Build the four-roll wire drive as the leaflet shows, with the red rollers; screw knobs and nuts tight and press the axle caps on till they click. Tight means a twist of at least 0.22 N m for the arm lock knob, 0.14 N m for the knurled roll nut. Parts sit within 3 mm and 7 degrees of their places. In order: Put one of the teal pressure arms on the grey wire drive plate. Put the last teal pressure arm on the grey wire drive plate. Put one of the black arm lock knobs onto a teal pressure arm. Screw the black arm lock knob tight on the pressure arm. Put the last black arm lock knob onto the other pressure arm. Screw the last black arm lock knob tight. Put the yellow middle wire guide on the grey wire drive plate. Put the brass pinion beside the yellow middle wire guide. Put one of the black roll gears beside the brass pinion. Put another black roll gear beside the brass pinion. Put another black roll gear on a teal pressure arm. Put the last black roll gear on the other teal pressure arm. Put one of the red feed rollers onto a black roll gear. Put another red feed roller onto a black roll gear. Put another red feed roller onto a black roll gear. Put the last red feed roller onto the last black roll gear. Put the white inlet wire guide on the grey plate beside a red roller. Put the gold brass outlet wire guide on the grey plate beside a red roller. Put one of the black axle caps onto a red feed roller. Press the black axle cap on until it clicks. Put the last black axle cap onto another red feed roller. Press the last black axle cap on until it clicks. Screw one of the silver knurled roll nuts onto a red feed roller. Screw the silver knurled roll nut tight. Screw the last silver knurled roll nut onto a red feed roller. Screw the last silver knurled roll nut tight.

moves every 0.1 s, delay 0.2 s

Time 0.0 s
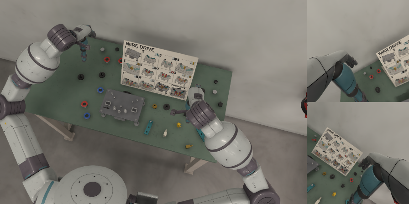C569 R548768348500600500521500598119t521486652i530630654m506630655e614769251 L425763424500600501480501402119t522514652i530370654m506370654e337772349

hold
R500498500 L500498500
R500494499e499502506 L500493499e506504503
R500488499e499501509 L500487499e509503505
R500482500e498496510 L500482499e510498504
R500477500e497491510 L500477500e512493504
R499477499e497490510 L500477499e511491504
R500477499e498488507 L500477500e510489502
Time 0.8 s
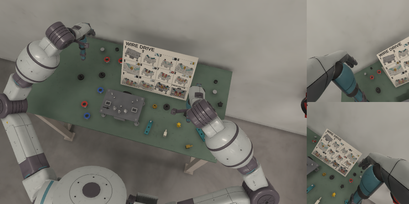C569 R548762348500600500521500598119t521486652i530630654m506630655e613768255 L425757424500600501480501402119t522514652i530370654m506370654e341771351

R500477500e498485505 L500478500e507485501
R500477500e498484504 L500477500501500500500e507485501
R499480500501500500500e498485503 L500479499e505485500
R499477500e498484503 L500477500e507483500
R500476500e497481503 L500476500e507481500
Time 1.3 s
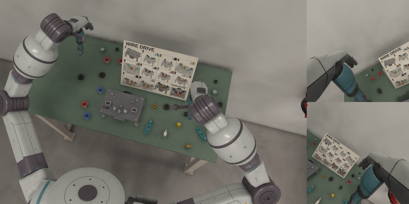C569 R548750347500600500521500598119t521486652i530630654m506630655e612761257 L425745424501600501480501402119t522514652i530370654m506370654e345764352

R500475500e497480504 L501475500e508481501
R500477500e497481504 L500477500e507481500
R500476500e497480503 L500476500e506480499
R500476500e498479502 L500476500e506480499
R500475500e497478502 L500475500e507480500
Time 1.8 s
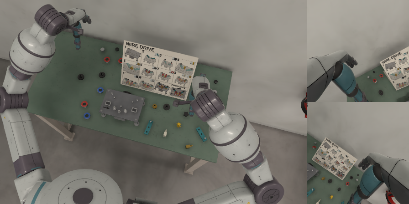C569 R548738347500600501521499598119t521486652i530630654m506630655e611751259 L425733424501600501480502402119t522514652i530370654m506370654e348755352

R500479500e498482502 L500478500e505482499
R500479500e498482501 L500479500e505482499
R500479500e498481501 L500479500e506483499
R500478500e498480500 L500480500e506483499
R500480500e498482500 L500480500e506483498
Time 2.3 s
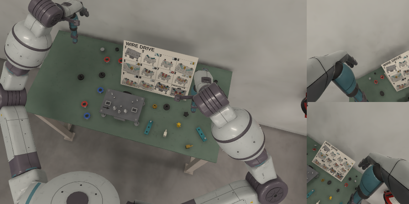C569 R548726347500600501521499598119t521486652i530630654m506630655e609741260 L425721424501600502480502402119t522514652i530370654m506370654e351746351

R500480500e497481500 L500480500e506483498
R500481500e497482499 L500481500e507484498
R501486501e498483497 L501487501e506487497
R501493502499500500500e498489498 L501494502499500501500e507494498
R500499502e499497501 L500501502e507501500
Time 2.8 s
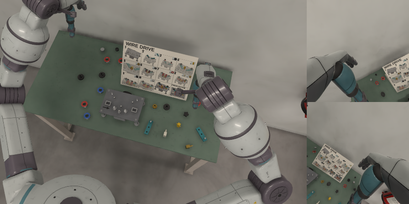C569 R548716347500600501521499598119t521486652i530630654m506630655e608732259 L425711424501600501480502402119t522514652i530370654m506370654e354738350

R500503502 L500505502
hold
hold
hold
hold
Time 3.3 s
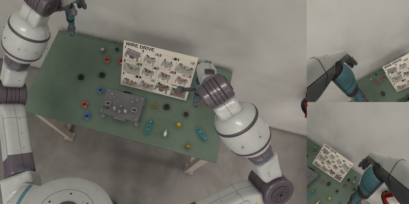C569 R548716348500600500521501598119t521486652i530630654m506630655e608732259 L425712425500600500480500402119t522514652i530370654m506370654e356739350

R507501493499498504500e506498484
R515504487497496508500e511497469
R523506480496495512500e514502459
R526507477495494514500
R529509474494493516500
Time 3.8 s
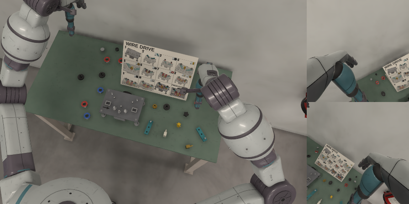C569 R551717345493600497518504598119t521486652i530630654m506630655e611732250 L425712425500600500480500402119t522514652i530370654m506370654e356738350

R530510474494492518500
R531511473493492519500
R532512472493492519500
R532511472493493518500
R531511473494493518500
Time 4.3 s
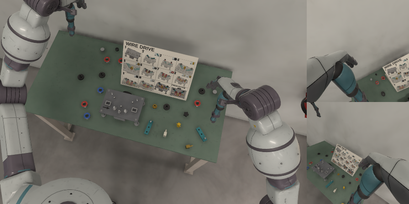C569 R564722331467593484501517599119t521486652i530630654m506630655e616738228 L425711425500600501480501402119t522514652i530370654m506370654e356738350

R529510475494493517500
R526510477494493516500
R522509480494494513500
R518508484495495511500
R511504491
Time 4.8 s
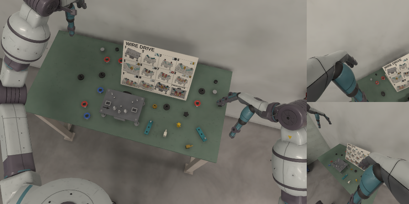C569 R577727318444578471483524596119t521486652i530630654m506630655e617740212 L425711424500600501480501402119t522514652i530370654m506370654e356738350

hold
hold
R499499500500500500500
hold
hold
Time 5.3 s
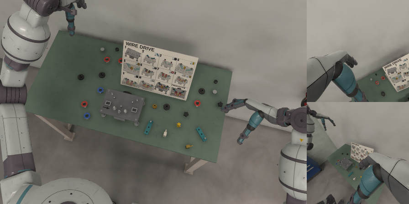C569 R581728314440573466478526594119t521486652i530630654m506630655e617740210 L425711424500600501480501402119t522514652i530370654m506370654e356738350

B500499500
B500495500
B500489500
B500483500
L504499499 B499477500
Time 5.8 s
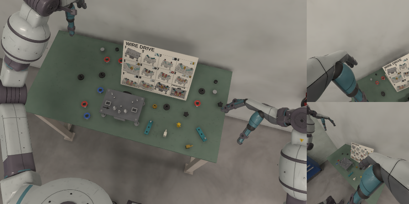C569 R581728314440573466478526594119t521486652i530630654m506630655e619740210 L426711424500600501480501402119t522514652i530370654m506370654e358738350

B499472500
B499468500
B500465500
B500463500
B500462500
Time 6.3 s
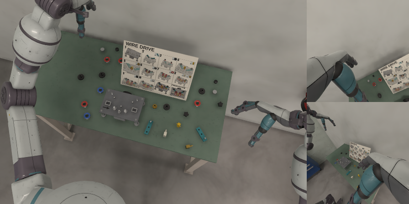C569 R594728311440573466478526594119t521486652i530630654m506630655e633740207 L439711421500600501480501402119t522514652i530370654m506370654e372738346

B499461499
B499461499
B499463500
B499466500
B499469500
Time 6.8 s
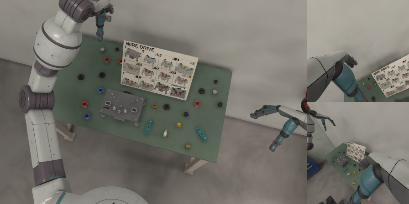C569 R614728306440572466478526594119t521486652i530630654m506630655e651740202 L458711417500600501480501402119t522514652i530370654m506370654e391738342

R498500501 B500473500
B500477500
B500483500
B500489500
hold
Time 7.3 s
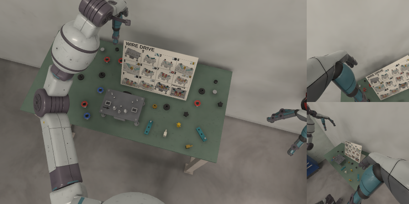C569 R628728303440572466478526594119t521486652i530630654m506630655e664740199 L472711414500600501480501402119t522514652i530370654m506370654e403738339

hold
hold
Lm500501500 B500500500
Li498500500m500515501
Li495500500m500553484
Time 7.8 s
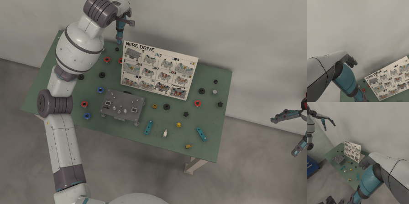C569 R629728303440573466478526594119t521486652i530630654m506630655e665740199 L473711414500600501480501402119t522514652i530370654m506370654e404738339

Li493500499m502569455
Li494500499m503551447
Lm502520462
hold
Lm500502492
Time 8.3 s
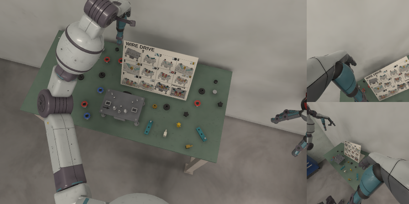C569 R629728303440572466478526594119t521486652i530630654m506630655e665740199 L474711413500600501480501402086t522514652i522371653m508443606e405738339

Lm500501495
L503502498t500498501i500509502
L508510494t500495501i500513502e494502498
L515520490t500491501i500514501e486500495
L522529484t500489501i500511500e481501493
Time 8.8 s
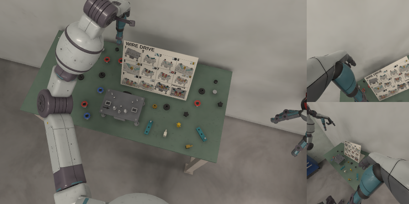C569 R629728303440572466478526594119t521486652i530630654m506630655e665740199 L474712413500600501480501402081t522513652i522376654m508446594e404739339

L527535480500501500500t500489501i500510500e489511496
L531540477500504500500i500510497e495521498
L533543477499506499500t499496499i500511492
L534543477499508499500t500494499i502510486
L534544477499509499500t500491499i503509484
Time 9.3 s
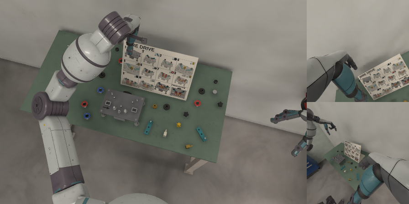C569 R629728303440572466478526594119t521486652i530630654m506630655e665740199 L487728404499600501477501403057t522498654i522397652m508446593e399745337

L533543477500509500500t500492498i502508490
L533542477499510500500t501491493i501504496
L533542476499511500500t502489485i501503499e505525498
L533543476499511499500t502489482i500503499e505525498
L533543477500511499500t501490488i500503500e506525497
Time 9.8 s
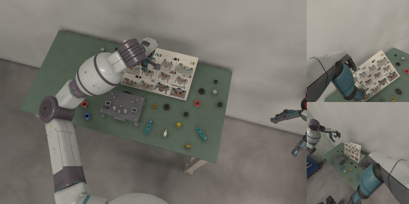C569 R629728303440573466478526594119t521486652i530630654m506630655e665740199 L504750392499600501461501408036t523485649i525410636m508446593e402759337

L533543477499512499500t500496498i500501500
L533542477499512500500t500497502i501506498m500500498
L533544476499512500500t500503498i500501500m500500499
L534543476500513499500t500499497
L533543477500513499500e515532495
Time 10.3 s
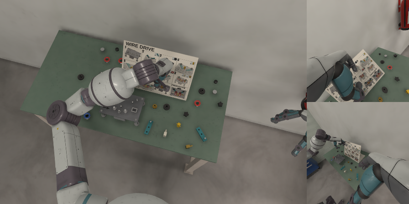C569 R629728303440573466478526594119t521486652i530630654m506630655e665740199 L520771380499600500444500417022t524473636i526416634m508446592e407772336

L532543477500512499500t500497499i500499500e516533494
L533543476499512499500t501497499i501503499
L533542477500512500500t500499500i500499500
L533542477500512500500t500499500
L533543476500511499500
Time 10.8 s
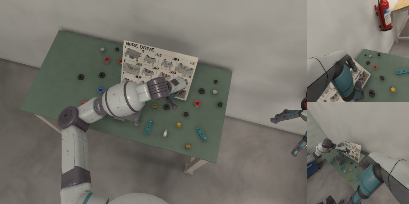C569 R629728303440573466478526594119t521486652i530630654m506630655e665740199 L537793368500600500427500432020t524471633i526415635m508446592e415786333

L533542476500510499500
L533543476500509499500
L533543477500509499500e519520492
L533543477500508499500
L532543477500507500500
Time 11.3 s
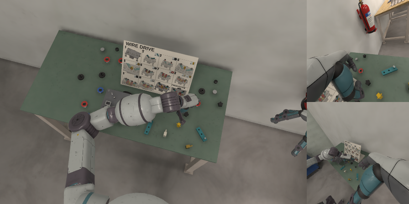C569 R629728303440573466478526594119t521486652i530630654m506630655e665740199 L554814356500600500416500446020t524470633i525413635m508446592e424798329

L532542476500505500500
L531540478
L527534481500501499500
L521529485
L512522491
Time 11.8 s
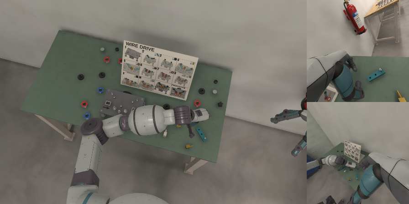C569 R629728303440573466478526594119t521486652i530630654m506630655e665740199 L570835345499600500411499454020t524470633i525413635m508446592e436808324

L506519495e503507496
L502510499
L500504500
hold
hold
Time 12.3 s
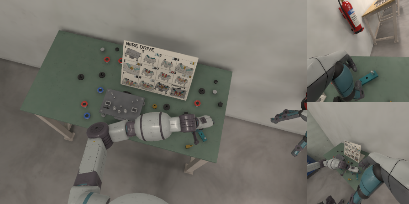C569 R629728303440573466478526594119t521486652i530630654m506630655e665740199 L575844342500600500411500454020t524470633i525413635m508446592e438812322

L500507499
L501515498
L501522498
L501521499
L500520499
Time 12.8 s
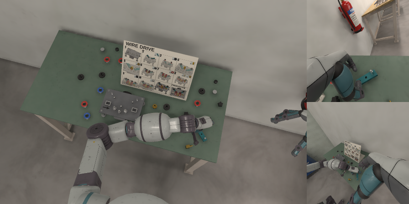C569 R629728303440572466478526594119t521486652i530630654m506630655e665740199 L575848341500600500411500454020t524470633i525413635m508446592e438814320

L500516499
L499510500
hold
hold
L500501500i500500501
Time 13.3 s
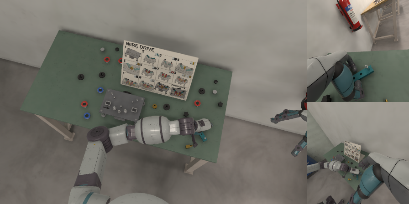C569 R629728303440573466478526594119t521486652i530630654m506630655e665740199 L575856341500600500411500454020t524470633i525413635m508446592e437817318

hold
Lt500497501i500503501
Lt500494500i501506500
Lt500491500i501509500
Lt500490500i501510500
Li500504501
Lt500505499i500500499
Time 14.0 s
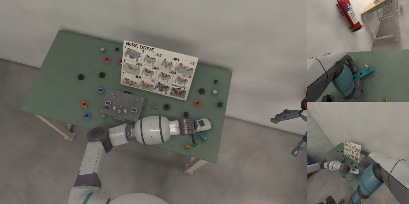C569 R629728303440572466478526594119t521486652i530630654m506630655e665740199 L575856341501600500411500454009t524463633i526421635m508446592e437817318

Lt501501497i501504497m500500497
Lt501496496i501508496m500500496
Lt501493497m501500496
Lt500491498i501509498m501500496
Lm500500496
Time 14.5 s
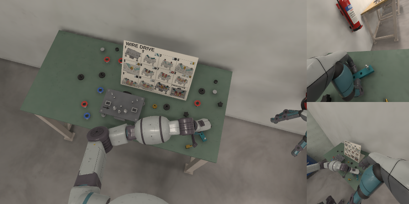C569 R629728303440572466478526594119t521486652i530630654m506630655e665740199 L575856341500600500411500454008t525464632i527424634m508446589e437817318

Li502510497m500500496
Lt501490497i502510496m500500496
Lm500500496
L500500500
L500498500m500499497
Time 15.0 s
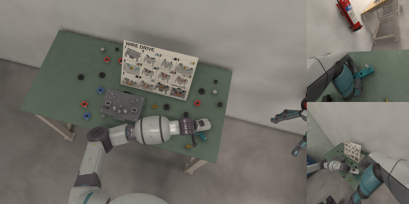C569 R629728303440572466478526594119t521486652i530630654m506630655e665740199 L575856341500600500411500454008t524463633i527424635m509446583e438817318

L500488500
L498477501
L492467504e494484511
L483464506
L471469511
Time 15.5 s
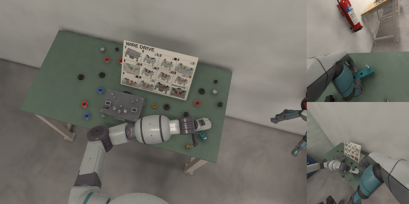C569 R629728303440572466478526594119t521486652i530630654m506630655e665740199 L574850341501600500411500454008t524463633i527424635m509445579e437814320

L462479514
L453487518
L448489521e452487500
L445491521e449485497
L444491522499499500500e449485495
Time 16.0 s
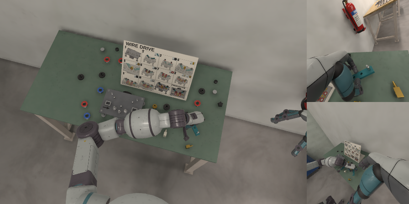C569 R629728303440572466478526594119t521486652i530630654m506630655e665740199 L557838348501600501411501454008t524463633i527424636m509445579e419807322

L444490521e451485492
L444491521499499501500e452484490
L445490522e454482489
L445491522500499500500e455482487
L444492521
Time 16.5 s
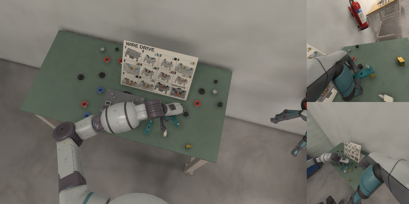C569 R629728303440572467478526594119t521486652i530630654m506630655e665740199 L529833358501600500412500453008t524463633i527424636m509445579e394799318

L444490521500499500500
L444490522
L445491521499499501500
L445491521
L444491521e466478482
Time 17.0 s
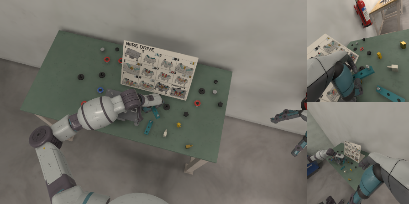C569 R629728303440572466478526594119t521486652i530630654m506630655e665740199 L501828369501600501412501452008t524463633i527424636m509445579e373791310

L444491522500499500500e468478482
L444490522e471479482
L445491521
L446490521
L450491519
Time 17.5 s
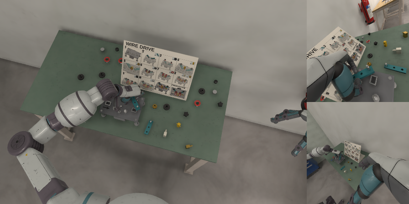C569 R629728303440572466478526594119t521486652i530630654m506630655e665740199 L473824380500600500413501451008t524463633i527424636m509445579e358780301

L456493517
L465499513
L474507510
L484515506
L493518502
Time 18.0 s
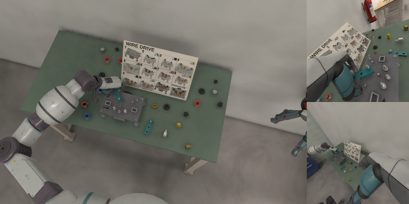C569 R629728303440572466478526594119t521486652i530630654m506630655e665740199 L451821389501600500413501451008t524463633i527424636m509445579e351776295

L499513500500499500500i502511495m500499499
hold
L501500500
hold
hold
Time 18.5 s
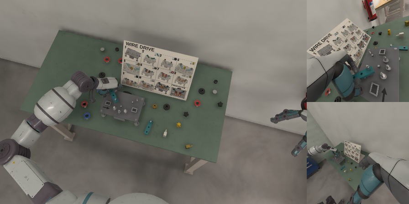C569 R629728303440572466478526594119t521486652i530630654m506630655e665740199 L448827390501600500413500450009t524463633i527424636m509444578e350777294

L499502500500499499500
L499505501499497497500
L499509501499495496500e496500495
L499510501499495495500
L499509501
L500507501
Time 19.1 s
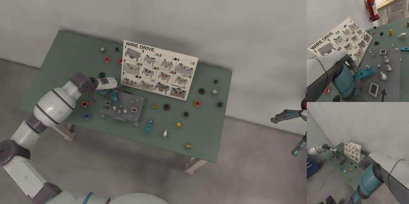C569 R629728303440572466478526594119t521486652i530630654m506630655e665740199 L448829390504600499416503446009t524463633i527424636m509444578e349778292

L500504500
L499503499
L499502499
L501502499
L501502500t502491497i501511494
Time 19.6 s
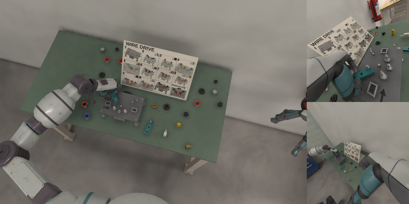C569 R629728303440572466478526594119t521486652i530630654m506630655e665740199 L448832390506600499417505445009t524463633i527424636m509444578e349778292

L500502501
L500504501
L500505500
L500507500
L500506500
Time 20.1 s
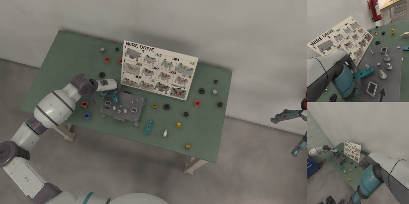C569 R629728303440572466478526594119t521486652i530630654m506630655e665740199 L448833390506600499417505445009t525463633i526425635m509444578e349779292

L500504500
hold
hold
Lt501493498i502508496
Lt500498500i500503499
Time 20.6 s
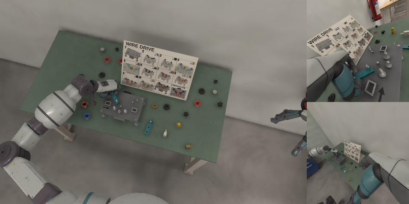C569 R629728303440572466478526594119t521486652i530630654m506630655e665740199 L448835390506600499417505445009t525463633i526424635m509444578e350780292

Lt500501500i500499500
hold
Li500499500
Lt500501500i500499500
Lt500504500i499497499
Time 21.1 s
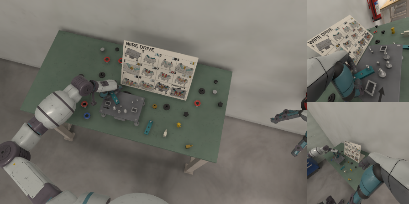C569 R629728303440572466478526594119t521486652i530630654m506630655e665740199 L448835390506600499417505445011t525465634i526423636m509444578e350780292

Lt500505499i499496499
Lt500503500i499496500m500501503
Lt500499500m500502508
L500498500t500497500m500502509
L500488500i500499500m500501509
L501475499m500500506
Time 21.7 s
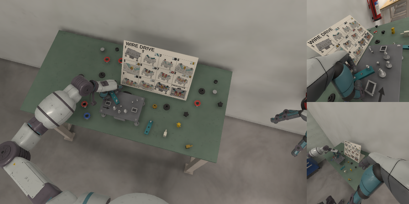C569 R629728303440572466478526594119t521486652i530630654m506630655e665740199 L448835390506600499417505445016t525468633i526418635m509446584e350780292

L507465493500503500500m500499504
L514464486500507500500m500499502
L523474477501511500500
L530485470501514501500m500500501e503497506
L537497463500517501500
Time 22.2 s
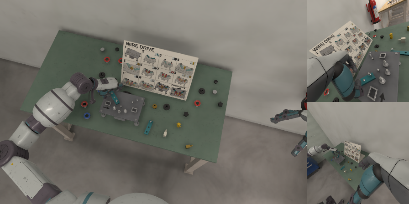C569 R629728303440572466478526594119t521486652i530630654m506630655e665740199 L452822386506600499414505450015t525466633i526417635m509446592e349776293

L541500460500521501500
L545502457500524501500
L545502457501525501500
L546502456500526501500
L545503456500526501500e526513521
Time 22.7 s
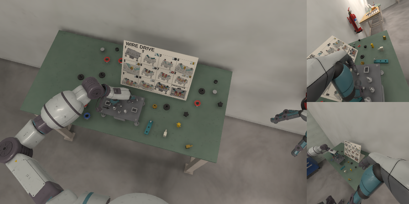C569 R629728303440572466478526594119t521486652i530630654m506630655e665740199 L471820367504600500402504482015t525466633i526417635m509446593e355780298

L544506457500524501500e528513522
L541512460500522501500e528515520
L535526465500519501500
L528537473500517501500
L517546483499512501500
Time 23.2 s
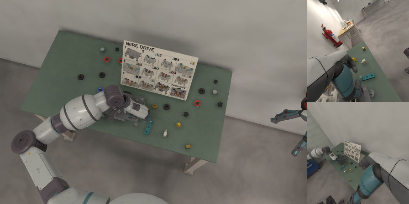C569 R629728303440572466478526594119t521486652i530630654m506630655e665740199 L492824346501600500403501523015t525466633i526417635m509446593e368788308

L508547492499507501500
L501539498500503500500
L500528499
L500514500
L500505500
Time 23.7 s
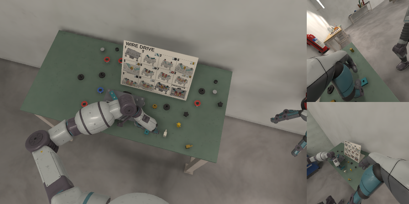C569 R629728303440573466478526594119t521486652i530630654m506630655e665740199 L498845340500600500407500538015t525466633i526417635m509446593e374798307

hold
hold
L500500500
L500505500
L501515500
L501522500500500501500e502505498
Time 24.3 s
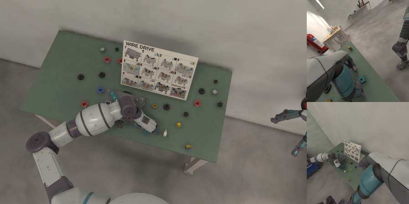C569 R629728303440572466478526594119t521486652i530630654m506630655e665740199 L498847340500600500407500537015t525466633i526417635m509446593e374798306

L500523500t499500500
L499518502
L499510501
hold
hold
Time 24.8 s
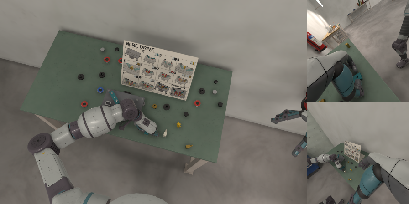C569 R629728303440572466478526594119t521486652i530630654m506630655e665740199 L498856340499600500407499537014t524466633i526417635m509446593e375801305

hold
Lt500497501i500503501
Lt500494501i501506501
Lt500491500i501509501
Lt500502499i500501500
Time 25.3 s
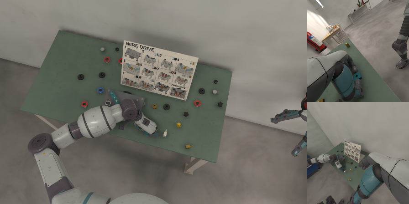C569 R629728303440572466478526594119t521486652i530630654m506630655e665740199 L498856340499600500407500537010t524463634i526420635m509446593e375801305

Lt500500498i500502499m500500499
Lt501495496i501505497m500501496
Lt501490496i501508497
Lm500500496
Lt501491497i501509497m500500496
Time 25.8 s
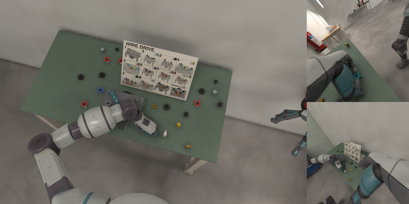C569 R629728303440572466478526594119t521486652i530630654m506630655e665740199 L498856340499600500407499537008t524462632i526423634m509446589e375801305

Lm500500496
Lt502490497m500500496
Lm500500496
hold
Lm500500497
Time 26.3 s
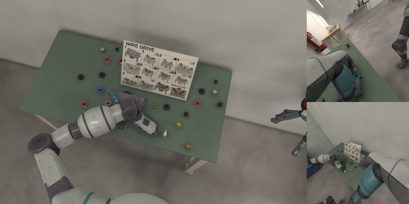C569 R629728303440572466478526594119t521486652i530630654m506630655e665740199 L498856340499600500407499537007t524462633i526423634m509446583e375801305

L500500501
L500498501500499500500m500499498
L501488502500496500500
L501477503501492500500t501491496i502510496m500498498
L502468507501482500500
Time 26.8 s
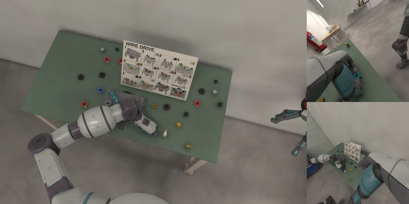C569 R629728303440572466478526594119t521486652i530630654m506630655e665740199 L498855340499600500407499536007t525462633i526423635m509445580e375800305

L503467511500474500500
L504470512499469500500
L505473512500468499500
L504476512501468500500
L503478512501468500500
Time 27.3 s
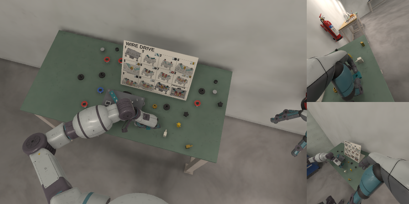C569 R629728303440572466478526594119t521486652i530630654m506630655e665740199 L500840345499600499400499493008t524462633i527423635m509444578e370796304

L502481514501468500500
L499484516501468500500
L497487518501468500500
L496490519501468500500e509506503
L495493520501468501500
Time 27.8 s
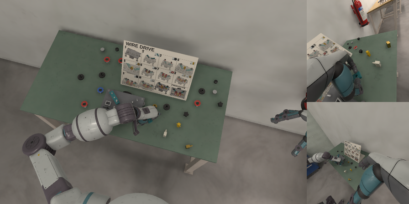C569 R629728303440572466478526594119t521486652i530630654m506630655e665740199 L500831352500600499419499441008t524462633i527423635m509444578e371798304

L493495520501468501500
L493497520501467501500
L492497520501467501500
L492497521501468502500
L491498521501468502500e525509511
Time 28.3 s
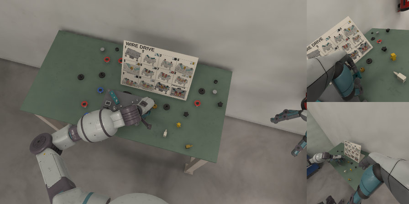C569 R629728303440573466478526594119t521486652i530630654m506630655e665740199 L497828363501600499463500407008t524462633i527423635m509444578e379803306

L490499521500468502500e526508512
L487499521500468502500e526508511
L483499522500468502500e524508509
L480498522501468502500e522506509
L478499521501471502500e517504507
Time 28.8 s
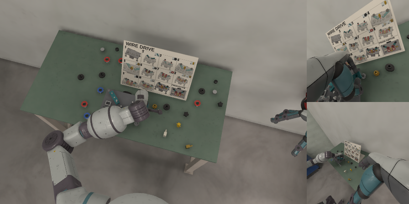C569 R629728303440573466478526594119t521486652i530630654m506630655e665740199 L491827373501600499518499402008t524462633i527423635m509444578e391808311

L479502519500476502500e513503505
L485506514500486502500e507502502
L491511508500494502500e501503499
L496511502e499503498
Le499500499
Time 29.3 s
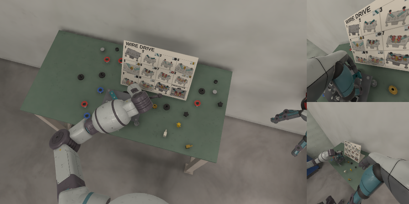C569 R629728303440572466478526594119t521486652i530630654m506630655e665740199 L483829382500600500550500413008t524462633i527423635m509444578e396809312

hold
hold
hold
hold
L500501499
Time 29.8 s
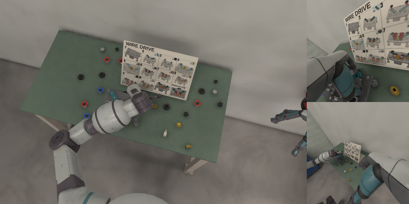C569 R629728303440572466478526594119t521486652i530630654m506630655e665740199 L482830382500600500550500413008t524462633i527423635m509444578e396810312

L501502498500501501500
L501504498
L500504500500501501500
L499504500
L499503499
L500503499
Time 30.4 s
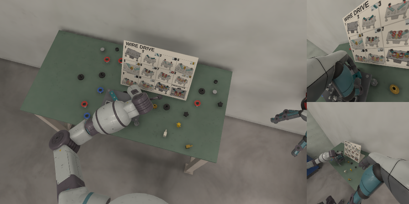C569 R629728303440572466478526594119t521486652i530630654m506630655e665740199 L482831382498600500549501413008t524462633i527423635m509444578e395810312

L501503499
L501502500
L501502501
L500504501
L500505500
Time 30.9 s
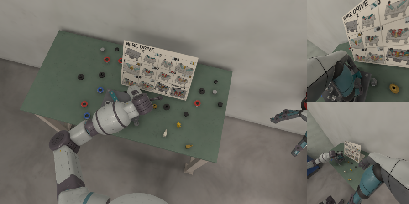C569 R629728303440572466478526594119t521486652i530630654m506630655e665740199 L482833381498600500549501413008t524462633i527423635m509444578e395810311

L500507499
L500506500
Lt502491497i501510495
hold
hold
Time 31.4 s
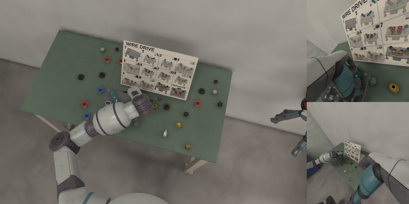C569 R629728303440572466478526594119t521486652i530630654m506630655e665740199 L482835381498600500549501413008t524462633i526423635m509444578e395811310

hold
L500500500t501493498i501507497
Lt500498499i500503499
Lt500501500i500499500
hold
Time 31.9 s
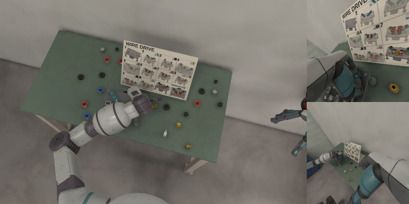C569 R629728303440572466478526594119t521486652i530630654m506630655e665740199 L482835381499600500549501413009t524463633i526423635m509444578e395811310

Lt500501500i500499500
Li500499500
Lt500503500i499497499
Lt500504500i499496499
Lt500502500m500501502
Li500499501m500501507
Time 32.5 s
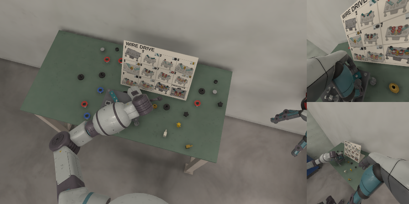C569 R629728303440572466478526594119t521486652i530630654m506630655e665740199 L482835381498600500549501413015t524467633i526419635m509444578e395811310

L500499500t500499500
L500493500m500500507
L500486500m500500507
L500484500m500501506
L500487500m500501504
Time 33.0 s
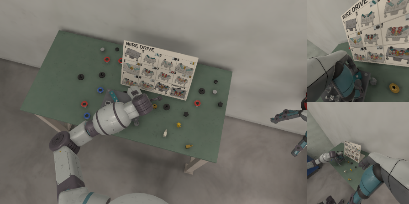C569 R629728303440572466478526594119t521486652i530630654m506630655e665740199 L482833381498600500549501413015t524467633i526418636m509445588e396811311

L500493500m500500502
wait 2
Li500499500
Lt500503505i498495507
Lt500515515i496481516
Lt500531519i496465517
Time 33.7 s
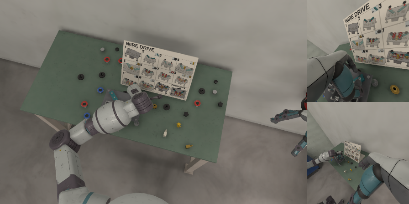C569 R629728303440572466478526594119t521486652i530630654m506630655e665740199 L482829381498600500549501413015t524467634i526417636m509446592e396810312

Lt501539512i498466509
Lt499530503i500475500
Lt497516499
hold
hold
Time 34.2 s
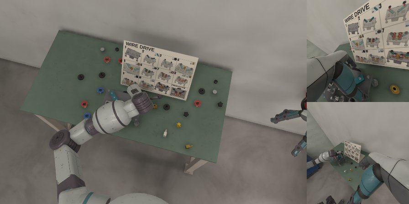C569 R629728303440572466478526594119t521486652i530630654m506630655e665740199 L482829381498600500549501413081t524510653i521372653m509446592e396810312

L504494499t500497501i500502501
L509490498t500494501i500505501e506496507
L518493496t500491501i500508502e513495510
L527501494t500490500i500508500e515490515
L540507492500499500500t500490500i500506499e520478524
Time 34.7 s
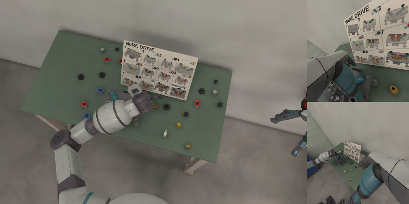C569 R629728303440573466478526594119t521486652i530630654m506630655e665740199 L484827381499600500549501413077t521508653i522377655m509445592e399809314

L548508491500497500500t500490500i500507499e525467533
L555508489500496499500t500490500i500507499e534463535
L557510488499495499500t500489500i500509500e542466532
L559508488499495499500t500489500i500510500e548470528
L559509488500495499500t500490500i500510500e553475523
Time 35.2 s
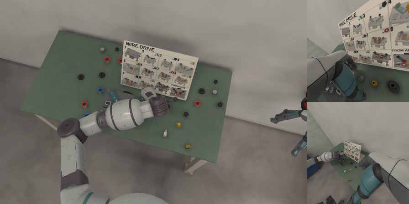C569 R629728303440572466478526594119t521486652i530630654m506630655e665740199 L507831376499600501552501415054t522492653i522390655m509445592e413794329

L559509488500495499500t500490500i500511500e555481518
L558509488500496499500t500491500i500511500e557485512
L556509488499496499500t500497500i500506500e556489507
L553508489500497499500t500498500i500504500e552482507
L544507491t500502500i500501500e544479506
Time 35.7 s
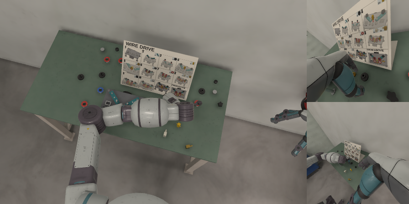C569 R629728303440573466478526594119t521486652i530630654m506630655e665740199 L536836370499600500559501420030t521477653i522407655m509445592e442785337

L533506493t500498500i500503500e533478505
L520508496e521482504
L511512497t500490499i501509499m500500498e513486503
L504509499t500498500i500501500m500500501e505492502
Lt500497500i500503500m500500501e501496501
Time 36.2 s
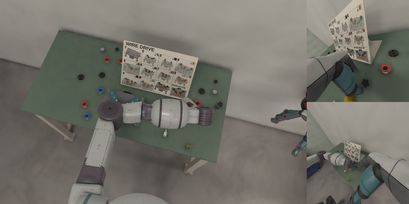C569 R629728303440572466478526594119t521486652i530630654m506630655e665740199 L554840366500600500561500421027t522475653i522411655m509445592e457776339

Lt500502500i500497500
Lt500501500i500498500
hold
hold
L500509500e502496501
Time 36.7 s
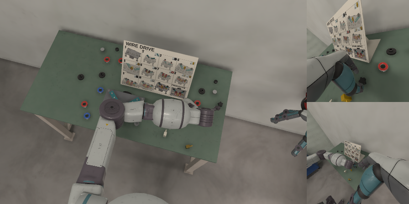C569 R629728303440572466478526594119t521486652i530630654m506630655e665740199 L554841366500600500561500421023t521472653i522412654m509445593e458775339

L500519499500499499500e503494502
L500523499e503498500
L500521499
L500512500
hold
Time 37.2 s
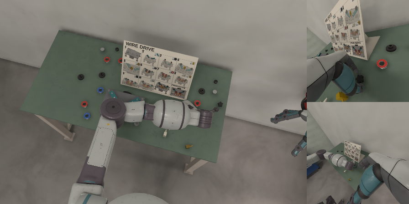C569 R629728303440573466478526594119t521486652i530630654m506630655e665740199 L554849366501600500562500421024t521472653i522412655m509445593e459774339

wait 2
Lt500498500i500501500
Lt500495500i500504500
Lt500492500i501508500
Lt500490500i501510500
Lt500497500i501505500
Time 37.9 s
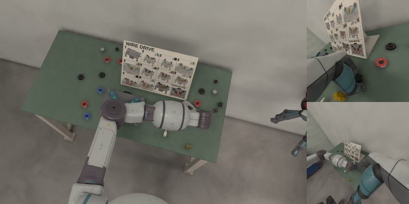C569 R629728303440572466478526594119t521486652i530630654m506630655e665740199 L554850366501600500562500421020t521469653i522413655m509445593e458775339

Lt500497499i500504499m500500499
Lt501491497i501510497m500500496
Lt501484495i502515495
Lm500500496
Lt501485496i502515496m500500496
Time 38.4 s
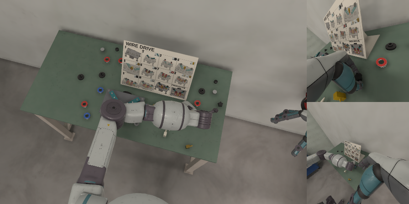C569 R629728303440572466478526594119t521486652i530630654m506630655e665740199 L554850366501600500562500421011t522463653i523420654m509445590e459775339

Lm500500496
Lm500500496
Lm500500496
hold
Lm500500496
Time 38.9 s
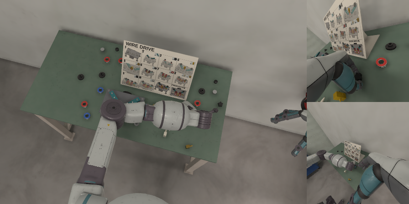C569 R629728303440572466478526594119t521486652i530630654m506630655e665740199 L554850366501600500562500421010t521463652i523420654m509445584e459775339

L500499500
L500492501
L500482501t502485496m500499499
L497469501500499500500e497481506
L492459501500497500500e495461510
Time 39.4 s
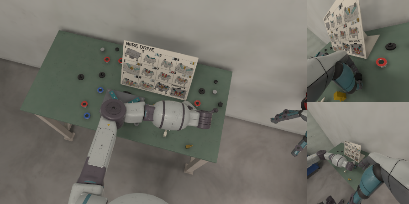C569 R629728303440572466478526594119t521486652i530630654m506630655e665740199 L554848366501600500562500421010t521463652i523420654m509445579e458774339

L482455505500493500500e490445513
L469460508500489500500e482444511
L456473510499486501500e475448508
L447483513499483501500e471448505
L443489514499480501500e469455503
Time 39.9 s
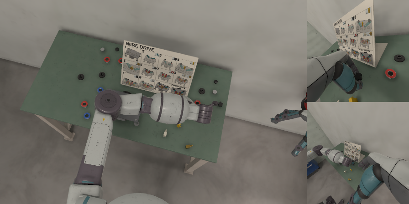C569 R629728303440572466478526594119t521486652i530630654m506630655e665740199 L545830368502600501570500428010t522463652i523420654m509444579e451751344

L441492514499478501500e468462501
L441493514499477501500e466472499
L440493514499476501500e467472497
L440493514498476501500e466480496
L440493514499475501500e463487495
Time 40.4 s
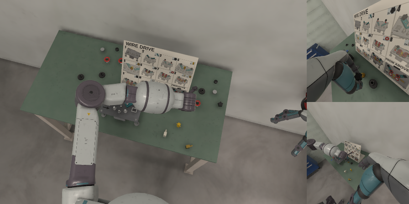C569 R629728303440572466478526594119t521486652i530630654m506630655e665740199 L517825374501600501590499457010t522463652i523420654m509444579e434733345

L440493514499475501500e467484494
L440493514499476501500e465483492
L440493514499477501500e463490491
L440494513499478501500e462499491
L440494514499480501500e462501490
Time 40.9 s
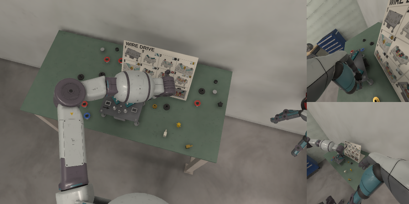C569 R629728303440572466478526594119t521486652i530630654m506630655e665740199 L488821381501600501600499497010t522463652i523420654m509444579e416726341

L441493514499483501500e462499488
L444494513500486501500e466497488
L450494511500490501500
L458499509500494501500
L467504508
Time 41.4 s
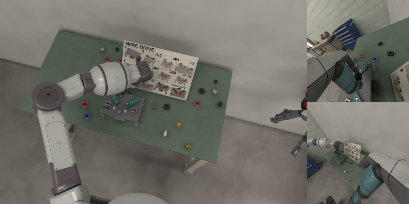C569 R629728303440572466478526594119t521486652i530630654m506630655e665740199 L458818388500600500596500528010t522463652i523420654m509444579e398725336

L478512505
L488518502500500500500
L497516501
hold
L501502500
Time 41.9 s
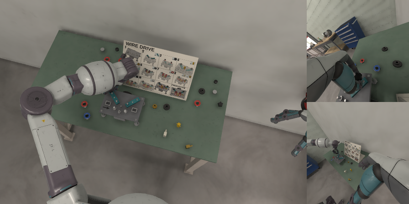C569 R629728303440573466478526594119t521486652i530630654m506630655e665740199 L446823391500600500595500531010t522463652i523420654m509444579e392729334

hold
hold
L500501500
L502502500
L503503499
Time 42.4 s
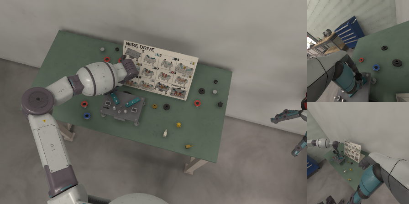C569 R629728303440572466478526594119t521486652i530630654m506630655e665740199 L446824391500600500595500531010t522463652i523420654m509444579e392729334

L503504499501500500500
L501504500e502499501
L500504501e504499502
L499503500
L499503499
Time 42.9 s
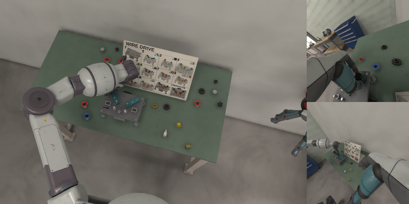C569 R629728303440572466478526594119t521486652i530630654m506630655e665740199 L447826391500600501595500531010t522463652i523420654m509444579e393729334

L500502499
L501501499
hold
L500501500
hold
hold
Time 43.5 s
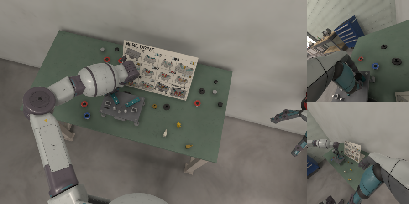C569 R629728303440572466478526594119t521486652i530630654m506630655e665740199 L447827391500600501595500531010t522463653i523420654m509444579e393730334

L499501500500522500500
L498501500500545500500e481485489
L498500500500558500500
L498501500500559500500
L498501501500559499500e452502471
L498501501501559499500
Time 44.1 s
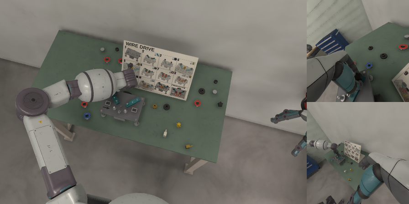C569 R629728303440572466478526594119t521486652i530630654m506630655e665740199 L446827391500600500596500473010t522463652i523420654m509444579e383725329

L498501501501559498500e441516458
L498501501501558498500
L498501501501556498500
L499501501501553498500e465504465
L499500501501546498500
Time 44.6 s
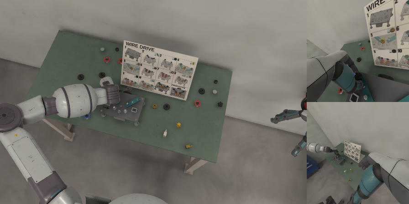C569 R629728303440572467478526594119t521486652i530630654m506630655e665739199 L446827391499600499529499404010t522463652i523420654m509444579e358730311

L499500501500539498500
L499501501500535498500
L500501501500533498500e496491494
L500501501500529498500
L500500501500526499500
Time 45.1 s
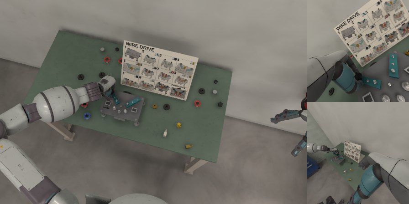C569 R629728303440572466478526594119t521486652i530630654m506630655e665739199 L446827392499600499458499409010t522462652i523420654m509444579e351728302

L500501501500524499500e500506501
L500501501500524499500e498515500
L500501501499525499500e497526500
L500500501499528500500e499531502
L500501501500530500500
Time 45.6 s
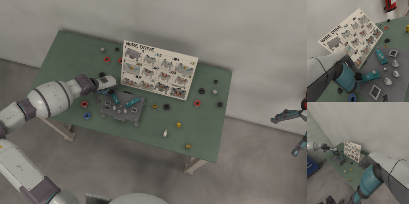C569 R629728303440572466478526594119t521486652i530630654m506630655e665740199 L446827392500600500423500436010t522462652i523420654m509444579e351731303

L500501501500531499500
L501500500499534499500
L501501500499540500500
L501501500499545500500t500486496i503516495
L501501500499551500500e537510534
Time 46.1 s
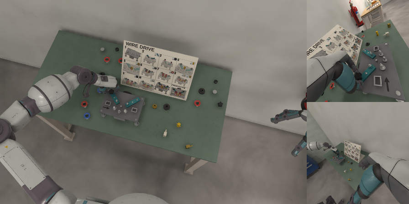C569 R629728303440573466478526594119t521486652i530630654m506630655e665740199 L446827392500600500401500486010t522462652i523420654m509444579e355742309

L501501500499555500500
L502500499500558501500e550503540
L501501499500559501500
L501501499500559502500e551493534
L501501498499559503500e548488528
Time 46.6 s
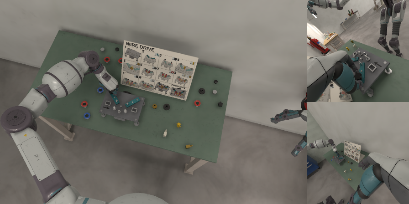C569 R629728303440573466478526594119t521486652i530630654m506630655e665740199 L447827392501600501429500570010t521462652i524420654m509444579e375746325

L500500498500558503500
L500500498500558503500e532490516
L499501498500559502500
L499500498500555502500e515486507
L499500499501536502500
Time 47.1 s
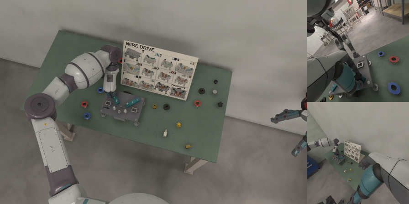C569 R629728303440572466478526594119t521486652i530630654m506630655e665740199 L447827391502600501522499598010t521463652i524420654m509444579e393742335

L499500500501515503500
L499500500501503502500
hold
hold
Lt501492498i501507498
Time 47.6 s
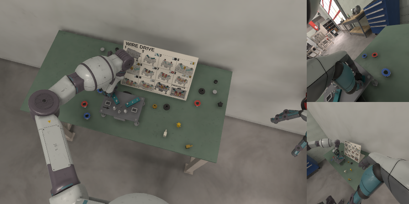C569 R629728303440572466478526594119t521486652i530630654m506630655e665740199 L447827391501600500560499580010t522463652i524421654m509444579e394739335

Lt501500500i501500500
Li500499500
Lt500501500
Li499499500
Lt500501500
Lt500504500i499496500
Li500497500
Lt500504500m500500501
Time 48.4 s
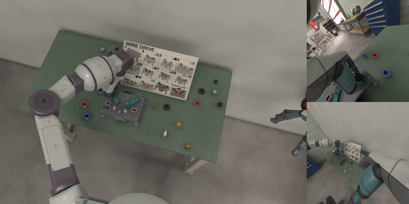C569 R629728303440572466478526594119t521486652i530630654m506630655e665740199 L447827391500600501560499580016t522467653i523417654m509444579e394739335

Li500498500m500501507
L500500500500488500500i499498500m500500507
L499499499499465500500t500501500i499498500m499500507e495507498
L498499499499447500500m499500507
L499499500499441499500i500499501m500500503e479510490
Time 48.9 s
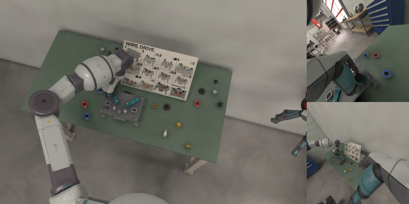C569 R629728303440572466478526594119t521486652i530630654m506630655e665740199 L447827391500600501543499590021t521471653i523414654m509445586e394741335

L500499501500440499500m500500503
L500499502500439499500m500500502e463506480
L499500501500439499500
L499499502500439499500m500500502e451500468
L499499501500439498500
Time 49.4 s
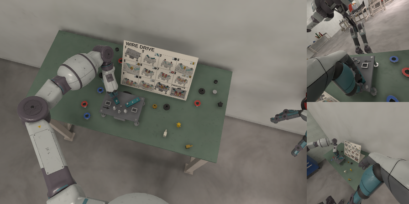C569 R629728303440572466478526594119t521486652i530630654m506630655e665740199 L447827391498600500444499583022t521471653i523412655m508445592e379744327

L499500501501439498500e450494461
L499500501501443498500
L499498501502449498500e463489465
L499499500502455498500
L500499500502461499500
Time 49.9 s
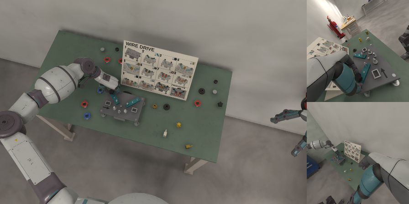C569 R629728303440572466478526594119t521486652i530630654m506630655e665740199 L447827392498600499400498498022t521471653i523412655m509445593e358741311

L500501500501467499500e485486483
L500500500501471499500
L499499500501473499500
L499500499501473500500
L499500500501473500500
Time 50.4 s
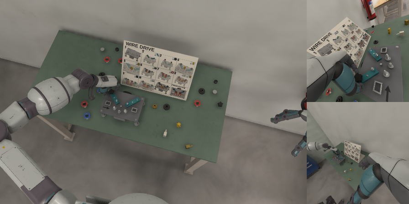C569 R629728303440572466478526594119t521486652i530630654m506630655e665740199 L447827392500600499417499444022t521471653i523412655m509445593e351734303

L499500500501473500500
L500499500501474500500
L500500499501473501500
L499500499500470501500
L499500500500466501500
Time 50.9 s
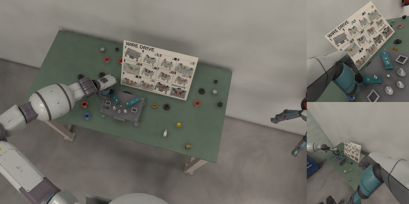C569 R629728303440572466478526594119t521486652i530630654m506630655e665740199 L446827392501600499451500413022t521471653i523412655m509445593e349733301

L499500500501463501500e511503513
L499501500501458502500
L500500499501452502500e527500529
L500501499500446502500
L501500499500442502500e544501541
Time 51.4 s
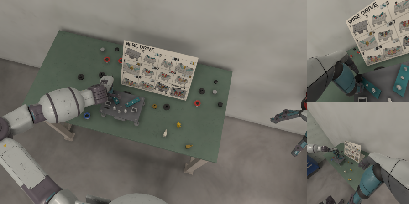C569 R629728303440573466478526594119t521486652i530630654m506630655e665740199 L446827392501600500518499402022t521471653i523412655m509445593e356735308

L501500498499440502500
L501500498499440503500e550506539
L501500498499450503500
L501500498499472503500
hold
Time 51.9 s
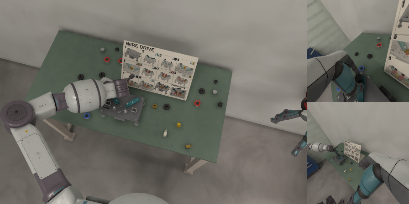C569 R629728303440573466478526594119t521486652i530630654m506630655e665740199 L446827392502600501592499460022t521471653i523412655m509445593e376738325

hold
hold
Li500503500
Lt500496501i500507500
Lt500493501i501510500
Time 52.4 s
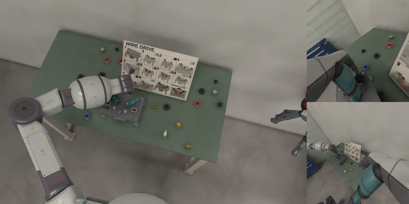C569 R629728303440573466478526594119t521486652i530630654m506630655e665740199 L445827391500600500595500468022t521471653i523413655m509445593e378739327

Lt500490500
Lt500499499i500502499
Lt500495498i500505498m500500499
Lt501489497i502512497m500501496
Lt502482495i503517495
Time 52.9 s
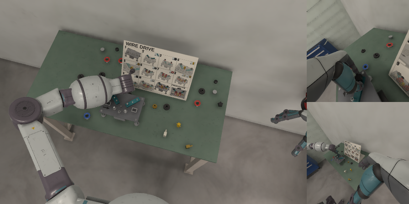C569 R629728303440572466478526594119t521486652i530630654m506630655e665740199 L446827391500600500595500467014t521468653i523422655m509445593e378739327

L500499500500502500500i502515495m500500496
L500500501500521499500t501481495i502515495m500500496e485493490
L499500503500543499500m500500496
L499499502500557499500i503516495m500500496e458490468
L499499502500560499500
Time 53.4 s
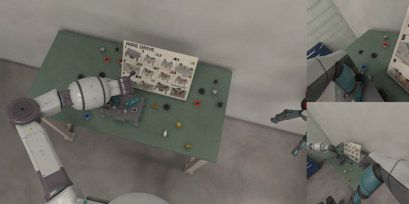C569 R629728303440572466478526594119t521486652i530630654m506630655e665740199 L446827391500600500582500443011t520466653i524423654m509446586e373737323

L500499502500559499500t503482496m500500496e455496460
L501500502501557498500
L501499501501551498500m500500496e467499466
L501499501500544497500
L501500501500539498500m500499498e487491484
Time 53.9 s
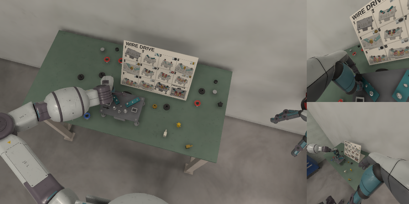C569 R629728303440572466478526594119t521486652i530630654m506630655e665740199 L446827392498600500498500400011t521466653i524423655m509446581e354735306

L501500501500535498500
L501500500500531498500
L501500500499527498500e499493498
L501500500499526499500
L501500500499526499500e504494504
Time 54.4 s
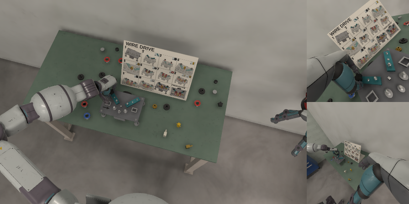C569 R629728303440572466478526594119t521486652i530630654m506630655e665740199 L446827392499600500443500418011t521465653i524423655m509445579e350731302

L501500500500526499500
L501500500500526499500
L501500500500526499500e504512506
L501500500499526500500
L501500499499528500500
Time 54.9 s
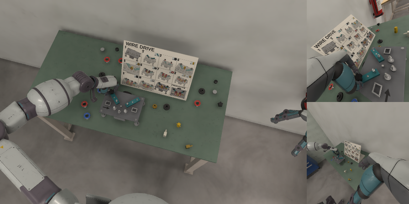C569 R629728303440573466478526594119t521486652i530630654m506630655e665740199 L447827392500600501413500451011t521465653i524423655m509445579e351733304

L501500499499534500500
L501500498500540499500e519514521
L501500498500546500500
L501500498500552500500e537509535
L501500498499558501500
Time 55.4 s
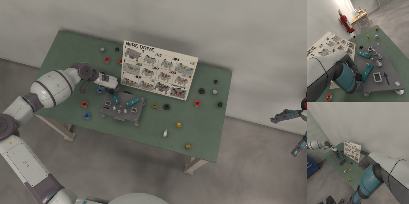C569 R629728303440573466478526594119t521486652i530630654m506630655e665740199 L447827392501600501401500511011t520465653i524422655m509445579e359740312

L501500498499560501500t504483496e551504539
L500500497499560502500
L500500497500560502500e550497532
L499500497500561502500
L498500498500561502500e539492521
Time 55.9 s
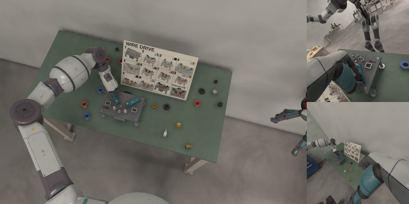C569 R629728303440572466478526594119t521486652i530630654m506630655e665740199 L447827391502600501457500590012t521466653i524423655m509445579e381743329

L497500498500560503500e531488515
L497500499501560503500
L497500499501550502500e512487505
L498500500501528502500
hold
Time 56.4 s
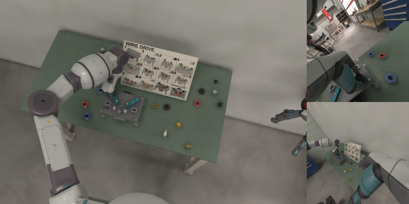C569 R629728303440572466478526594119t521486652i530630654m506630655e665740199 L447827390502600499553500585012t522466654i524423655m509445579e394738335

L498500500501501502500
hold
Lt502485496i501513496
Lt501494499i501505499
Lt500501500i501500500
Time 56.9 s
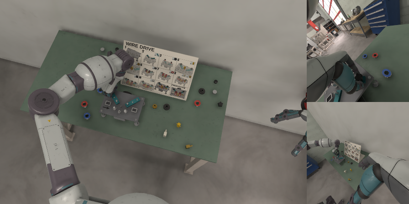C569 R629728303440572466478526594119t521486652i530630654m506630655e665740199 L447827390500600499560500580013t522467654i524423655m509445579e395737336

Li500499500
hold
Lt501500500i500499500
Lt501502500i500497500
Lt500505500i499493500m500501503
Lt500506499i499492500m500500507
Lt500502499i499494500m500500507
Lt499499500i499497500m500500508
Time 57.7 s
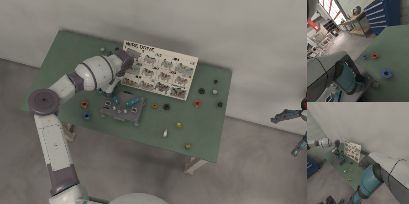C569 R629728303440572466478526594119t521486652i530630654m506630655e665740199 L446827390500600500560500580021t522472654i523417655m509445580e395737335

Lm500500507
L500500501500498500500m500500503
L500500501500479500500t500499500m500500503
L501500500500457500500e492511497
L501501501500443500500e485510493
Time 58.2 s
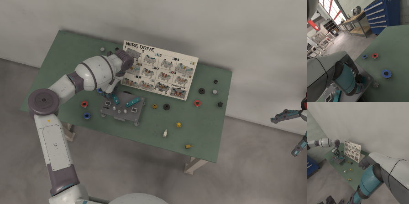C569 R629728303440572466478526594119t521486652i530630654m506630655e665740199 L446827391500600500558500582023t521473654i522412655m509445591e395738335

L501500502500440499500
L501499502500439499500e467508483
L500500501500439499500
L500499501500439499500e453500471
L499499501500439498500
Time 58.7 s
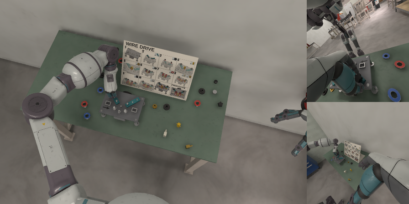C569 R629728303440572466478526594119t521486652i530630654m506630655e665740199 L447827391498600500464499593023t521472653i522412655m509446592e382742329

L499499502501439498500e449496463
L499499502501440498500
L499498502501446498500e459490464
L500498501502452498500
L500499501502457499500
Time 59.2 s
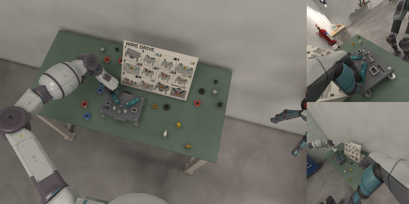C569 R629728303440572466478526594119t521486652i530630654m506630655e665740199 L447827392498600499401498517023t521472653i522412655m509446592e360740313

L500499500502464499500e482486480
L500499500501470499500
L500499500501473499500
L500500500501474499500
L499500500501475500500e495491493
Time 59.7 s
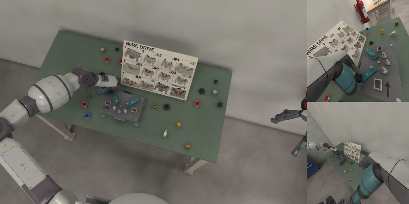C569 R629728303440572466478526594119t521486652i530630654m506630655e665740199 L447827392499600499411499454023t521472653i522412655m509446592e352733304

L499500500501475500500e494502493
L500500499501475500500e493511493
L500500499501474500500
L500499501501474501500
L499499501501471501500
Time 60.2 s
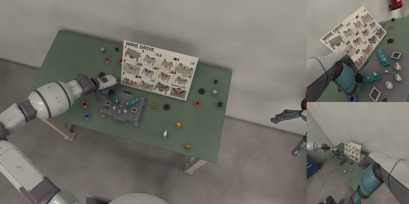C569 R629728303440572466478526594119t521486652i530630654m506630655e665740199 L447827392500600499440499420023t521472653i522412655m509446592e349733301

L499500500501466501500
L499499500501462501500
L500500499501457501500
L500501499500452501500e526503528
L500501499500446502500
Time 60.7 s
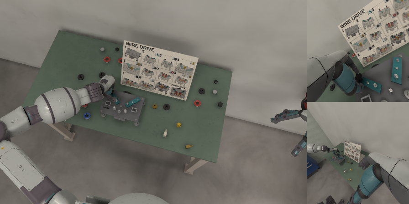C569 R629728303440573466478526594119t521486652i530630654m506630655e665740199 L446827392501600499493500400023t521472653i522412655m509446592e352737305

L501500499500443502500e544501541
L501501497499440503500
L501500498499440503500e550506539
L501500498499450503500
L501500499499472502500
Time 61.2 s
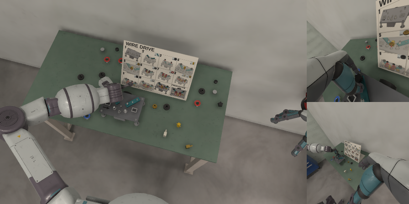C569 R629728303440572466478526594119t521486652i530630654m506630655e665740199 L445827392502600501578499437023t521472653i522412655m509446592e371739322

hold
hold
hold
L501500499
hold
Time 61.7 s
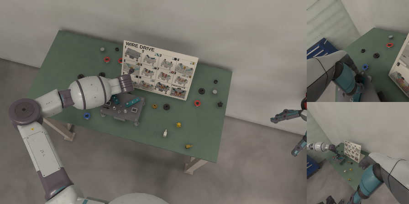C569 R629728303440573466478526594119t521486652i530630654m506630655e665740199 L445827391501600501595500468023t521472653i522412655m509446592e377741326

hold
L501500500
hold
hold
hold
Lt500496500i500503500
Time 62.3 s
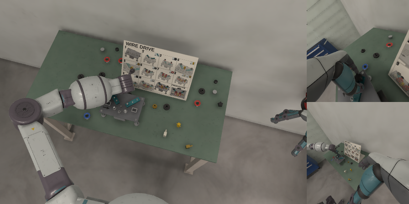C569 R629728303440572466478526594119t521486652i530630654m506630655e665740199 L446827391500600500595500467023t521472653i522412655m509446592e378741327

Lt500493500i501507500
Lt500490500i501510500
Lt500496500i500502500
Lt500496499i500502499m500500499
Lt501490497i501508497m500500496
Lt501484495i502515496
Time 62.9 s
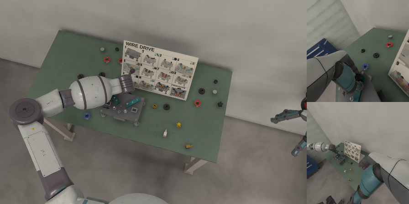C569 R629728303440572466478526594119t521486652i530630654m506630655e665740199 L446827391500600500595500467013t521466654i523419655m509445592e378741327

Lm500500496
L499500500500510500500t501483495i502514496m500500496
L499500501500532500500t502482495m500500496e478491485
L499500502500551500500i502514496m500500496
L499499502500560499500m500500496e454491464
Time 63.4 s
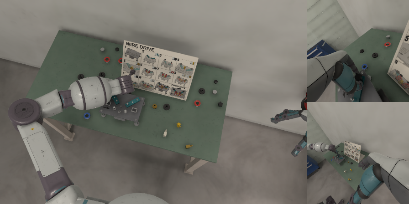C569 R629728303440572466478526594119t521486652i530630654m506630655e665740199 L446827391500600500587500451011t521464653i523422654m509445585e374739324

L499500502500560499500
L500500502501558498500m500500496e456496459
L501500502501554498500
L501499502500548498500
L501500501500543498500e482494479
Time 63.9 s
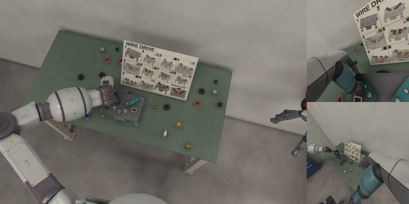C569 R629728303440572466478526594119t521486652i530630654m506630655e665740199 L446827392498600500507500400011t522465653i523422654m509445580e355737308

L501500501500539497500
L502500501500534497500e494489492
L502500501500529498500
L502500501500527499500
L502500501499526499500
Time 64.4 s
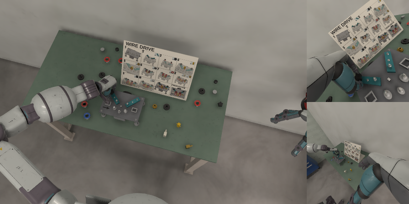C569 R629728303440572466478526594119t521486652i530630654m506630655e665740199 L446827392499600500446500416011t521464653i523422654m509445579e350733302

L502500501499526499500e504499505
L502500501499526499500e505500506
L502500500500526499500
L502500500500526499500
L502500500499527500500
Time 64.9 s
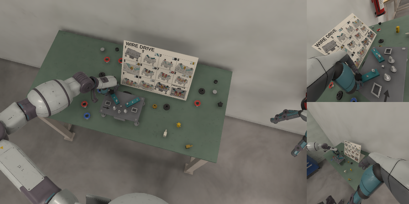C569 R629728303440573467478526594119t521486652i530630654m506630655e665740199 L447827392500600501415500448011t522465653i523422654m509445579e351733303

L503500500499532500500e513513515
L503500499499538500500
L503500499499542500500e525512526
L503500498499549500500
L503500498499556500500e543508538
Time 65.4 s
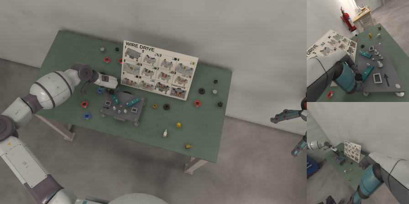C569 R629728303440573466478526594119t521486652i530630654m506630655e665740199 L447827392500600501400500504011t522465653i523422654m509445579e358740311

L502500497499560500500
L502500497499561501500e553501539
L501500497499561502500
L501500497499561503500e549495529
L500500497499561503500
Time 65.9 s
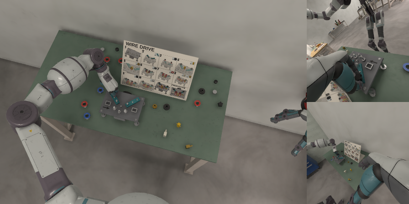C569 R629728303440573466478526594119t521486652i530630654m506630655e665740199 L447827391502600501450500586011t522465653i523422654m509445579e379743328

L500500497500561503500e535490518
L499500497500560502500
L499500498500556502500e516487507
L499500498500537503500
L499499498500516503500
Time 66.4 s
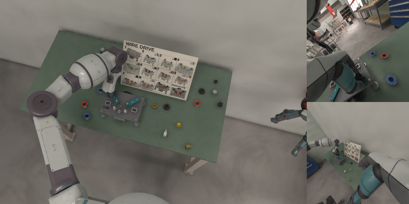C569 R629728303440572466478526594119t521486652i530630654m506630655e665740199 L447827391502600500548499588011t523465653i523422654m509445579e393740335

L499500499
Lt499483496m500499499
hold
Lt500491498i501507498
Lt501500500i500499500m500501501
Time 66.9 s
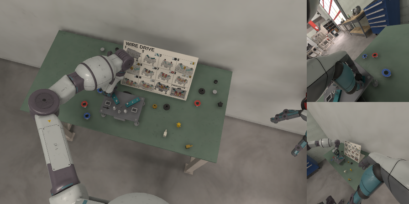C569 R629728303440572466478526594119t521486652i530630654m506630655e665740199 L447827391500600500560500580012t523465653i523422654m509444578e395738336

hold
Lt500500499i500499500
Lt500500499i500499500
hold
Lt500504500i499495500m500500501
Lt499505500i499494500m500501506
Li499494500m500501509
Lt499501500m500501509
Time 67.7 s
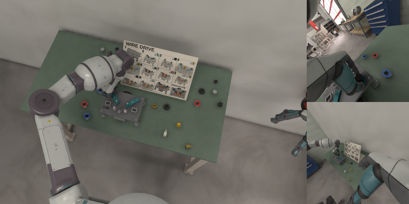C569 R629728303440572466478526594119t521486652i530630654m506630655e665740199 L447827390500600500560500580019t523471653i523416654m509446581e395738336

L501500500500488500500m500499507
L501500500501466500500m500500503e495507498
L501500501500448500500m499499502
L500500502500440499500m499499502e479510490
L500501501500439499500
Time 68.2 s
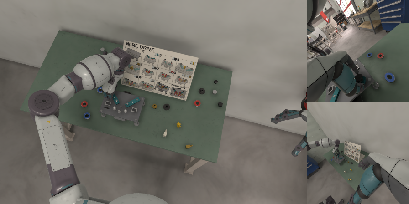C569 R629728303440572466478526594119t521486652i530630654m506630655e665740199 L447827391499600501525499597022t522472653i522413654m509446591e393741335

L500499501500439499500m500500501e462505480
L500499501500439499500
L500499502500439498500e451500469
L500500501500439498500
L499499501501440498500e450493461
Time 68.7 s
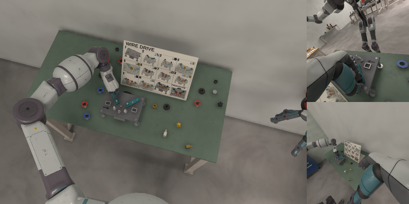C569 R629728303440572466478526594119t521486652i530630654m506630655e665740199 L448828391498600500428498569022t522472653i522412654m508446593e375743325

L499499501501443498500
L499498501502449498500
L499500500501454498500e471488471
L500499501501461499500
L500499501501468499500
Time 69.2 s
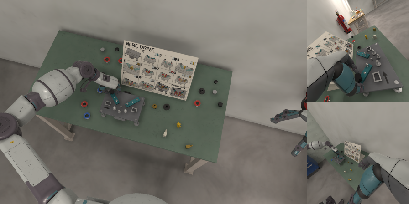C569 R629728303440572466478526594119t521486652i530630654m506630655e665740199 L447828392498600499401498483022t522472653i522412654m508446593e355739308

L500500500502473499500
L499500500502474499500
L499500499501474500500
L500499499501474500500e495496493
L500499500501474500500e495505494
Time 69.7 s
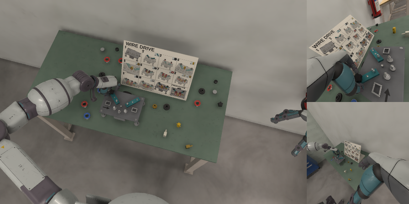C569 R629728303440572466478526594119t521486652i530630654m506630655e665740199 L447828392500600499422499437022t522472653i522412654m508446593e351732303

L500500500501474500500
L499502500500474501500
L499500500501471501500
L499499500501466501500
L500499500501463501500e511503513
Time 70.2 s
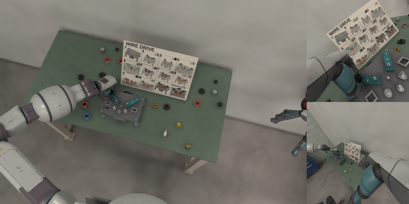C569 R629728303440572466478526594119t521486652i530630654m506630655e665739199 L447827392500600499458499409022t522472653i522412654m508446593e350735302

L500500500501459501500
L500500499500453501500e526500528
L499500499500447502500
L500500499500443502500e544501541
L501501498499440502500
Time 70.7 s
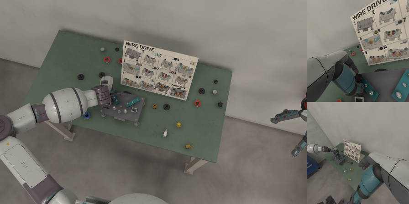C569 R629728303440573466478526594119t521486652i530630654m506630655e665740199 L446827392502600500532499405022t522472653i522412654m508446593e358736311

L501500498499440503500e549506539
L501501497499447503500
L501500498499467503500
hold
L500499499
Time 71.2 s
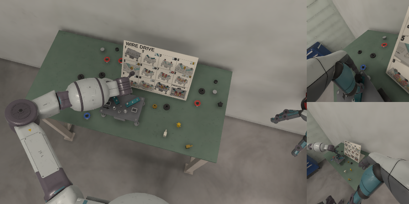C569 R629728303440572466478526594119t521486652i530630654m506630655e665740199 L446827391501600501594499466022t522472653i522412654m508446593e377740326

hold
Li500499500
Lt499497500i500503500
Lt500493500i501506500
Lt500490500i501510500
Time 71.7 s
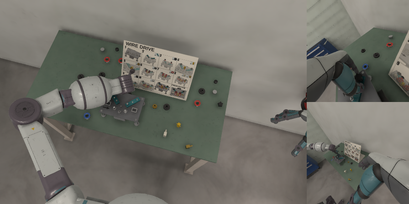C569 R629728303440573466478526594119t521486652i530630654m506630655e665740199 L446827391500600500595500468022t522471653i522412654m508446593e378740327

Lt500490500i501510500
Lt500499500i500500499m500500499
Lt501494498i501504498m500500497
Lt501487496i502510496m500501496
L499500501500501500500t501486496i502512497m500500496
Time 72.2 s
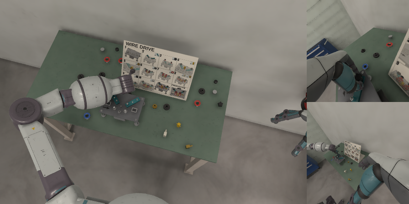C569 R629728303440572466478526594119t521486652i530630654m506630655e665740199 L446827391500600500595500467013t522466653i524420654m508446592e378740327

L499500501500516500500t501484496i502514497m500500496e489493493
L499500502500539500500m500500496
L499500503500555499500m500500496e458489469
L499500503500560499500m500500496
L500500502500559498500t503483495m500500496e456495461
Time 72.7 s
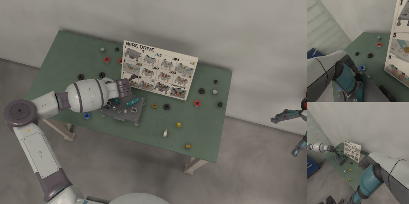C569 R629728303440572466478526594119t521486652i530630654m506630655e665740199 L446827391499600499572500431011t521465653i524422654m508446585e369737321

L501501502501558498500
L501500502501553498500m500499497e466498465
L501500502501547498500
L502500501500542498500e486492483
L502500501500537498500
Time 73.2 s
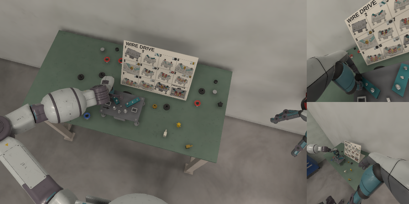C569 R629728303440573467478526594119t521486652i530630654m506630655e665740199 L446827392498600500487500401011t521465653i524422654m509445580e352735305

L502500501499532498500e497490495
L502500501499528498500
L502500501499526498500
L502500500500525499500e503494503
L502500500500525499500
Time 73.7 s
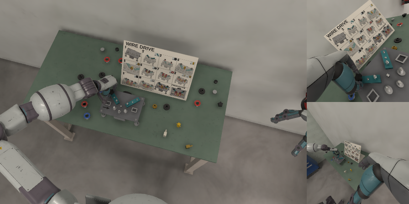C569 R629728303440573466478526594119t521486652i530630654m506630655e665739199 L446827392499600500436500423011t521465653i524422654m509445579e350732302

L502500500499526499500
L502500500499526499500
L502500500499527500500e507512510
L502500500499528500500
L503500499499533500500
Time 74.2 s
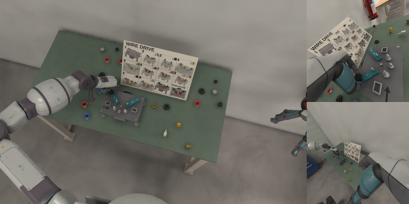C569 R629728303440573466478526594119t521486652i530630654m506630655e665739199 L447827392500600501409500458011t521465653i524422654m509445579e352734304

L503500499499538500500e519514520
L502500498499543500500
L502500498499551500500t503483495i501512496m500499499e535510532
L502501497499557500500
L502500497499560501500e551505541
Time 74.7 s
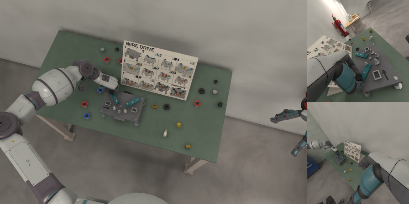C569 R629728303440573466478526594119t521486652i530630654m506630655e665740199 L447827392501600501403500525011t521465653i523422654m509445579e362741315

L502500497499561502500
L501500497499561502500e552497534
L500500497499561502500
L499500497500561503500e541492522
L499500497500561503500
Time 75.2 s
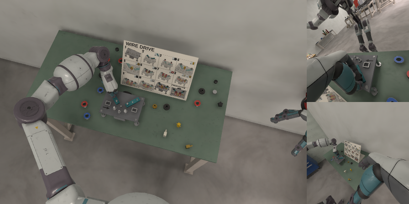C569 R629728303440573466478526594119t521486652i530630654m506630655e665740199 L447828391503600501473500596012t523465653i524422654m509444578e385743331

L498500497500561503500e524487511
L498500498500553503500
L498499499500533503500
hold
hold
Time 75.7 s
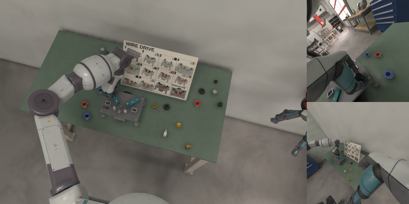C569 R629728303440572466478526594119t521486652i530630654m506630655e665740199 L447828391501600499559500581012t524465653i524422654m509444578e394738335

hold
Lt500485496i502511497
Lt500493499i501505499
Lt500501500i500499500
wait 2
Lt501500500i500499500
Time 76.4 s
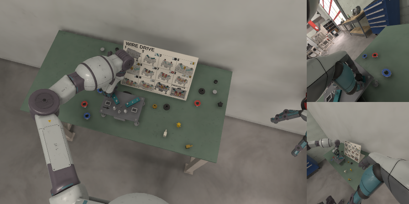C569 R629728303440572466478526594119t521486652i530630654m506630655e665740199 L447827390500600500560500580015t523468653i523421654m509444578e395738336

Lt501501500i500498500
Lt500503500i499496500
Lt500503499
hold
Lt499501500i499497500m500501506
L501501500500483500500i500497501m500502509e499502499
L501501500501459500500t499500501i500497501m500502509
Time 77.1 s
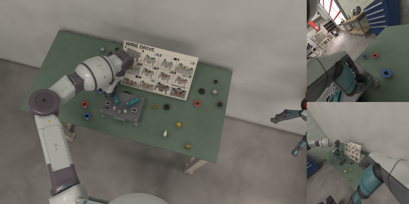C569 R629728303440572466478526594119t521486652i530630654m506630655e665740199 L447827390500600500560500580021t523471652i523417654m509444579e395738336

L501500501500443500500i500498500m500500507e485512493
L500500502500438499500m500499505e476510489
L500500502500438499500t499500500m500500503
L500499501500437499500m500500502e459505478
L500499501500437499500
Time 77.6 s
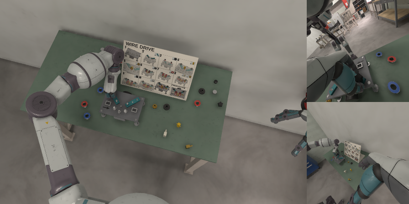C569 R629728303440572466478526594119t521486652i530630654m506630655e665740199 L447828391499600501487499599022t522472653i523413654m509446591e386742332

L500499502500437498500e449499466
L499500502500438498500
L499499502501439498500m500500501e450492459
L499499501501445498500
L500498500502453498500e466487467
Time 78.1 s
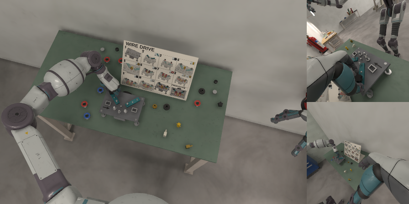C569 R629728303440572467478526594119t521486652i530630654m506630655e665740199 L447828392498600499407498536022t522472653i523412654m509446592e364741316

L500500500502459498500
L500499501502463498500
L499500500501468499500e488485486
L499499500501472499500
L500499500501475500500
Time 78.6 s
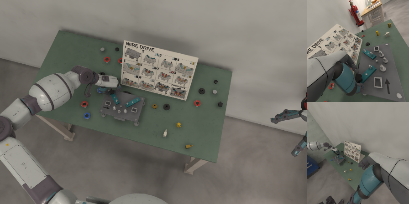C569 R629728303440572466478526594119t521486652i530630654m506630655e665740199 L447828392499600499408499461022t522472653i523412654m509446593e352735305

L500500500501475500500e496490494
L500500499501475500500e495501494
L499500499501473500500
L499501500500473500500
L500498501501473501500
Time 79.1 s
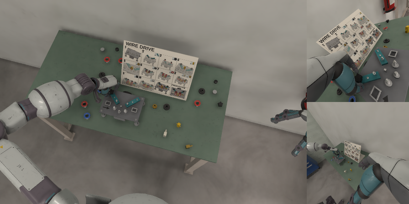C569 R629728303440572466478526594119t521486652i530630654m506630655e665740199 L447827392500600499434500425022t522472653i523412654m509446593e350732302

L499500500501472501500
L500500500501467501500
L499500500501462501500
L500500500500458501500e517503520
L500500499500451501500
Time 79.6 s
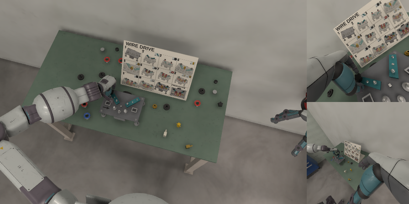C569 R629728303440573466478526594119t521486652i530630654m506630655e665740199 L446827392501600499480500402022t522472653i523412654m509446593e352735304

L500500499500445502500e539500538
L500500498500440502500
L501500498499439503500e550503542
L501502497498438503500e551507539
L501501498498440503500
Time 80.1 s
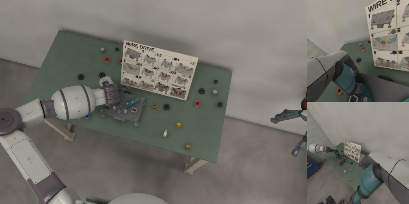C569 R629728303440573466478526594119t521486652i530630654m506630655e665740199 L446827392503600501565499424022t521472653i523412654m509446593e368737320

L501500499499459503500
L501501498
hold
L500499499499500501500
hold
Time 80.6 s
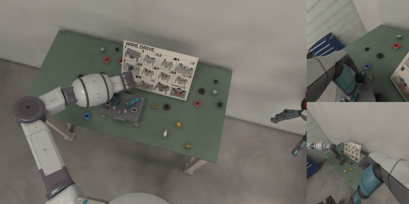C569 R629728303440572466478526594119t521486652i530630654m506630655e665740199 L446828391500600501598500482022t521472653i523412654m509446593e381740329

Lt500497500i500502500
L500501500t500494500i500505500
Lt500491500i501508500
Lt500490500i501510500
Lt500500499i500499500
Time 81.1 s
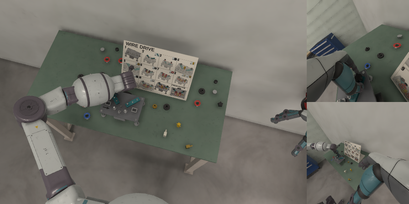C569 R629728303440572466478526594119t521486652i530630654m506630655e665740199 L446828391500600500598500482017t522468653i523415654m509446593e381740329

Lt500495498i500502499m500500497
Lt501488496i501509497m500501496
Lt501484496i502513496m500501496
Lm500500496
Lt502483496i502513497m500500496
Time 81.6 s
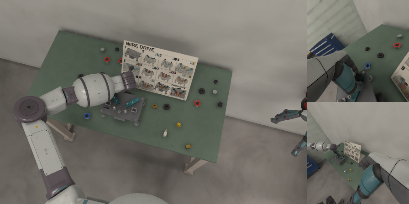C569 R629728303440572466478526594119t521486652i530630654m506630655e665740199 L446828391500600500598500482011t521465653i523421654m509446590e381740329

L499499501500510500500m500500496e493493496
L499499502500532499500m500500496
L498500503500550499500i502513496m500500496e464487476
L499500503500559499500
L499500503501560499500m500499497e455492464
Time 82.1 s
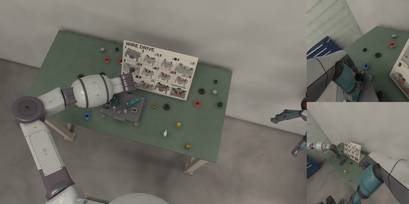C569 R630728303440572466478526594119t521486652i530630654m506630655e665740199 L446828391500600499590500457010t521464653i523421654m509446584e374737324

L500500503501561498500
L501499503501558498500e456497459
L501500502501553498500m500499498
L502500502501549498500e474497472
L502500502500542498500
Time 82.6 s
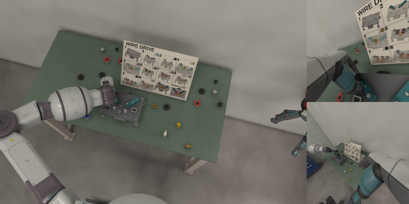C569 R629728303440572466478526594119t521486652i530630654m506630655e665740199 L446828392498600499511499401011t521465653i523422654m509445580e355735307

L502500501500535498500e493490490
L502500501500530498500
L502499501500529498500
L502500500500528498500
L503500501500526499500
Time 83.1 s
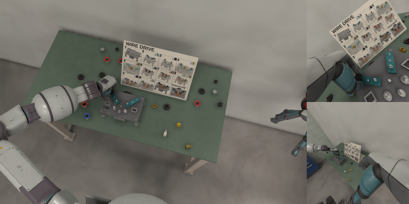C569 R629728303440573467478526594119t521486652i530630654m506630655e665739199 L446828392499600500449499414011t521465653i523422654m509444578e350731302

L503500501500525499500e501511503
L503500500499525499500
L502500500499526499500
L503499500499529500500
L503500499499532499500e512513514
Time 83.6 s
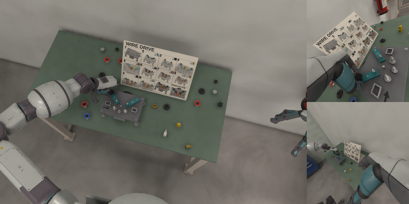C569 R629728303440572466478526594119t521486652i530630654m506630655e665741199 L447828392500600500417500445011t521464653i523421654m509444578e351736303

L503499499499534499500
L503499499499538499500
L503500498500545500500e528513528
L503500497499552500500
L503500497499557500500e545507539
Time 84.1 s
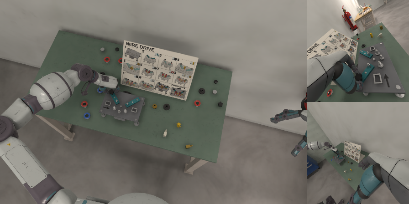C569 R629728303440573466478526594119t521486652i530630654m506630655e665740199 L447828392500600501400500501011t521464653i523421654m509444578e359742312

L502500497499560501500
L502500497499561502500e552501537
L501500496499560502500
L500499496499560502500e546494527
L500499497499553502500e537493520
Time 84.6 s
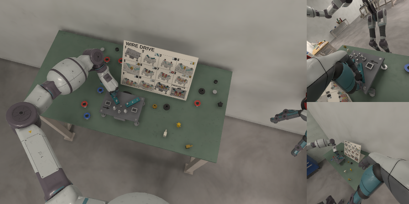C569 R629728303440573466478526594119t521486652i530630654m506630655e665740199 L447828392502600502446500584011t521464653i523421654m509444578e380745328

L500499498499533503500
hold
hold
Lt501484496i501511497
Lt501493499i501505499
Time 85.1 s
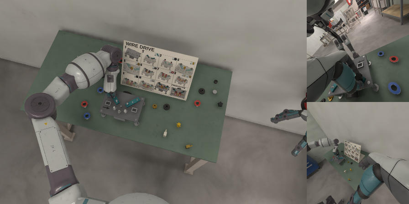C569 R629728303440572466478526594119t521486652i530630654m506630655e665740199 L448828391501600500503500600011t522465653i523422654m509444578e390743333

Lt501500500i500500499
Lt500501500i500499500
hold
L499500499t500500499i500499500
Lt501501500i500498500
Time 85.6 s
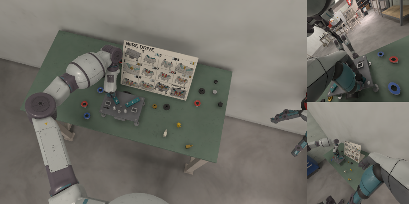C569 R629728303440572466478526594119t521486652i530630654m506630655e665740199 L447828391500600500503500600015t522468653i523420654m509444578e390743334

Lt500504499i499495500m500501502
Lt500505500i499495501m500501507
Li499495501m500501510
Lt500501500m500501509
L501501500500484500500m500500506
L501501501500461500500t500499500i500499500e478504488
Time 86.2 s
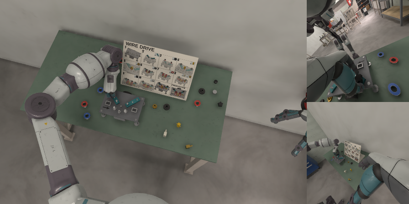C569 R629728303440572466478526594119t521486652i530630654m506630655e665740199 L447828391500600500503500600023t522473653i522414655m509446587e390743333

L499501502500445500500m500499503
L499500502500440500500e456502473
L499501501500439499500
L499500502501439499500e448496463
L499500502501441498500
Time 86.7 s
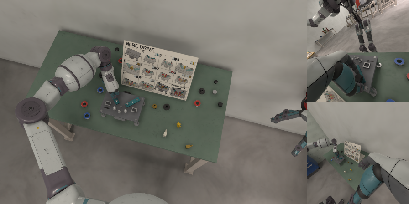C569 R629728303440572466478526594119t521486652i530630654m506630655e665740199 L448828391498600500434499575022t522472653i522412655m509446592e374745324

L499499501501444498500e455491461
L499498501501449498500
L499498500501457498500
L499500500501463499500e480487479
L499500501502466499500
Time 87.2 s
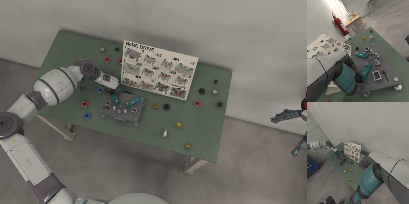C569 R629728303440572467478526594119t521486652i530630654m506630655e665740199 L448828392499600499401499490023t522472653i522412655m509445593e355740308

L500499501502469500500
L499500499501472500500e493484491
L499499499501473500500
L499500499501474500500e494500493
L500499500501477500500
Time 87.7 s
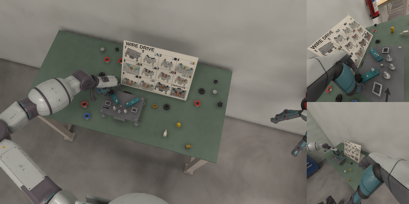C569 R629728303440572466478526594119t521486652i530630654m506630655e665740199 L447828392499600499420499440023t522472653i522412655m509445593e351733303

L500500501501486500500e495510495
hold
hold
L500501499500500500500
hold
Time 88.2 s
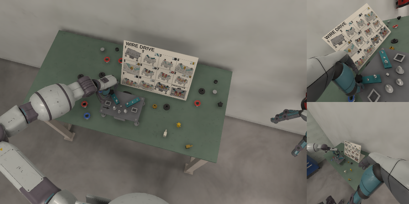C569 R629728303440573466478526594119t521486652i530630654m506630655e665740199 L447828392500600500439500421023t522472653i522412655m509445593e349735301

L500500500i500501500
Lt499496500i500504500
Lt500493500i501508500
Lt500490500i501510500
Lt500501500i501511500
Lt500499500i500503500
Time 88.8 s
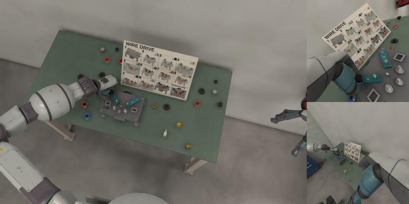C569 R629728303440572466478526594119t521486652i530630654m506630655e665740199 L447828392500600500439500421016t521468653i523418655m509445593e349736301

Lt501489497i502509497m500500498
Lt502475493i503519492m500501496
Lt504466488i505527488
L500500500500508500500m500500496
L501500500500518500500t504467489i505528489m500500496
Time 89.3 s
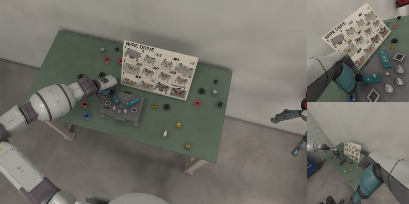C569 R629728303440572466478526594119t521486652i530630654m506630655e665740199 L447828392500600500439500421011t521466653i524424654m509446590e349736301

L501499500500525500500i505529488m500500496
L501499501500527500500m500500496
L501500501500530499500e504523505
L502499500500533499500t503468489m500500496e506533507
L502500500499535499500e510533510
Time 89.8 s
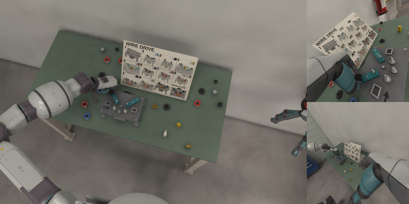C569 R629728303440573466478526594119t521486652i530630654m506630655e665740199 L447828392499600500415499447010t522465653i524424654m509446584e350739303

L502500499499538500500m500499497
L502500499499544500500
L502500499499550500500e534510533
L502500498499554500500
L502500497499556500500e546504539
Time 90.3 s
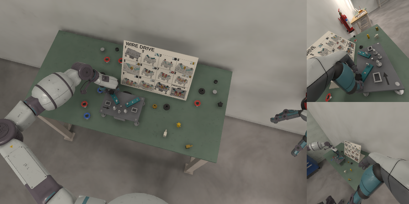C569 R629728303440573466478526594119t521486652i530630654m506630655e665740199 L447828392500600501401500511010t524465653i524423654m509445580e360751312

L501501496499557501500
L501501496499551502500t495469489m500499499
L501501497499532502500e529499520
L502500500499513502500t491469489
hold
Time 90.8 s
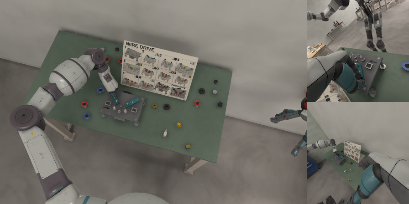C569 R629728303440573466478526594119t521486652i530630654m506630655e665740199 L447828391502600501446500584010t530465653i524424654m509444579e378752326

hold
Lt497473491i505526489
Lt495487497i502512497
Lt499500500i499500500
Lt498500500i499499500
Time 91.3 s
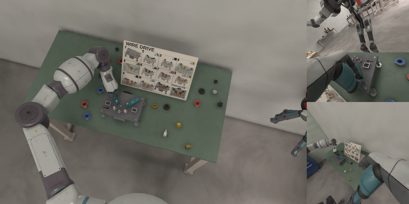C569 R629728303440573466478526594119t521486652i530630654m506630655e665740199 L447828391501600500450500587010t532465653i524424654m509444579e379752327

L501501500t498500500
Lt498500500i500499500
Lt498501500i500498500
Lt497504500i499493500m500501502
Lt493505499i499491500m500501507
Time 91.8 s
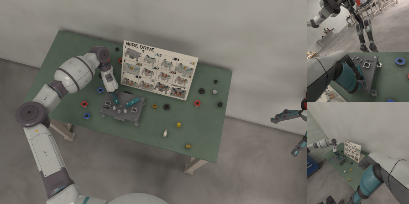C569 R629728303440572466478526594119t521486652i530630654m506630655e665740199 L448828391501600500451500587015t532468654i523422655m509444579e379752327

Lt491504499i498490500m500500507
Lt493501500i498489501m499500507
Li499489501m500500503
Lt499499500i498489501m500500503
L501493498i498488502m500500503
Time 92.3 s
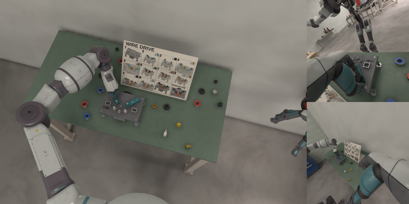C569 R629728303440572466478526594119t521486652i530630654m506630655e665740199 L447828391500600500451500587021t522472653i523418653m509445587e379752327

L501481498i498488502
L506470499i500499501m500500503
L513465500500499500500i501505500
L525473499500496500500i501506499e507488505
L535486498499491500500i500505499m500501501e510493507
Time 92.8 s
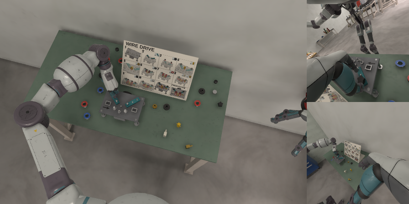C569 R629728303440572466478526594119t521486652i530630654m506630655e665740199 L449819391500600501451500587025t522471653i522407655m509445591e379748327

L546498498499485500500e511499506
L551506498500481500500e511505506
L555509498500477500500e510505505
L557511496500474499500e508506504
L557510496500471499500e506505503
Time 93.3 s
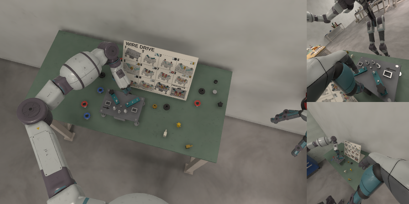C569 R629728303440572466478526594119t521486652i530630654m506630655e665740199 L470815390499600500433499574022t522472653i522413654m509446592e385747331

L556509497501470499500e504502502
L555510497501469499500e505500503
L554509497501469499500e506497503
L552508498501468498500e508493504
L550508497502469498500e512489506
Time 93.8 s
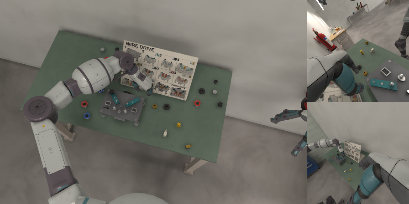C569 R629728303440572466478526594119t521486652i530630654m506630655e665740199 L498820388498600499405499532022t522472653i522413654m509446592e390748333

L548509497502470499500e516485508
L545507497502472499500e522473510
L543507497501473499500e528467511
L539505498501475499500e531466510
L537506498501476499500e533480510
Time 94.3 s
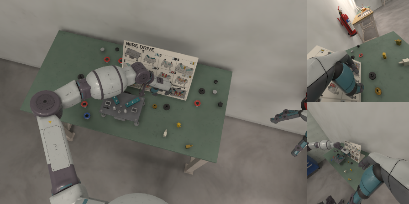C569 R629728303440572466478526594119t521486652i530630654m506630655e665740199 L521824387499600499402499481022t522472653i522413654m509446592e400737338

L538507498502476499500e530501509
L540508498501475500500e528524509
L543508499501474500500e532535509
L548509499502471500500
L554509498502470500500
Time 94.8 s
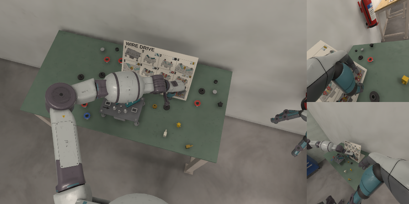C569 R629728303440573466478526594119t521486652i530630654m506630655e665740199 L541827385500600498418499442022t522472653i522413654m509446592e416740342

L558508497502469500500e568517507
L559510496502470501500e574515503
L560510497502472501500e577514498
L559511497502475501500e579515493
L559510497502477500500e579515488
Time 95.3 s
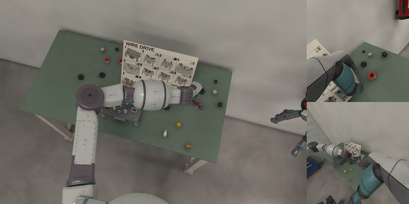C569 R629728303440573466478526594119t521486652i530630654m506630655e665740199 L568832384500600499457499410022t522472653i522413654m509446592e449749345

L558510496502481500500e575515484
L556509497502488500500e566526480
L550509497501495501500e553536478
L540507498e540535479
L528508498e529529482
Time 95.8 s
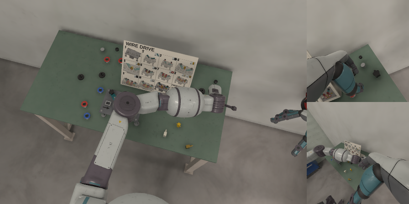C569 R629728303440573466478526594119t521486652i530630654m506630655e665740199 L597837382500600499487499401022t522472653i522413654m509446592e483760336

L516511500e517524487
L508513500
hold
L501502500
hold
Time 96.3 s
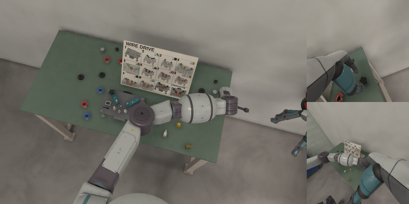C569 R629728303440572466478526594119t521486652i530630654m506630655e665740199 L607841382500600499487499401022t522472653i522413654m509446592e492770330

hold
hold
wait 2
L500501501
hold
hold
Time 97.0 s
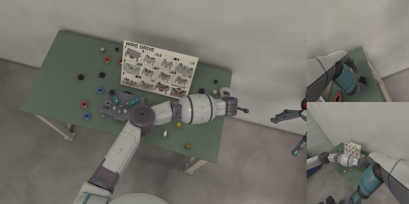C569 R629728303440572466478526594119t521486652i530630654m506630655e665740199 L607841382500600500487500401022t522472653i522413654m509446592e491770330

L500499500
hold
L500500500
L500508500500499499500
L500517500
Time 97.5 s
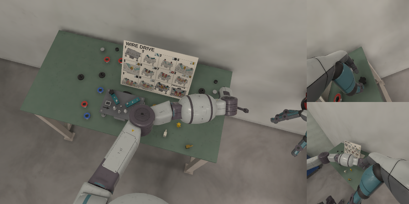C569 R629728303440572466478526594119t521486652i530630654m506630655e665740199 L607841382500600500487500401022t522472653i522413654m509446592e491770330

L500522500
L500520501
L500514500
hold
L500500500
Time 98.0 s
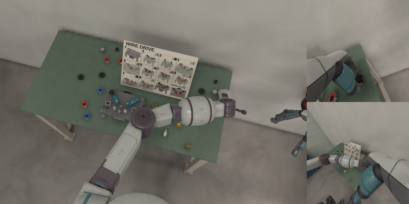C569 R629728303440572466478526594119t521486652i530630654m506630655e665740199 L607850382501600500488500401022t522472653i522413654m509446592e492775328

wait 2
Lt499499500i500502500
Lt499495500i500505500
Lt500492500i501508500
Lt500490500i501510500
Lt500499500i500501500
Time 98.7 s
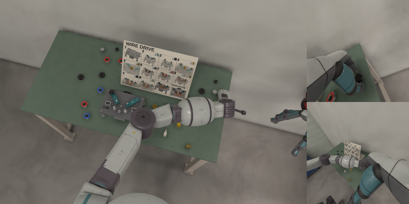C569 R629728303440572466478526594119t521486652i530630654m506630655e665740199 L607850382501600500488500401015t521467653i523417655m509446592e492775328

Lt501495498i501506498m500500498
L500501500t501488496i502512496m500501496
Lt501484496i502515496
Li502514496m500500496
Lt502485496i502515496m500500496
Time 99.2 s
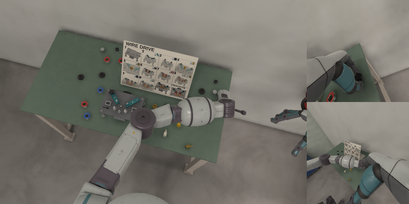C569 R629728303440572466478526594119t521486652i530630654m506630655e665740199 L607850382501600500488500401010t521464652i523421654m509447589e492775328

Lt502485496m500500496
Lm500500496
Lm500500496
hold
L500499500m500499497
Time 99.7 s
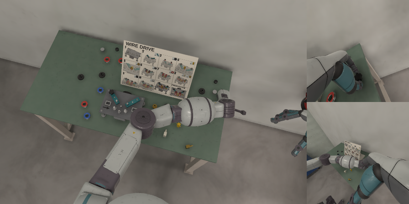C569 R629728303440572466478526594119t521486652i530630654m506630655e665740199 L607850382501600500488500401010t521464652i523421654m509446583e492775328

L500498500
L499490500
L498481500t503485496m500499498e495488506
L490474500501499500500e487484511
L481474500500498500500
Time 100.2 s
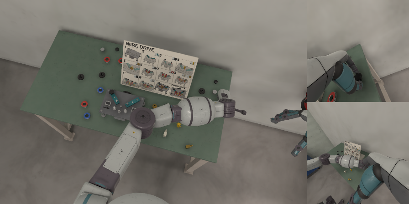C569 R629728303440572466478526594119t521486652i530630654m506630655e665740199 L607847382501600500488500401010t521464652i523421654m509445579e491773330

L468481500500495500500
L460487500499491500500
L451493500499486500500e463498513
L446493500499482501500e462497512
L442492499499479501500e463498510
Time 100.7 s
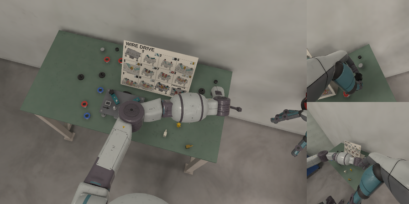C569 R629728303440572466478526594119t521486652i530630654m506630655e665740199 L591838382502600501500501400011t522464653i523421654m509445578e476770337

L441491498499477501500e465501507
L441490500499475501500e468501505
L441492500499473502500e471504504
L441493499498472502500e472504503
L442492499498472502500e472492505
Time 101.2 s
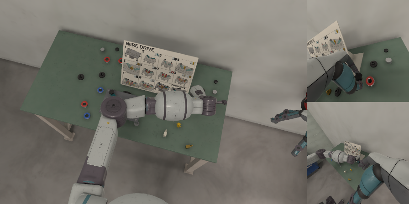C569 R629728303440572467478526594119t521486652i530630654m506630655e665740199 L562833382502600501539500408011t522464653i523421654m509445578e457770340

L442490500499472502500e472473508
L441491499499472502500e473462509
L440491499499472502500e472459508
L441490500499473501500e472457506
L441491500498474501500e470456503
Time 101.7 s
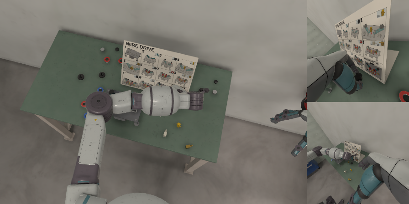C569 R629728303440572466478526594119t521486652i530630654m506630655e665740199 L533829381502600502577500436011t522464653i523421654m509445578e442758344

L441489501498476501500e470453501
L441490500498479502500e469451498
L441491499498481501500e470452496
L443490500499485501500e465462493
L447491500499490501500e462479492
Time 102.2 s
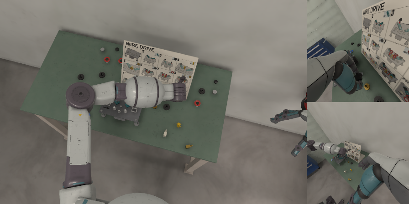C569 R629728303440572466478526594119t521486652i530630654m506630655e665740199 L504824381501600501595499470011t522464653i523421654m509445578e426736344

L456494499498495501500e465492492
L466496500e472496493
L478502501e482498495
L488510500
L496510499
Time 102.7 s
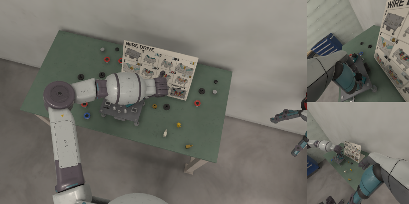C569 R629728303440573466478526594119t521486652i530630654m506630655e665740199 L483822381501600500598499479011t522464653i523421654m509445578e410730340

hold
hold
hold
hold
L501503499501500501500
L502505499
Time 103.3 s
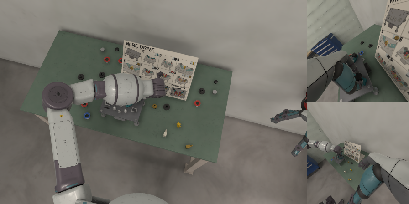C569 R629728303440572466478526594119t521486652i530630654m506630655e665740199 L482824381500600500598500479011t522464653i523421654m509445578e410731340

L502506500501500501500
L501505501
L500504500
L499503499
L500503498
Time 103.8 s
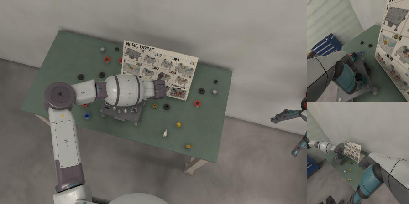C569 R629728303440572466478526594119t521486652i530630654m506630655e665740199 L483826381499600501598501479011t522464652i523421654m509445578e411732341

hold
hold
L500502501
hold
hold
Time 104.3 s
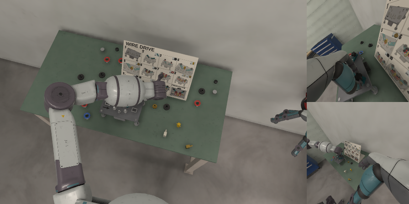C569 R629728303440572466478526594119t521486652i530630654m506630655e665740199 L483827381499600501598501479011t522464653i523421654m509445578e411733341

hold
hold
L498501501500523500500e488491496
L498501502500546500500
L497500502500559499500e459481484
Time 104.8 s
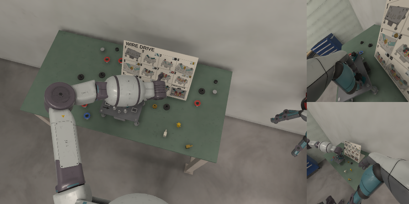C569 R629728303440572466478526594119t521486652i530630654m506630655e665740199 L483827381499600501595501470010t521464652i523421654m509445578e410732340

L497500502500560499500e451482479
L498500502501560499500e447485475
L499500502501560499500
L499500502500560498500e445494469
L499500502500558498500
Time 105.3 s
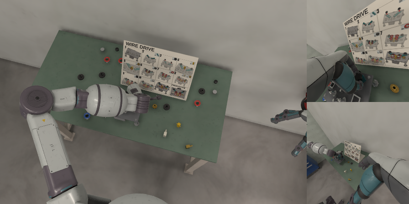C569 R629728303440572467478526594119t521486652i530630654m506630655e665740199 L482827381499600501524501403011t522464653i523421654m509445578e387724331

L499500502500552498500e464491475
L499501502500546498500
L500501502500541498500e493479491
L500501501500532498500
L500500501499523498500
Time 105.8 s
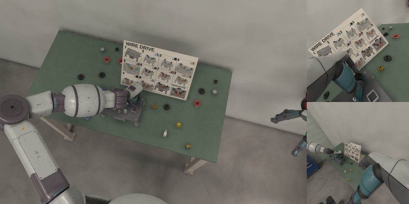C569 R629728303440573467478526594119t521486652i530630654m506630655e665739199 L482827382500600501442501419011t523464652i523421654m509445578e374718321

L500500501499517499500
L500501501499516499500t500485496
L500500501500516500500e514484504
L500500501500516500500
L500501501500516500500
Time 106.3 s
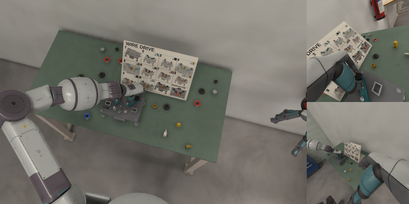C569 R629728303440573466478526594119t521486652i530630654m506630655e665740199 L483827382501600500418501443011t523464652i523421654m509445578e380707322

Re500500499 L500501501500517499500e476545496
L500501501499521499500
L499501501499524499500
L500501500500526500500
L501501500500527500500
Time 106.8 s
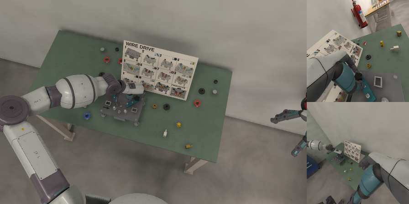C569 R629728303440573466478526594119t521486652i530630654m506630655e665740199 L483827382501600500404501473010t523463652i523421654m509445578e372725321

L501501500499534500500t499486496i503516495e512529511
L501501500499541499500
L501501500499548499500e534522523
L501501500499554500500
L502501499500559501500e556510531
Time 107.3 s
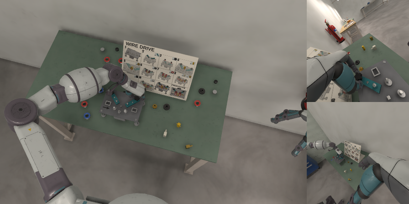C569 R629728303440573466478526594119t521486652i530630654m506630655e665740199 L483827382502600500406502534010t521463652i524420655m509445578e378739327

L501501499500560501500
L501501499500560502500e560500526
L501501499500560503500e559493522
L500501498500561503500e555486518
L500500498500561503500
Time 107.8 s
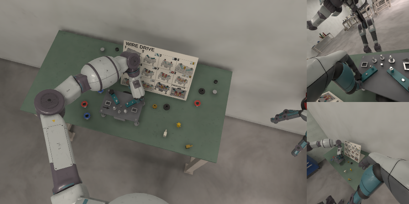C569 R629728303440573466478526594119t521486652i530630654m506630655e665740199 L484827382502600500480501598010t521463652i524420654m509445578e404741339

L499500499500560503500t502486497e536486508
L499500499501560502500
L498500499501552502500e517484503
L499501499501531502500
hold
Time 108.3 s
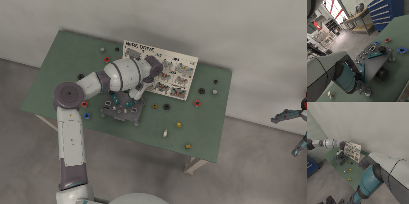C569 R629728303440572466478526594119t521486652i530630654m506630655e665740199 L484827381501600499572500569010t521463653i524421654m509445578e419735343

hold
hold
Lt502487497i502513496
Lt501495499i501506499
Lt500501500i500499500
hold
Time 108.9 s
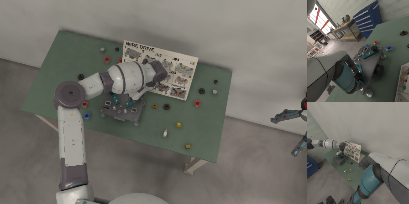C569 R629728303440572466478526594119t521486652i530630654m506630655e665740199 L484827381499600500579501562011t521464653i524420655m509445578e420734343

Lt500501500
Li500499500
Lt500502500i499498500
Lt500506500i499494500m500501503
Lt500506500i499495500m500501507
Li499495500m500500507
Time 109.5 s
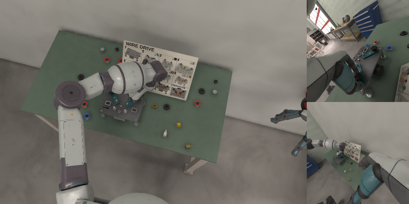C569 R629728303440572466478526594119t521486652i530630654m506630655e665740199 L483827381499600500579501562017t521468653i523417654m509445579e420734343

L499500500500499500500m500500508
L499499500500481499500i499497500m499500507
L498498500500459499500i499499500m499500506e486509497
L498499500500444499500
L500500501500440499500i500501500m500500502e472511493
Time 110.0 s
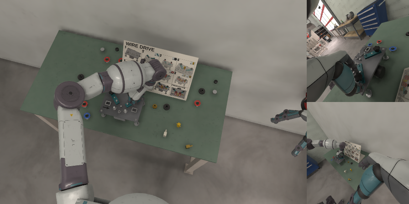C569 R629728303440572466478526594119t521486652i530630654m506630655e665740199 L483827381499600500560500580023t521472653i522411654m508446591e418736343

L501501501500439499500
L502499501500439499500e457505487
L501500500499439499500e449503482
L500499501500439498500e444499478
L499499502500439498500e444496475
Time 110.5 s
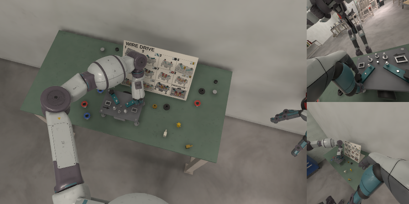C569 R629728303440572466478526594119t521486652i530630654m506630655e665740199 L484827381498600501462499592023t521472653i522412654m508446593e400740338

L499499502500440498500
L500498502501444498500e451488472
L500499501501449498500e462481476
L500498501501454498500
L500498501501463498500
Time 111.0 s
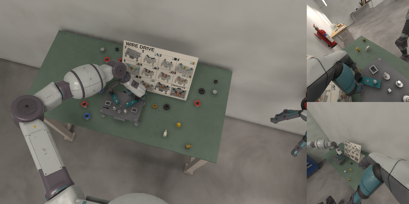C569 R629728303440572466478526594119t521486652i530630654m506630655e665740199 L483827382498600500402498519023t521472653i522412654m508446593e377734326

L500499500501471498500e491472490
L500500500501475499500
L500499501501475499500
L501500500501477500500
L500499499501481500500
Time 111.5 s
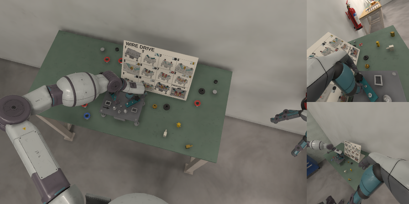C569 R629728303440572466478526594119t521486652i530630654m506630655e665740199 L483827382500600499406500466023t521472653i522412654m508446593e375719322

L500499499501484500500e524458502
L499500500500485500500e515476501
L500500500500486501500e499498499
L499500500500486501500
L499499501501485500500e479529496
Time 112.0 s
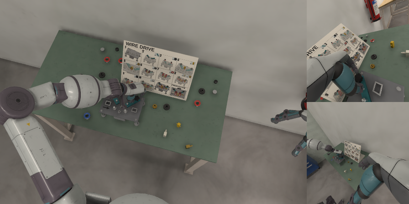C569 R629728303440572466478526594119t521486652i530630654m506630655e665740199 L483827382500600499420500440023t521472653i522412654m508446593e382704323

L499500501501485500500e478533496
Re500501500 L499501500500483500500e480535496
L499500500500474500500e485538498
L499501499500465500500
L499499500501458500500
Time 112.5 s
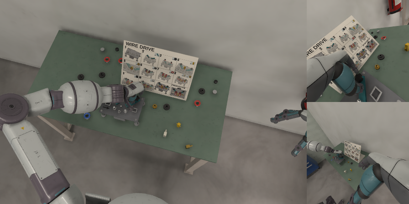C569 R629728303440572466478526594119t521486652i530630654m506630655e665740199 L483827382500600499443499418023t521472653i522412654m508446593e373720321

L500500499501451501500e524514519
L500500499501445501500e539508526
L501501498500442502500
L501500499500441502500e553506529
L500502497499440502500e557508528
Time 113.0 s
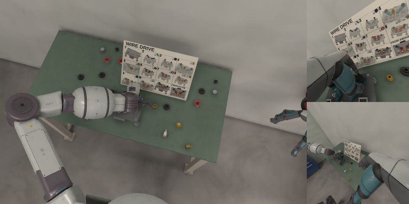C569 R629728303440573466478526594119t521486652i530630654m506630655e665740199 L482826382502600500525500403023t521472653i522412654m508446593e384728329

L500501497499445503500e552503523
L501501497499465503500
hold
hold
hold
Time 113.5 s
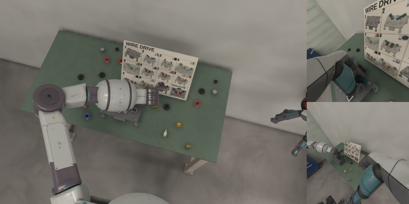C569 R629728303440572466478526594119t521486652i530630654m506630655e665740199 L482827382501600501583500444023t521472653i522412654m508446593e402731338

hold
hold
Lt500499500i500501500
Lt500495500i500505500
Lt501492500i501508500
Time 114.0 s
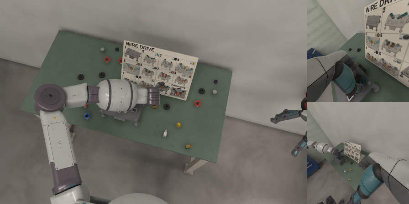C569 R629728303440572466478526594119t521486652i530630654m506630655e665740199 L482827382500600500583500444023t521472653i522412654m508446593e403730338

Lt500490500i501510500
Lt501500500i500501500
Lt500497499i500501499m500500499
Lt501490497i501506497m500500496
Lt501483496i502513496
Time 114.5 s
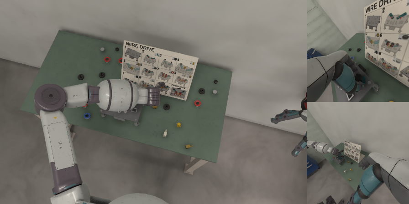C569 R629728303440572466478526594119t521486652i530630654m506630655e665740199 L482827381500600500583500444015t521468653i523419654m508446593e403730338

Lm500500496
Lt502483496i502511497m500500496
L499500501500505500500i502511497m500500496
L499500502500525500500m500500496e481489492
L499500503500546500500m500500496
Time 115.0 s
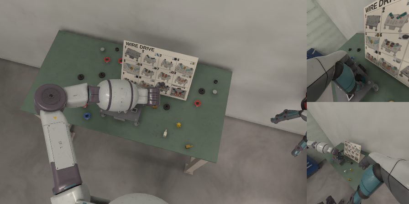C569 R629728303440572466478526594119t521486652i530630654m506630655e665740199 L482827381500600500582500442012t521466653i524422653m509446586e402730338

L499499503500558499500m500500496e452486477
L499500503500560499500
L500500503500560498500m500499497e447492470
L500500503501558498500
L500499502501552498500e465494476
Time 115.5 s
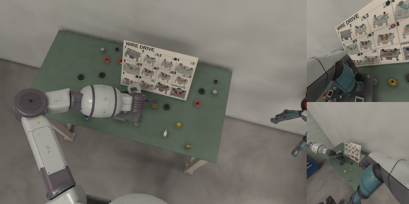C569 R629728303440572467478526594119t521486652i530630654m506630655e665740199 L483827382498600499505499400012t522466653i524423653m509445580e382725328

L500500501500545498500
L501500501499540498500e491482490
L501500501499532498500
L501500501500524498500e507476500
L501500501500519499500
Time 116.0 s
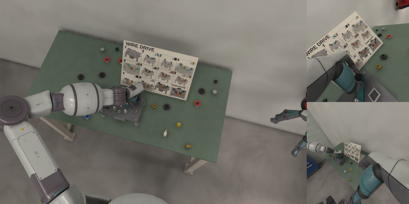C569 R629728303440573467478526594119t521486652i530630654m506630655e665739199 L483827382499600500435499424012t523465653i524422653m509445579e373718321

L501500501500518499500e517475504
L501500501499517499500e514483504
L501500501500517500500e501501501
L501500501500518500500
Re500500501 L501500501500521500500e479545497
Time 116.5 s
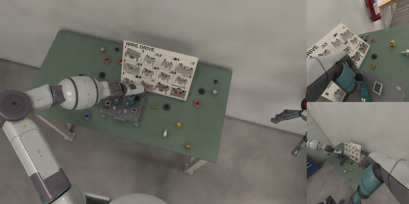C569 R629728303440572466478526594119t521486652i530630654m506630655e665740199 L483827382500600500415500448012t522465653i524422653m509445579e378710322

L501500500499523499500e479555497
L500500500499525499500
L501500500499526499500
L501500499500528500500t500485496i502513497
L501500499499535500500e513526511
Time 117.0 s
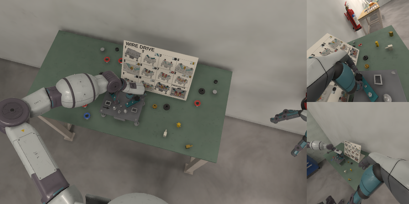C569 R629728303440573466478526594119t521486652i530630654m506630655e665740199 L483827382500600501401500485012t523465653i524422653m509445579e371731322

L501501499499541500500
L501501499499548500500e534519522
L501501498499555500500
L501501497499560501500e554509529
L501502497499561501500e558504528
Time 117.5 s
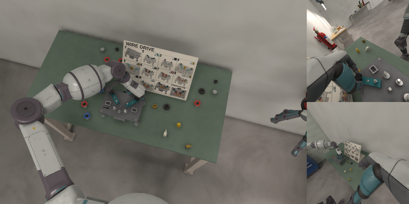C569 R629728303440573466478526594119t521486652i530630654m506630655e665739199 L484827382501600501417500556011t522465653i524421654m509445579e383742330

L500501497500561502500
L499501498500560502500e555491521
L499501498501560503500e550486517
L498500498501561503500e542485512
L497500499501561503500e532487508
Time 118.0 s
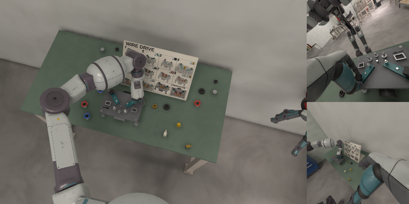C569 R629728303440572466478526594119t521486652i530630654m506630655e665740199 L484827381503600500506499600012t521465653i524422654m509445579e408741341

L497501499501561502500e523485505
L497501499501546502500
L498500500501524502500
hold
hold
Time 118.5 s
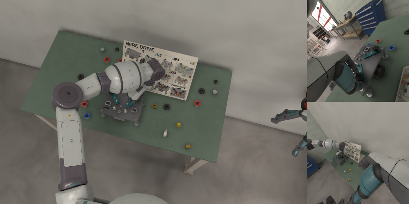C569 R629728303440572466478526594119t521486652i530630654m506630655e665740199 L483827381501600500578499562012t522466653i524422654m509445579e418735343

hold
Lt500489497i501509497
Lt500497499i500503499
Lt500501500i500499500
hold
Li500499500
Lt501500500i500499500
Lt501502500i500497500
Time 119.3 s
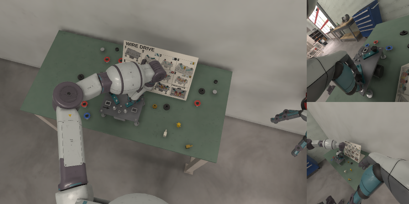C569 R629728303440572466478526594119t521486652i530630654m506630655e665740199 L483827381500600500579500562016t521468653i524420654m509445579e418735343

Lt501505500i499494500m500501505
Li499494501m500500507
Lt500502500i499495501m500500507
L500500500500495500500m500500507
L501500500500474500500t500499500m500501506e497507500
L502500500500453500500
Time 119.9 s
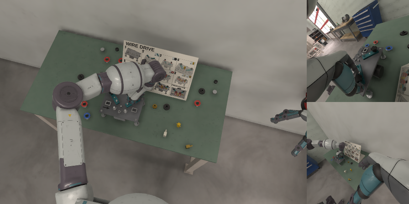C569 R629728303440572466478526594119t521486652i530630654m506630655e665740199 L483827381500600500577500563023t522473653i523413655m509445588e418735343

L501501501499442500500m500500503e481514496
L500501501499440499500
L500500501500439499500e463509490
L500500501500439499500e455505485
L501498502500439499500e450500481
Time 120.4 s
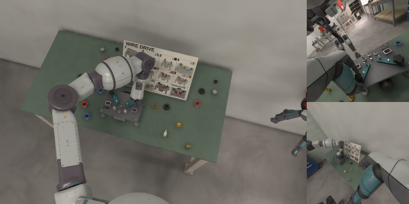C569 R629728303440572466478526594119t521486652i530630654m506630655e665740199 L483828381499600501496499600022t522472653i523413655m509446593e407741340

L500499501500439498500e444500477
L499500501500439498500e442496473
L499499502500441498500
L499498502500445497500e453486472
L499499501501450497500
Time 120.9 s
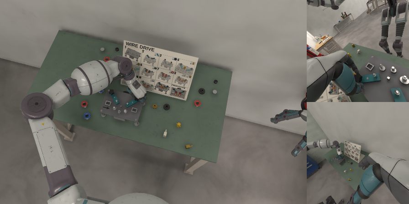C569 R629728303440572466478526594119t521486652i530630654m506630655e665740199 L484827382497600500412498547022t522472653i523413655m509446593e383739330

L499498500501457498500e474476481
L500499500501466499500
L500499501501473499500
L500501500501476499500e499470495
L500500500501476499500
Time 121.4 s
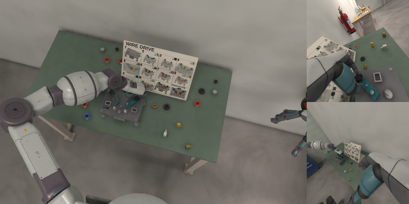C569 R629728303440572466478526594119t521486652i530630654m506630655e665740199 L483827382499600499402499480022t522472653i523413655m509446593e372728322

L500499500501477500500e512461501
L499499500501479500500e510471500
L500499499501481500500e503488499
L500500499500481500500e493507498
Re500501501 L499501500500480500500e487522496
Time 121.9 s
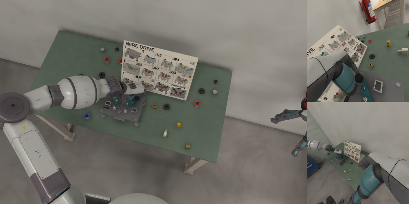C569 R629728303440572466478526594119t521486652i530630654m506630655e665740199 L483827382500600500417500445022t522472653i523413655m509446593e376714322

L499500501501480500500e486528496
L499499501501477500500e486534496
L499500500500469501500e492539500
L498500500500461501500
L499500500501455501500
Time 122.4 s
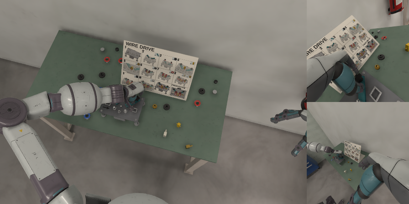C569 R629728303440573466478526594119t521486652i530630654m506630655e665740199 L483827382500600499445499416022t522472653i523413655m509446593e370728320

L500499500501449501500e528510521
L500501498501444501500e542507528
L500501498500441502500e551506531
L500502497500440502500e557505531
L501501497499440502500e557505528
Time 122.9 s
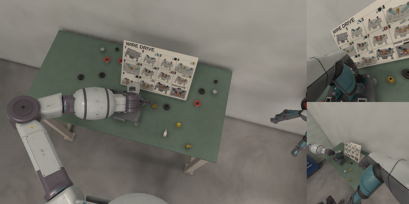C569 R629728303440573466478526594119t521486652i530630654m506630655e665740199 L482827382502600500531500405022t522472653i523413655m509446593e383735330

L501501497499450503500
L501500498499472503500
hold
hold
L500500498499500501500
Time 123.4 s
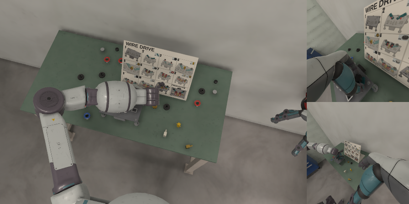C569 R629728303440572466478526594119t521486652i530630654m506630655e665740199 L482827382501600501583500444022t522472653i523413655m509446593e400738337

Lt500499500i500502500
L501501500t499495500i500506500
Lt500492500i501509500
Lt500490500i501506500
Lt500501500i501506500
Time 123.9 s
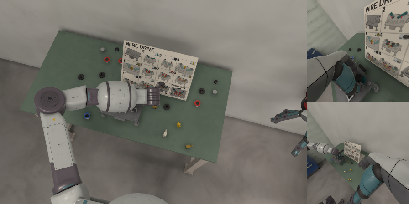C569 R629728303440572466478526594119t521486652i530630654m506630655e665740199 L482827382500600500583500444016t521468653i523418655m509446593e400738338

L499500500t500498499i500503499
Lt501492498i501508498m500500497
Lt501484496i502513496m500501496
L500500500500502500500t501481495i502515495m500500496
L500500501500521500500t501480495i502515495m500500496e485490494
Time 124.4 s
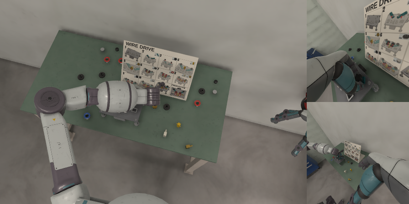C569 R629728303440572466478526594119t521486652i530630654m506630655e665740199 L482827381500600500583500444012t522467653i524424654m509446590e400738338

L499499502500543500500m500500496
L499499502500557499500m500500496e452484477
L499499502500560499500t503482495m500500496
L500499502500560498500e449491470
L500499502500558498500m500500496
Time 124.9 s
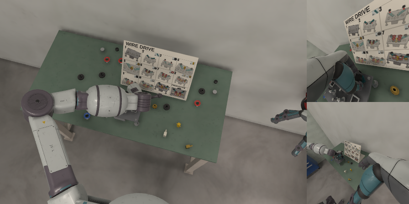C569 R629728303440572467478525594119t521486652i530630654m506630655e665739199 L482827382499600500528500404011t521466653i524424654m509446584e385733331

L501499502500552498500e461493474
L500499501500545498500
L500499501500541498500t500482495m500499498e485486487
L501499501500535498500e495478493
L501499501499528498500
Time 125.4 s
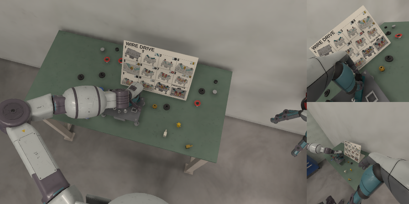C569 R629728303440572466478526594119t521486652i530630654m506630655e665740199 L483827382498600500445499416011t523465653i524423654m509445580e370728321

L500499501499523499500e506480501
L500499501499522499500
L500499501500522499500e501501501
L500499501500522499500e494519499
L500500500499523499500e491536499
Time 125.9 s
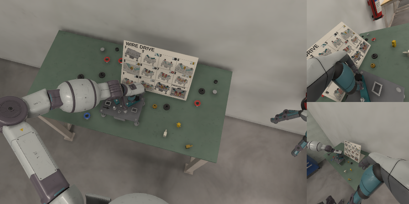C569 R629728303440572466478526594119t521486652i530630654m506630655e665740199 L483827382499600501415500447011t522466653i524423654m509445579e372721321

L500499501499525500500e492541499
L501500500499526500500e496544501
L501499500499527500500t500483496i503517495m500499500
L500500500499531499500
L501499500499537499500
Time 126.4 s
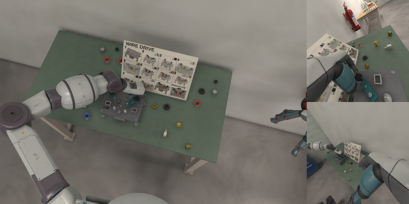C569 R629728303440573466478526594119t521486652i530630654m506630655e665740199 L484827382499600501401499487011t522465653i523422655m509444579e369739321

L501500499499542500500
L501500499499548500500e537514523
L501501498499555500500
L501500498499560501500e555505529
L500501498500561501500
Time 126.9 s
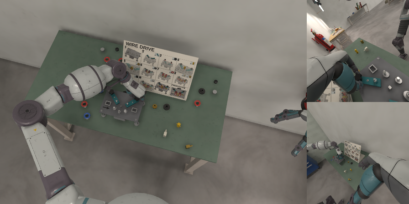C569 R629728303440573466478526594119t521486652i530630654m506630655e665740199 L484827382501600501419500559011t521464653i524422655m509444579e383748330

L500500498500561502500e557491525
L499500498500561502500e553486521
L499500498500561503500
L498500498500560502500e538489512
L498500499500560502500
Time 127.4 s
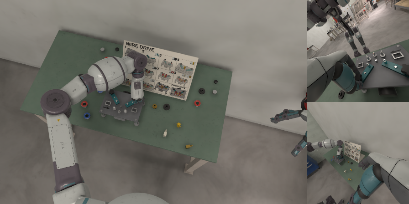C569 R629728303440572466478526594119t521486652i530630654m506630655e665740199 L483827381502600501511499599011t520465653i524422655m509444579e408746340

L498500499501559502500e522479506
L498500499501542502500e515480504
L499499499500520502500
hold
L499500500
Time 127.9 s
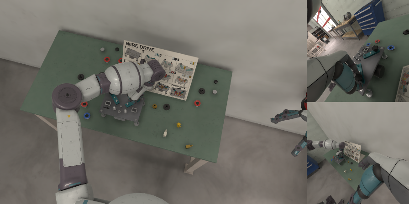C569 R629728303440572466478526594119t521486652i530630654m506630655e665740199 L483827381501600500578499562012t521466653i524423655m509444579e417738342

hold
Lt501489498i501510497
Lt500498500i500502500
Lt500501500i500499500
hold
Li500499500
Lt501500500i500499500
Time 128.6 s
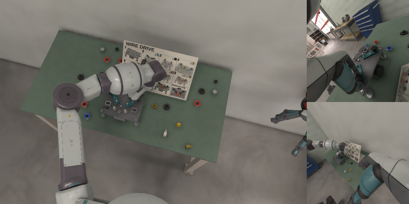C569 R629728303440572466478526594119t521486652i530630654m506630655e665740199 L483827381500600500579500562015t520468654i524421655m509444579e417738343

Lt501503500i500496500
Lt501507499i499491499m500499504
Lm500500507
Lt500502500i498491500m500500507
Lt500498500i499497500m500500507
Li500500501m500501506
L500500500501492500500m500501505
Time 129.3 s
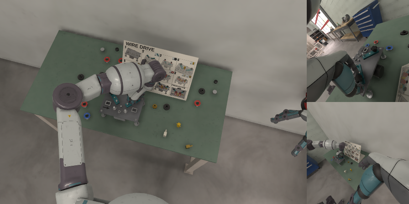C569 R629728303440572466478526594119t521486652i530630654m506630655e665740199 L483827381500600500578500562026t521474653i522411654m509444586e417738343

L501500500501470500500i500501500m500501503e495508499
L501500500500450500500
L501501501499441500500e480513495
L501501501499440499500
L501500502500440499500e462508488
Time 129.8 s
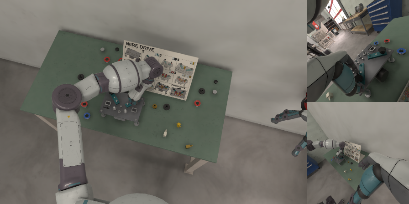C569 R629728303440572466478526594119t521486652i530630654m506630655e665740199 L483827380500600501543499590023t522472653i522412655m509445592e413743342

L500500501500439499500e454505484
L500499501500439499500
L500500501500439498500e444501476
L500499502500439498500
L499498502500442497500e447490471
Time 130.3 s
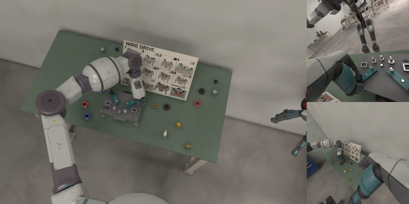C569 R629728303440572466478526594119t521486652i530630654m506630655e665740199 L484828381498600501443498582023t522472653i522412655m509445592e391745334

L499499501501447497500
L499498501501452498500e465481477
L500499500501460498500
L500499500501467498500
L500500500501472499500e490477491
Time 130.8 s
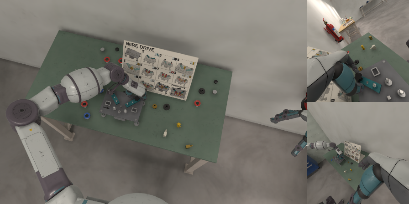C569 R629728303440572466478526594119t521486652i530630654m506630655e665740199 L483828382498600499400498504023t522472653i522412655m509445592e372737323

L499500500501474500500
L500499500501475500500
L500500499501476500500e501481498
L500500499501476500500e497496497
L500500500501477500500e493508496
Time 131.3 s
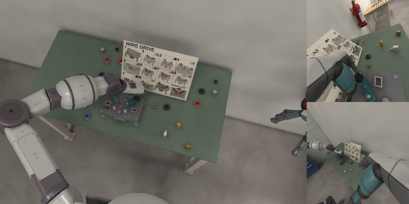C569 R629728303440572466478526594119t521486652i530630654m506630655e665740199 L483827382500600499410499457023t522472653i522412655m509445592e370726320

L499500500501477500500
L499499501501476500500
L499500500501471500500
L499501500500466500500e503513504
L500500500501462500500
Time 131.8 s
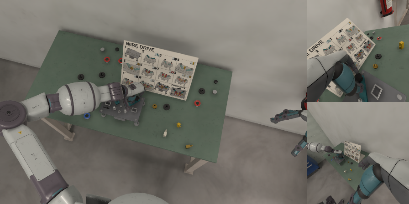C569 R629728303440573466478526594119t521486652i530630654m506630655e665740199 L483827382500600500435500424023t522472653i522412655m509445592e368731319

L500499500501456501500e520508516
L499501499500449502500
L500500498500444502500e544507529
L500501498500441502500e551507531
L500501498500440502500
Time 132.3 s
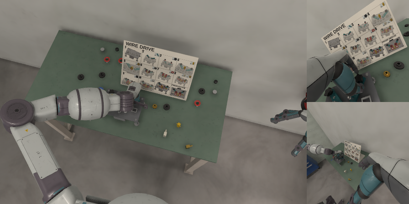C569 R629728303440573466478526594119t521486652i530630654m506630655e665740199 L482827382502600499504499400023t522472653i522412655m509445592e379736327

L500502497499439503500e555515527
L500501497499454503500
L501500498499477503500
hold
hold
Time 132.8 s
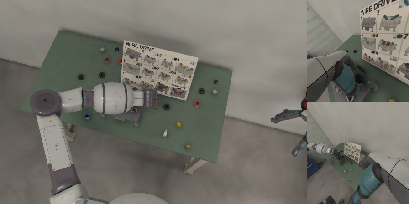C569 R629728303440573466478526594119t521486652i530630654m506630655e665740199 L482827382502600501582499443023t522472653i522412655m509445592e398741337

hold
hold
Lt500501500
L500500500t500497500i500503500
Lt500494500i501507500
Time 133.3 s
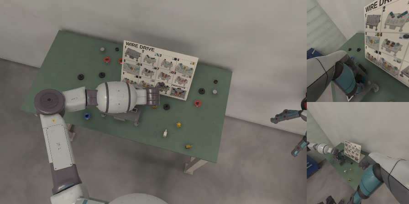C569 R629728303440573466478526594119t521486652i530630654m506630655e665740199 L482827381500600500583500444023t522472653i522412655m509445592e399741337

Lt500490500i501510500
Lt500501500
Lt500497499i500501499
Lt501491498i501504498m500501496
Lt501484496i502510496
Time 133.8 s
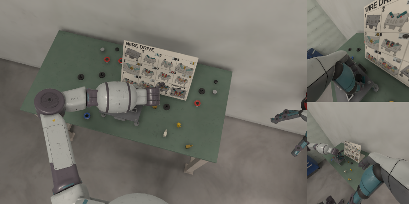C569 R629728303440572466478526594119t521486652i530630654m506630655e665740199 L482827381500600500583500444015t522469653i523421655m509445592e399741337

Lt501484496i502510497m500500496
L499499501500514500500t501483496i502512497m500500496
L499499503500536500500m500500496e472487488
L499499503500554499500m500500496
L499499503500560499500m500500496e447485473
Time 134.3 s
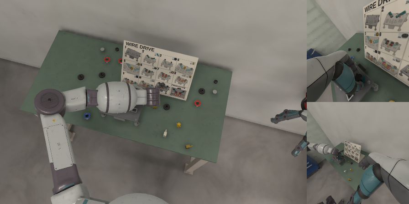C569 R629728303440572466478526594119t521486652i530630654m506630655e665740199 L482827381500600500575500434012t521466653i524423653m509446586e395740336

L499499502500560498500t503483496m500500496
L501499502500559498500e450491469
L501499502501555498500m500499497e459492472
L501499501501548498500
L500500501500542498500e481489485
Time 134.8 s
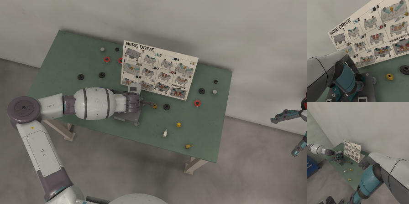C569 R629728303440572466478526594119t521486652i530630654m506630655e665740199 L483827382498600499485499401012t522467653i524423654m509446580e373734323

L501500501499537498500e493483493
L501500501499531498500e499479497
L501500501499526498500
L500500500499524499500
L500500500500524499500
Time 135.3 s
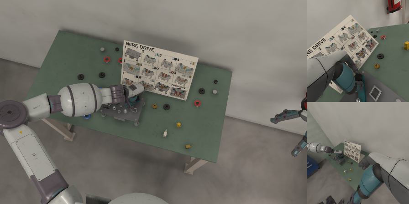C569 R629728303440572466478526594119t521486652i530630654m506630655e665740199 L483827382499600500428500431012t522466653i524422654m509445579e369726320

L501500501500524499500e501510502
L501500500499525500500e497527501
L501500500499526500500e495538500
L501500500499526499500e498542501
L501500500499526499500e501540502
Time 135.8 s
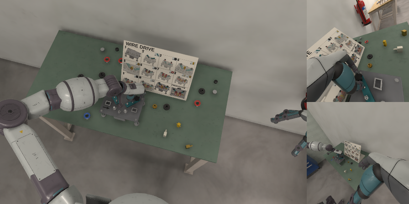C569 R629728303440573466478526594119t521486652i530630654m506630655e665740199 L483827382499600501406499466012t522465653i524422654m509445579e369733320

L501500499500531500500
L501500499500537500500
L501500499499543500500
L501501498499549500500t501486496i502514495e539513525
L501501498499555501500
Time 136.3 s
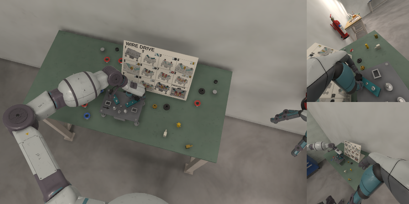C569 R629728303440573466478526594119t521486652i530630654m506630655e665740199 L484827382500600501402500520012t522465653i524422654m509445579e375749324

L501500497500559501500e555503530
L500500497500561502500
L500500498500561502500e557489525
L499500498500561503500e554486521
L498500498501560503500e546485516
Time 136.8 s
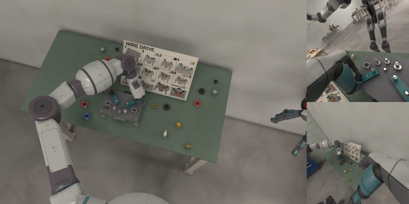C569 R629728303440573466478526594119t521486652i530630654m506630655e665740199 L484828381502600501462500593012t521466653i524422653m509445579e399751337

L498500499501560502500
L498500499501560502500e530478509
L497499499501558503500e524468507
L497499500501540503500
L498499500501518502500
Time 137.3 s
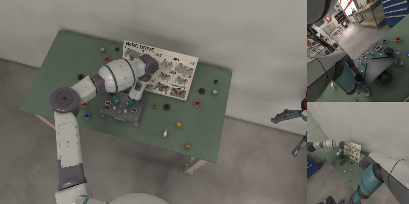C569 R629728303440572466478526594119t521486652i530630654m506630655e665740199 L483828381503600500561499580012t522466653i524423653m509445579e415741342

hold
hold
hold
Lt501491498i501507498
Lt500499500i500501500
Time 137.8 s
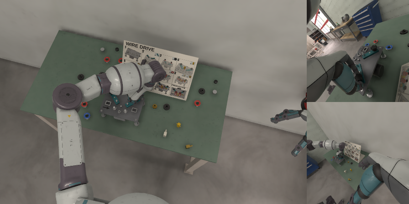C569 R629728303440572466478526594119t521486652i530630654m506630655e665740199 L483828381501600500579499562012t522466653i524423653m509445579e417739343

Lt500501500i500499500
hold
Lt501500500i500499500
Lt501500500i500499500
Lt501502500i500497500
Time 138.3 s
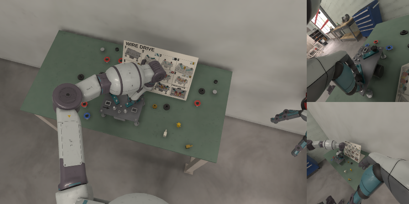C569 R629728303440572466478526594119t521486652i530630654m506630655e665740199 L483827381500600500579500562016t522469653i524421653m509445579e416739342

Lt501502499
hold
Lt500501500m500500501
L501500500500490500500
L501500500500468500500e496507499
L501501500500449500500i499497500m500501505
L501500501500440500500t499500500i499496501m500500507e479512495
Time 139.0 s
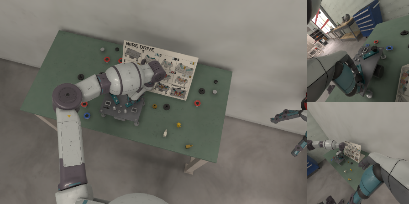C569 R629728303440572466478526594119t521486652i530630654m506630655e665740199 L483827380500600500573500569020t522472653i524419653m509445580e416740342

L501501501499439499500i499496501m500500507
L501500502499439499500i499497501m499500507e461508488
L501500501499440499500m500502505
L501499502500440499500i500499500m500501504e448501479
L500499501500439498500m500500502e443498475
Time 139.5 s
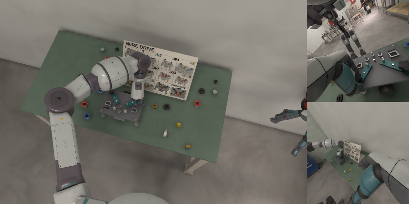C569 R629728303440572466478526594119t521486652i530630654m506630655e665740199 L483828381499600501479499598022t521472653i522413655m509446589e401745338

L499498502501439498500m500499502
L498499501501442498500e447491471
L499498502501448498500
L500498501501453497500e466482477
L500499500501460498500
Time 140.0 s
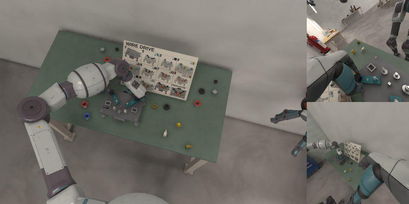C569 R629728303440572466478526594119t521486652i530630654m506630655e665740199 L483828382498600500406498533022t521472653i522413654m509446593e377741326

L500499500501468498500
L500500500501473499500e491477492
L500500500501474499500
L500498501501475500500
L500499500501476500500e501480498
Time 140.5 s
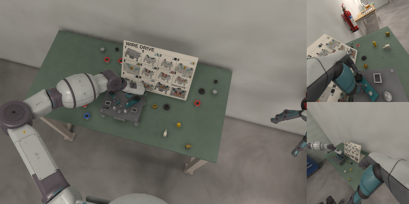C569 R629728303440572466478526594119t521486652i530630654m506630655e665740199 L483828382499600499404499473022t521472653i522413654m509446593e370730321

L500499500501476500500
L499500499501476500500
L499500500501477500500
L499501500501476500500
L500501500500471500500
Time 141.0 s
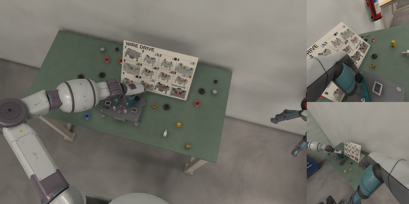C569 R629728303440572466478526594119t521486652i530630654m506630655e665740199 L483827382500600500423500436022t521472653i522413654m509446593e370725320

L499500500500465501500e506514506
L500499500501462501500
L500499500501456501500e521509516
L499501499501448501500e532509523
L499500499501443502500e545507529
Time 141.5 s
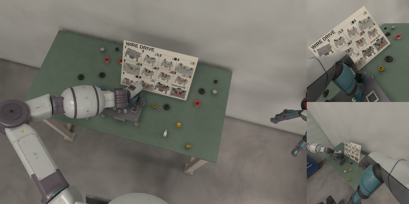C569 R629728303440573466478526594119t521486652i530630654m506630655e665740199 L483827382501600500469500405022t521472653i522413654m509446593e373731323

L500501498500441502500e553508531
L500502497499440502500
L500501497499440503500e554514526
L500500497499456503500
L501500498499479503500
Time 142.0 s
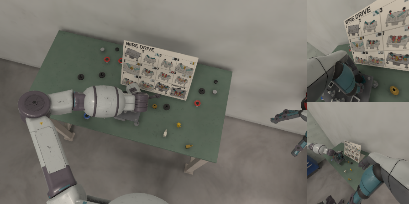C569 R629728303440573466478526594119t521486652i530630654m506630655e665740199 L482827382503600501563499423022t521472653i522413654m509446593e394737335

hold
hold
hold
hold
Li500499500
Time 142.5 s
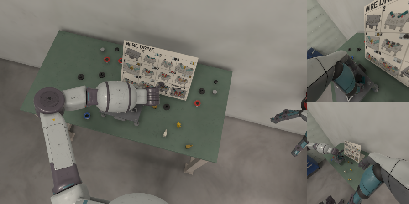C569 R629728303440573466478526594119t521486652i530630654m506630655e665740199 L482827381500600500583500444022t521472653i522413654m509446593e400738338

Lt500497500i500503500
Lt500493500i500507500
Lt500490500i501510500
Lt500501500
Lt500497499i500501499m500500499
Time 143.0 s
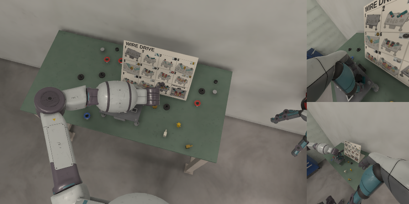C569 R629728303440572466478526594119t521486652i530630654m506630655e665740199 L482828381500600500583500444017t521469653i523417655m509446593e400738338

L499500501500499500500t501491498i501504498m500500496
Lt502484496i502510496
L500500500500500500500t502484496m500500496
L500500502500517500500t502482496i502511497m500500496
L499499503500540500500m500500496e470487487
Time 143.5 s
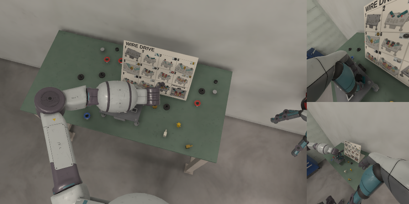C569 R629728303440572466478526594119t521486652i530630654m506630655e665740199 L482828381500600500583500444012t521467653i524423653m509446589e400738338

L499499503500556499500t502484496i502512497m500500496e453483478
L499499503501561498500i501512497m500500496
L499499502501560498500m500500496e446491469
L500500502500558498500
L501499502500553498500m500499497e462492474
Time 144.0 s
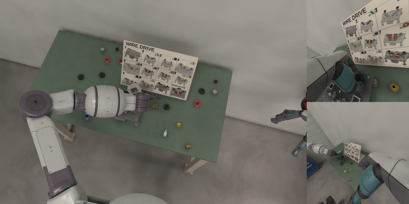C569 R629728303440572467478526594119t521486652i530630654m506630655e665740199 L482828382499600500521500402011t522466653i524423654m509445583e381733328

L500499502500547498500
L500500501500541498500e483487486
L500500501500537498500
L501500501500531498500e502478498
L500500501499525499500
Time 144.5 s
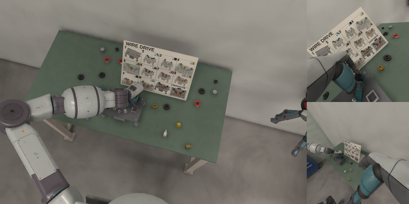C569 R629728303440572466478526594119t521486652i530630654m506630655e665739199 L483828382499600500442499418012t523465653i524423654m509444579e370727320

L500500501499522499500
L500500501499522499500
L501500501500522499500e498514501
L501500501500524500500t499485496i502513496m500500499e491535499
L501500500499526500500e491547499
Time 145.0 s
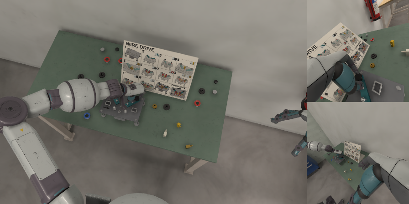C569 R629728303440572466478526594119t521486652i530630654m506630655e665740199 L483828382500600501413500450011t523465653i524422654m509444579e371723321

L500500500499528499500
L500500500499528499500
L501500500499530499500
L501500499499536500500e519520514
L501500499500542500500
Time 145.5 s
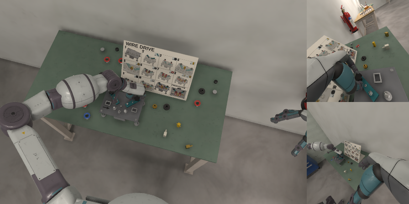C569 R629728303440573466478526594119t521486652i530630654m506630655e665740199 L483828382500600501400500493011t522465653i523422654m509444578e371740322

L501501499500549500500e537514524
L501500498499556501500
L501500498499561501500e557506530
L501501498499562501500e559501528
L500500498500562502500e559491525
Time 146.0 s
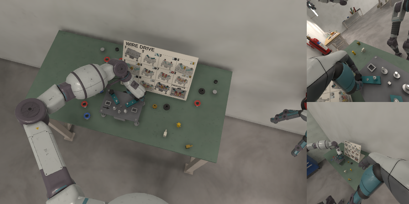C569 R629728303440573466478526594119t521486652i530630654m506630655e665740199 L484828381501600501427500568011t520465653i523422654m509444578e389748333

L499500498500562502500e555488521
L499500498500562502500
L498500498500561502500e537488511
L499499499501547502500
L499499499500524502500
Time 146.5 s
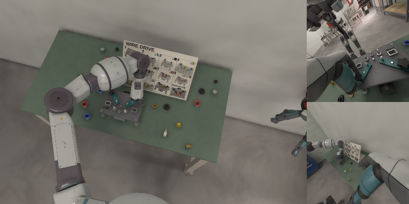C569 R629728303440572466478526594119t521486652i530630654m506630655e665740199 L483828381502600500524499597011t521465653i524422654m509444578e412743341

L499500499500507502500
Lt501487497i502511497
Lt501485496i502513496
Lt501489497i502509497
Lt500497499i500503499
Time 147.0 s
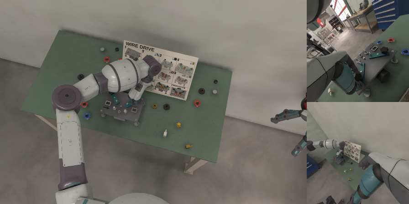C569 R629728303440572466478526594119t521486652i530630654m506630655e665740199 L483828381500600500553500585012t521466653i524423654m509444578e415742342

Lt500501500i500499500
hold
Li500499500
Lt501500500i500499500
Lt500502500i499497500
Lt501504500i499494501m500501505
Lt501504500i499494501m500502509
Lt501502500i499495500m500501510
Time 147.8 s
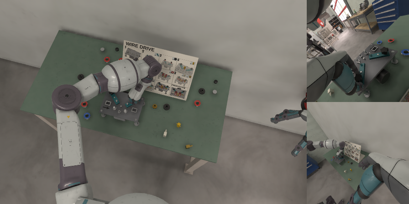C569 R629728303440572466478526594119t521486652i530630654m506630655e665740199 L483828381500600500553500585017t520469653i523419654m509445579e415742342

Lm499500508
Li500498500m499499504
L500500500500495500500m500500503
L501500500500475500500m500500502e490504497
L501500501500453500500
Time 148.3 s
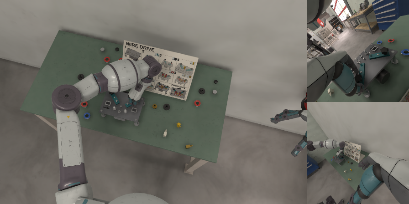C569 R629728303440572466478526594119t521486652i530630654m506630655e665740199 L483828381500600500553500585023t521472653i522412654m508446591e415742342

L500500502500442500500e467509490
L499501502500439499500
L500499502500439499500e450503482
L500500501500439499500
L500498502500439498500e443496474
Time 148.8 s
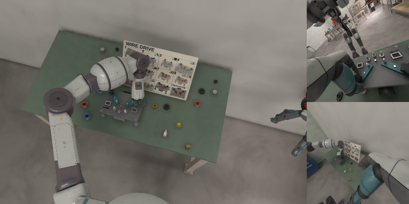C569 R629728303440572466478526594119t521486652i530630654m506630655e665740199 L484828381499600501473499596023t521472653i523412655m508446592e399746337

L499499501500440498500
L499498502501444498500e450489471
L499499501501449498500e459485474
L500498501501456497500
L499500500501464498500e478481484
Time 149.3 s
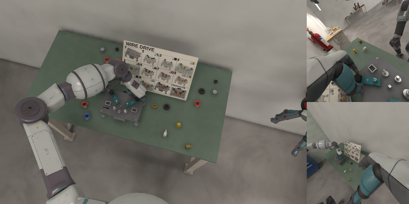C569 R629728303440572466478526594119t521486652i530630654m506630655e665740199 L484828382498600500404498528023t521472653i523412655m508446592e376741326

L499500501501469499500
L499499501501471499500
L500500499501476499500e496477495
L500499499501487499500
hold
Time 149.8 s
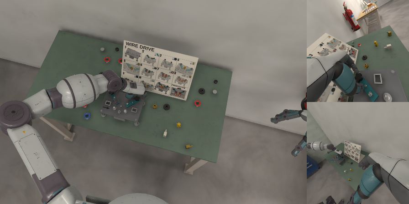C569 R629728303440572466478526594119t521486652i530630654m506630655e665740199 L483828382500600499405499469023t521472653i523412655m508446592e370730321

hold
hold
Lt500497500i500502500
Lt500494500i500506500
Lt500500501i501509500
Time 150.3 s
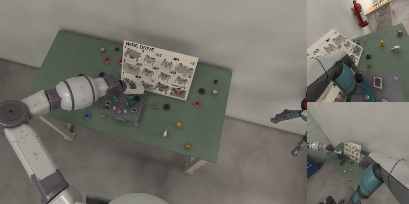C569 R629728303440572466478526594119t521486652i530630654m506630655e665740199 L483828382500600500407500463023t521472653i523412655m508446592e370729320

Lt500501500i501510500
Lt501502500i501511500
Lt501495499i500501499
Lt502484497i502509496m500500498
Lt503473493i504519492m500501496
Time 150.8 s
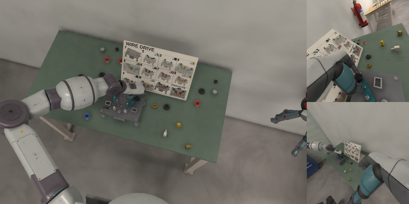C569 R629728303440572466478526594119t521486652i530630654m506630655e665740199 L484828382500600500407500463017t521472653i523423655m508446592e370729320

Lt504469490i505528489
Lt502476493i503523492m500500496
L501499499500505500500t502484496i502516495m500500496
L501500499500516500500t502489498i501511497m500500496e497524500
L501500500500525500500t502489497m500500496e498540501
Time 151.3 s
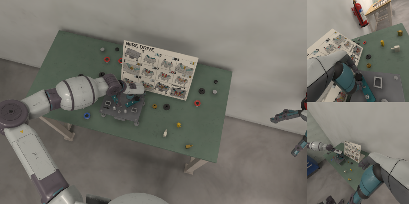C569 R629728303440572466478526594119t521486652i530630654m506630655e665740199 L483828382500600500407500463010t520465653i524423654m508446587e370730320

L500500499500529500500t503485496i502514495m500500496
L500500499500533500500t503481495i503518494m500500496
L501500498499540500500t502483495i503517494m500499497
L502500498499546500500t500490497i502513496m500499498e532518521
L501500497499552500500m500498498
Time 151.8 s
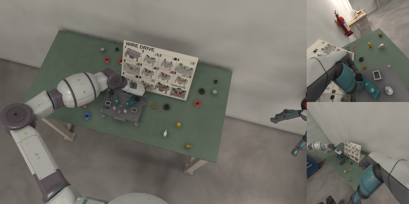C569 R629728303440573466478526594119t521486652i530630654m506630655e665740199 L483828382500600501400500509010t522465653i523422654m509446581e373745324

L500500497500555501500t501486496i502515495e549507528
L500500497500557501500t501482495i503518494e553502528
L500500498500558502500t500479494i504522493
L500500499500558502500t499475492i504524491e555491524
L500500499500553502500t498472491i505526490
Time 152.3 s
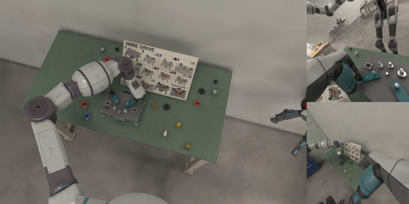C569 R629728303440573466478526594119t521486652i530630654m506630655e665740199 L483828381502600501447500585012t524466653i524423654m509444578e395750335

L500500499500534503500t496471490i505527489e531489511
hold
Lt493472490
L502500500
Lt496474492i504525490
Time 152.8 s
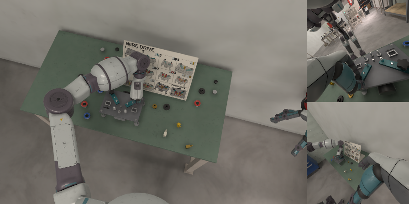C569 R629728303440573466478526594119t521486652i530630654m506630655e665740199 L483828381501600500503500600010t528464652i524424654m509444578e407746340

Lt496487497i502513496
Lt500501500i501500500
hold
Li500499500
Lt498500500
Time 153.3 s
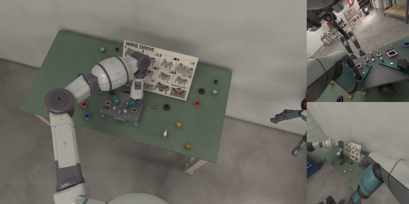C569 R629728303440573466478526594119t521486652i530630654m506630655e665740199 L483828381500600500504500600012t530466653i524423654m509444578e408746340

Lt498500500i499499500
Lt497504500i499494500m500500502
Lt494505500i499491500m500501507
Lt492505500m500500507
Lt495501500m500500507
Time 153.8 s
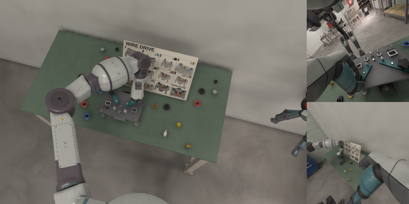C569 R629728303440572466478526594119t521486652i530630654m506630655e665740199 L483828381500600500504500600019t527471653i523417654m509445581e408746340

L500493500m500500507
L501482500m500501506
L507475497500494500500m500501504
L515477491500485500500e493489498
L522487487500476500500m500500501e490494497
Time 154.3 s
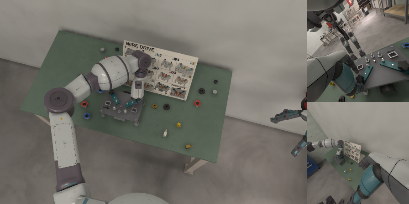C569 R629728303440572466478526594119t521486652i530630654m506630655e665740199 L484822380500600500501500600022t522472653i523413654m509446592e407744340

L525496487500471500500e487499496
L524505487499469499500e485505495
L523506488500469499500i499500500e481505493
L521505489500469499500e480503492
L520506488500469499500e479503492
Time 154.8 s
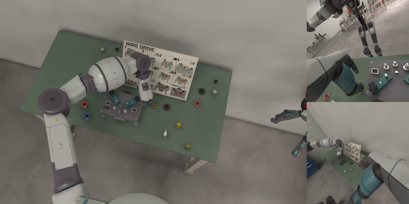C569 R629728303440572466478526594119t521486652i530630654m506630655e665740199 L496820374499600500456499590022t522472653i523413654m509446593e401743338

L520505490500468498500e480500492
L519506490500468498500e479498491
L519505490500469498500e481495491
L518506490500469499500e483494492
L519505490501469499500e485489493
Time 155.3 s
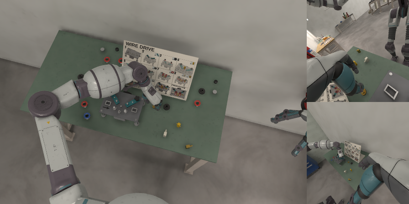C569 R629728303440572466478526594119t521486652i530630654m506630655e665740199 L506823369499600500416499554022t522472653i522413654m509446593e392742335

L518506490501469499500e490484495
L518505490501470498500e496478497
L517504491501471498500
L516504491501473499500
L515504492501476500500
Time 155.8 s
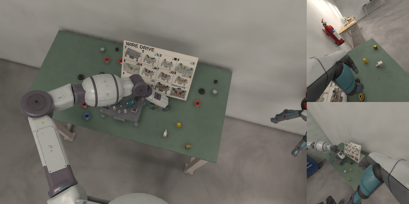C569 R629728303440572466478526594119t521486652i530630654m506630655e665740199 L515825364499600500400499504022t522472653i522413654m509446593e390732333

L514504492500478500500e512477503
L514505492500479499500e506502503
L515505491501478499500e499529503
L516505491501476500500e496546503
L518505491501473500500e505546505
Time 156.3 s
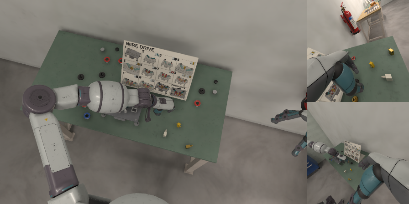C569 R629728303440572466478526594119t521486652i530630654m506630655e665740199 L523827359500600499406499466022t522472653i522413654m509446593e394728335

L522506490501470500500
L528507486502469500500
L531509484502470500500
L530508484501477500500e542520513
L527508486501487500500
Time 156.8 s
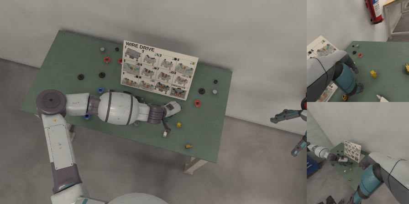C569 R629728303440573466478526594119t521486652i530630654m506630655e665740199 L534830354500600499434500425022t522472653i522413654m509446593e404747339

L520510490501495501500
L512514493
L505511497
hold
hold
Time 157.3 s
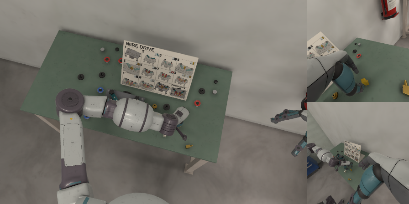C569 R629728303440573466478526594119t521486652i530630654m506630655e665740199 L543836349500600500444500417022t522472653i522413654m509446593e416753342

hold
L499510500
L499519499500500499500e500511498
L499525499e501514498
L500520500
L500514499
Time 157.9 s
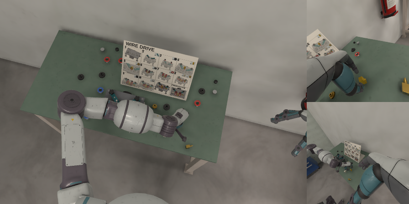C569 R629728303440573466478526594119t521486652i530630654m506630655e665740199 L543841349501600500444500417022t522472653i522413654m509446593e416756341

hold
hold
hold
hold
Lt499497500i500501500
Lt499496500i500503500
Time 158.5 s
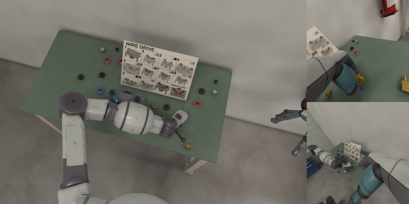C569 R629728303440572466478526594119t521486652i530630654m506630655e665740199 L543845349501600500444500417022t522472653i522413654m509446593e417758341

Lt500496500
Lt500496500i500503500
Lt500497500i500503500
Lt500497500
Lt500497500i500503500
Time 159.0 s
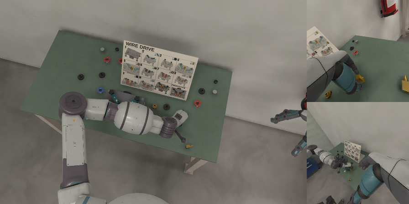C569 R629728303440572466478526594119t521486652i530630654m506630655e665740199 L543845349501600500444500417014t521466653i523416654m509446593e417758341

Lt500497500i500503500
Lt500497500
Lt500497500i500503500
Lt500497500i501503500
Lt500497500i501503500
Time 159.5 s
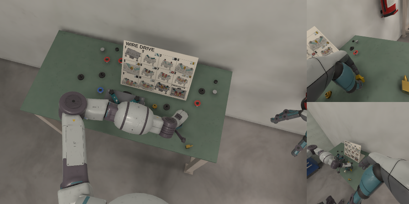C569 R629728303440572466478526594119t521486652i530630654m506630655e665740199 L543845349501600500444500417008t522462653i523420654m509446593e417758341

Lt499497500i500503500
Lt500497500i500503500
Lt500496500i500503500
Lt500496500i500503500
Lt500501500i500499500
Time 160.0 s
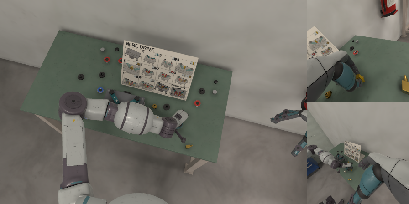C569 R629728303440572466478526594119t521486652i530630654m506630655e665740199 L543845349501600500444500417002t521457653i524424655m509446593e417758341

Lt501496498i501505498m500500499
Lt501490497i502510497m500501496
Lt501487496i502512496
Lm500500496
Lm500500496
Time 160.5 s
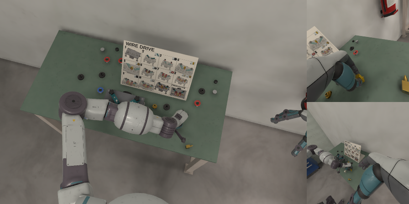C569 R629728303440572466478526594119t521486652i530630654m506630655e665740199 L543845349501600500444500417000t522455653i524426654m509447589e417758341

Lm500500496
Lm500500496
Lm500500496
hold
L500499500m500500497
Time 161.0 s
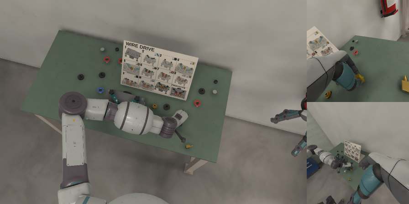C569 R629728303440572466478526594119t521486652i530630654m506630655e665740199 L543845349501600500444500417000t521455653i524426654m509446583e417758341

L500497501
L498489501m500499498
L494481502
L486478504m500498498e484483498
L476481505500499500500e476482496
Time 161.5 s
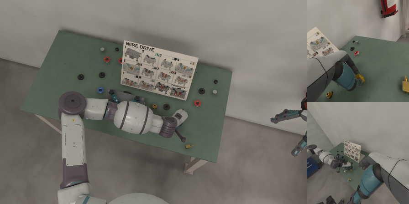C569 R629728303440572466478526594119t521486652i530630654m506630655e665740199 L542841349501600500444501417000t521455653i524426654m509445580e415756341

L464482509500496500500e466484492
L455483511500494500500e458487487
L449480514500492500500e453485483
L446480514499491500500e452485480
L445480514499490501500e453486479
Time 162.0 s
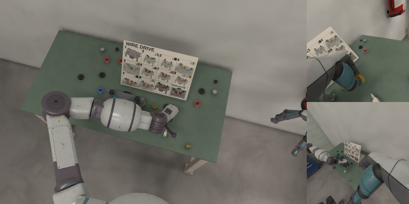C569 R629728303440572467478526594119t521486652i530630654m506630655e665740199 L524831354501600501450501414000t521455653i524426654m509444578e397748336

L446480515500489501500e454487477
L446478515500489501500e457486475
L446479515500489501500e458486473
L445479515499489501500e461487472
L445479514499489501500e461489470
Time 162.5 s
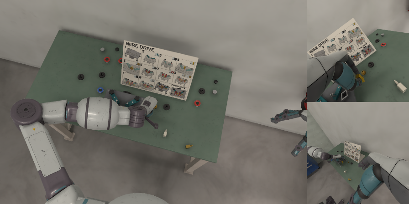C569 R629728303440572466478526594119t521486652i530630654m506630655e665740199 L496821361501600501466501406000t521455653i524426654m509444578e374742324

L446479514500490501500e464490469
L448480514500491501500e465492468
L454484513500493501500e470494471
L460491511500495500500e476497474
L469504509500497500500
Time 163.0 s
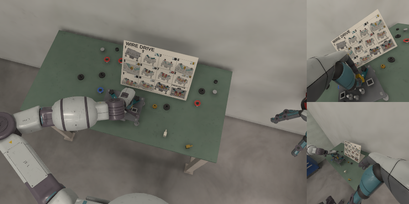C569 R629728303440572466478526594119t521486652i530630654m506630655e665740199 L470811368501600500482500402000t521455653i524426654m509444578e355737308

L477517507t502488496
L487526503
L495522502500500501500
L500514500
hold
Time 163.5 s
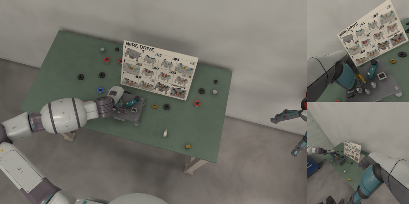C569 R629728303440572466478526594119t521486652i530630654m506630655e665740199 L460818371500600500485500401000t522455652i524426654m509444578e350740302

hold
hold
hold
L499501499502500499500
L499501498503500498500
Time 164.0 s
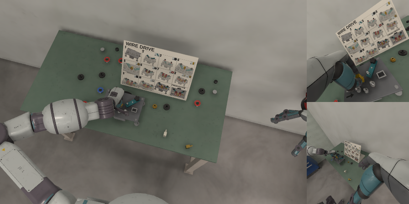C569 R629728303440573466478526594119t521486652i530630654m506630655e665740199 L460819371500600500485500401000t522455652i524426654m509444578e350741303

L499502497504500497500
L499502498504500497500
L499504499
L499505500
L500504500501500500500
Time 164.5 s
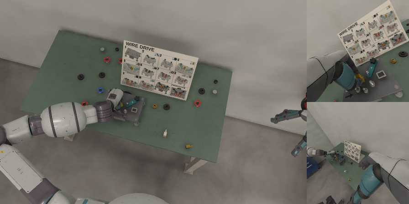C569 R629728303440572466478526594119t521486652i530630654m506630655e665740199 L460820370504600506485506401000t522455652i524426654m509444578e348743300

L499503500
L500502499
L501502499
L501504500
L500506501
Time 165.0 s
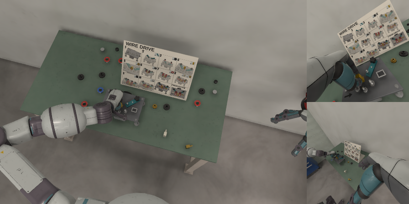C569 R629728303440572466478526594119t521486652i530630654m506630655e665740199 L460822370504600506485507401000t522455652i524426654m509444578e348744300

L500508501
L500507500e502499502
hold
hold
hold
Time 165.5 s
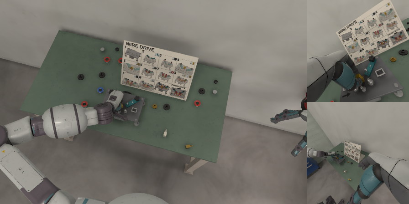C569 R629728303440573466478526594119t521486652i530630654m506630655e665740199 L460825371504600506485507401000t522455652i524426654m509444578e348744300

L500500500
hold
Lt501494499i500506499
Lt500499500i500501500
Lt500501500i500499500
hold
Lt500501499i500499499
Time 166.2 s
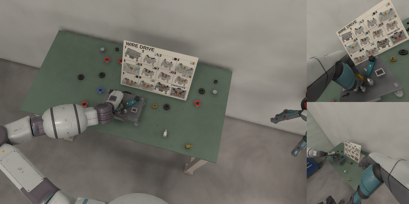C569 R629728303440572466478526594119t521486652i530630654m506630655e665740199 L460825370504600506485507401001t521456653i524425655m509444578e348744300

hold
hold
hold
L500494500
L501483500
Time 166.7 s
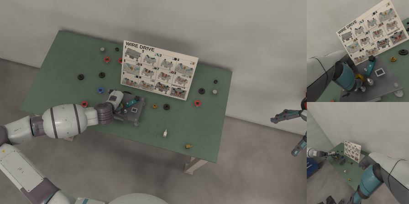C569 R629728303440572466478526594119t521486652i530630654m506630655e665740199 L460825370504600506485507401003t521457652i524423654m509444578e348744300

L508475502500502500500
L518475504500506500500t500505501i499498501m500502515
L529485505499510501500t500501501i499499501m500502514
L538496508500514501500t500504501i499497501m500500511e522493525
L547505510500518501500i500500501m500500503e527495530
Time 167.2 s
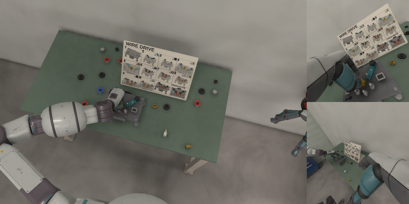C569 R629728303440573466478526594119t521486652i530630654m506630655e665740199 L464816371504600506480507402005t521459652i523422654m509446587e351741303

L554509511500523501500m500500501e533498533
L557510511500526500500i500501500e534499532
L557511511500527500500e538497532
L553514510500525500500e539500530
L548520510500522500500e537503527
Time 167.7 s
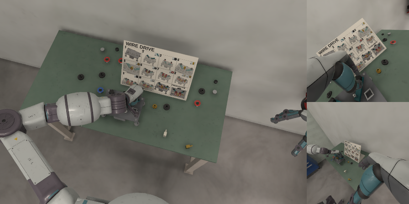C569 R629728303440573466478526594119t521486652i530630654m506630655e665740199 L489819376503600505446506416008t521462653i523422655m509446593e368739319

L537532507500518500500e532510522
L524540505500513499500e524515515
L512540502500508499500
L503533500
L499522499
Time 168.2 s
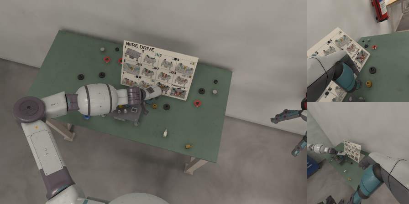C569 R629728303440572466478526594119t521486652i530630654m506630655e665740199 L509833380503600503422504437008t521462653i523422655m509446593e383743330

hold
L500502500
hold
hold
L500510500499500500500t500502500i500499500
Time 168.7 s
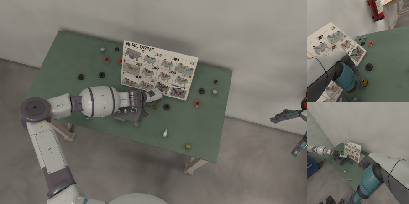C569 R629728303440573466478526594119t521486652i530630654m506630655e665740199 L509840380504600503421505438008t521462653i523422655m509446593e383747330

L501519500t500504500i499496500
L501525499t500504500
L500521500i500497500e503510501
L500512500
L500504500
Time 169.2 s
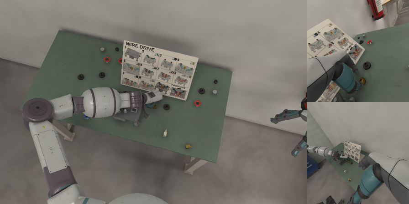C569 R629728303440573466478526594119t521486652i530630654m506630655e665740199 L509847379503600502421504438013t521466653i523418655m509446593e385751330

hold
hold
hold
Lt500496500i500505500
Lt500495500i500506500
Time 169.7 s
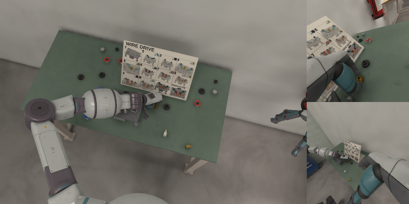C569 R629728303440573466478526594119t521486652i530630654m506630655e665740199 L509849380504600502421504438014t521466653i523418655m509446593e385752331

Lt500495500i500506500
Lt500496500i501506500
Lt500496500i501506500
Lt500501500i500502500
Lt501496499i501505498m500500499
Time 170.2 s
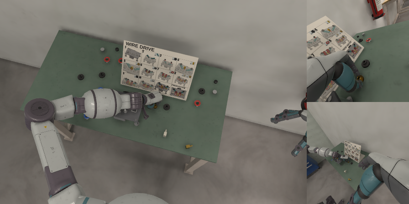C569 R629728303440572466478526594119t521486652i530630654m506630655e665740199 L509849380504600502421504438004t521460653i524426656m509446593e385752331

Lt501493498i501508497m500500496
Lt501491498i501509497
Lt501491498i501509498m500500496
Lm500500496
Lm500500496
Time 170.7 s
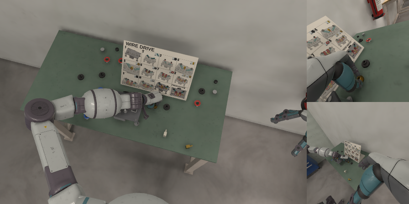C569 R629728303440572466478526594119t521486652i530630654m506630655e665740199 L509849380504600502421504438002t521459653i524428655m509446589e385752330

Lt501491498m500500496
hold
L500500500m500500496
L500497500
L499489499500501500500i502509497m500500497
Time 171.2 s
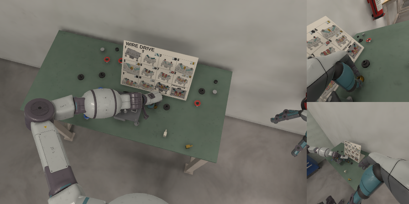C569 R629728303440572466478526594119t521486652i530630654m506630655e665740199 L509849380504600502421504438002t521459653i524428655m509446583e385752330

L497478499500503500500m500499498
L492467495500510500500
L486462492500518500500
L483465490499523500500
L482471491499524500500
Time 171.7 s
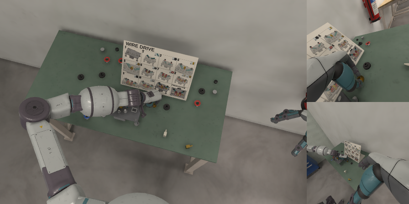C569 R629728303440572466478526594119t521486652i530630654m506630655e665740199 L506838378504600502414504449002t521459653i525428655m509445579e381742329

L482476492499524500500e483501489
L480478492499525499500e476525484
L477481490498527499500e479531485
L473483490499529499500
L472485489499531500500
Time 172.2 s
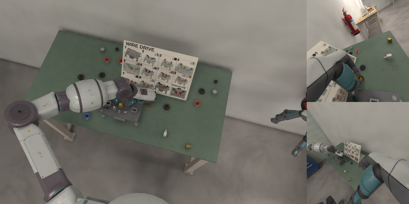C569 R629728303440572466478526594119t521486652i530630654m506630655e665740199 L496825373504600501401504489002t521459653i525428655m509445579e371743322

L471488489499531500500
L471489490499531500500e499505499
L470491490499531501500e500501500
L468491489499531501500e502499502
L466492488499531501500e501499501
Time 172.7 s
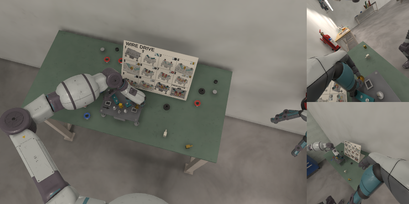C569 R629728303440572466478526594119t521486652i530630654m506630655e665740199 L482819368505600499409505541002t521459653i525428655m509445579e367748319

L464493488499530501500e500498500
L466493489499526501500e499497499
L470495492499520501500e497497498
L476502497499515501500
L481508503499511502500
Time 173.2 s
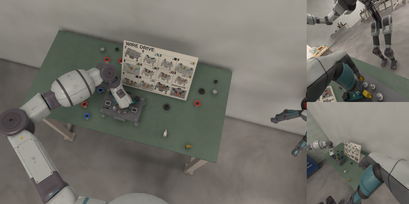C569 R629728303440572466478526594119t521486652i530630654m506630655e665740199 L465816362504600498437505577002t521459653i525428655m509445579e365747317

L488513505499507502500
L494515504
L498511501
hold
Lt502491497m500499499
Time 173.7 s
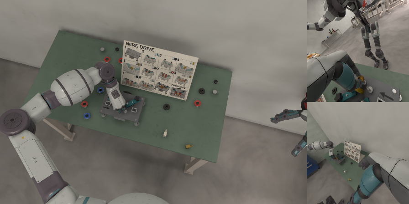C569 R629728303440572466478526594119t521486652i530630654m506630655e665740199 L459821363503600496445505584002t521459653i525428655m509445579e366749318

hold
hold
L500501500
L500502500501500499500
L500503500
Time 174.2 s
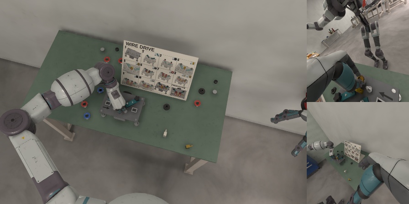C569 R629728303440572466478526594119t521486652i530630654m506630655e665740199 L459821363502600496445504584003t522459653i525428655m509444579e366749318

L500504501
L500504501
L500503500
L500502499
L501502499
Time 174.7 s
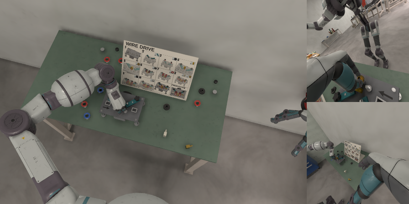C569 R629728303440572466478526594119t521486652i530630654m506630655e665740199 L459823363503600497445504584003t522459653i525428655m509444579e366750318

L501504499
L500506500
L499508500e501501500
L500509500e501500500
L500507500
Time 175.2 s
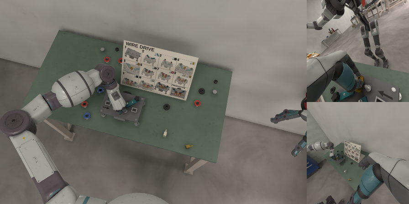C569 R629728303440572466478526594119t521486652i530630654m506630655e665740199 L459825363503600497445504584003t522459653i525429655m509444579e366751318

hold
hold
hold
Lt500494498i500506498
Lt500498500i500502500
Lt500501500i500499500
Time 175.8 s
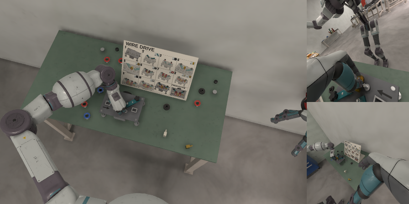C569 R629728303440572466478526594119t521486652i530630654m506630655e665740199 L459827363503600497445504584003t522459653i525429655m509444579e367751318

hold
Lt500501500i500499500
Li500499500
Lt500503500i500497500
Lt500504500i500496500
hold
Lt500501500i499497500m500501506
L500498500t500499500m500500507
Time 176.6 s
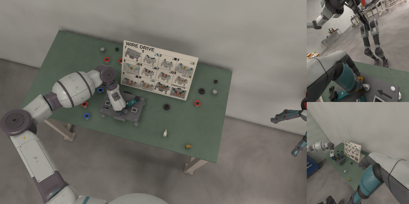C569 R629728303440572466478526594119t521486652i530630654m506630655e665740199 L459827363503600497445504584010t522464653i524424655m509444579e367751318

L500488500m500500507
L501475500
L505463501m500502506e499486501
L512461503e504484505
L526470506500499500500m499501504e515489513
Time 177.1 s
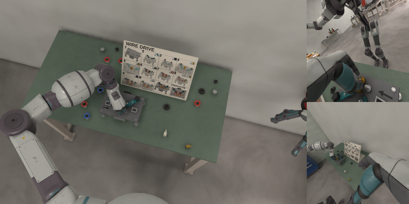C569 R629728303440572466478526594119t521486652i530630654m506630655e665740199 L459821363503600497445504584011t522464653i524421655m509444587e366748318

L538486509m499500502e525496519
L546505511499498500500e534503524
L548517512499498500500e537508524
L550524511500497500500e538512523
L551525511e540513522
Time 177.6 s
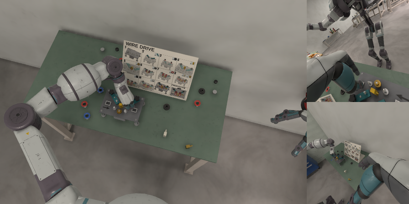C569 R629728303440573466478526594119t521486652i530630654m506630655e665740199 L475812367503600497444504583010t522464653i524421655m508446592e379746327

L552525511501497500500e542514521
L552524511e544514519
L552526511500498500500e546515517
L552525512500498500500e547514515
L550526511501498500500e547515513
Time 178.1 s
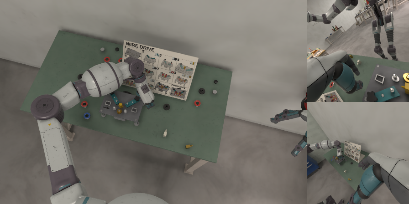C569 R629728303440573466478526594119t521486652i530630654m506630655e665740199 L501824372502600496441504580010t522464653i524421655m508446592e401753337

L547524510501498499500e544514510
L538519508
L529516506
L517517504
L509515503
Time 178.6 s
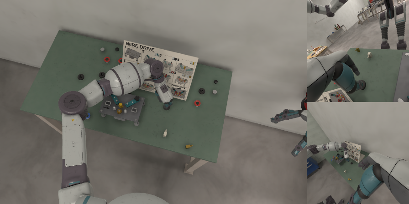C569 R629728303440573466478526594119t521486652i530630654m506630655e665740199 L524835377503600496438505579010t522464653i524421655m508446592e422760342

L503510501501500500500
hold
hold
hold
L500502500
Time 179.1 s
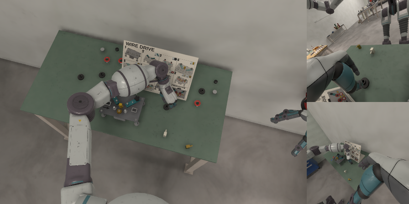C569 R629728303440573466478526594119t521486652i530630654m506630655e665740199 L528840378503600497438505579010t522464653i524421655m508446592e425762342

L500510500t499503500i499496499
L501519499500500501500t499504500i499495499e506506500
L501524499t500504500
L501520500t500502500
L500513500
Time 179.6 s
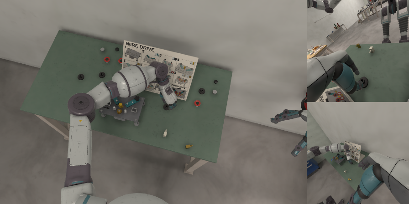C569 R629728303440573466478526594119t521486652i530630654m506630655e665740199 L528845378502600496439504579015t521467653i523418654m508446592e427765342

hold
hold
hold
hold
Lt500496500i500501500
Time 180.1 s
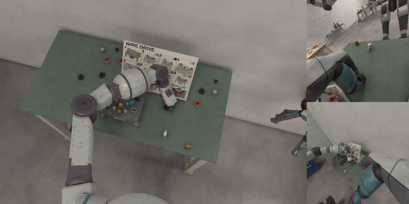C569 R629728303440573466478526594119t521486652i530630654m506630655e665740199 L528849378502600497438504579016t521468653i523417654m508446592e427767342

Lt500495500i500503500
Lt500495500
Lt500496500i500503500
Lt500496500i500503500
Lt500496500
Lt500496500i500503501
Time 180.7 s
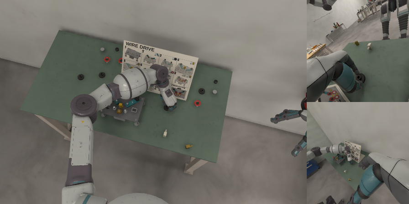C569 R629728303440572466478526594119t521486652i530630654m506630655e665740199 L528849378502600497438504579009t521463653i523420654m508446592e427767342

Lt500495500i500503501
Lt500495500i500505500
Lt500494500i500501500
Lt501498499i501505499
Lt501494498i502509498m500500498
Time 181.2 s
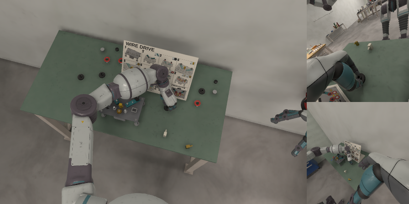C569 R629728303440573466478526594119t521486652i530630654m506630655e665740199 L528849378502600497438504579003t521458654i523422656m508446592e427766342

L500502500500500500500t501490496i502514496m501500496
Lt501488497i502514496
Lt501488497m500500496
Lm500500496
Lm500500496
Lm500500496
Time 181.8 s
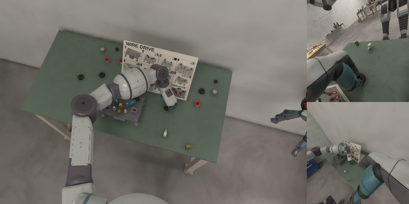C569 R629728303440572466478526594119t521486652i530630654m506630655e665740199 L528849378502600497438504579002t521457653i524424655m509446587e427766342

hold
Lm500500496
hold
L500499501
L500490501m500499498
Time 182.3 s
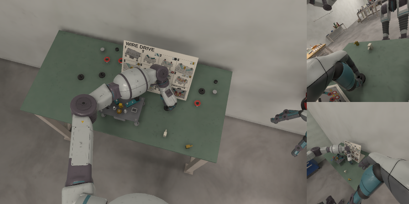C569 R629728303440573466478526594119t521486652i530630654m506630655e665740199 L528849378502600497438504579002t521457653i524424655m509446581e427766342

L499478500t502490497i502512496e495487502
L496463500500501500500t502494498i501508498m500499499e490479502
L490455498500502500500i501507498m500499500e486475502
L479454497500504500500t502492498i501508498e478476500
L466460496500506500500t502491498i501509498e470478497
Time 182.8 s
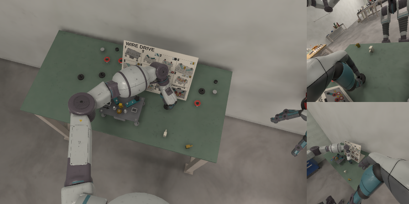C569 R629728303440572466478526594119t521486652i530630654m506630655e665740199 L527839378502600497439503579003t521458653i524425655m509445579e424759342

L455470494499508500500t502489497i501510497e464484494
L449477494499509500500t502488497i502512497e462487492
L446483492499510500500t502487496i502513496e462490490
L445483493499511500500e463490489
L444483492499511500500e464490488
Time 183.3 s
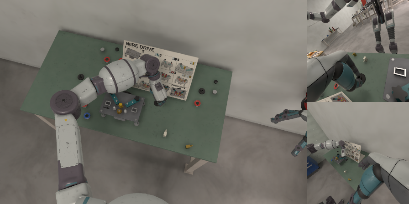C569 R629728303440572466478526594119t521486652i530630654m506630655e665740199 L507822375502600498449503586003t521458653i524425656m509444579e405751339

L444485492498511501500e465491486
L444484493499511501500e466490485
L445484493499510501500e467490484
L446486492499509501500e467491483
L448485493499508501500e470491483
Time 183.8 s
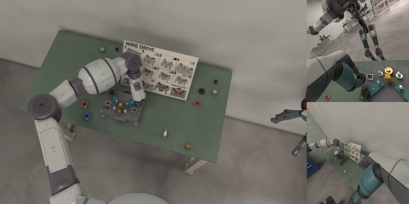C569 R629728303440572467478526594119t521486652i530630654m506630655e665740199 L480814372502600497466503594003t521458653i524425655m509444579e387746332

L453489494499507501500e473494484
L460494495499505501500e477496485
L470510495499503501500e484503489
L478520498e489507492
L488527498e496510497
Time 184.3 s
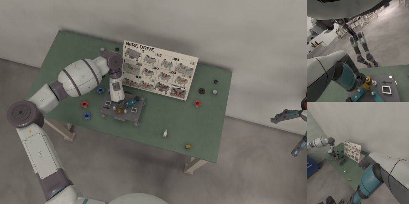C569 R629728303440572466478526594119t521486652i530630654m506630655e665740199 L456809368502600496477504597003t521458653i524425655m509444579e373743324

L495522500e499508499
L500512500
hold
hold
hold
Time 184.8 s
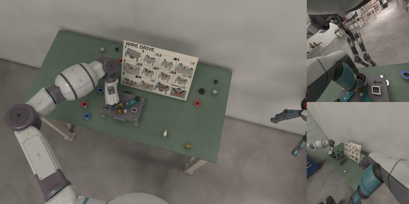C569 R629728303440572466478526594119t521486652i530630654m506630655e665740199 L452819368501600496477504597003t521458653i524425655m509444579e372747323

hold
L500500502500500501500
L500501503
L501501503501500502500
L501502502501500502500
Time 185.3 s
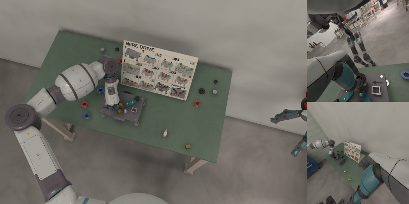C569 R629728303440573466478526594119t521486652i530630654m506630655e665740199 L452819368500600496477504597003t521458653i524425655m509444579e373747323

L501504501
L500507500
L500507500
L500505501
L500504501
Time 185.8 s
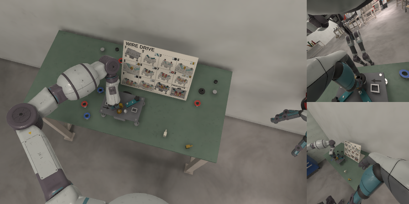C569 R629728303440572466478526594119t521486652i530630654m506630655e665740199 L452821369498600497477503597003t521458653i524425655m509444579e374748324

L499503499
L500503499
L501503500
L501505500
L500508500
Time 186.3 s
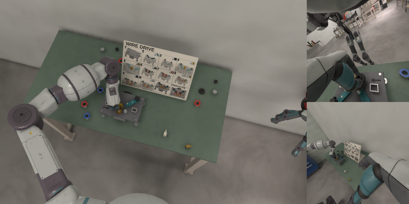C569 R629728303440572466478526594119t521486652i530630654m506630655e665740199 L452823369498600497477503597003t521457653i524425655m509444579e374749324

L499509500
L500508500
L500505500
hold
hold
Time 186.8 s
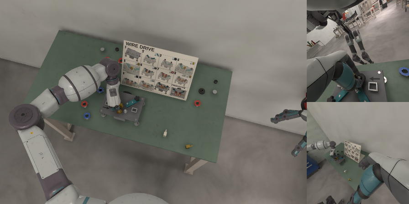C569 R629728303440572466478526594119t521486652i530630654m506630655e665740199 L452826369498600497477503597003t521457653i524425655m509444579e374751324

Lt502491498i501510497
Lt501497499i501503499
Lt500501500i500499500
hold
Li500499500
Lt500501500
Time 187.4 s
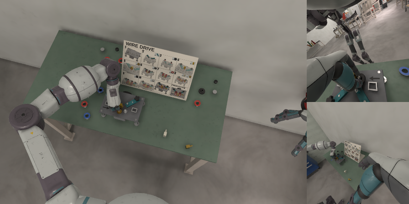C569 R629728303440572466478526594119t521486652i530630654m506630655e665740199 L452827369498600497477503597006t521459653i524423656m509444579e374750324

Lt500503500i499497500
Lt500506500i499494500m500501503
Lt500506500i499496499m500501504
Lt501503500i500499499m500501509
L500499501m500500506
L499490502i500501500m500499505e499492500
L496481503m500500503
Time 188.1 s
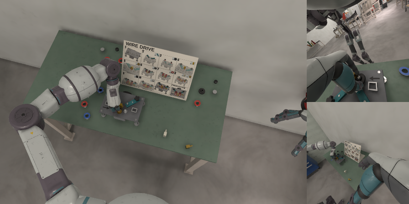C569 R629728303440572466478526594119t521486652i530630654m506630655e665740199 L452827369498600497477503597013t521465653i523418655m509446586e374750324

L489482509m500500503
L481492515m500500503
L473502525
L469507532500498500500m499500502e504500503
L471509536500488500500
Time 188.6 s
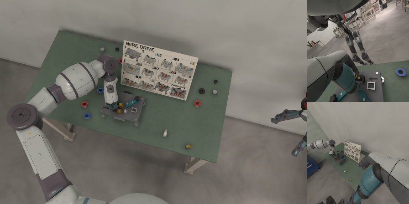C569 R629728303440572466478526594119t521486652i530630654m506630655e665740199 L447821373499600497477503597013t522465653i523419655m509445591e373748324

L475507537501476501500
L480506534501470501500
L485505531502469500500e495503496
L489504529502469500500e494502495
L492503528501468500500e493501494
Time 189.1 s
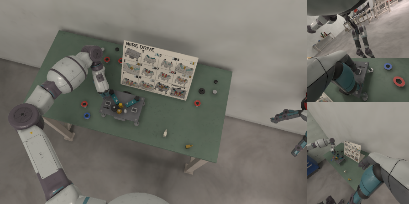C569 R629728303440573466478526594119t521486652i530630654m506630655e665740199 L434824391500600496448503585013t522465653i523419655m508445593e374750324

L494504527501468500500e492503494
L494504527501468500500e490503492
L494503526502468499500e488502492
L494503526502468499500
L495502526502468499500
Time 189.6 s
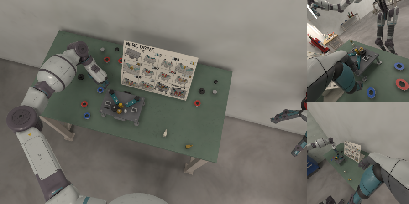C569 R629728303440572466478526594119t521486652i530630654m506630655e665740199 L431826405501600497411502546013t522465653i523419655m508445593e371751321

L495502526502468499500
L495502528502468499500e489499492
L495503529502468499500e491497494
L495505532502468499500e494498496
L494508533502470498500e497500497
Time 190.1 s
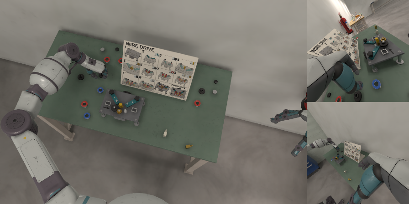C569 R629728303440573466478526594119t521486652i530630654m506630655e665740199 L428827418502600499400502493013t522465653i523419655m508445593e366751318

L495518530502476498500
L496527523502483499500
L498531513501491500500
L500525505
L501514501
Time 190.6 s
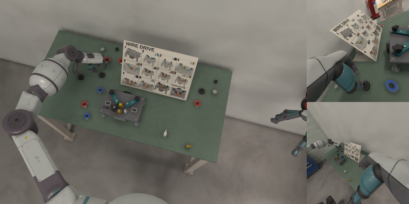C569 R629728303440573466478526594119t521486652i530630654m506630655e665740199 L426835432504600501411504454013t522465653i523419655m508445593e369755319

hold
hold
hold
hold
L500510501t500503500i500497500
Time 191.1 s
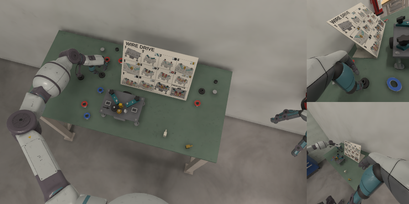C569 R629728303440573466478526594119t521486652i530630654m506630655e665740199 L426840433504600502412505453013t522465653i523419655m508445593e369757319

L500519501
L500525500t500502500e507509504
L500521501
L501512500
hold
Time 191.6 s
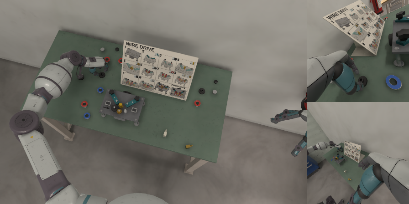C569 R629728303440573466478526594119t521486652i530630654m506630655e665740199 L426847433504600502412505453017t521468653i523416655m508445593e372760321

hold
hold
hold
Lt500496500i500503500
Lt500495500i500505500
Lt500495500
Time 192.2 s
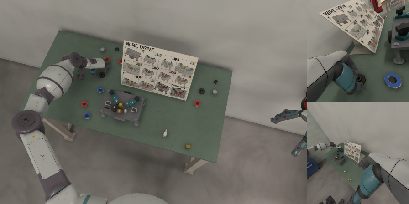C569 R629728303440572466478526594119t521486652i530630654m506630655e665740199 L426849433504600502412505453017t521468653i523416655m508445593e372761321

Lt500495500i500505500
Lt500496500i500505500
Lt500495500i501505500
Lt500495500i500501500
Lt500494500
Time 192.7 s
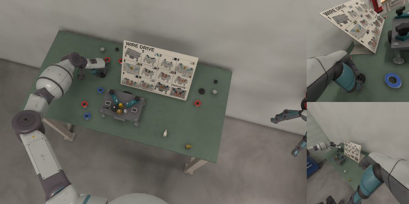C569 R629728303440572466478526594119t521486652i530630654m506630655e665740199 L426849433504600502412505453007t521462653i523423655m508445593e372761321

Lt500497500
Lt500496498i501507498
L500502501t501493497i502512497m501501496
Lt501489496i502515496
Li502513496m500500496
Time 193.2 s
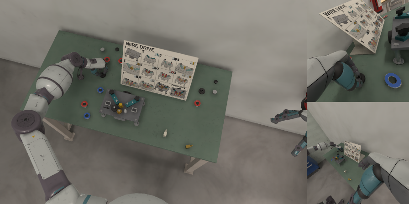C569 R629728303440572466478526594119t521486652i530630654m506630655e665740199 L426849433504600502412504453004t521459653i524424655m508445593e372761321

Lt501488497m500500496
Lm500500496
Lm500500496
hold
Lm500500496
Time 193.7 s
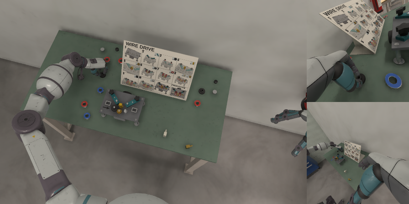C569 R629728303440572466478526594119t521486652i530630654m506630655e665740199 L426849433504600502412505453003t521458653i524425655m509446585e372761321

L499500500
L499498500t502489497m500500496
L501488499
L503477496m500499498
L509467490
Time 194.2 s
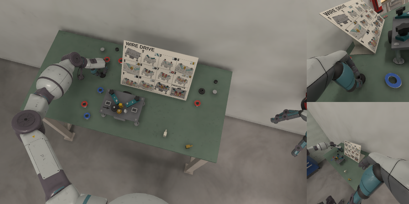C569 R629728303440572466478526594119t521486652i530630654m506630655e665740199 L426849433504600502412504453003t521458653i524425655m509445580e371760320

L515463482
L521459475500499500500e478471486
L525456470500497500500
L527458464499494500500
L529463460499491500500
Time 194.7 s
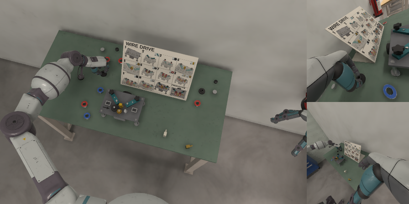C569 R629728303440572466478526594119t521486652i530630654m506630655e665740199 L432831425504600503412504452003t521458653i524425655m509444579e361748314

L529472455499489500500
L530480451500488499500e481478479
L530485447500488499500e482481478
L530487446499488499500e485486481
L528489445499488499500e487492483
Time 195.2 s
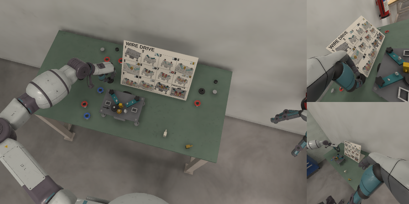C569 R629728303440572466478526594119t521486652i530630654m506630655e665740199 L447817403503600504422505437003t521458653i524425655m509444579e350736303

L527492446499488500500
L527493448499490500500
L526499452499491500500
L521506460499494500500
L517510470500496500500
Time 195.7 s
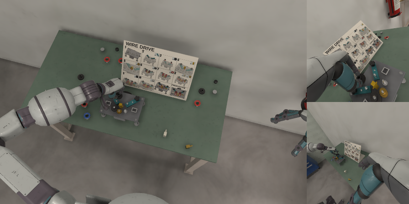C569 R629728303440572466478526594119t521486652i530630654m506630655e665740199 L461812376503600504436505424003t521458653i524425655m509444579e346735297

L511514482
L506517490e503504504
L502511496e501500502
hold
hold
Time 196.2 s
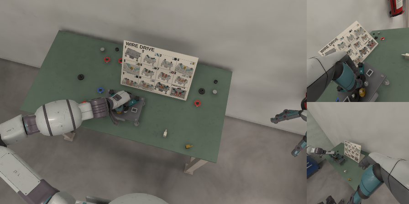C569 R629728303440572466478526594119t521486652i530630654m506630655e665740199 L467818365502600504440505420003t521458653i524425655m509444579e346737298

hold
hold
L500501500500500501500
L499503499
L499506499501500501500
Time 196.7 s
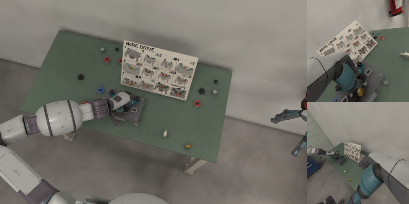C569 R629728303440572466478526594119t521486652i530630654m506630655e665740199 L467818365502600504440505420003t521458653i524425655m509444579e346737298

L499508499
L500507500
L500505501
L500503500
L499502499
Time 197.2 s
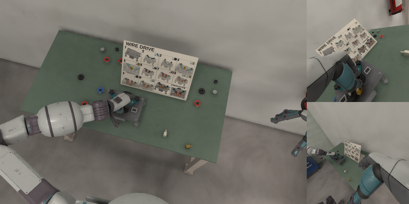C569 R629728303440573466478526594119t521486652i530630654m506630655e665740199 L467822364501600505440505420003t521459653i524425655m509444579e347738298

L500503499
L501503499
L501505500
L500507500
L500509500
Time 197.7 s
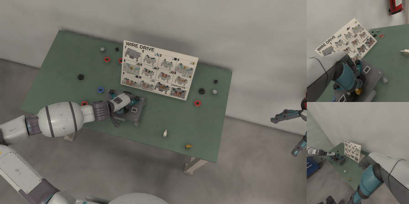C569 R629728303440572466478526594119t521486652i530630654m506630655e665740199 L467823364501600505440505420003t521459653i524425655m509444579e347739298

L500509500
L500506500
hold
hold
Lt502491498i501509498
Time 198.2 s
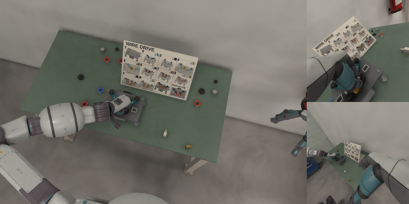C569 R629728303440573466478526594119t521486652i530630654m506630655e665740199 L467826364501600505440505420003t521459653i524425655m509444579e347740299

Lt501497499i501503499
Lt500501500i500499500
hold
Lt500501500i500499500
Lt500501500i500499500
Lt500503500i499497500
Lt500505500i499496500
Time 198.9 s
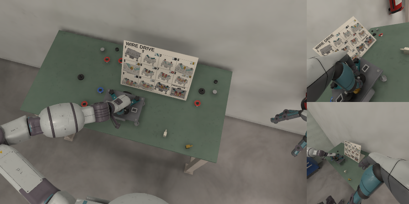C569 R629728303440572466478526594119t521486652i530630654m506630655e665740199 L467826364501600505440505420006t521460653i524423655m509444579e347740299

Lt500505500
Lt500502500
L500498500m500501506
L500488500m500501505
L499476501t501500500m500501509
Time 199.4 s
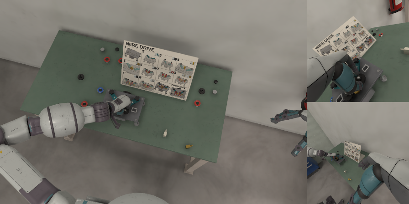C569 R629728303440572466478526594119t521486652i530630654m506630655e665740199 L467826364501600505440505420013t521465653i523419655m509445580e347740299

L494467506m500500505e494485492
L487467512m500499505
L477479520499499500500m500500503
L470494526m500500503
L463506533500499500500m500500503
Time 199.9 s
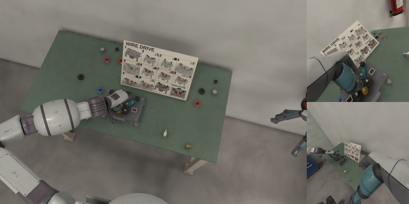C569 R629728303440572466478526594119t521486652i530630654m506630655e665740199 L462813368501600505440505420013t521465653i523419655m509445590e344735295

L459511536500499500500e493502490
L456514537500498500500e495501492
L456513538500498500500e496501494
L455514538500498500500e498502497
L455516538500497500500e500504501
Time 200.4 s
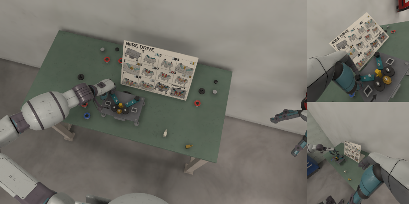C569 R629728303440573467478526594119t521486652i530630654m506630655e665739199 L442818386502600504442504419012t521465653i523419655m509446592e341736290

L456514539e501504502
L456513539501498500500e503504505
L456511539501498499500e504502506
L455515537500498500500e507505511
L456514538500498500500e508508512
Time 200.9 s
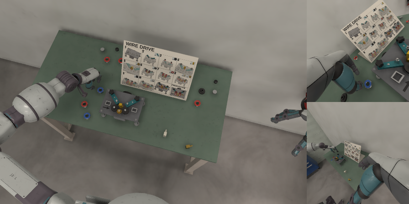C569 R629728303440573466478526594119t521486652i530630654m506630655e665740199 L420825406502600504445504417013t521465653i523419655m509445592e342738292

L457513538e510508514
L459514535501498500500e511509515
L463512532
L471514525
L479517518
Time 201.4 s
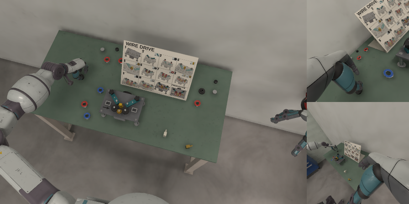C569 R629728303440573466478526594119t521486652i530630654m506630655e665740199 L399831424503600504447505415013t521465653i523419655m509445592e348743299

L488520511
L494520505
L498514501
hold
hold
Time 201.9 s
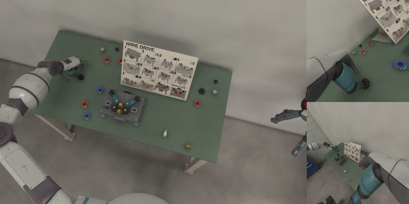C569 R629728303440573466478526594119t521486652i530630654m506630655e665740199 L392840429503600504447505415013t521465653i523419655m509445592e351748303

hold
hold
L500510500499500500500t500503500i500497499
L500519500
L500524500i500498500e506508506
L500520501
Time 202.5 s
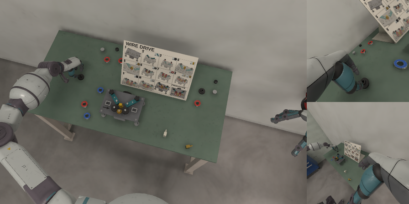C569 R629728303440573466478526594119t521486652i530630654m506630655e665740199 L392842429502600503447504415015t521466653i523418655m509445592e352750304

L500512500
hold
hold
hold
hold
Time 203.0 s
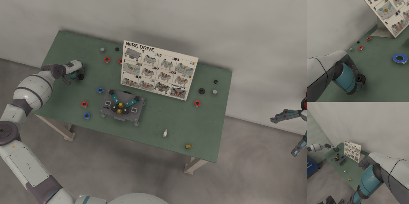C569 R629728303440573466478526594119t521486652i530630654m506630655e665740199 L393849429503600503447504415017t521468653i523416655m509445592e353752305

Lt500496500i500504500
Lt500495500i500505500
Lt500495500i500505500
Lt500495500i501505500
Lt500496500i501505500
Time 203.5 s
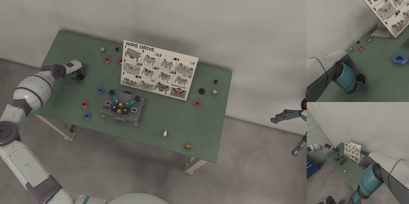C569 R629728303440572466478526594119t521486652i530630654m506630655e665740199 L393849429502600503447504415011t521464653i523421655m509445592e353752305

Lt500496500i501505500
Lt500495500i500501500
Lt500499500i500502500
Lt501495498i501506498m500500499
Lt501491497i502511496m500501496
Lt501488497i502513496
Lm500500496
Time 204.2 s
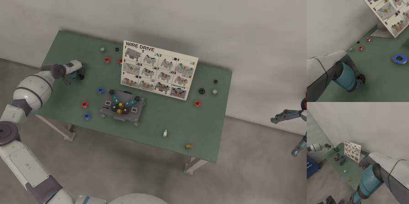C569 R629728303440572466478526594119t521486652i530630654m506630655e665740199 L393849429502600503447504415005t521460653i524425655m509446591e353752305

Lm500500496
Lm500500496
Li502513496m500500496
hold
Lm500500496
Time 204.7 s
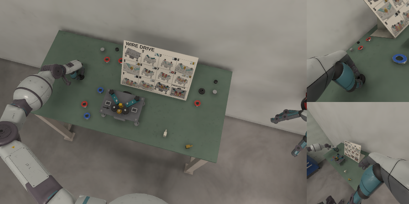C569 R629728303440572466478526594119t521486652i530630654m506630655e665740199 L393849429503600503447504415004t521460653i524425655m509446584e353752305

hold
hold
L500498500m500499498
L501490499
L504481498t502491497i502511496m500499498
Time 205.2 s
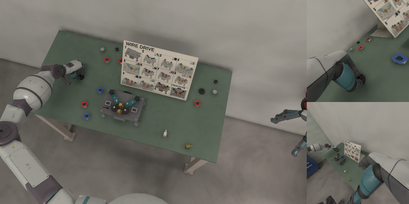C569 R629728303440572466478526594119t521486652i530630654m506630655e665740199 L393849429503600503447504415004t521460653i524425655m509446580e353752305

L510476493500501500500t501493498i501510497m500499499
L518477485500502500500t501494498i501509497
L527479478500504500500t501492498i501510497e489483488
L534479473500507500500t501491498i502511497
L539477470499509500500t501489497i502512496
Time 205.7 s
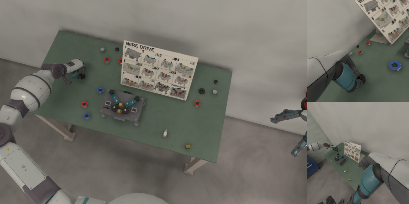C569 R629728303440572466478526594119t521486652i530630654m506630655e665740199 L399839424502600504445504417005t521460653i524425655m509444578e349746301

L541475468499511500500
L541475467499512499500
L542475466500513499500e494491492
L541475466499513499500i502513496
L542474467499514499500
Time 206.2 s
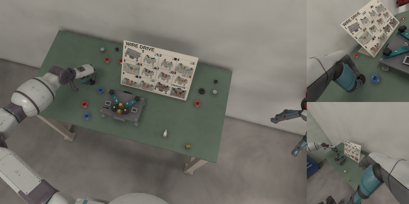C569 R629728303440572466478526594119t521486652i530630654m506630655e665740199 L419827408503600503431504428005t521460653i524425655m509444578e344741295

L542475467499513500500
L542475467499513500500e500492500
L541476467499512499500e501491501
L540477469499510499500
L536480472499508499500
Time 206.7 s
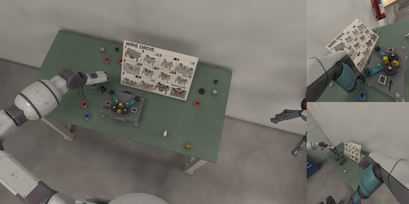C569 R629728303440572466478526594119t521486652i530630654m506630655e665740199 L440815391503600503416504445005t521460653i524425655m509444578e343737294

L531487476499506500500
L523503481
L518516487499502499500
L509524493
L503521497e503503504
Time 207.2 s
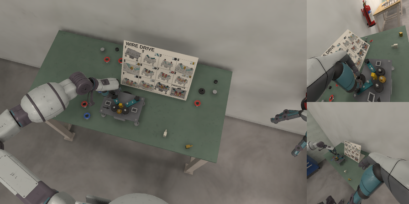C569 R629728303440572466478526594119t521486652i530630654m506630655e665740199 L454812379503600502412504453005t521460653i524425655m509444578e345736295

L500513499
hold
hold
hold
hold
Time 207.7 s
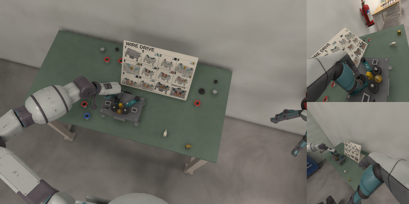C569 R629728303440573466478526594119t521486652i530630654m506630655e665740199 L455818379504600502412504453005t521460653i524425655m509444578e345737296

L499502501
L498504500500500501500
L498506500
L499507500
L500507501
L500506501
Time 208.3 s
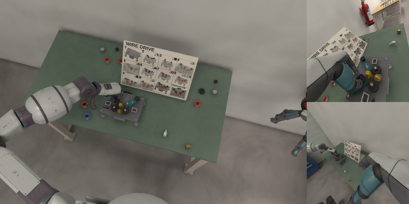C569 R629728303440572466478526594119t521486652i530630654m506630655e665740199 L454820379503600502412504453005t521460653i524425655m509444578e346738297

L500503500
L499502499
L500502499
L501503499
L501505499
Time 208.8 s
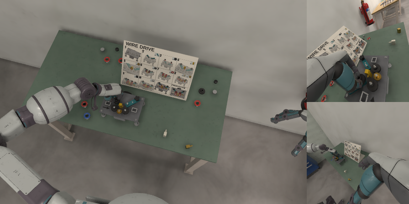C569 R629728303440572466478526594119t521486652i530630654m506630655e665740199 L454822379503600502412504453005t521460653i524425655m509444578e346738297

L500507500
L499509500
L500509500
L500506500
hold
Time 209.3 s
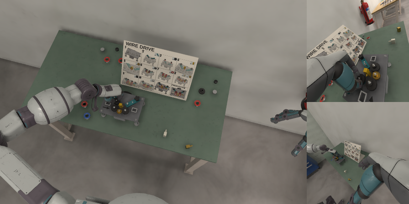C569 R629728303440572466478526594119t521486652i530630654m506630655e665740199 L454826379503600502412504453005t521460653i524425655m509444578e346740298

hold
Lt501492498i501510497
Lt500497499i500503499
Lt500501500i500499500
hold
Lt500501500i500499500
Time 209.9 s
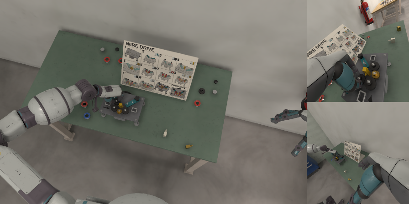C569 R629728303440572466478526594119t521486652i530630654m506630655e665740199 L454827379503600502412504453006t521460653i524424655m509444578e346740298

Lt500501500i500499500
Lt500503500i499497500
Lt500504500i499497500
Lt501504500
Lt500502500i500499500
L500498500t500499500i500499500m500500502
L501488500t500499500m500502509
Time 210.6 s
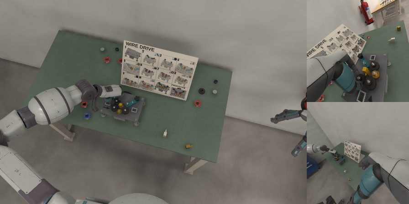C569 R629728303440572466478526594119t521486652i530630654m506630655e665740199 L454827379503600502412504453013t521465653i523420655m509444578e346740298

L503477500m500501506
L513472499m500501509e502488503
L524475499m499500506
L536484498500499500500m499500506
L545492499500498500500
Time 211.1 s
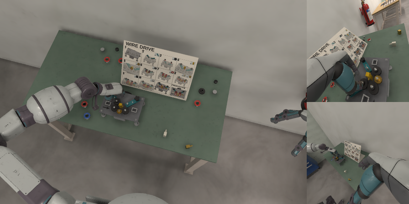C569 R629728303440572466478526594119t521486652i530630654m506630655e665740199 L459817378504600502412504453011t521465653i523419655m509446590e347736299

L553500497500498500500e529492532
L558501497500497500500m500500501e534491535
L561499496500496500500e538491536
L562499496501495500500e540495535
L562500498501495500500e542497534
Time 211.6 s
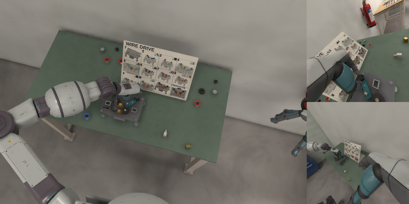C569 R629728303440573466478526594119t521486652i530630654m506630655e665740199 L485815377503600501414503449011t521465653i523419655m508446593e362732315

L562499500501495500500e545499533
L561500505500495499500e549501532
L561500509501494499500e551502530
L559500515501494500500e554503528
L558500519501494500500e557505526
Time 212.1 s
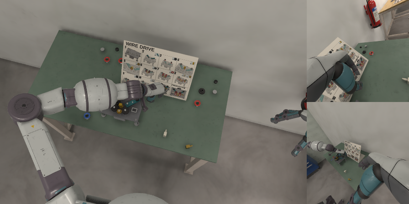C569 R629728303440573466478526594119t521486652i530630654m506630655e665740199 L516815378503600502419503441011t521465653i523419655m508446593e386732331

L557499523501494500500e556504522
L557500525501494499500e557504519
L556500525501494499500e557504516
L556500526501494499500e560505514
L556499526502494500500
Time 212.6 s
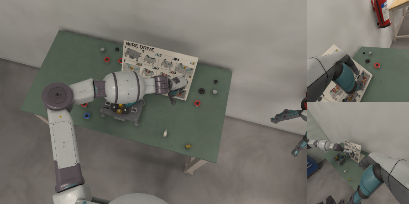C569 R629728303440573466478526594119t521486652i530630654m506630655e665740199 L545815389503600502426503433011t521465653i523419655m508446593e416733342

L556499526502495500500
L554503525502496500500e560509504
L550510524501496499500e558512501
L543523520501497499500e553519499
L533536516501497499500e543527497
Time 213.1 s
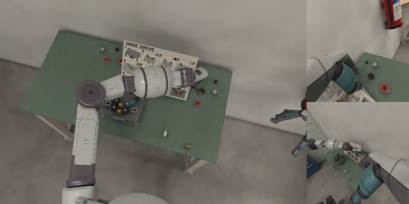C569 R629728303440573466478526594119t521486652i530630654m506630655e665740199 L573816401502600502431503427011t521464653i523419655m508446593e446737345

L519547510502498500500e529531496
L508547507e517529497
L501540503e507523497
L498530501e503517498
L499513501
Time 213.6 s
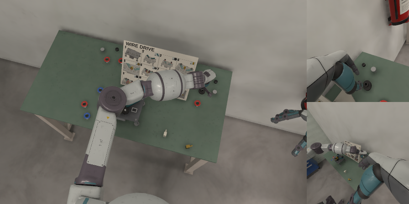C569 R629728303440572466478526594119t521486652i530630654m506630655e665740199 L583837405502600503433503426011t521464653i523419655m508446593e461751343

hold
hold
hold
hold
L499510501499500499500t500503500i499497499
L499519500
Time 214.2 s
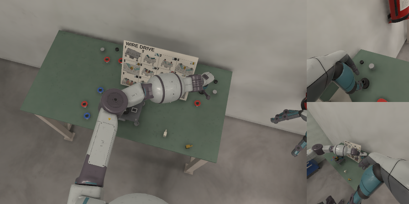C569 R629728303440572466478526594119t521486652i530630654m506630655e665740199 L583840405503600504433505426011t521464653i523419655m508446593e461753343

L499525500i500497500
L500520500
L499512501
L500505499
hold
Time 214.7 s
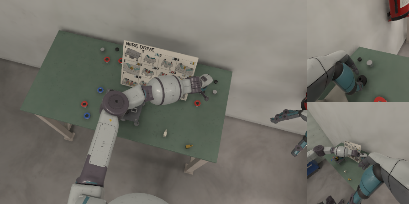C569 R629728303440572466478526594119t521486652i530630654m506630655e665740199 L582849405503600503433504426016t521467653i523416655m508446593e462759342

Lt501500500
hold
Lt501497500i500503500
Lt500496500i500505500
Li500505500
Lt500496500i501505500
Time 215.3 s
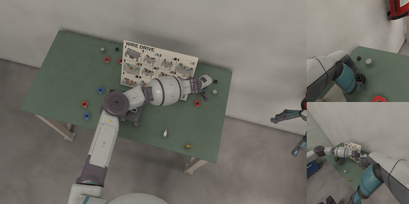C569 R629728303440572466478526594119t521486652i530630654m506630655e665740199 L582849405504600503433504426014t522466653i523418655m508446593e462759342

Li501505500
Lt500497500i501505500
Lt500496500i500505500
Lt500496500i500501500
Lt500496500
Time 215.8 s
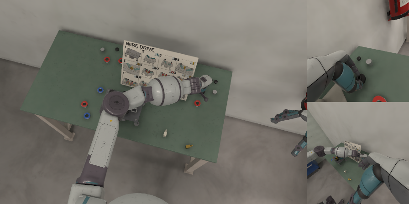C569 R629728303440572466478526594119t521486652i530630654m506630655e665740199 L582849405504600503433504426006t522462653i524425655m508446593e462759342

Lt500498500i500505499
Lt500494498i501510497m500500497
Lt501490497i502514496m500501496
Lt501489497m500500496
Li502514496m500500496
Lt501489497m500500496
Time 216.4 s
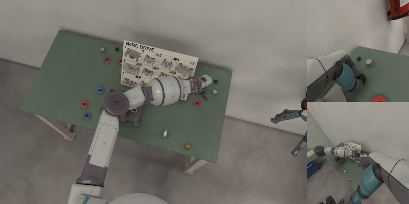C569 R629728303440572466478526594119t521486652i530630654m506630655e665740199 L582849405504600503433504426004t521460653i524426655m508446590e462759342

Lm500500496
Lm501500496
hold
L500501500m500500496
L499498500
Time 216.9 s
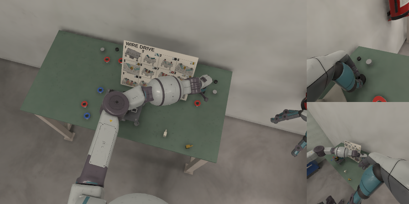C569 R629728303440572466478526594119t521486652i530630654m506630655e665740199 L582849405504600503433505426003t521460653i524426656m509446583e462759342

L498490499500501500500e496490502
L496480496500502500500m500499498
L490474490500504500500
L483477480499507500500
L474476473499510500500e459479506
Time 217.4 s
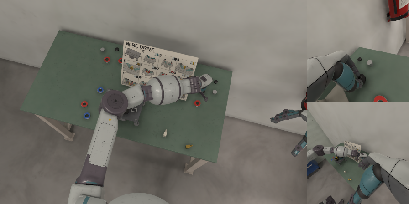C569 R629728303440572466478526594119t521486652i530630654m506630655e665740199 L581844404504600503432505427004t521460653i524427656m509445579e458754343

L467475467499514500500e451476504
L460474467500517500500e443476501
L454475469499519500500e442478498
L448480475499521501500e441483495
L444482482499523500500e440488492
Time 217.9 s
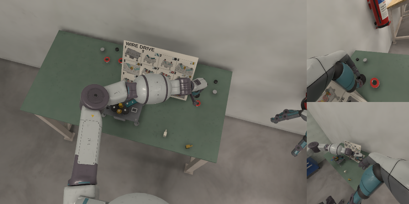C569 R629728303440572467478526594119t521486652i530630654m506630655e665740199 L566831390505600504418506443004t522460653i524427655m509445579e433743345

L441485487498524500500
L440486490498524500500
L440488491498524501500
L439491492498524500500e451517482
L439492492498524500500e455516481
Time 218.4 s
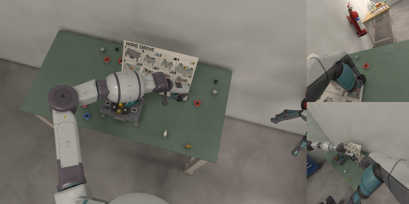C569 R629728303440572467478526594119t521486652i530630654m506630655e665740199 L538823382505600502402505479004t521460653i524427655m509445579e403743339

L439492493499523500500e460513481
L439493492499522501500e463511481
L439492492499520501500e466507481
L439493492498518501500e468504481
L439493493499516501500e468500480
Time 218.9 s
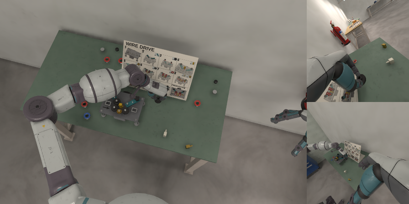C569 R629728303440572467478526594119t521486652i530630654m506630655e665740199 L507819378505600501402505518004t521460653i524427655m509445579e382749329

L441493493499511501500e469498479
L445493493499507501500e470498478
L455495496e475497481
L466500498e482499486
L479506500e490501492
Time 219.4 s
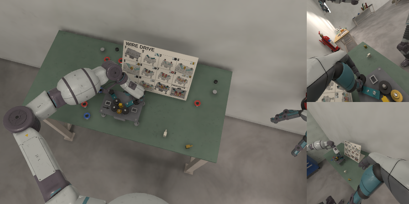C569 R629728303440572467478526594119t521486652i530630654m506630655e665740199 L479815374505600500407505537004t521460653i524427655m509445579e366748318

L488510501
L494510501
hold
L500500500
hold
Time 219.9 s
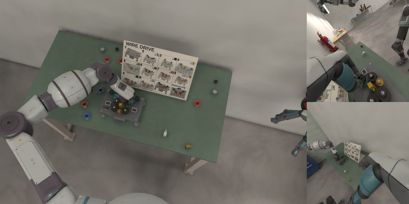C569 R629728303440572466478526594119t521486652i530630654m506630655e665740199 L470819374504600499407504537004t521460653i524427655m509445579e363749316

hold
hold
hold
L500501499499500499500
L500505499
L500508500
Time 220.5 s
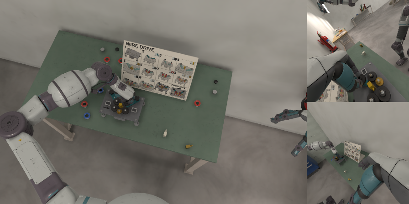C569 R629728303440572466478526594119t521486652i530630654m506630655e665740199 L470819374504600498407505537004t521460653i524427655m509445579e363750316

L500507501
L500505501
L500503500
L499503499
L500502499
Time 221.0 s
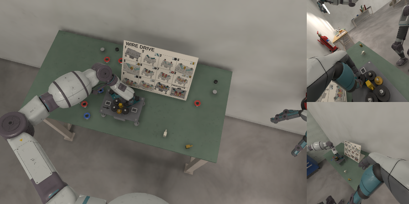C569 R629728303440572466478526594119t521486652i530630654m506630655e665740199 L470822374505600498407505537004t521460653i524427655m509445579e364751316

L501502499
L501504500
L500507500
L500510500
L500509500
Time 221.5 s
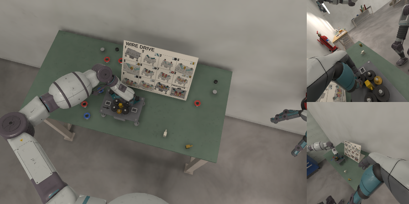C569 R629728303440572466478526594119t521486652i530630654m506630655e665740199 L471824374505600498407505537004t521460653i524428655m509445579e364752316

L500506500
hold
hold
Lt501494498i501506498
Lt501500500i500501500
Lt500501500i500499500
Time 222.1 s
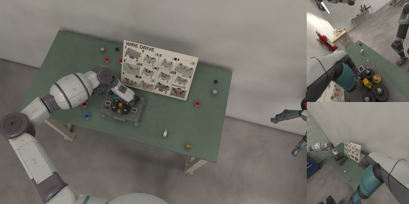C569 R629728303440572466478526594119t521486652i530630654m506630655e665740199 L471826374505600498407505537004t521460653i524428655m509445579e364753316

Li500499500
Lt500501500i500499500
Lt500501500i500499500
Lt500505500i499495500m500500501
Lt500506500i499493499m500503504
Lt500506500m500501509
Lt500501500i500498500m500501506
L500496500t500498500m500500504
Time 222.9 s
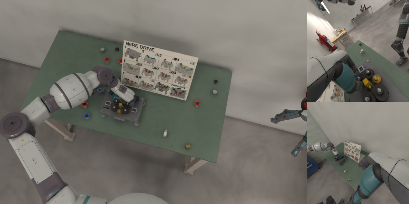C569 R629728303440572466478526594119t521486652i530630654m506630655e665740199 L471826374505600498407505537013t521467653i523420655m509447582e364753316

L500487500t500497500m500500503e499492500
L500481500e499489500
L500481500m500500503
L500488500t500499500m500500503
hold
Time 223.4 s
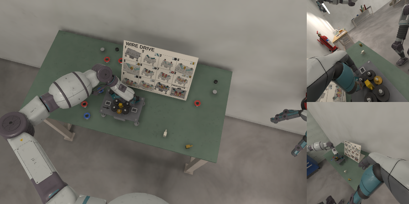C569 R629728303440572466478526594119t521486652i530630654m506630655e665740199 L470821374505600498407505537012t521466653i523419655m509447589e364750316

L500499500m500499502
L500500500
hold
Li500499500
Lt500505501i499493501
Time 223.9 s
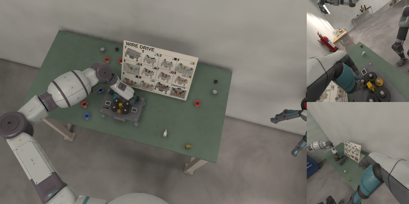C569 R629728303440572466478526594119t521486652i530630654m506630655e665740199 L471819374505600498407505537012t521465653i523419655m509446592e363750316

Lt500520503i498477502
Lt500534501i498464500
Lt501537498i500465497
Lt500529496i500475495
Lt500517497
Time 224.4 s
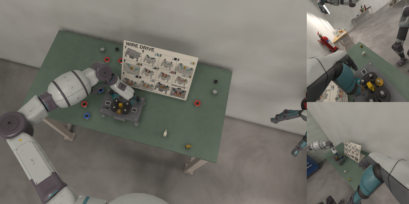C569 R629728303440572466478526594119t521486652i530630654m506630655e665740199 L471819374505600498407505537062t521497655i521383656m509446592e363750316

Li500495499
hold
Li500505502
L497499499t500496501i500512502
L493497498t500493501i500511501
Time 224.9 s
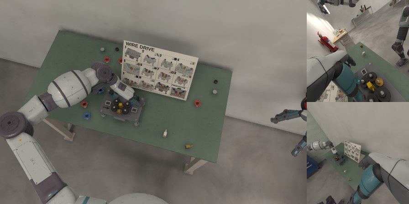C569 R629728303440572466478526594119t521486652i530630654m506630655e665740199 L471819374505600498407505537085t521514652i522372653m509446592e363750316

L483498495t500490501i500510500
L474500491500499500500t500490501i500508500
L461502487500494500500t500490500i500510500
L452502485500489500500t500490500i500510498e464493462
L445502484500485501500t500489500i500510492
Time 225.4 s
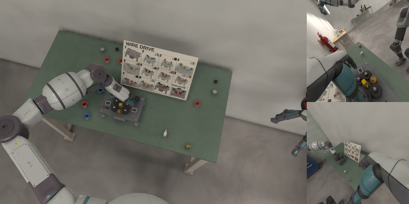C569 R629728303440572466478526594119t521486652i530630654m506630655e665740199 L461819371505600498406505535061t521500654i522390655m509446592e356750308

L443502486500482500500t500491498i501510487
L442503493499479500500t501490492i503509484
L441503501499477500500t502490485i502503492
L443503513500477501500t502490484i501501497
L446504522500476501500t500495498i501503497e486495473
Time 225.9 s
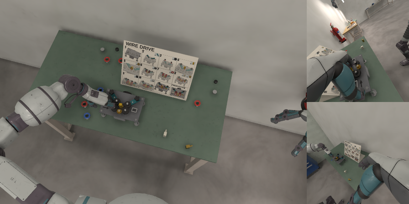C569 R629728303440572467478526594119t521486652i530630654m506630655e665740199 L432820366505600499400505503035t523482645i524407637m509446592e337747284

L451507529500477501500t499501501i500501497e492495484
L455511531500479501500t500499496i499499500
L462524528501481501500t501497495i500502500
L470536523501483501500t500500496i500500499
L481546514501488501500t500501500i500501499
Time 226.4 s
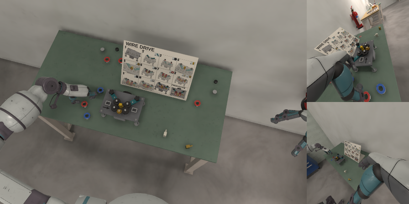C569 R629728303440572466478526594119t521486652i530630654m506630655e665740199 L408825380504600500406504465029t524476636i524407636m509446592e333746276

L491547507501492501500t500500498i500499500
L498541502i500499500
L501531500
L502518500
L501508500
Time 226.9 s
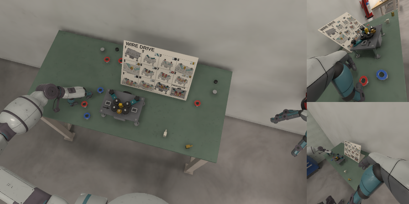C569 R629728303440573466478526594119t521486652i530630654m506630655e665740199 L402845384503600501412503453029t524476634i524407635m509446592e335750278

hold
hold
L501510499e502500504
L501519499e503502506
L501523500
L500520500
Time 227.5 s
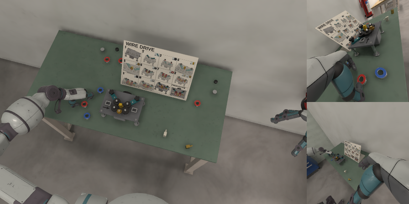C569 R629728303440573466478526594119t521486652i530630654m506630655e665740199 L403850383503600501412503453029t524476634i524407635m509446592e336751280

L500513500
L500505500
hold
hold
Lt501501500
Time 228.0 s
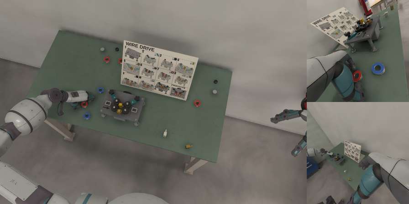C569 R629728303440573466478526594119t521486652i530630654m506630655e665740199 L403856384503600502412503453029t524476633i524407635m509446592e336753282

Lt500498500i500504500
Lt500494500i501507500
Lt500491500i501510500
Li500500501
Lt500499499i500501499m500500499
Lt501497499i501504498m500500496
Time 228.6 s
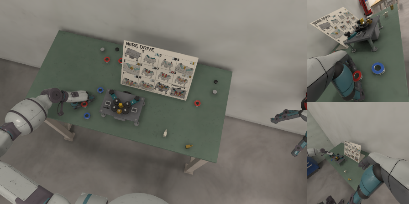C569 R629728303440572466478526594119t521486652i530630654m506630655e665740199 L403856384503600502412503453019t524470633i525415635m509446592e336753281

Lt501496498i501507497
Li501506498m500500496
Lt501493499i501507499m500500496
Lm500500496
Li501508498m500500496
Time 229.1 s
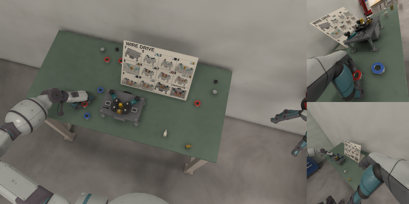C569 R629728303440572466478526594119t521486652i530630654m506630655e665740199 L403856384503600502412503453017t524468632i526416634m509446587e336753282

Lt500492498m500500496
Lm500500496
hold
L500500500m500499498
L500498500
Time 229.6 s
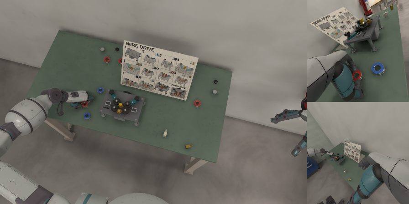C569 R629728303440572466478526594119t521486652i530630654m506630655e665740199 L403856383503600502412503453016t524468633i526416635m509446581e336753281

L500489500
L501478500500498500500
L506466498500490500500
L513461496500482500500
L519466494500478500500
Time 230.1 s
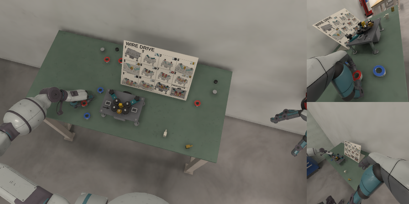C569 R629728303440572466478526594119t521486652i530630654m506630655e665740199 L404849383503600501414503449017t524468633i526416635m509445579e335751278

L522475493500478500500
L523483493500479500500
L523486493500479500500
L524488493500479500500
L525489492500477500500
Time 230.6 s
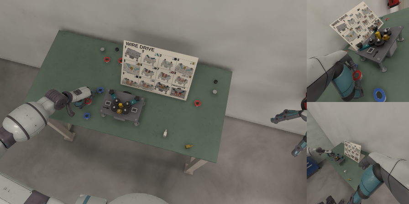C569 R629728303440572466478526594119t521486652i530630654m506630655e665740199 L414836380502600502439503421017t524468633i526416635m509445579e332747272

L527488492500475500500
L528487491500473500500
L530486491501472501500e509510518
L532486491501470501500e514512527
L535485490500470501500
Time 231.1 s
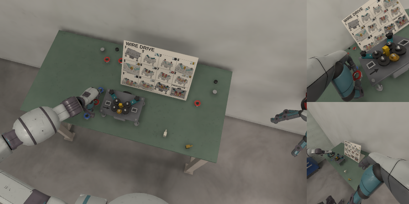C569 R629728303440572466478526594119t521486652i530630654m506630655e665740199 L427830375501600503478503403017t524468633i526416635m509445579e334748277

L536484490500471501500
L537483489500474501500
L535487489499478501500
L530494491499486502500
L523504492499493502500e521507526
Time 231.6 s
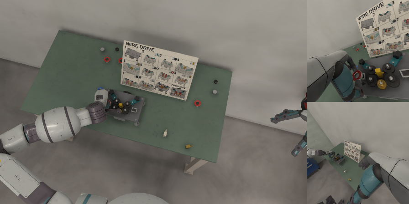C569 R629728303440573466478526594119t521486652i530630654m506630655e665740199 L445822370501600504525504403017t524468633i526416635m509445579e345754295

L513513495499497501500e513505515
L505515498
L500511499
hold
L500500500
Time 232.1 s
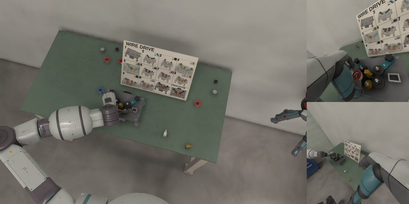C569 R629728303440572466478526594119t521486652i530630654m506630655e665740199 L451826368499600503531503405017t524468633i526416635m509445579e351757302

hold
hold
L500502500
L499505499500500501500
L499506500
L500505501
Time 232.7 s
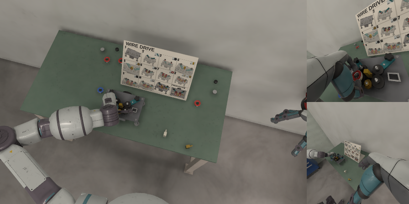C569 R629728303440572466478526594119t521486652i530630654m506630655e665740199 L451827368499600503531503405017t524468633i526416635m509445579e351757302

L500503500
L499503499
L499503498
L501504499
L501506499
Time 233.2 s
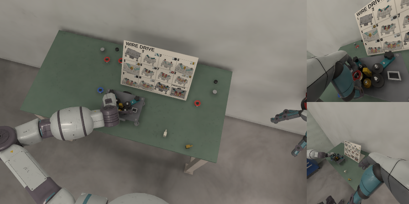C569 R629728303440572466478526594119t521486652i530630654m506630655e665740199 L450829368498600504531504405017t524467633i526416635m509445579e351758302

L500508501
L499506501
hold
hold
hold
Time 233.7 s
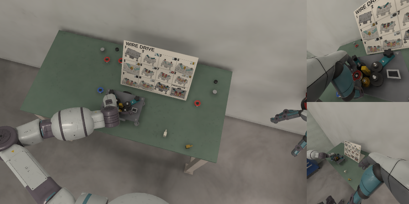C569 R629728303440572466478526594119t521486652i530630654m506630655e665740199 L450831368498600503531504405017t524467633i526416635m509445579e352759302

Lt501494498m500499499
Lt501497499i501503499
Lt500501500i500500501m500501500
Li500499500m500501501
hold
Lt500501500i500499499
Lt500502500i500498500
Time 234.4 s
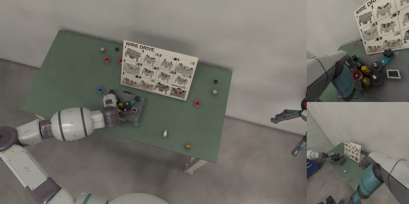C569 R629728303440572466478526594119t521486652i530630654m506630655e665740199 L450831368498600503531504405019t524469633i526414635m509445580e352759302

Lt500507502i499494500m500500502
Lt500507500m500501507
Lt500504500i499497500m500501509
Lt500500499m500500508
L500492500m500500506
L500481501
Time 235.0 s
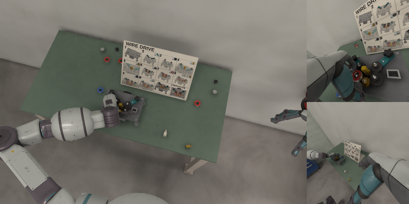C569 R629728303440572466478526594119t521486652i530630654m506630655e665740199 L450831368498600503531504405028t524476633i525409635m509446589e352759302

L498474509
L496475518500501500500m500500501e500487502
L494483529500503500500
L492494537500504500500
L490503545500506499500
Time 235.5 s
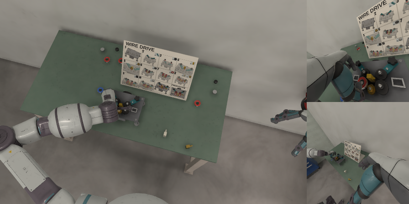C569 R629728303440573466478526594119t521486652i530630654m506630655e665740199 L449821375498600504529504405027t524475633i525409635m509446592e351755303

L489506552500508499500e504499505
L487506556500509500500e506498507
L487505558501510500500e508499509
L487505558501511499500e508500509
L487506558501512499500e510501511
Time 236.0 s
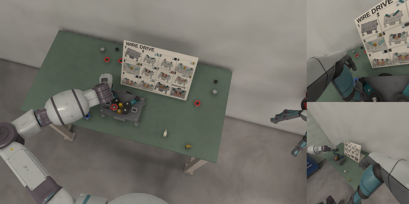C569 R629728303440573466478526594119t521486652i530630654m506630655e665740199 L444823400498600502516503401027t524475633i525409635m509446593e354754306

L487505558501512499500e513502513
L487506558502512499500e517503516
L487507558502511499500e520504518
L487506558502510499500e524504521
L488506557501510499500e527505522
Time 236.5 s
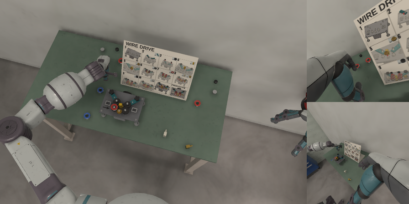C569 R629728303440573466478526594119t521486652i530630654m506630655e665740199 L438826429500600502496502400027t524475633i525409635m509446593e362755314

L488507555501509500500e531506523
L489513550502508500500e533510522
L490521544502506500500
L492532531502504500500
L496540519
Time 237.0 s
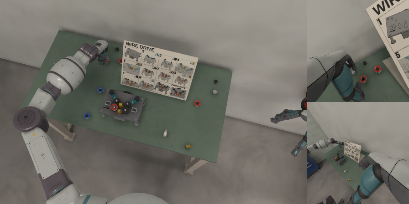C569 R629728303440573466478526594119t521486652i530630654m506630655e665740199 L432831455501600502481502402027t524475633i525409635m509446593e379759326

L498538509
L500530503501500500500
L499518500
hold
hold
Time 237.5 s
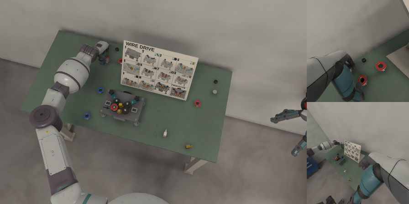C569 R629728303440573466478526594119t521486652i530630654m506630655e665740199 L431847460501600503479503402027t524475633i525409635m509446593e387767329

hold
hold
L501511500t501502500i500499500e502502501
L501520500e506506502
L501525500t500501500i500499500
L500519501
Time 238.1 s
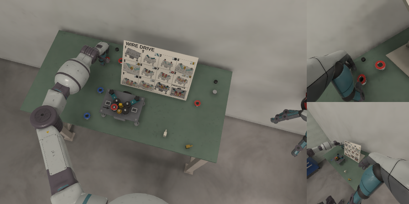C569 R629728303440573466478526594119t521486652i530630654m506630655e665740199 L431849460501600503479503402028t524476633i525408635m509446593e388769329

L500513499
hold
hold
hold
Lt500501501
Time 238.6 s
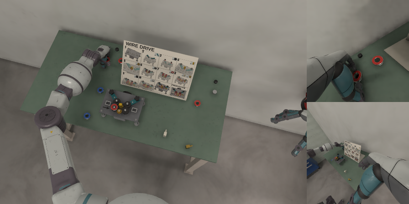C569 R629728303440573466478526594119t521486652i530630654m506630655e665740199 L431856460501600503479504402029t524476633i524408635m509446593e390771329

Lt500497500i500503500
Lt500493500i501507500
Lt500490500i501510500
Lt500495501i500501500
Lt501500500i500500499m500500499
Lt501497498i501504498m500500496
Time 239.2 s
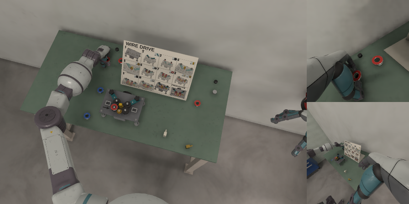C569 R629728303440572466478526594119t521486652i530630654m506630655e665740199 L431856460501600503479504402019t524470633i525414635m509446593e390771329

Lt501496498i501507497
L500502501i501506498m500500496
Lt501493499i501507499m500500496
Lm500500496
Li501508499m500500496
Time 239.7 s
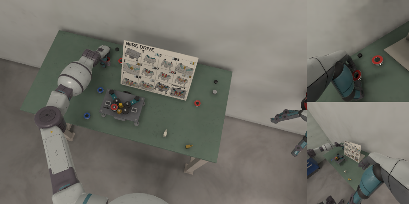C569 R629728303440573466478526594119t521486652i530630654m506630655e665740199 L431856460501600503479503402018t524469632i525415634m509446587e390771329

Lt500493499i501508498m500500496
Lm500500496
hold
L500502500m500499497
L500501500
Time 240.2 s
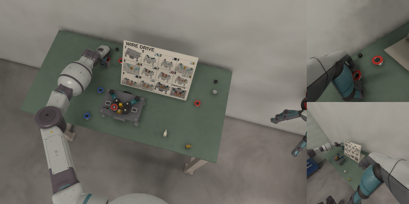C569 R629728303440572466478526594119t521486652i530630654m506630655e665740199 L431856460501600503479503402018t524469633i525415635m509446581e390771329

hold
hold
hold
hold
hold
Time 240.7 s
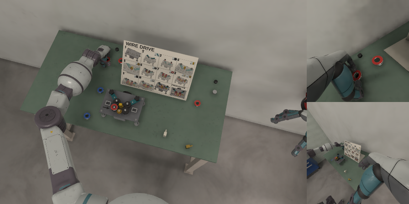C569 R629728303440572466478526594119t521486652i530630654m506630655e665740199 L431856460501600503479503402018t524469633i525415635m509445579e390771329

L500490498
L501479495
L504472488
L508473478t501494498i501506498m500499500
L512474467t501493498i501507498e467482484
L515473459e464481481
L517473453e464482478
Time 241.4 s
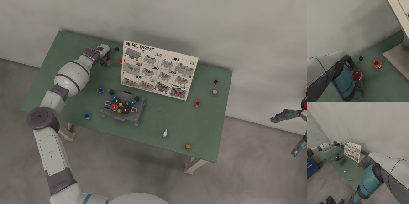C569 R629728303440572466478526594119t521486652i530630654m506630655e665740199 L434846454500600504479504402019t524469633i525415635m509444579e379765324

L518475450499501499500e467486478
L518475449499503499500e470487478
L518478448499505500500e473489478
L519479447499508500500e475489479
L519480447498511500500e477490479
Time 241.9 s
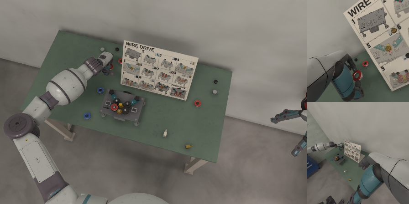C569 R629728303440572466478526594119t521486652i530630654m506630655e665740199 L442833430501600505477505403019t524469633i525415635m509444579e362758313

L520483446498514500500e479491480
L521482447498516499500e481490481
L522486446498517499500e483492482
L523487446499518500500e484492483
L524489446499518500500
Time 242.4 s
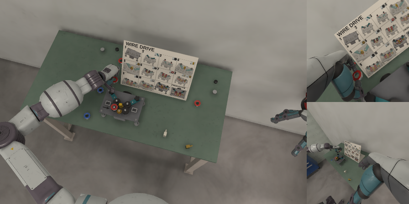C569 R629728303440572466478526594119t521486652i530630654m506630655e665740199 L452824403501600504457504410019t524469633i525415635m509444579e351753303

L523492446498517500500
L523491450498515499500
L520492454499513499500
L517494462499510500500
L512499471499507500500
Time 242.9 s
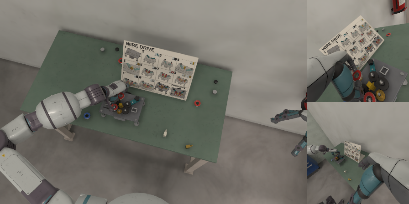C569 R629728303440572466478526594119t521486652i530630654m506630655e665740199 L463819377502600504434504425019t524469633i525415635m509444579e346751296

L507509481498504500500
L503518488498503500500e499502499
L501522494e500503500
L500520498e500504500
L499514499
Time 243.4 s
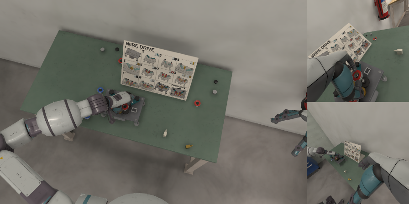C569 R629728303440572466478526594119t521486652i530630654m506630655e665740199 L467822365502600502427503432019t524469633i525415635m509444579e345752295

hold
hold
hold
hold
L499501500
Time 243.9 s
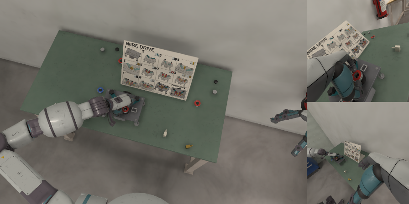C569 R629728303440572466478526594119t521486652i530630654m506630655e665740199 L467827365502600502427503432019t524469633i525415635m509444579e345753295

L499503500
L499504500
L500504501
L499503500
L499502499
L500502499
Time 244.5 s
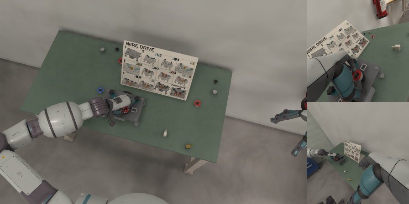C569 R629728303440572466478526594119t521486652i530630654m506630655e665740199 L466829365502600502427503432019t524469633i525415635m509444579e345754295

L501502499
L501505500
L500506501
L500505501
L500502500
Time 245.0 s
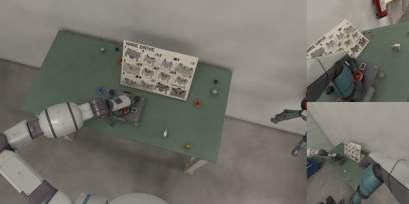C569 R629728303440572466478526594119t521486652i530630654m506630655e665740199 L467830365502600502427503432019t524469633i525415635m509444579e345755295

hold
hold
hold
Lt501496499i501504499
Lt500499500i500501500
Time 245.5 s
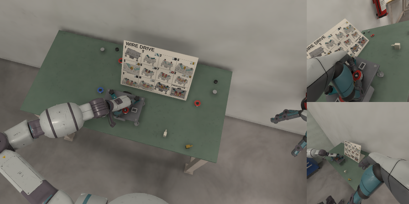C569 R629728303440572466478526594119t521486652i530630654m506630655e665740199 L467831365502600502427503432019t524469633i525415635m509444579e345755295

Lt500501500i500499500
hold
Lt500501500i500499500
Lt500502500
Lt500506500i499495500m500500501
Lm500501506
Lt500503500m500502509
Lm500502509
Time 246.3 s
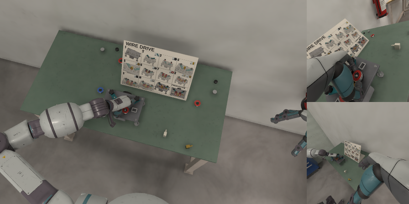C569 R629728303440572466478526594119t521486652i530630654m506630655e665740199 L467831365502600502427503432026t524474633i525410635m509444579e345755295

L499495501t500499500m500500507
L499484502m500500505
L497477508500499500500
L494477517500498500500
L490482528500498500500
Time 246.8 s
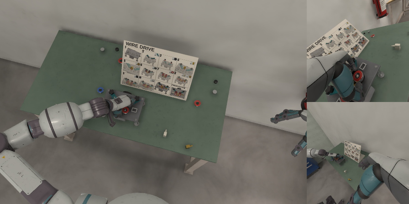C569 R629728303440572466478526594119t521486652i530630654m506630655e665740199 L466827365502600502427503432027t524475633i524408635m509446592e345753295

L486486538500497500500e504492507
L482490546500496500500
L479494552500495500500
L478499554500494500500
L477502555501494500500
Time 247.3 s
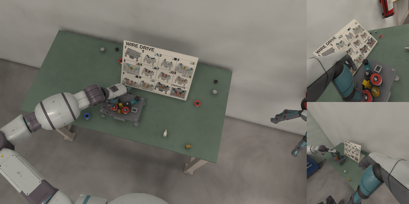C569 R629728303440573466478526594119t521486652i530630654m506630655e665740199 L460820383502600502431503428027t524475633i524408635m509446592e348751299

L476504554501494500500e513501515
L476505554501493500500e514500516
L477505555501493500500e517502519
L478509554501494501500e519506520
L483512555501494501500e524508523
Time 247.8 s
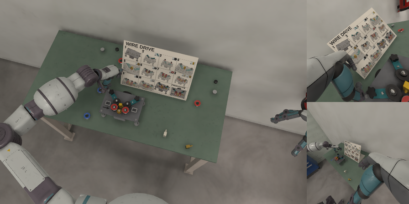C569 R629728303440573466478526594119t521486652i530630654m506630655e665740199 L448821410503600502439503421027t524475633i524408635m509446592e355752307

L490516555502494500500e529509526
L501522553502495500500
L510528550501497501500
L519531547501498501500
L523532543
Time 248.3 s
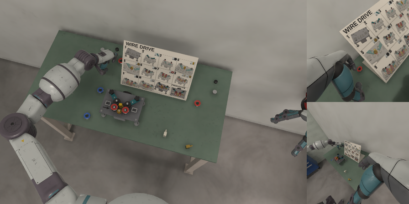C569 R629728303440573466478526594119t521486652i530630654m506630655e665740199 L443828437503600502446503416027t524475633i524408635m509446592e371758321

L523529537e549517525
L519525530e543513520
L513520522
L508520512
L504515506
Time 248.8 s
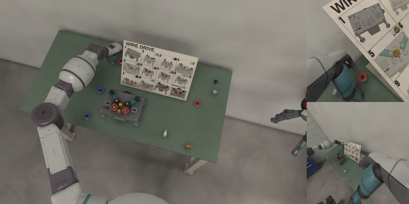C569 R629728303440573466478526594119t521486652i530630654m506630655e665740199 L453842456503600502447503415027t524475633i524408635m509446592e394766333

hold
hold
hold
hold
L500511500t501502500i500499500
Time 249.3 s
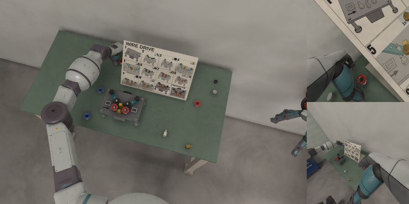C569 R629728303440573466478526594119t521486652i530630654m506630655e665740199 L454847459502600503447504415027t524475633i524408635m509446592e397768333

L500520500
L501526500t500501500
L500520500
L500513500
L500504500
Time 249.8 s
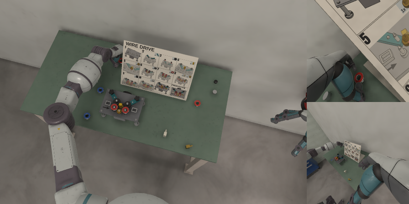C569 R629728303440573466478526594119t521486652i530630654m506630655e665740199 L455854459502600503447503415029t524476633i524407635m509446592e400773333

hold
hold
hold
Lt500497500i500503500
Lt501493500i501507500
Lt500490500i501510500
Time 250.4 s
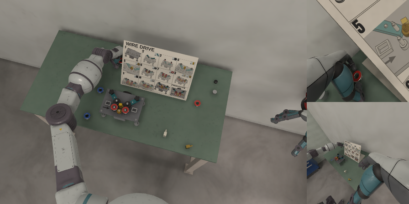C569 R629728303440572466478526594119t521486652i530630654m506630655e665740199 L455856459502600503447504415028t524476633i524408635m509446592e401774333

Lt500495501i500501500
Lt500499499i500502499m500500499
Lt501497498i501504498m500500496
Lt501495498i501507497
Li501506498m500500496
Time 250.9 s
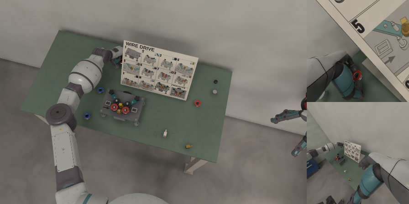C569 R629728303440572466478526594119t521486652i530630654m506630655e665740199 L455856459502600503447504415018t524469632i525415634m509446591e401774333

Lt501493499i501507498m500500496
Lm500500496
Lm500500496
Li501508498m500500496
Lm500500496
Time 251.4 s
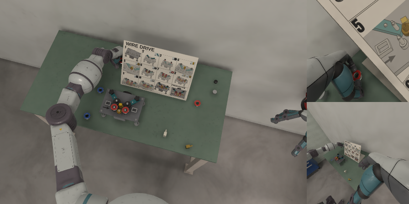C569 R629728303440573466478526594119t521486652i530630654m506630655e665740199 L455856459502600503447504415016t524468632i526416634m509446584e401774333

hold
L500501500t500493498m500499498
L500498500
L499490499m500498498
L497479498e488486499
L492470492e477480495
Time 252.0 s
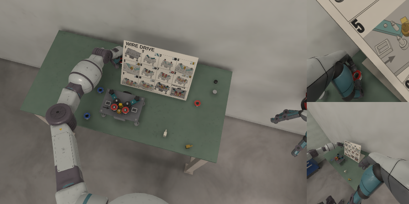C569 R629728303440572466478526594119t521486652i530630654m506630655e665740199 L455855458502600503447503415017t524468633i526416635m509445580e400773333

L486465485e466478490
L480465475e455479483
L479463468e450477478
L480465460e449477474
L484468454499501500500e451480470
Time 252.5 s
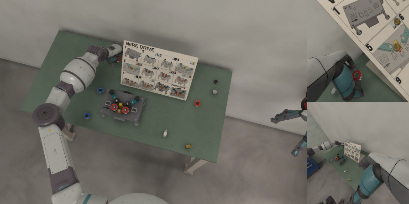C569 R629728303440572466478526594119t521486652i530630654m506630655e665740199 L449840451502600504447504415017t524468633i526416635m509444578e382762327

L488474449499506500500e455485469
L491477447499511500500e459488468
L493480446498516499500e464491469
L496481446498520499500e469491471
L503485445498523499500
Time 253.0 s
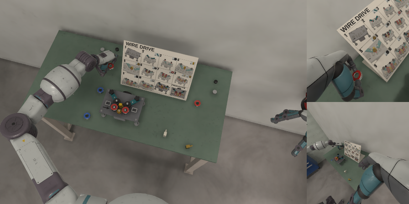C569 R629728303440572466478526594119t521486652i530630654m506630655e665740199 L442826427501600504440504420017t524468633i526416635m509444578e359754311

L511488445499524500500
L518492446498524500500
L522497447498523500500
L523502450498520499500
L520507454498517499500e494500492
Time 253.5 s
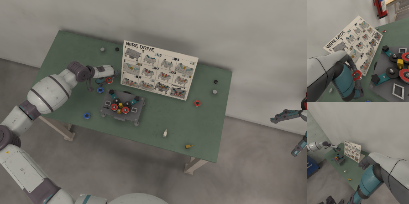C569 R629728303440572466478526594119t521486652i530630654m506630655e665740199 L446820400502600503414504449017t524468633i526416635m509444578e349753300

L516508462498512499500
L512508472499507500500
L508513482499503500500
L505514491
L502510496
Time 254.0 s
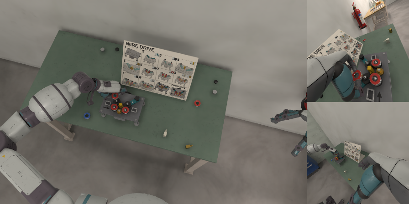C569 R629728303440572466478526594119t521486652i530630654m506630655e665740199 L454823381503600502405503469017t524468633i526416635m509444578e347754297

L501504499
hold
hold
hold
L499502500500500501500
L499504501
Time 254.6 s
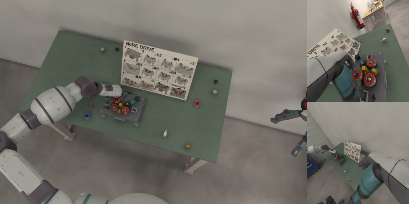C569 R629728303440573466478526594119t521486652i530630654m506630655e665740199 L455827379503600501405503469017t524468633i526416635m509444578e347755297

L499505501500500501500
L500504501
L499503500
L499502499
L500502498
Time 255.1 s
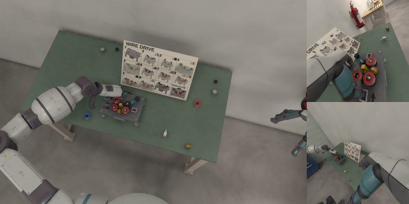C569 R629728303440572466478526594119t521486652i530630654m506630655e665740199 L454829380502600501405502469017t524467633i526416635m509444578e347755297

L501503499
L501505500
L500507501
L500506500
Lt502493498i501507498
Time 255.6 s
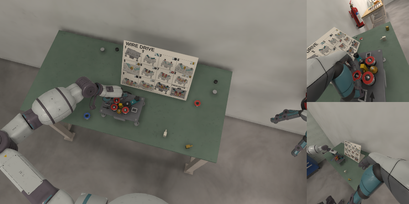C569 R629728303440572466478526594119t521486652i530630654m506630655e665740199 L454831379502600501405502469017t524467633i526416635m509444578e347756297

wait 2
Lt500496499i500504499
Lt499500500i500501500
Lt499501500i500499500
hold
Lt500501500i500499500
Lt500502500
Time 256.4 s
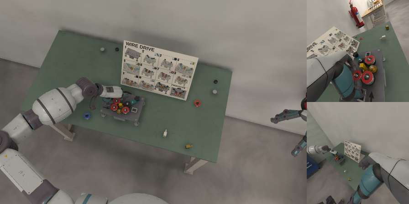C569 R629728303440572466478526594119t521486652i530630654m506630655e665740199 L454831379502600501405502469019t524469633i525414635m509444578e347756297

Lt500506500i499495499m500500501
Lt500507500i499494499m500501506
Lt500504500i499495500m500501507
Li500499501m500500507
L500494500t500499500m500500507
L500483500m500501506
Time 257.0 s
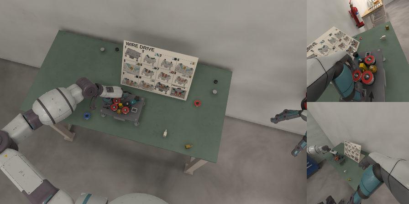C569 R629728303440572466478526594119t521486652i530630654m506630655e665740199 L454831379502600501405502469029t524476633i525408635m509445584e347756297

L504471501m500501505
L512466501e503489506
L523471501e509489514
L534484502
L544499502
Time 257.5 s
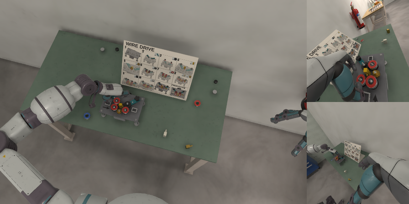C569 R629728303440573466478526594119t521486652i530630654m506630655e665740199 L457820379502600502405502469027t524475633i525409635m509446592e348752299

L551507503
L555511503
L557512503e535508532
L558512503e538507532
L558512503e539507530
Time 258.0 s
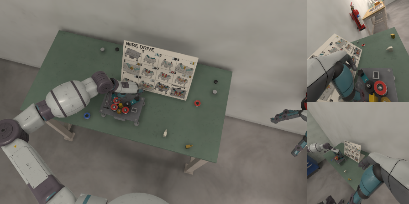C569 R629728303440573466478526594119t521486652i530630654m506630655e665740199 L481821381502600501405502469027t524475633i525409635m509446593e363756314

L558513502e541510529
L558513503501500499500e542510527
L558513503e544510525
L557512503e545509523
L557512503e547510521
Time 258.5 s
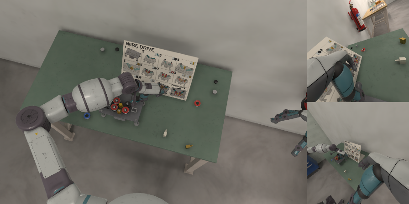C569 R629728303440573466478526594119t521486652i530630654m506630655e665740199 L510827382502600501405502469027t524475633i525409635m509446593e384760329

L558513502e548512519
L558512503e550510517
L558512503501500499500e551509515
L557512504e552509513
L557513503e553510511
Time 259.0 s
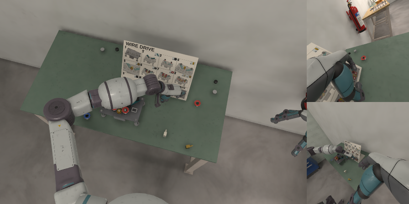C569 R629728303440573466478526594119t521486652i530630654m506630655e665740199 L539833383502600501405502469027t524475633i525409635m509446593e409765338

L555512503e552509508
L550510503e548508505
L541511503e541508502
L532515502e533509500
L521518502
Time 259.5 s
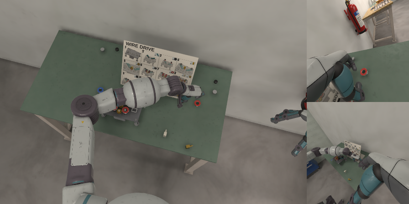C569 R629728303440573466478526594119t521486652i530630654m506630655e665740199 L566839384503600501405503469027t524475633i525409635m509446593e435769342

L510520501
L503517501
hold
hold
hold
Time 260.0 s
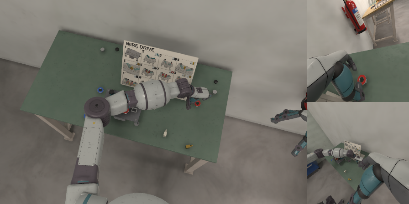C569 R629728303440573466478526594119t521486652i530630654m506630655e665740199 L574847385503600501405503469027t524475633i525409635m509446593e442774341

hold
L500510501t500502500i499498500
L500519501
L499525500499500500500t500501500i500499500
L500520501e503508497
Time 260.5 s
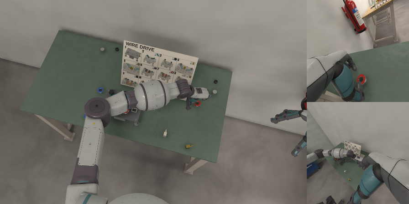C569 R629728303440573466478526594119t521486652i530630654m506630655e665740199 L574849385503600501405503469029t524476633i524408635m509446593e442776340

L500513500
L500504500
hold
hold
hold
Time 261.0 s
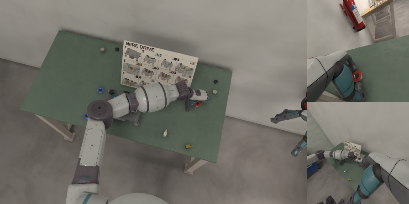C569 R629728303440573466478526594119t521486652i530630654m506630655e665740199 L574856385503600501405503469029t524476633i525408635m509446593e443778339

Lt500497500i500503500
Lt500493500i500507500
Lt500490500i501510500
Lt500495501i500501500
Lt500499499i500501499m500500499
Lt501497498i501504498m500501496
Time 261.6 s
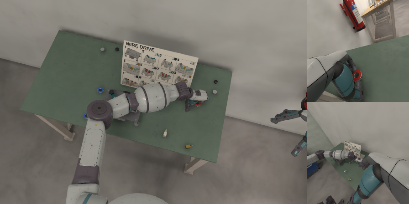C569 R629728303440573466478526594119t521486652i530630654m506630655e665740199 L574856385503600501405503469019t524469633i525414635m509446593e443778339

Lt501495498i501507497
Li501506498m500500496
Lt501493499i501507499m500500496
Lm500500496
Li501508499m500500496
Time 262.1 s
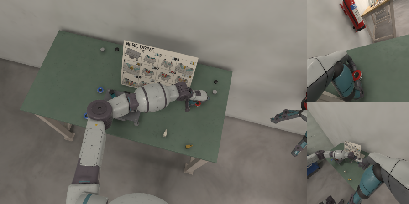C569 R629728303440572466478526594119t521486652i530630654m506630655e665740199 L574856385503600501405503469017t524468632i526415634m509446587e443778339

Lt501493499i501508498m500500496
Lm500500496
hold
L500501500t501492498m500499498
L500498500
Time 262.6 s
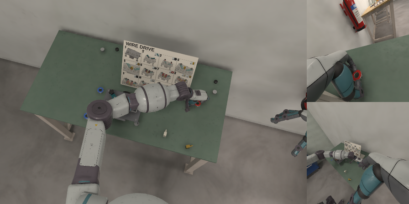C569 R629728303440573466478526594119t521486652i530630654m506630655e665740199 L574856385503600501405503469017t524468633i525416635m509446581e443778339

L498491500m500498498
L495482500
L487479499500501499500
L477481497500502500500
L465484496500506500500e465490501
L457482496500510500500e459489499
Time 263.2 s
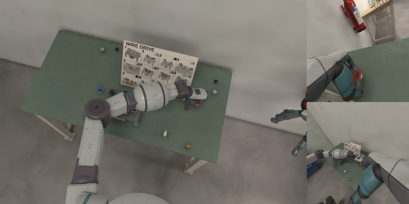C569 R629728303440572466478526594119t521486652i530630654m506630655e665740199 L570850385504600501405504470018t524468633i525416635m509444578e436775340

L450482496499515500500e455492496
L447481495499518500500e455495493
L445482494499521500500e457497492
L445481494499522500500e461498491
L446481494498524500500e466498491
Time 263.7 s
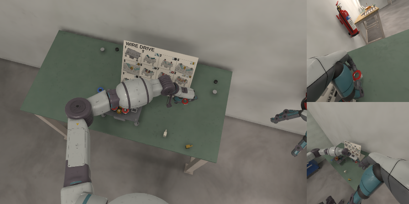C569 R629728303440572466478526594119t521486652i530630654m506630655e665740199 L547841382504600501400504491018t524468633i525416635m509444578e414771338

L446480495498525500500e471496491
L446481494498526501500e475495492
L445481494499526501500e477493493
L445482494499525501500e479493494
L446480495499525501500e480491494
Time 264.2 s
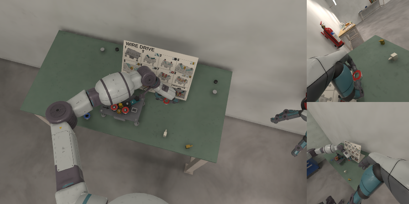C569 R629728303440572467478526594119t521486652i530630654m506630655e665740199 L520831379504600500406504533018t524468633i525416635m509444578e398769333

L446480494498524501500e481489494
L446481495498522501500e481488493
L447481495499519501500e480488492
L449483495499517501500e480489491
L454487495499513501500e481491491
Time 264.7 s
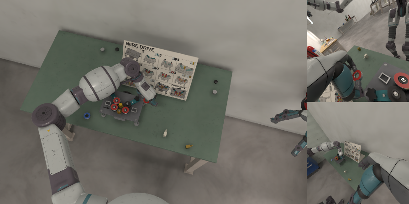C569 R629728303440572466478526594119t521486652i530630654m506630655e665740199 L493822377504600499426504567018t524468633i525416635m509444578e386764329

L461492496499510501500e483493491
L470506496
L479519498
L488525499
L496521500
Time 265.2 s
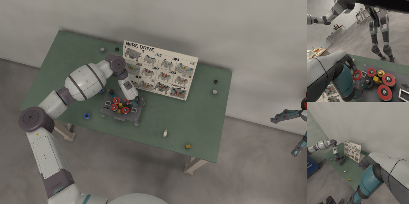C569 R629728303440572466478526594119t521486652i530630654m506630655e665740199 L473820374503600498438503579018t524468633i525416635m509444578e378763324

L500512500
hold
L500500500
hold
hold
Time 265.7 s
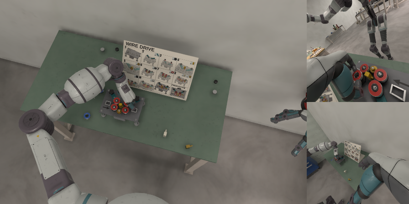C569 R629728303440572466478526594119t521486652i530630654m506630655e665740199 L471827374503600498438504579018t524468633i525416635m509444578e378765324

L499501500500500502500
L499503501500500504500
L500504501
L501505501
L500504500
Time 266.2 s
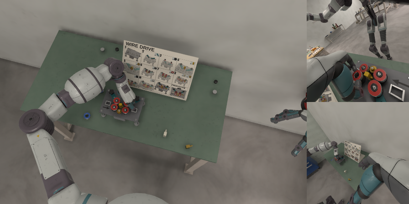C569 R629728303440573466478526594119t521486652i530630654m506630655e665740199 L471828374499600498438502579018t524468633i525416635m509444578e379765324

L499502499
L499502499
L501502499
L501505500e500499501
L500506500
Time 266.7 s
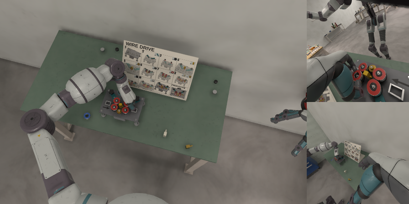C569 R629728303440572466478526594119t521486652i530630654m506630655e665740199 L470829374499600498438501579018t524468633i525416635m509444578e379766324

L499505500
hold
hold
L500500500
hold
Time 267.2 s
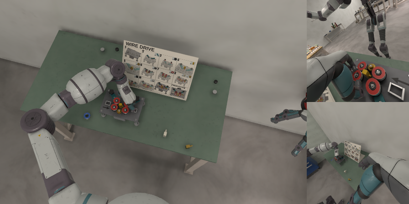C569 R629728303440573466478526594119t521486652i530630654m506630655e665740199 L471831374499600498438501579018t524468633i525416635m509444578e379766324

Lt500496499i500504499
Lt499500500i500501500
Lt500501500i500499500
hold
Lt500501500i500499500
Lt500502500
Lt500506500i499495500m500500501
Lt500506500i499494499m500501506
Lt501503500m500500507
Li500499500m500500507
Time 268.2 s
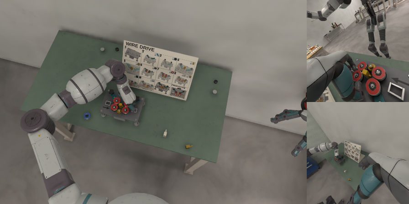C569 R629728303440572466478526594119t521486652i530630654m506630655e665740199 L471831374499600498438501579027t524475633i525410635m509444580e379766324

L500496500m500500507
L500489500m500501506
L500487500m500501505
L500492500
hold
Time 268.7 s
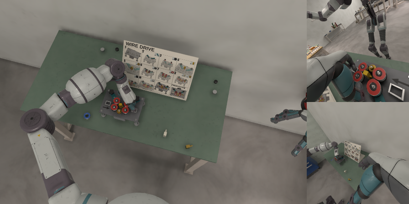C569 R629728303440572466478526594119t521486652i530630654m506630655e665740199 L471828374499600498438501579028t524475633i525409635m509445591e378765324

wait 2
Lt500502504i499496506
Lt500512515i497484516
Lt500525519i497471517
Lt500531513i499473510
Lt499524504i500481501
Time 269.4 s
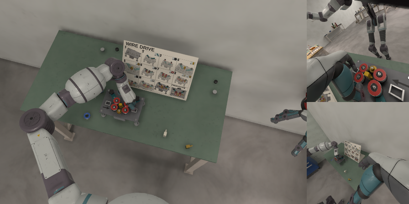C569 R629728303440572466478526594119t521486652i530630654m506630655e665740199 L471828374499600498438501579042t525483645i522396648m509446593e379765324

Lt497512499
Lt497505498
hold
L500498500t499496501i500502501
L501488500t500492501i500505501
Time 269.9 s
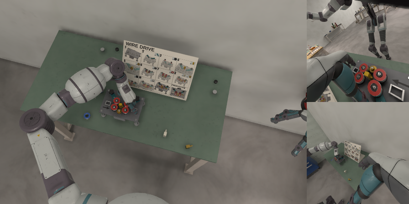C569 R629728303440572466478526594119t521486652i530630654m506630655e665740199 L471828374499600498438501579084t522512652i521370653m509446593e379765324

L503477498t500489501i500508502
L510473492500497500500t500489500i500508500e497488500
L519478485500494500500t500489500i500506499e497490500
L528490479500490500500t500489500i500506498e497496499
L535501475500487500500t500489500i500507499e498503498
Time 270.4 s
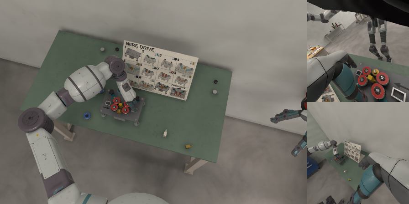C569 R629728303440572466478526594119t521486652i530630654m506630655e665740199 L473819372499600498436501577064t521499653i521383656m509446593e378761324

L542508470500483500500t500489500i500509500e497506497
L547509466501479500500t500489500i500510500e498507497
L549511463501477499500t500490500i500511500e498507497
L550509463501476499500t500491500i500511500e500505499
L550510462501476498500t500492500i500510500e505505502
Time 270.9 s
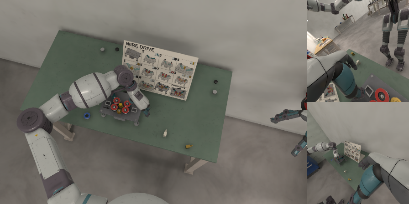C569 R629728303440572466478526594119t521486652i530630654m506630655e665740199 L493821358498600498417499556040t521482653i522397654m509446593e377763324

L549511463501478498500t500492500i500510500
L544510467501481498500t500492500i501510500
L539513472501485498500t500502500i500501500
L529521478501490499500t501497499i501505499m500500499
L521529484501494499500t500499500i500502500m499500500e513514504
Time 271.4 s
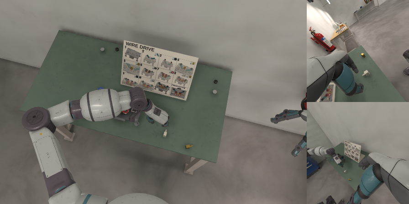C569 R629728303440572466478526594119t521486652i530630654m506630655e665740199 L516826341499600499403499523020t521470653i522413654m509446593e383766327

L511530491t500497500e507513500
L505526497t500497501i500502501m500500501e503512498
L500515500t500500501i500500501
Lt501494499i501506499m500500499
L500500500t500499500i500502500m499500500
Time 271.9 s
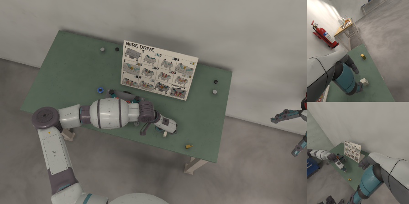C569 R629728303440573466478526594119t521486652i530630654m506630655e665740199 L524838335500600500401499515017t522468653i523415655m509446593e387772328

Lm500500501
Lm500500501
hold
Li500501500
L500505500
L500514501499499500500
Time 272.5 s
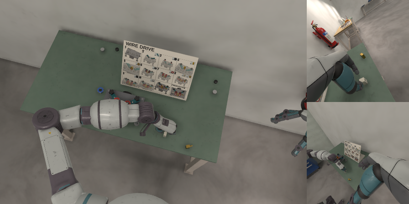C569 R629728303440572466478526594119t521486652i530630654m506630655e665740199 L524839335500600500401500515015t522467654i523417655m508446593e387772327

L500521501
L500522501
L500516500
L500508500
hold
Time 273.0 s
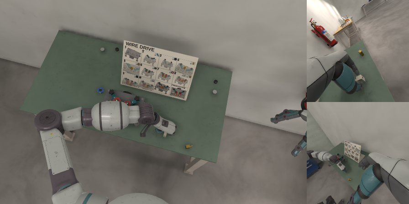C569 R629728303440572466478526594119t521486652i530630654m506630655e665740199 L524847335500600499401500515015t522467654i523418655m508446593e388776326

hold
hold
Lt499497500i500503500
Lt500494500i501506500
Lt500494500i501506500
Lt500494500i501506500
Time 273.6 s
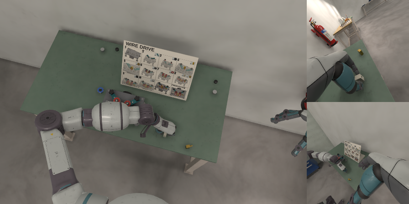C569 R629728303440572466478526594119t521486652i530630654m506630655e665740199 L524847335500600499401500514011t521464654i523420655m508446593e388777326

Lt500495500i501506500
Lt500495500i501506500
Lt500497499i500504499
Lt501492497i501508497m500500497
Lt501486495i502513495m500501496
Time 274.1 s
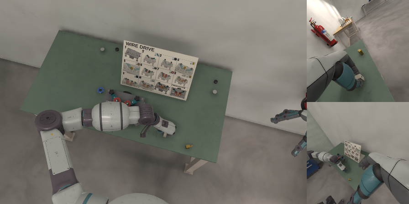C569 R629728303440572466478526594119t521486652i530630654m506630655e665740199 L524847335500600499401500514003t521459654i524426656m508446593e388776326

Lt501485495i502514495m500500496
Li502514495m500500496
Lm500500496
Lm500500496
Lm500500496
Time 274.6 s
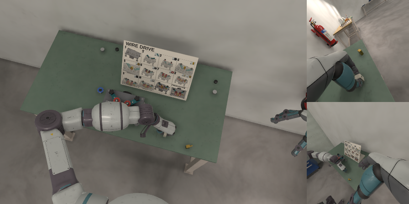C569 R629728303440572466478526594119t521486652i530630654m506630655e665740199 L524847335500600499401500514001t521458653i524427655m508446587e388777326

hold
Lt502486496m500500496
hold
L500499500m500499497
L499493500
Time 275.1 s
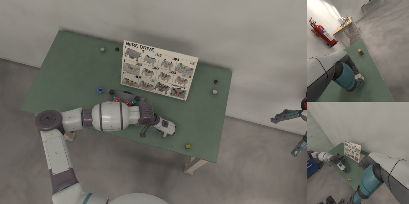C569 R629728303440572466478526594119t521486652i530630654m506630655e665740199 L524847335500600499401500514001t521458653i524427655m508446581e388777326

L497484501
L492477505500501500500e492485501
L484477509500504500500e487483499
L474478515500509500500e483484495
L464478520500515500500e481486492
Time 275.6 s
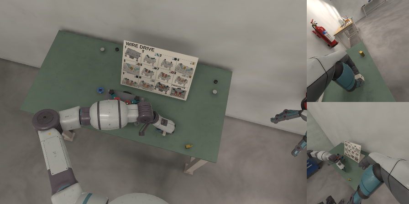C569 R629728303440572466478526594119t521486652i530630654m506630655e665740199 L520840337500600500401500517001t521458653i524427655m508445579e385772326

L458476524500522500500e483486493
L455475525499527500500e488488496
L455475524499530500500e494489499
L456476522499532501500e499489502
L457479519499532501500e503489504
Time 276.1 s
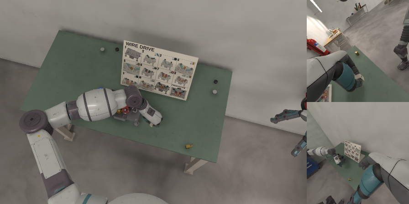C569 R629728303440572466478526594119t521486652i530630654m506630655e665740199 L500828348501600501414501552001t521458653i524427655m508445579e376765323

L458480517499532501500e505489506
L458481518499532501500e505488506
L458483519500532502500e507489507
L457482521500532502500e508488507
L455483522500532502500e506488506
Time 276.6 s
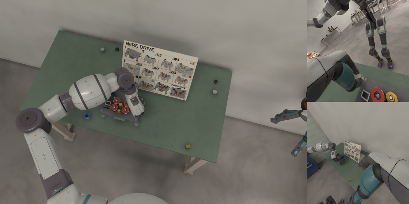C569 R629728303440572466478526594119t521486652i530630654m506630655e665740199 L479818357502600500454501589001t521458653i524427655m508445579e377760324

L454485522500530502500e504485505
L455489522500527502500e502476505
L457497522500524502500e500465504
L459508522500521502500e500465503
L463517519501515502500e499480501
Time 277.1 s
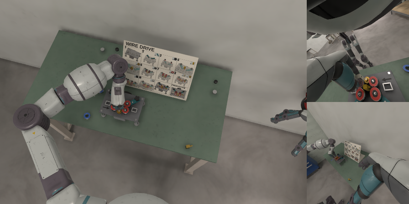C569 R629728303440573466478526594119t521486652i530630654m506630655e665740199 L456812368502600500502500600001t521458653i524427655m508445579e377750326

L469521516e497496498
L477522512e497505498
L486521508e499507499
L494517503500501501500
L499508501
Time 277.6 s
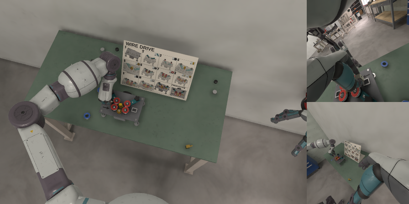C569 R629728303440573466478526594119t521486652i530630654m506630655e665740199 L443821376501600500515500599001t521458653i524427655m508445579e376747325

L500502500
hold
hold
L500502501500499501500
L501505501499499502500
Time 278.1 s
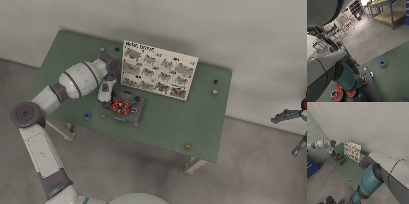C569 R629728303440572466478526594119t521486652i530630654m506630655e665740199 L442823376500600500516500599001t521458653i524427655m508445579e376748326

L501506501
L501505501
L500503500
L499503499
L500502499
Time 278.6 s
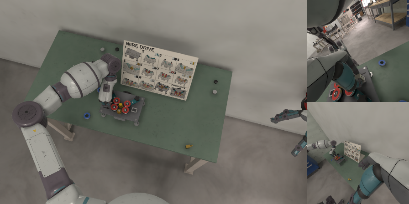C569 R629728303440572466478526594119t521486652i530630654m506630655e665740199 L442825376498600499515502599001t521458653i524427655m508445579e378749326

L501503499
L501504500
L500506500
hold
L500502500
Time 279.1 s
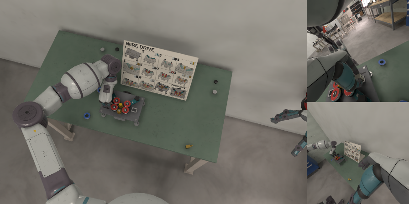C569 R629728303440572466478526594119t521486652i530630654m506630655e665740199 L442827376498600499515501599001t521458653i524427655m508445579e378750326

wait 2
Lt501493498i501507498
Lt499500500i500501500
Lt500501500i500499500
hold
Lt500501500i500499500
hold
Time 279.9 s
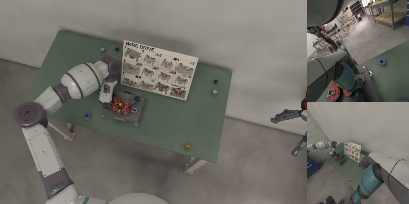C569 R629728303440572466478526594119t521486652i530630654m506630655e665740199 L442828376498600499515501599005t521460653i524425655m508445579e378750326

Lt500504500i499496500
Li499496499
Lt501502500m500500502
Lm500501506
L500493500m500501505
L500482500i500500501m500500509
L504471498m500500507e500480501
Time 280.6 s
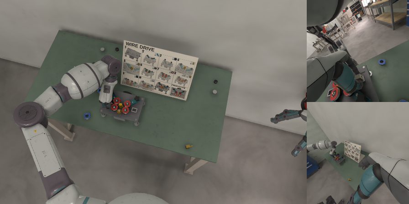C569 R629728303440572466478526594119t521486652i530630654m506630655e665740199 L442828376498600499515501599010t521463653i523421654m509446583e378750326

L512466494m500500506e503471503
L522470489500498500500e505475504
L532485483499497500500m500500502e509491506
L540499479499496500500e513501508
L547506477500495500500e515505509
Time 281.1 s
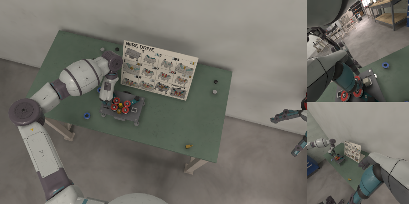C569 R629728303440572466478526594119t521486652i530630654m506630655e665740199 L448814373498600499513501599009t522463653i523421655m509446592e379741327

L550511475500494500500e519507511
L552512473500494499500e520508511
L553511472500493499500e521508511
L554511472500492499500e522509511
L554512472500492499500
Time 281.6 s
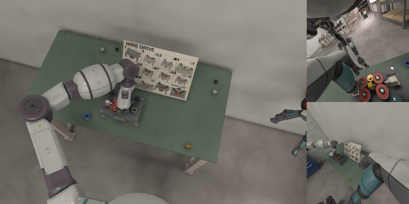C569 R629728303440573466478526594119t521486652i530630654m506630655e665740199 L472818360498600500504501600009t522463653i523421655m509446593e389743333

L554511473500492498500
L553512472500491498500
L553511473500491498500
L553512473500492499500e529513509
L554512473500492499500e532511509
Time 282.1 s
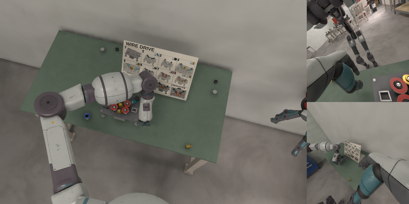C569 R629728303440573466478526594119t521486652i530630654m506630655e665740199 L499823346498600500490500599009t522463653i523421655m509446593e402750338

L554512473500492499500e533510508
L554512472500493498500e533512507
L553512473501493498500e536511507
L553512472501494498500e538511506
L553511473500495499500e540510505
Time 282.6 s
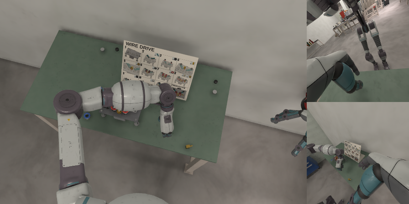C569 R629728303440573466478526594119t521486652i530630654m506630655e665740199 L525829332499600500477500597009t522463653i523421655m509446593e420755342

L551510474500496499500e542510503
L545510477e538510502
L536508482e531508500
L525510488e522507500
L515512493
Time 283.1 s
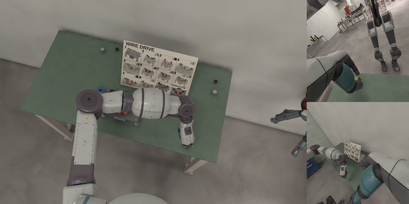C569 R629728303440572466478526594119t521486652i530630654m506630655e665740199 L550834319498600500471500596009t522463653i523421655m509446593e440759344

L507513496
hold
L501501500
L500500500500500499500
hold
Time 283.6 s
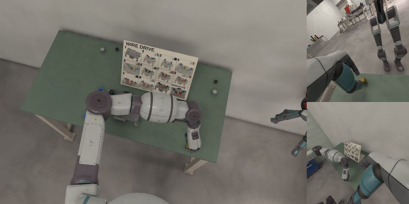C569 R629728303440573466478526594119t521486652i530630654m506630655e665740199 L555839317499600500471500596009t522463653i523421655m509446593e444761344

L500502500t500501500i500499500
L500510499t500503500i500497500
L500518499
L500522500
L500519500e501508498
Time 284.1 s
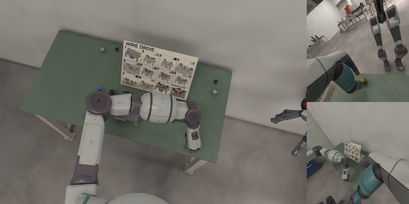C569 R629728303440573466478526594119t521486652i530630654m506630655e665740199 L555841317500600500471500596012t521465653i523419655m509446593e444764343

L500512500
hold
hold
hold
hold
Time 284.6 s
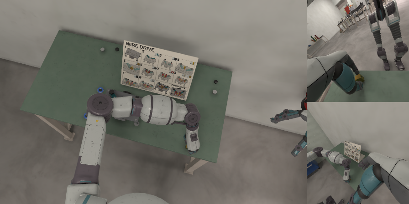C569 R629728303440572466478526594119t521486652i530630654m506630655e665740199 L555848317500600500471500596014t521466653i523418655m509446593e445766342

Lt500496500i500505500
Lt500494500i500507500
Li501507500
Lt500495500i501507500
Lt500496500i501507500
Lt500499500i500503499
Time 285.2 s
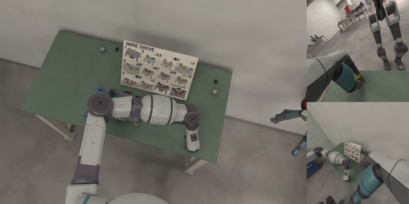C569 R629728303440572466478526594119t521486652i530630654m506630655e665740199 L555847317500600500471500596005t522461653i524425655m509446593e444766342

Lt500495498i501507497m500500499
Lt501489496i502511495m500501496
Lt501485495i502514495
Lm500500496
Lm500500496
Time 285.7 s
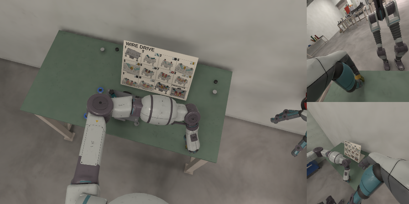C569 R629728303440572466478526594119t521486652i530630654m506630655e665740199 L555848317500600500471500596002t521460653i524428655m509447590e444766342

Lm500500496
Lm500500496
hold
Lm500500496
hold
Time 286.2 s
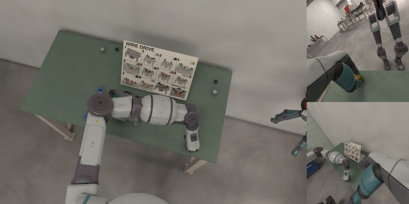C569 R629728303440572466478526594119t521486652i530630654m506630655e665740199 L555848317500600500471500596001t521459653i524428655m509446584e444766342

L500499500t502487497m500499497
L500496500
L499487500
L497478502500499500500t502487496m500499498
L490473507500494500500e481483503
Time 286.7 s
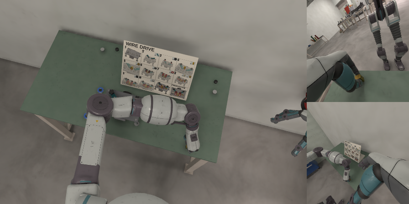C569 R629728303440572466478526594119t521486652i530630654m506630655e665740199 L555847317500600500471500596002t521459653i524428655m509445580e444766343

L481475512500487500500e467482502
L472481517500479500500e452484500
L468488520500474500500e444488496
L468492520500471500500e442488493
L470492519499469500500e444486491
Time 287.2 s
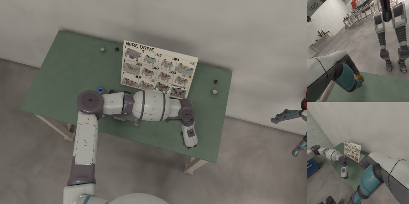C569 R629728303440572466478526594119t521486652i530630654m506630655e665740199 L547835322500600501451499587002t521459653i524428655m509444578e427758343

L472493518499469499500e448485489
L474495517500469499500
L475494516501469500500
L475494515500469500500
L476494515500469500500e464479487
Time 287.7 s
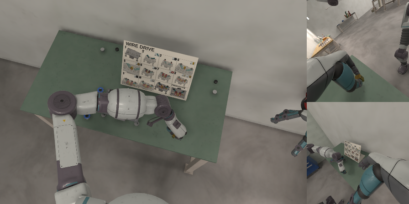C569 R629728303440572467478526594119t521486652i530630654m506630655e665740199 L533832331500600500414500550002t521459653i524428655m509444578e402750338

L477494515500468500500e467479487
L477494514500468500500e470484486
L477494514500469500500e470493485
L477495514501469500500e472501485
L477496514501469500500e474508485
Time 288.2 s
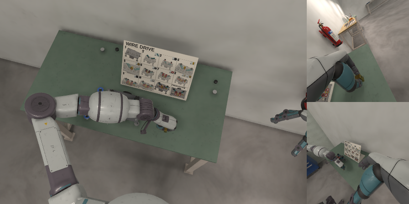C569 R629728303440572466478526594119t521486652i530630654m506630655e665740199 L521829339500600500400500497002t521459653i524428655m509444578e385742331

L477494515501468500500e477511485
L476494515500468500500e480512486
L476495515500468501500e484511489
L476495515500469501500e487510491
L475493517501469501500e490506493
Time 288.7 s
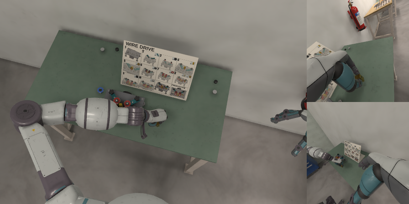C569 R629728303440572466478526594119t521486652i530630654m506630655e665740199 L509827346501600499416500446002t521459653i524428655m509444578e374747324

L473494517501469501500e492505494
L470494519501468501500e494503495
L468492520500469501500e495501495
L465493522500471502500e493499495
L463492523500475502500e491497493
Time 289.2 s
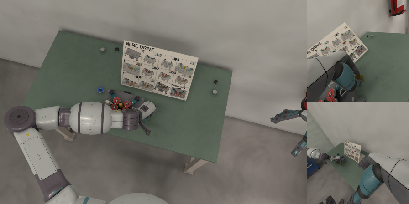C569 R629728303440572466478526594119t521486652i530630654m506630655e665740199 L496823355502600500456501410002t521459653i524428655m509444578e369749320

L467493521500484502500e488496491
L473496517e487496489
L483504511500499501500e491499492
L490509506
L496510502
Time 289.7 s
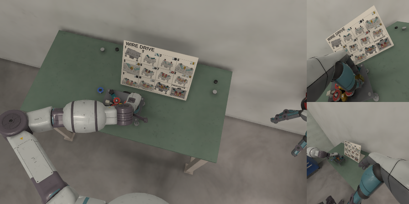C569 R629728303440572466478526594119t521486652i530630654m506630655e665740199 L480820365500600500484500401002t521459653i524428655m509444578e363747315

hold
hold
hold
hold
hold
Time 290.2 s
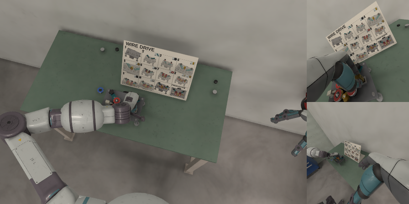C569 R629728303440572466478526594119t521486652i530630654m506630655e665740199 L479823366500600500484500401002t521459653i524428655m509444578e362748315

L500501500501499500500
L500503500502498500500
L500505500
L500505500
L499503500
L499502500
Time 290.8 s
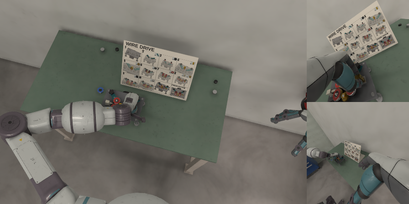C569 R629728303440572466478526594119t521486652i530630654m506630655e665740199 L479825366500600502486502401002t521459653i524428655m509444578e363750315

L500501499t503487496
L501502499
L501504500
L500505500
L499504500
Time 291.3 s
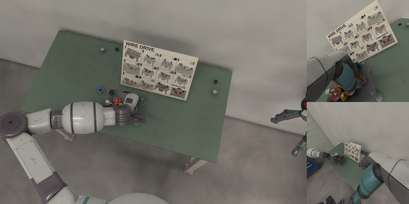C569 R629728303440572466478526594119t521486652i530630654m506630655e665740199 L479826366500600502486502401002t522458653i524428655m509444578e363751315

hold
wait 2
Lt501494498i501507498
Lt501500500i500501500
Lt500501500i500499500
hold
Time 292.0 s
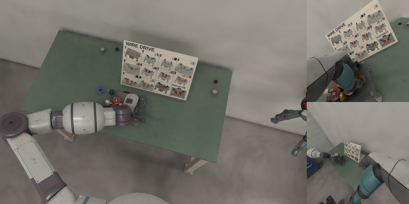C569 R629728303440572466478526594119t521486652i530630654m506630655e665740199 L479827366500600502486502401003t522459653i524427655m509444578e363751315

L500500500t500501500i500499500
hold
Lt500504500i499497500
Lt500503500i499496499
Lt500502500m500500502
Lt500499500
L500495500t500499500i500499500m500501509
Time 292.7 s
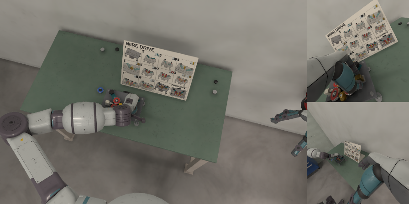C569 R629728303440572466478526594119t521486652i530630654m506630655e665740199 L479827366500600502486502401010t521464653i523423655m509444578e363751315

L500486500m500501505
L500476500m500501508e498487499
L500470500m500500507e497484499
L500470500e498485499
L500477500499500500500
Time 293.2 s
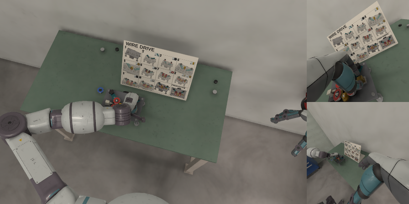C569 R629728303440572466478526594119t521486652i530630654m506630655e665740199 L479821366500600502486502401009t521463653i523421654m509446588e362747315

L501485500
L500494500m500500501
hold
hold
hold
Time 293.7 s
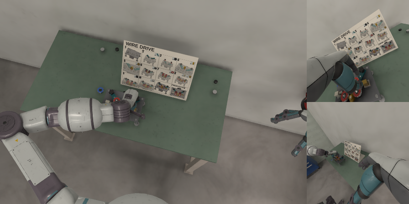C569 R629728303440572466478526594119t521486652i530630654m506630655e665740199 L479812366500600501486501401009t521463653i523421654m509446593e362744314

B502498502
B509493506
L501500501 B518486513
B528479520
B536473526
B543468530
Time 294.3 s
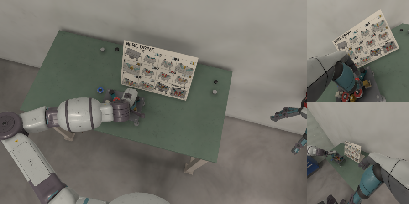C569 R630727308441573466476525594119t521486652i530630654m506630655e671740209 L479812368501600502488502401009t521463653i523421654m509446593e364744315

B546466532
B547465533
B545467532
B542469530
B536474526
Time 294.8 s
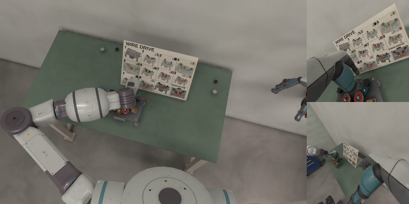C569 R639728343445572459466526591119t521486652i530630654m506630655e689740248 L481812386500600501499501400009t521463653i523421654m509446593e373744320

B528479520
B518486513
B508494506
hold
hold
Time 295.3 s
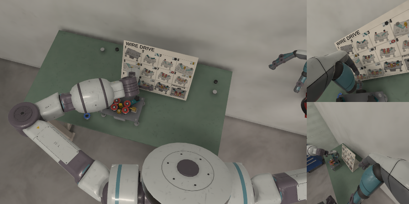C569 R642729367448572454460526588119t521486652i530630654m506630655e697740272 L482813398500600501506501400009t521463653i523421654m509446593e377744323

hold
hold
hold
hold
hold
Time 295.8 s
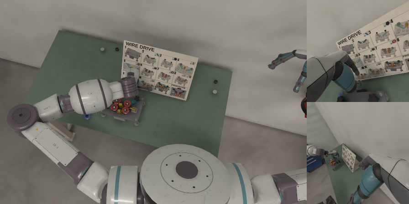C569 R641728365448573455460526588119t521486652i530630654m506630655e697740271 L481812397500600501506501400009t521463653i523421654m509446593e377744323

hold
hold
hold
Lt500501501i500498501
Lt499511502i498486503
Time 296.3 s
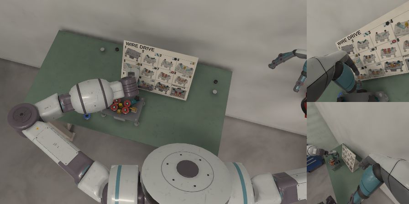C569 R641728365448573455460526588119t521486652i530630654m506630655e697740271 L481812397500600501506501400009t521463653i523421654m509446593e377744323

Lt499528503i498471503
Lt500537500i498459498
Lt501535497i500467495
Lt501525496i501480496
hold
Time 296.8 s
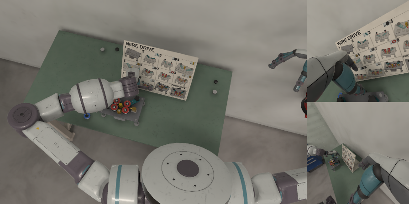C569 R641728366448572455460526588119t521486652i530630654m506630655e697740271 L481812397500600501506501400060t521495656i521384656m509446593e377744323

Li500497499
hold
L500502500t500495501i499508502
L500512500t500491501i500512502
L502524499t500489501i500514502
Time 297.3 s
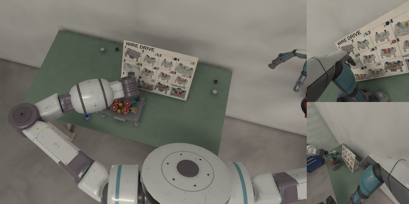C569 R641728366448572455460526588119t521486652i530630654m506630655e697740271 L481812397500600501506501400083t522512652i522373653m509446593e377744323

L510532498t500489500i500511500
L519531497500501500500t500490500i500510500e514514516
L531519495500502500500t500490500i500510498e519509523
L540509492500503500500t502489500i500510493e523506527
L550503492502505500500t506487495i501510487e530508532
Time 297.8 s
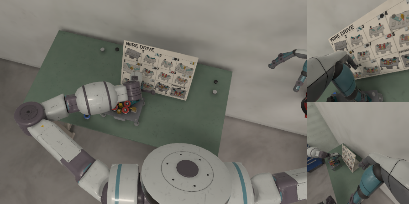C569 R641728365448573455460526588119t521486652i530630654m506630655e697740271 L488823396500600500504500400057t516497652i522393654m509446593e381749328

L556494493503506500500t504488489i502509484e534504534
L558486493502507500500t503490485i503509488e539499536
L559485492501508500500t502494487i502509494e540497535
L558485493501509500500t501494491i501503498e541497533
L559484493501510499500t500495496i500503500e542496530
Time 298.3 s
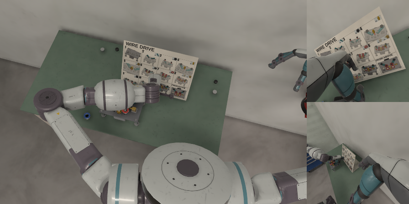C569 R641728366448572455460526588119t521486652i530630654m506630655e697740271 L515820392500600502494502400030t524478638i525411635m509446593e399751345

L559486494500510499500e543496528
L559487495500510499500t500498499e545495527
L559491499500510500500t500498500e547497525
L559495504501510500500t500497500e548499523
L559500511501510499500t500499500i500502500e547502519
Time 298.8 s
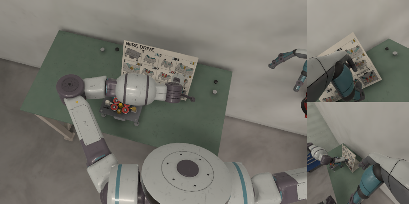C569 R641728366448572455460526588119t521486652i530630654m506630655e697740271 L544814389501600502477502403023t524473633i525414635m509446593e422749360

L557508515501510499500t501497499i501504499m500500497e545507516
L555513521501510499500t500500499i500500499m499500500e544509513
L553517524501510499500t500499500i500498500m500500501e543510511
L551519526501509499500e542511509
L549521527501509499500e542513507
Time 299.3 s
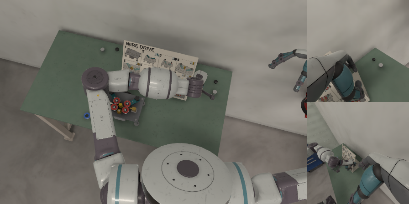C569 R641728366448573455460526588119t521486652i530630654m506630655e697739271 L573818397501600503460503408020t524471633i525415635m508446593e446751368

L546525530501508499500e541516505
L542529532501507498500e539518502
L536534533501505498500e536521500
L530536533501503498500e534522498
L523534529
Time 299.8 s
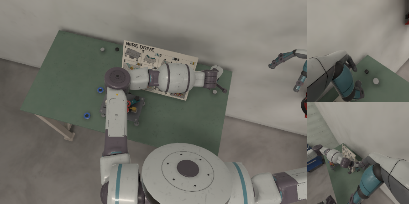C569 R641728366448573455460526588119t521486652i530630654m506630655e697740271 L596830411501600503448503414020t524470633i525414635m509446593e468758370

L518528525
L511524517502500499500
L505521509
L501513503
hold
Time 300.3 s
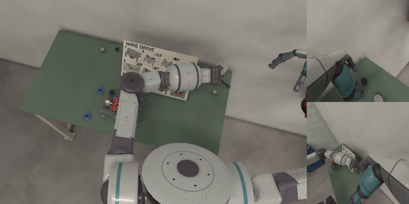C569 R641728366448573455460526588119t521486652i530630654m506630655e697740271 L605844422502600503447504415020t524470633i525414635m509446593e480766368

hold
L499501501500500500500
hold
hold
L500507499
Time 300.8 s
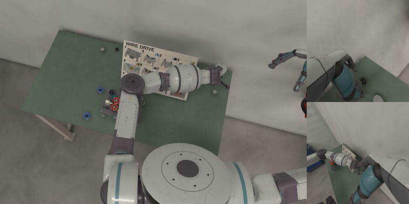C569 R641728366448573455460526588119t521486652i530630654m506630655e697740271 L605845422502600504447504415020t524470633i525414635m509446593e480768368

L500515499e503505499
L501521499
L501519500
L501518499
L500515500
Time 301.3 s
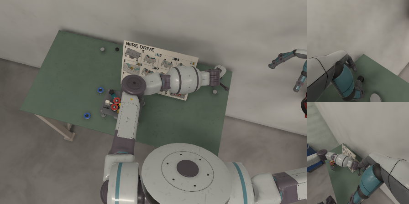C569 R641728366448573455460526588119t521486652i530630654m506630655e697740271 L605852422502600504447504415020t524470633i525414635m509446593e481771367

L500509500
hold
L500502500
L500502500
hold
Lt500497500i500503500
Lt500493500i501507500
Lt500490500i501510500
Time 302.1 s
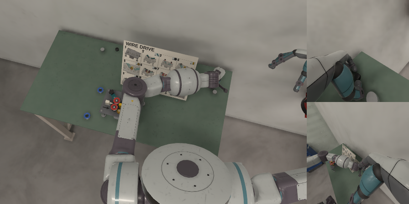C569 R641728365448573455460526588119t521486652i530630654m506630655e697740271 L605856422502600504447504415020t524470633i525414635m509446593e482773367

Lt500491501i501510501
Lt500494501i500504501
Lt500505499i500500499m500500499
Lt501503498i501502498m500500497
Lt501501498i501504497m500501496
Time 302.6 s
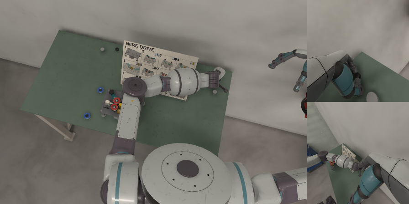C569 R641728365448573455460526588119t521486652i530630654m506630655e697740271 L605855422503600504447505415007t524461634i526422636m509446593e482773367

Li500503499m500500496
Lt500497500i500503500m500500496
Lt500497500i500504500m500500496
Lm500500496
Lt501496499i501505499m500500496
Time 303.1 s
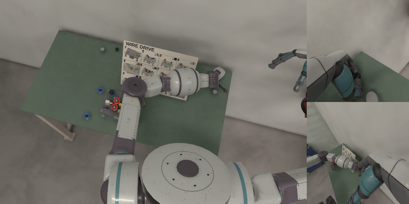C569 R641728365448573455460526588119t521486652i530630654m506630655e697740271 L605856422502600504447504415008t524463632i527424635m509446587e482773367

Lm500500496
L500501500m500500496
L500498499
L499490498t500495499m500499498
L497481495e493487504
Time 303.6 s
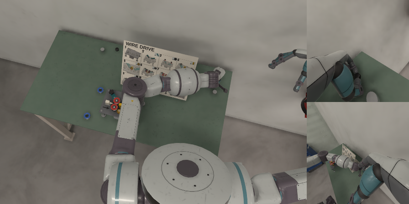C569 R641728366448572455460526588119t521486652i530630654m506630655e697740271 L605856422502600504447504415008t525463633i527425635m509446581e482773367

L493477488e486484505
L487478479e479486504
L480480468499501500500e470490503
L474478463499502500500e464488502
L467479459499503500500e458488500
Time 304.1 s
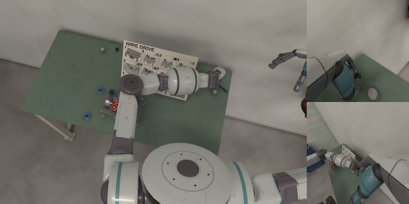C569 R641728366448572455460526588119t521486652i530630654m506630655e697740271 L601847416503600504447505415008t524463633i527425635m509445579e473767368

L462478461499503500500e454486498
L455480465499504501500e450485496
L451482469499505501500e446485493
L447485474499506501500e443485490
L445485478499506501500e441485486
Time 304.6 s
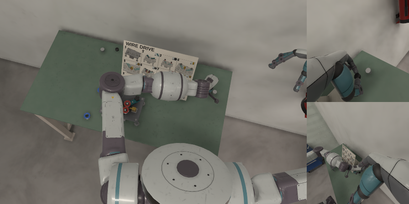C569 R641728365448572455460526588119t521486652i530630654m506630655e697740271 L583836397503600504443505418008t524463633i527425635m509445579e449761367

L444486479499506501500e441484483
L444486479499506500500e441482479
L444486479498506500500e442481475
L444486479498506501500e443481472
L444485479499507501500e443481468
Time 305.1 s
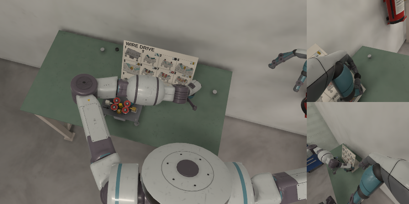C569 R641728366448572455460526588119t521486652i530630654m506630655e697740271 L556829386504600505435506424008t524463633i527425635m509445579e419754358

L443487480499507501500e443481463
L442488483499507500500e444480458
L442488486499507500500
L440492490499507500500
L439493495499506501500e452482448
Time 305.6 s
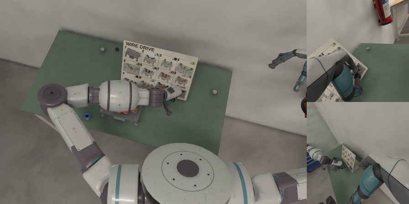C569 R641728366448572455460526588119t521486652i530630654m506630655e697740271 L527822376504600504427506432008t524463633i527425635m509445579e391745339

L438496501499506501500e458483448
L439497504499506500500e462486447
L439498506499505500500e467491448
L439498507499504500500e473493451
L438499508499504500500
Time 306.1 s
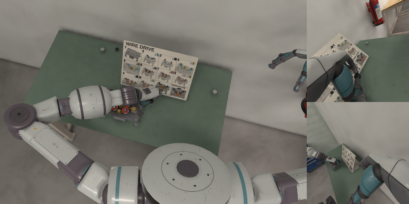C569 R641728366448572455460526588119t521486652i530630654m506630655e697740271 L497820375504600504420505441008t524463633i527425635m509445579e370738312

L439499507499504500500
L441499506
L446499505
L455500504
L466501503
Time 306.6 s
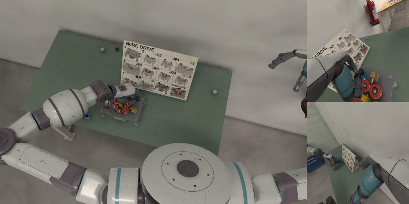C569 R641728366448572455460526588119t521486652i530630654m506630655e697740271 L467819378504600503416505445008t524463633i527425635m509445579e359739289

L479506502
L489511501
L496510500e500498501
hold
hold
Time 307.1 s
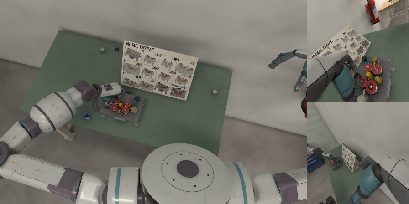C569 R641728366448572455460526588119t521486652i530630654m506630655e697740271 L455822379504600502417505445008t524463633i527425635m509445579e357740283

Lt502496499m500499499
hold
L500502500
L500504501
L499507501
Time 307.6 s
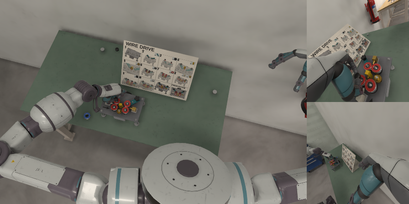C569 R641728365448573455460526588119t521486652i530630654m506630655e697740271 L455822379504600502417505445009t525463633i527425635m509444578e357740283

L499510501501500500500
L499511501
L500508501
L500505501
L500503499
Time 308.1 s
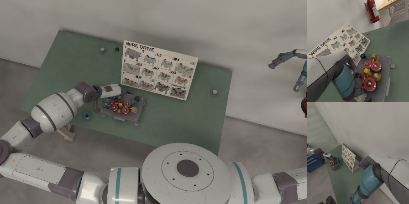C569 R641728366448573455460526588119t521486652i530630654m506630655e697740271 L454826379504600503417505445009t525463633i527425635m509444578e358741284

hold
L501502499
hold
L500502500
hold
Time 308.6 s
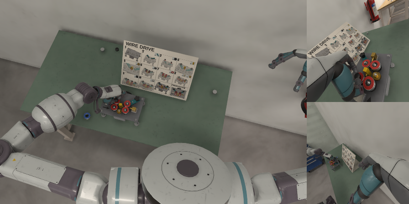C569 R641728366448573455460526588119t521486652i530630654m506630655e697740271 L455827379504600503417505445009t525463633i527425635m509444578e358741285

L500501500
hold
hold
hold
Lt500498499i500503499
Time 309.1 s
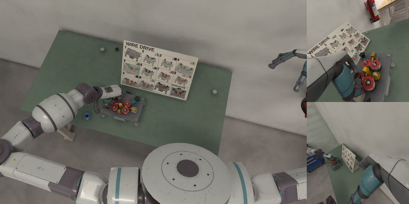C569 R641728366448572455460526588119t521486652i530630654m506630655e697740271 L454828379504600503417505445009t525463633i527425635m509444578e358741285

Lt499500500i500501500
Lt500501500i500499500
hold
Lt500501500i500499500
Lt500502500i500499500
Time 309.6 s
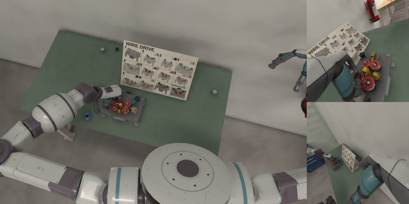C569 R641728366448572455460526588119t521486652i530630654m506630655e697740271 L454828379504600503417505445010t525464633i527423636m509444578e358741285

Lt501506501i500494499m500500501
Lt500505500i499493499m500501506
Lt500501500i499495500m500500507
Lm500500507
L500497500t500497500m500500507
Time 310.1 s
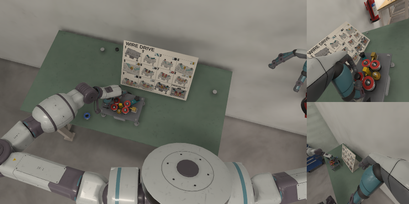C569 R641728366448572455460526588119t521486652i530630654m506630655e697740271 L454828379504600503417505445019t525470633i526417635m509445584e358741285

L500493500m500501506
L499490500t500499500m500501505
L499491500499500500500
L499493500
L500497500
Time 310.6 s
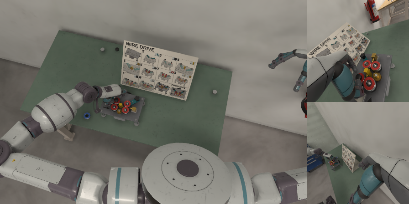C569 R641728366448572455460526588119t521486652i530630654m506630655e697740271 L454825379504600503417505445016t525467633i526416635m509446592e358741284

hold
hold
Lt499497500i500504500
Lt500496500i501505500
Lt500496500i501505500
Li501505500
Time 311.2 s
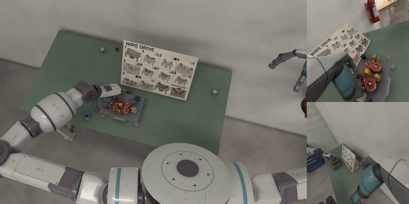C569 R641728366448572455460526588119t521486652i530630654m506630655e697740271 L454824379504600502417505445013t524466634i526419636m509446593e358741284

Lt500498500i501505500
Li500505500
Lt499498500i500505500
Lt499496500i500505500
Lt500496500i501505500
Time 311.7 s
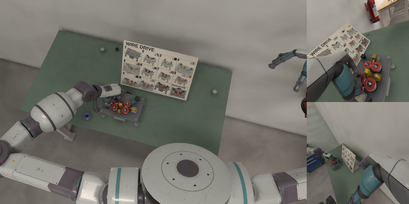C569 R641728366448572455460526588119t521486652i530630654m506630655e697740271 L454824379504600502417505445005t524462634i527427636m509446593e358741284

Lt501495500i501505500
Lt500495500i500505500
Lt500495500i500503500
L500502500t500495500
L500505500t500495500
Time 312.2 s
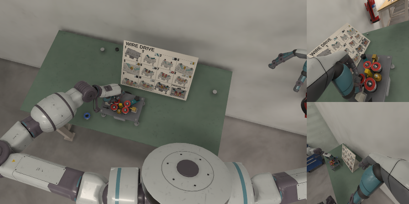C569 R641728366448572455460526588119t521486652i530630654m506630655e697740271 L454824379504600502417505445000t524455634i528434636m509446593e358741284

L500508500t500499499i500501499
L500510500t501497497i501504498m500500499
L500513500t501493496i501507496m500501496
L499515500t502490496i502509496
L499516499m500500496
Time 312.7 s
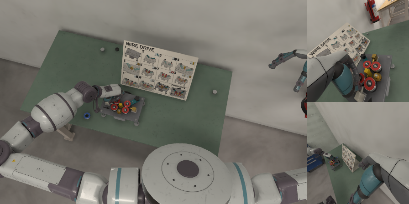C569 R641728365448573455460526588119t521486652i530630654m506630655e697740271 L454825379504600503417505445000t524452632i528436634m509446592e358741284

L499517499m500500496
Lt501491497m500500496
L500517499m500500496
L500514499m500500496
L500508499m500500496
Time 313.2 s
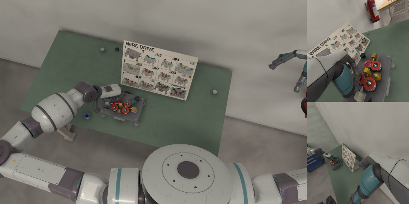C569 R641728365448573455460526588119t521486652i530630654m506630655e697740271 L454826379504600503417505445000t524451631i530437632m509446585e358741285

L500503499m500500497
L500497499m500499497
L500493499
L500488500m500498499
L500489500t502491496
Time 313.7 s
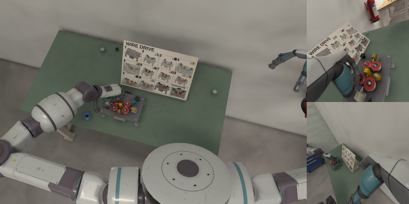C569 R641728366448572455460526588119t521486652i530630654m506630655e697740271 L454825379504600502416504445000t524451632i530437634m509445579e358741284

hold
hold
hold
hold
Li500507496
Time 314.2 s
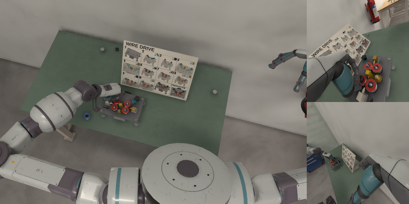C569 R641728366448573455460526588119t521486652i530630654m506630655e697740271 L454822379504600503417505445000t524451633i530437634m509444579e357741283

Lt502492495i500506496
Lt501492495
Lt501494496i500505497m500500499
L499498501t501496497i500503498
L497494504t501504499i500495500m500501504e501495502
L494493509t500514502i499483502m500503509
L490498516t500518502i499479502m500501508
L485506523i497484501m500500508
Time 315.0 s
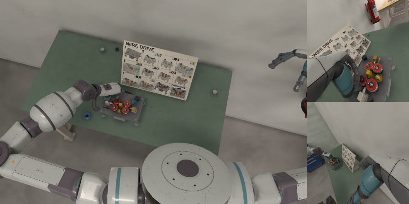C569 R641728366448572455460526588119t521486652i530630654m506630655e697739271 L453820380504600503417505445000t524453631i530434634m509445581e358739283

L478510534500499500500t500506500m500499507
L476512542500498500500i498499500
L478513546500497500500t500499500e510499529
L485513549500496501500
L491512553501495501500
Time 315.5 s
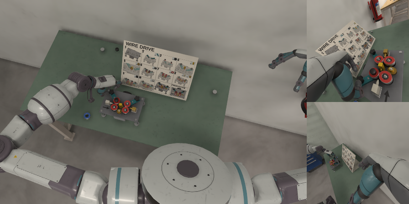C569 R641728366448573455460526588119t521486652i530630654m506630655e697739271 L444824396504600502417505444018t524469633i526415635m509445593e361740293

L496513555501494501500
L498513557501494500500i499501500e522503544
L499513558501494501500t500499500
L498513559501493501500i500501500
L498513558501493501500e528510541
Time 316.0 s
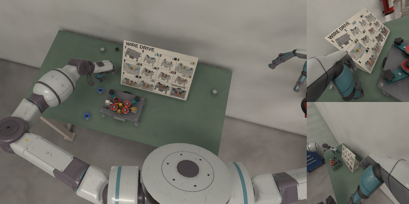C569 R641728366448573455460526588119t521486652i530630654m506630655e697740271 L441830423504600502422504437017t524468634i525416636m509445593e371742314

L499513558501493500500e531511541
L501513558502494501500e534512541
L504515558501495501500e539516542
L507516556501495501500e542519541
L510516554501496501500e546521539
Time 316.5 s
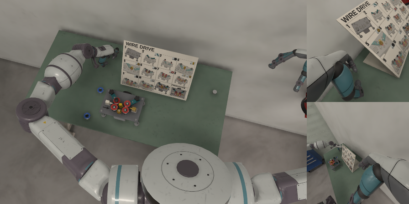C569 R641728366448573455460526588119t521486652i530630654m506630655e697740271 L440836452504600502430504429016t524467634i526416636m509445593e388748335

L511515548502497501500e546520535
L510513539
L508512528
L505513517
L502513509
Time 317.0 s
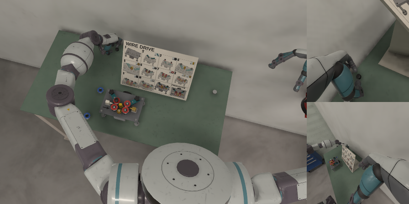C569 R641728366448573455460526588119t521486652i530630654m506630655e697739271 L445843475504600502433504426016t524467634i526416636m509445593e410759351

L500509503
hold
hold
hold
L503504504
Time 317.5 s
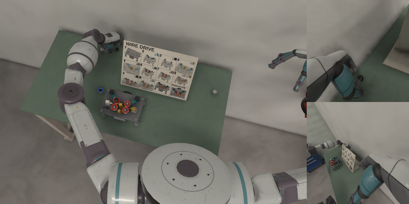C569 R641728366448573455460526588119t521486652i530630654m506630655e697739271 L446848479503600503433504426016t524467634i526416636m509445593e413762353

L504509508
L504515507
L501517503
L501517501
L500514501
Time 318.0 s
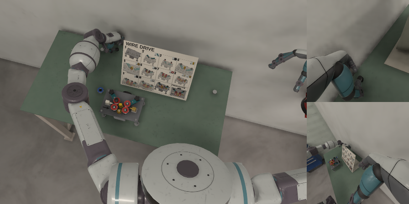C569 R641728366448573455460526588119t521486652i530630654m506630655e697739271 L447851481503600503433504426016t524467634i526417635m509445593e419766355

L500510500
hold
hold
Lt500498500i500504500
Lt501494500i501507500
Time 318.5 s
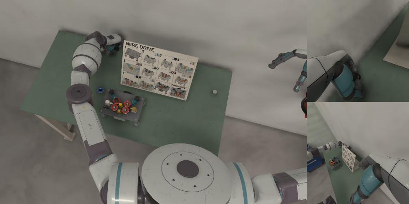C569 R641728365448573455460526588119t521486652i530630654m506630655e697739271 L447856481503600504433505426016t524467633i526417635m509445593e421769356

Lt501491500i501510500
Lt500491500i500505500
Lt500503500i500500499
Lt500502498i500502498m500501498
Lt501500498i501505497m500501496
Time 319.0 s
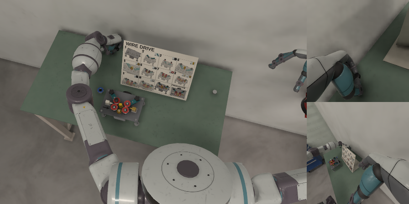C569 R641728365448572455460526588119t521486652i530630654m506630655e697739271 L447855481503600504433505426007t524462634i526423636m509445593e421768356

hold
Lt501497500i501504500m500500496
Lt500497500m500500496
Lt500496500m500500496
Lt500496499m500500496
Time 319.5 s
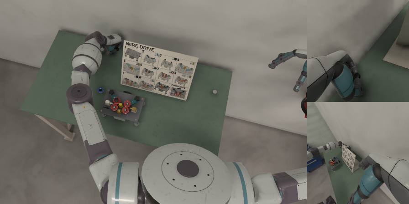C569 R641728365448572455460526588119t521486652i530630654m506630655e697739271 L447856481503600503433504426007t524463632i527424635m509446588e421769356

hold
Li500504498m500500496
L500501500
L500498500m500499497
L499490498
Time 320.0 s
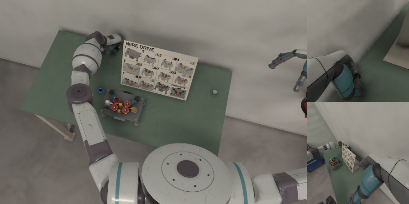C569 R641728365448572455460526588119t521486652i530630654m506630655e697739271 L447856481503600504433505426007t524463633i527425635m509446582e421769356

L498480495e481481495
L496473487t501496499m500499499
L494474475
L492475463
L491475453499500499500e447468465
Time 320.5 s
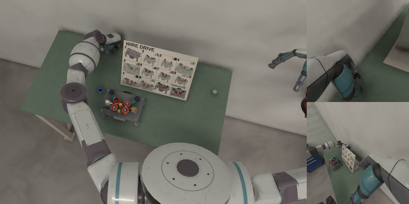C569 R641728366448572455460526588119t521486652i530630654m506630655e697740271 L446848478502600504433504426008t524463633i527425635m509444579e409760351

L490475447e448467461
L491477444499502499500e452472458
L492481441499510499500e458485458
L493481442499517499500e464494459
L494481442499524499500e471500464
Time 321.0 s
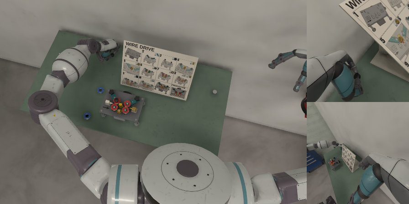C569 R641728366448572455460526588119t521486652i530630654m506630655e697740271 L442837453502600504432505427008t524463633i527425635m509444579e384745331

L497484442498528499500e477502469
L504485444498531499500e484502477
L512487447498533499500e490502485
L521489451498533500500e496501494
L527491454498533500500e501501502
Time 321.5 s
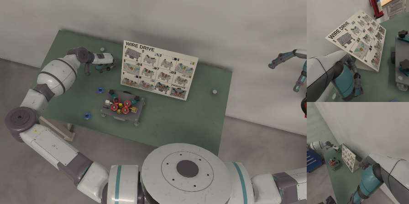C569 R641728365448572455460526588119t521486652i530630654m506630655e697740271 L441828424504600503407505463008t524463633i527425635m509444579e372745316

L531492455498533500500e503500504
L532493454498533499500e504499506
L532494452498532500500e505499508
L532496450498530500500e505500508
L532494451499526500500e504499506
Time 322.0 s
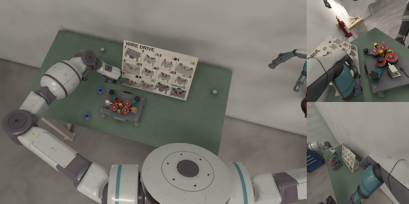C569 R641728366448572455460526588119t521486652i530630654m506630655e697740271 L455824400504600501402504518008t524463633i527425635m509444579e372745316

L530496454498522500500e503498505
L524497462498514500500
L518499471498507500500
L511505482499503499500
L506511490
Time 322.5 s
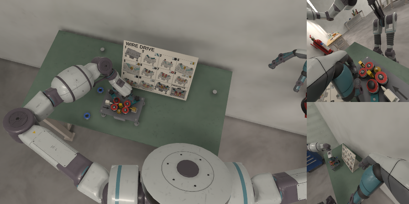C569 R641728366448572455460526588119t521486652i530630654m506630655e697740271 L469822378503600499414503551008t524463633i527425635m509444579e373744317

L503510496
hold
hold
L500500500
hold
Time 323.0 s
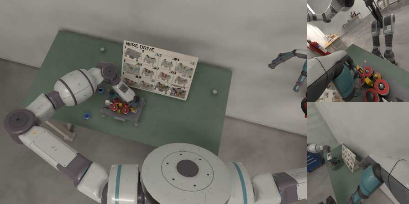C569 R641728366448572455460526588119t521486652i530630654m506630655e697740271 L471825374504600498415504553008t524463633i527425635m509444579e373746317

L499502500
L499504500502500501500
L499505501503500501500
L500505501
L500504501
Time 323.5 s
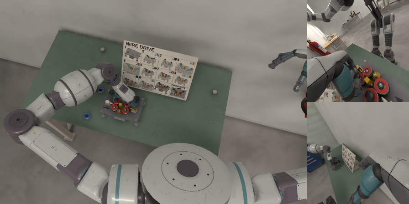C569 R641728366448572455460526588119t521486652i530630654m506630655e697740271 L471826374503600500415503553008t524463633i527425635m509444579e372746316

L499503499
L499502499
L501502499
L501502500
hold
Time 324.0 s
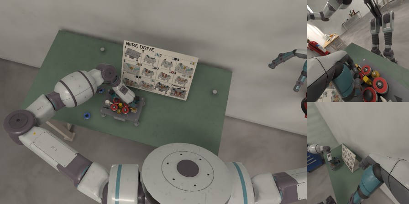C569 R641728366448572455460526588119t521486652i530630654m506630655e697740271 L471828374503600500415502553008t524463633i527425635m509444579e372747316

L500501501
hold
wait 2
Lt500498499i500502499
Lt501500500i500501500
Lt500501500i500499500
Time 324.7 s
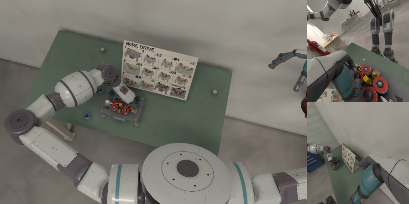C569 R641728366448572455460526588119t521486652i530630654m506630655e697740271 L471828374503600500415502553008t524463633i527425635m509444579e373747317

hold
Lt500501500i500499500
Lt500502500i500499500
Lt500506501i499495500m500500501
Lt500504500i499493500m500501506
Lt500501500i500495500m500502509
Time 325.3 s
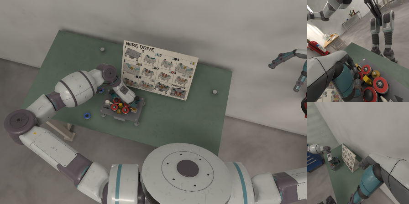C569 R641728366448572455460526588119t521486652i530630654m506630655e697740271 L471828374503600500415502553014t524467633i526421635m509444579e373747317

Lt500498500i500498500m500502509
L500498500i500499500m500500507
L500493499e500494500
L500490500499500500500m499499503
L499490501498500500500
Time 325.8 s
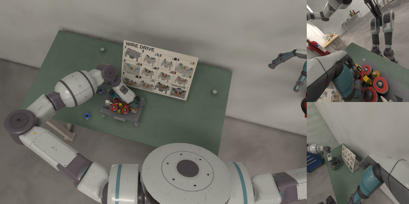C569 R641728366448572455460526588119t521486652i530630654m506630655e697740271 L471827374503600500415502553016t524467633i526417635m509446591e372746316

L499494502497500499500m500500501
hold
hold
hold
hold
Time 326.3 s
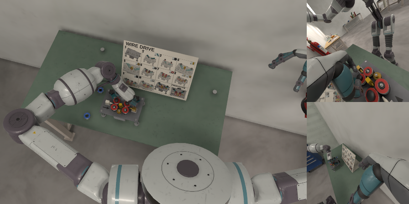C569 R641728366448572455460526588119t521486652i530630654m506630655e697740271 L471824374504600498415505553016t524467633i526416635m509446593e373745317

Lt500498500i500501500
Lt500495500i500505500
hold
Li501505500
Li501505500
Lt500499500
Lt499498500i500505501
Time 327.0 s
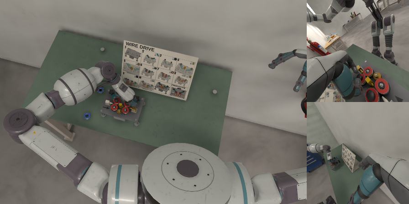C569 R641728366448572455460526588119t521486652i530630654m506630655e697740271 L471824375504600498415505553007t524462633i527423635m509446593e373745317

Lt500497500i500505501
Lt500496500i500505500
Lt500496500i501506500
Lt500496500i501506500
Lt500496500
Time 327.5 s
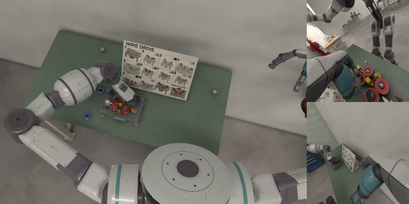C569 R641728366448572455460526588119t521486652i530630654m506630655e697740271 L471824375504600498415505553000t524458634i527431636m509446593e373745317

Lt500495499
L500503500t500495499
L500507500t500495500
L500510500t500496500
L500511500t500499499i500502499m500500499
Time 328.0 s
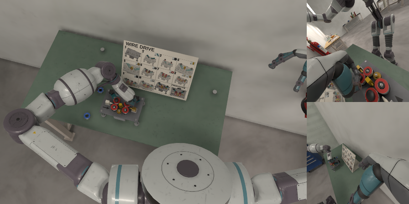C569 R641728365448573455460526588119t521486652i530630654m506630655e697740271 L471825374504600498415505553000t524452633i528435635m509446593e373746317

L500514500t501496497i501505497m500500497
L499516500t501492496i501509496m500501496
L499516500t502491497m500500496
L499517500m500500496
Lm500500496
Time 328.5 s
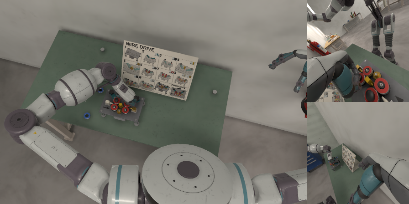C569 R641728365448573455460526588119t521486652i530630654m506630655e697739271 L471826374504600498415504553000t524451631i528436633m509446589e373746317

L498516500i501508498m500500496
L498511500
L498506500m500500496
L499500500500500500500e499496499
L499495500m500500496
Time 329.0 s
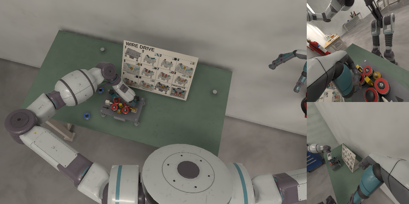C569 R641728365448572455460526588119t521486652i530630654m506630655e697740271 L471826374503600498415504553000t524451631i528437633m509446583e373747317

L499491500t502491496m500499497
L499488500
L500491500t502490495m500499499
hold
hold
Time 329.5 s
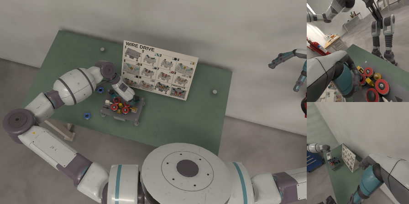C569 R641728365448573455460526588119t521486652i530630654m506630655e697740271 L470822374504600498415504553000t524451633i528437634m509445579e372745317

hold
hold
L500496500t501494498i501504498m500499497
L500491500t500499499i500499500
L500492500t500500499m500500501
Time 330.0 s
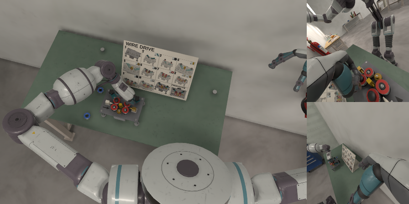C569 R641728366448573455460526588119t521486652i530630654m506630655e697740271 L470821374504600498415504553000t524451633i528437634m509444578e372744317

Li500499500m500501505
Lm500502507
Lt501499500m500501505
Li500501500m500501504
Lt501500501i500499502m500500502
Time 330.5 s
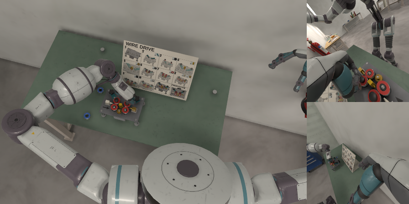C569 R641728366448572455460526588119t521486652i530630654m506630655e697740271 L470819375504600498415504553000t523452632i528435635m509445583e372744316

Lt501510511i497486513m500500502
Lt498529520i494461521m500500504
Lt498548518i495445514m500500507
Lt496548507i497454501m500500507
Lt501528500i500476496
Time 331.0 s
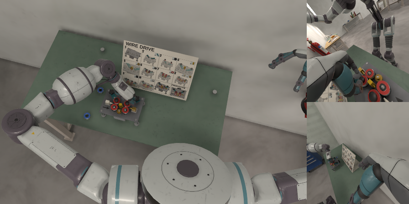C569 R641728366448573455460526588119t521486652i530630654m506630655e697740271 L470819374504600498415504553041t523482653i522394657m509446589e372744316

Lt500513498i500492498
Lt500506499
hold
L500498500t500494501i500502501
L498491503t500489501i500505501
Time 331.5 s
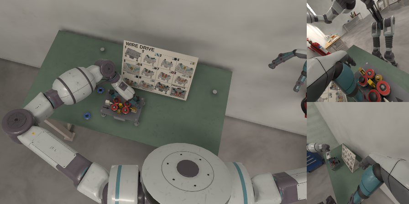C569 R641728366448572455460526588119t521486652i530630654m506630655e697740271 L470819374504600498415504553085t521514652i522371653m509446593e372744316

L495486507t500487501i500508502
L489490514t500490500i500508500e501494502
L482499521500498500500i500506499e501497502
L474505531500491500500i500506498
L469508538499484500500t499499498i499507499
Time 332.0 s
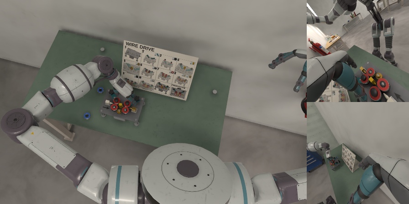C569 R641728365448572455460526588119t521486652i530630654m506630655e697740271 L466816379504600498415504552061t522497655i522384655m509446593e372742317

L465509543500477500500t499496500i499509500e497502495
L464509545500473501500t500492500i500510500e496500493
L465508545501470501500t500490500i500511500e495500492
L469508544501469501500t500489500i500510500e496502493
L473508543501468501500t500489500i500510500e497501495
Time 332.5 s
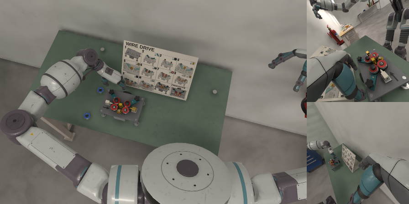C569 R641728366448573455460526588119t521486652i530630654m506630655e697740271 L450819401504600498401505516047t521490653i521399654m509446593e371743315

L477506544501468501500t500490500i501510500e499499498
L480506544501468500500t500490500i500505500e500499500
L483505545502469501500t500491500i500504500e502497503
L485505545502469501500t501500500i500503500e504495506
L487505546502468501500t500502500i500499500e507495512
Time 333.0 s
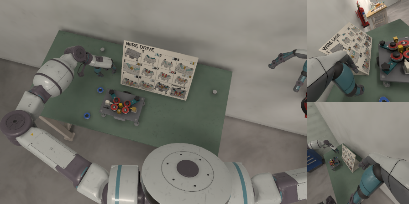C569 R641728366448573455460526588119t521486652i530630654m506630655e697740271 L439823423504600500408504462026t521474653i522410655m509446593e372743315

L487504547502468501500t500499500i500502500e509492514
L487505548501468501500i500503500e513489519
L487504551502468501500t500490498i501510498m500500497e518486525
L487505554502469501500t500498500i500501500m499500500e523486529
L486505556502471501500i500497500e529488535
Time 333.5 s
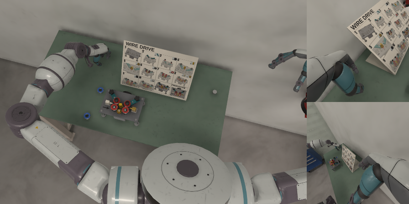C569 R641728365448573455460526588119t521486652i530630654m506630655e697740271 L432825447503600501441503419020t521471653i523416654m509446592e378739324

L486506554501474502500t500502501i499496501
L487506549501479502500
L489510542502485502500
L491521531502492501500
L494528521e521520519
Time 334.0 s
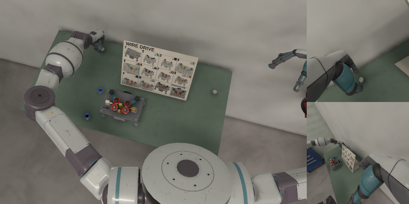C569 R641728366448573455460526588119t521486652i530630654m506630655e697740271 L425828472502600502477502403021t521471653i522413655m508446593e393738341

L497529510
L500522505
L501513500
hold
hold
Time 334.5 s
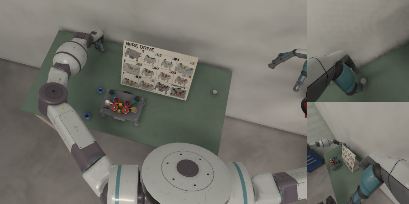C569 R641728366448573455460526588119t521486652i530630654m506630655e697740271 L423840478501600503479503402021t521471653i522413655m508446593e399746346

hold
L500511500
L499520500
L500526500
L499521501500500501500
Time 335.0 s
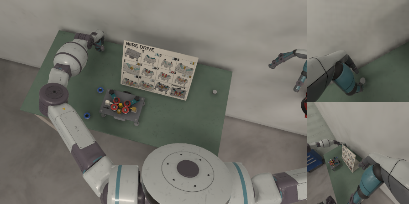C569 R641728365448573455460526588119t521486652i530630654m506630655e697740271 L423844477501600503479503402021t521471653i522413655m508446593e400749346

L501513500
hold
hold
L499500500
hold
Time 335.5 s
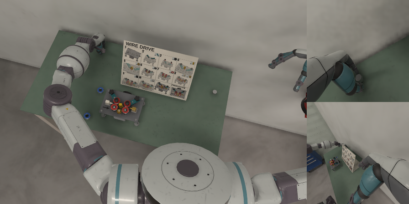C569 R641728366448573455460526588119t521486652i530630654m506630655e697740271 L423849478500600503479503402021t521471653i522413655m508446593e402752347

hold
Lt500495500i500503500
Lt500492500i501507500
Lt500489500i501510500
Lt500493500i501511500
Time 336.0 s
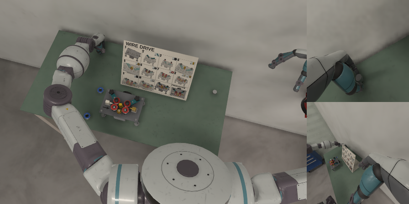C569 R641728366448572455460526588119t521486652i530630654m506630655e697740271 L423849478500600503479503402015t521467653i523416655m508446593e402752347

Lt500496499i500504499m500500499
Lt501491497i502509497m501500496
Lt502483494i503514494
Li503515495m500500496
Lt501483495i502516495m500500496
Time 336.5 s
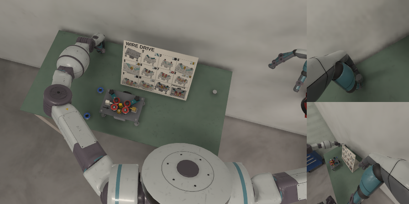C569 R641728366448572455460526588119t521486652i530630654m506630655e697740271 L423849478500600503479503402008t522462653i524422654m509446590e402752347

Lm500500496
Lm500500496
Lt503484495m500500496
hold
Lt502490498i501510498m500500496
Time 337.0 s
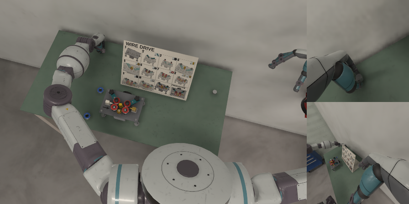C569 R641728366448572455460526588119t521486652i530630654m506630655e697740271 L423849478500600503479503402007t521461653i523422654m509445583e402752347

L500499500t502494499i501507499
L500497500m500499497
L500490500t501493498
L500482500e496486499
L500472500e494480497
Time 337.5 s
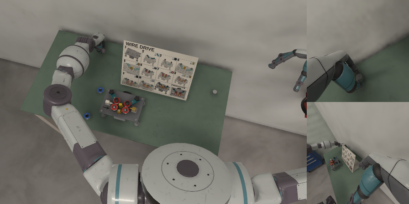C569 R641728366448572455460526588119t521486652i530630654m506630655e697740271 L423848478500600503479503402009t522462653i523421655m509444579e401752347

L501465500e493478496
L501462500t501492498i501508497e493479495
L501466499t501490498i501509497e494481496
L500473500e496485497
L500482500e498490498
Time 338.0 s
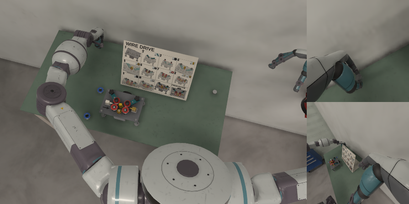C569 R641728365448572455460526588119t521486652i530630654m506630655e697740271 L423832478500600504479504402008t522462653i523422654m509444578e398741345

L500490501
hold
hold
hold
L500499500
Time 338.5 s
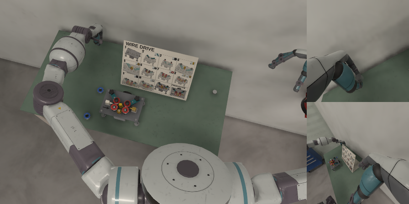C569 R641728366448572455460526588119t521486652i530630654m506630655e697739271 L423827478500600503479503402008t522462653i523422654m509444578e397739344

hold
hold
hold
L500500499
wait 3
B499500500
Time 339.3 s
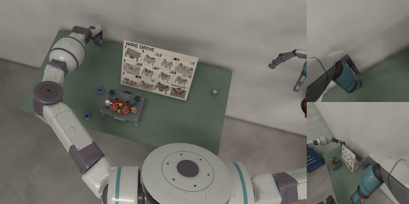C569 R641728366448572455460526588119t521486652i530630654m506630655e697739271 L423827477500600503479503402008t522462653i523422654m509444578e397738344

B491496500
B477490501
B463485501
L502492495 B456483501
B460484500
B474489501
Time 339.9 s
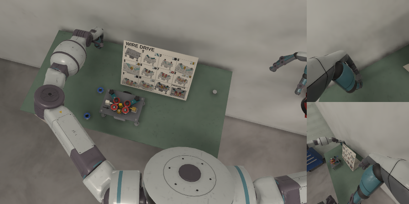C569 R644729358448572454459527587119t521486652i530630654m506630655e702740259 L426828468500600502480503402008t522462653i523422654m509444578e402739332

hold
hold
Lt501490497i501510497
hold
hold
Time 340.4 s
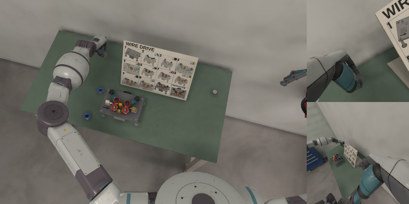C569 R648728348448572455460526588119t521486652i530630654m506630655e705740253 L430827458500600503480503402008t522462653i523422654m509444578e404739325

hold
hold
hold
hold
hold
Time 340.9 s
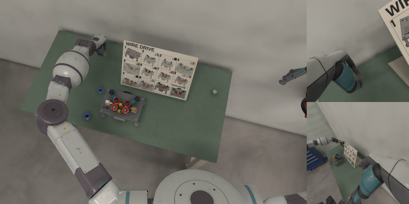C569 R648728346448573455459525588119t521486652i530630654m506630655e705739253 L430826458500600504480504402008t522462653i523422654m509444578e404738325

L501489497
L502479493
L504479486500498500500t501489497i501511497
L505488478500494500500
L507494472499489500500t502488497i502512497
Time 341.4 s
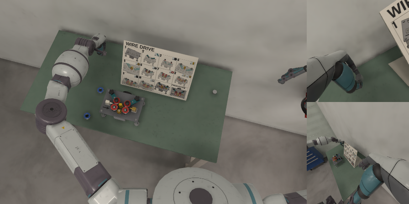C569 R648728347448572455459526588119t521486652i530630654m506630655e705739253 L430822457500600504480504402008t522462653i523422654m509444578e402735323

L508495468499484500500t502486496i502513496e482482480
L510497464499480500500t502483495i502516495e479494477
L510497462500476500500e478508478
L510496462500473500500e482509481
L509495464500470500500e490504489
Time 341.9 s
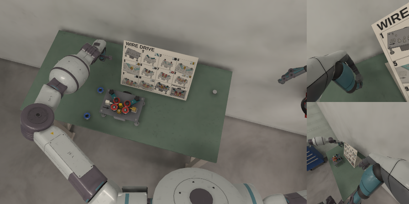C569 R648728347448572455459526588119t521486652i530630654m506630655e705740253 L434819441499600503505503400008t522461653i523422654m509444578e392729312

L510496465499469500500e497497496
L510498466499470501500e502496502
L510497467499470501500e505494505
L510497467498470501500e508496509
L509497467498469501500e510495511
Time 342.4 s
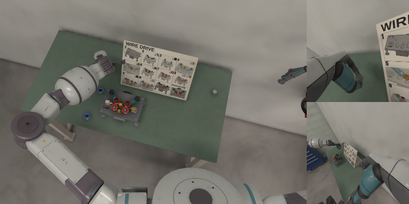C569 R648728347448572455459526588119t521486652i530630654m506630655e705739253 L438817423498600504553504415008t521461653i523422654m509444578e389729309

L509499467498469501500e511499513
L509497467498469501500e512497513
L510499466497470500500e513498514
R500499500 L510496466498470500500e513493513
L510498464498469500500e513495513
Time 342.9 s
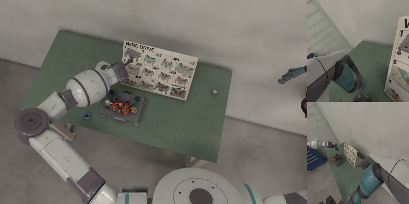C569 R648728347448572455459526588119t521486652i530630654m506630655e705739253 L442816407497600503589504454008t521461653i523422654m509444578e393727313

L511497462498469501500e511498511
L512495459497469501500e508500508
L512498455497471500500e505499505
L513497454497475500500e503491502
L512496456497482500500e499490498
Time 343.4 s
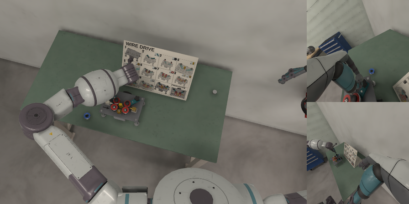C569 R648728347448572455459526588119t521486652i530630654m506630655e705739253 L447813388496600502600504505008t521461653i523422654m509444578e396726316

L510496464497490500500e500491498
L507501473e500491498
L505507485e503490501
L503512491t502485496i502515496e504495503
L502508498t502488497i502512497
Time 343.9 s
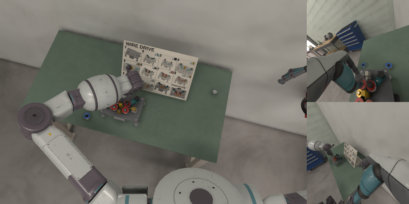C569 R648728347448573455459526588119t521486652i530630654m506630655e705739253 L452812370496600501597504526008t521461653i523422654m509444578e396721315

Li502511497
L500500500t502493498i501507498
hold
hold
L500501499
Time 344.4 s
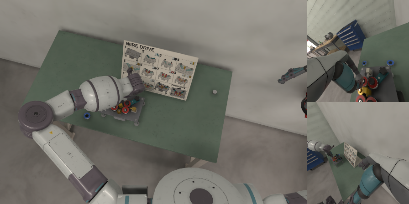C569 R648728347448572455459526588119t521486652i530630654m506630655e705739253 L452815368496600499597504526008t522462653i523421655m509444578e397721316

L500502499
L500505498
L500506498501500500500
L500508498
L500508498
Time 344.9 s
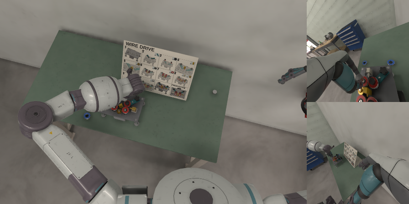C569 R648728347448572455459526588119t521486652i530630654m506630655e705739253 L452817368496600499597504526008t522462653i523422654m509444578e396722316

L500508499
L500506501
L499504501
L499503499
L500502498
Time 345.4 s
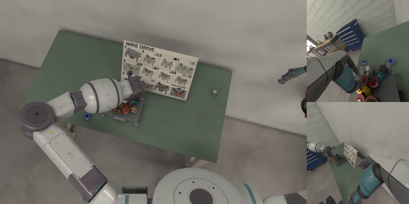C569 R648728347448573455459526588119t521486652i530630654m506630655e705739253 L452820368496600500597503526008t522462653i523421654m509444578e396724316

L501501499500500501500
L501501500
Lt499492499i501509498
Lt500491498i502511497
Lt500489497i502513496
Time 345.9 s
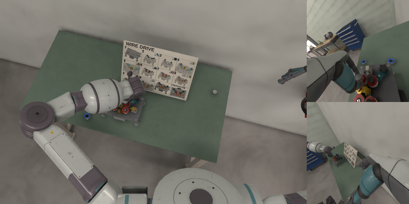C569 R648728347448573455459526588119t521486652i530630654m506630655e705739253 L452821367496600500597504526008t523461652i523421655m509444578e397724316

Lt500488497i502515496
Lt500486496i502517495
Lt501485496i503518495
L500501500500508500500
L499501500500529500500e490491488
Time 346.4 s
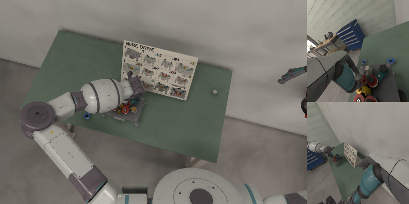C569 R648728347448572455459526588119t521486652i530630654m506630655e705739253 L452821367496600500596504526007t522460653i523421655m509444578e397724316

L498501499500548500500
L497501499500558500500t498485495e471491464
L497501499500559500500
L497501499501559499500e459500443
L497501499501559499500
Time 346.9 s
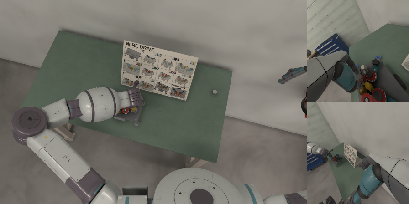C569 R648728347448572455459526588119t521486652i530630654m506630655e705739253 L452821367496600501593504463007t524461653i523422655m509444578e386721304

L498501499501557499500e458515429
Re501498499 L497501499501554499500e465518431
L498501500501549498500
L498501500501544498500e481516450
Re500501500 L498501500501539498500
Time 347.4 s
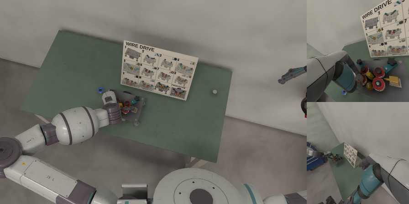C569 R648728347448572455459526588119t521486652i530630654m506630655e705739252 L451821368498600503522504403007t523461653i524422655m509444578e369725274

L498501500500534498500e493504476
Re500502501 L498501500500529498500
L499501500500526499500
L499501500500525499500e498504495
L498501501500525499500e499506499
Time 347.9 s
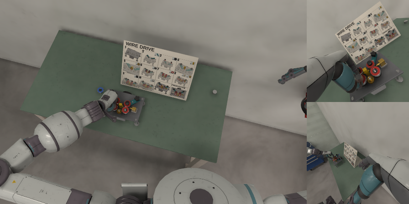C569 R648728347448572455459526588119t521486652i530630654m506630655e705739253 L451821368502600504463504407007t523460653i523421655m509444578e365728264

L498501500500525499500e499509501
L499501500500525499500e500509505
Re499503501 L499501501499525499500e501511508
L499501501499526500500e503512511
L499501501499529500500
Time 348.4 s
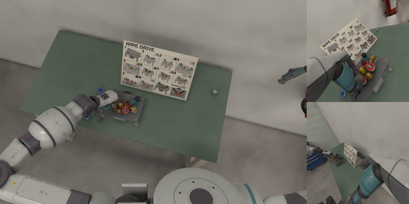C569 R648728347448573455459526588119t521486652i530630654m506630655e705740253 L451821368503600503428505431007t522460653i523421655m509444578e365732265

L500501501500533500500
L500500501500537499500t499486496
L501500501499543499500
L501500501499549500500
L501500501499555500500e527497557
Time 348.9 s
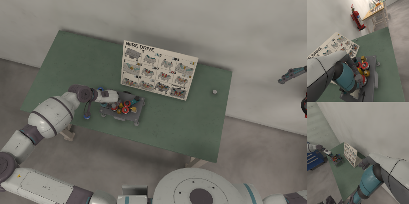C569 R648728347448573455459526588119t521486652i530630654m506630655e705740253 L451821369504600501402505479007t521460653i523421655m509444578e369734277

L502500501499558501500
L503500501499559501500e536494560
L503500500499559501500
L503500500499559501500e536493548
L503500500500559502500t502484495
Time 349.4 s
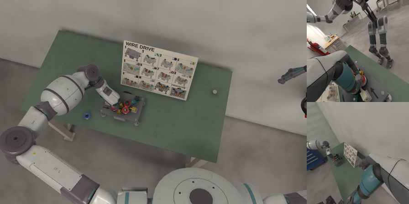C569 R648728347448573455459526588119t521486652i530630654m506630655e705740253 L452821369504600498427504568007t520461653i524422655m509444578e384733303

L503500499500559502500e534484537
L502500498500559502500e530482530
L502499498500559502500
L502500498500559502500e516488514
L501500498499545501500
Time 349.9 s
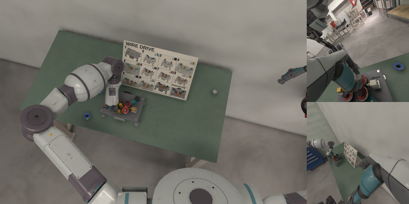C569 R648728347448572455459526588119t521486652i530630654m506630655e705739253 L452821368500600497519503598008t521462653i524422655m509444578e397728318

L501499498499523501500
L501500499500507501500
hold
hold
Lt500489497i502512496
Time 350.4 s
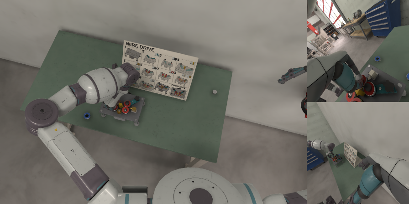C569 R648728347448572455459526588119t521486652i530630654m506630655e705740253 L452821368497600497564504577008t522461653i524422655m509444578e400725320

Lt500497499i501504499
Lt500501500i500499500
hold
Lt500501500i500499500
hold
Lt499503500i499497500
Lt499506500i498494500m500501505
Lt499505500m500502509
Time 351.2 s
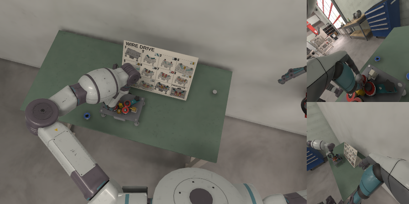C569 R648728347448572455459526588119t521486652i530630654m506630655e705740253 L452821368497600497564504576012t523464653i524419655m509444578e400725320

Li499498500m500502509
Lm500502505
Lm500501504
L500499500500499500500m500500503
L499495500500497500500t499501501
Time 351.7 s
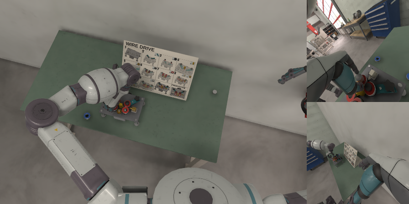C569 R648728347448572455459526588119t521486652i530630654m506630655e705740253 L452821368497600497564504576017t522469653i522415655m509448589e400725320

L498492501500490499500m500499502
L498494501500474499500m500499502e496500496
L499499501500458499500e493505494
L500501502500448500500m500499501
L499501502500444500500e480512481
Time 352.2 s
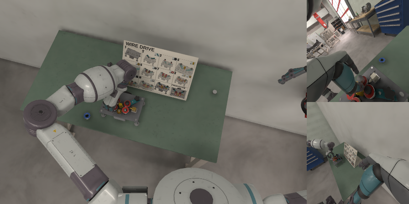C569 R648728347448573455459526588119t521486652i530630654m506630655e705739253 L452819368499600497536503593019t521470654i522415655m509447592e398725318

L498499501500442499500e475507474
L498499500500441499500
L498500500500441499500e467508460
L498500500500441498500
L499499500501441498500e465505448
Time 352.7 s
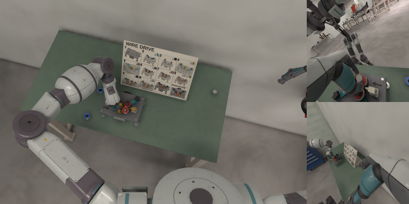C569 R648728347448572455459526588119t521486652i530630654m506630655e705739253 L452819368500600497442502581019t521470654i522415655m509446593e386730306

L499500499501442498500
L499499499501443499500e469504442
L498500498501445499500
L499499499501451498500e479502450
L500499499502459498500
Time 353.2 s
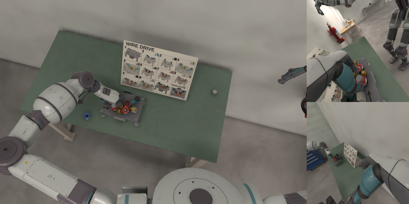C569 R648728347448572455459526588119t521486652i530630654m506630655e705740253 L451819368502600499400502496019t521470654i522415655m509446593e371732280

L500499500502464499500
L500501499501467500500
L501499499501469500500
L501500498501471500500e495510481
L501500499502471500500
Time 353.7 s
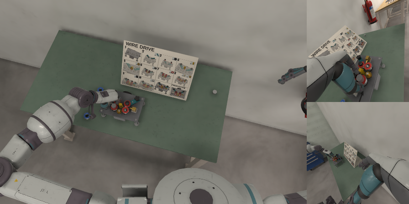C569 R648728347448572455459526588119t521486652i530630654m506630655e705739253 L451819368502600501422502437019t521470654i522415655m509446593e365733265

L501501499501471500500e497516487
L501498500501471500500
L500500499501470501500e499514496
L501499500501469501500
L501501499501465501500e503513511
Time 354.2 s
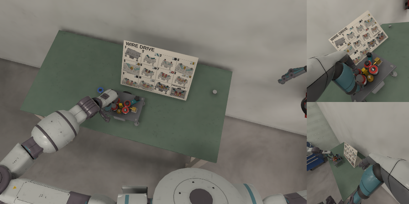C569 R648728347448573455459526588119t521486652i530630654m506630655e705739253 L451819368502600502462503407019t521470654i522415655m509446593e364739260

L501499500501460501500
L501500499501456501500
L502499501501452502500
L503500501500451502500e521503558
L503503501500466502500
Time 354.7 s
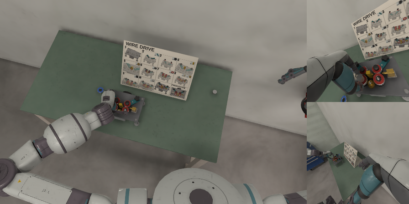C569 R648728347448573455459526588119t521486652i530630654m506630655e705739253 L451819368501600503531503405019t521470654i522415655m509446593e367743272

L502505500
L500505499
hold
hold
hold
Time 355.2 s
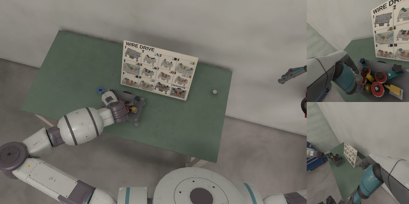C569 R648728347448573455459526588119t521486652i530630654m506630655e705740253 L451820368499600503558504419019t521470654i522415655m509446593e372744283

hold
hold
Lt500496500i500503500
Lt501493500i501506500
Lt500493500i501507500
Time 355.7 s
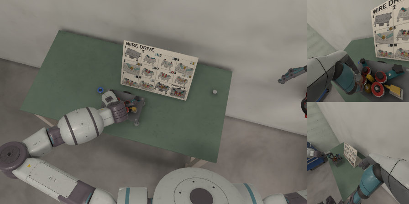C569 R648728347448572455459526588119t521486652i530630654m506630655e705740253 L451820368498600503558504418018t521469654i522415655m509446593e372744283

Lt500493500i501507500
Lt500497499i500503499
Lt501491497i501509497m500500498
L500501500500503500500t501485495i502514495m500501496
L500500500500521500500t502483495i503517495
L500500500500540500500t502483495i503517495m500500496
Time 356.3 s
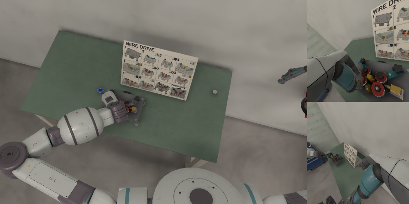C569 R648728347448572455459526588119t521486652i530630654m506630655e705740253 L451820368498600503558504418008t521462653i523421655m509446592e372744283

L499500500500548499500t503483495m500500496e481495448
L499500500500546498500m500500496
L500500500500542498500m500500496
L500500500500538498500
L500500500500534498500m500500496
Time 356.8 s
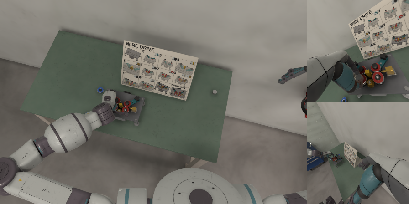C569 R648728347448573455459526588119t521486652i530630654m506630655e705739253 L451821368499600503495503400007t521461653i524421655m509446585e365743264

L500500500500531498500
L500500500500530498500
L500500500500530499500t503484495m500499498e500496503
L501500500500530499500
L501499500499530499500
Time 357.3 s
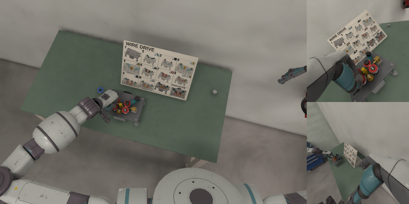C569 R648728347448572455459526588119t521486652i530630654m506630655e705739253 L451821368502600503442503419006t521461653i524421655m509446580e364742260

L500499500499531500500m500499499
L501500500500534500500
L501499499500537500500
L501499499499541499500
L501499500499548500500
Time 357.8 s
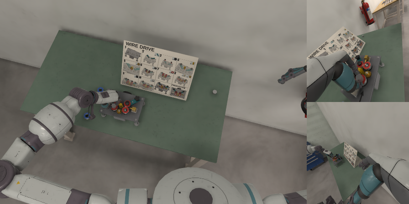C569 R648728347448573455459526588119t521486652i530630654m506630655e705740253 L451821369503600503408504461007t521461653i524421655m509445578e366743269

L502499500499555500500
L502499500499558501500
L502499499499559501500e531502558
L502499499500559502500t505483495e533496555
L501499499500558502500e533491550
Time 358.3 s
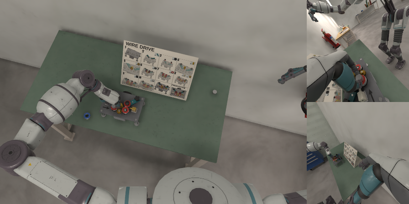C569 R648728348448573455459526588119t521486652i530630654m506630655e705740253 L452821369505600500412504547008t520461653i524422655m509445578e377746293

L501499498500558502500e531491543
L500500498500558503500
L500499498500559503500e525493530
L499499498500559503500
L499499499501559502500e515489516
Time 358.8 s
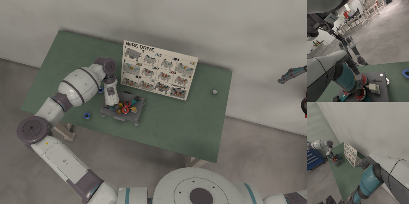C569 R648728348448572455459526588119t521486652i530630654m506630655e705740253 L452821368503600497493503600008t522462653i524422655m509445578e391743313

L499499499501550502500
L499499499501529502500
hold
hold
hold
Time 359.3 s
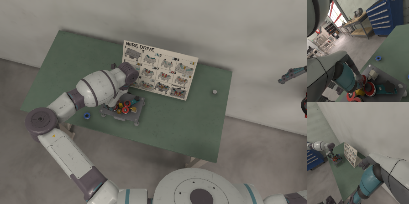C569 R648728347448572455459526588119t521486652i530630654m506630655e705739253 L452821368499600497564503577008t523462653i524423655m509445578e395740317

Lt501485496i502514496
Lt500494499i500506499
Lt500501500i500499500
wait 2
Lt501500500i500499500
Lt501501500i500498500
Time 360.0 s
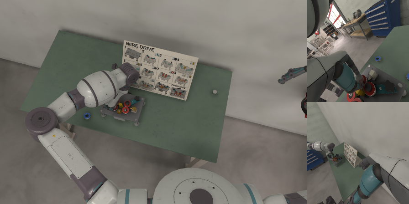C569 R648728347448572455459526588119t521486652i530630654m506630655e705739253 L452821368498600497564503577012t523465653i524421655m509445578e395740317

Lt500505500i499494500m500501503
Lt499506500m500501507
Lt499504500m500500507
Lt499501500m500500508
Lm499500507
Lm500501505
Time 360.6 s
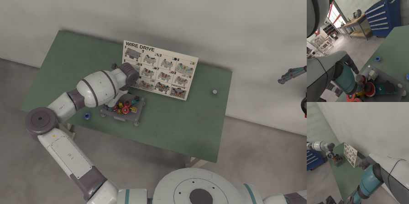C569 R648728347448572455459526588119t521486652i530630654m506630655e705739253 L452821368498600497564503577020t522470654i523415655m509445587e395740317

L500497500500498500500m500500503e501495501
L500494500500494500500e501489501
L500494501500480500500e503477502
L500498501500463500500e501481500
L499499502500450500500m500500501
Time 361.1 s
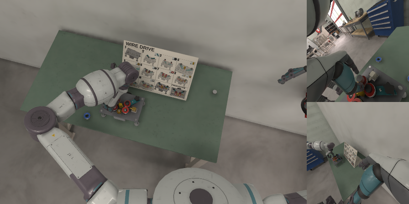C569 R648728347448572455459526588119t521486652i530630654m506630655e705739253 L452819368498600497555503584019t522470654i523414655m509446592e396736317

L499501501499444500500e485506485
L498500501499442499500
L498499501500441499500
L498499500500441499500
L498500499500441499500e466507453
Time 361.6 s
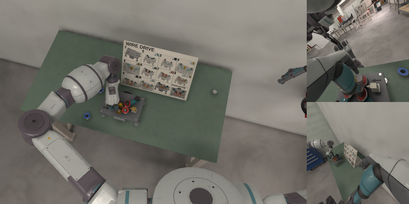C569 R648728348448572455459526588119t521486652i530630654m506630655e705740253 L452819369500600497465503594019t522470654i523414655m509446593e388737309

L498500499501441499500
L498500500501441498500e467502444
L499500499501442498500
L499499499501444498500
L499499498501449499500e478499447
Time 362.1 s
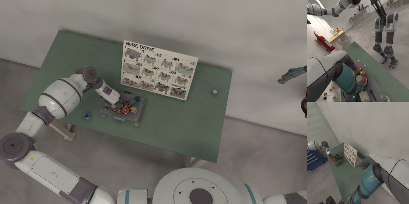C569 R648728347448572455459526588119t521486652i530630654m506630655e705739253 L451819369502600498402502520019t522470654i523414655m509446593e373739285

L499500499502456499500
L500500499502462499500
L500501499502465499500
L500500499501467499500
L501499499501469500500
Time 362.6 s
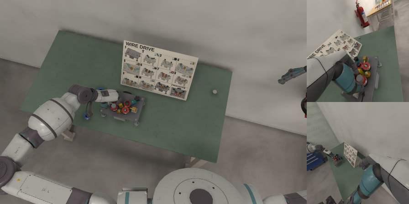C569 R648728347448572455459526588119t521486652i530630654m506630655e705740253 L451819368502600501415502447019t522470654i523414655m509446593e365739266

L501500498501470500500
L501500499502470500500
L500500499501470500500
L500500499501470501500e501508500
L501500499501469501500e501513503
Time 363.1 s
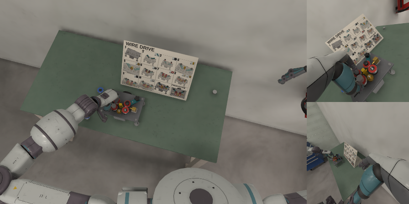C569 R648728347448572455459526588119t521486652i530630654m506630655e705740253 L451819368502600502453503412019t522470654i523414655m509446593e364740260

L501501499501465501500
L501500500501461501500
L501499500501457501500
L502500500500451502500
L502500501500450502500
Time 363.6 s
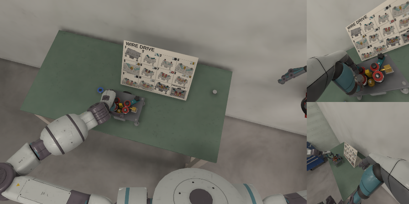C569 R648728347448573455459526588119t521486652i530630654m506630655e705739253 L451819368501600503514503401019t522470654i523414655m509446593e366744267

L503503500500466502500
L501505500
L499505499
L499502499
hold
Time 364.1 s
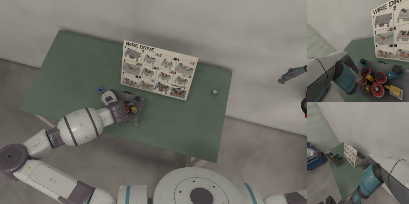C569 R648728348448572455459526588119t521486652i530630654m506630655e705739253 L451820368499600503558503419019t522470654i523414655m509446593e371748282

hold
hold
hold
Lt500497500i500503500
L500500500500499500500t500494500i501506500
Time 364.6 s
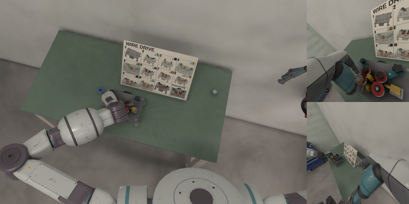C569 R648728347448572455459526588119t521486652i530630654m506630655e705739253 L451821368498600503558504418019t522470654i523414655m509446593e372748282

L500500500
Lt500495500i501506500
Lt499495500i500506500
Lt500498500i500502500
Lt500494498i501507498m500500499
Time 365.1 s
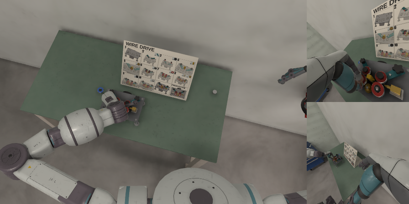C569 R648728347448572455459526588119t521486652i530630654m506630655e705739253 L451820368498600503558504419009t521463654i523421656m509446593e372748282

Lt501488496i502513496m500501496
L500500500500504500500t502484495i503517494
L500500500500523500500i503517494m500500496e489493475
L499500500500543500500t502483495i503518494m500500496
L499499500500549499500t502482495m500500496
L499499499500546498500m500500496
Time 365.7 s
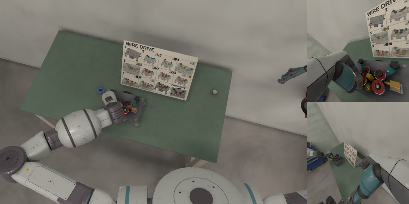C569 R648728348448572455459526588119t521486652i530630654m506630655e705740253 L451821368498600503533503406007t521462653i524423655m509446587e368746274

L500500500500542498500t501483495m500500496
L500500500501537498500
L500499500501533498500m500500496
L500499500500531498500e498494493
L500499500500531499500
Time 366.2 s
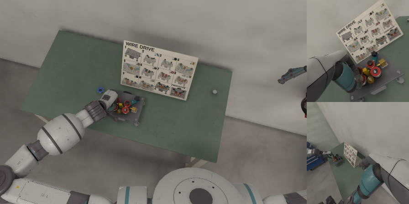C569 R648728347448572455459526588119t521486652i530630654m506630655e705740253 L451821368500600503465503407006t521461653i523422655m509446582e364744260

L500499500500531499500m500498499
L500499500500531499500
L500499500499531499500
L500499500499532499500
L500499500499535499500
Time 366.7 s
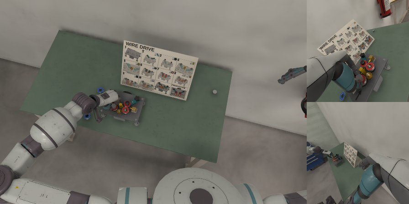C569 R648728347448572455459526588119t521486652i530630654m506630655e705739253 L451821368502600503422504438007t521460653i523422655m509444579e365743262

L501499500499537499500
L501499500499542500500
L501499500499550500500
L501499500499556500500
L502499500499558500500e528506558
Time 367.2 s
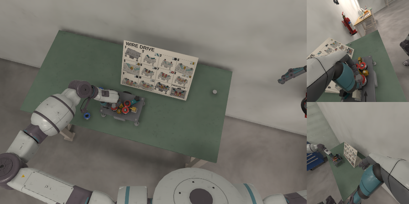C569 R648728347448573455459526588119t521486652i530630654m506630655e705739253 L451821369504600501400504502007t520460653i523421655m509444579e370747278

L502499500499558501500t504484495i503519494m500500499
L502499500499557502500e532498553
L502499499500557502500e531493547
L501499499500557502500
L500499499500558502500e528494536
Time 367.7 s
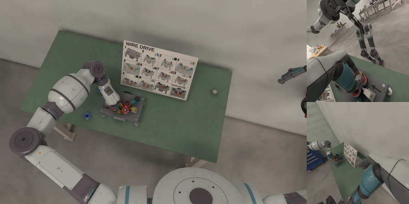C569 R648728348448573455459526588119t521486652i530630654m506630655e705739253 L452821369504600498448504585008t522461653i523422655m509444578e384748303

L500499499500558503500
L500499499500559503500e519491522
L500499498501559502500e514488516
L500499499501548502500e508484509
L500498499501527502500
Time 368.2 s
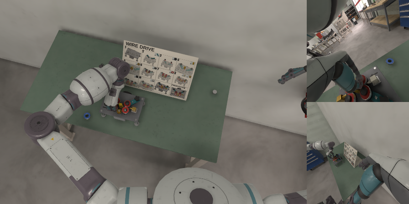C569 R648728347448572455459526588119t521486652i530630654m506630655e705740253 L452821368500600497544503590008t522461653i523422655m509444578e394745315

hold
L499499500500501501500
hold
Lt501486496i502514496
Lt501495499i501505499
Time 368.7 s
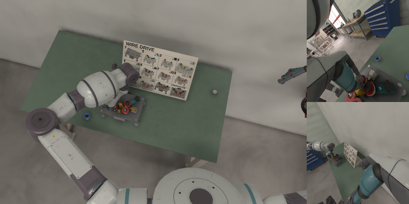C569 R648728347448572455459526588119t521486652i530630654m506630655e705739253 L452821368498600497564504576008t523462653i523423655m509444578e395742316

Lt500501500i500499500
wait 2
Lt501500500i500499500
Lt501502500i500497500
Lt500506500i499494500m500501504
Lm500502508
Lt499503500m500501510
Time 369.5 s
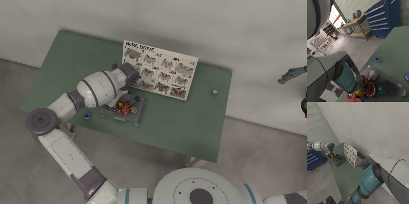C569 R648728347448572455459526588119t521486652i530630654m506630655e705739253 L452821368498600497564503577015t523466653i523418655m509445579e395742316

Lm499500508
Lm499499506
Lm500500503
L500497500500497500500m500500503e500495500
L500494500500493500500e501489501
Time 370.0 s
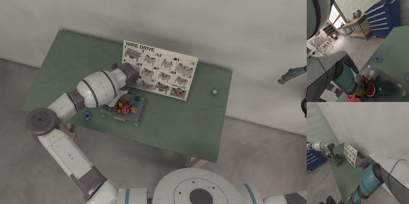C569 R648728347448572455459526588119t521486652i530630654m506630655e705739253 L452821368498600497564503577019t522470653i522414655m508446591e395742316

L500494501500478500500e502478502
L500498501500461500500e499483499
L500499502500449500500
L499499501500444499500e485505484
L498500501500442499500
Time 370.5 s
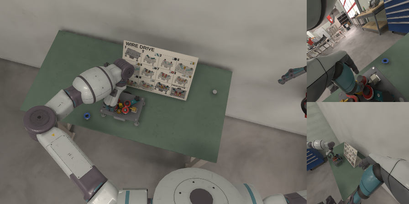C569 R648728347448572455459526588119t521486652i530630654m506630655e705740253 L452819368498600497522503597019t522470653i522414655m508446593e394736316

L497500500500441499500
L498501499499441499500
L498499500500441498500e467507454
L499499500501441498500
L498499500501441499500e467500444
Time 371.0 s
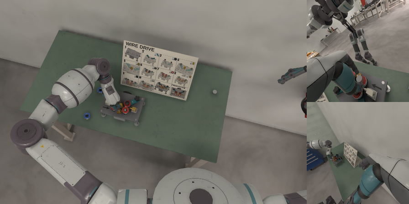C569 R648728347448572455459526588119t521486652i530630654m506630655e705739253 L452819369501600497429503571019t522470653i522414655m508446593e382740300

L498500499501442499500
L498500499501444498500
L499499498502450498500e479498448
L499499498502457499500
L500499499502461499500
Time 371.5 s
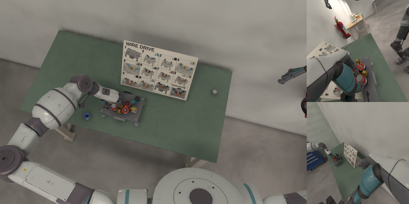C569 R648728347448572455459526588119t521486652i530630654m506630655e705740253 L451819369502600499402502482019t522470653i522414655m508446593e368740275

L500500499501464499500
L501500499501467499500
L501500499502470500500
L501500499502470500500
L501500499501470500500
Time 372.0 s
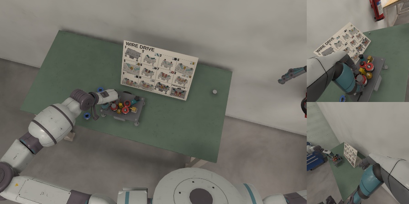C569 R648728347448572455459526588119t521486652i530630654m506630655e705740253 L451819368502600501430503429019t522470653i522414655m508446593e364740262

L500500499501470500500
L500499499501469501500e500507499
L501499499501468501500
L501500500501465501500
L501500500501461501500
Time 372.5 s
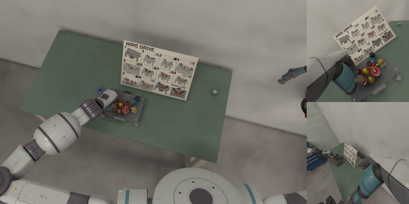C569 R648728347448573455459526588119t521486652i530630654m506630655e705740253 L451819368502600503476503403019t522470653i522414655m508446593e364742260

L501500500500457501500
L502500500500452502500
L502500501500452502500
L502503500500468502500
L501505500
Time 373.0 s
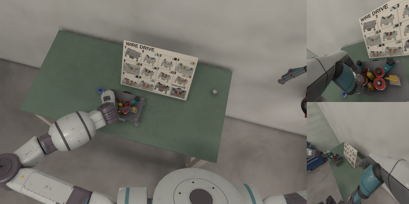C569 R648728347448573455459526588119t521486652i530630654m506630655e705740253 L451819368500600503548503413019t522470653i522414655m508446593e370745278

L500505499
hold
hold
hold
hold
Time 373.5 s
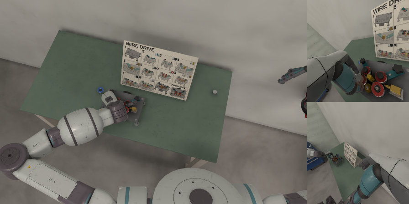C569 R648728347448573455459526588119t521486652i530630654m506630655e705740253 L451820368499600503558503419019t522470653i522414655m508446593e372747282

hold
Lt499497500i500503500
Lt500494500i501506500
Li501506500
Lt500495500i501506500
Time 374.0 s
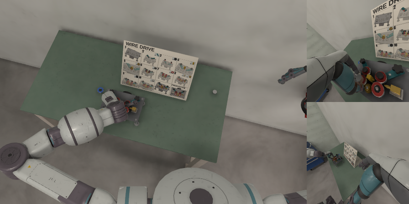C569 R648728347448572455459526588119t521486652i530630654m506630655e705740253 L451820368498600503558503418015t521467653i523417655m508446593e372747282

Lt500496500i501506500
Lt500500499i500502500
Lt501493498i501508498m500500498
Lt501486496i502514495m500501496
L500501500500504500500t502482495i503518494
L500500500500523500500m500500496
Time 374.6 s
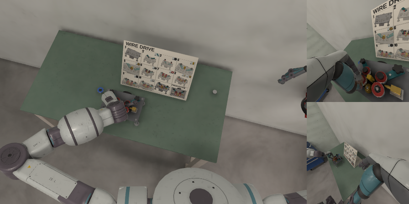C569 R648728347448572455459526588119t521486652i530630654m506630655e705740253 L451820368498600503558503419008t522463653i524422655m508446591e372747282

L500500500500542500500t502483495m500500496
L499500499501548499500m500500496
L499500499501546498500m500500496e486491456
L500500500500542498500
L500500501500537499500i502519494m500500496
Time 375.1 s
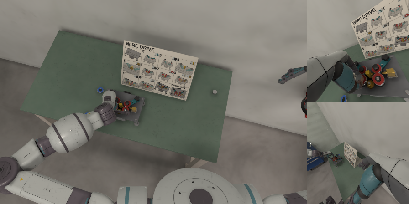C569 R648728347448573455459526588119t521486652i530630654m506630655e705740253 L451821368499600503501503400007t522461652i524421655m509446585e365745266

L500500500500533498500
L500500500500531498500m500499497
L500500500500531498500
L500500500500531499500
L500500500499530499500m500499499
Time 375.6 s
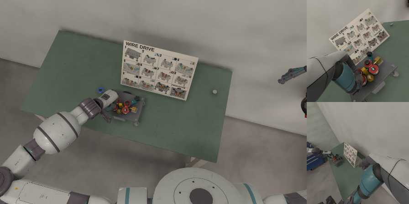C569 R648728347448572455459526588119t521486652i530630654m506630655e705740253 L451821368501600503445504416007t522461653i523422655m509445580e364743260

L500500500499530499500
L500500500499532500500
L500499500500536500500
L501499500500538500500
L500500500499542499500
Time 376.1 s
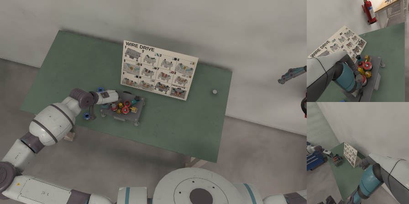C569 R648728347448573455459526588119t521486652i530630654m506630655e705740253 L451821369503600502409503458008t522461653i523421655m509444579e366744267

L501500500499549500500
L501499500499556500500
L501499500499559501500e528503558
L501499500499558501500
L502499500499557502500e532496553
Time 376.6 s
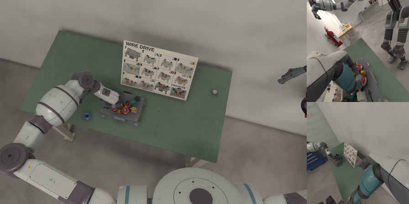C569 R648728348448573455459526588119t521486652i530630654m506630655e705740253 L451821369505600500409504542008t521461652i523422655m509444579e375748288

L501500499500556502500e532494548
L501499499500557502500
L500500499500558502500e528494536
L500500499500559503500
L500499499501559503500e519491522
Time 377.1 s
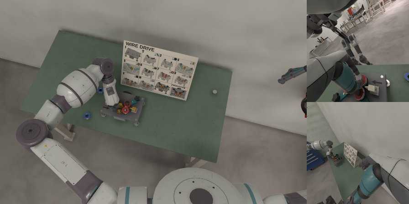C569 R648728347448573455459526588119t521486652i530630654m506630655e705739253 L452821368503600497485504599008t522462653i523422655m509444579e389747310

L500499499501558502500e514489515
L500499499501548502500
L500499499501527502500e504491505
L499499500501509502500
hold
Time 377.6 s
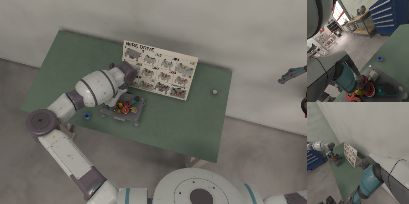C569 R648728347448572455459526588119t521486652i530630654m506630655e705739253 L452821368499600497563503577008t523462653i523422655m509444579e395743316

hold
Lt501487497i503515496
Lt501495499i501506499
Lt501500500i500499500
hold
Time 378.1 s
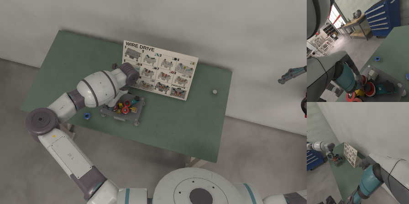C569 R648728347448572455459526588119t521486652i530630654m506630655e705740253 L452821368498600497564504577009t522463653i524422655m509444579e395742317

Lt500500499
Lt501500500i500499500
Lt500502500i499498500
Lt500506500i499493499m500500502
Lt499507500i499495500m500499505
Lt500503500m500501505
Lm500502510
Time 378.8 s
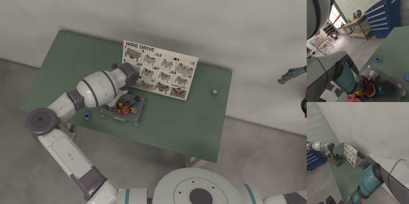C569 R648728347448572455459526588119t521486652i530630654m506630655e705740253 L452820368498600497564503577019t522469653i523415655m509444581e395742317

L500497500500498500500t500499500m500501508
L500494500500493500500m500500506e501490501
L500495501500478500500e503477502
L500497501500461500500m500500502e500480499
L500499502500449500500
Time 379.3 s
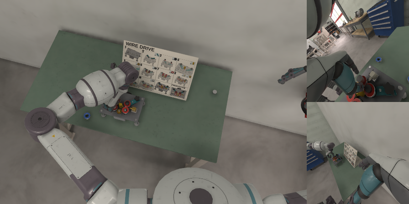C569 R648728347448572455459526588119t521486652i530630654m506630655e705740253 L452819368498600497554503584019t522470653i522414655m509446592e395738317

L499501501500444499500e485506485
L498500501500442499500
L498500500500441499500
L498500500500441499500
L498499500500441498500e467507454
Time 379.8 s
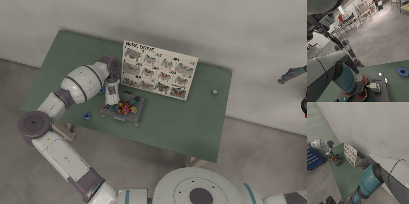C569 R648728348448572455459526588119t521486652i530630654m506630655e705740253 L452819369500600497463502593019t522469653i522414655m509446593e388738308

L498499500500441498500
L498500499501441498500e467501443
L498500499501442499500
L498500498501444499500
L499499498501450498500e479499448
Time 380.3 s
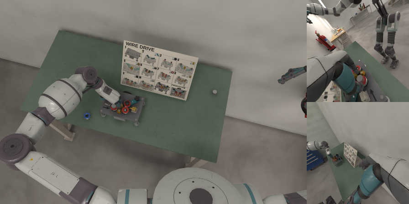C569 R648728347448572455459526588119t521486652i530630654m506630655e705740253 L451819369502600499402502518019t522469653i522414655m509446593e373740284

L499499499502457498500
L500499499502461499500
L500501498501464500500
L500500499502467500500
L501500499502470500500
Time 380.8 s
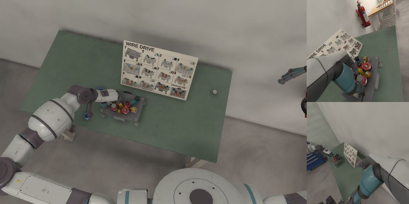C569 R648728347448572455459526588119t521486652i530630654m506630655e705739253 L451819368502600500416502445019t522469653i522414655m509446593e365740265

L501500499501470500500
L501500499501470500500
L500500499501470500500
L501501499501470501500e500507500
L501500500501468501500
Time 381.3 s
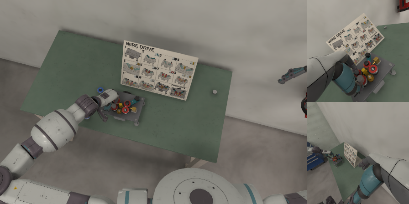C569 R648728347448572455459526588119t521486652i530630654m506630655e705739253 L451819368502600502455503411019t522469653i522414655m509446593e364741260

L501500499501465501500
L501499500501461501500
L501499500501457501500
L502500500500452502500
L502500500500452502500
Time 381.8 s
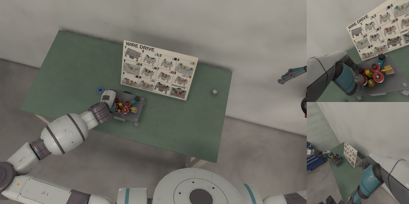C569 R648728347448573455459526588119t521486652i530630654m506630655e705739253 L451819368501600503516503401019t522469653i522414655m509446593e366744268

L502504500500468502500
L501506500
L499505499
hold
hold
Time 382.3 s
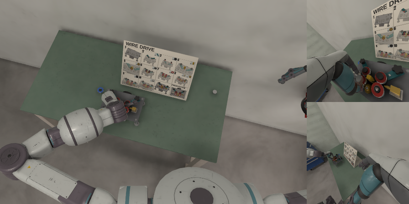C569 R648728348448572455459526588119t521486652i530630654m506630655e705739253 L451820368499600503558503418019t522469653i522414655m509446593e372747282

hold
hold
hold
L500500500t500499500i501504499
Lt500495500i501507499
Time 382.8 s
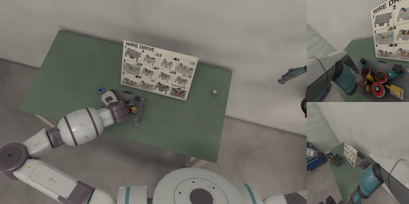C569 R648728347448572455459526588119t521486652i530630654m506630655e705739253 L451821368498600503558504418019t522469653i522414655m509446593e372747282

Lt500492500i501506500
Lt499491500
Lt499497500i500504500
Lt500499499i500504499
Lt501492497i501510497m500500497
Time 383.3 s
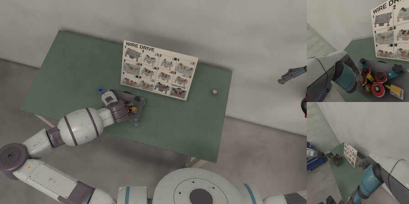C569 R648728347448572455459526588119t521486652i530630654m506630655e705739253 L451820368498600503558504418009t521463653i523421655m509446593e372747282

Lt502485496i503516495m500501496
L500500500500504500500t502484496i503516495m500501496
L500500500500523500500t502484496i503516495m500500496
L499500500500542500500i502516495m500500496
L499499500500548499500m500500496
L499500500500545499500m500500496
L499500500500542498500e491493468
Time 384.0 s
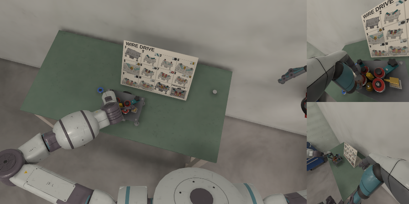C569 R648728347448572455459526588119t521486652i530630654m506630655e705739253 L451821368498600503524503403007t521462653i524423654m509446586e367746269

L500500500501538498500m500500496
L500500500501533498500
L499500500500531498500
L499500500499531499500m500498498
L500500500500531499500
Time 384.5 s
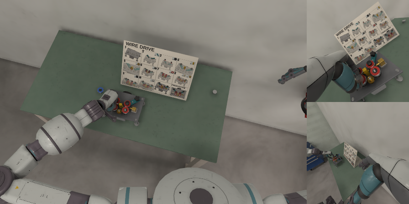C569 R648728347448572455459526588119t521486652i530630654m506630655e705739253 L451821368500600504459503409007t521461653i523422655m509446580e364743260

L500500500500530499500
L500500500499530499500e503499513
L500500500499532499500
L500499501499536499500
L501499500499538499500
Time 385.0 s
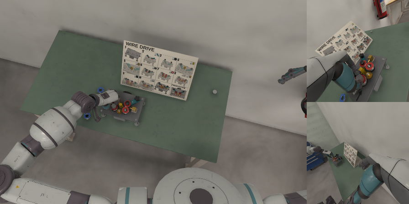C569 R648728347448573455459526588119t521486652i530630654m506630655e705739253 L451821369502600503419503442008t522461653i523422655m509444579e365743264

L501499500499542500500
L501499500499550500500
L501499500499556500500
L501500500499558500500e528506558
L501499500499558501500
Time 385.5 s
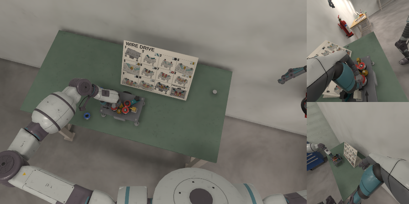C569 R648728347448573455459526588119t521486652i530630654m506630655e705739253 L451821369504600501401504512007t521461653i523422655m509444579e372747283

L502499500499557502500e533497555
L502499500499557502500e532493548
L501499499499557502500
L501500499500558502500e528494536
L501500499500559503500
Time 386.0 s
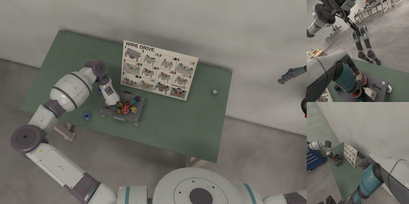C569 R648728347448573455459526588119t521486652i530630654m506630655e705739253 L452821369504600498456503590008t521461653i523422655m509444579e387747307

L500499499500559503500e520491523
L500499499500558502500
L500499499501548502500e508487509
L500499499501527502500
hold
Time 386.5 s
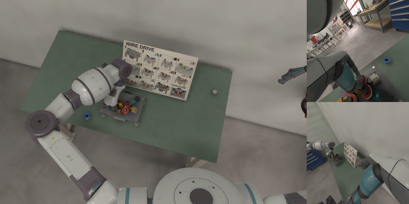C569 R648728347448572455459526588119t521486652i530630654m506630655e705740253 L452821368500600497552503585008t521461653i523422655m509444579e395743316

L499499500500501501500
hold
hold
Lt502488496i502514496
Lt501495499i501505499
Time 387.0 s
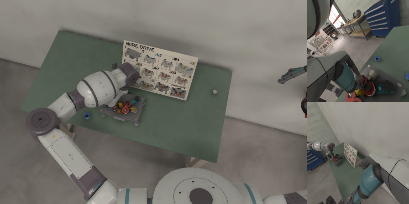C569 R648728347448572455459526588119t521486652i530630654m506630655e705740253 L452821368498600497564503577008t521462653i523422655m509444579e395742317

Lt500501500i500499500
hold
Li500499500
Lt501500500i500499500
Lt500502500i499498500
Lt500506500i499495500m500501503
Lt500506500m500501508
Lt500504500m500502509
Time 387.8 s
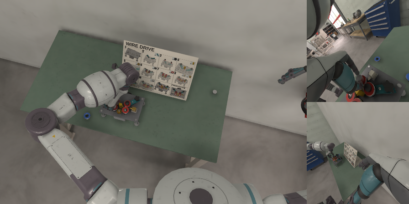C569 R648728347448572455459526588119t521486652i530630654m506630655e705740253 L452820368498600497564503577014t521466653i523418655m509445579e395742316

Lt500501500m500502506
Lm500501504
Lm500500503
L500498500500497500500e500496500
L500495500500493500500m500499502e501490501
L500495501500478500500m500499502e503477502
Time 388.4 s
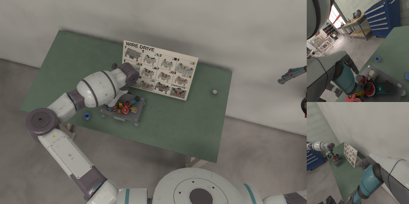C569 R648728347448572455459526588119t521486652i530630654m506630655e705740253 L452820368498600497564503577018t521470653i522415655m509447590e395741317

L500498501500461500500e500481499
L499499502500448500500m499499502
L499501501499442499500e484508484
L498500501500440499500
L498500500500440499500
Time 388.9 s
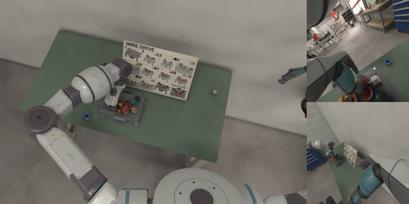C569 R648729347448572455459526588119t521486652i530630654m506630655e705739253 L452819368499600497512503599019t521470653i522415655m508446593e393737314

L498499500500440499500
L498499500500440498500e467506453
L498499500500440498500
L498500499501441498500e467500442
L498501498501442499500
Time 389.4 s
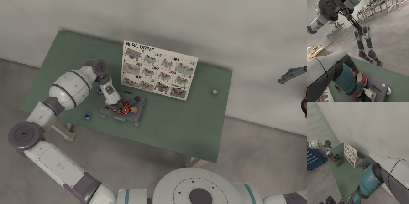C569 R648728347448572455459526588119t521486652i530630654m506630655e705739253 L452819369501600498421503561019t521470653i522415655m508446593e378740295

L498499499501444499500
L499498499502450498500
L500499499502458499500e485497459
L500500498502464499500
L500500499501466499500
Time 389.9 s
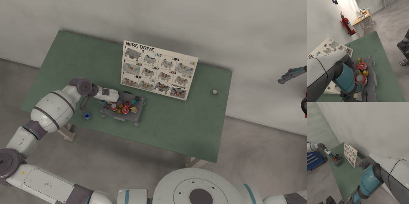C569 R648728347448572455459526588119t521486652i530630654m506630655e705740253 L451819369502600500404502472019t521470653i522415655m508446593e367740270

L500500499501468499500
L500500499501469500500
L500500499501470501500
L501500499501470501500e498497493
L501500499501470500500
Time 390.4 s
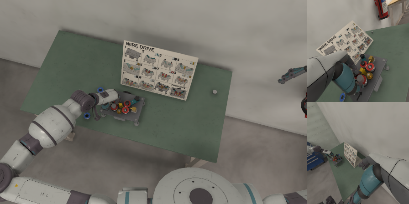C569 R648728347448572455459526588119t521486652i530630654m506630655e705740253 L451819368502600501434503425019t521470653i523415655m508446593e364740261

L501499500502470500500
L500501499501470501500
L501500499501467501500
L501500500500462501500e507498526
L501499500500458501500
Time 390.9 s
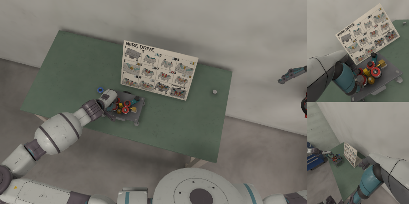C569 R648728347448572455459526588119t521486652i530630654m506630655e705740253 L451819368502600503481503402019t521470653i523415655m508446593e364740262

L501499501500453502500
L502500500500447502500e524497562
L502500500500443502500
L502499500499442503500e538499572
L502501500498441503500
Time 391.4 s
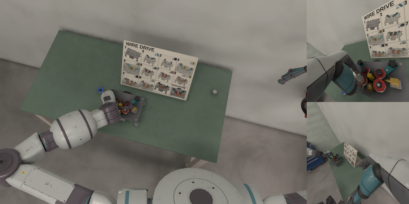C569 R648728347448573455459526588119t521486652i530630654m506630655e705739253 L451819368501600503557502418019t521470653i523415655m508446593e373739285

L503499501498441503500e539498560
L502502500498454503500e533494545
L501506500498477503500
L500508499
L499505499499499501500
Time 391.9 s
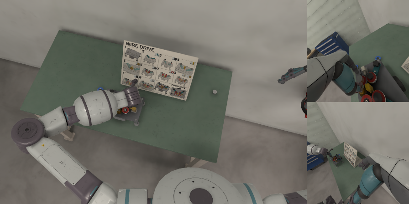C569 R648728348448573455459526588119t521486652i530630654m506630655e705739253 L451820368497600501600503494019t521470653i523415655m508446593e388739308

hold
L501500500500500500500
hold
Lt500498500i500503500
Lt501495500i501506500
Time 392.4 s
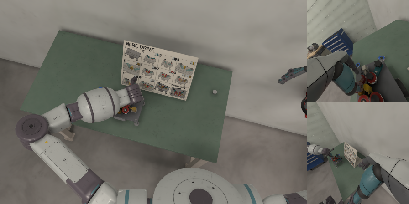C569 R648728347448573455459526588119t521486652i530630654m506630655e705739253 L451821368497600500600503496019t521470653i523415655m508446593e388739309

L499500500t500491500i501509500
Lt500490500i501510500
Lt500490500i500503500
Lt501490497i502512496m500500498
Lt502478492i504524491m501501496
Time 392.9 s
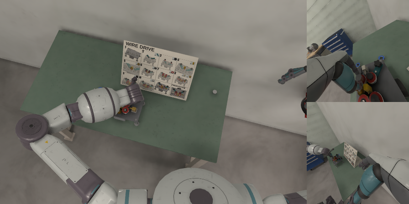C569 R648728347448573455459526588119t521486652i530630654m506630655e705739253 L451821368497600500600503496009t521463654i523422656m508445593e388739309

Lt504470487i506532486
L500500500500505500500m500500496
L500500500500526500500t504468488i506532487m500500496e486493483
L499500500500547500500m500500496
L499500499501558499500m500500496e466492449
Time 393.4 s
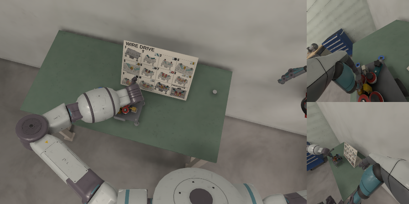C569 R648728347448572455459526588119t521486652i530630654m506630655e705740253 L451822368497600500599503491007t521462653i524424655m509446588e387739307

L498500499501560499500
L498500500501559498500m500500496e463498431
L499500500501557498500
L499500500501552498500m500500496
L499500500501546498500
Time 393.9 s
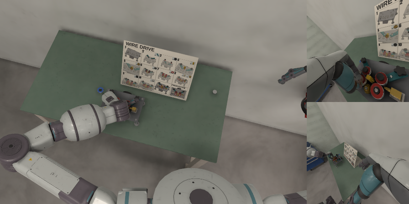C569 R648728347448572455459526588119t521486652i530630654m506630655e705740253 L451822368497600502547503412007t521462653i524424655m509446582e370737279

L498500500501542498500m500499498e488502460
L498500500500537498500
L499500500500533498500
L499501500500531498500
L499500500500530498500
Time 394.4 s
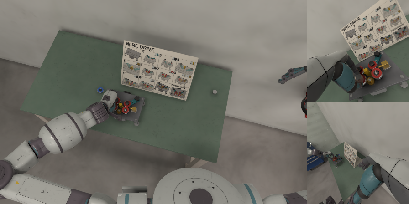C569 R648728347448572455459526588119t521486652i530630654m506630655e705739253 L451822368499600503475503403007t524461653i523423655m509445579e365738262

L499500500499529499500
L500500500499529499500t497470489i506534486m500499500
L500500501499529499500
L500500501499529499500
L501500500499522499500t492471488e503506511
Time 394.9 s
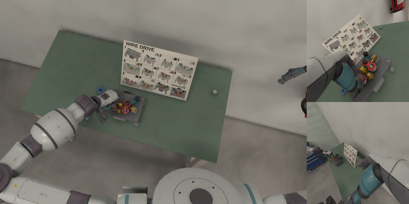C569 R648728347448572455459526588119t521486652i530630654m506630655e705739253 L451822369502600503432503427007t529460653i523423655m509444579e365738263

L502500498499512499500
hold
hold
hold
Lt497480493i504525491
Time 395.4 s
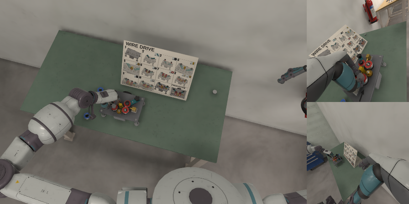C569 R648728348448572455459526588119t521486652i530630654m506630655e705739253 L450822370503600503416504445006t526460653i524423655m509444579e365739266

L503500495t507498500i500506498
Lt508508503i499497500
Lt508508503i499496501
Lt509505502
Lt507502501i501500500
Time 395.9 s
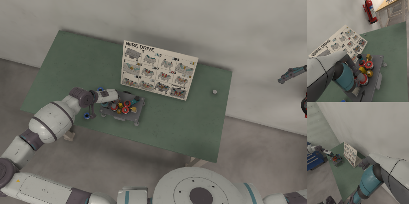C569 R648728348448572455459526588119t521486652i530630654m506630655e705739253 L450822370503600502416504446005t517458652i524422655m509444579e365739266

Lt506503500i500499499
Lt503507500i500495499m500501505
Lt499508500i499495499m500500507
Lt496504500i499497499m500500507
L500497500t496500500i499500500m500500507
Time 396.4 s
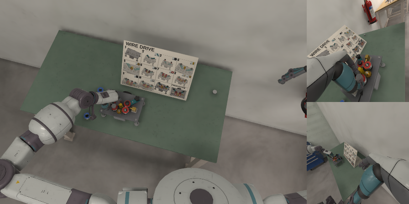C569 R648728347448572455459526588119t521486652i530630654m506630655e705739253 L451822369503600502416504446015t526466653i523416655m509445582e365739266

L501487500i500501500m500500503
L504477500m500500503
L514475500i500501500m500500502
L525481500t499500500
L536492501m500500502e507492522
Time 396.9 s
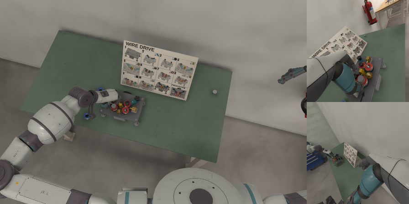C569 R648728347448572455459526588119t521486652i530630654m506630655e705739253 L452816369503600502416504446018t522468653i523415655m509445589e365738265

L544503501e509491528
L551510500m500501502e512493534
L557511500e516495540
L560511500500499500500e520494545
L561511500501497500500e523495546
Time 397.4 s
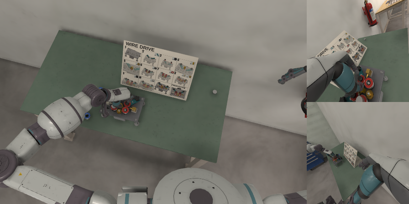C569 R648728347448573455459526588119t521486652i530630654m506630655e705739253 L472814369503600502416503446017t521468653i523416655m509445592e371735281

L561511500501494500500e525497546
L561511500501491499500
L561512501500488499500
L561511503501487499500
L560511507501486500500e541518549
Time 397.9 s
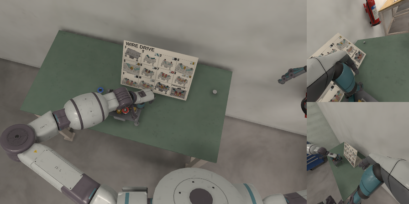C569 R648728347448573455459526588119t521486652i530630654m506630655e705740253 L503820369502600502421503438017t521468653i523416655m509446593e385735304

L559511511501485500500e545520548
L559510516501484500500e552520548
L558510520501484500500e555522545
L558510522502484500500e558521542
L556509524502484500500e561519538
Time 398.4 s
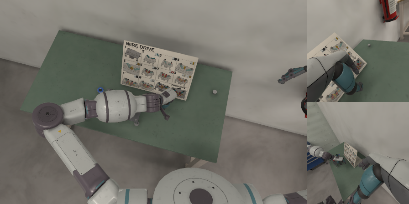C569 R648728347448573455459526588119t521486652i530630654m506630655e705740253 L533826373502600502439503421017t521468653i523416655m509446593e409744329

L556510524501484500500e563518534
L556509525501485500500e565517530
L556510524501485500500e567516526
L556509524501486500500e567515522
L556509524501488501500e567514517
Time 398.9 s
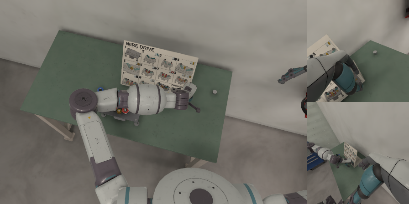C569 R648728347448573455459526588119t521486652i530630654m506630655e705739253 L561830385502600502462503407017t521468653i523416655m509446593e441752345

L555509525502490501500e566513513
L554509524502493500500e562511509
L550510522501496500500e556511505
L541507518501498500500e545508502
L530506515e534506500
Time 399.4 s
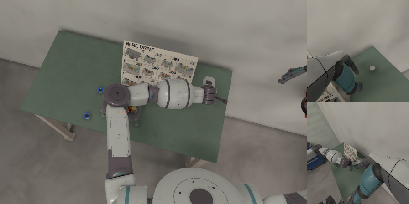C569 R648728347448573455459526588119t521486652i530630654m506630655e705740253 L589835397501600503479503402017t521468653i523416655m509446593e473758351

L518510509e520508499
L509513505e511508499
L502510502e504506499
hold
hold
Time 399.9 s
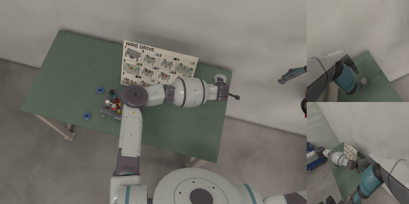C569 R648728347448573455459526588119t521486652i530630654m506630655e705740253 L601840401501600503480503402017t521468653i523416655m509446593e484761351

hold
L500502500
L501509500t500503500i500497500
L501519500
L501523500
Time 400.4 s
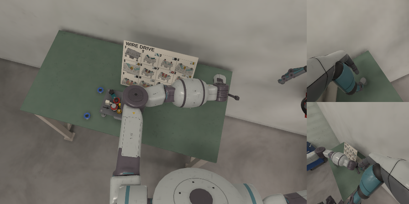C569 R648728347448572455459526588119t521486652i530630654m506630655e705740253 L601840402501600504480504402017t521468653i523416655m509446593e484762350

L500521500
L500512500
hold
hold
hold
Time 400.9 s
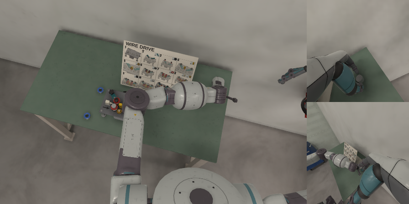C569 R648728347448572455459526588119t521486652i530630654m506630655e705740253 L601849402501600503480504402021t521471653i523413655m509446593e485768349

hold
Lt500496500i500504500
Lt500493500i500508500
Lt500490500i501510500
Lt500489500i501506500
Lt500497500i501506500
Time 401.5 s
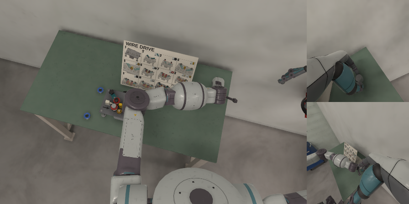C569 R648728347448572455459526588119t521486652i530630654m506630655e705740253 L601849402501600504480504402013t521466653i523419655m509446593e485768349

Lt501497499i501507498m500500499
Lt501491497i502514496m500500496
Lt502484495i503518494
Lt502483495i502516495m500500496
Lt502482495i503518495m500500496
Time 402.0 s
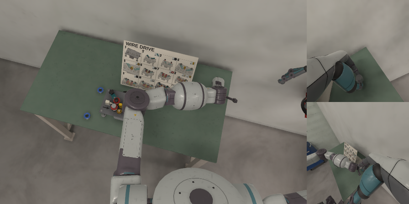C569 R648728347448572455459526588119t521486652i530630654m506630655e705740253 L601849402501600504480504402008t521463653i524423655m509446590e485767349

Li503518494m500500496
Lm500500496
hold
Lm500500496
L500499500e500496501
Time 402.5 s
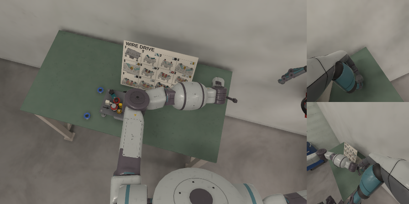C569 R648728347448572455459526588119t521486652i530630654m506630655e705740253 L601849402501600504480504402008t521463653i524424655m509446584e485768349

L500497500m500500497
L498489499m500499498
L495482497
L486480494
L476485489e473488502
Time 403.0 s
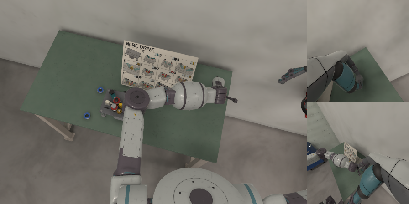C569 R648728347448572455459526588119t521486652i530630654m506630655e705740253 L601846401501600504480504402008t521463653i524424655m509445580e483765350

L465489483e462488500
L457489478e454489498
L450489475e448490496
L447489473e446491493
L446488473499494501500e450492491
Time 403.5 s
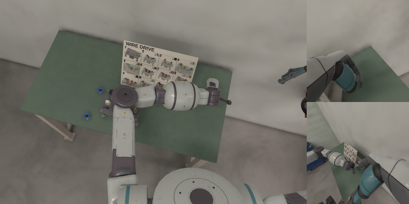C569 R648728347448572455459526588119t521486652i530630654m506630655e705740253 L585839394501600504480505402008t521463653i524424655m509444579e464760350

L447487473499488500500e457493490
L447489472499480501500e465497491
L447489473499474501500t503482495m500500499e472500491
L449489474499470501500e480502492
L451490476499469501500e484503493
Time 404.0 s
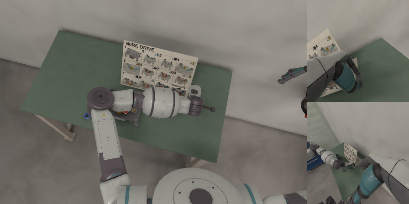C569 R648728347448572455459526588119t521486652i530630654m506630655e705740253 L558833380501600505499505400008t521463653i524424655m509444579e442758345

L453491477498468502500e488507495
L454490481498467502500e491497497
L455490484499467502500e494477501
L455489488499467502500e495459503
L455489490499468502500e495454502
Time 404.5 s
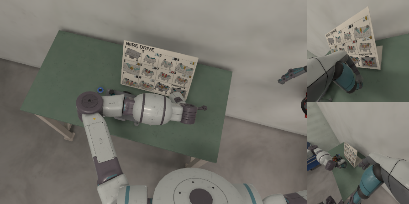C569 R648728347448572455459526588119t521486652i530630654m506630655e705739253 L534828369500600504551503414008t521463653i524424655m509445578e434756342

L454487493499467502500e493452499
L452487496499467502500e491450496
L450487498498467502500e489449493
L447486499498468501500e485447488
L445484499499468501500e478455483
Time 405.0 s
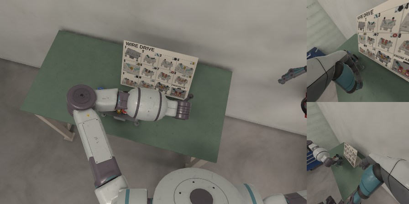C569 R648728347448572455459526588119t521486652i530630654m506630655e705740253 L511822365498600503589503454008t521463653i524424655m509445578e428733340

L442484498499470501500t504482495i502517495e474465479
L441485498498473501500e470473476
L445486499499481501500e467480474
L452488499499488501500e469489475
L461495499
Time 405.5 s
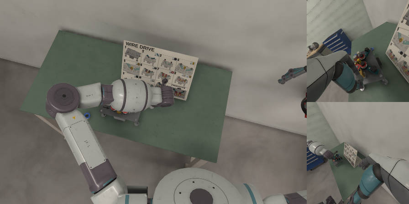C569 R648728347448572455459526588119t521486652i530630654m506630655e705740253 L483815364498600501600502502008t523463653i524424655m509445578e414716329

L471502500
L483513499
L492517500
L498514500
hold
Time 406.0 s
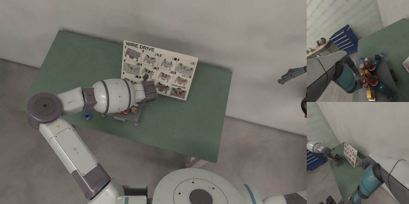C569 R648728347448572455459526588119t521486652i530630654m506630655e705739253 L467816363497600500600503509008t523463653i524424655m509445578e405718322

hold
L500499500
hold
L500501500
L499502499501500499500
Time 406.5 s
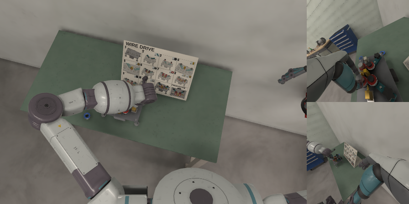C569 R648728347448573455459526588119t521486652i530630654m506630655e705739253 L467818364497600500600503509008t523463653i524424655m509445578e405718323

L499503498502500499500t501482494i503517494
L499504499
L500504500
L499503500
L500502500
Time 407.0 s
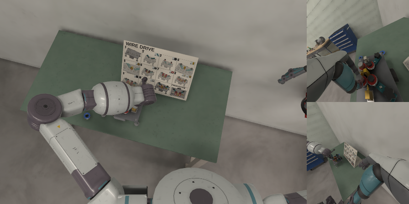C569 R648728347448572455459526588119t521486652i530630654m506630655e705739253 L467820363497600502600502509008t522462653i524424655m509445578e404719322

L501502499
hold
L500500500
Le503495501
hold
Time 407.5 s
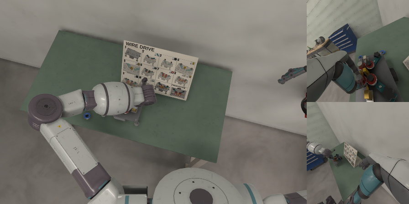C569 R648728347448572455459526588119t521486652i530630654m506630655e705739253 L467821363497600502600502509008t522463653i524424655m509445578e404720323

hold
hold
hold
L499500500500522500500
L498500500500545500500
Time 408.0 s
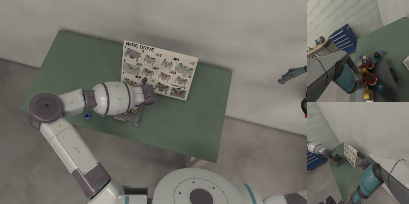C569 R648728347448572455459526588119t521486652i530630654m506630655e705739253 L467821363497600502600503509008t522463653i524424655m509445578e405719323

L498500500500557499500e463503465
L498500500501558499500
L498500501501559499500
L498499501501559499500e452505437
L498500501501557499500
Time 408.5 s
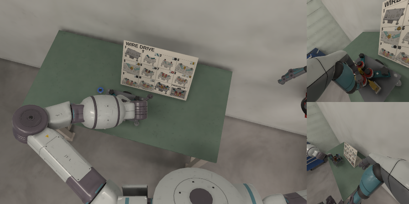C569 R648728347448572455459526588119t521486652i530630654m506630655e705740253 L466821364499600502570502428008t522463653i524424655m509445578e388720306

L499500501501554498500e461510436
L499500501501550498500
Re501498499 L499500501501545497500e478505455
L499500500500541498500
L499500500500534498500
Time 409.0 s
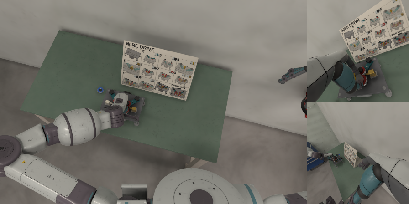C569 R648728347448572455459526588119t521486652i530630654m506630655e705739252 L466821364500600502487502401008t523462653i524423655m509445578e372722280

L500500501500528498500
L499500500500524498500
L499500500500524499500e501494499
L500500501499523499500e502498503
L500500501499523499500e501504504
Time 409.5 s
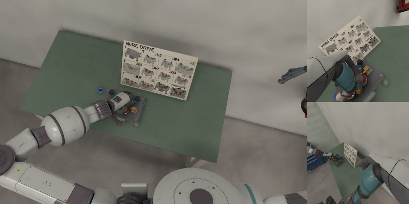C569 R648728347448572455459526588119t521486652i530630654m506630655e705739252 L466821364502600502441503420008t523462652i524423655m509445578e371719275

Re500501501 L500499501499522499500e499510503
L500500501500522499500e498519503
L500500500500523500500e498523505
Re500500499 L500499500500523500500e500521506
L500500500499527500500
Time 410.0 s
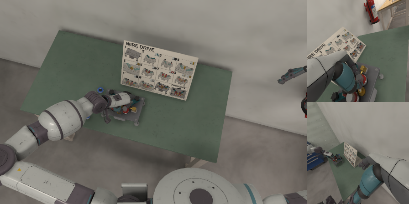C569 R648728347448573455459526588119t521486652i530630654m506630655e705739253 L467821365503600501414503448008t523462652i524423655m509445578e370725276

L500499500499532499500
L501499501499536499500t500484496i503519494
L501499500499543500500e518505538
L502500500499551501500e526500549
L502500500499556500500
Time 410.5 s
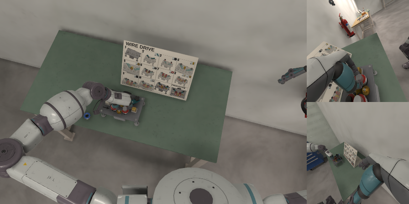C569 R648728347448573455459526588119t521486652i530630654m506630655e705739253 L467821365503600500400503503007t522461653i523422655m509445578e374731287

L502499500499558500500e537497556
L502500499499559501500
L502500499500559502500e541493550
L502500499500559502500
L501500499500559502500e538490538
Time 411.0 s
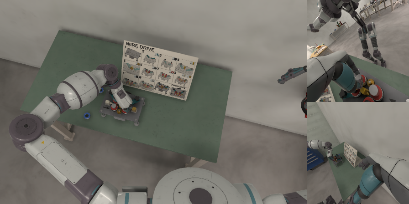C569 R648728347448573455459526588119t521486652i530630654m506630655e705740253 L467821364502600498448502585007t525461653i523423655m509445578e390730311

L501500498499559502500
L501500498500559502500e531484526
L501500498500558502500e527479520
L500500498501558502500
L500500498501544502500e512487507
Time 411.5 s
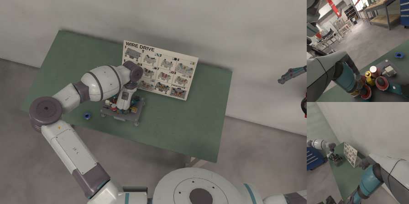C569 R648728348448572455459526588119t521486652i530630654m506630655e705739253 L467821364500600498545502589008t524462653i524423655m509445578e405724324

L500500498501523502500
Lt498483495
hold
hold
Lt498488496i502513496
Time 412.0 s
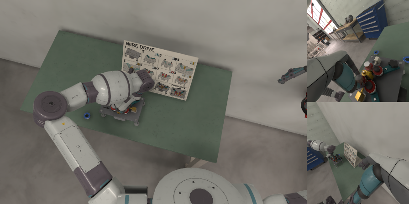C569 R648728347448572455459526588119t521486652i530630654m506630655e705739253 L467821364498600499577502564008t523462653i524423655m509445578e408721326

Lt500497499i501504499
Lt501500500i500499500
Lt500501500
Li500499500
L500500500t499500500
Lt499502500i499497500
Lt499506500i499493500m500501505
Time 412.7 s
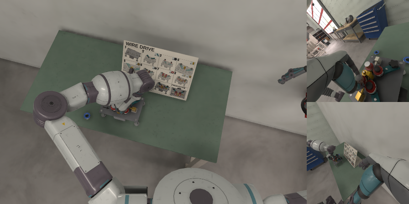C569 R648728347448572455459526588119t521486652i530630654m506630655e705739253 L467821363497600499576502565012t524465654i524422655m509445578e408721326

Lt498506500m500502508
Lt498502500m499501510
Lm499500508
Lm500500503
L500499500m500500503
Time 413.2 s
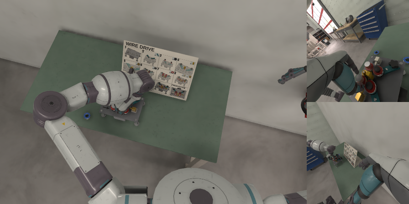C569 R648728347448572455459526588119t521486652i530630654m506630655e705739253 L467821363497600500576502565019t522470654i523414655m508446589e408721326

L500496501499497500500m500499503
L500494502498490500500
L500495502499474499500
L500499502500458500500e490509494
L499500502500448500500e485511490
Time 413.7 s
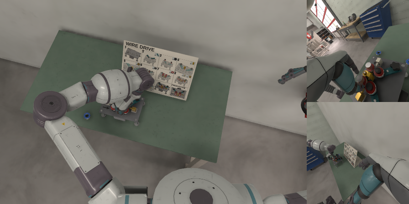C569 R648728347448572455459526588119t521486652i530630654m506630655e705739253 L467819364498600498565503576019t521470654i523414655m508445593e407722326

L499501502499443499500e480511485
L498500501499441499500e473509477
L498500501500441499500
L498500500500441499500e464508464
L498500499500441498500
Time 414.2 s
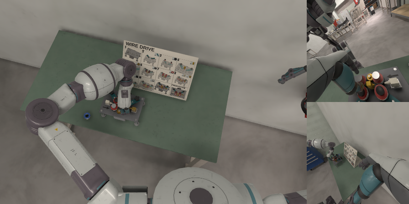C569 R648728347448573455459526588119t521486652i530630654m506630655e705739253 L467819364500600497475503597019t521470654i523414655m508445593e397726317

L498499500500441498500e460504451
L498500500501441499500
L498501499501442499500e461511441
L498500498501444498500
L498499499501451498500
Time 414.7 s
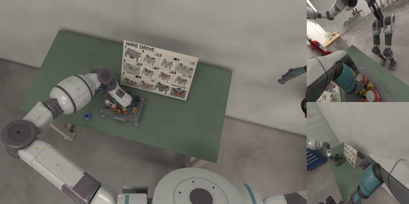C569 R648728347448572455459526588119t521486652i530630654m506630655e705739253 L467819364501600499405502530019t521469653i523414655m508445593e378729294

L499499499501458498500
L500500499501462499500e487496469
L500500499502466500500
L501499499502470500500
L501499499501472499500e493506481
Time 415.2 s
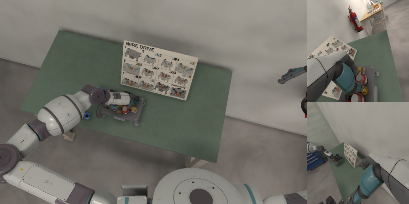C569 R648728347448572455459526588119t521486652i530630654m506630655e705740253 L466819364502600500409502458019t521469653i523414655m508445593e369729276

L501500499501472499500e494514483
L500501499501472500500e494521485
L500499499501471501500
L500501498501470501500e498518495
L501499500502470500500e499519498
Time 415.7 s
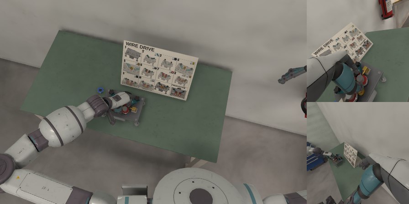C569 R648728347448573455459526588119t521486652i530630654m506630655e705739253 L466819364502600501440502420019t521469653i523414655m508445593e367735269

L501500500501467501500
L500499500501463501500
L501500500501460501500
L502500500501455501500
L503500499500450501500
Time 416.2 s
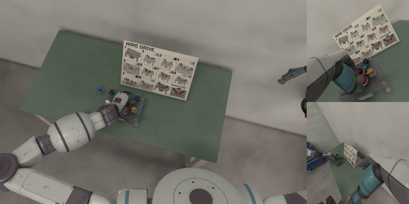C569 R648728347448573455459526588119t521486652i530630654m506630655e705739253 L466819364501600503495503400019t521469653i523414655m508445593e368741274

L502503499500460502500e523503549
L501506500
L500505500500495503500
Li499499500
hold
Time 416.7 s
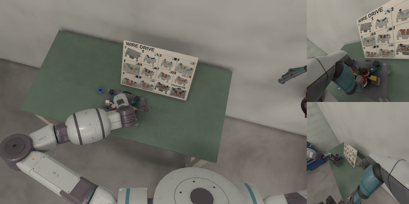C569 R648728348448572455459526588119t521486652i530630654m506630655e705739253 L467820364499600504545504411018t521469654i523416655m508445593e376743290

hold
Li499498500
L500504500t500498500i500499500
Lt500495500i500503501
Lt500494500i501507501
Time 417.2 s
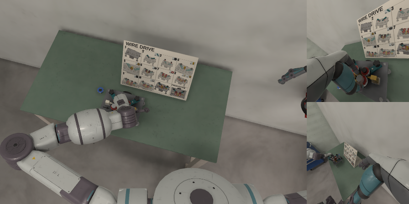C569 R648728347448572455459526588119t521486652i530630654m506630655e705739253 L467820364498600504545505411018t521469654i523416654m508445593e376743291

Lt500494500i500504501
Lt500495500i501505500
Lt500498499i500504499
Lt501492497i502510497m500500498
Lt501488497i502513496m500501496
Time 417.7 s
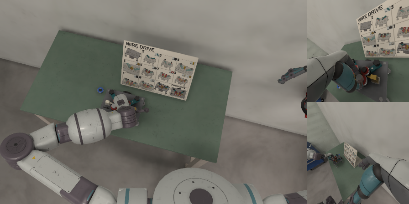C569 R648728347448572455459526588119t521486652i530630654m506630655e705739253 L466821364498600503545504411010t521463654i523421656m508445593e376743291

L500500500500501499500t501492498i501509497
L500500500500515499500m500500496
L500500500500536500500i501508498m500500496
L499499500500547500500m500500496e476494449
L499499500501547499500t502491498i502511498m500500496
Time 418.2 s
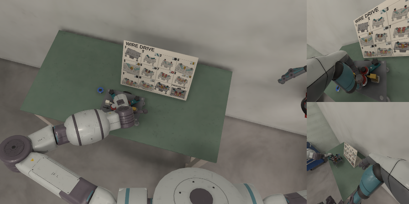C569 R648728348448572455459526588119t521486652i530630654m506630655e705739253 L466821364499600503525503403008t521462653i523422655m509446587e372743284

L500500500500543498500t501489497i502514496m500500496
L500500500500538498500t501488497i502516496m500500496
L500500500500533498500t502486496i503518494m500500496e495493484
L500500500500530498500t502485496i503519494m500499497
L500500499500530499500
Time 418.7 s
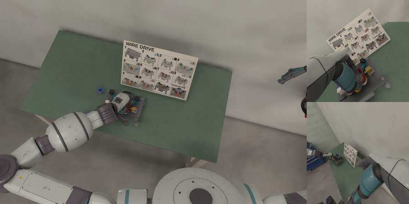C569 R648728348448572455459526588119t521486652i530630654m506630655e705739253 L466821364501600503456503410007t521461653i523422655m509446581e366740269

L500500499499529499500t502484495m500499499
L500500499499529499500
L500500499499529499500e504494512
L500499499499530500500
L500499499499532500500e508494522
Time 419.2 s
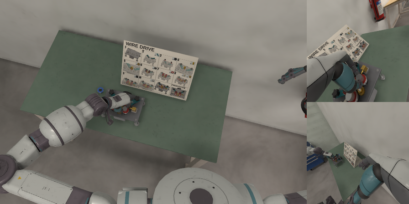C569 R648728347448572455459526588119t521486652i530630654m506630655e705739253 L466821365503600503418504443007t521461653i523422655m509444579e367738271

L500499499499535500500
L500499499499538499500
L500499499499543500500
L500499499499551500500e523502547
L501499499499557501500
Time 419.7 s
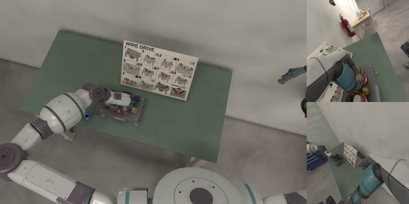C569 R648728347448573455459526588119t521486652i530630654m506630655e705740253 L467821365504600501400504502007t520460652i523422655m509444579e372738283

L501499499499559501500e535498557
L501499499499559502500
L501500500499559502500e540495553
L501500500499559502500
L501500500499559502500t498486496e536492539
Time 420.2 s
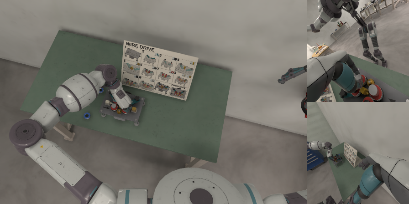C569 R648728347448573455459526588119t521486652i530630654m506630655e705739253 L467821364504600498447503585007t525460653i523422655m509444579e388738308

L501500499500559502500
L501500499501559502500e529489527
L501500498501559502500
L501500498501559502500e518487515
L501500499500545502500
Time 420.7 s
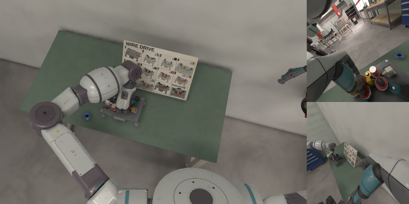C569 R648728347448572455459526588119t521486652i530630654m506630655e705739253 L467821364501600497545502589008t523462653i523423655m509444579e402735323

L501499499500523502500
hold
hold
Lt499489497i502513496
L501500499501500500500t500497499i501504499
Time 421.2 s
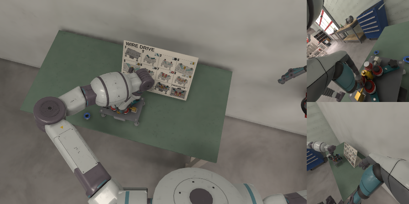C569 R648728347448572455459526588119t521486652i530630654m506630655e705739253 L467821364498600497576504564008t523462653i523423655m509444579e404732325

Lt500501500i500499500
hold
Li500499500
L500500500t500501500
Lt499503500i499497500
Lt499507500i499492499m500500502
Lt498506500i499494499m500501509
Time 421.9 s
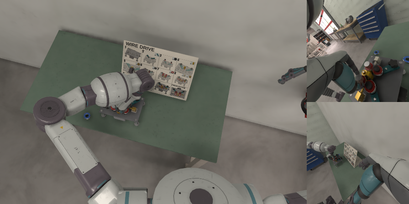C569 R648728347448572455459526588119t521486652i530630654m506630655e705739253 L467821364498600498577503564012t524465653i524420655m509444579e404732325

Lt499503500m500500509
L500499500500499500500t499500500m500500508
L500496500500497500500t499499500m500500506e502494501
L500494501500490500500i500501500m500501504e503487501
L500495501500474500500m500500502e500489499
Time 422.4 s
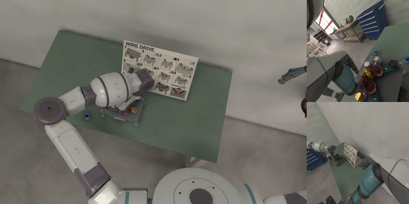C569 R648728347448572455459526588119t521486652i530630654m506630655e705739253 L467820364498600498576503565020t522470653i522414654m509445589e404731325

L500498501500458500500m500500501e494499495
L499501501500448500500
L499500502499443500500e480509483
L498500501499441499500m500500501
L498500500500441499500
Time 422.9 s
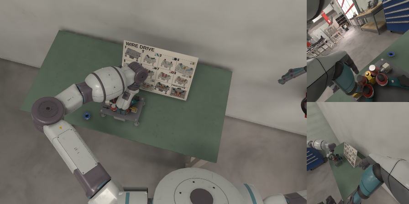C569 R648728347448572455459526588119t521486652i530630654m506630655e705740253 L467819364498600498526502597019t521470653i523415654m509446592e401731321

L498501499500441499500
L498500500500441498500e462510456
L497499500500441498500
L497500500500441499500e461502444
L497500499501441499500
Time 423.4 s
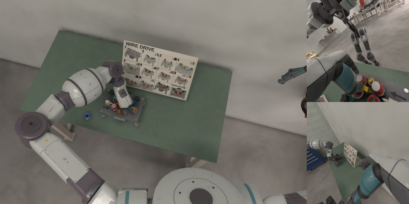C569 R648728347448572455459526588119t521486652i530630654m506630655e705739253 L467819365501600498431502572018t520468653i523415654m509446593e384736303

L498500499501443498500e468499442
L499500498501450498500
L499500498502457499500
L500501499502461499500e486497466
L500500499502465499500
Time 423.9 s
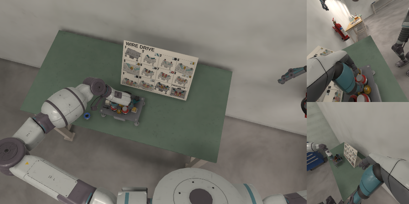C569 R648728347448572455459526588119t521486652i530630654m506630655e705739253 L466819364502600499401502487019t521469653i523415654m509446593e371735280

L500499499501469499500
L500499498501471500500
L500500498501472500500e495509485
L501500499501472500500
L500501499501471500500e497518491
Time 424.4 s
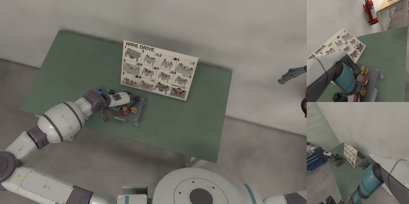C569 R648728347448572455459526588119t521486652i530630654m506630655e705739253 L466819364502600501424503435019t521469653i523415654m509446593e367735270

L500500499501470500500
L500501499501469501500e499519500
L500500500501465501500
L501501499501461501500
L501499500501457501500
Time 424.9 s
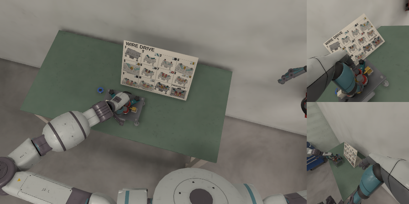C569 R648728347448573455459526588119t521486652i530630654m506630655e705739253 L466819364502600502466503406019t521469653i523415654m509446593e367743270

L501499500501451502500
L501500500500451502500
L502503500500468502500
L501507500500487502500
hold
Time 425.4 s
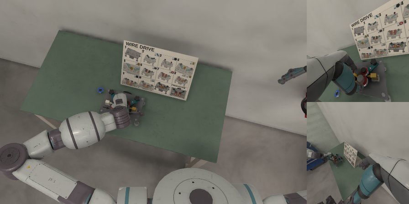C569 R648728347448573455459526588119t521486652i530630654m506630655e705739253 L466819364501600503541503409019t521469653i523415654m509446593e375747288

hold
Li500499501
hold
hold
Lt500498500i500501500
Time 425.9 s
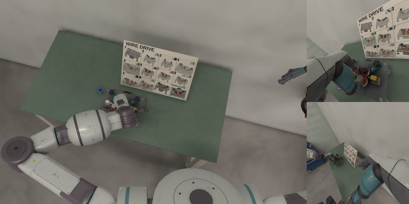C569 R648728347448573455459526588119t521486652i530630654m506630655e705739253 L466820364499600504545504411018t521469653i523416655m509446593e375748290

Lt500495500i500504500
Lt500492500i500505500
Lt500496500
Lt500499500i501505500
Li500502500
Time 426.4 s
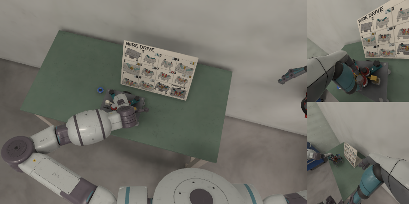C569 R648728347448572455459526588119t521486652i530630654m506630655e705739253 L466820364499600504545504411011t521464653i523420655m509446593e375748290

Lt501494499i501505499m500500499
Lt501489497i501508497m500501496
L500501500500504500500t501492498i501506498
L500501500500522500500t501491498i501507498m500500496e488494476
L499500500500541500500i501508498m500500496
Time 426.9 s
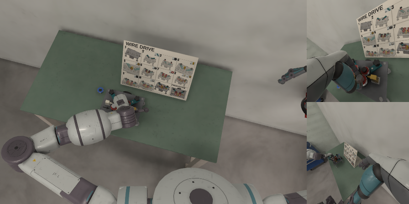C569 R648728347448572455459526588119t521486652i530630654m506630655e705739253 L466821364499600503544504410008t521462653i523422654m509446590e375748289

L499499500500548499500t502490498i502509498m500500496
L499500500500546499500t502489497i502511497m500500496
L500500500500542498500t501488497i502514496m500500496e489491469
L500500500500538498500t501487496i502516495m500500496
L500500500500534498500t502485496i503518495m500500496
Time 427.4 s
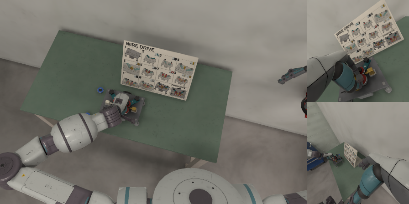C569 R648728347448573455459526588119t521486652i530630654m506630655e705739253 L466821364499600503473503404007t521461653i523421655m509446584e367744271

L500500500500531498500m500499497e498493494
L500500500500530498500
L500500500500530499500i503519494m500498499
L500500500499531499500
L500500500499531499500
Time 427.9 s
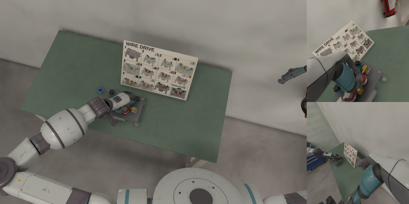C569 R648728347448573455459526588119t521486652i530630654m506630655e705739253 L466821364502600503427504432007t521460653i524421655m509445579e366741268

L500500500499532500500e506497519
L500500500499535500500
L500499500499538500500
L501500499499542500500e516502537
L501500499499550500500
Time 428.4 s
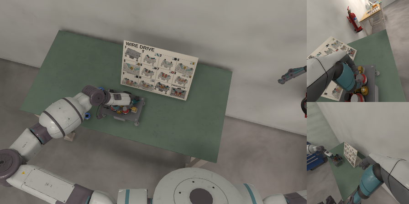C569 R648728347448573455459526588119t521486652i530630654m506630655e705740253 L466821365503600502401504484007t521460653i523421655m509444579e370742278

L501499499499556500500e528501554
L501500499499558501500
L501499499499559501500e536499555
L501500500499559501500
L501500500499559502500e538495547
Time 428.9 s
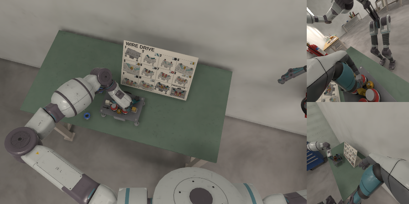C569 R648728348448572455459526588119t521486652i530630654m506630655e705740253 L467821364504600499428504570008t523461653i523422655m509444579e383743302

L501501500500559502500t498485495
L502501500501560502500e533492535
L503501500500560502500t492486496
L504501500501559502500e523490522
L504501499501559501500e517490515
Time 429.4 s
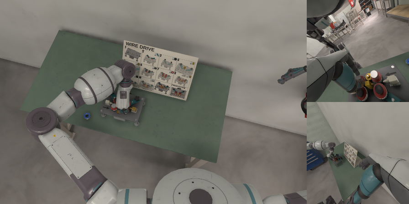C569 R647728347448573455459526588119t521486652i530630654m506630655e705739253 L466820364501600497522503598007t526461653i524424654m509444579e398741320

L504500498501549501500e510490509
L503501497500528501500
L503501497
Lt494484495i502515495
hold
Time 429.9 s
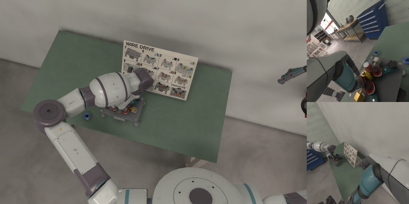C569 R648728348448572455459526588119t521486652i530630654m506630655e705740253 L466820365498600497577503564007t525461653i524424654m509444579e403737324

Lt495487496i501512496
Lt498495499i500505499
Lt501500500i500499500
Lt500501500
hold
Lt498500500i500500499
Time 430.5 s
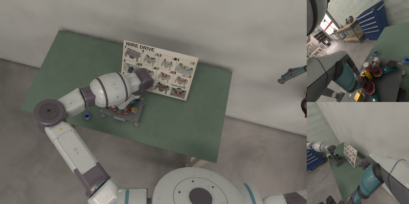C569 R648728347448572455459526588119t521486652i530630654m506630655e705740253 L467820364498600497577504564009t527463654i524422655m509444579e403737324

Lt499501500i500498500
Lt497506499i499494500m500501503
Lt496507499i498492500m500501507
Lt497505499i499495500m500500507
Lt498501500m500500508
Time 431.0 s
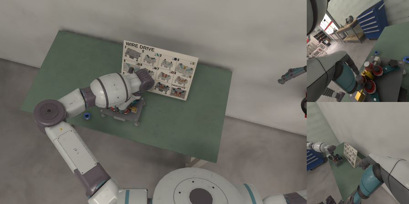C569 R648728347448572455459526588119t521486652i530630654m506630655e705740253 L467821364498600497577503564018t524469653i523416654m509445582e403737324

L500497500501497500500i500501500m499500506e501495500
L500494500501492500500m499500503e501488500
L500494501500477500500m500500502e505475502
L500498501499460500500m500500502e502480500
L500498503500447500500
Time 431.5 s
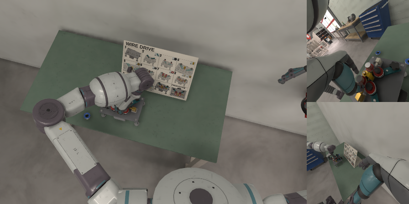C569 R648728347448572455459526588119t521486652i530630654m506630655e705739253 L467819363498600498567503574020t522470653i523415654m508445590e403733324

L499501501500442500500m500501502e481508484
L497501501499441499500
L498500501500442499500
L498500500500442499500
L499499500500441499500e462508456
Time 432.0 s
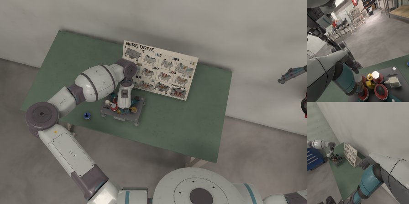C569 R648728347448572455459526588119t521486652i530630654m506630655e705739253 L467819364499600497478503597019t522470653i523415654m509446593e395734316

L498499500500440498500
L497500500501439498500e461502444
L497500499501441498500
L498499499501444498500e468499443
L499499499501449498500
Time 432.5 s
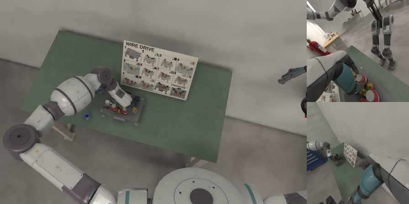C569 R648728347448572455459526588119t521486652i530630654m506630655e705739253 L466819365501600498405502531019t521469653i523415654m509446593e377736293

L500499499502457498500
L500499499502463499500e486496466
L500500499501466500500
L500499500501468500500
L500500499501470499500
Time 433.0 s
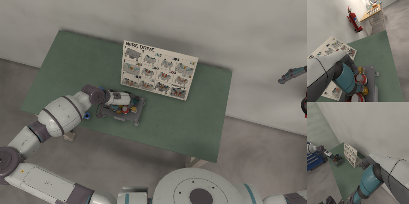C569 R648728347448572455459526588119t521486652i530630654m506630655e705740253 L466819364502600500409502459019t522469653i523415654m509446593e369735275

L500500499502471499500e496499486
L500500498501472500500
L501499499501471501500
L501501499501470501500
L501500500501469500500
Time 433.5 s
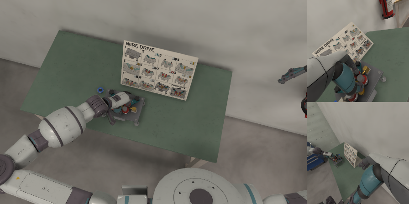C569 R648728347448572455459526588119t521486652i530630654m506630655e705739253 L466819364502600501440502420019t522469653i523415654m509446593e367735269

L501499500501469500500e503500510
L501499500501466501500
L501499500501460502500
L501499500501456502500e518499543
L502500500501450501500
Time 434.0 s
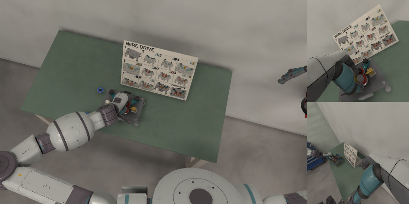C569 R648728347448573455459526588119t521486652i530630654m506630655e705739253 L466819364501600503495503400019t522469653i523415654m509446593e369736276

L502499500500446502500e535495567
L503500500499442502500
L502499501499442503500e546500568
L502502500500458503500
L502505500500480503500
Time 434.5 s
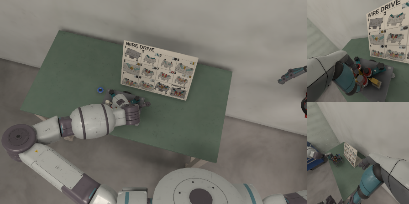C569 R648728347448573455459526588119t521486652i530630654m506630655e705740253 L466819364500600502577502436019t522470653i523415654m509446593e384736304

L500506498
hold
hold
hold
hold
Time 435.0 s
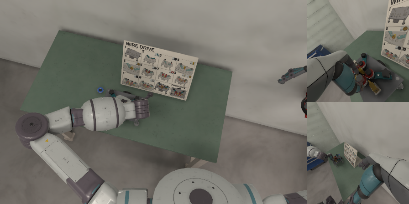C569 R648728347448573455459526588119t521486652i530630654m506630655e705739253 L466821363497600502587503451019t522470653i523415654m509446593e389737310

hold
Li500499500
Lt500496500i500503500
Lt500493500i501506500
Lt500490500i501509500
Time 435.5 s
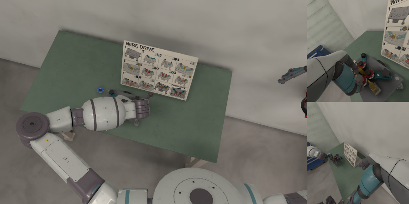C569 R648728347448572455459526588119t521486652i530630654m506630655e705739253 L466821363497600502587504451018t522469653i523415654m509446593e389737310

Lt500498500i500501500m500500499
Lt500494498i500505498m500500497
Lt501488496i501510497m500501496
Lt501485495i502513496m500500496
L500500501500501500500t501484496i502513497m500500496
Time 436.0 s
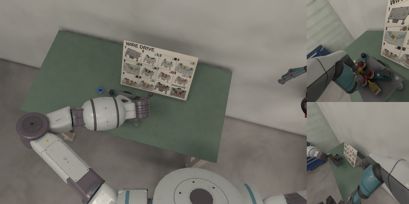C569 R648728347448572455459526588119t521486652i530630654m506630655e705739253 L467821363497600502587504451008t521462653i524422654m509446590e389737310

L499500501500518500500m500500496
L499500501500540500500i502513496m500500496e471493462
L498500500500555499500t503485496m500500496
L498500500500559499500m500500496e458498432
L498500500501556498500
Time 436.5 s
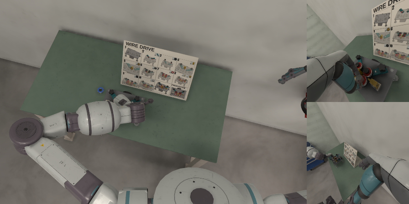C569 R648728347448572455459526588119t521486652i530630654m506630655e705739253 L467821364497600502557503418007t520462653i524423654m509446584e381735298

L498500500501551498500m500499497e471501439
L499500500501546498500
L499500500500541498500
L499500500500536498500m500499498
L499500500500533498500
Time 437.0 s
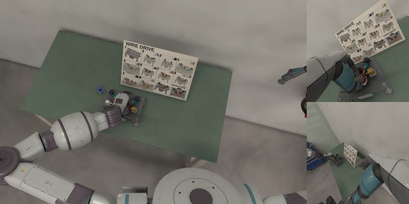C569 R648728347448572455459526588119t521486652i530630654m506630655e705740253 L466821364499600503476503403007t522461653i523422654m509445580e368735274

L499500500500531498500e497494491
L499500500500529498500
L500500501500528499500
L500500501500528499500
L500500501499528499500
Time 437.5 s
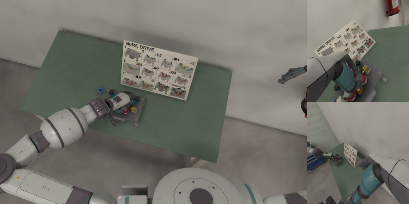C569 R648728347448572455459526588119t521486652i530630654m506630655e705739253 L466821364502600503430503429007t522460652i523421654m509444578e367733270

L499500500499529499500
L500500500499530500500
L500500500499530500500
L500499500499534499500
L500499500499540499500e515502534
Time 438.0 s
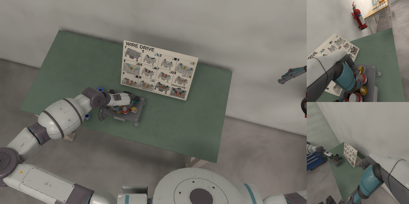C569 R648728347448573455459526588119t521486652i530630654m506630655e705739253 L466821364503600502404503471007t522460652i523421654m509444578e370734277

L501500500500546500500
L501499500500552500500e526499549
L501499500499556501500
L501500500499558501500e537497556
L502500500499558501500
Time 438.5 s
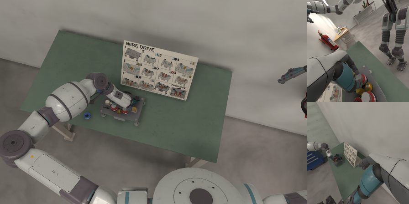C569 R648728347448573455459526588119t521486652i530630654m506630655e705739253 L467821365504600500413504550007t522460652i523420654m509444578e380736297

L501500499499559502500e540492548
L501500499500559502500
L501500499500559502500e535490536
L501500498500555502500
L500499499500536503500
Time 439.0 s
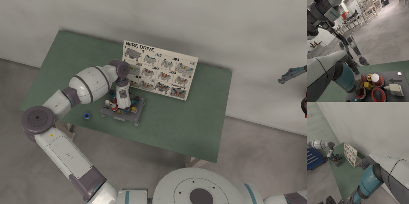C569 R648728348448573455459526588119t521486652i530630654m506630655e705739253 L467821364503600497497503600007t521460652i523421654m509444578e397733318

L500500499500515502500
L499500499
hold
hold
Lt500493498i501507498
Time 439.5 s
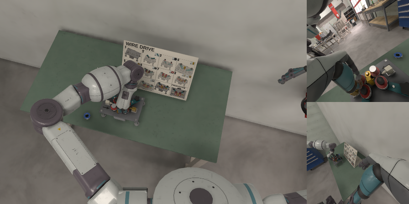C569 R648728347448573455459526588119t521486652i530630654m506630655e705740253 L467821364500600497529503596008t522461653i523422654m509444578e402732323

Lt501500500i500501500
Lt500501500i500499500
hold
Lt501500500i500499500
Lt501500500i500499500
Lt501503500i500497500
L500500500
Li500499500
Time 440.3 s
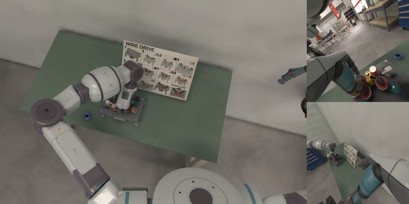C569 R648728347448572455459526588119t521486652i530630654m506630655e705740253 L467821364499600497528503596012t522464653i523419654m509444578e402732323

Lt500503500m500501502
L500498500500499500500
L500495500500496500500m500500502
L500494501500485500500t499502500e494498494
L500497501500467500500i499499500m500501505e487501488
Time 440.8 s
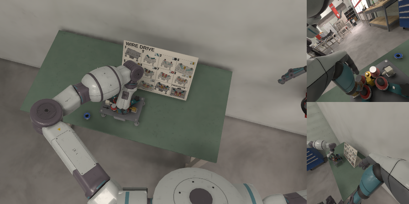C569 R648728347448572455459526588119t521486652i530630654m506630655e705740253 L467820364499600497526503596016t522467653i523418654m509445580e401732322

L499499501500453500500i499498500m500500507
L497501500500445500500m500501509e470507470
L497499501500442499500t500501501i500498501m500500506e464504460
L498499500500440499500m500501504
L498500499500441498500m500500503e461504449
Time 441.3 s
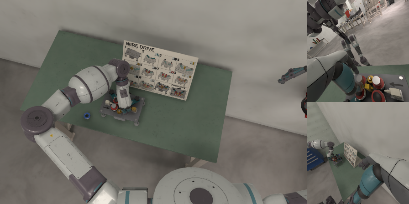C569 R648728348448572455459526588119t521486652i530630654m506630655e705739253 L467819365500600497452503588018t521469653i523415654m509446590e391733311

L498500499501441498500
L498500500501443499500e465501443
L499499500501446499500
L499499499501451498500e476498451
L499500499502458498500
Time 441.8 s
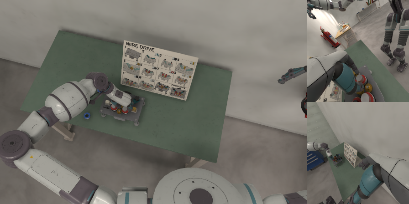C569 R648728347448572455459526588119t521486652i530630654m506630655e705739253 L466819365502600499400502508019t521469654i523415655m509446593e374734287

L500499499502464499500
L500500499501468499500
L500500499501470499500e492496479
L500500499501471500500
L501499499501472500500
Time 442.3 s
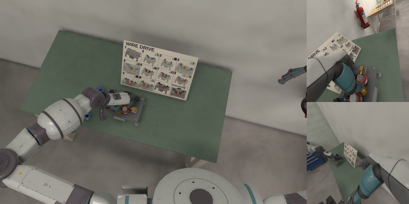C569 R648728347448572455459526588119t521486652i530630654m506630655e705739253 L466819364503600501415503447019t521469654i523415655m509446593e368733273

L501499499501472500500
L500500499501471500500
L500500499501470501500
L500500500501469501500
L501499500501468501500
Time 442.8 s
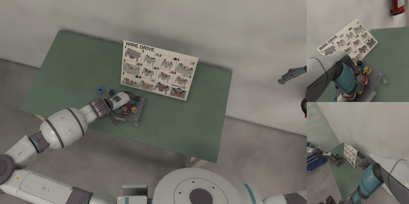C569 R648728347448572455459526588119t521486652i530630654m506630655e705740253 L466819364502600502451503413019t521469654i523415655m509446593e367734269

L501499500501464501500
L501499500501460501500
L502500500501456501500e518497544
L502500500500450501500
L502500500500445502500e537494569
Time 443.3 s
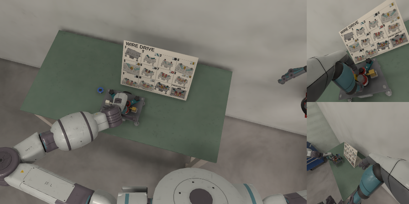C569 R648728347448573455459526588119t521486652i530630654m506630655e705740253 L466819364501600503513503401019t521469654i523415655m509446593e371736280

L502500500500442502500
L502500500499443503500e544502565
L502502500499461503500
L502505500499483503500
L500506499
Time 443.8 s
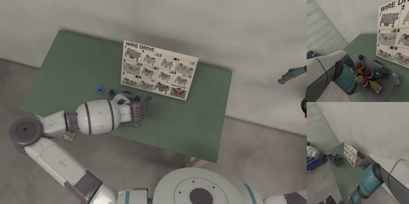C569 R648728348448573455459526588119t521486652i530630654m506630655e705739253 L467819364499600503585502448018t521469654i523415655m509446593e388736308

L499502499
hold
hold
hold
hold
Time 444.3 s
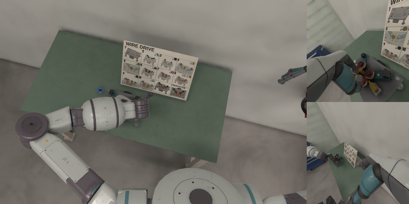C569 R648728347448573455459526588119t521486652i530630654m506630655e705739253 L466820364497600502587503450019t521469654i523415655m509446593e389737310

Lt500497500i500503500
Lt500494500i500506500
Lt500494500i500506500
Lt500494500i501506500
Lt500497499i500503499
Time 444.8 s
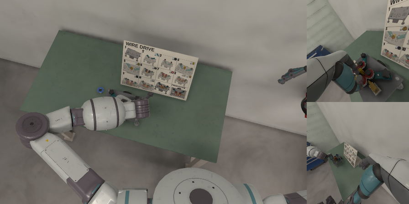C569 R648728347448573455459526588119t521486652i530630654m506630655e705739253 L466820364497600502587503450012t521465654i523420655m509446593e389737310

Lt501493498i501507498m500500498
Lt501488496i502512496m500501496
Lt501485496i502514496
L500500500500502500500t501485496m500500496
L500500501500520500500t502483496i503514496m500500496e486495483
L499500501500542500500t502483495m500500496
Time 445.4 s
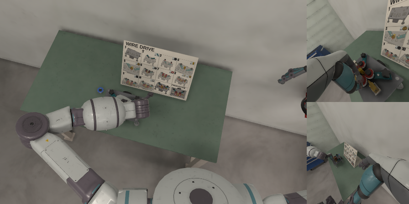C569 R648728347448572455459526588119t521486652i530630654m506630655e705739253 L466821364497600502587503450008t521463653i524423654m509447589e389737310

L498500500500556499500t504482495i503516495m500500496e461496441
L498500500501558499500m500500496
L499500500501555498500m500500496e464501433
L499500500501551498500m500499497
L499500500500546498500
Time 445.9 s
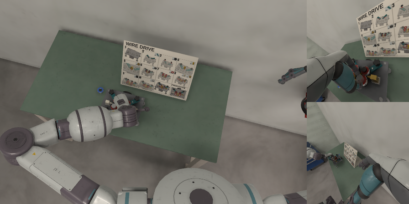C569 R648728347448573455459526588119t521486652i530630654m506630655e705739253 L466821364498600503528504404007t521463653i524423655m509447582e373735286

L499500500500540498500t502483495i502516495m500498498e487501465
L500500500500535498500
L500500500500533498500
L500500500500531498500
L499500500499529498500e500493499
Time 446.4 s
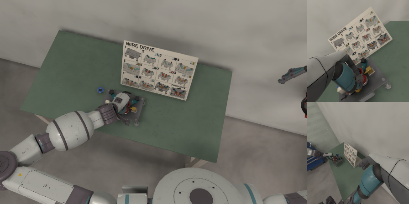C569 R648728347448572455459526588119t521486652i530630654m506630655e705739253 L466821364500600503458503409008t522462653i524423655m509444579e367735271

L499500500499528499500
L500500500499528499500
L500500499499528499500
L499500499499529499500
L500500500499530499500
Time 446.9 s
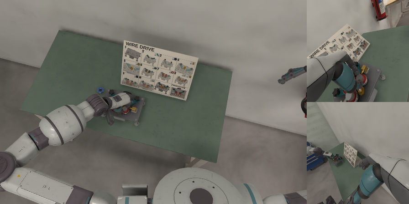C569 R648728347448572455459526588119t521486652i530630654m506630655e705739253 L466821365502600503420503440008t522461653i524422655m509444579e368733273

L500500500499530499500
L500499500499534500500t501486496
L500499499499541500500e515502534
L500500500499547500500
L501500500499552500500e527498550
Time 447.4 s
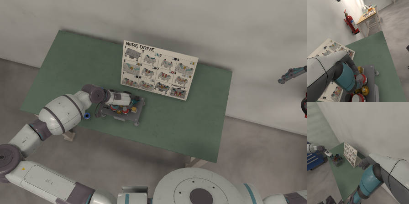C569 R648728347448573455459526588119t521486652i530630654m506630655e705739253 L466821365503600501401504491007t522460653i524421655m509444579e372735284

L501500499499557501500
L501500499499559501500e537495555
L501500499499559501500
L501500500499559501500i503520494e540494548
L501500500499560502500
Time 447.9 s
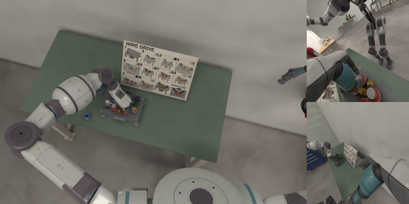C569 R648728347448573455459526588119t521486652i530630654m506630655e705739253 L467821364504600499433503574007t522460653i524421655m509444579e387734307

L501500499499560502500e536490536
L501500499500554502500
L501500499500534502500
hold
L500500500
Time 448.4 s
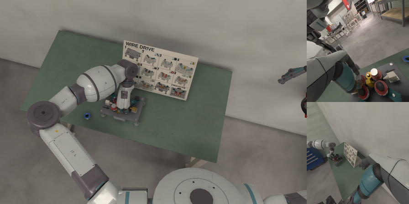C569 R648728347448572455459526588119t521486652i530630654m506630655e705739253 L467821364501600497524503597008t522461653i523422655m509444579e401732322

Lt501490498i502513496
Lt500495499i501508498
Lt500498499i500504499
Lt500499500i500501500
L500500500500501500500t500499500i500500499
Lt501500500i500500499
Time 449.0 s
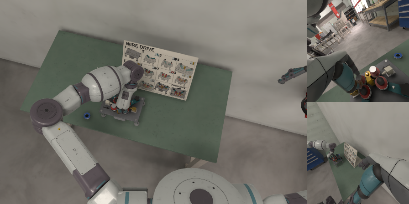C569 R648728347448572455459526588119t521486652i530630654m506630655e705739253 L467821364499600497528503596010t521463653i523421655m509444579e402732322

Lt500501500i500499500
Li500499500
Lt500505500i499495500m500500501
Lt500507500i499495500m500501507
Lt500506500m500500507
Lt500506500i500499500m500500507
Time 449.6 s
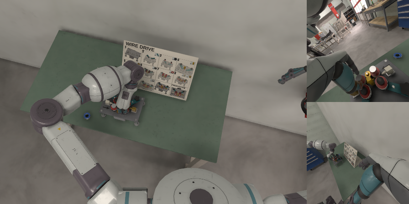C569 R648728347448572455459526588119t521486652i530630654m506630655e705739253 L467821364499600497529503596015t522465653i523416655m509445581e402732322

Lt500506501m500500503
Lt499506501m500500503
L500499501500498500500t499507501m499500503
L500496501500495500500
L500496502500482500500t499507501m500500503e493500494
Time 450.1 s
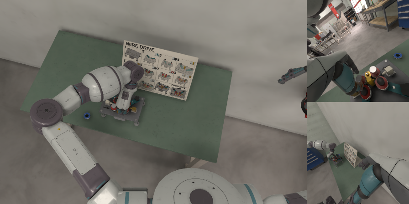C569 R648728347448573455459526588119t521486652i530630654m506630655e705739253 L467820364499600497528503596017t522467653i523415655m509445589e402732322

L500498502500463500500t500506501e485503487
L499500501500448500500t500499500m500500502e475504476
L497500501500440499500t501496500m500500502
L497499500500438499500e461505456
L497501498500437499500
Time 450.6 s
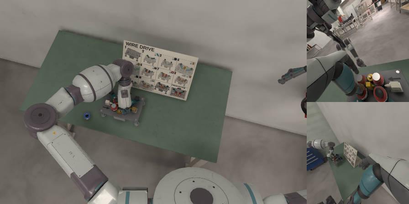C569 R648728348448572455459526588119t521486652i530630654m506630655e705739253 L467819365500600498465502593022t521472654i523415655m509445592e393733314

L498499499500437499500t503497500e459504444
L496500498500436498500t508495500e460502438
L495500496500441498500t514495500e465500440
L495499493500448498500t517497501e473500448
L497500492500454498500t518499501e478500454
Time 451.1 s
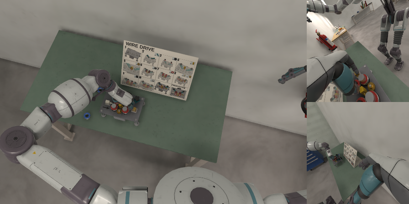C569 R648728348448572455459526588119t521486652i530630654m506630655e705739253 L467819367502600499401502516017t508468652i523415655m509445593e376734290

L499498498502460499500t504501501e485498464
L500500499501466499500t499502501
L501500500501470500500t497502500
L500501499501471500500t497501500
L500500499501471500500e495508485
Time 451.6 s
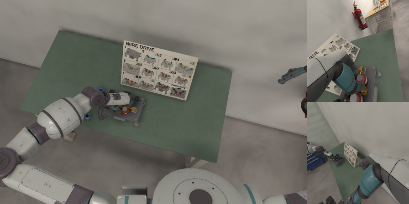C569 R648728347448572455459526588119t521486652i530630654m506630655e705739253 L466819364503600501413502451019t523469654i523415655m509445593e368733274

L500500498501471499500e495514486
L500500499501471500500e496519489
L500499500501471500500e497520492
L500499500501470501500
L500501499501467501500
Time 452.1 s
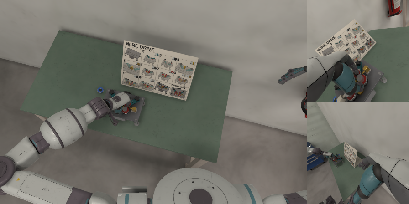C569 R648728347448573455459526588119t521486652i530630654m506630655e705739253 L466819364502600502447503415019t521470653i523415655m509445593e366739268

L501499500501463501500
L501500500501461501500
L501500500501457501500
L501500500500451502500e522503553
L501502500500456502500
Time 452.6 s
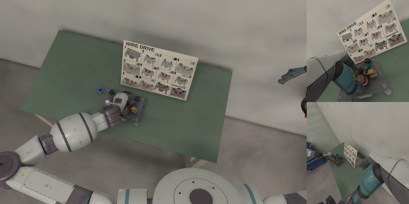C569 R648728347448573455459526588119t521486652i530630654m506630655e705739253 L466819364501600503508503400019t521470653i523415655m509445593e369743277

L502506500500474502500
L501509499500491502500
L499509498
hold
L498508499i500499500
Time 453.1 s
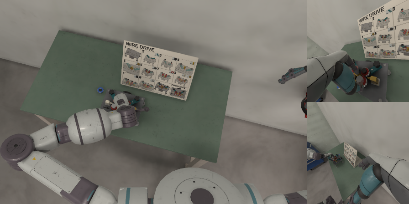C569 R648728347448572455459526588119t521486652i530630654m506630655e705739253 L467820364499600505547505412019t521470653i523415655m509445593e376744291

hold
Lt500498500i500500501
Lt500494500i500504501
Lt500491500i501507501
Lt500489500i501510500
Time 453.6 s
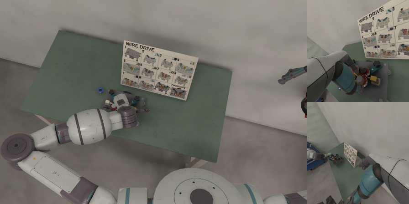C569 R648728347448572455459526588119t521486652i530630654m506630655e705739253 L467820364498600505546506412017t521467654i523416655m509445593e376744291

Lt500500499i501509500
Lt500498499i500503499
Lt502487496i502512496m500501498
Lt503474492i504522492m500501496
L500500500500502500500t504469490i505527490
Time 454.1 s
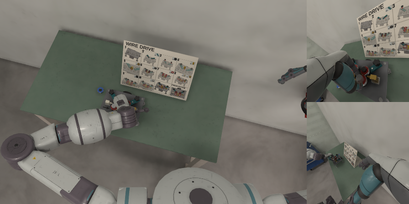C569 R648728347448572455459526588119t521486652i530630654m506630655e705739253 L466822364499600503546504412009t521463653i524423655m509445593e376745291

L500500501500519500500i504528489m500500496
L500500501500540500500t504469489i504530488m500500496e479495456
L499500501500549499500t506467488i506531487m500500496
L499500500500547499500m500500496
L499500500500543498500m500500496e487493465
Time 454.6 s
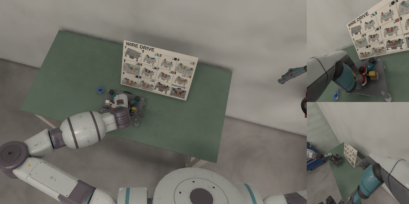C569 R648728347448572455459526588119t521486652i530630654m506630655e705739253 L466822364499600503505503400006t520461653i523423655m509446586e370743279

L500500500500538498500
L500500500500533498500m500500496
L500500500500530499500e497493493
L499500500500530499500
L499500500500530499500t507469488m500498498
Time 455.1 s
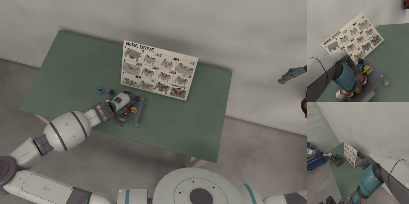C569 R648728347448572455459526588119t521486652i530630654m506630655e705739253 L466822364501600503445503417005t519460653i524423655m509446580e366741269

L500500500499530499500
L500500500499529499500
L500500500499530499500
L500500500499533500500e506510518
L500500500499537500500
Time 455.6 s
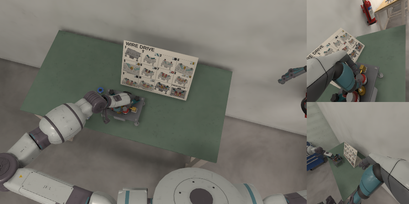C569 R648728347448573455459526588119t521486652i530630654m506630655e705739253 L466822365503600502411504454006t520460653i524422655m509444578e368740273

L500500500499541500500
L500500500499548500500e519505542
L501500500499550500500
L501499500499534500500
hold
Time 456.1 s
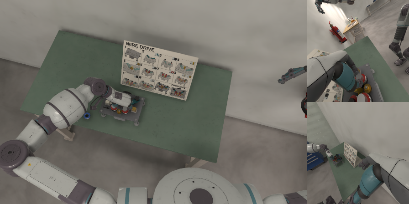C569 R648728347448573455459526588119t521486652i530630654m506630655e705739253 L467822365504600501404504527006t525460653i523422655m509444578e375744290

L499499498499502501500t498470488i506533486
hold
Lt498471489i506532487
Lt499486496i502516495
Lt501500500i501500500
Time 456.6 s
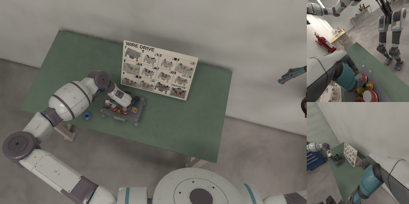C569 R648728347448572455459526588119t521486652i530630654m506630655e705739253 L467822365504600499407504538006t526460653i523422655m509444578e377745293

Lt501500500i500499500
Lt500501500
L500500499i500500499
Lt500501500
Lt500506500i499496500m500500502
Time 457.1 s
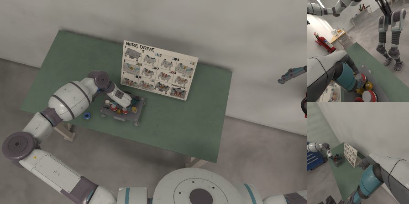C569 R648728347448573455459526588119t521486652i530630654m506630655e705739253 L467822365504600499408504538010t527462653i523419655m509444578e377745293

Lt497507500i499495500m500501507
Lt496505500i499497500m500502509
Li500501500m500502509
L500493500t497500500m500500506
L500481500m500501504e498491497
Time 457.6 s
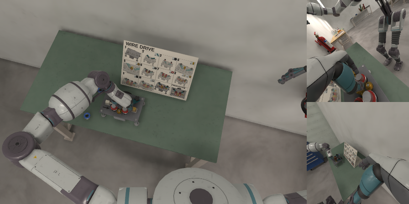C569 R648728347448572455459526588119t521486652i530630654m506630655e705739253 L467822365503600499407504538017t524468653i522415655m509446587e377745293

L499467497500498500500m500500503e496487493
L498458492500495500500e491485484
L496458487500488501500e487487475
L496462483499480501500e482489464
L495468481499474501500e481491458
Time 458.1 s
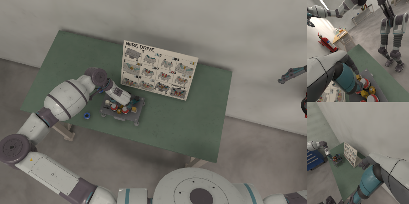C569 R648728347448572455459526588119t521486652i530630654m506630655e705739253 L466806362503600500405503531016t521468653i523416655m509446592e374739287

L495473481499472501500
L495474481500473501500
L495473480500473501500
L495475481500477501500
L495479484501483500500
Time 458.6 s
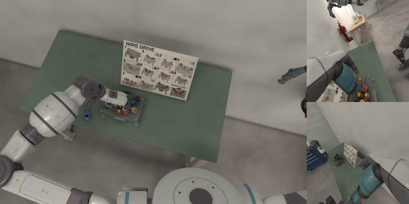C569 R648728347448572455459526588119t521486652i530630654m506630655e705740253 L463792353501600500401500484016t521468653i523416655m509446592e366736266

L497486490501491500500
L498494495500496500500
hold
L500501501
hold
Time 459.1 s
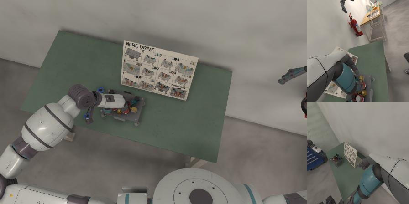C569 R648728347448572455459526588119t521486652i530630654m506630655e705740253 L462785348500600501405500468016t521468653i523416655m509446592e363737257

hold
hold
hold
hold
hold
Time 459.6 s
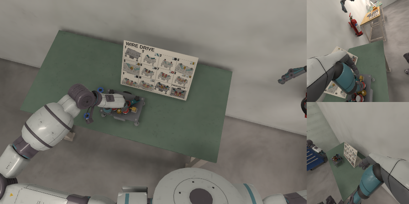C569 R648728347448573455459526588119t521486652i530630654m506630655e705740253 L462785348500600500405500468016t521468653i523416655m509446592e363737258

hold
hold
hold
hold
hold
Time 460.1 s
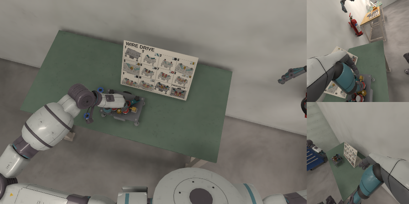C569 R648728347448572455459526588119t521486652i530630654m506630655e705740253 L462785348500600500405500468016t521468653i523416655m509446592e363737258

hold
hold
hold
hold
hold
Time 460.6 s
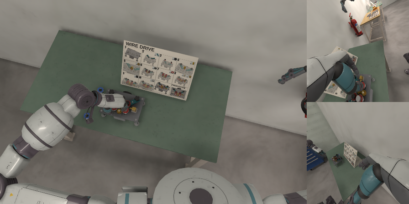C569 R648728347448572455459526588119t521486652i530630654m506630655e705740253 L462785348500600500405500468016t521468653i523416655m509446592e363737258

done
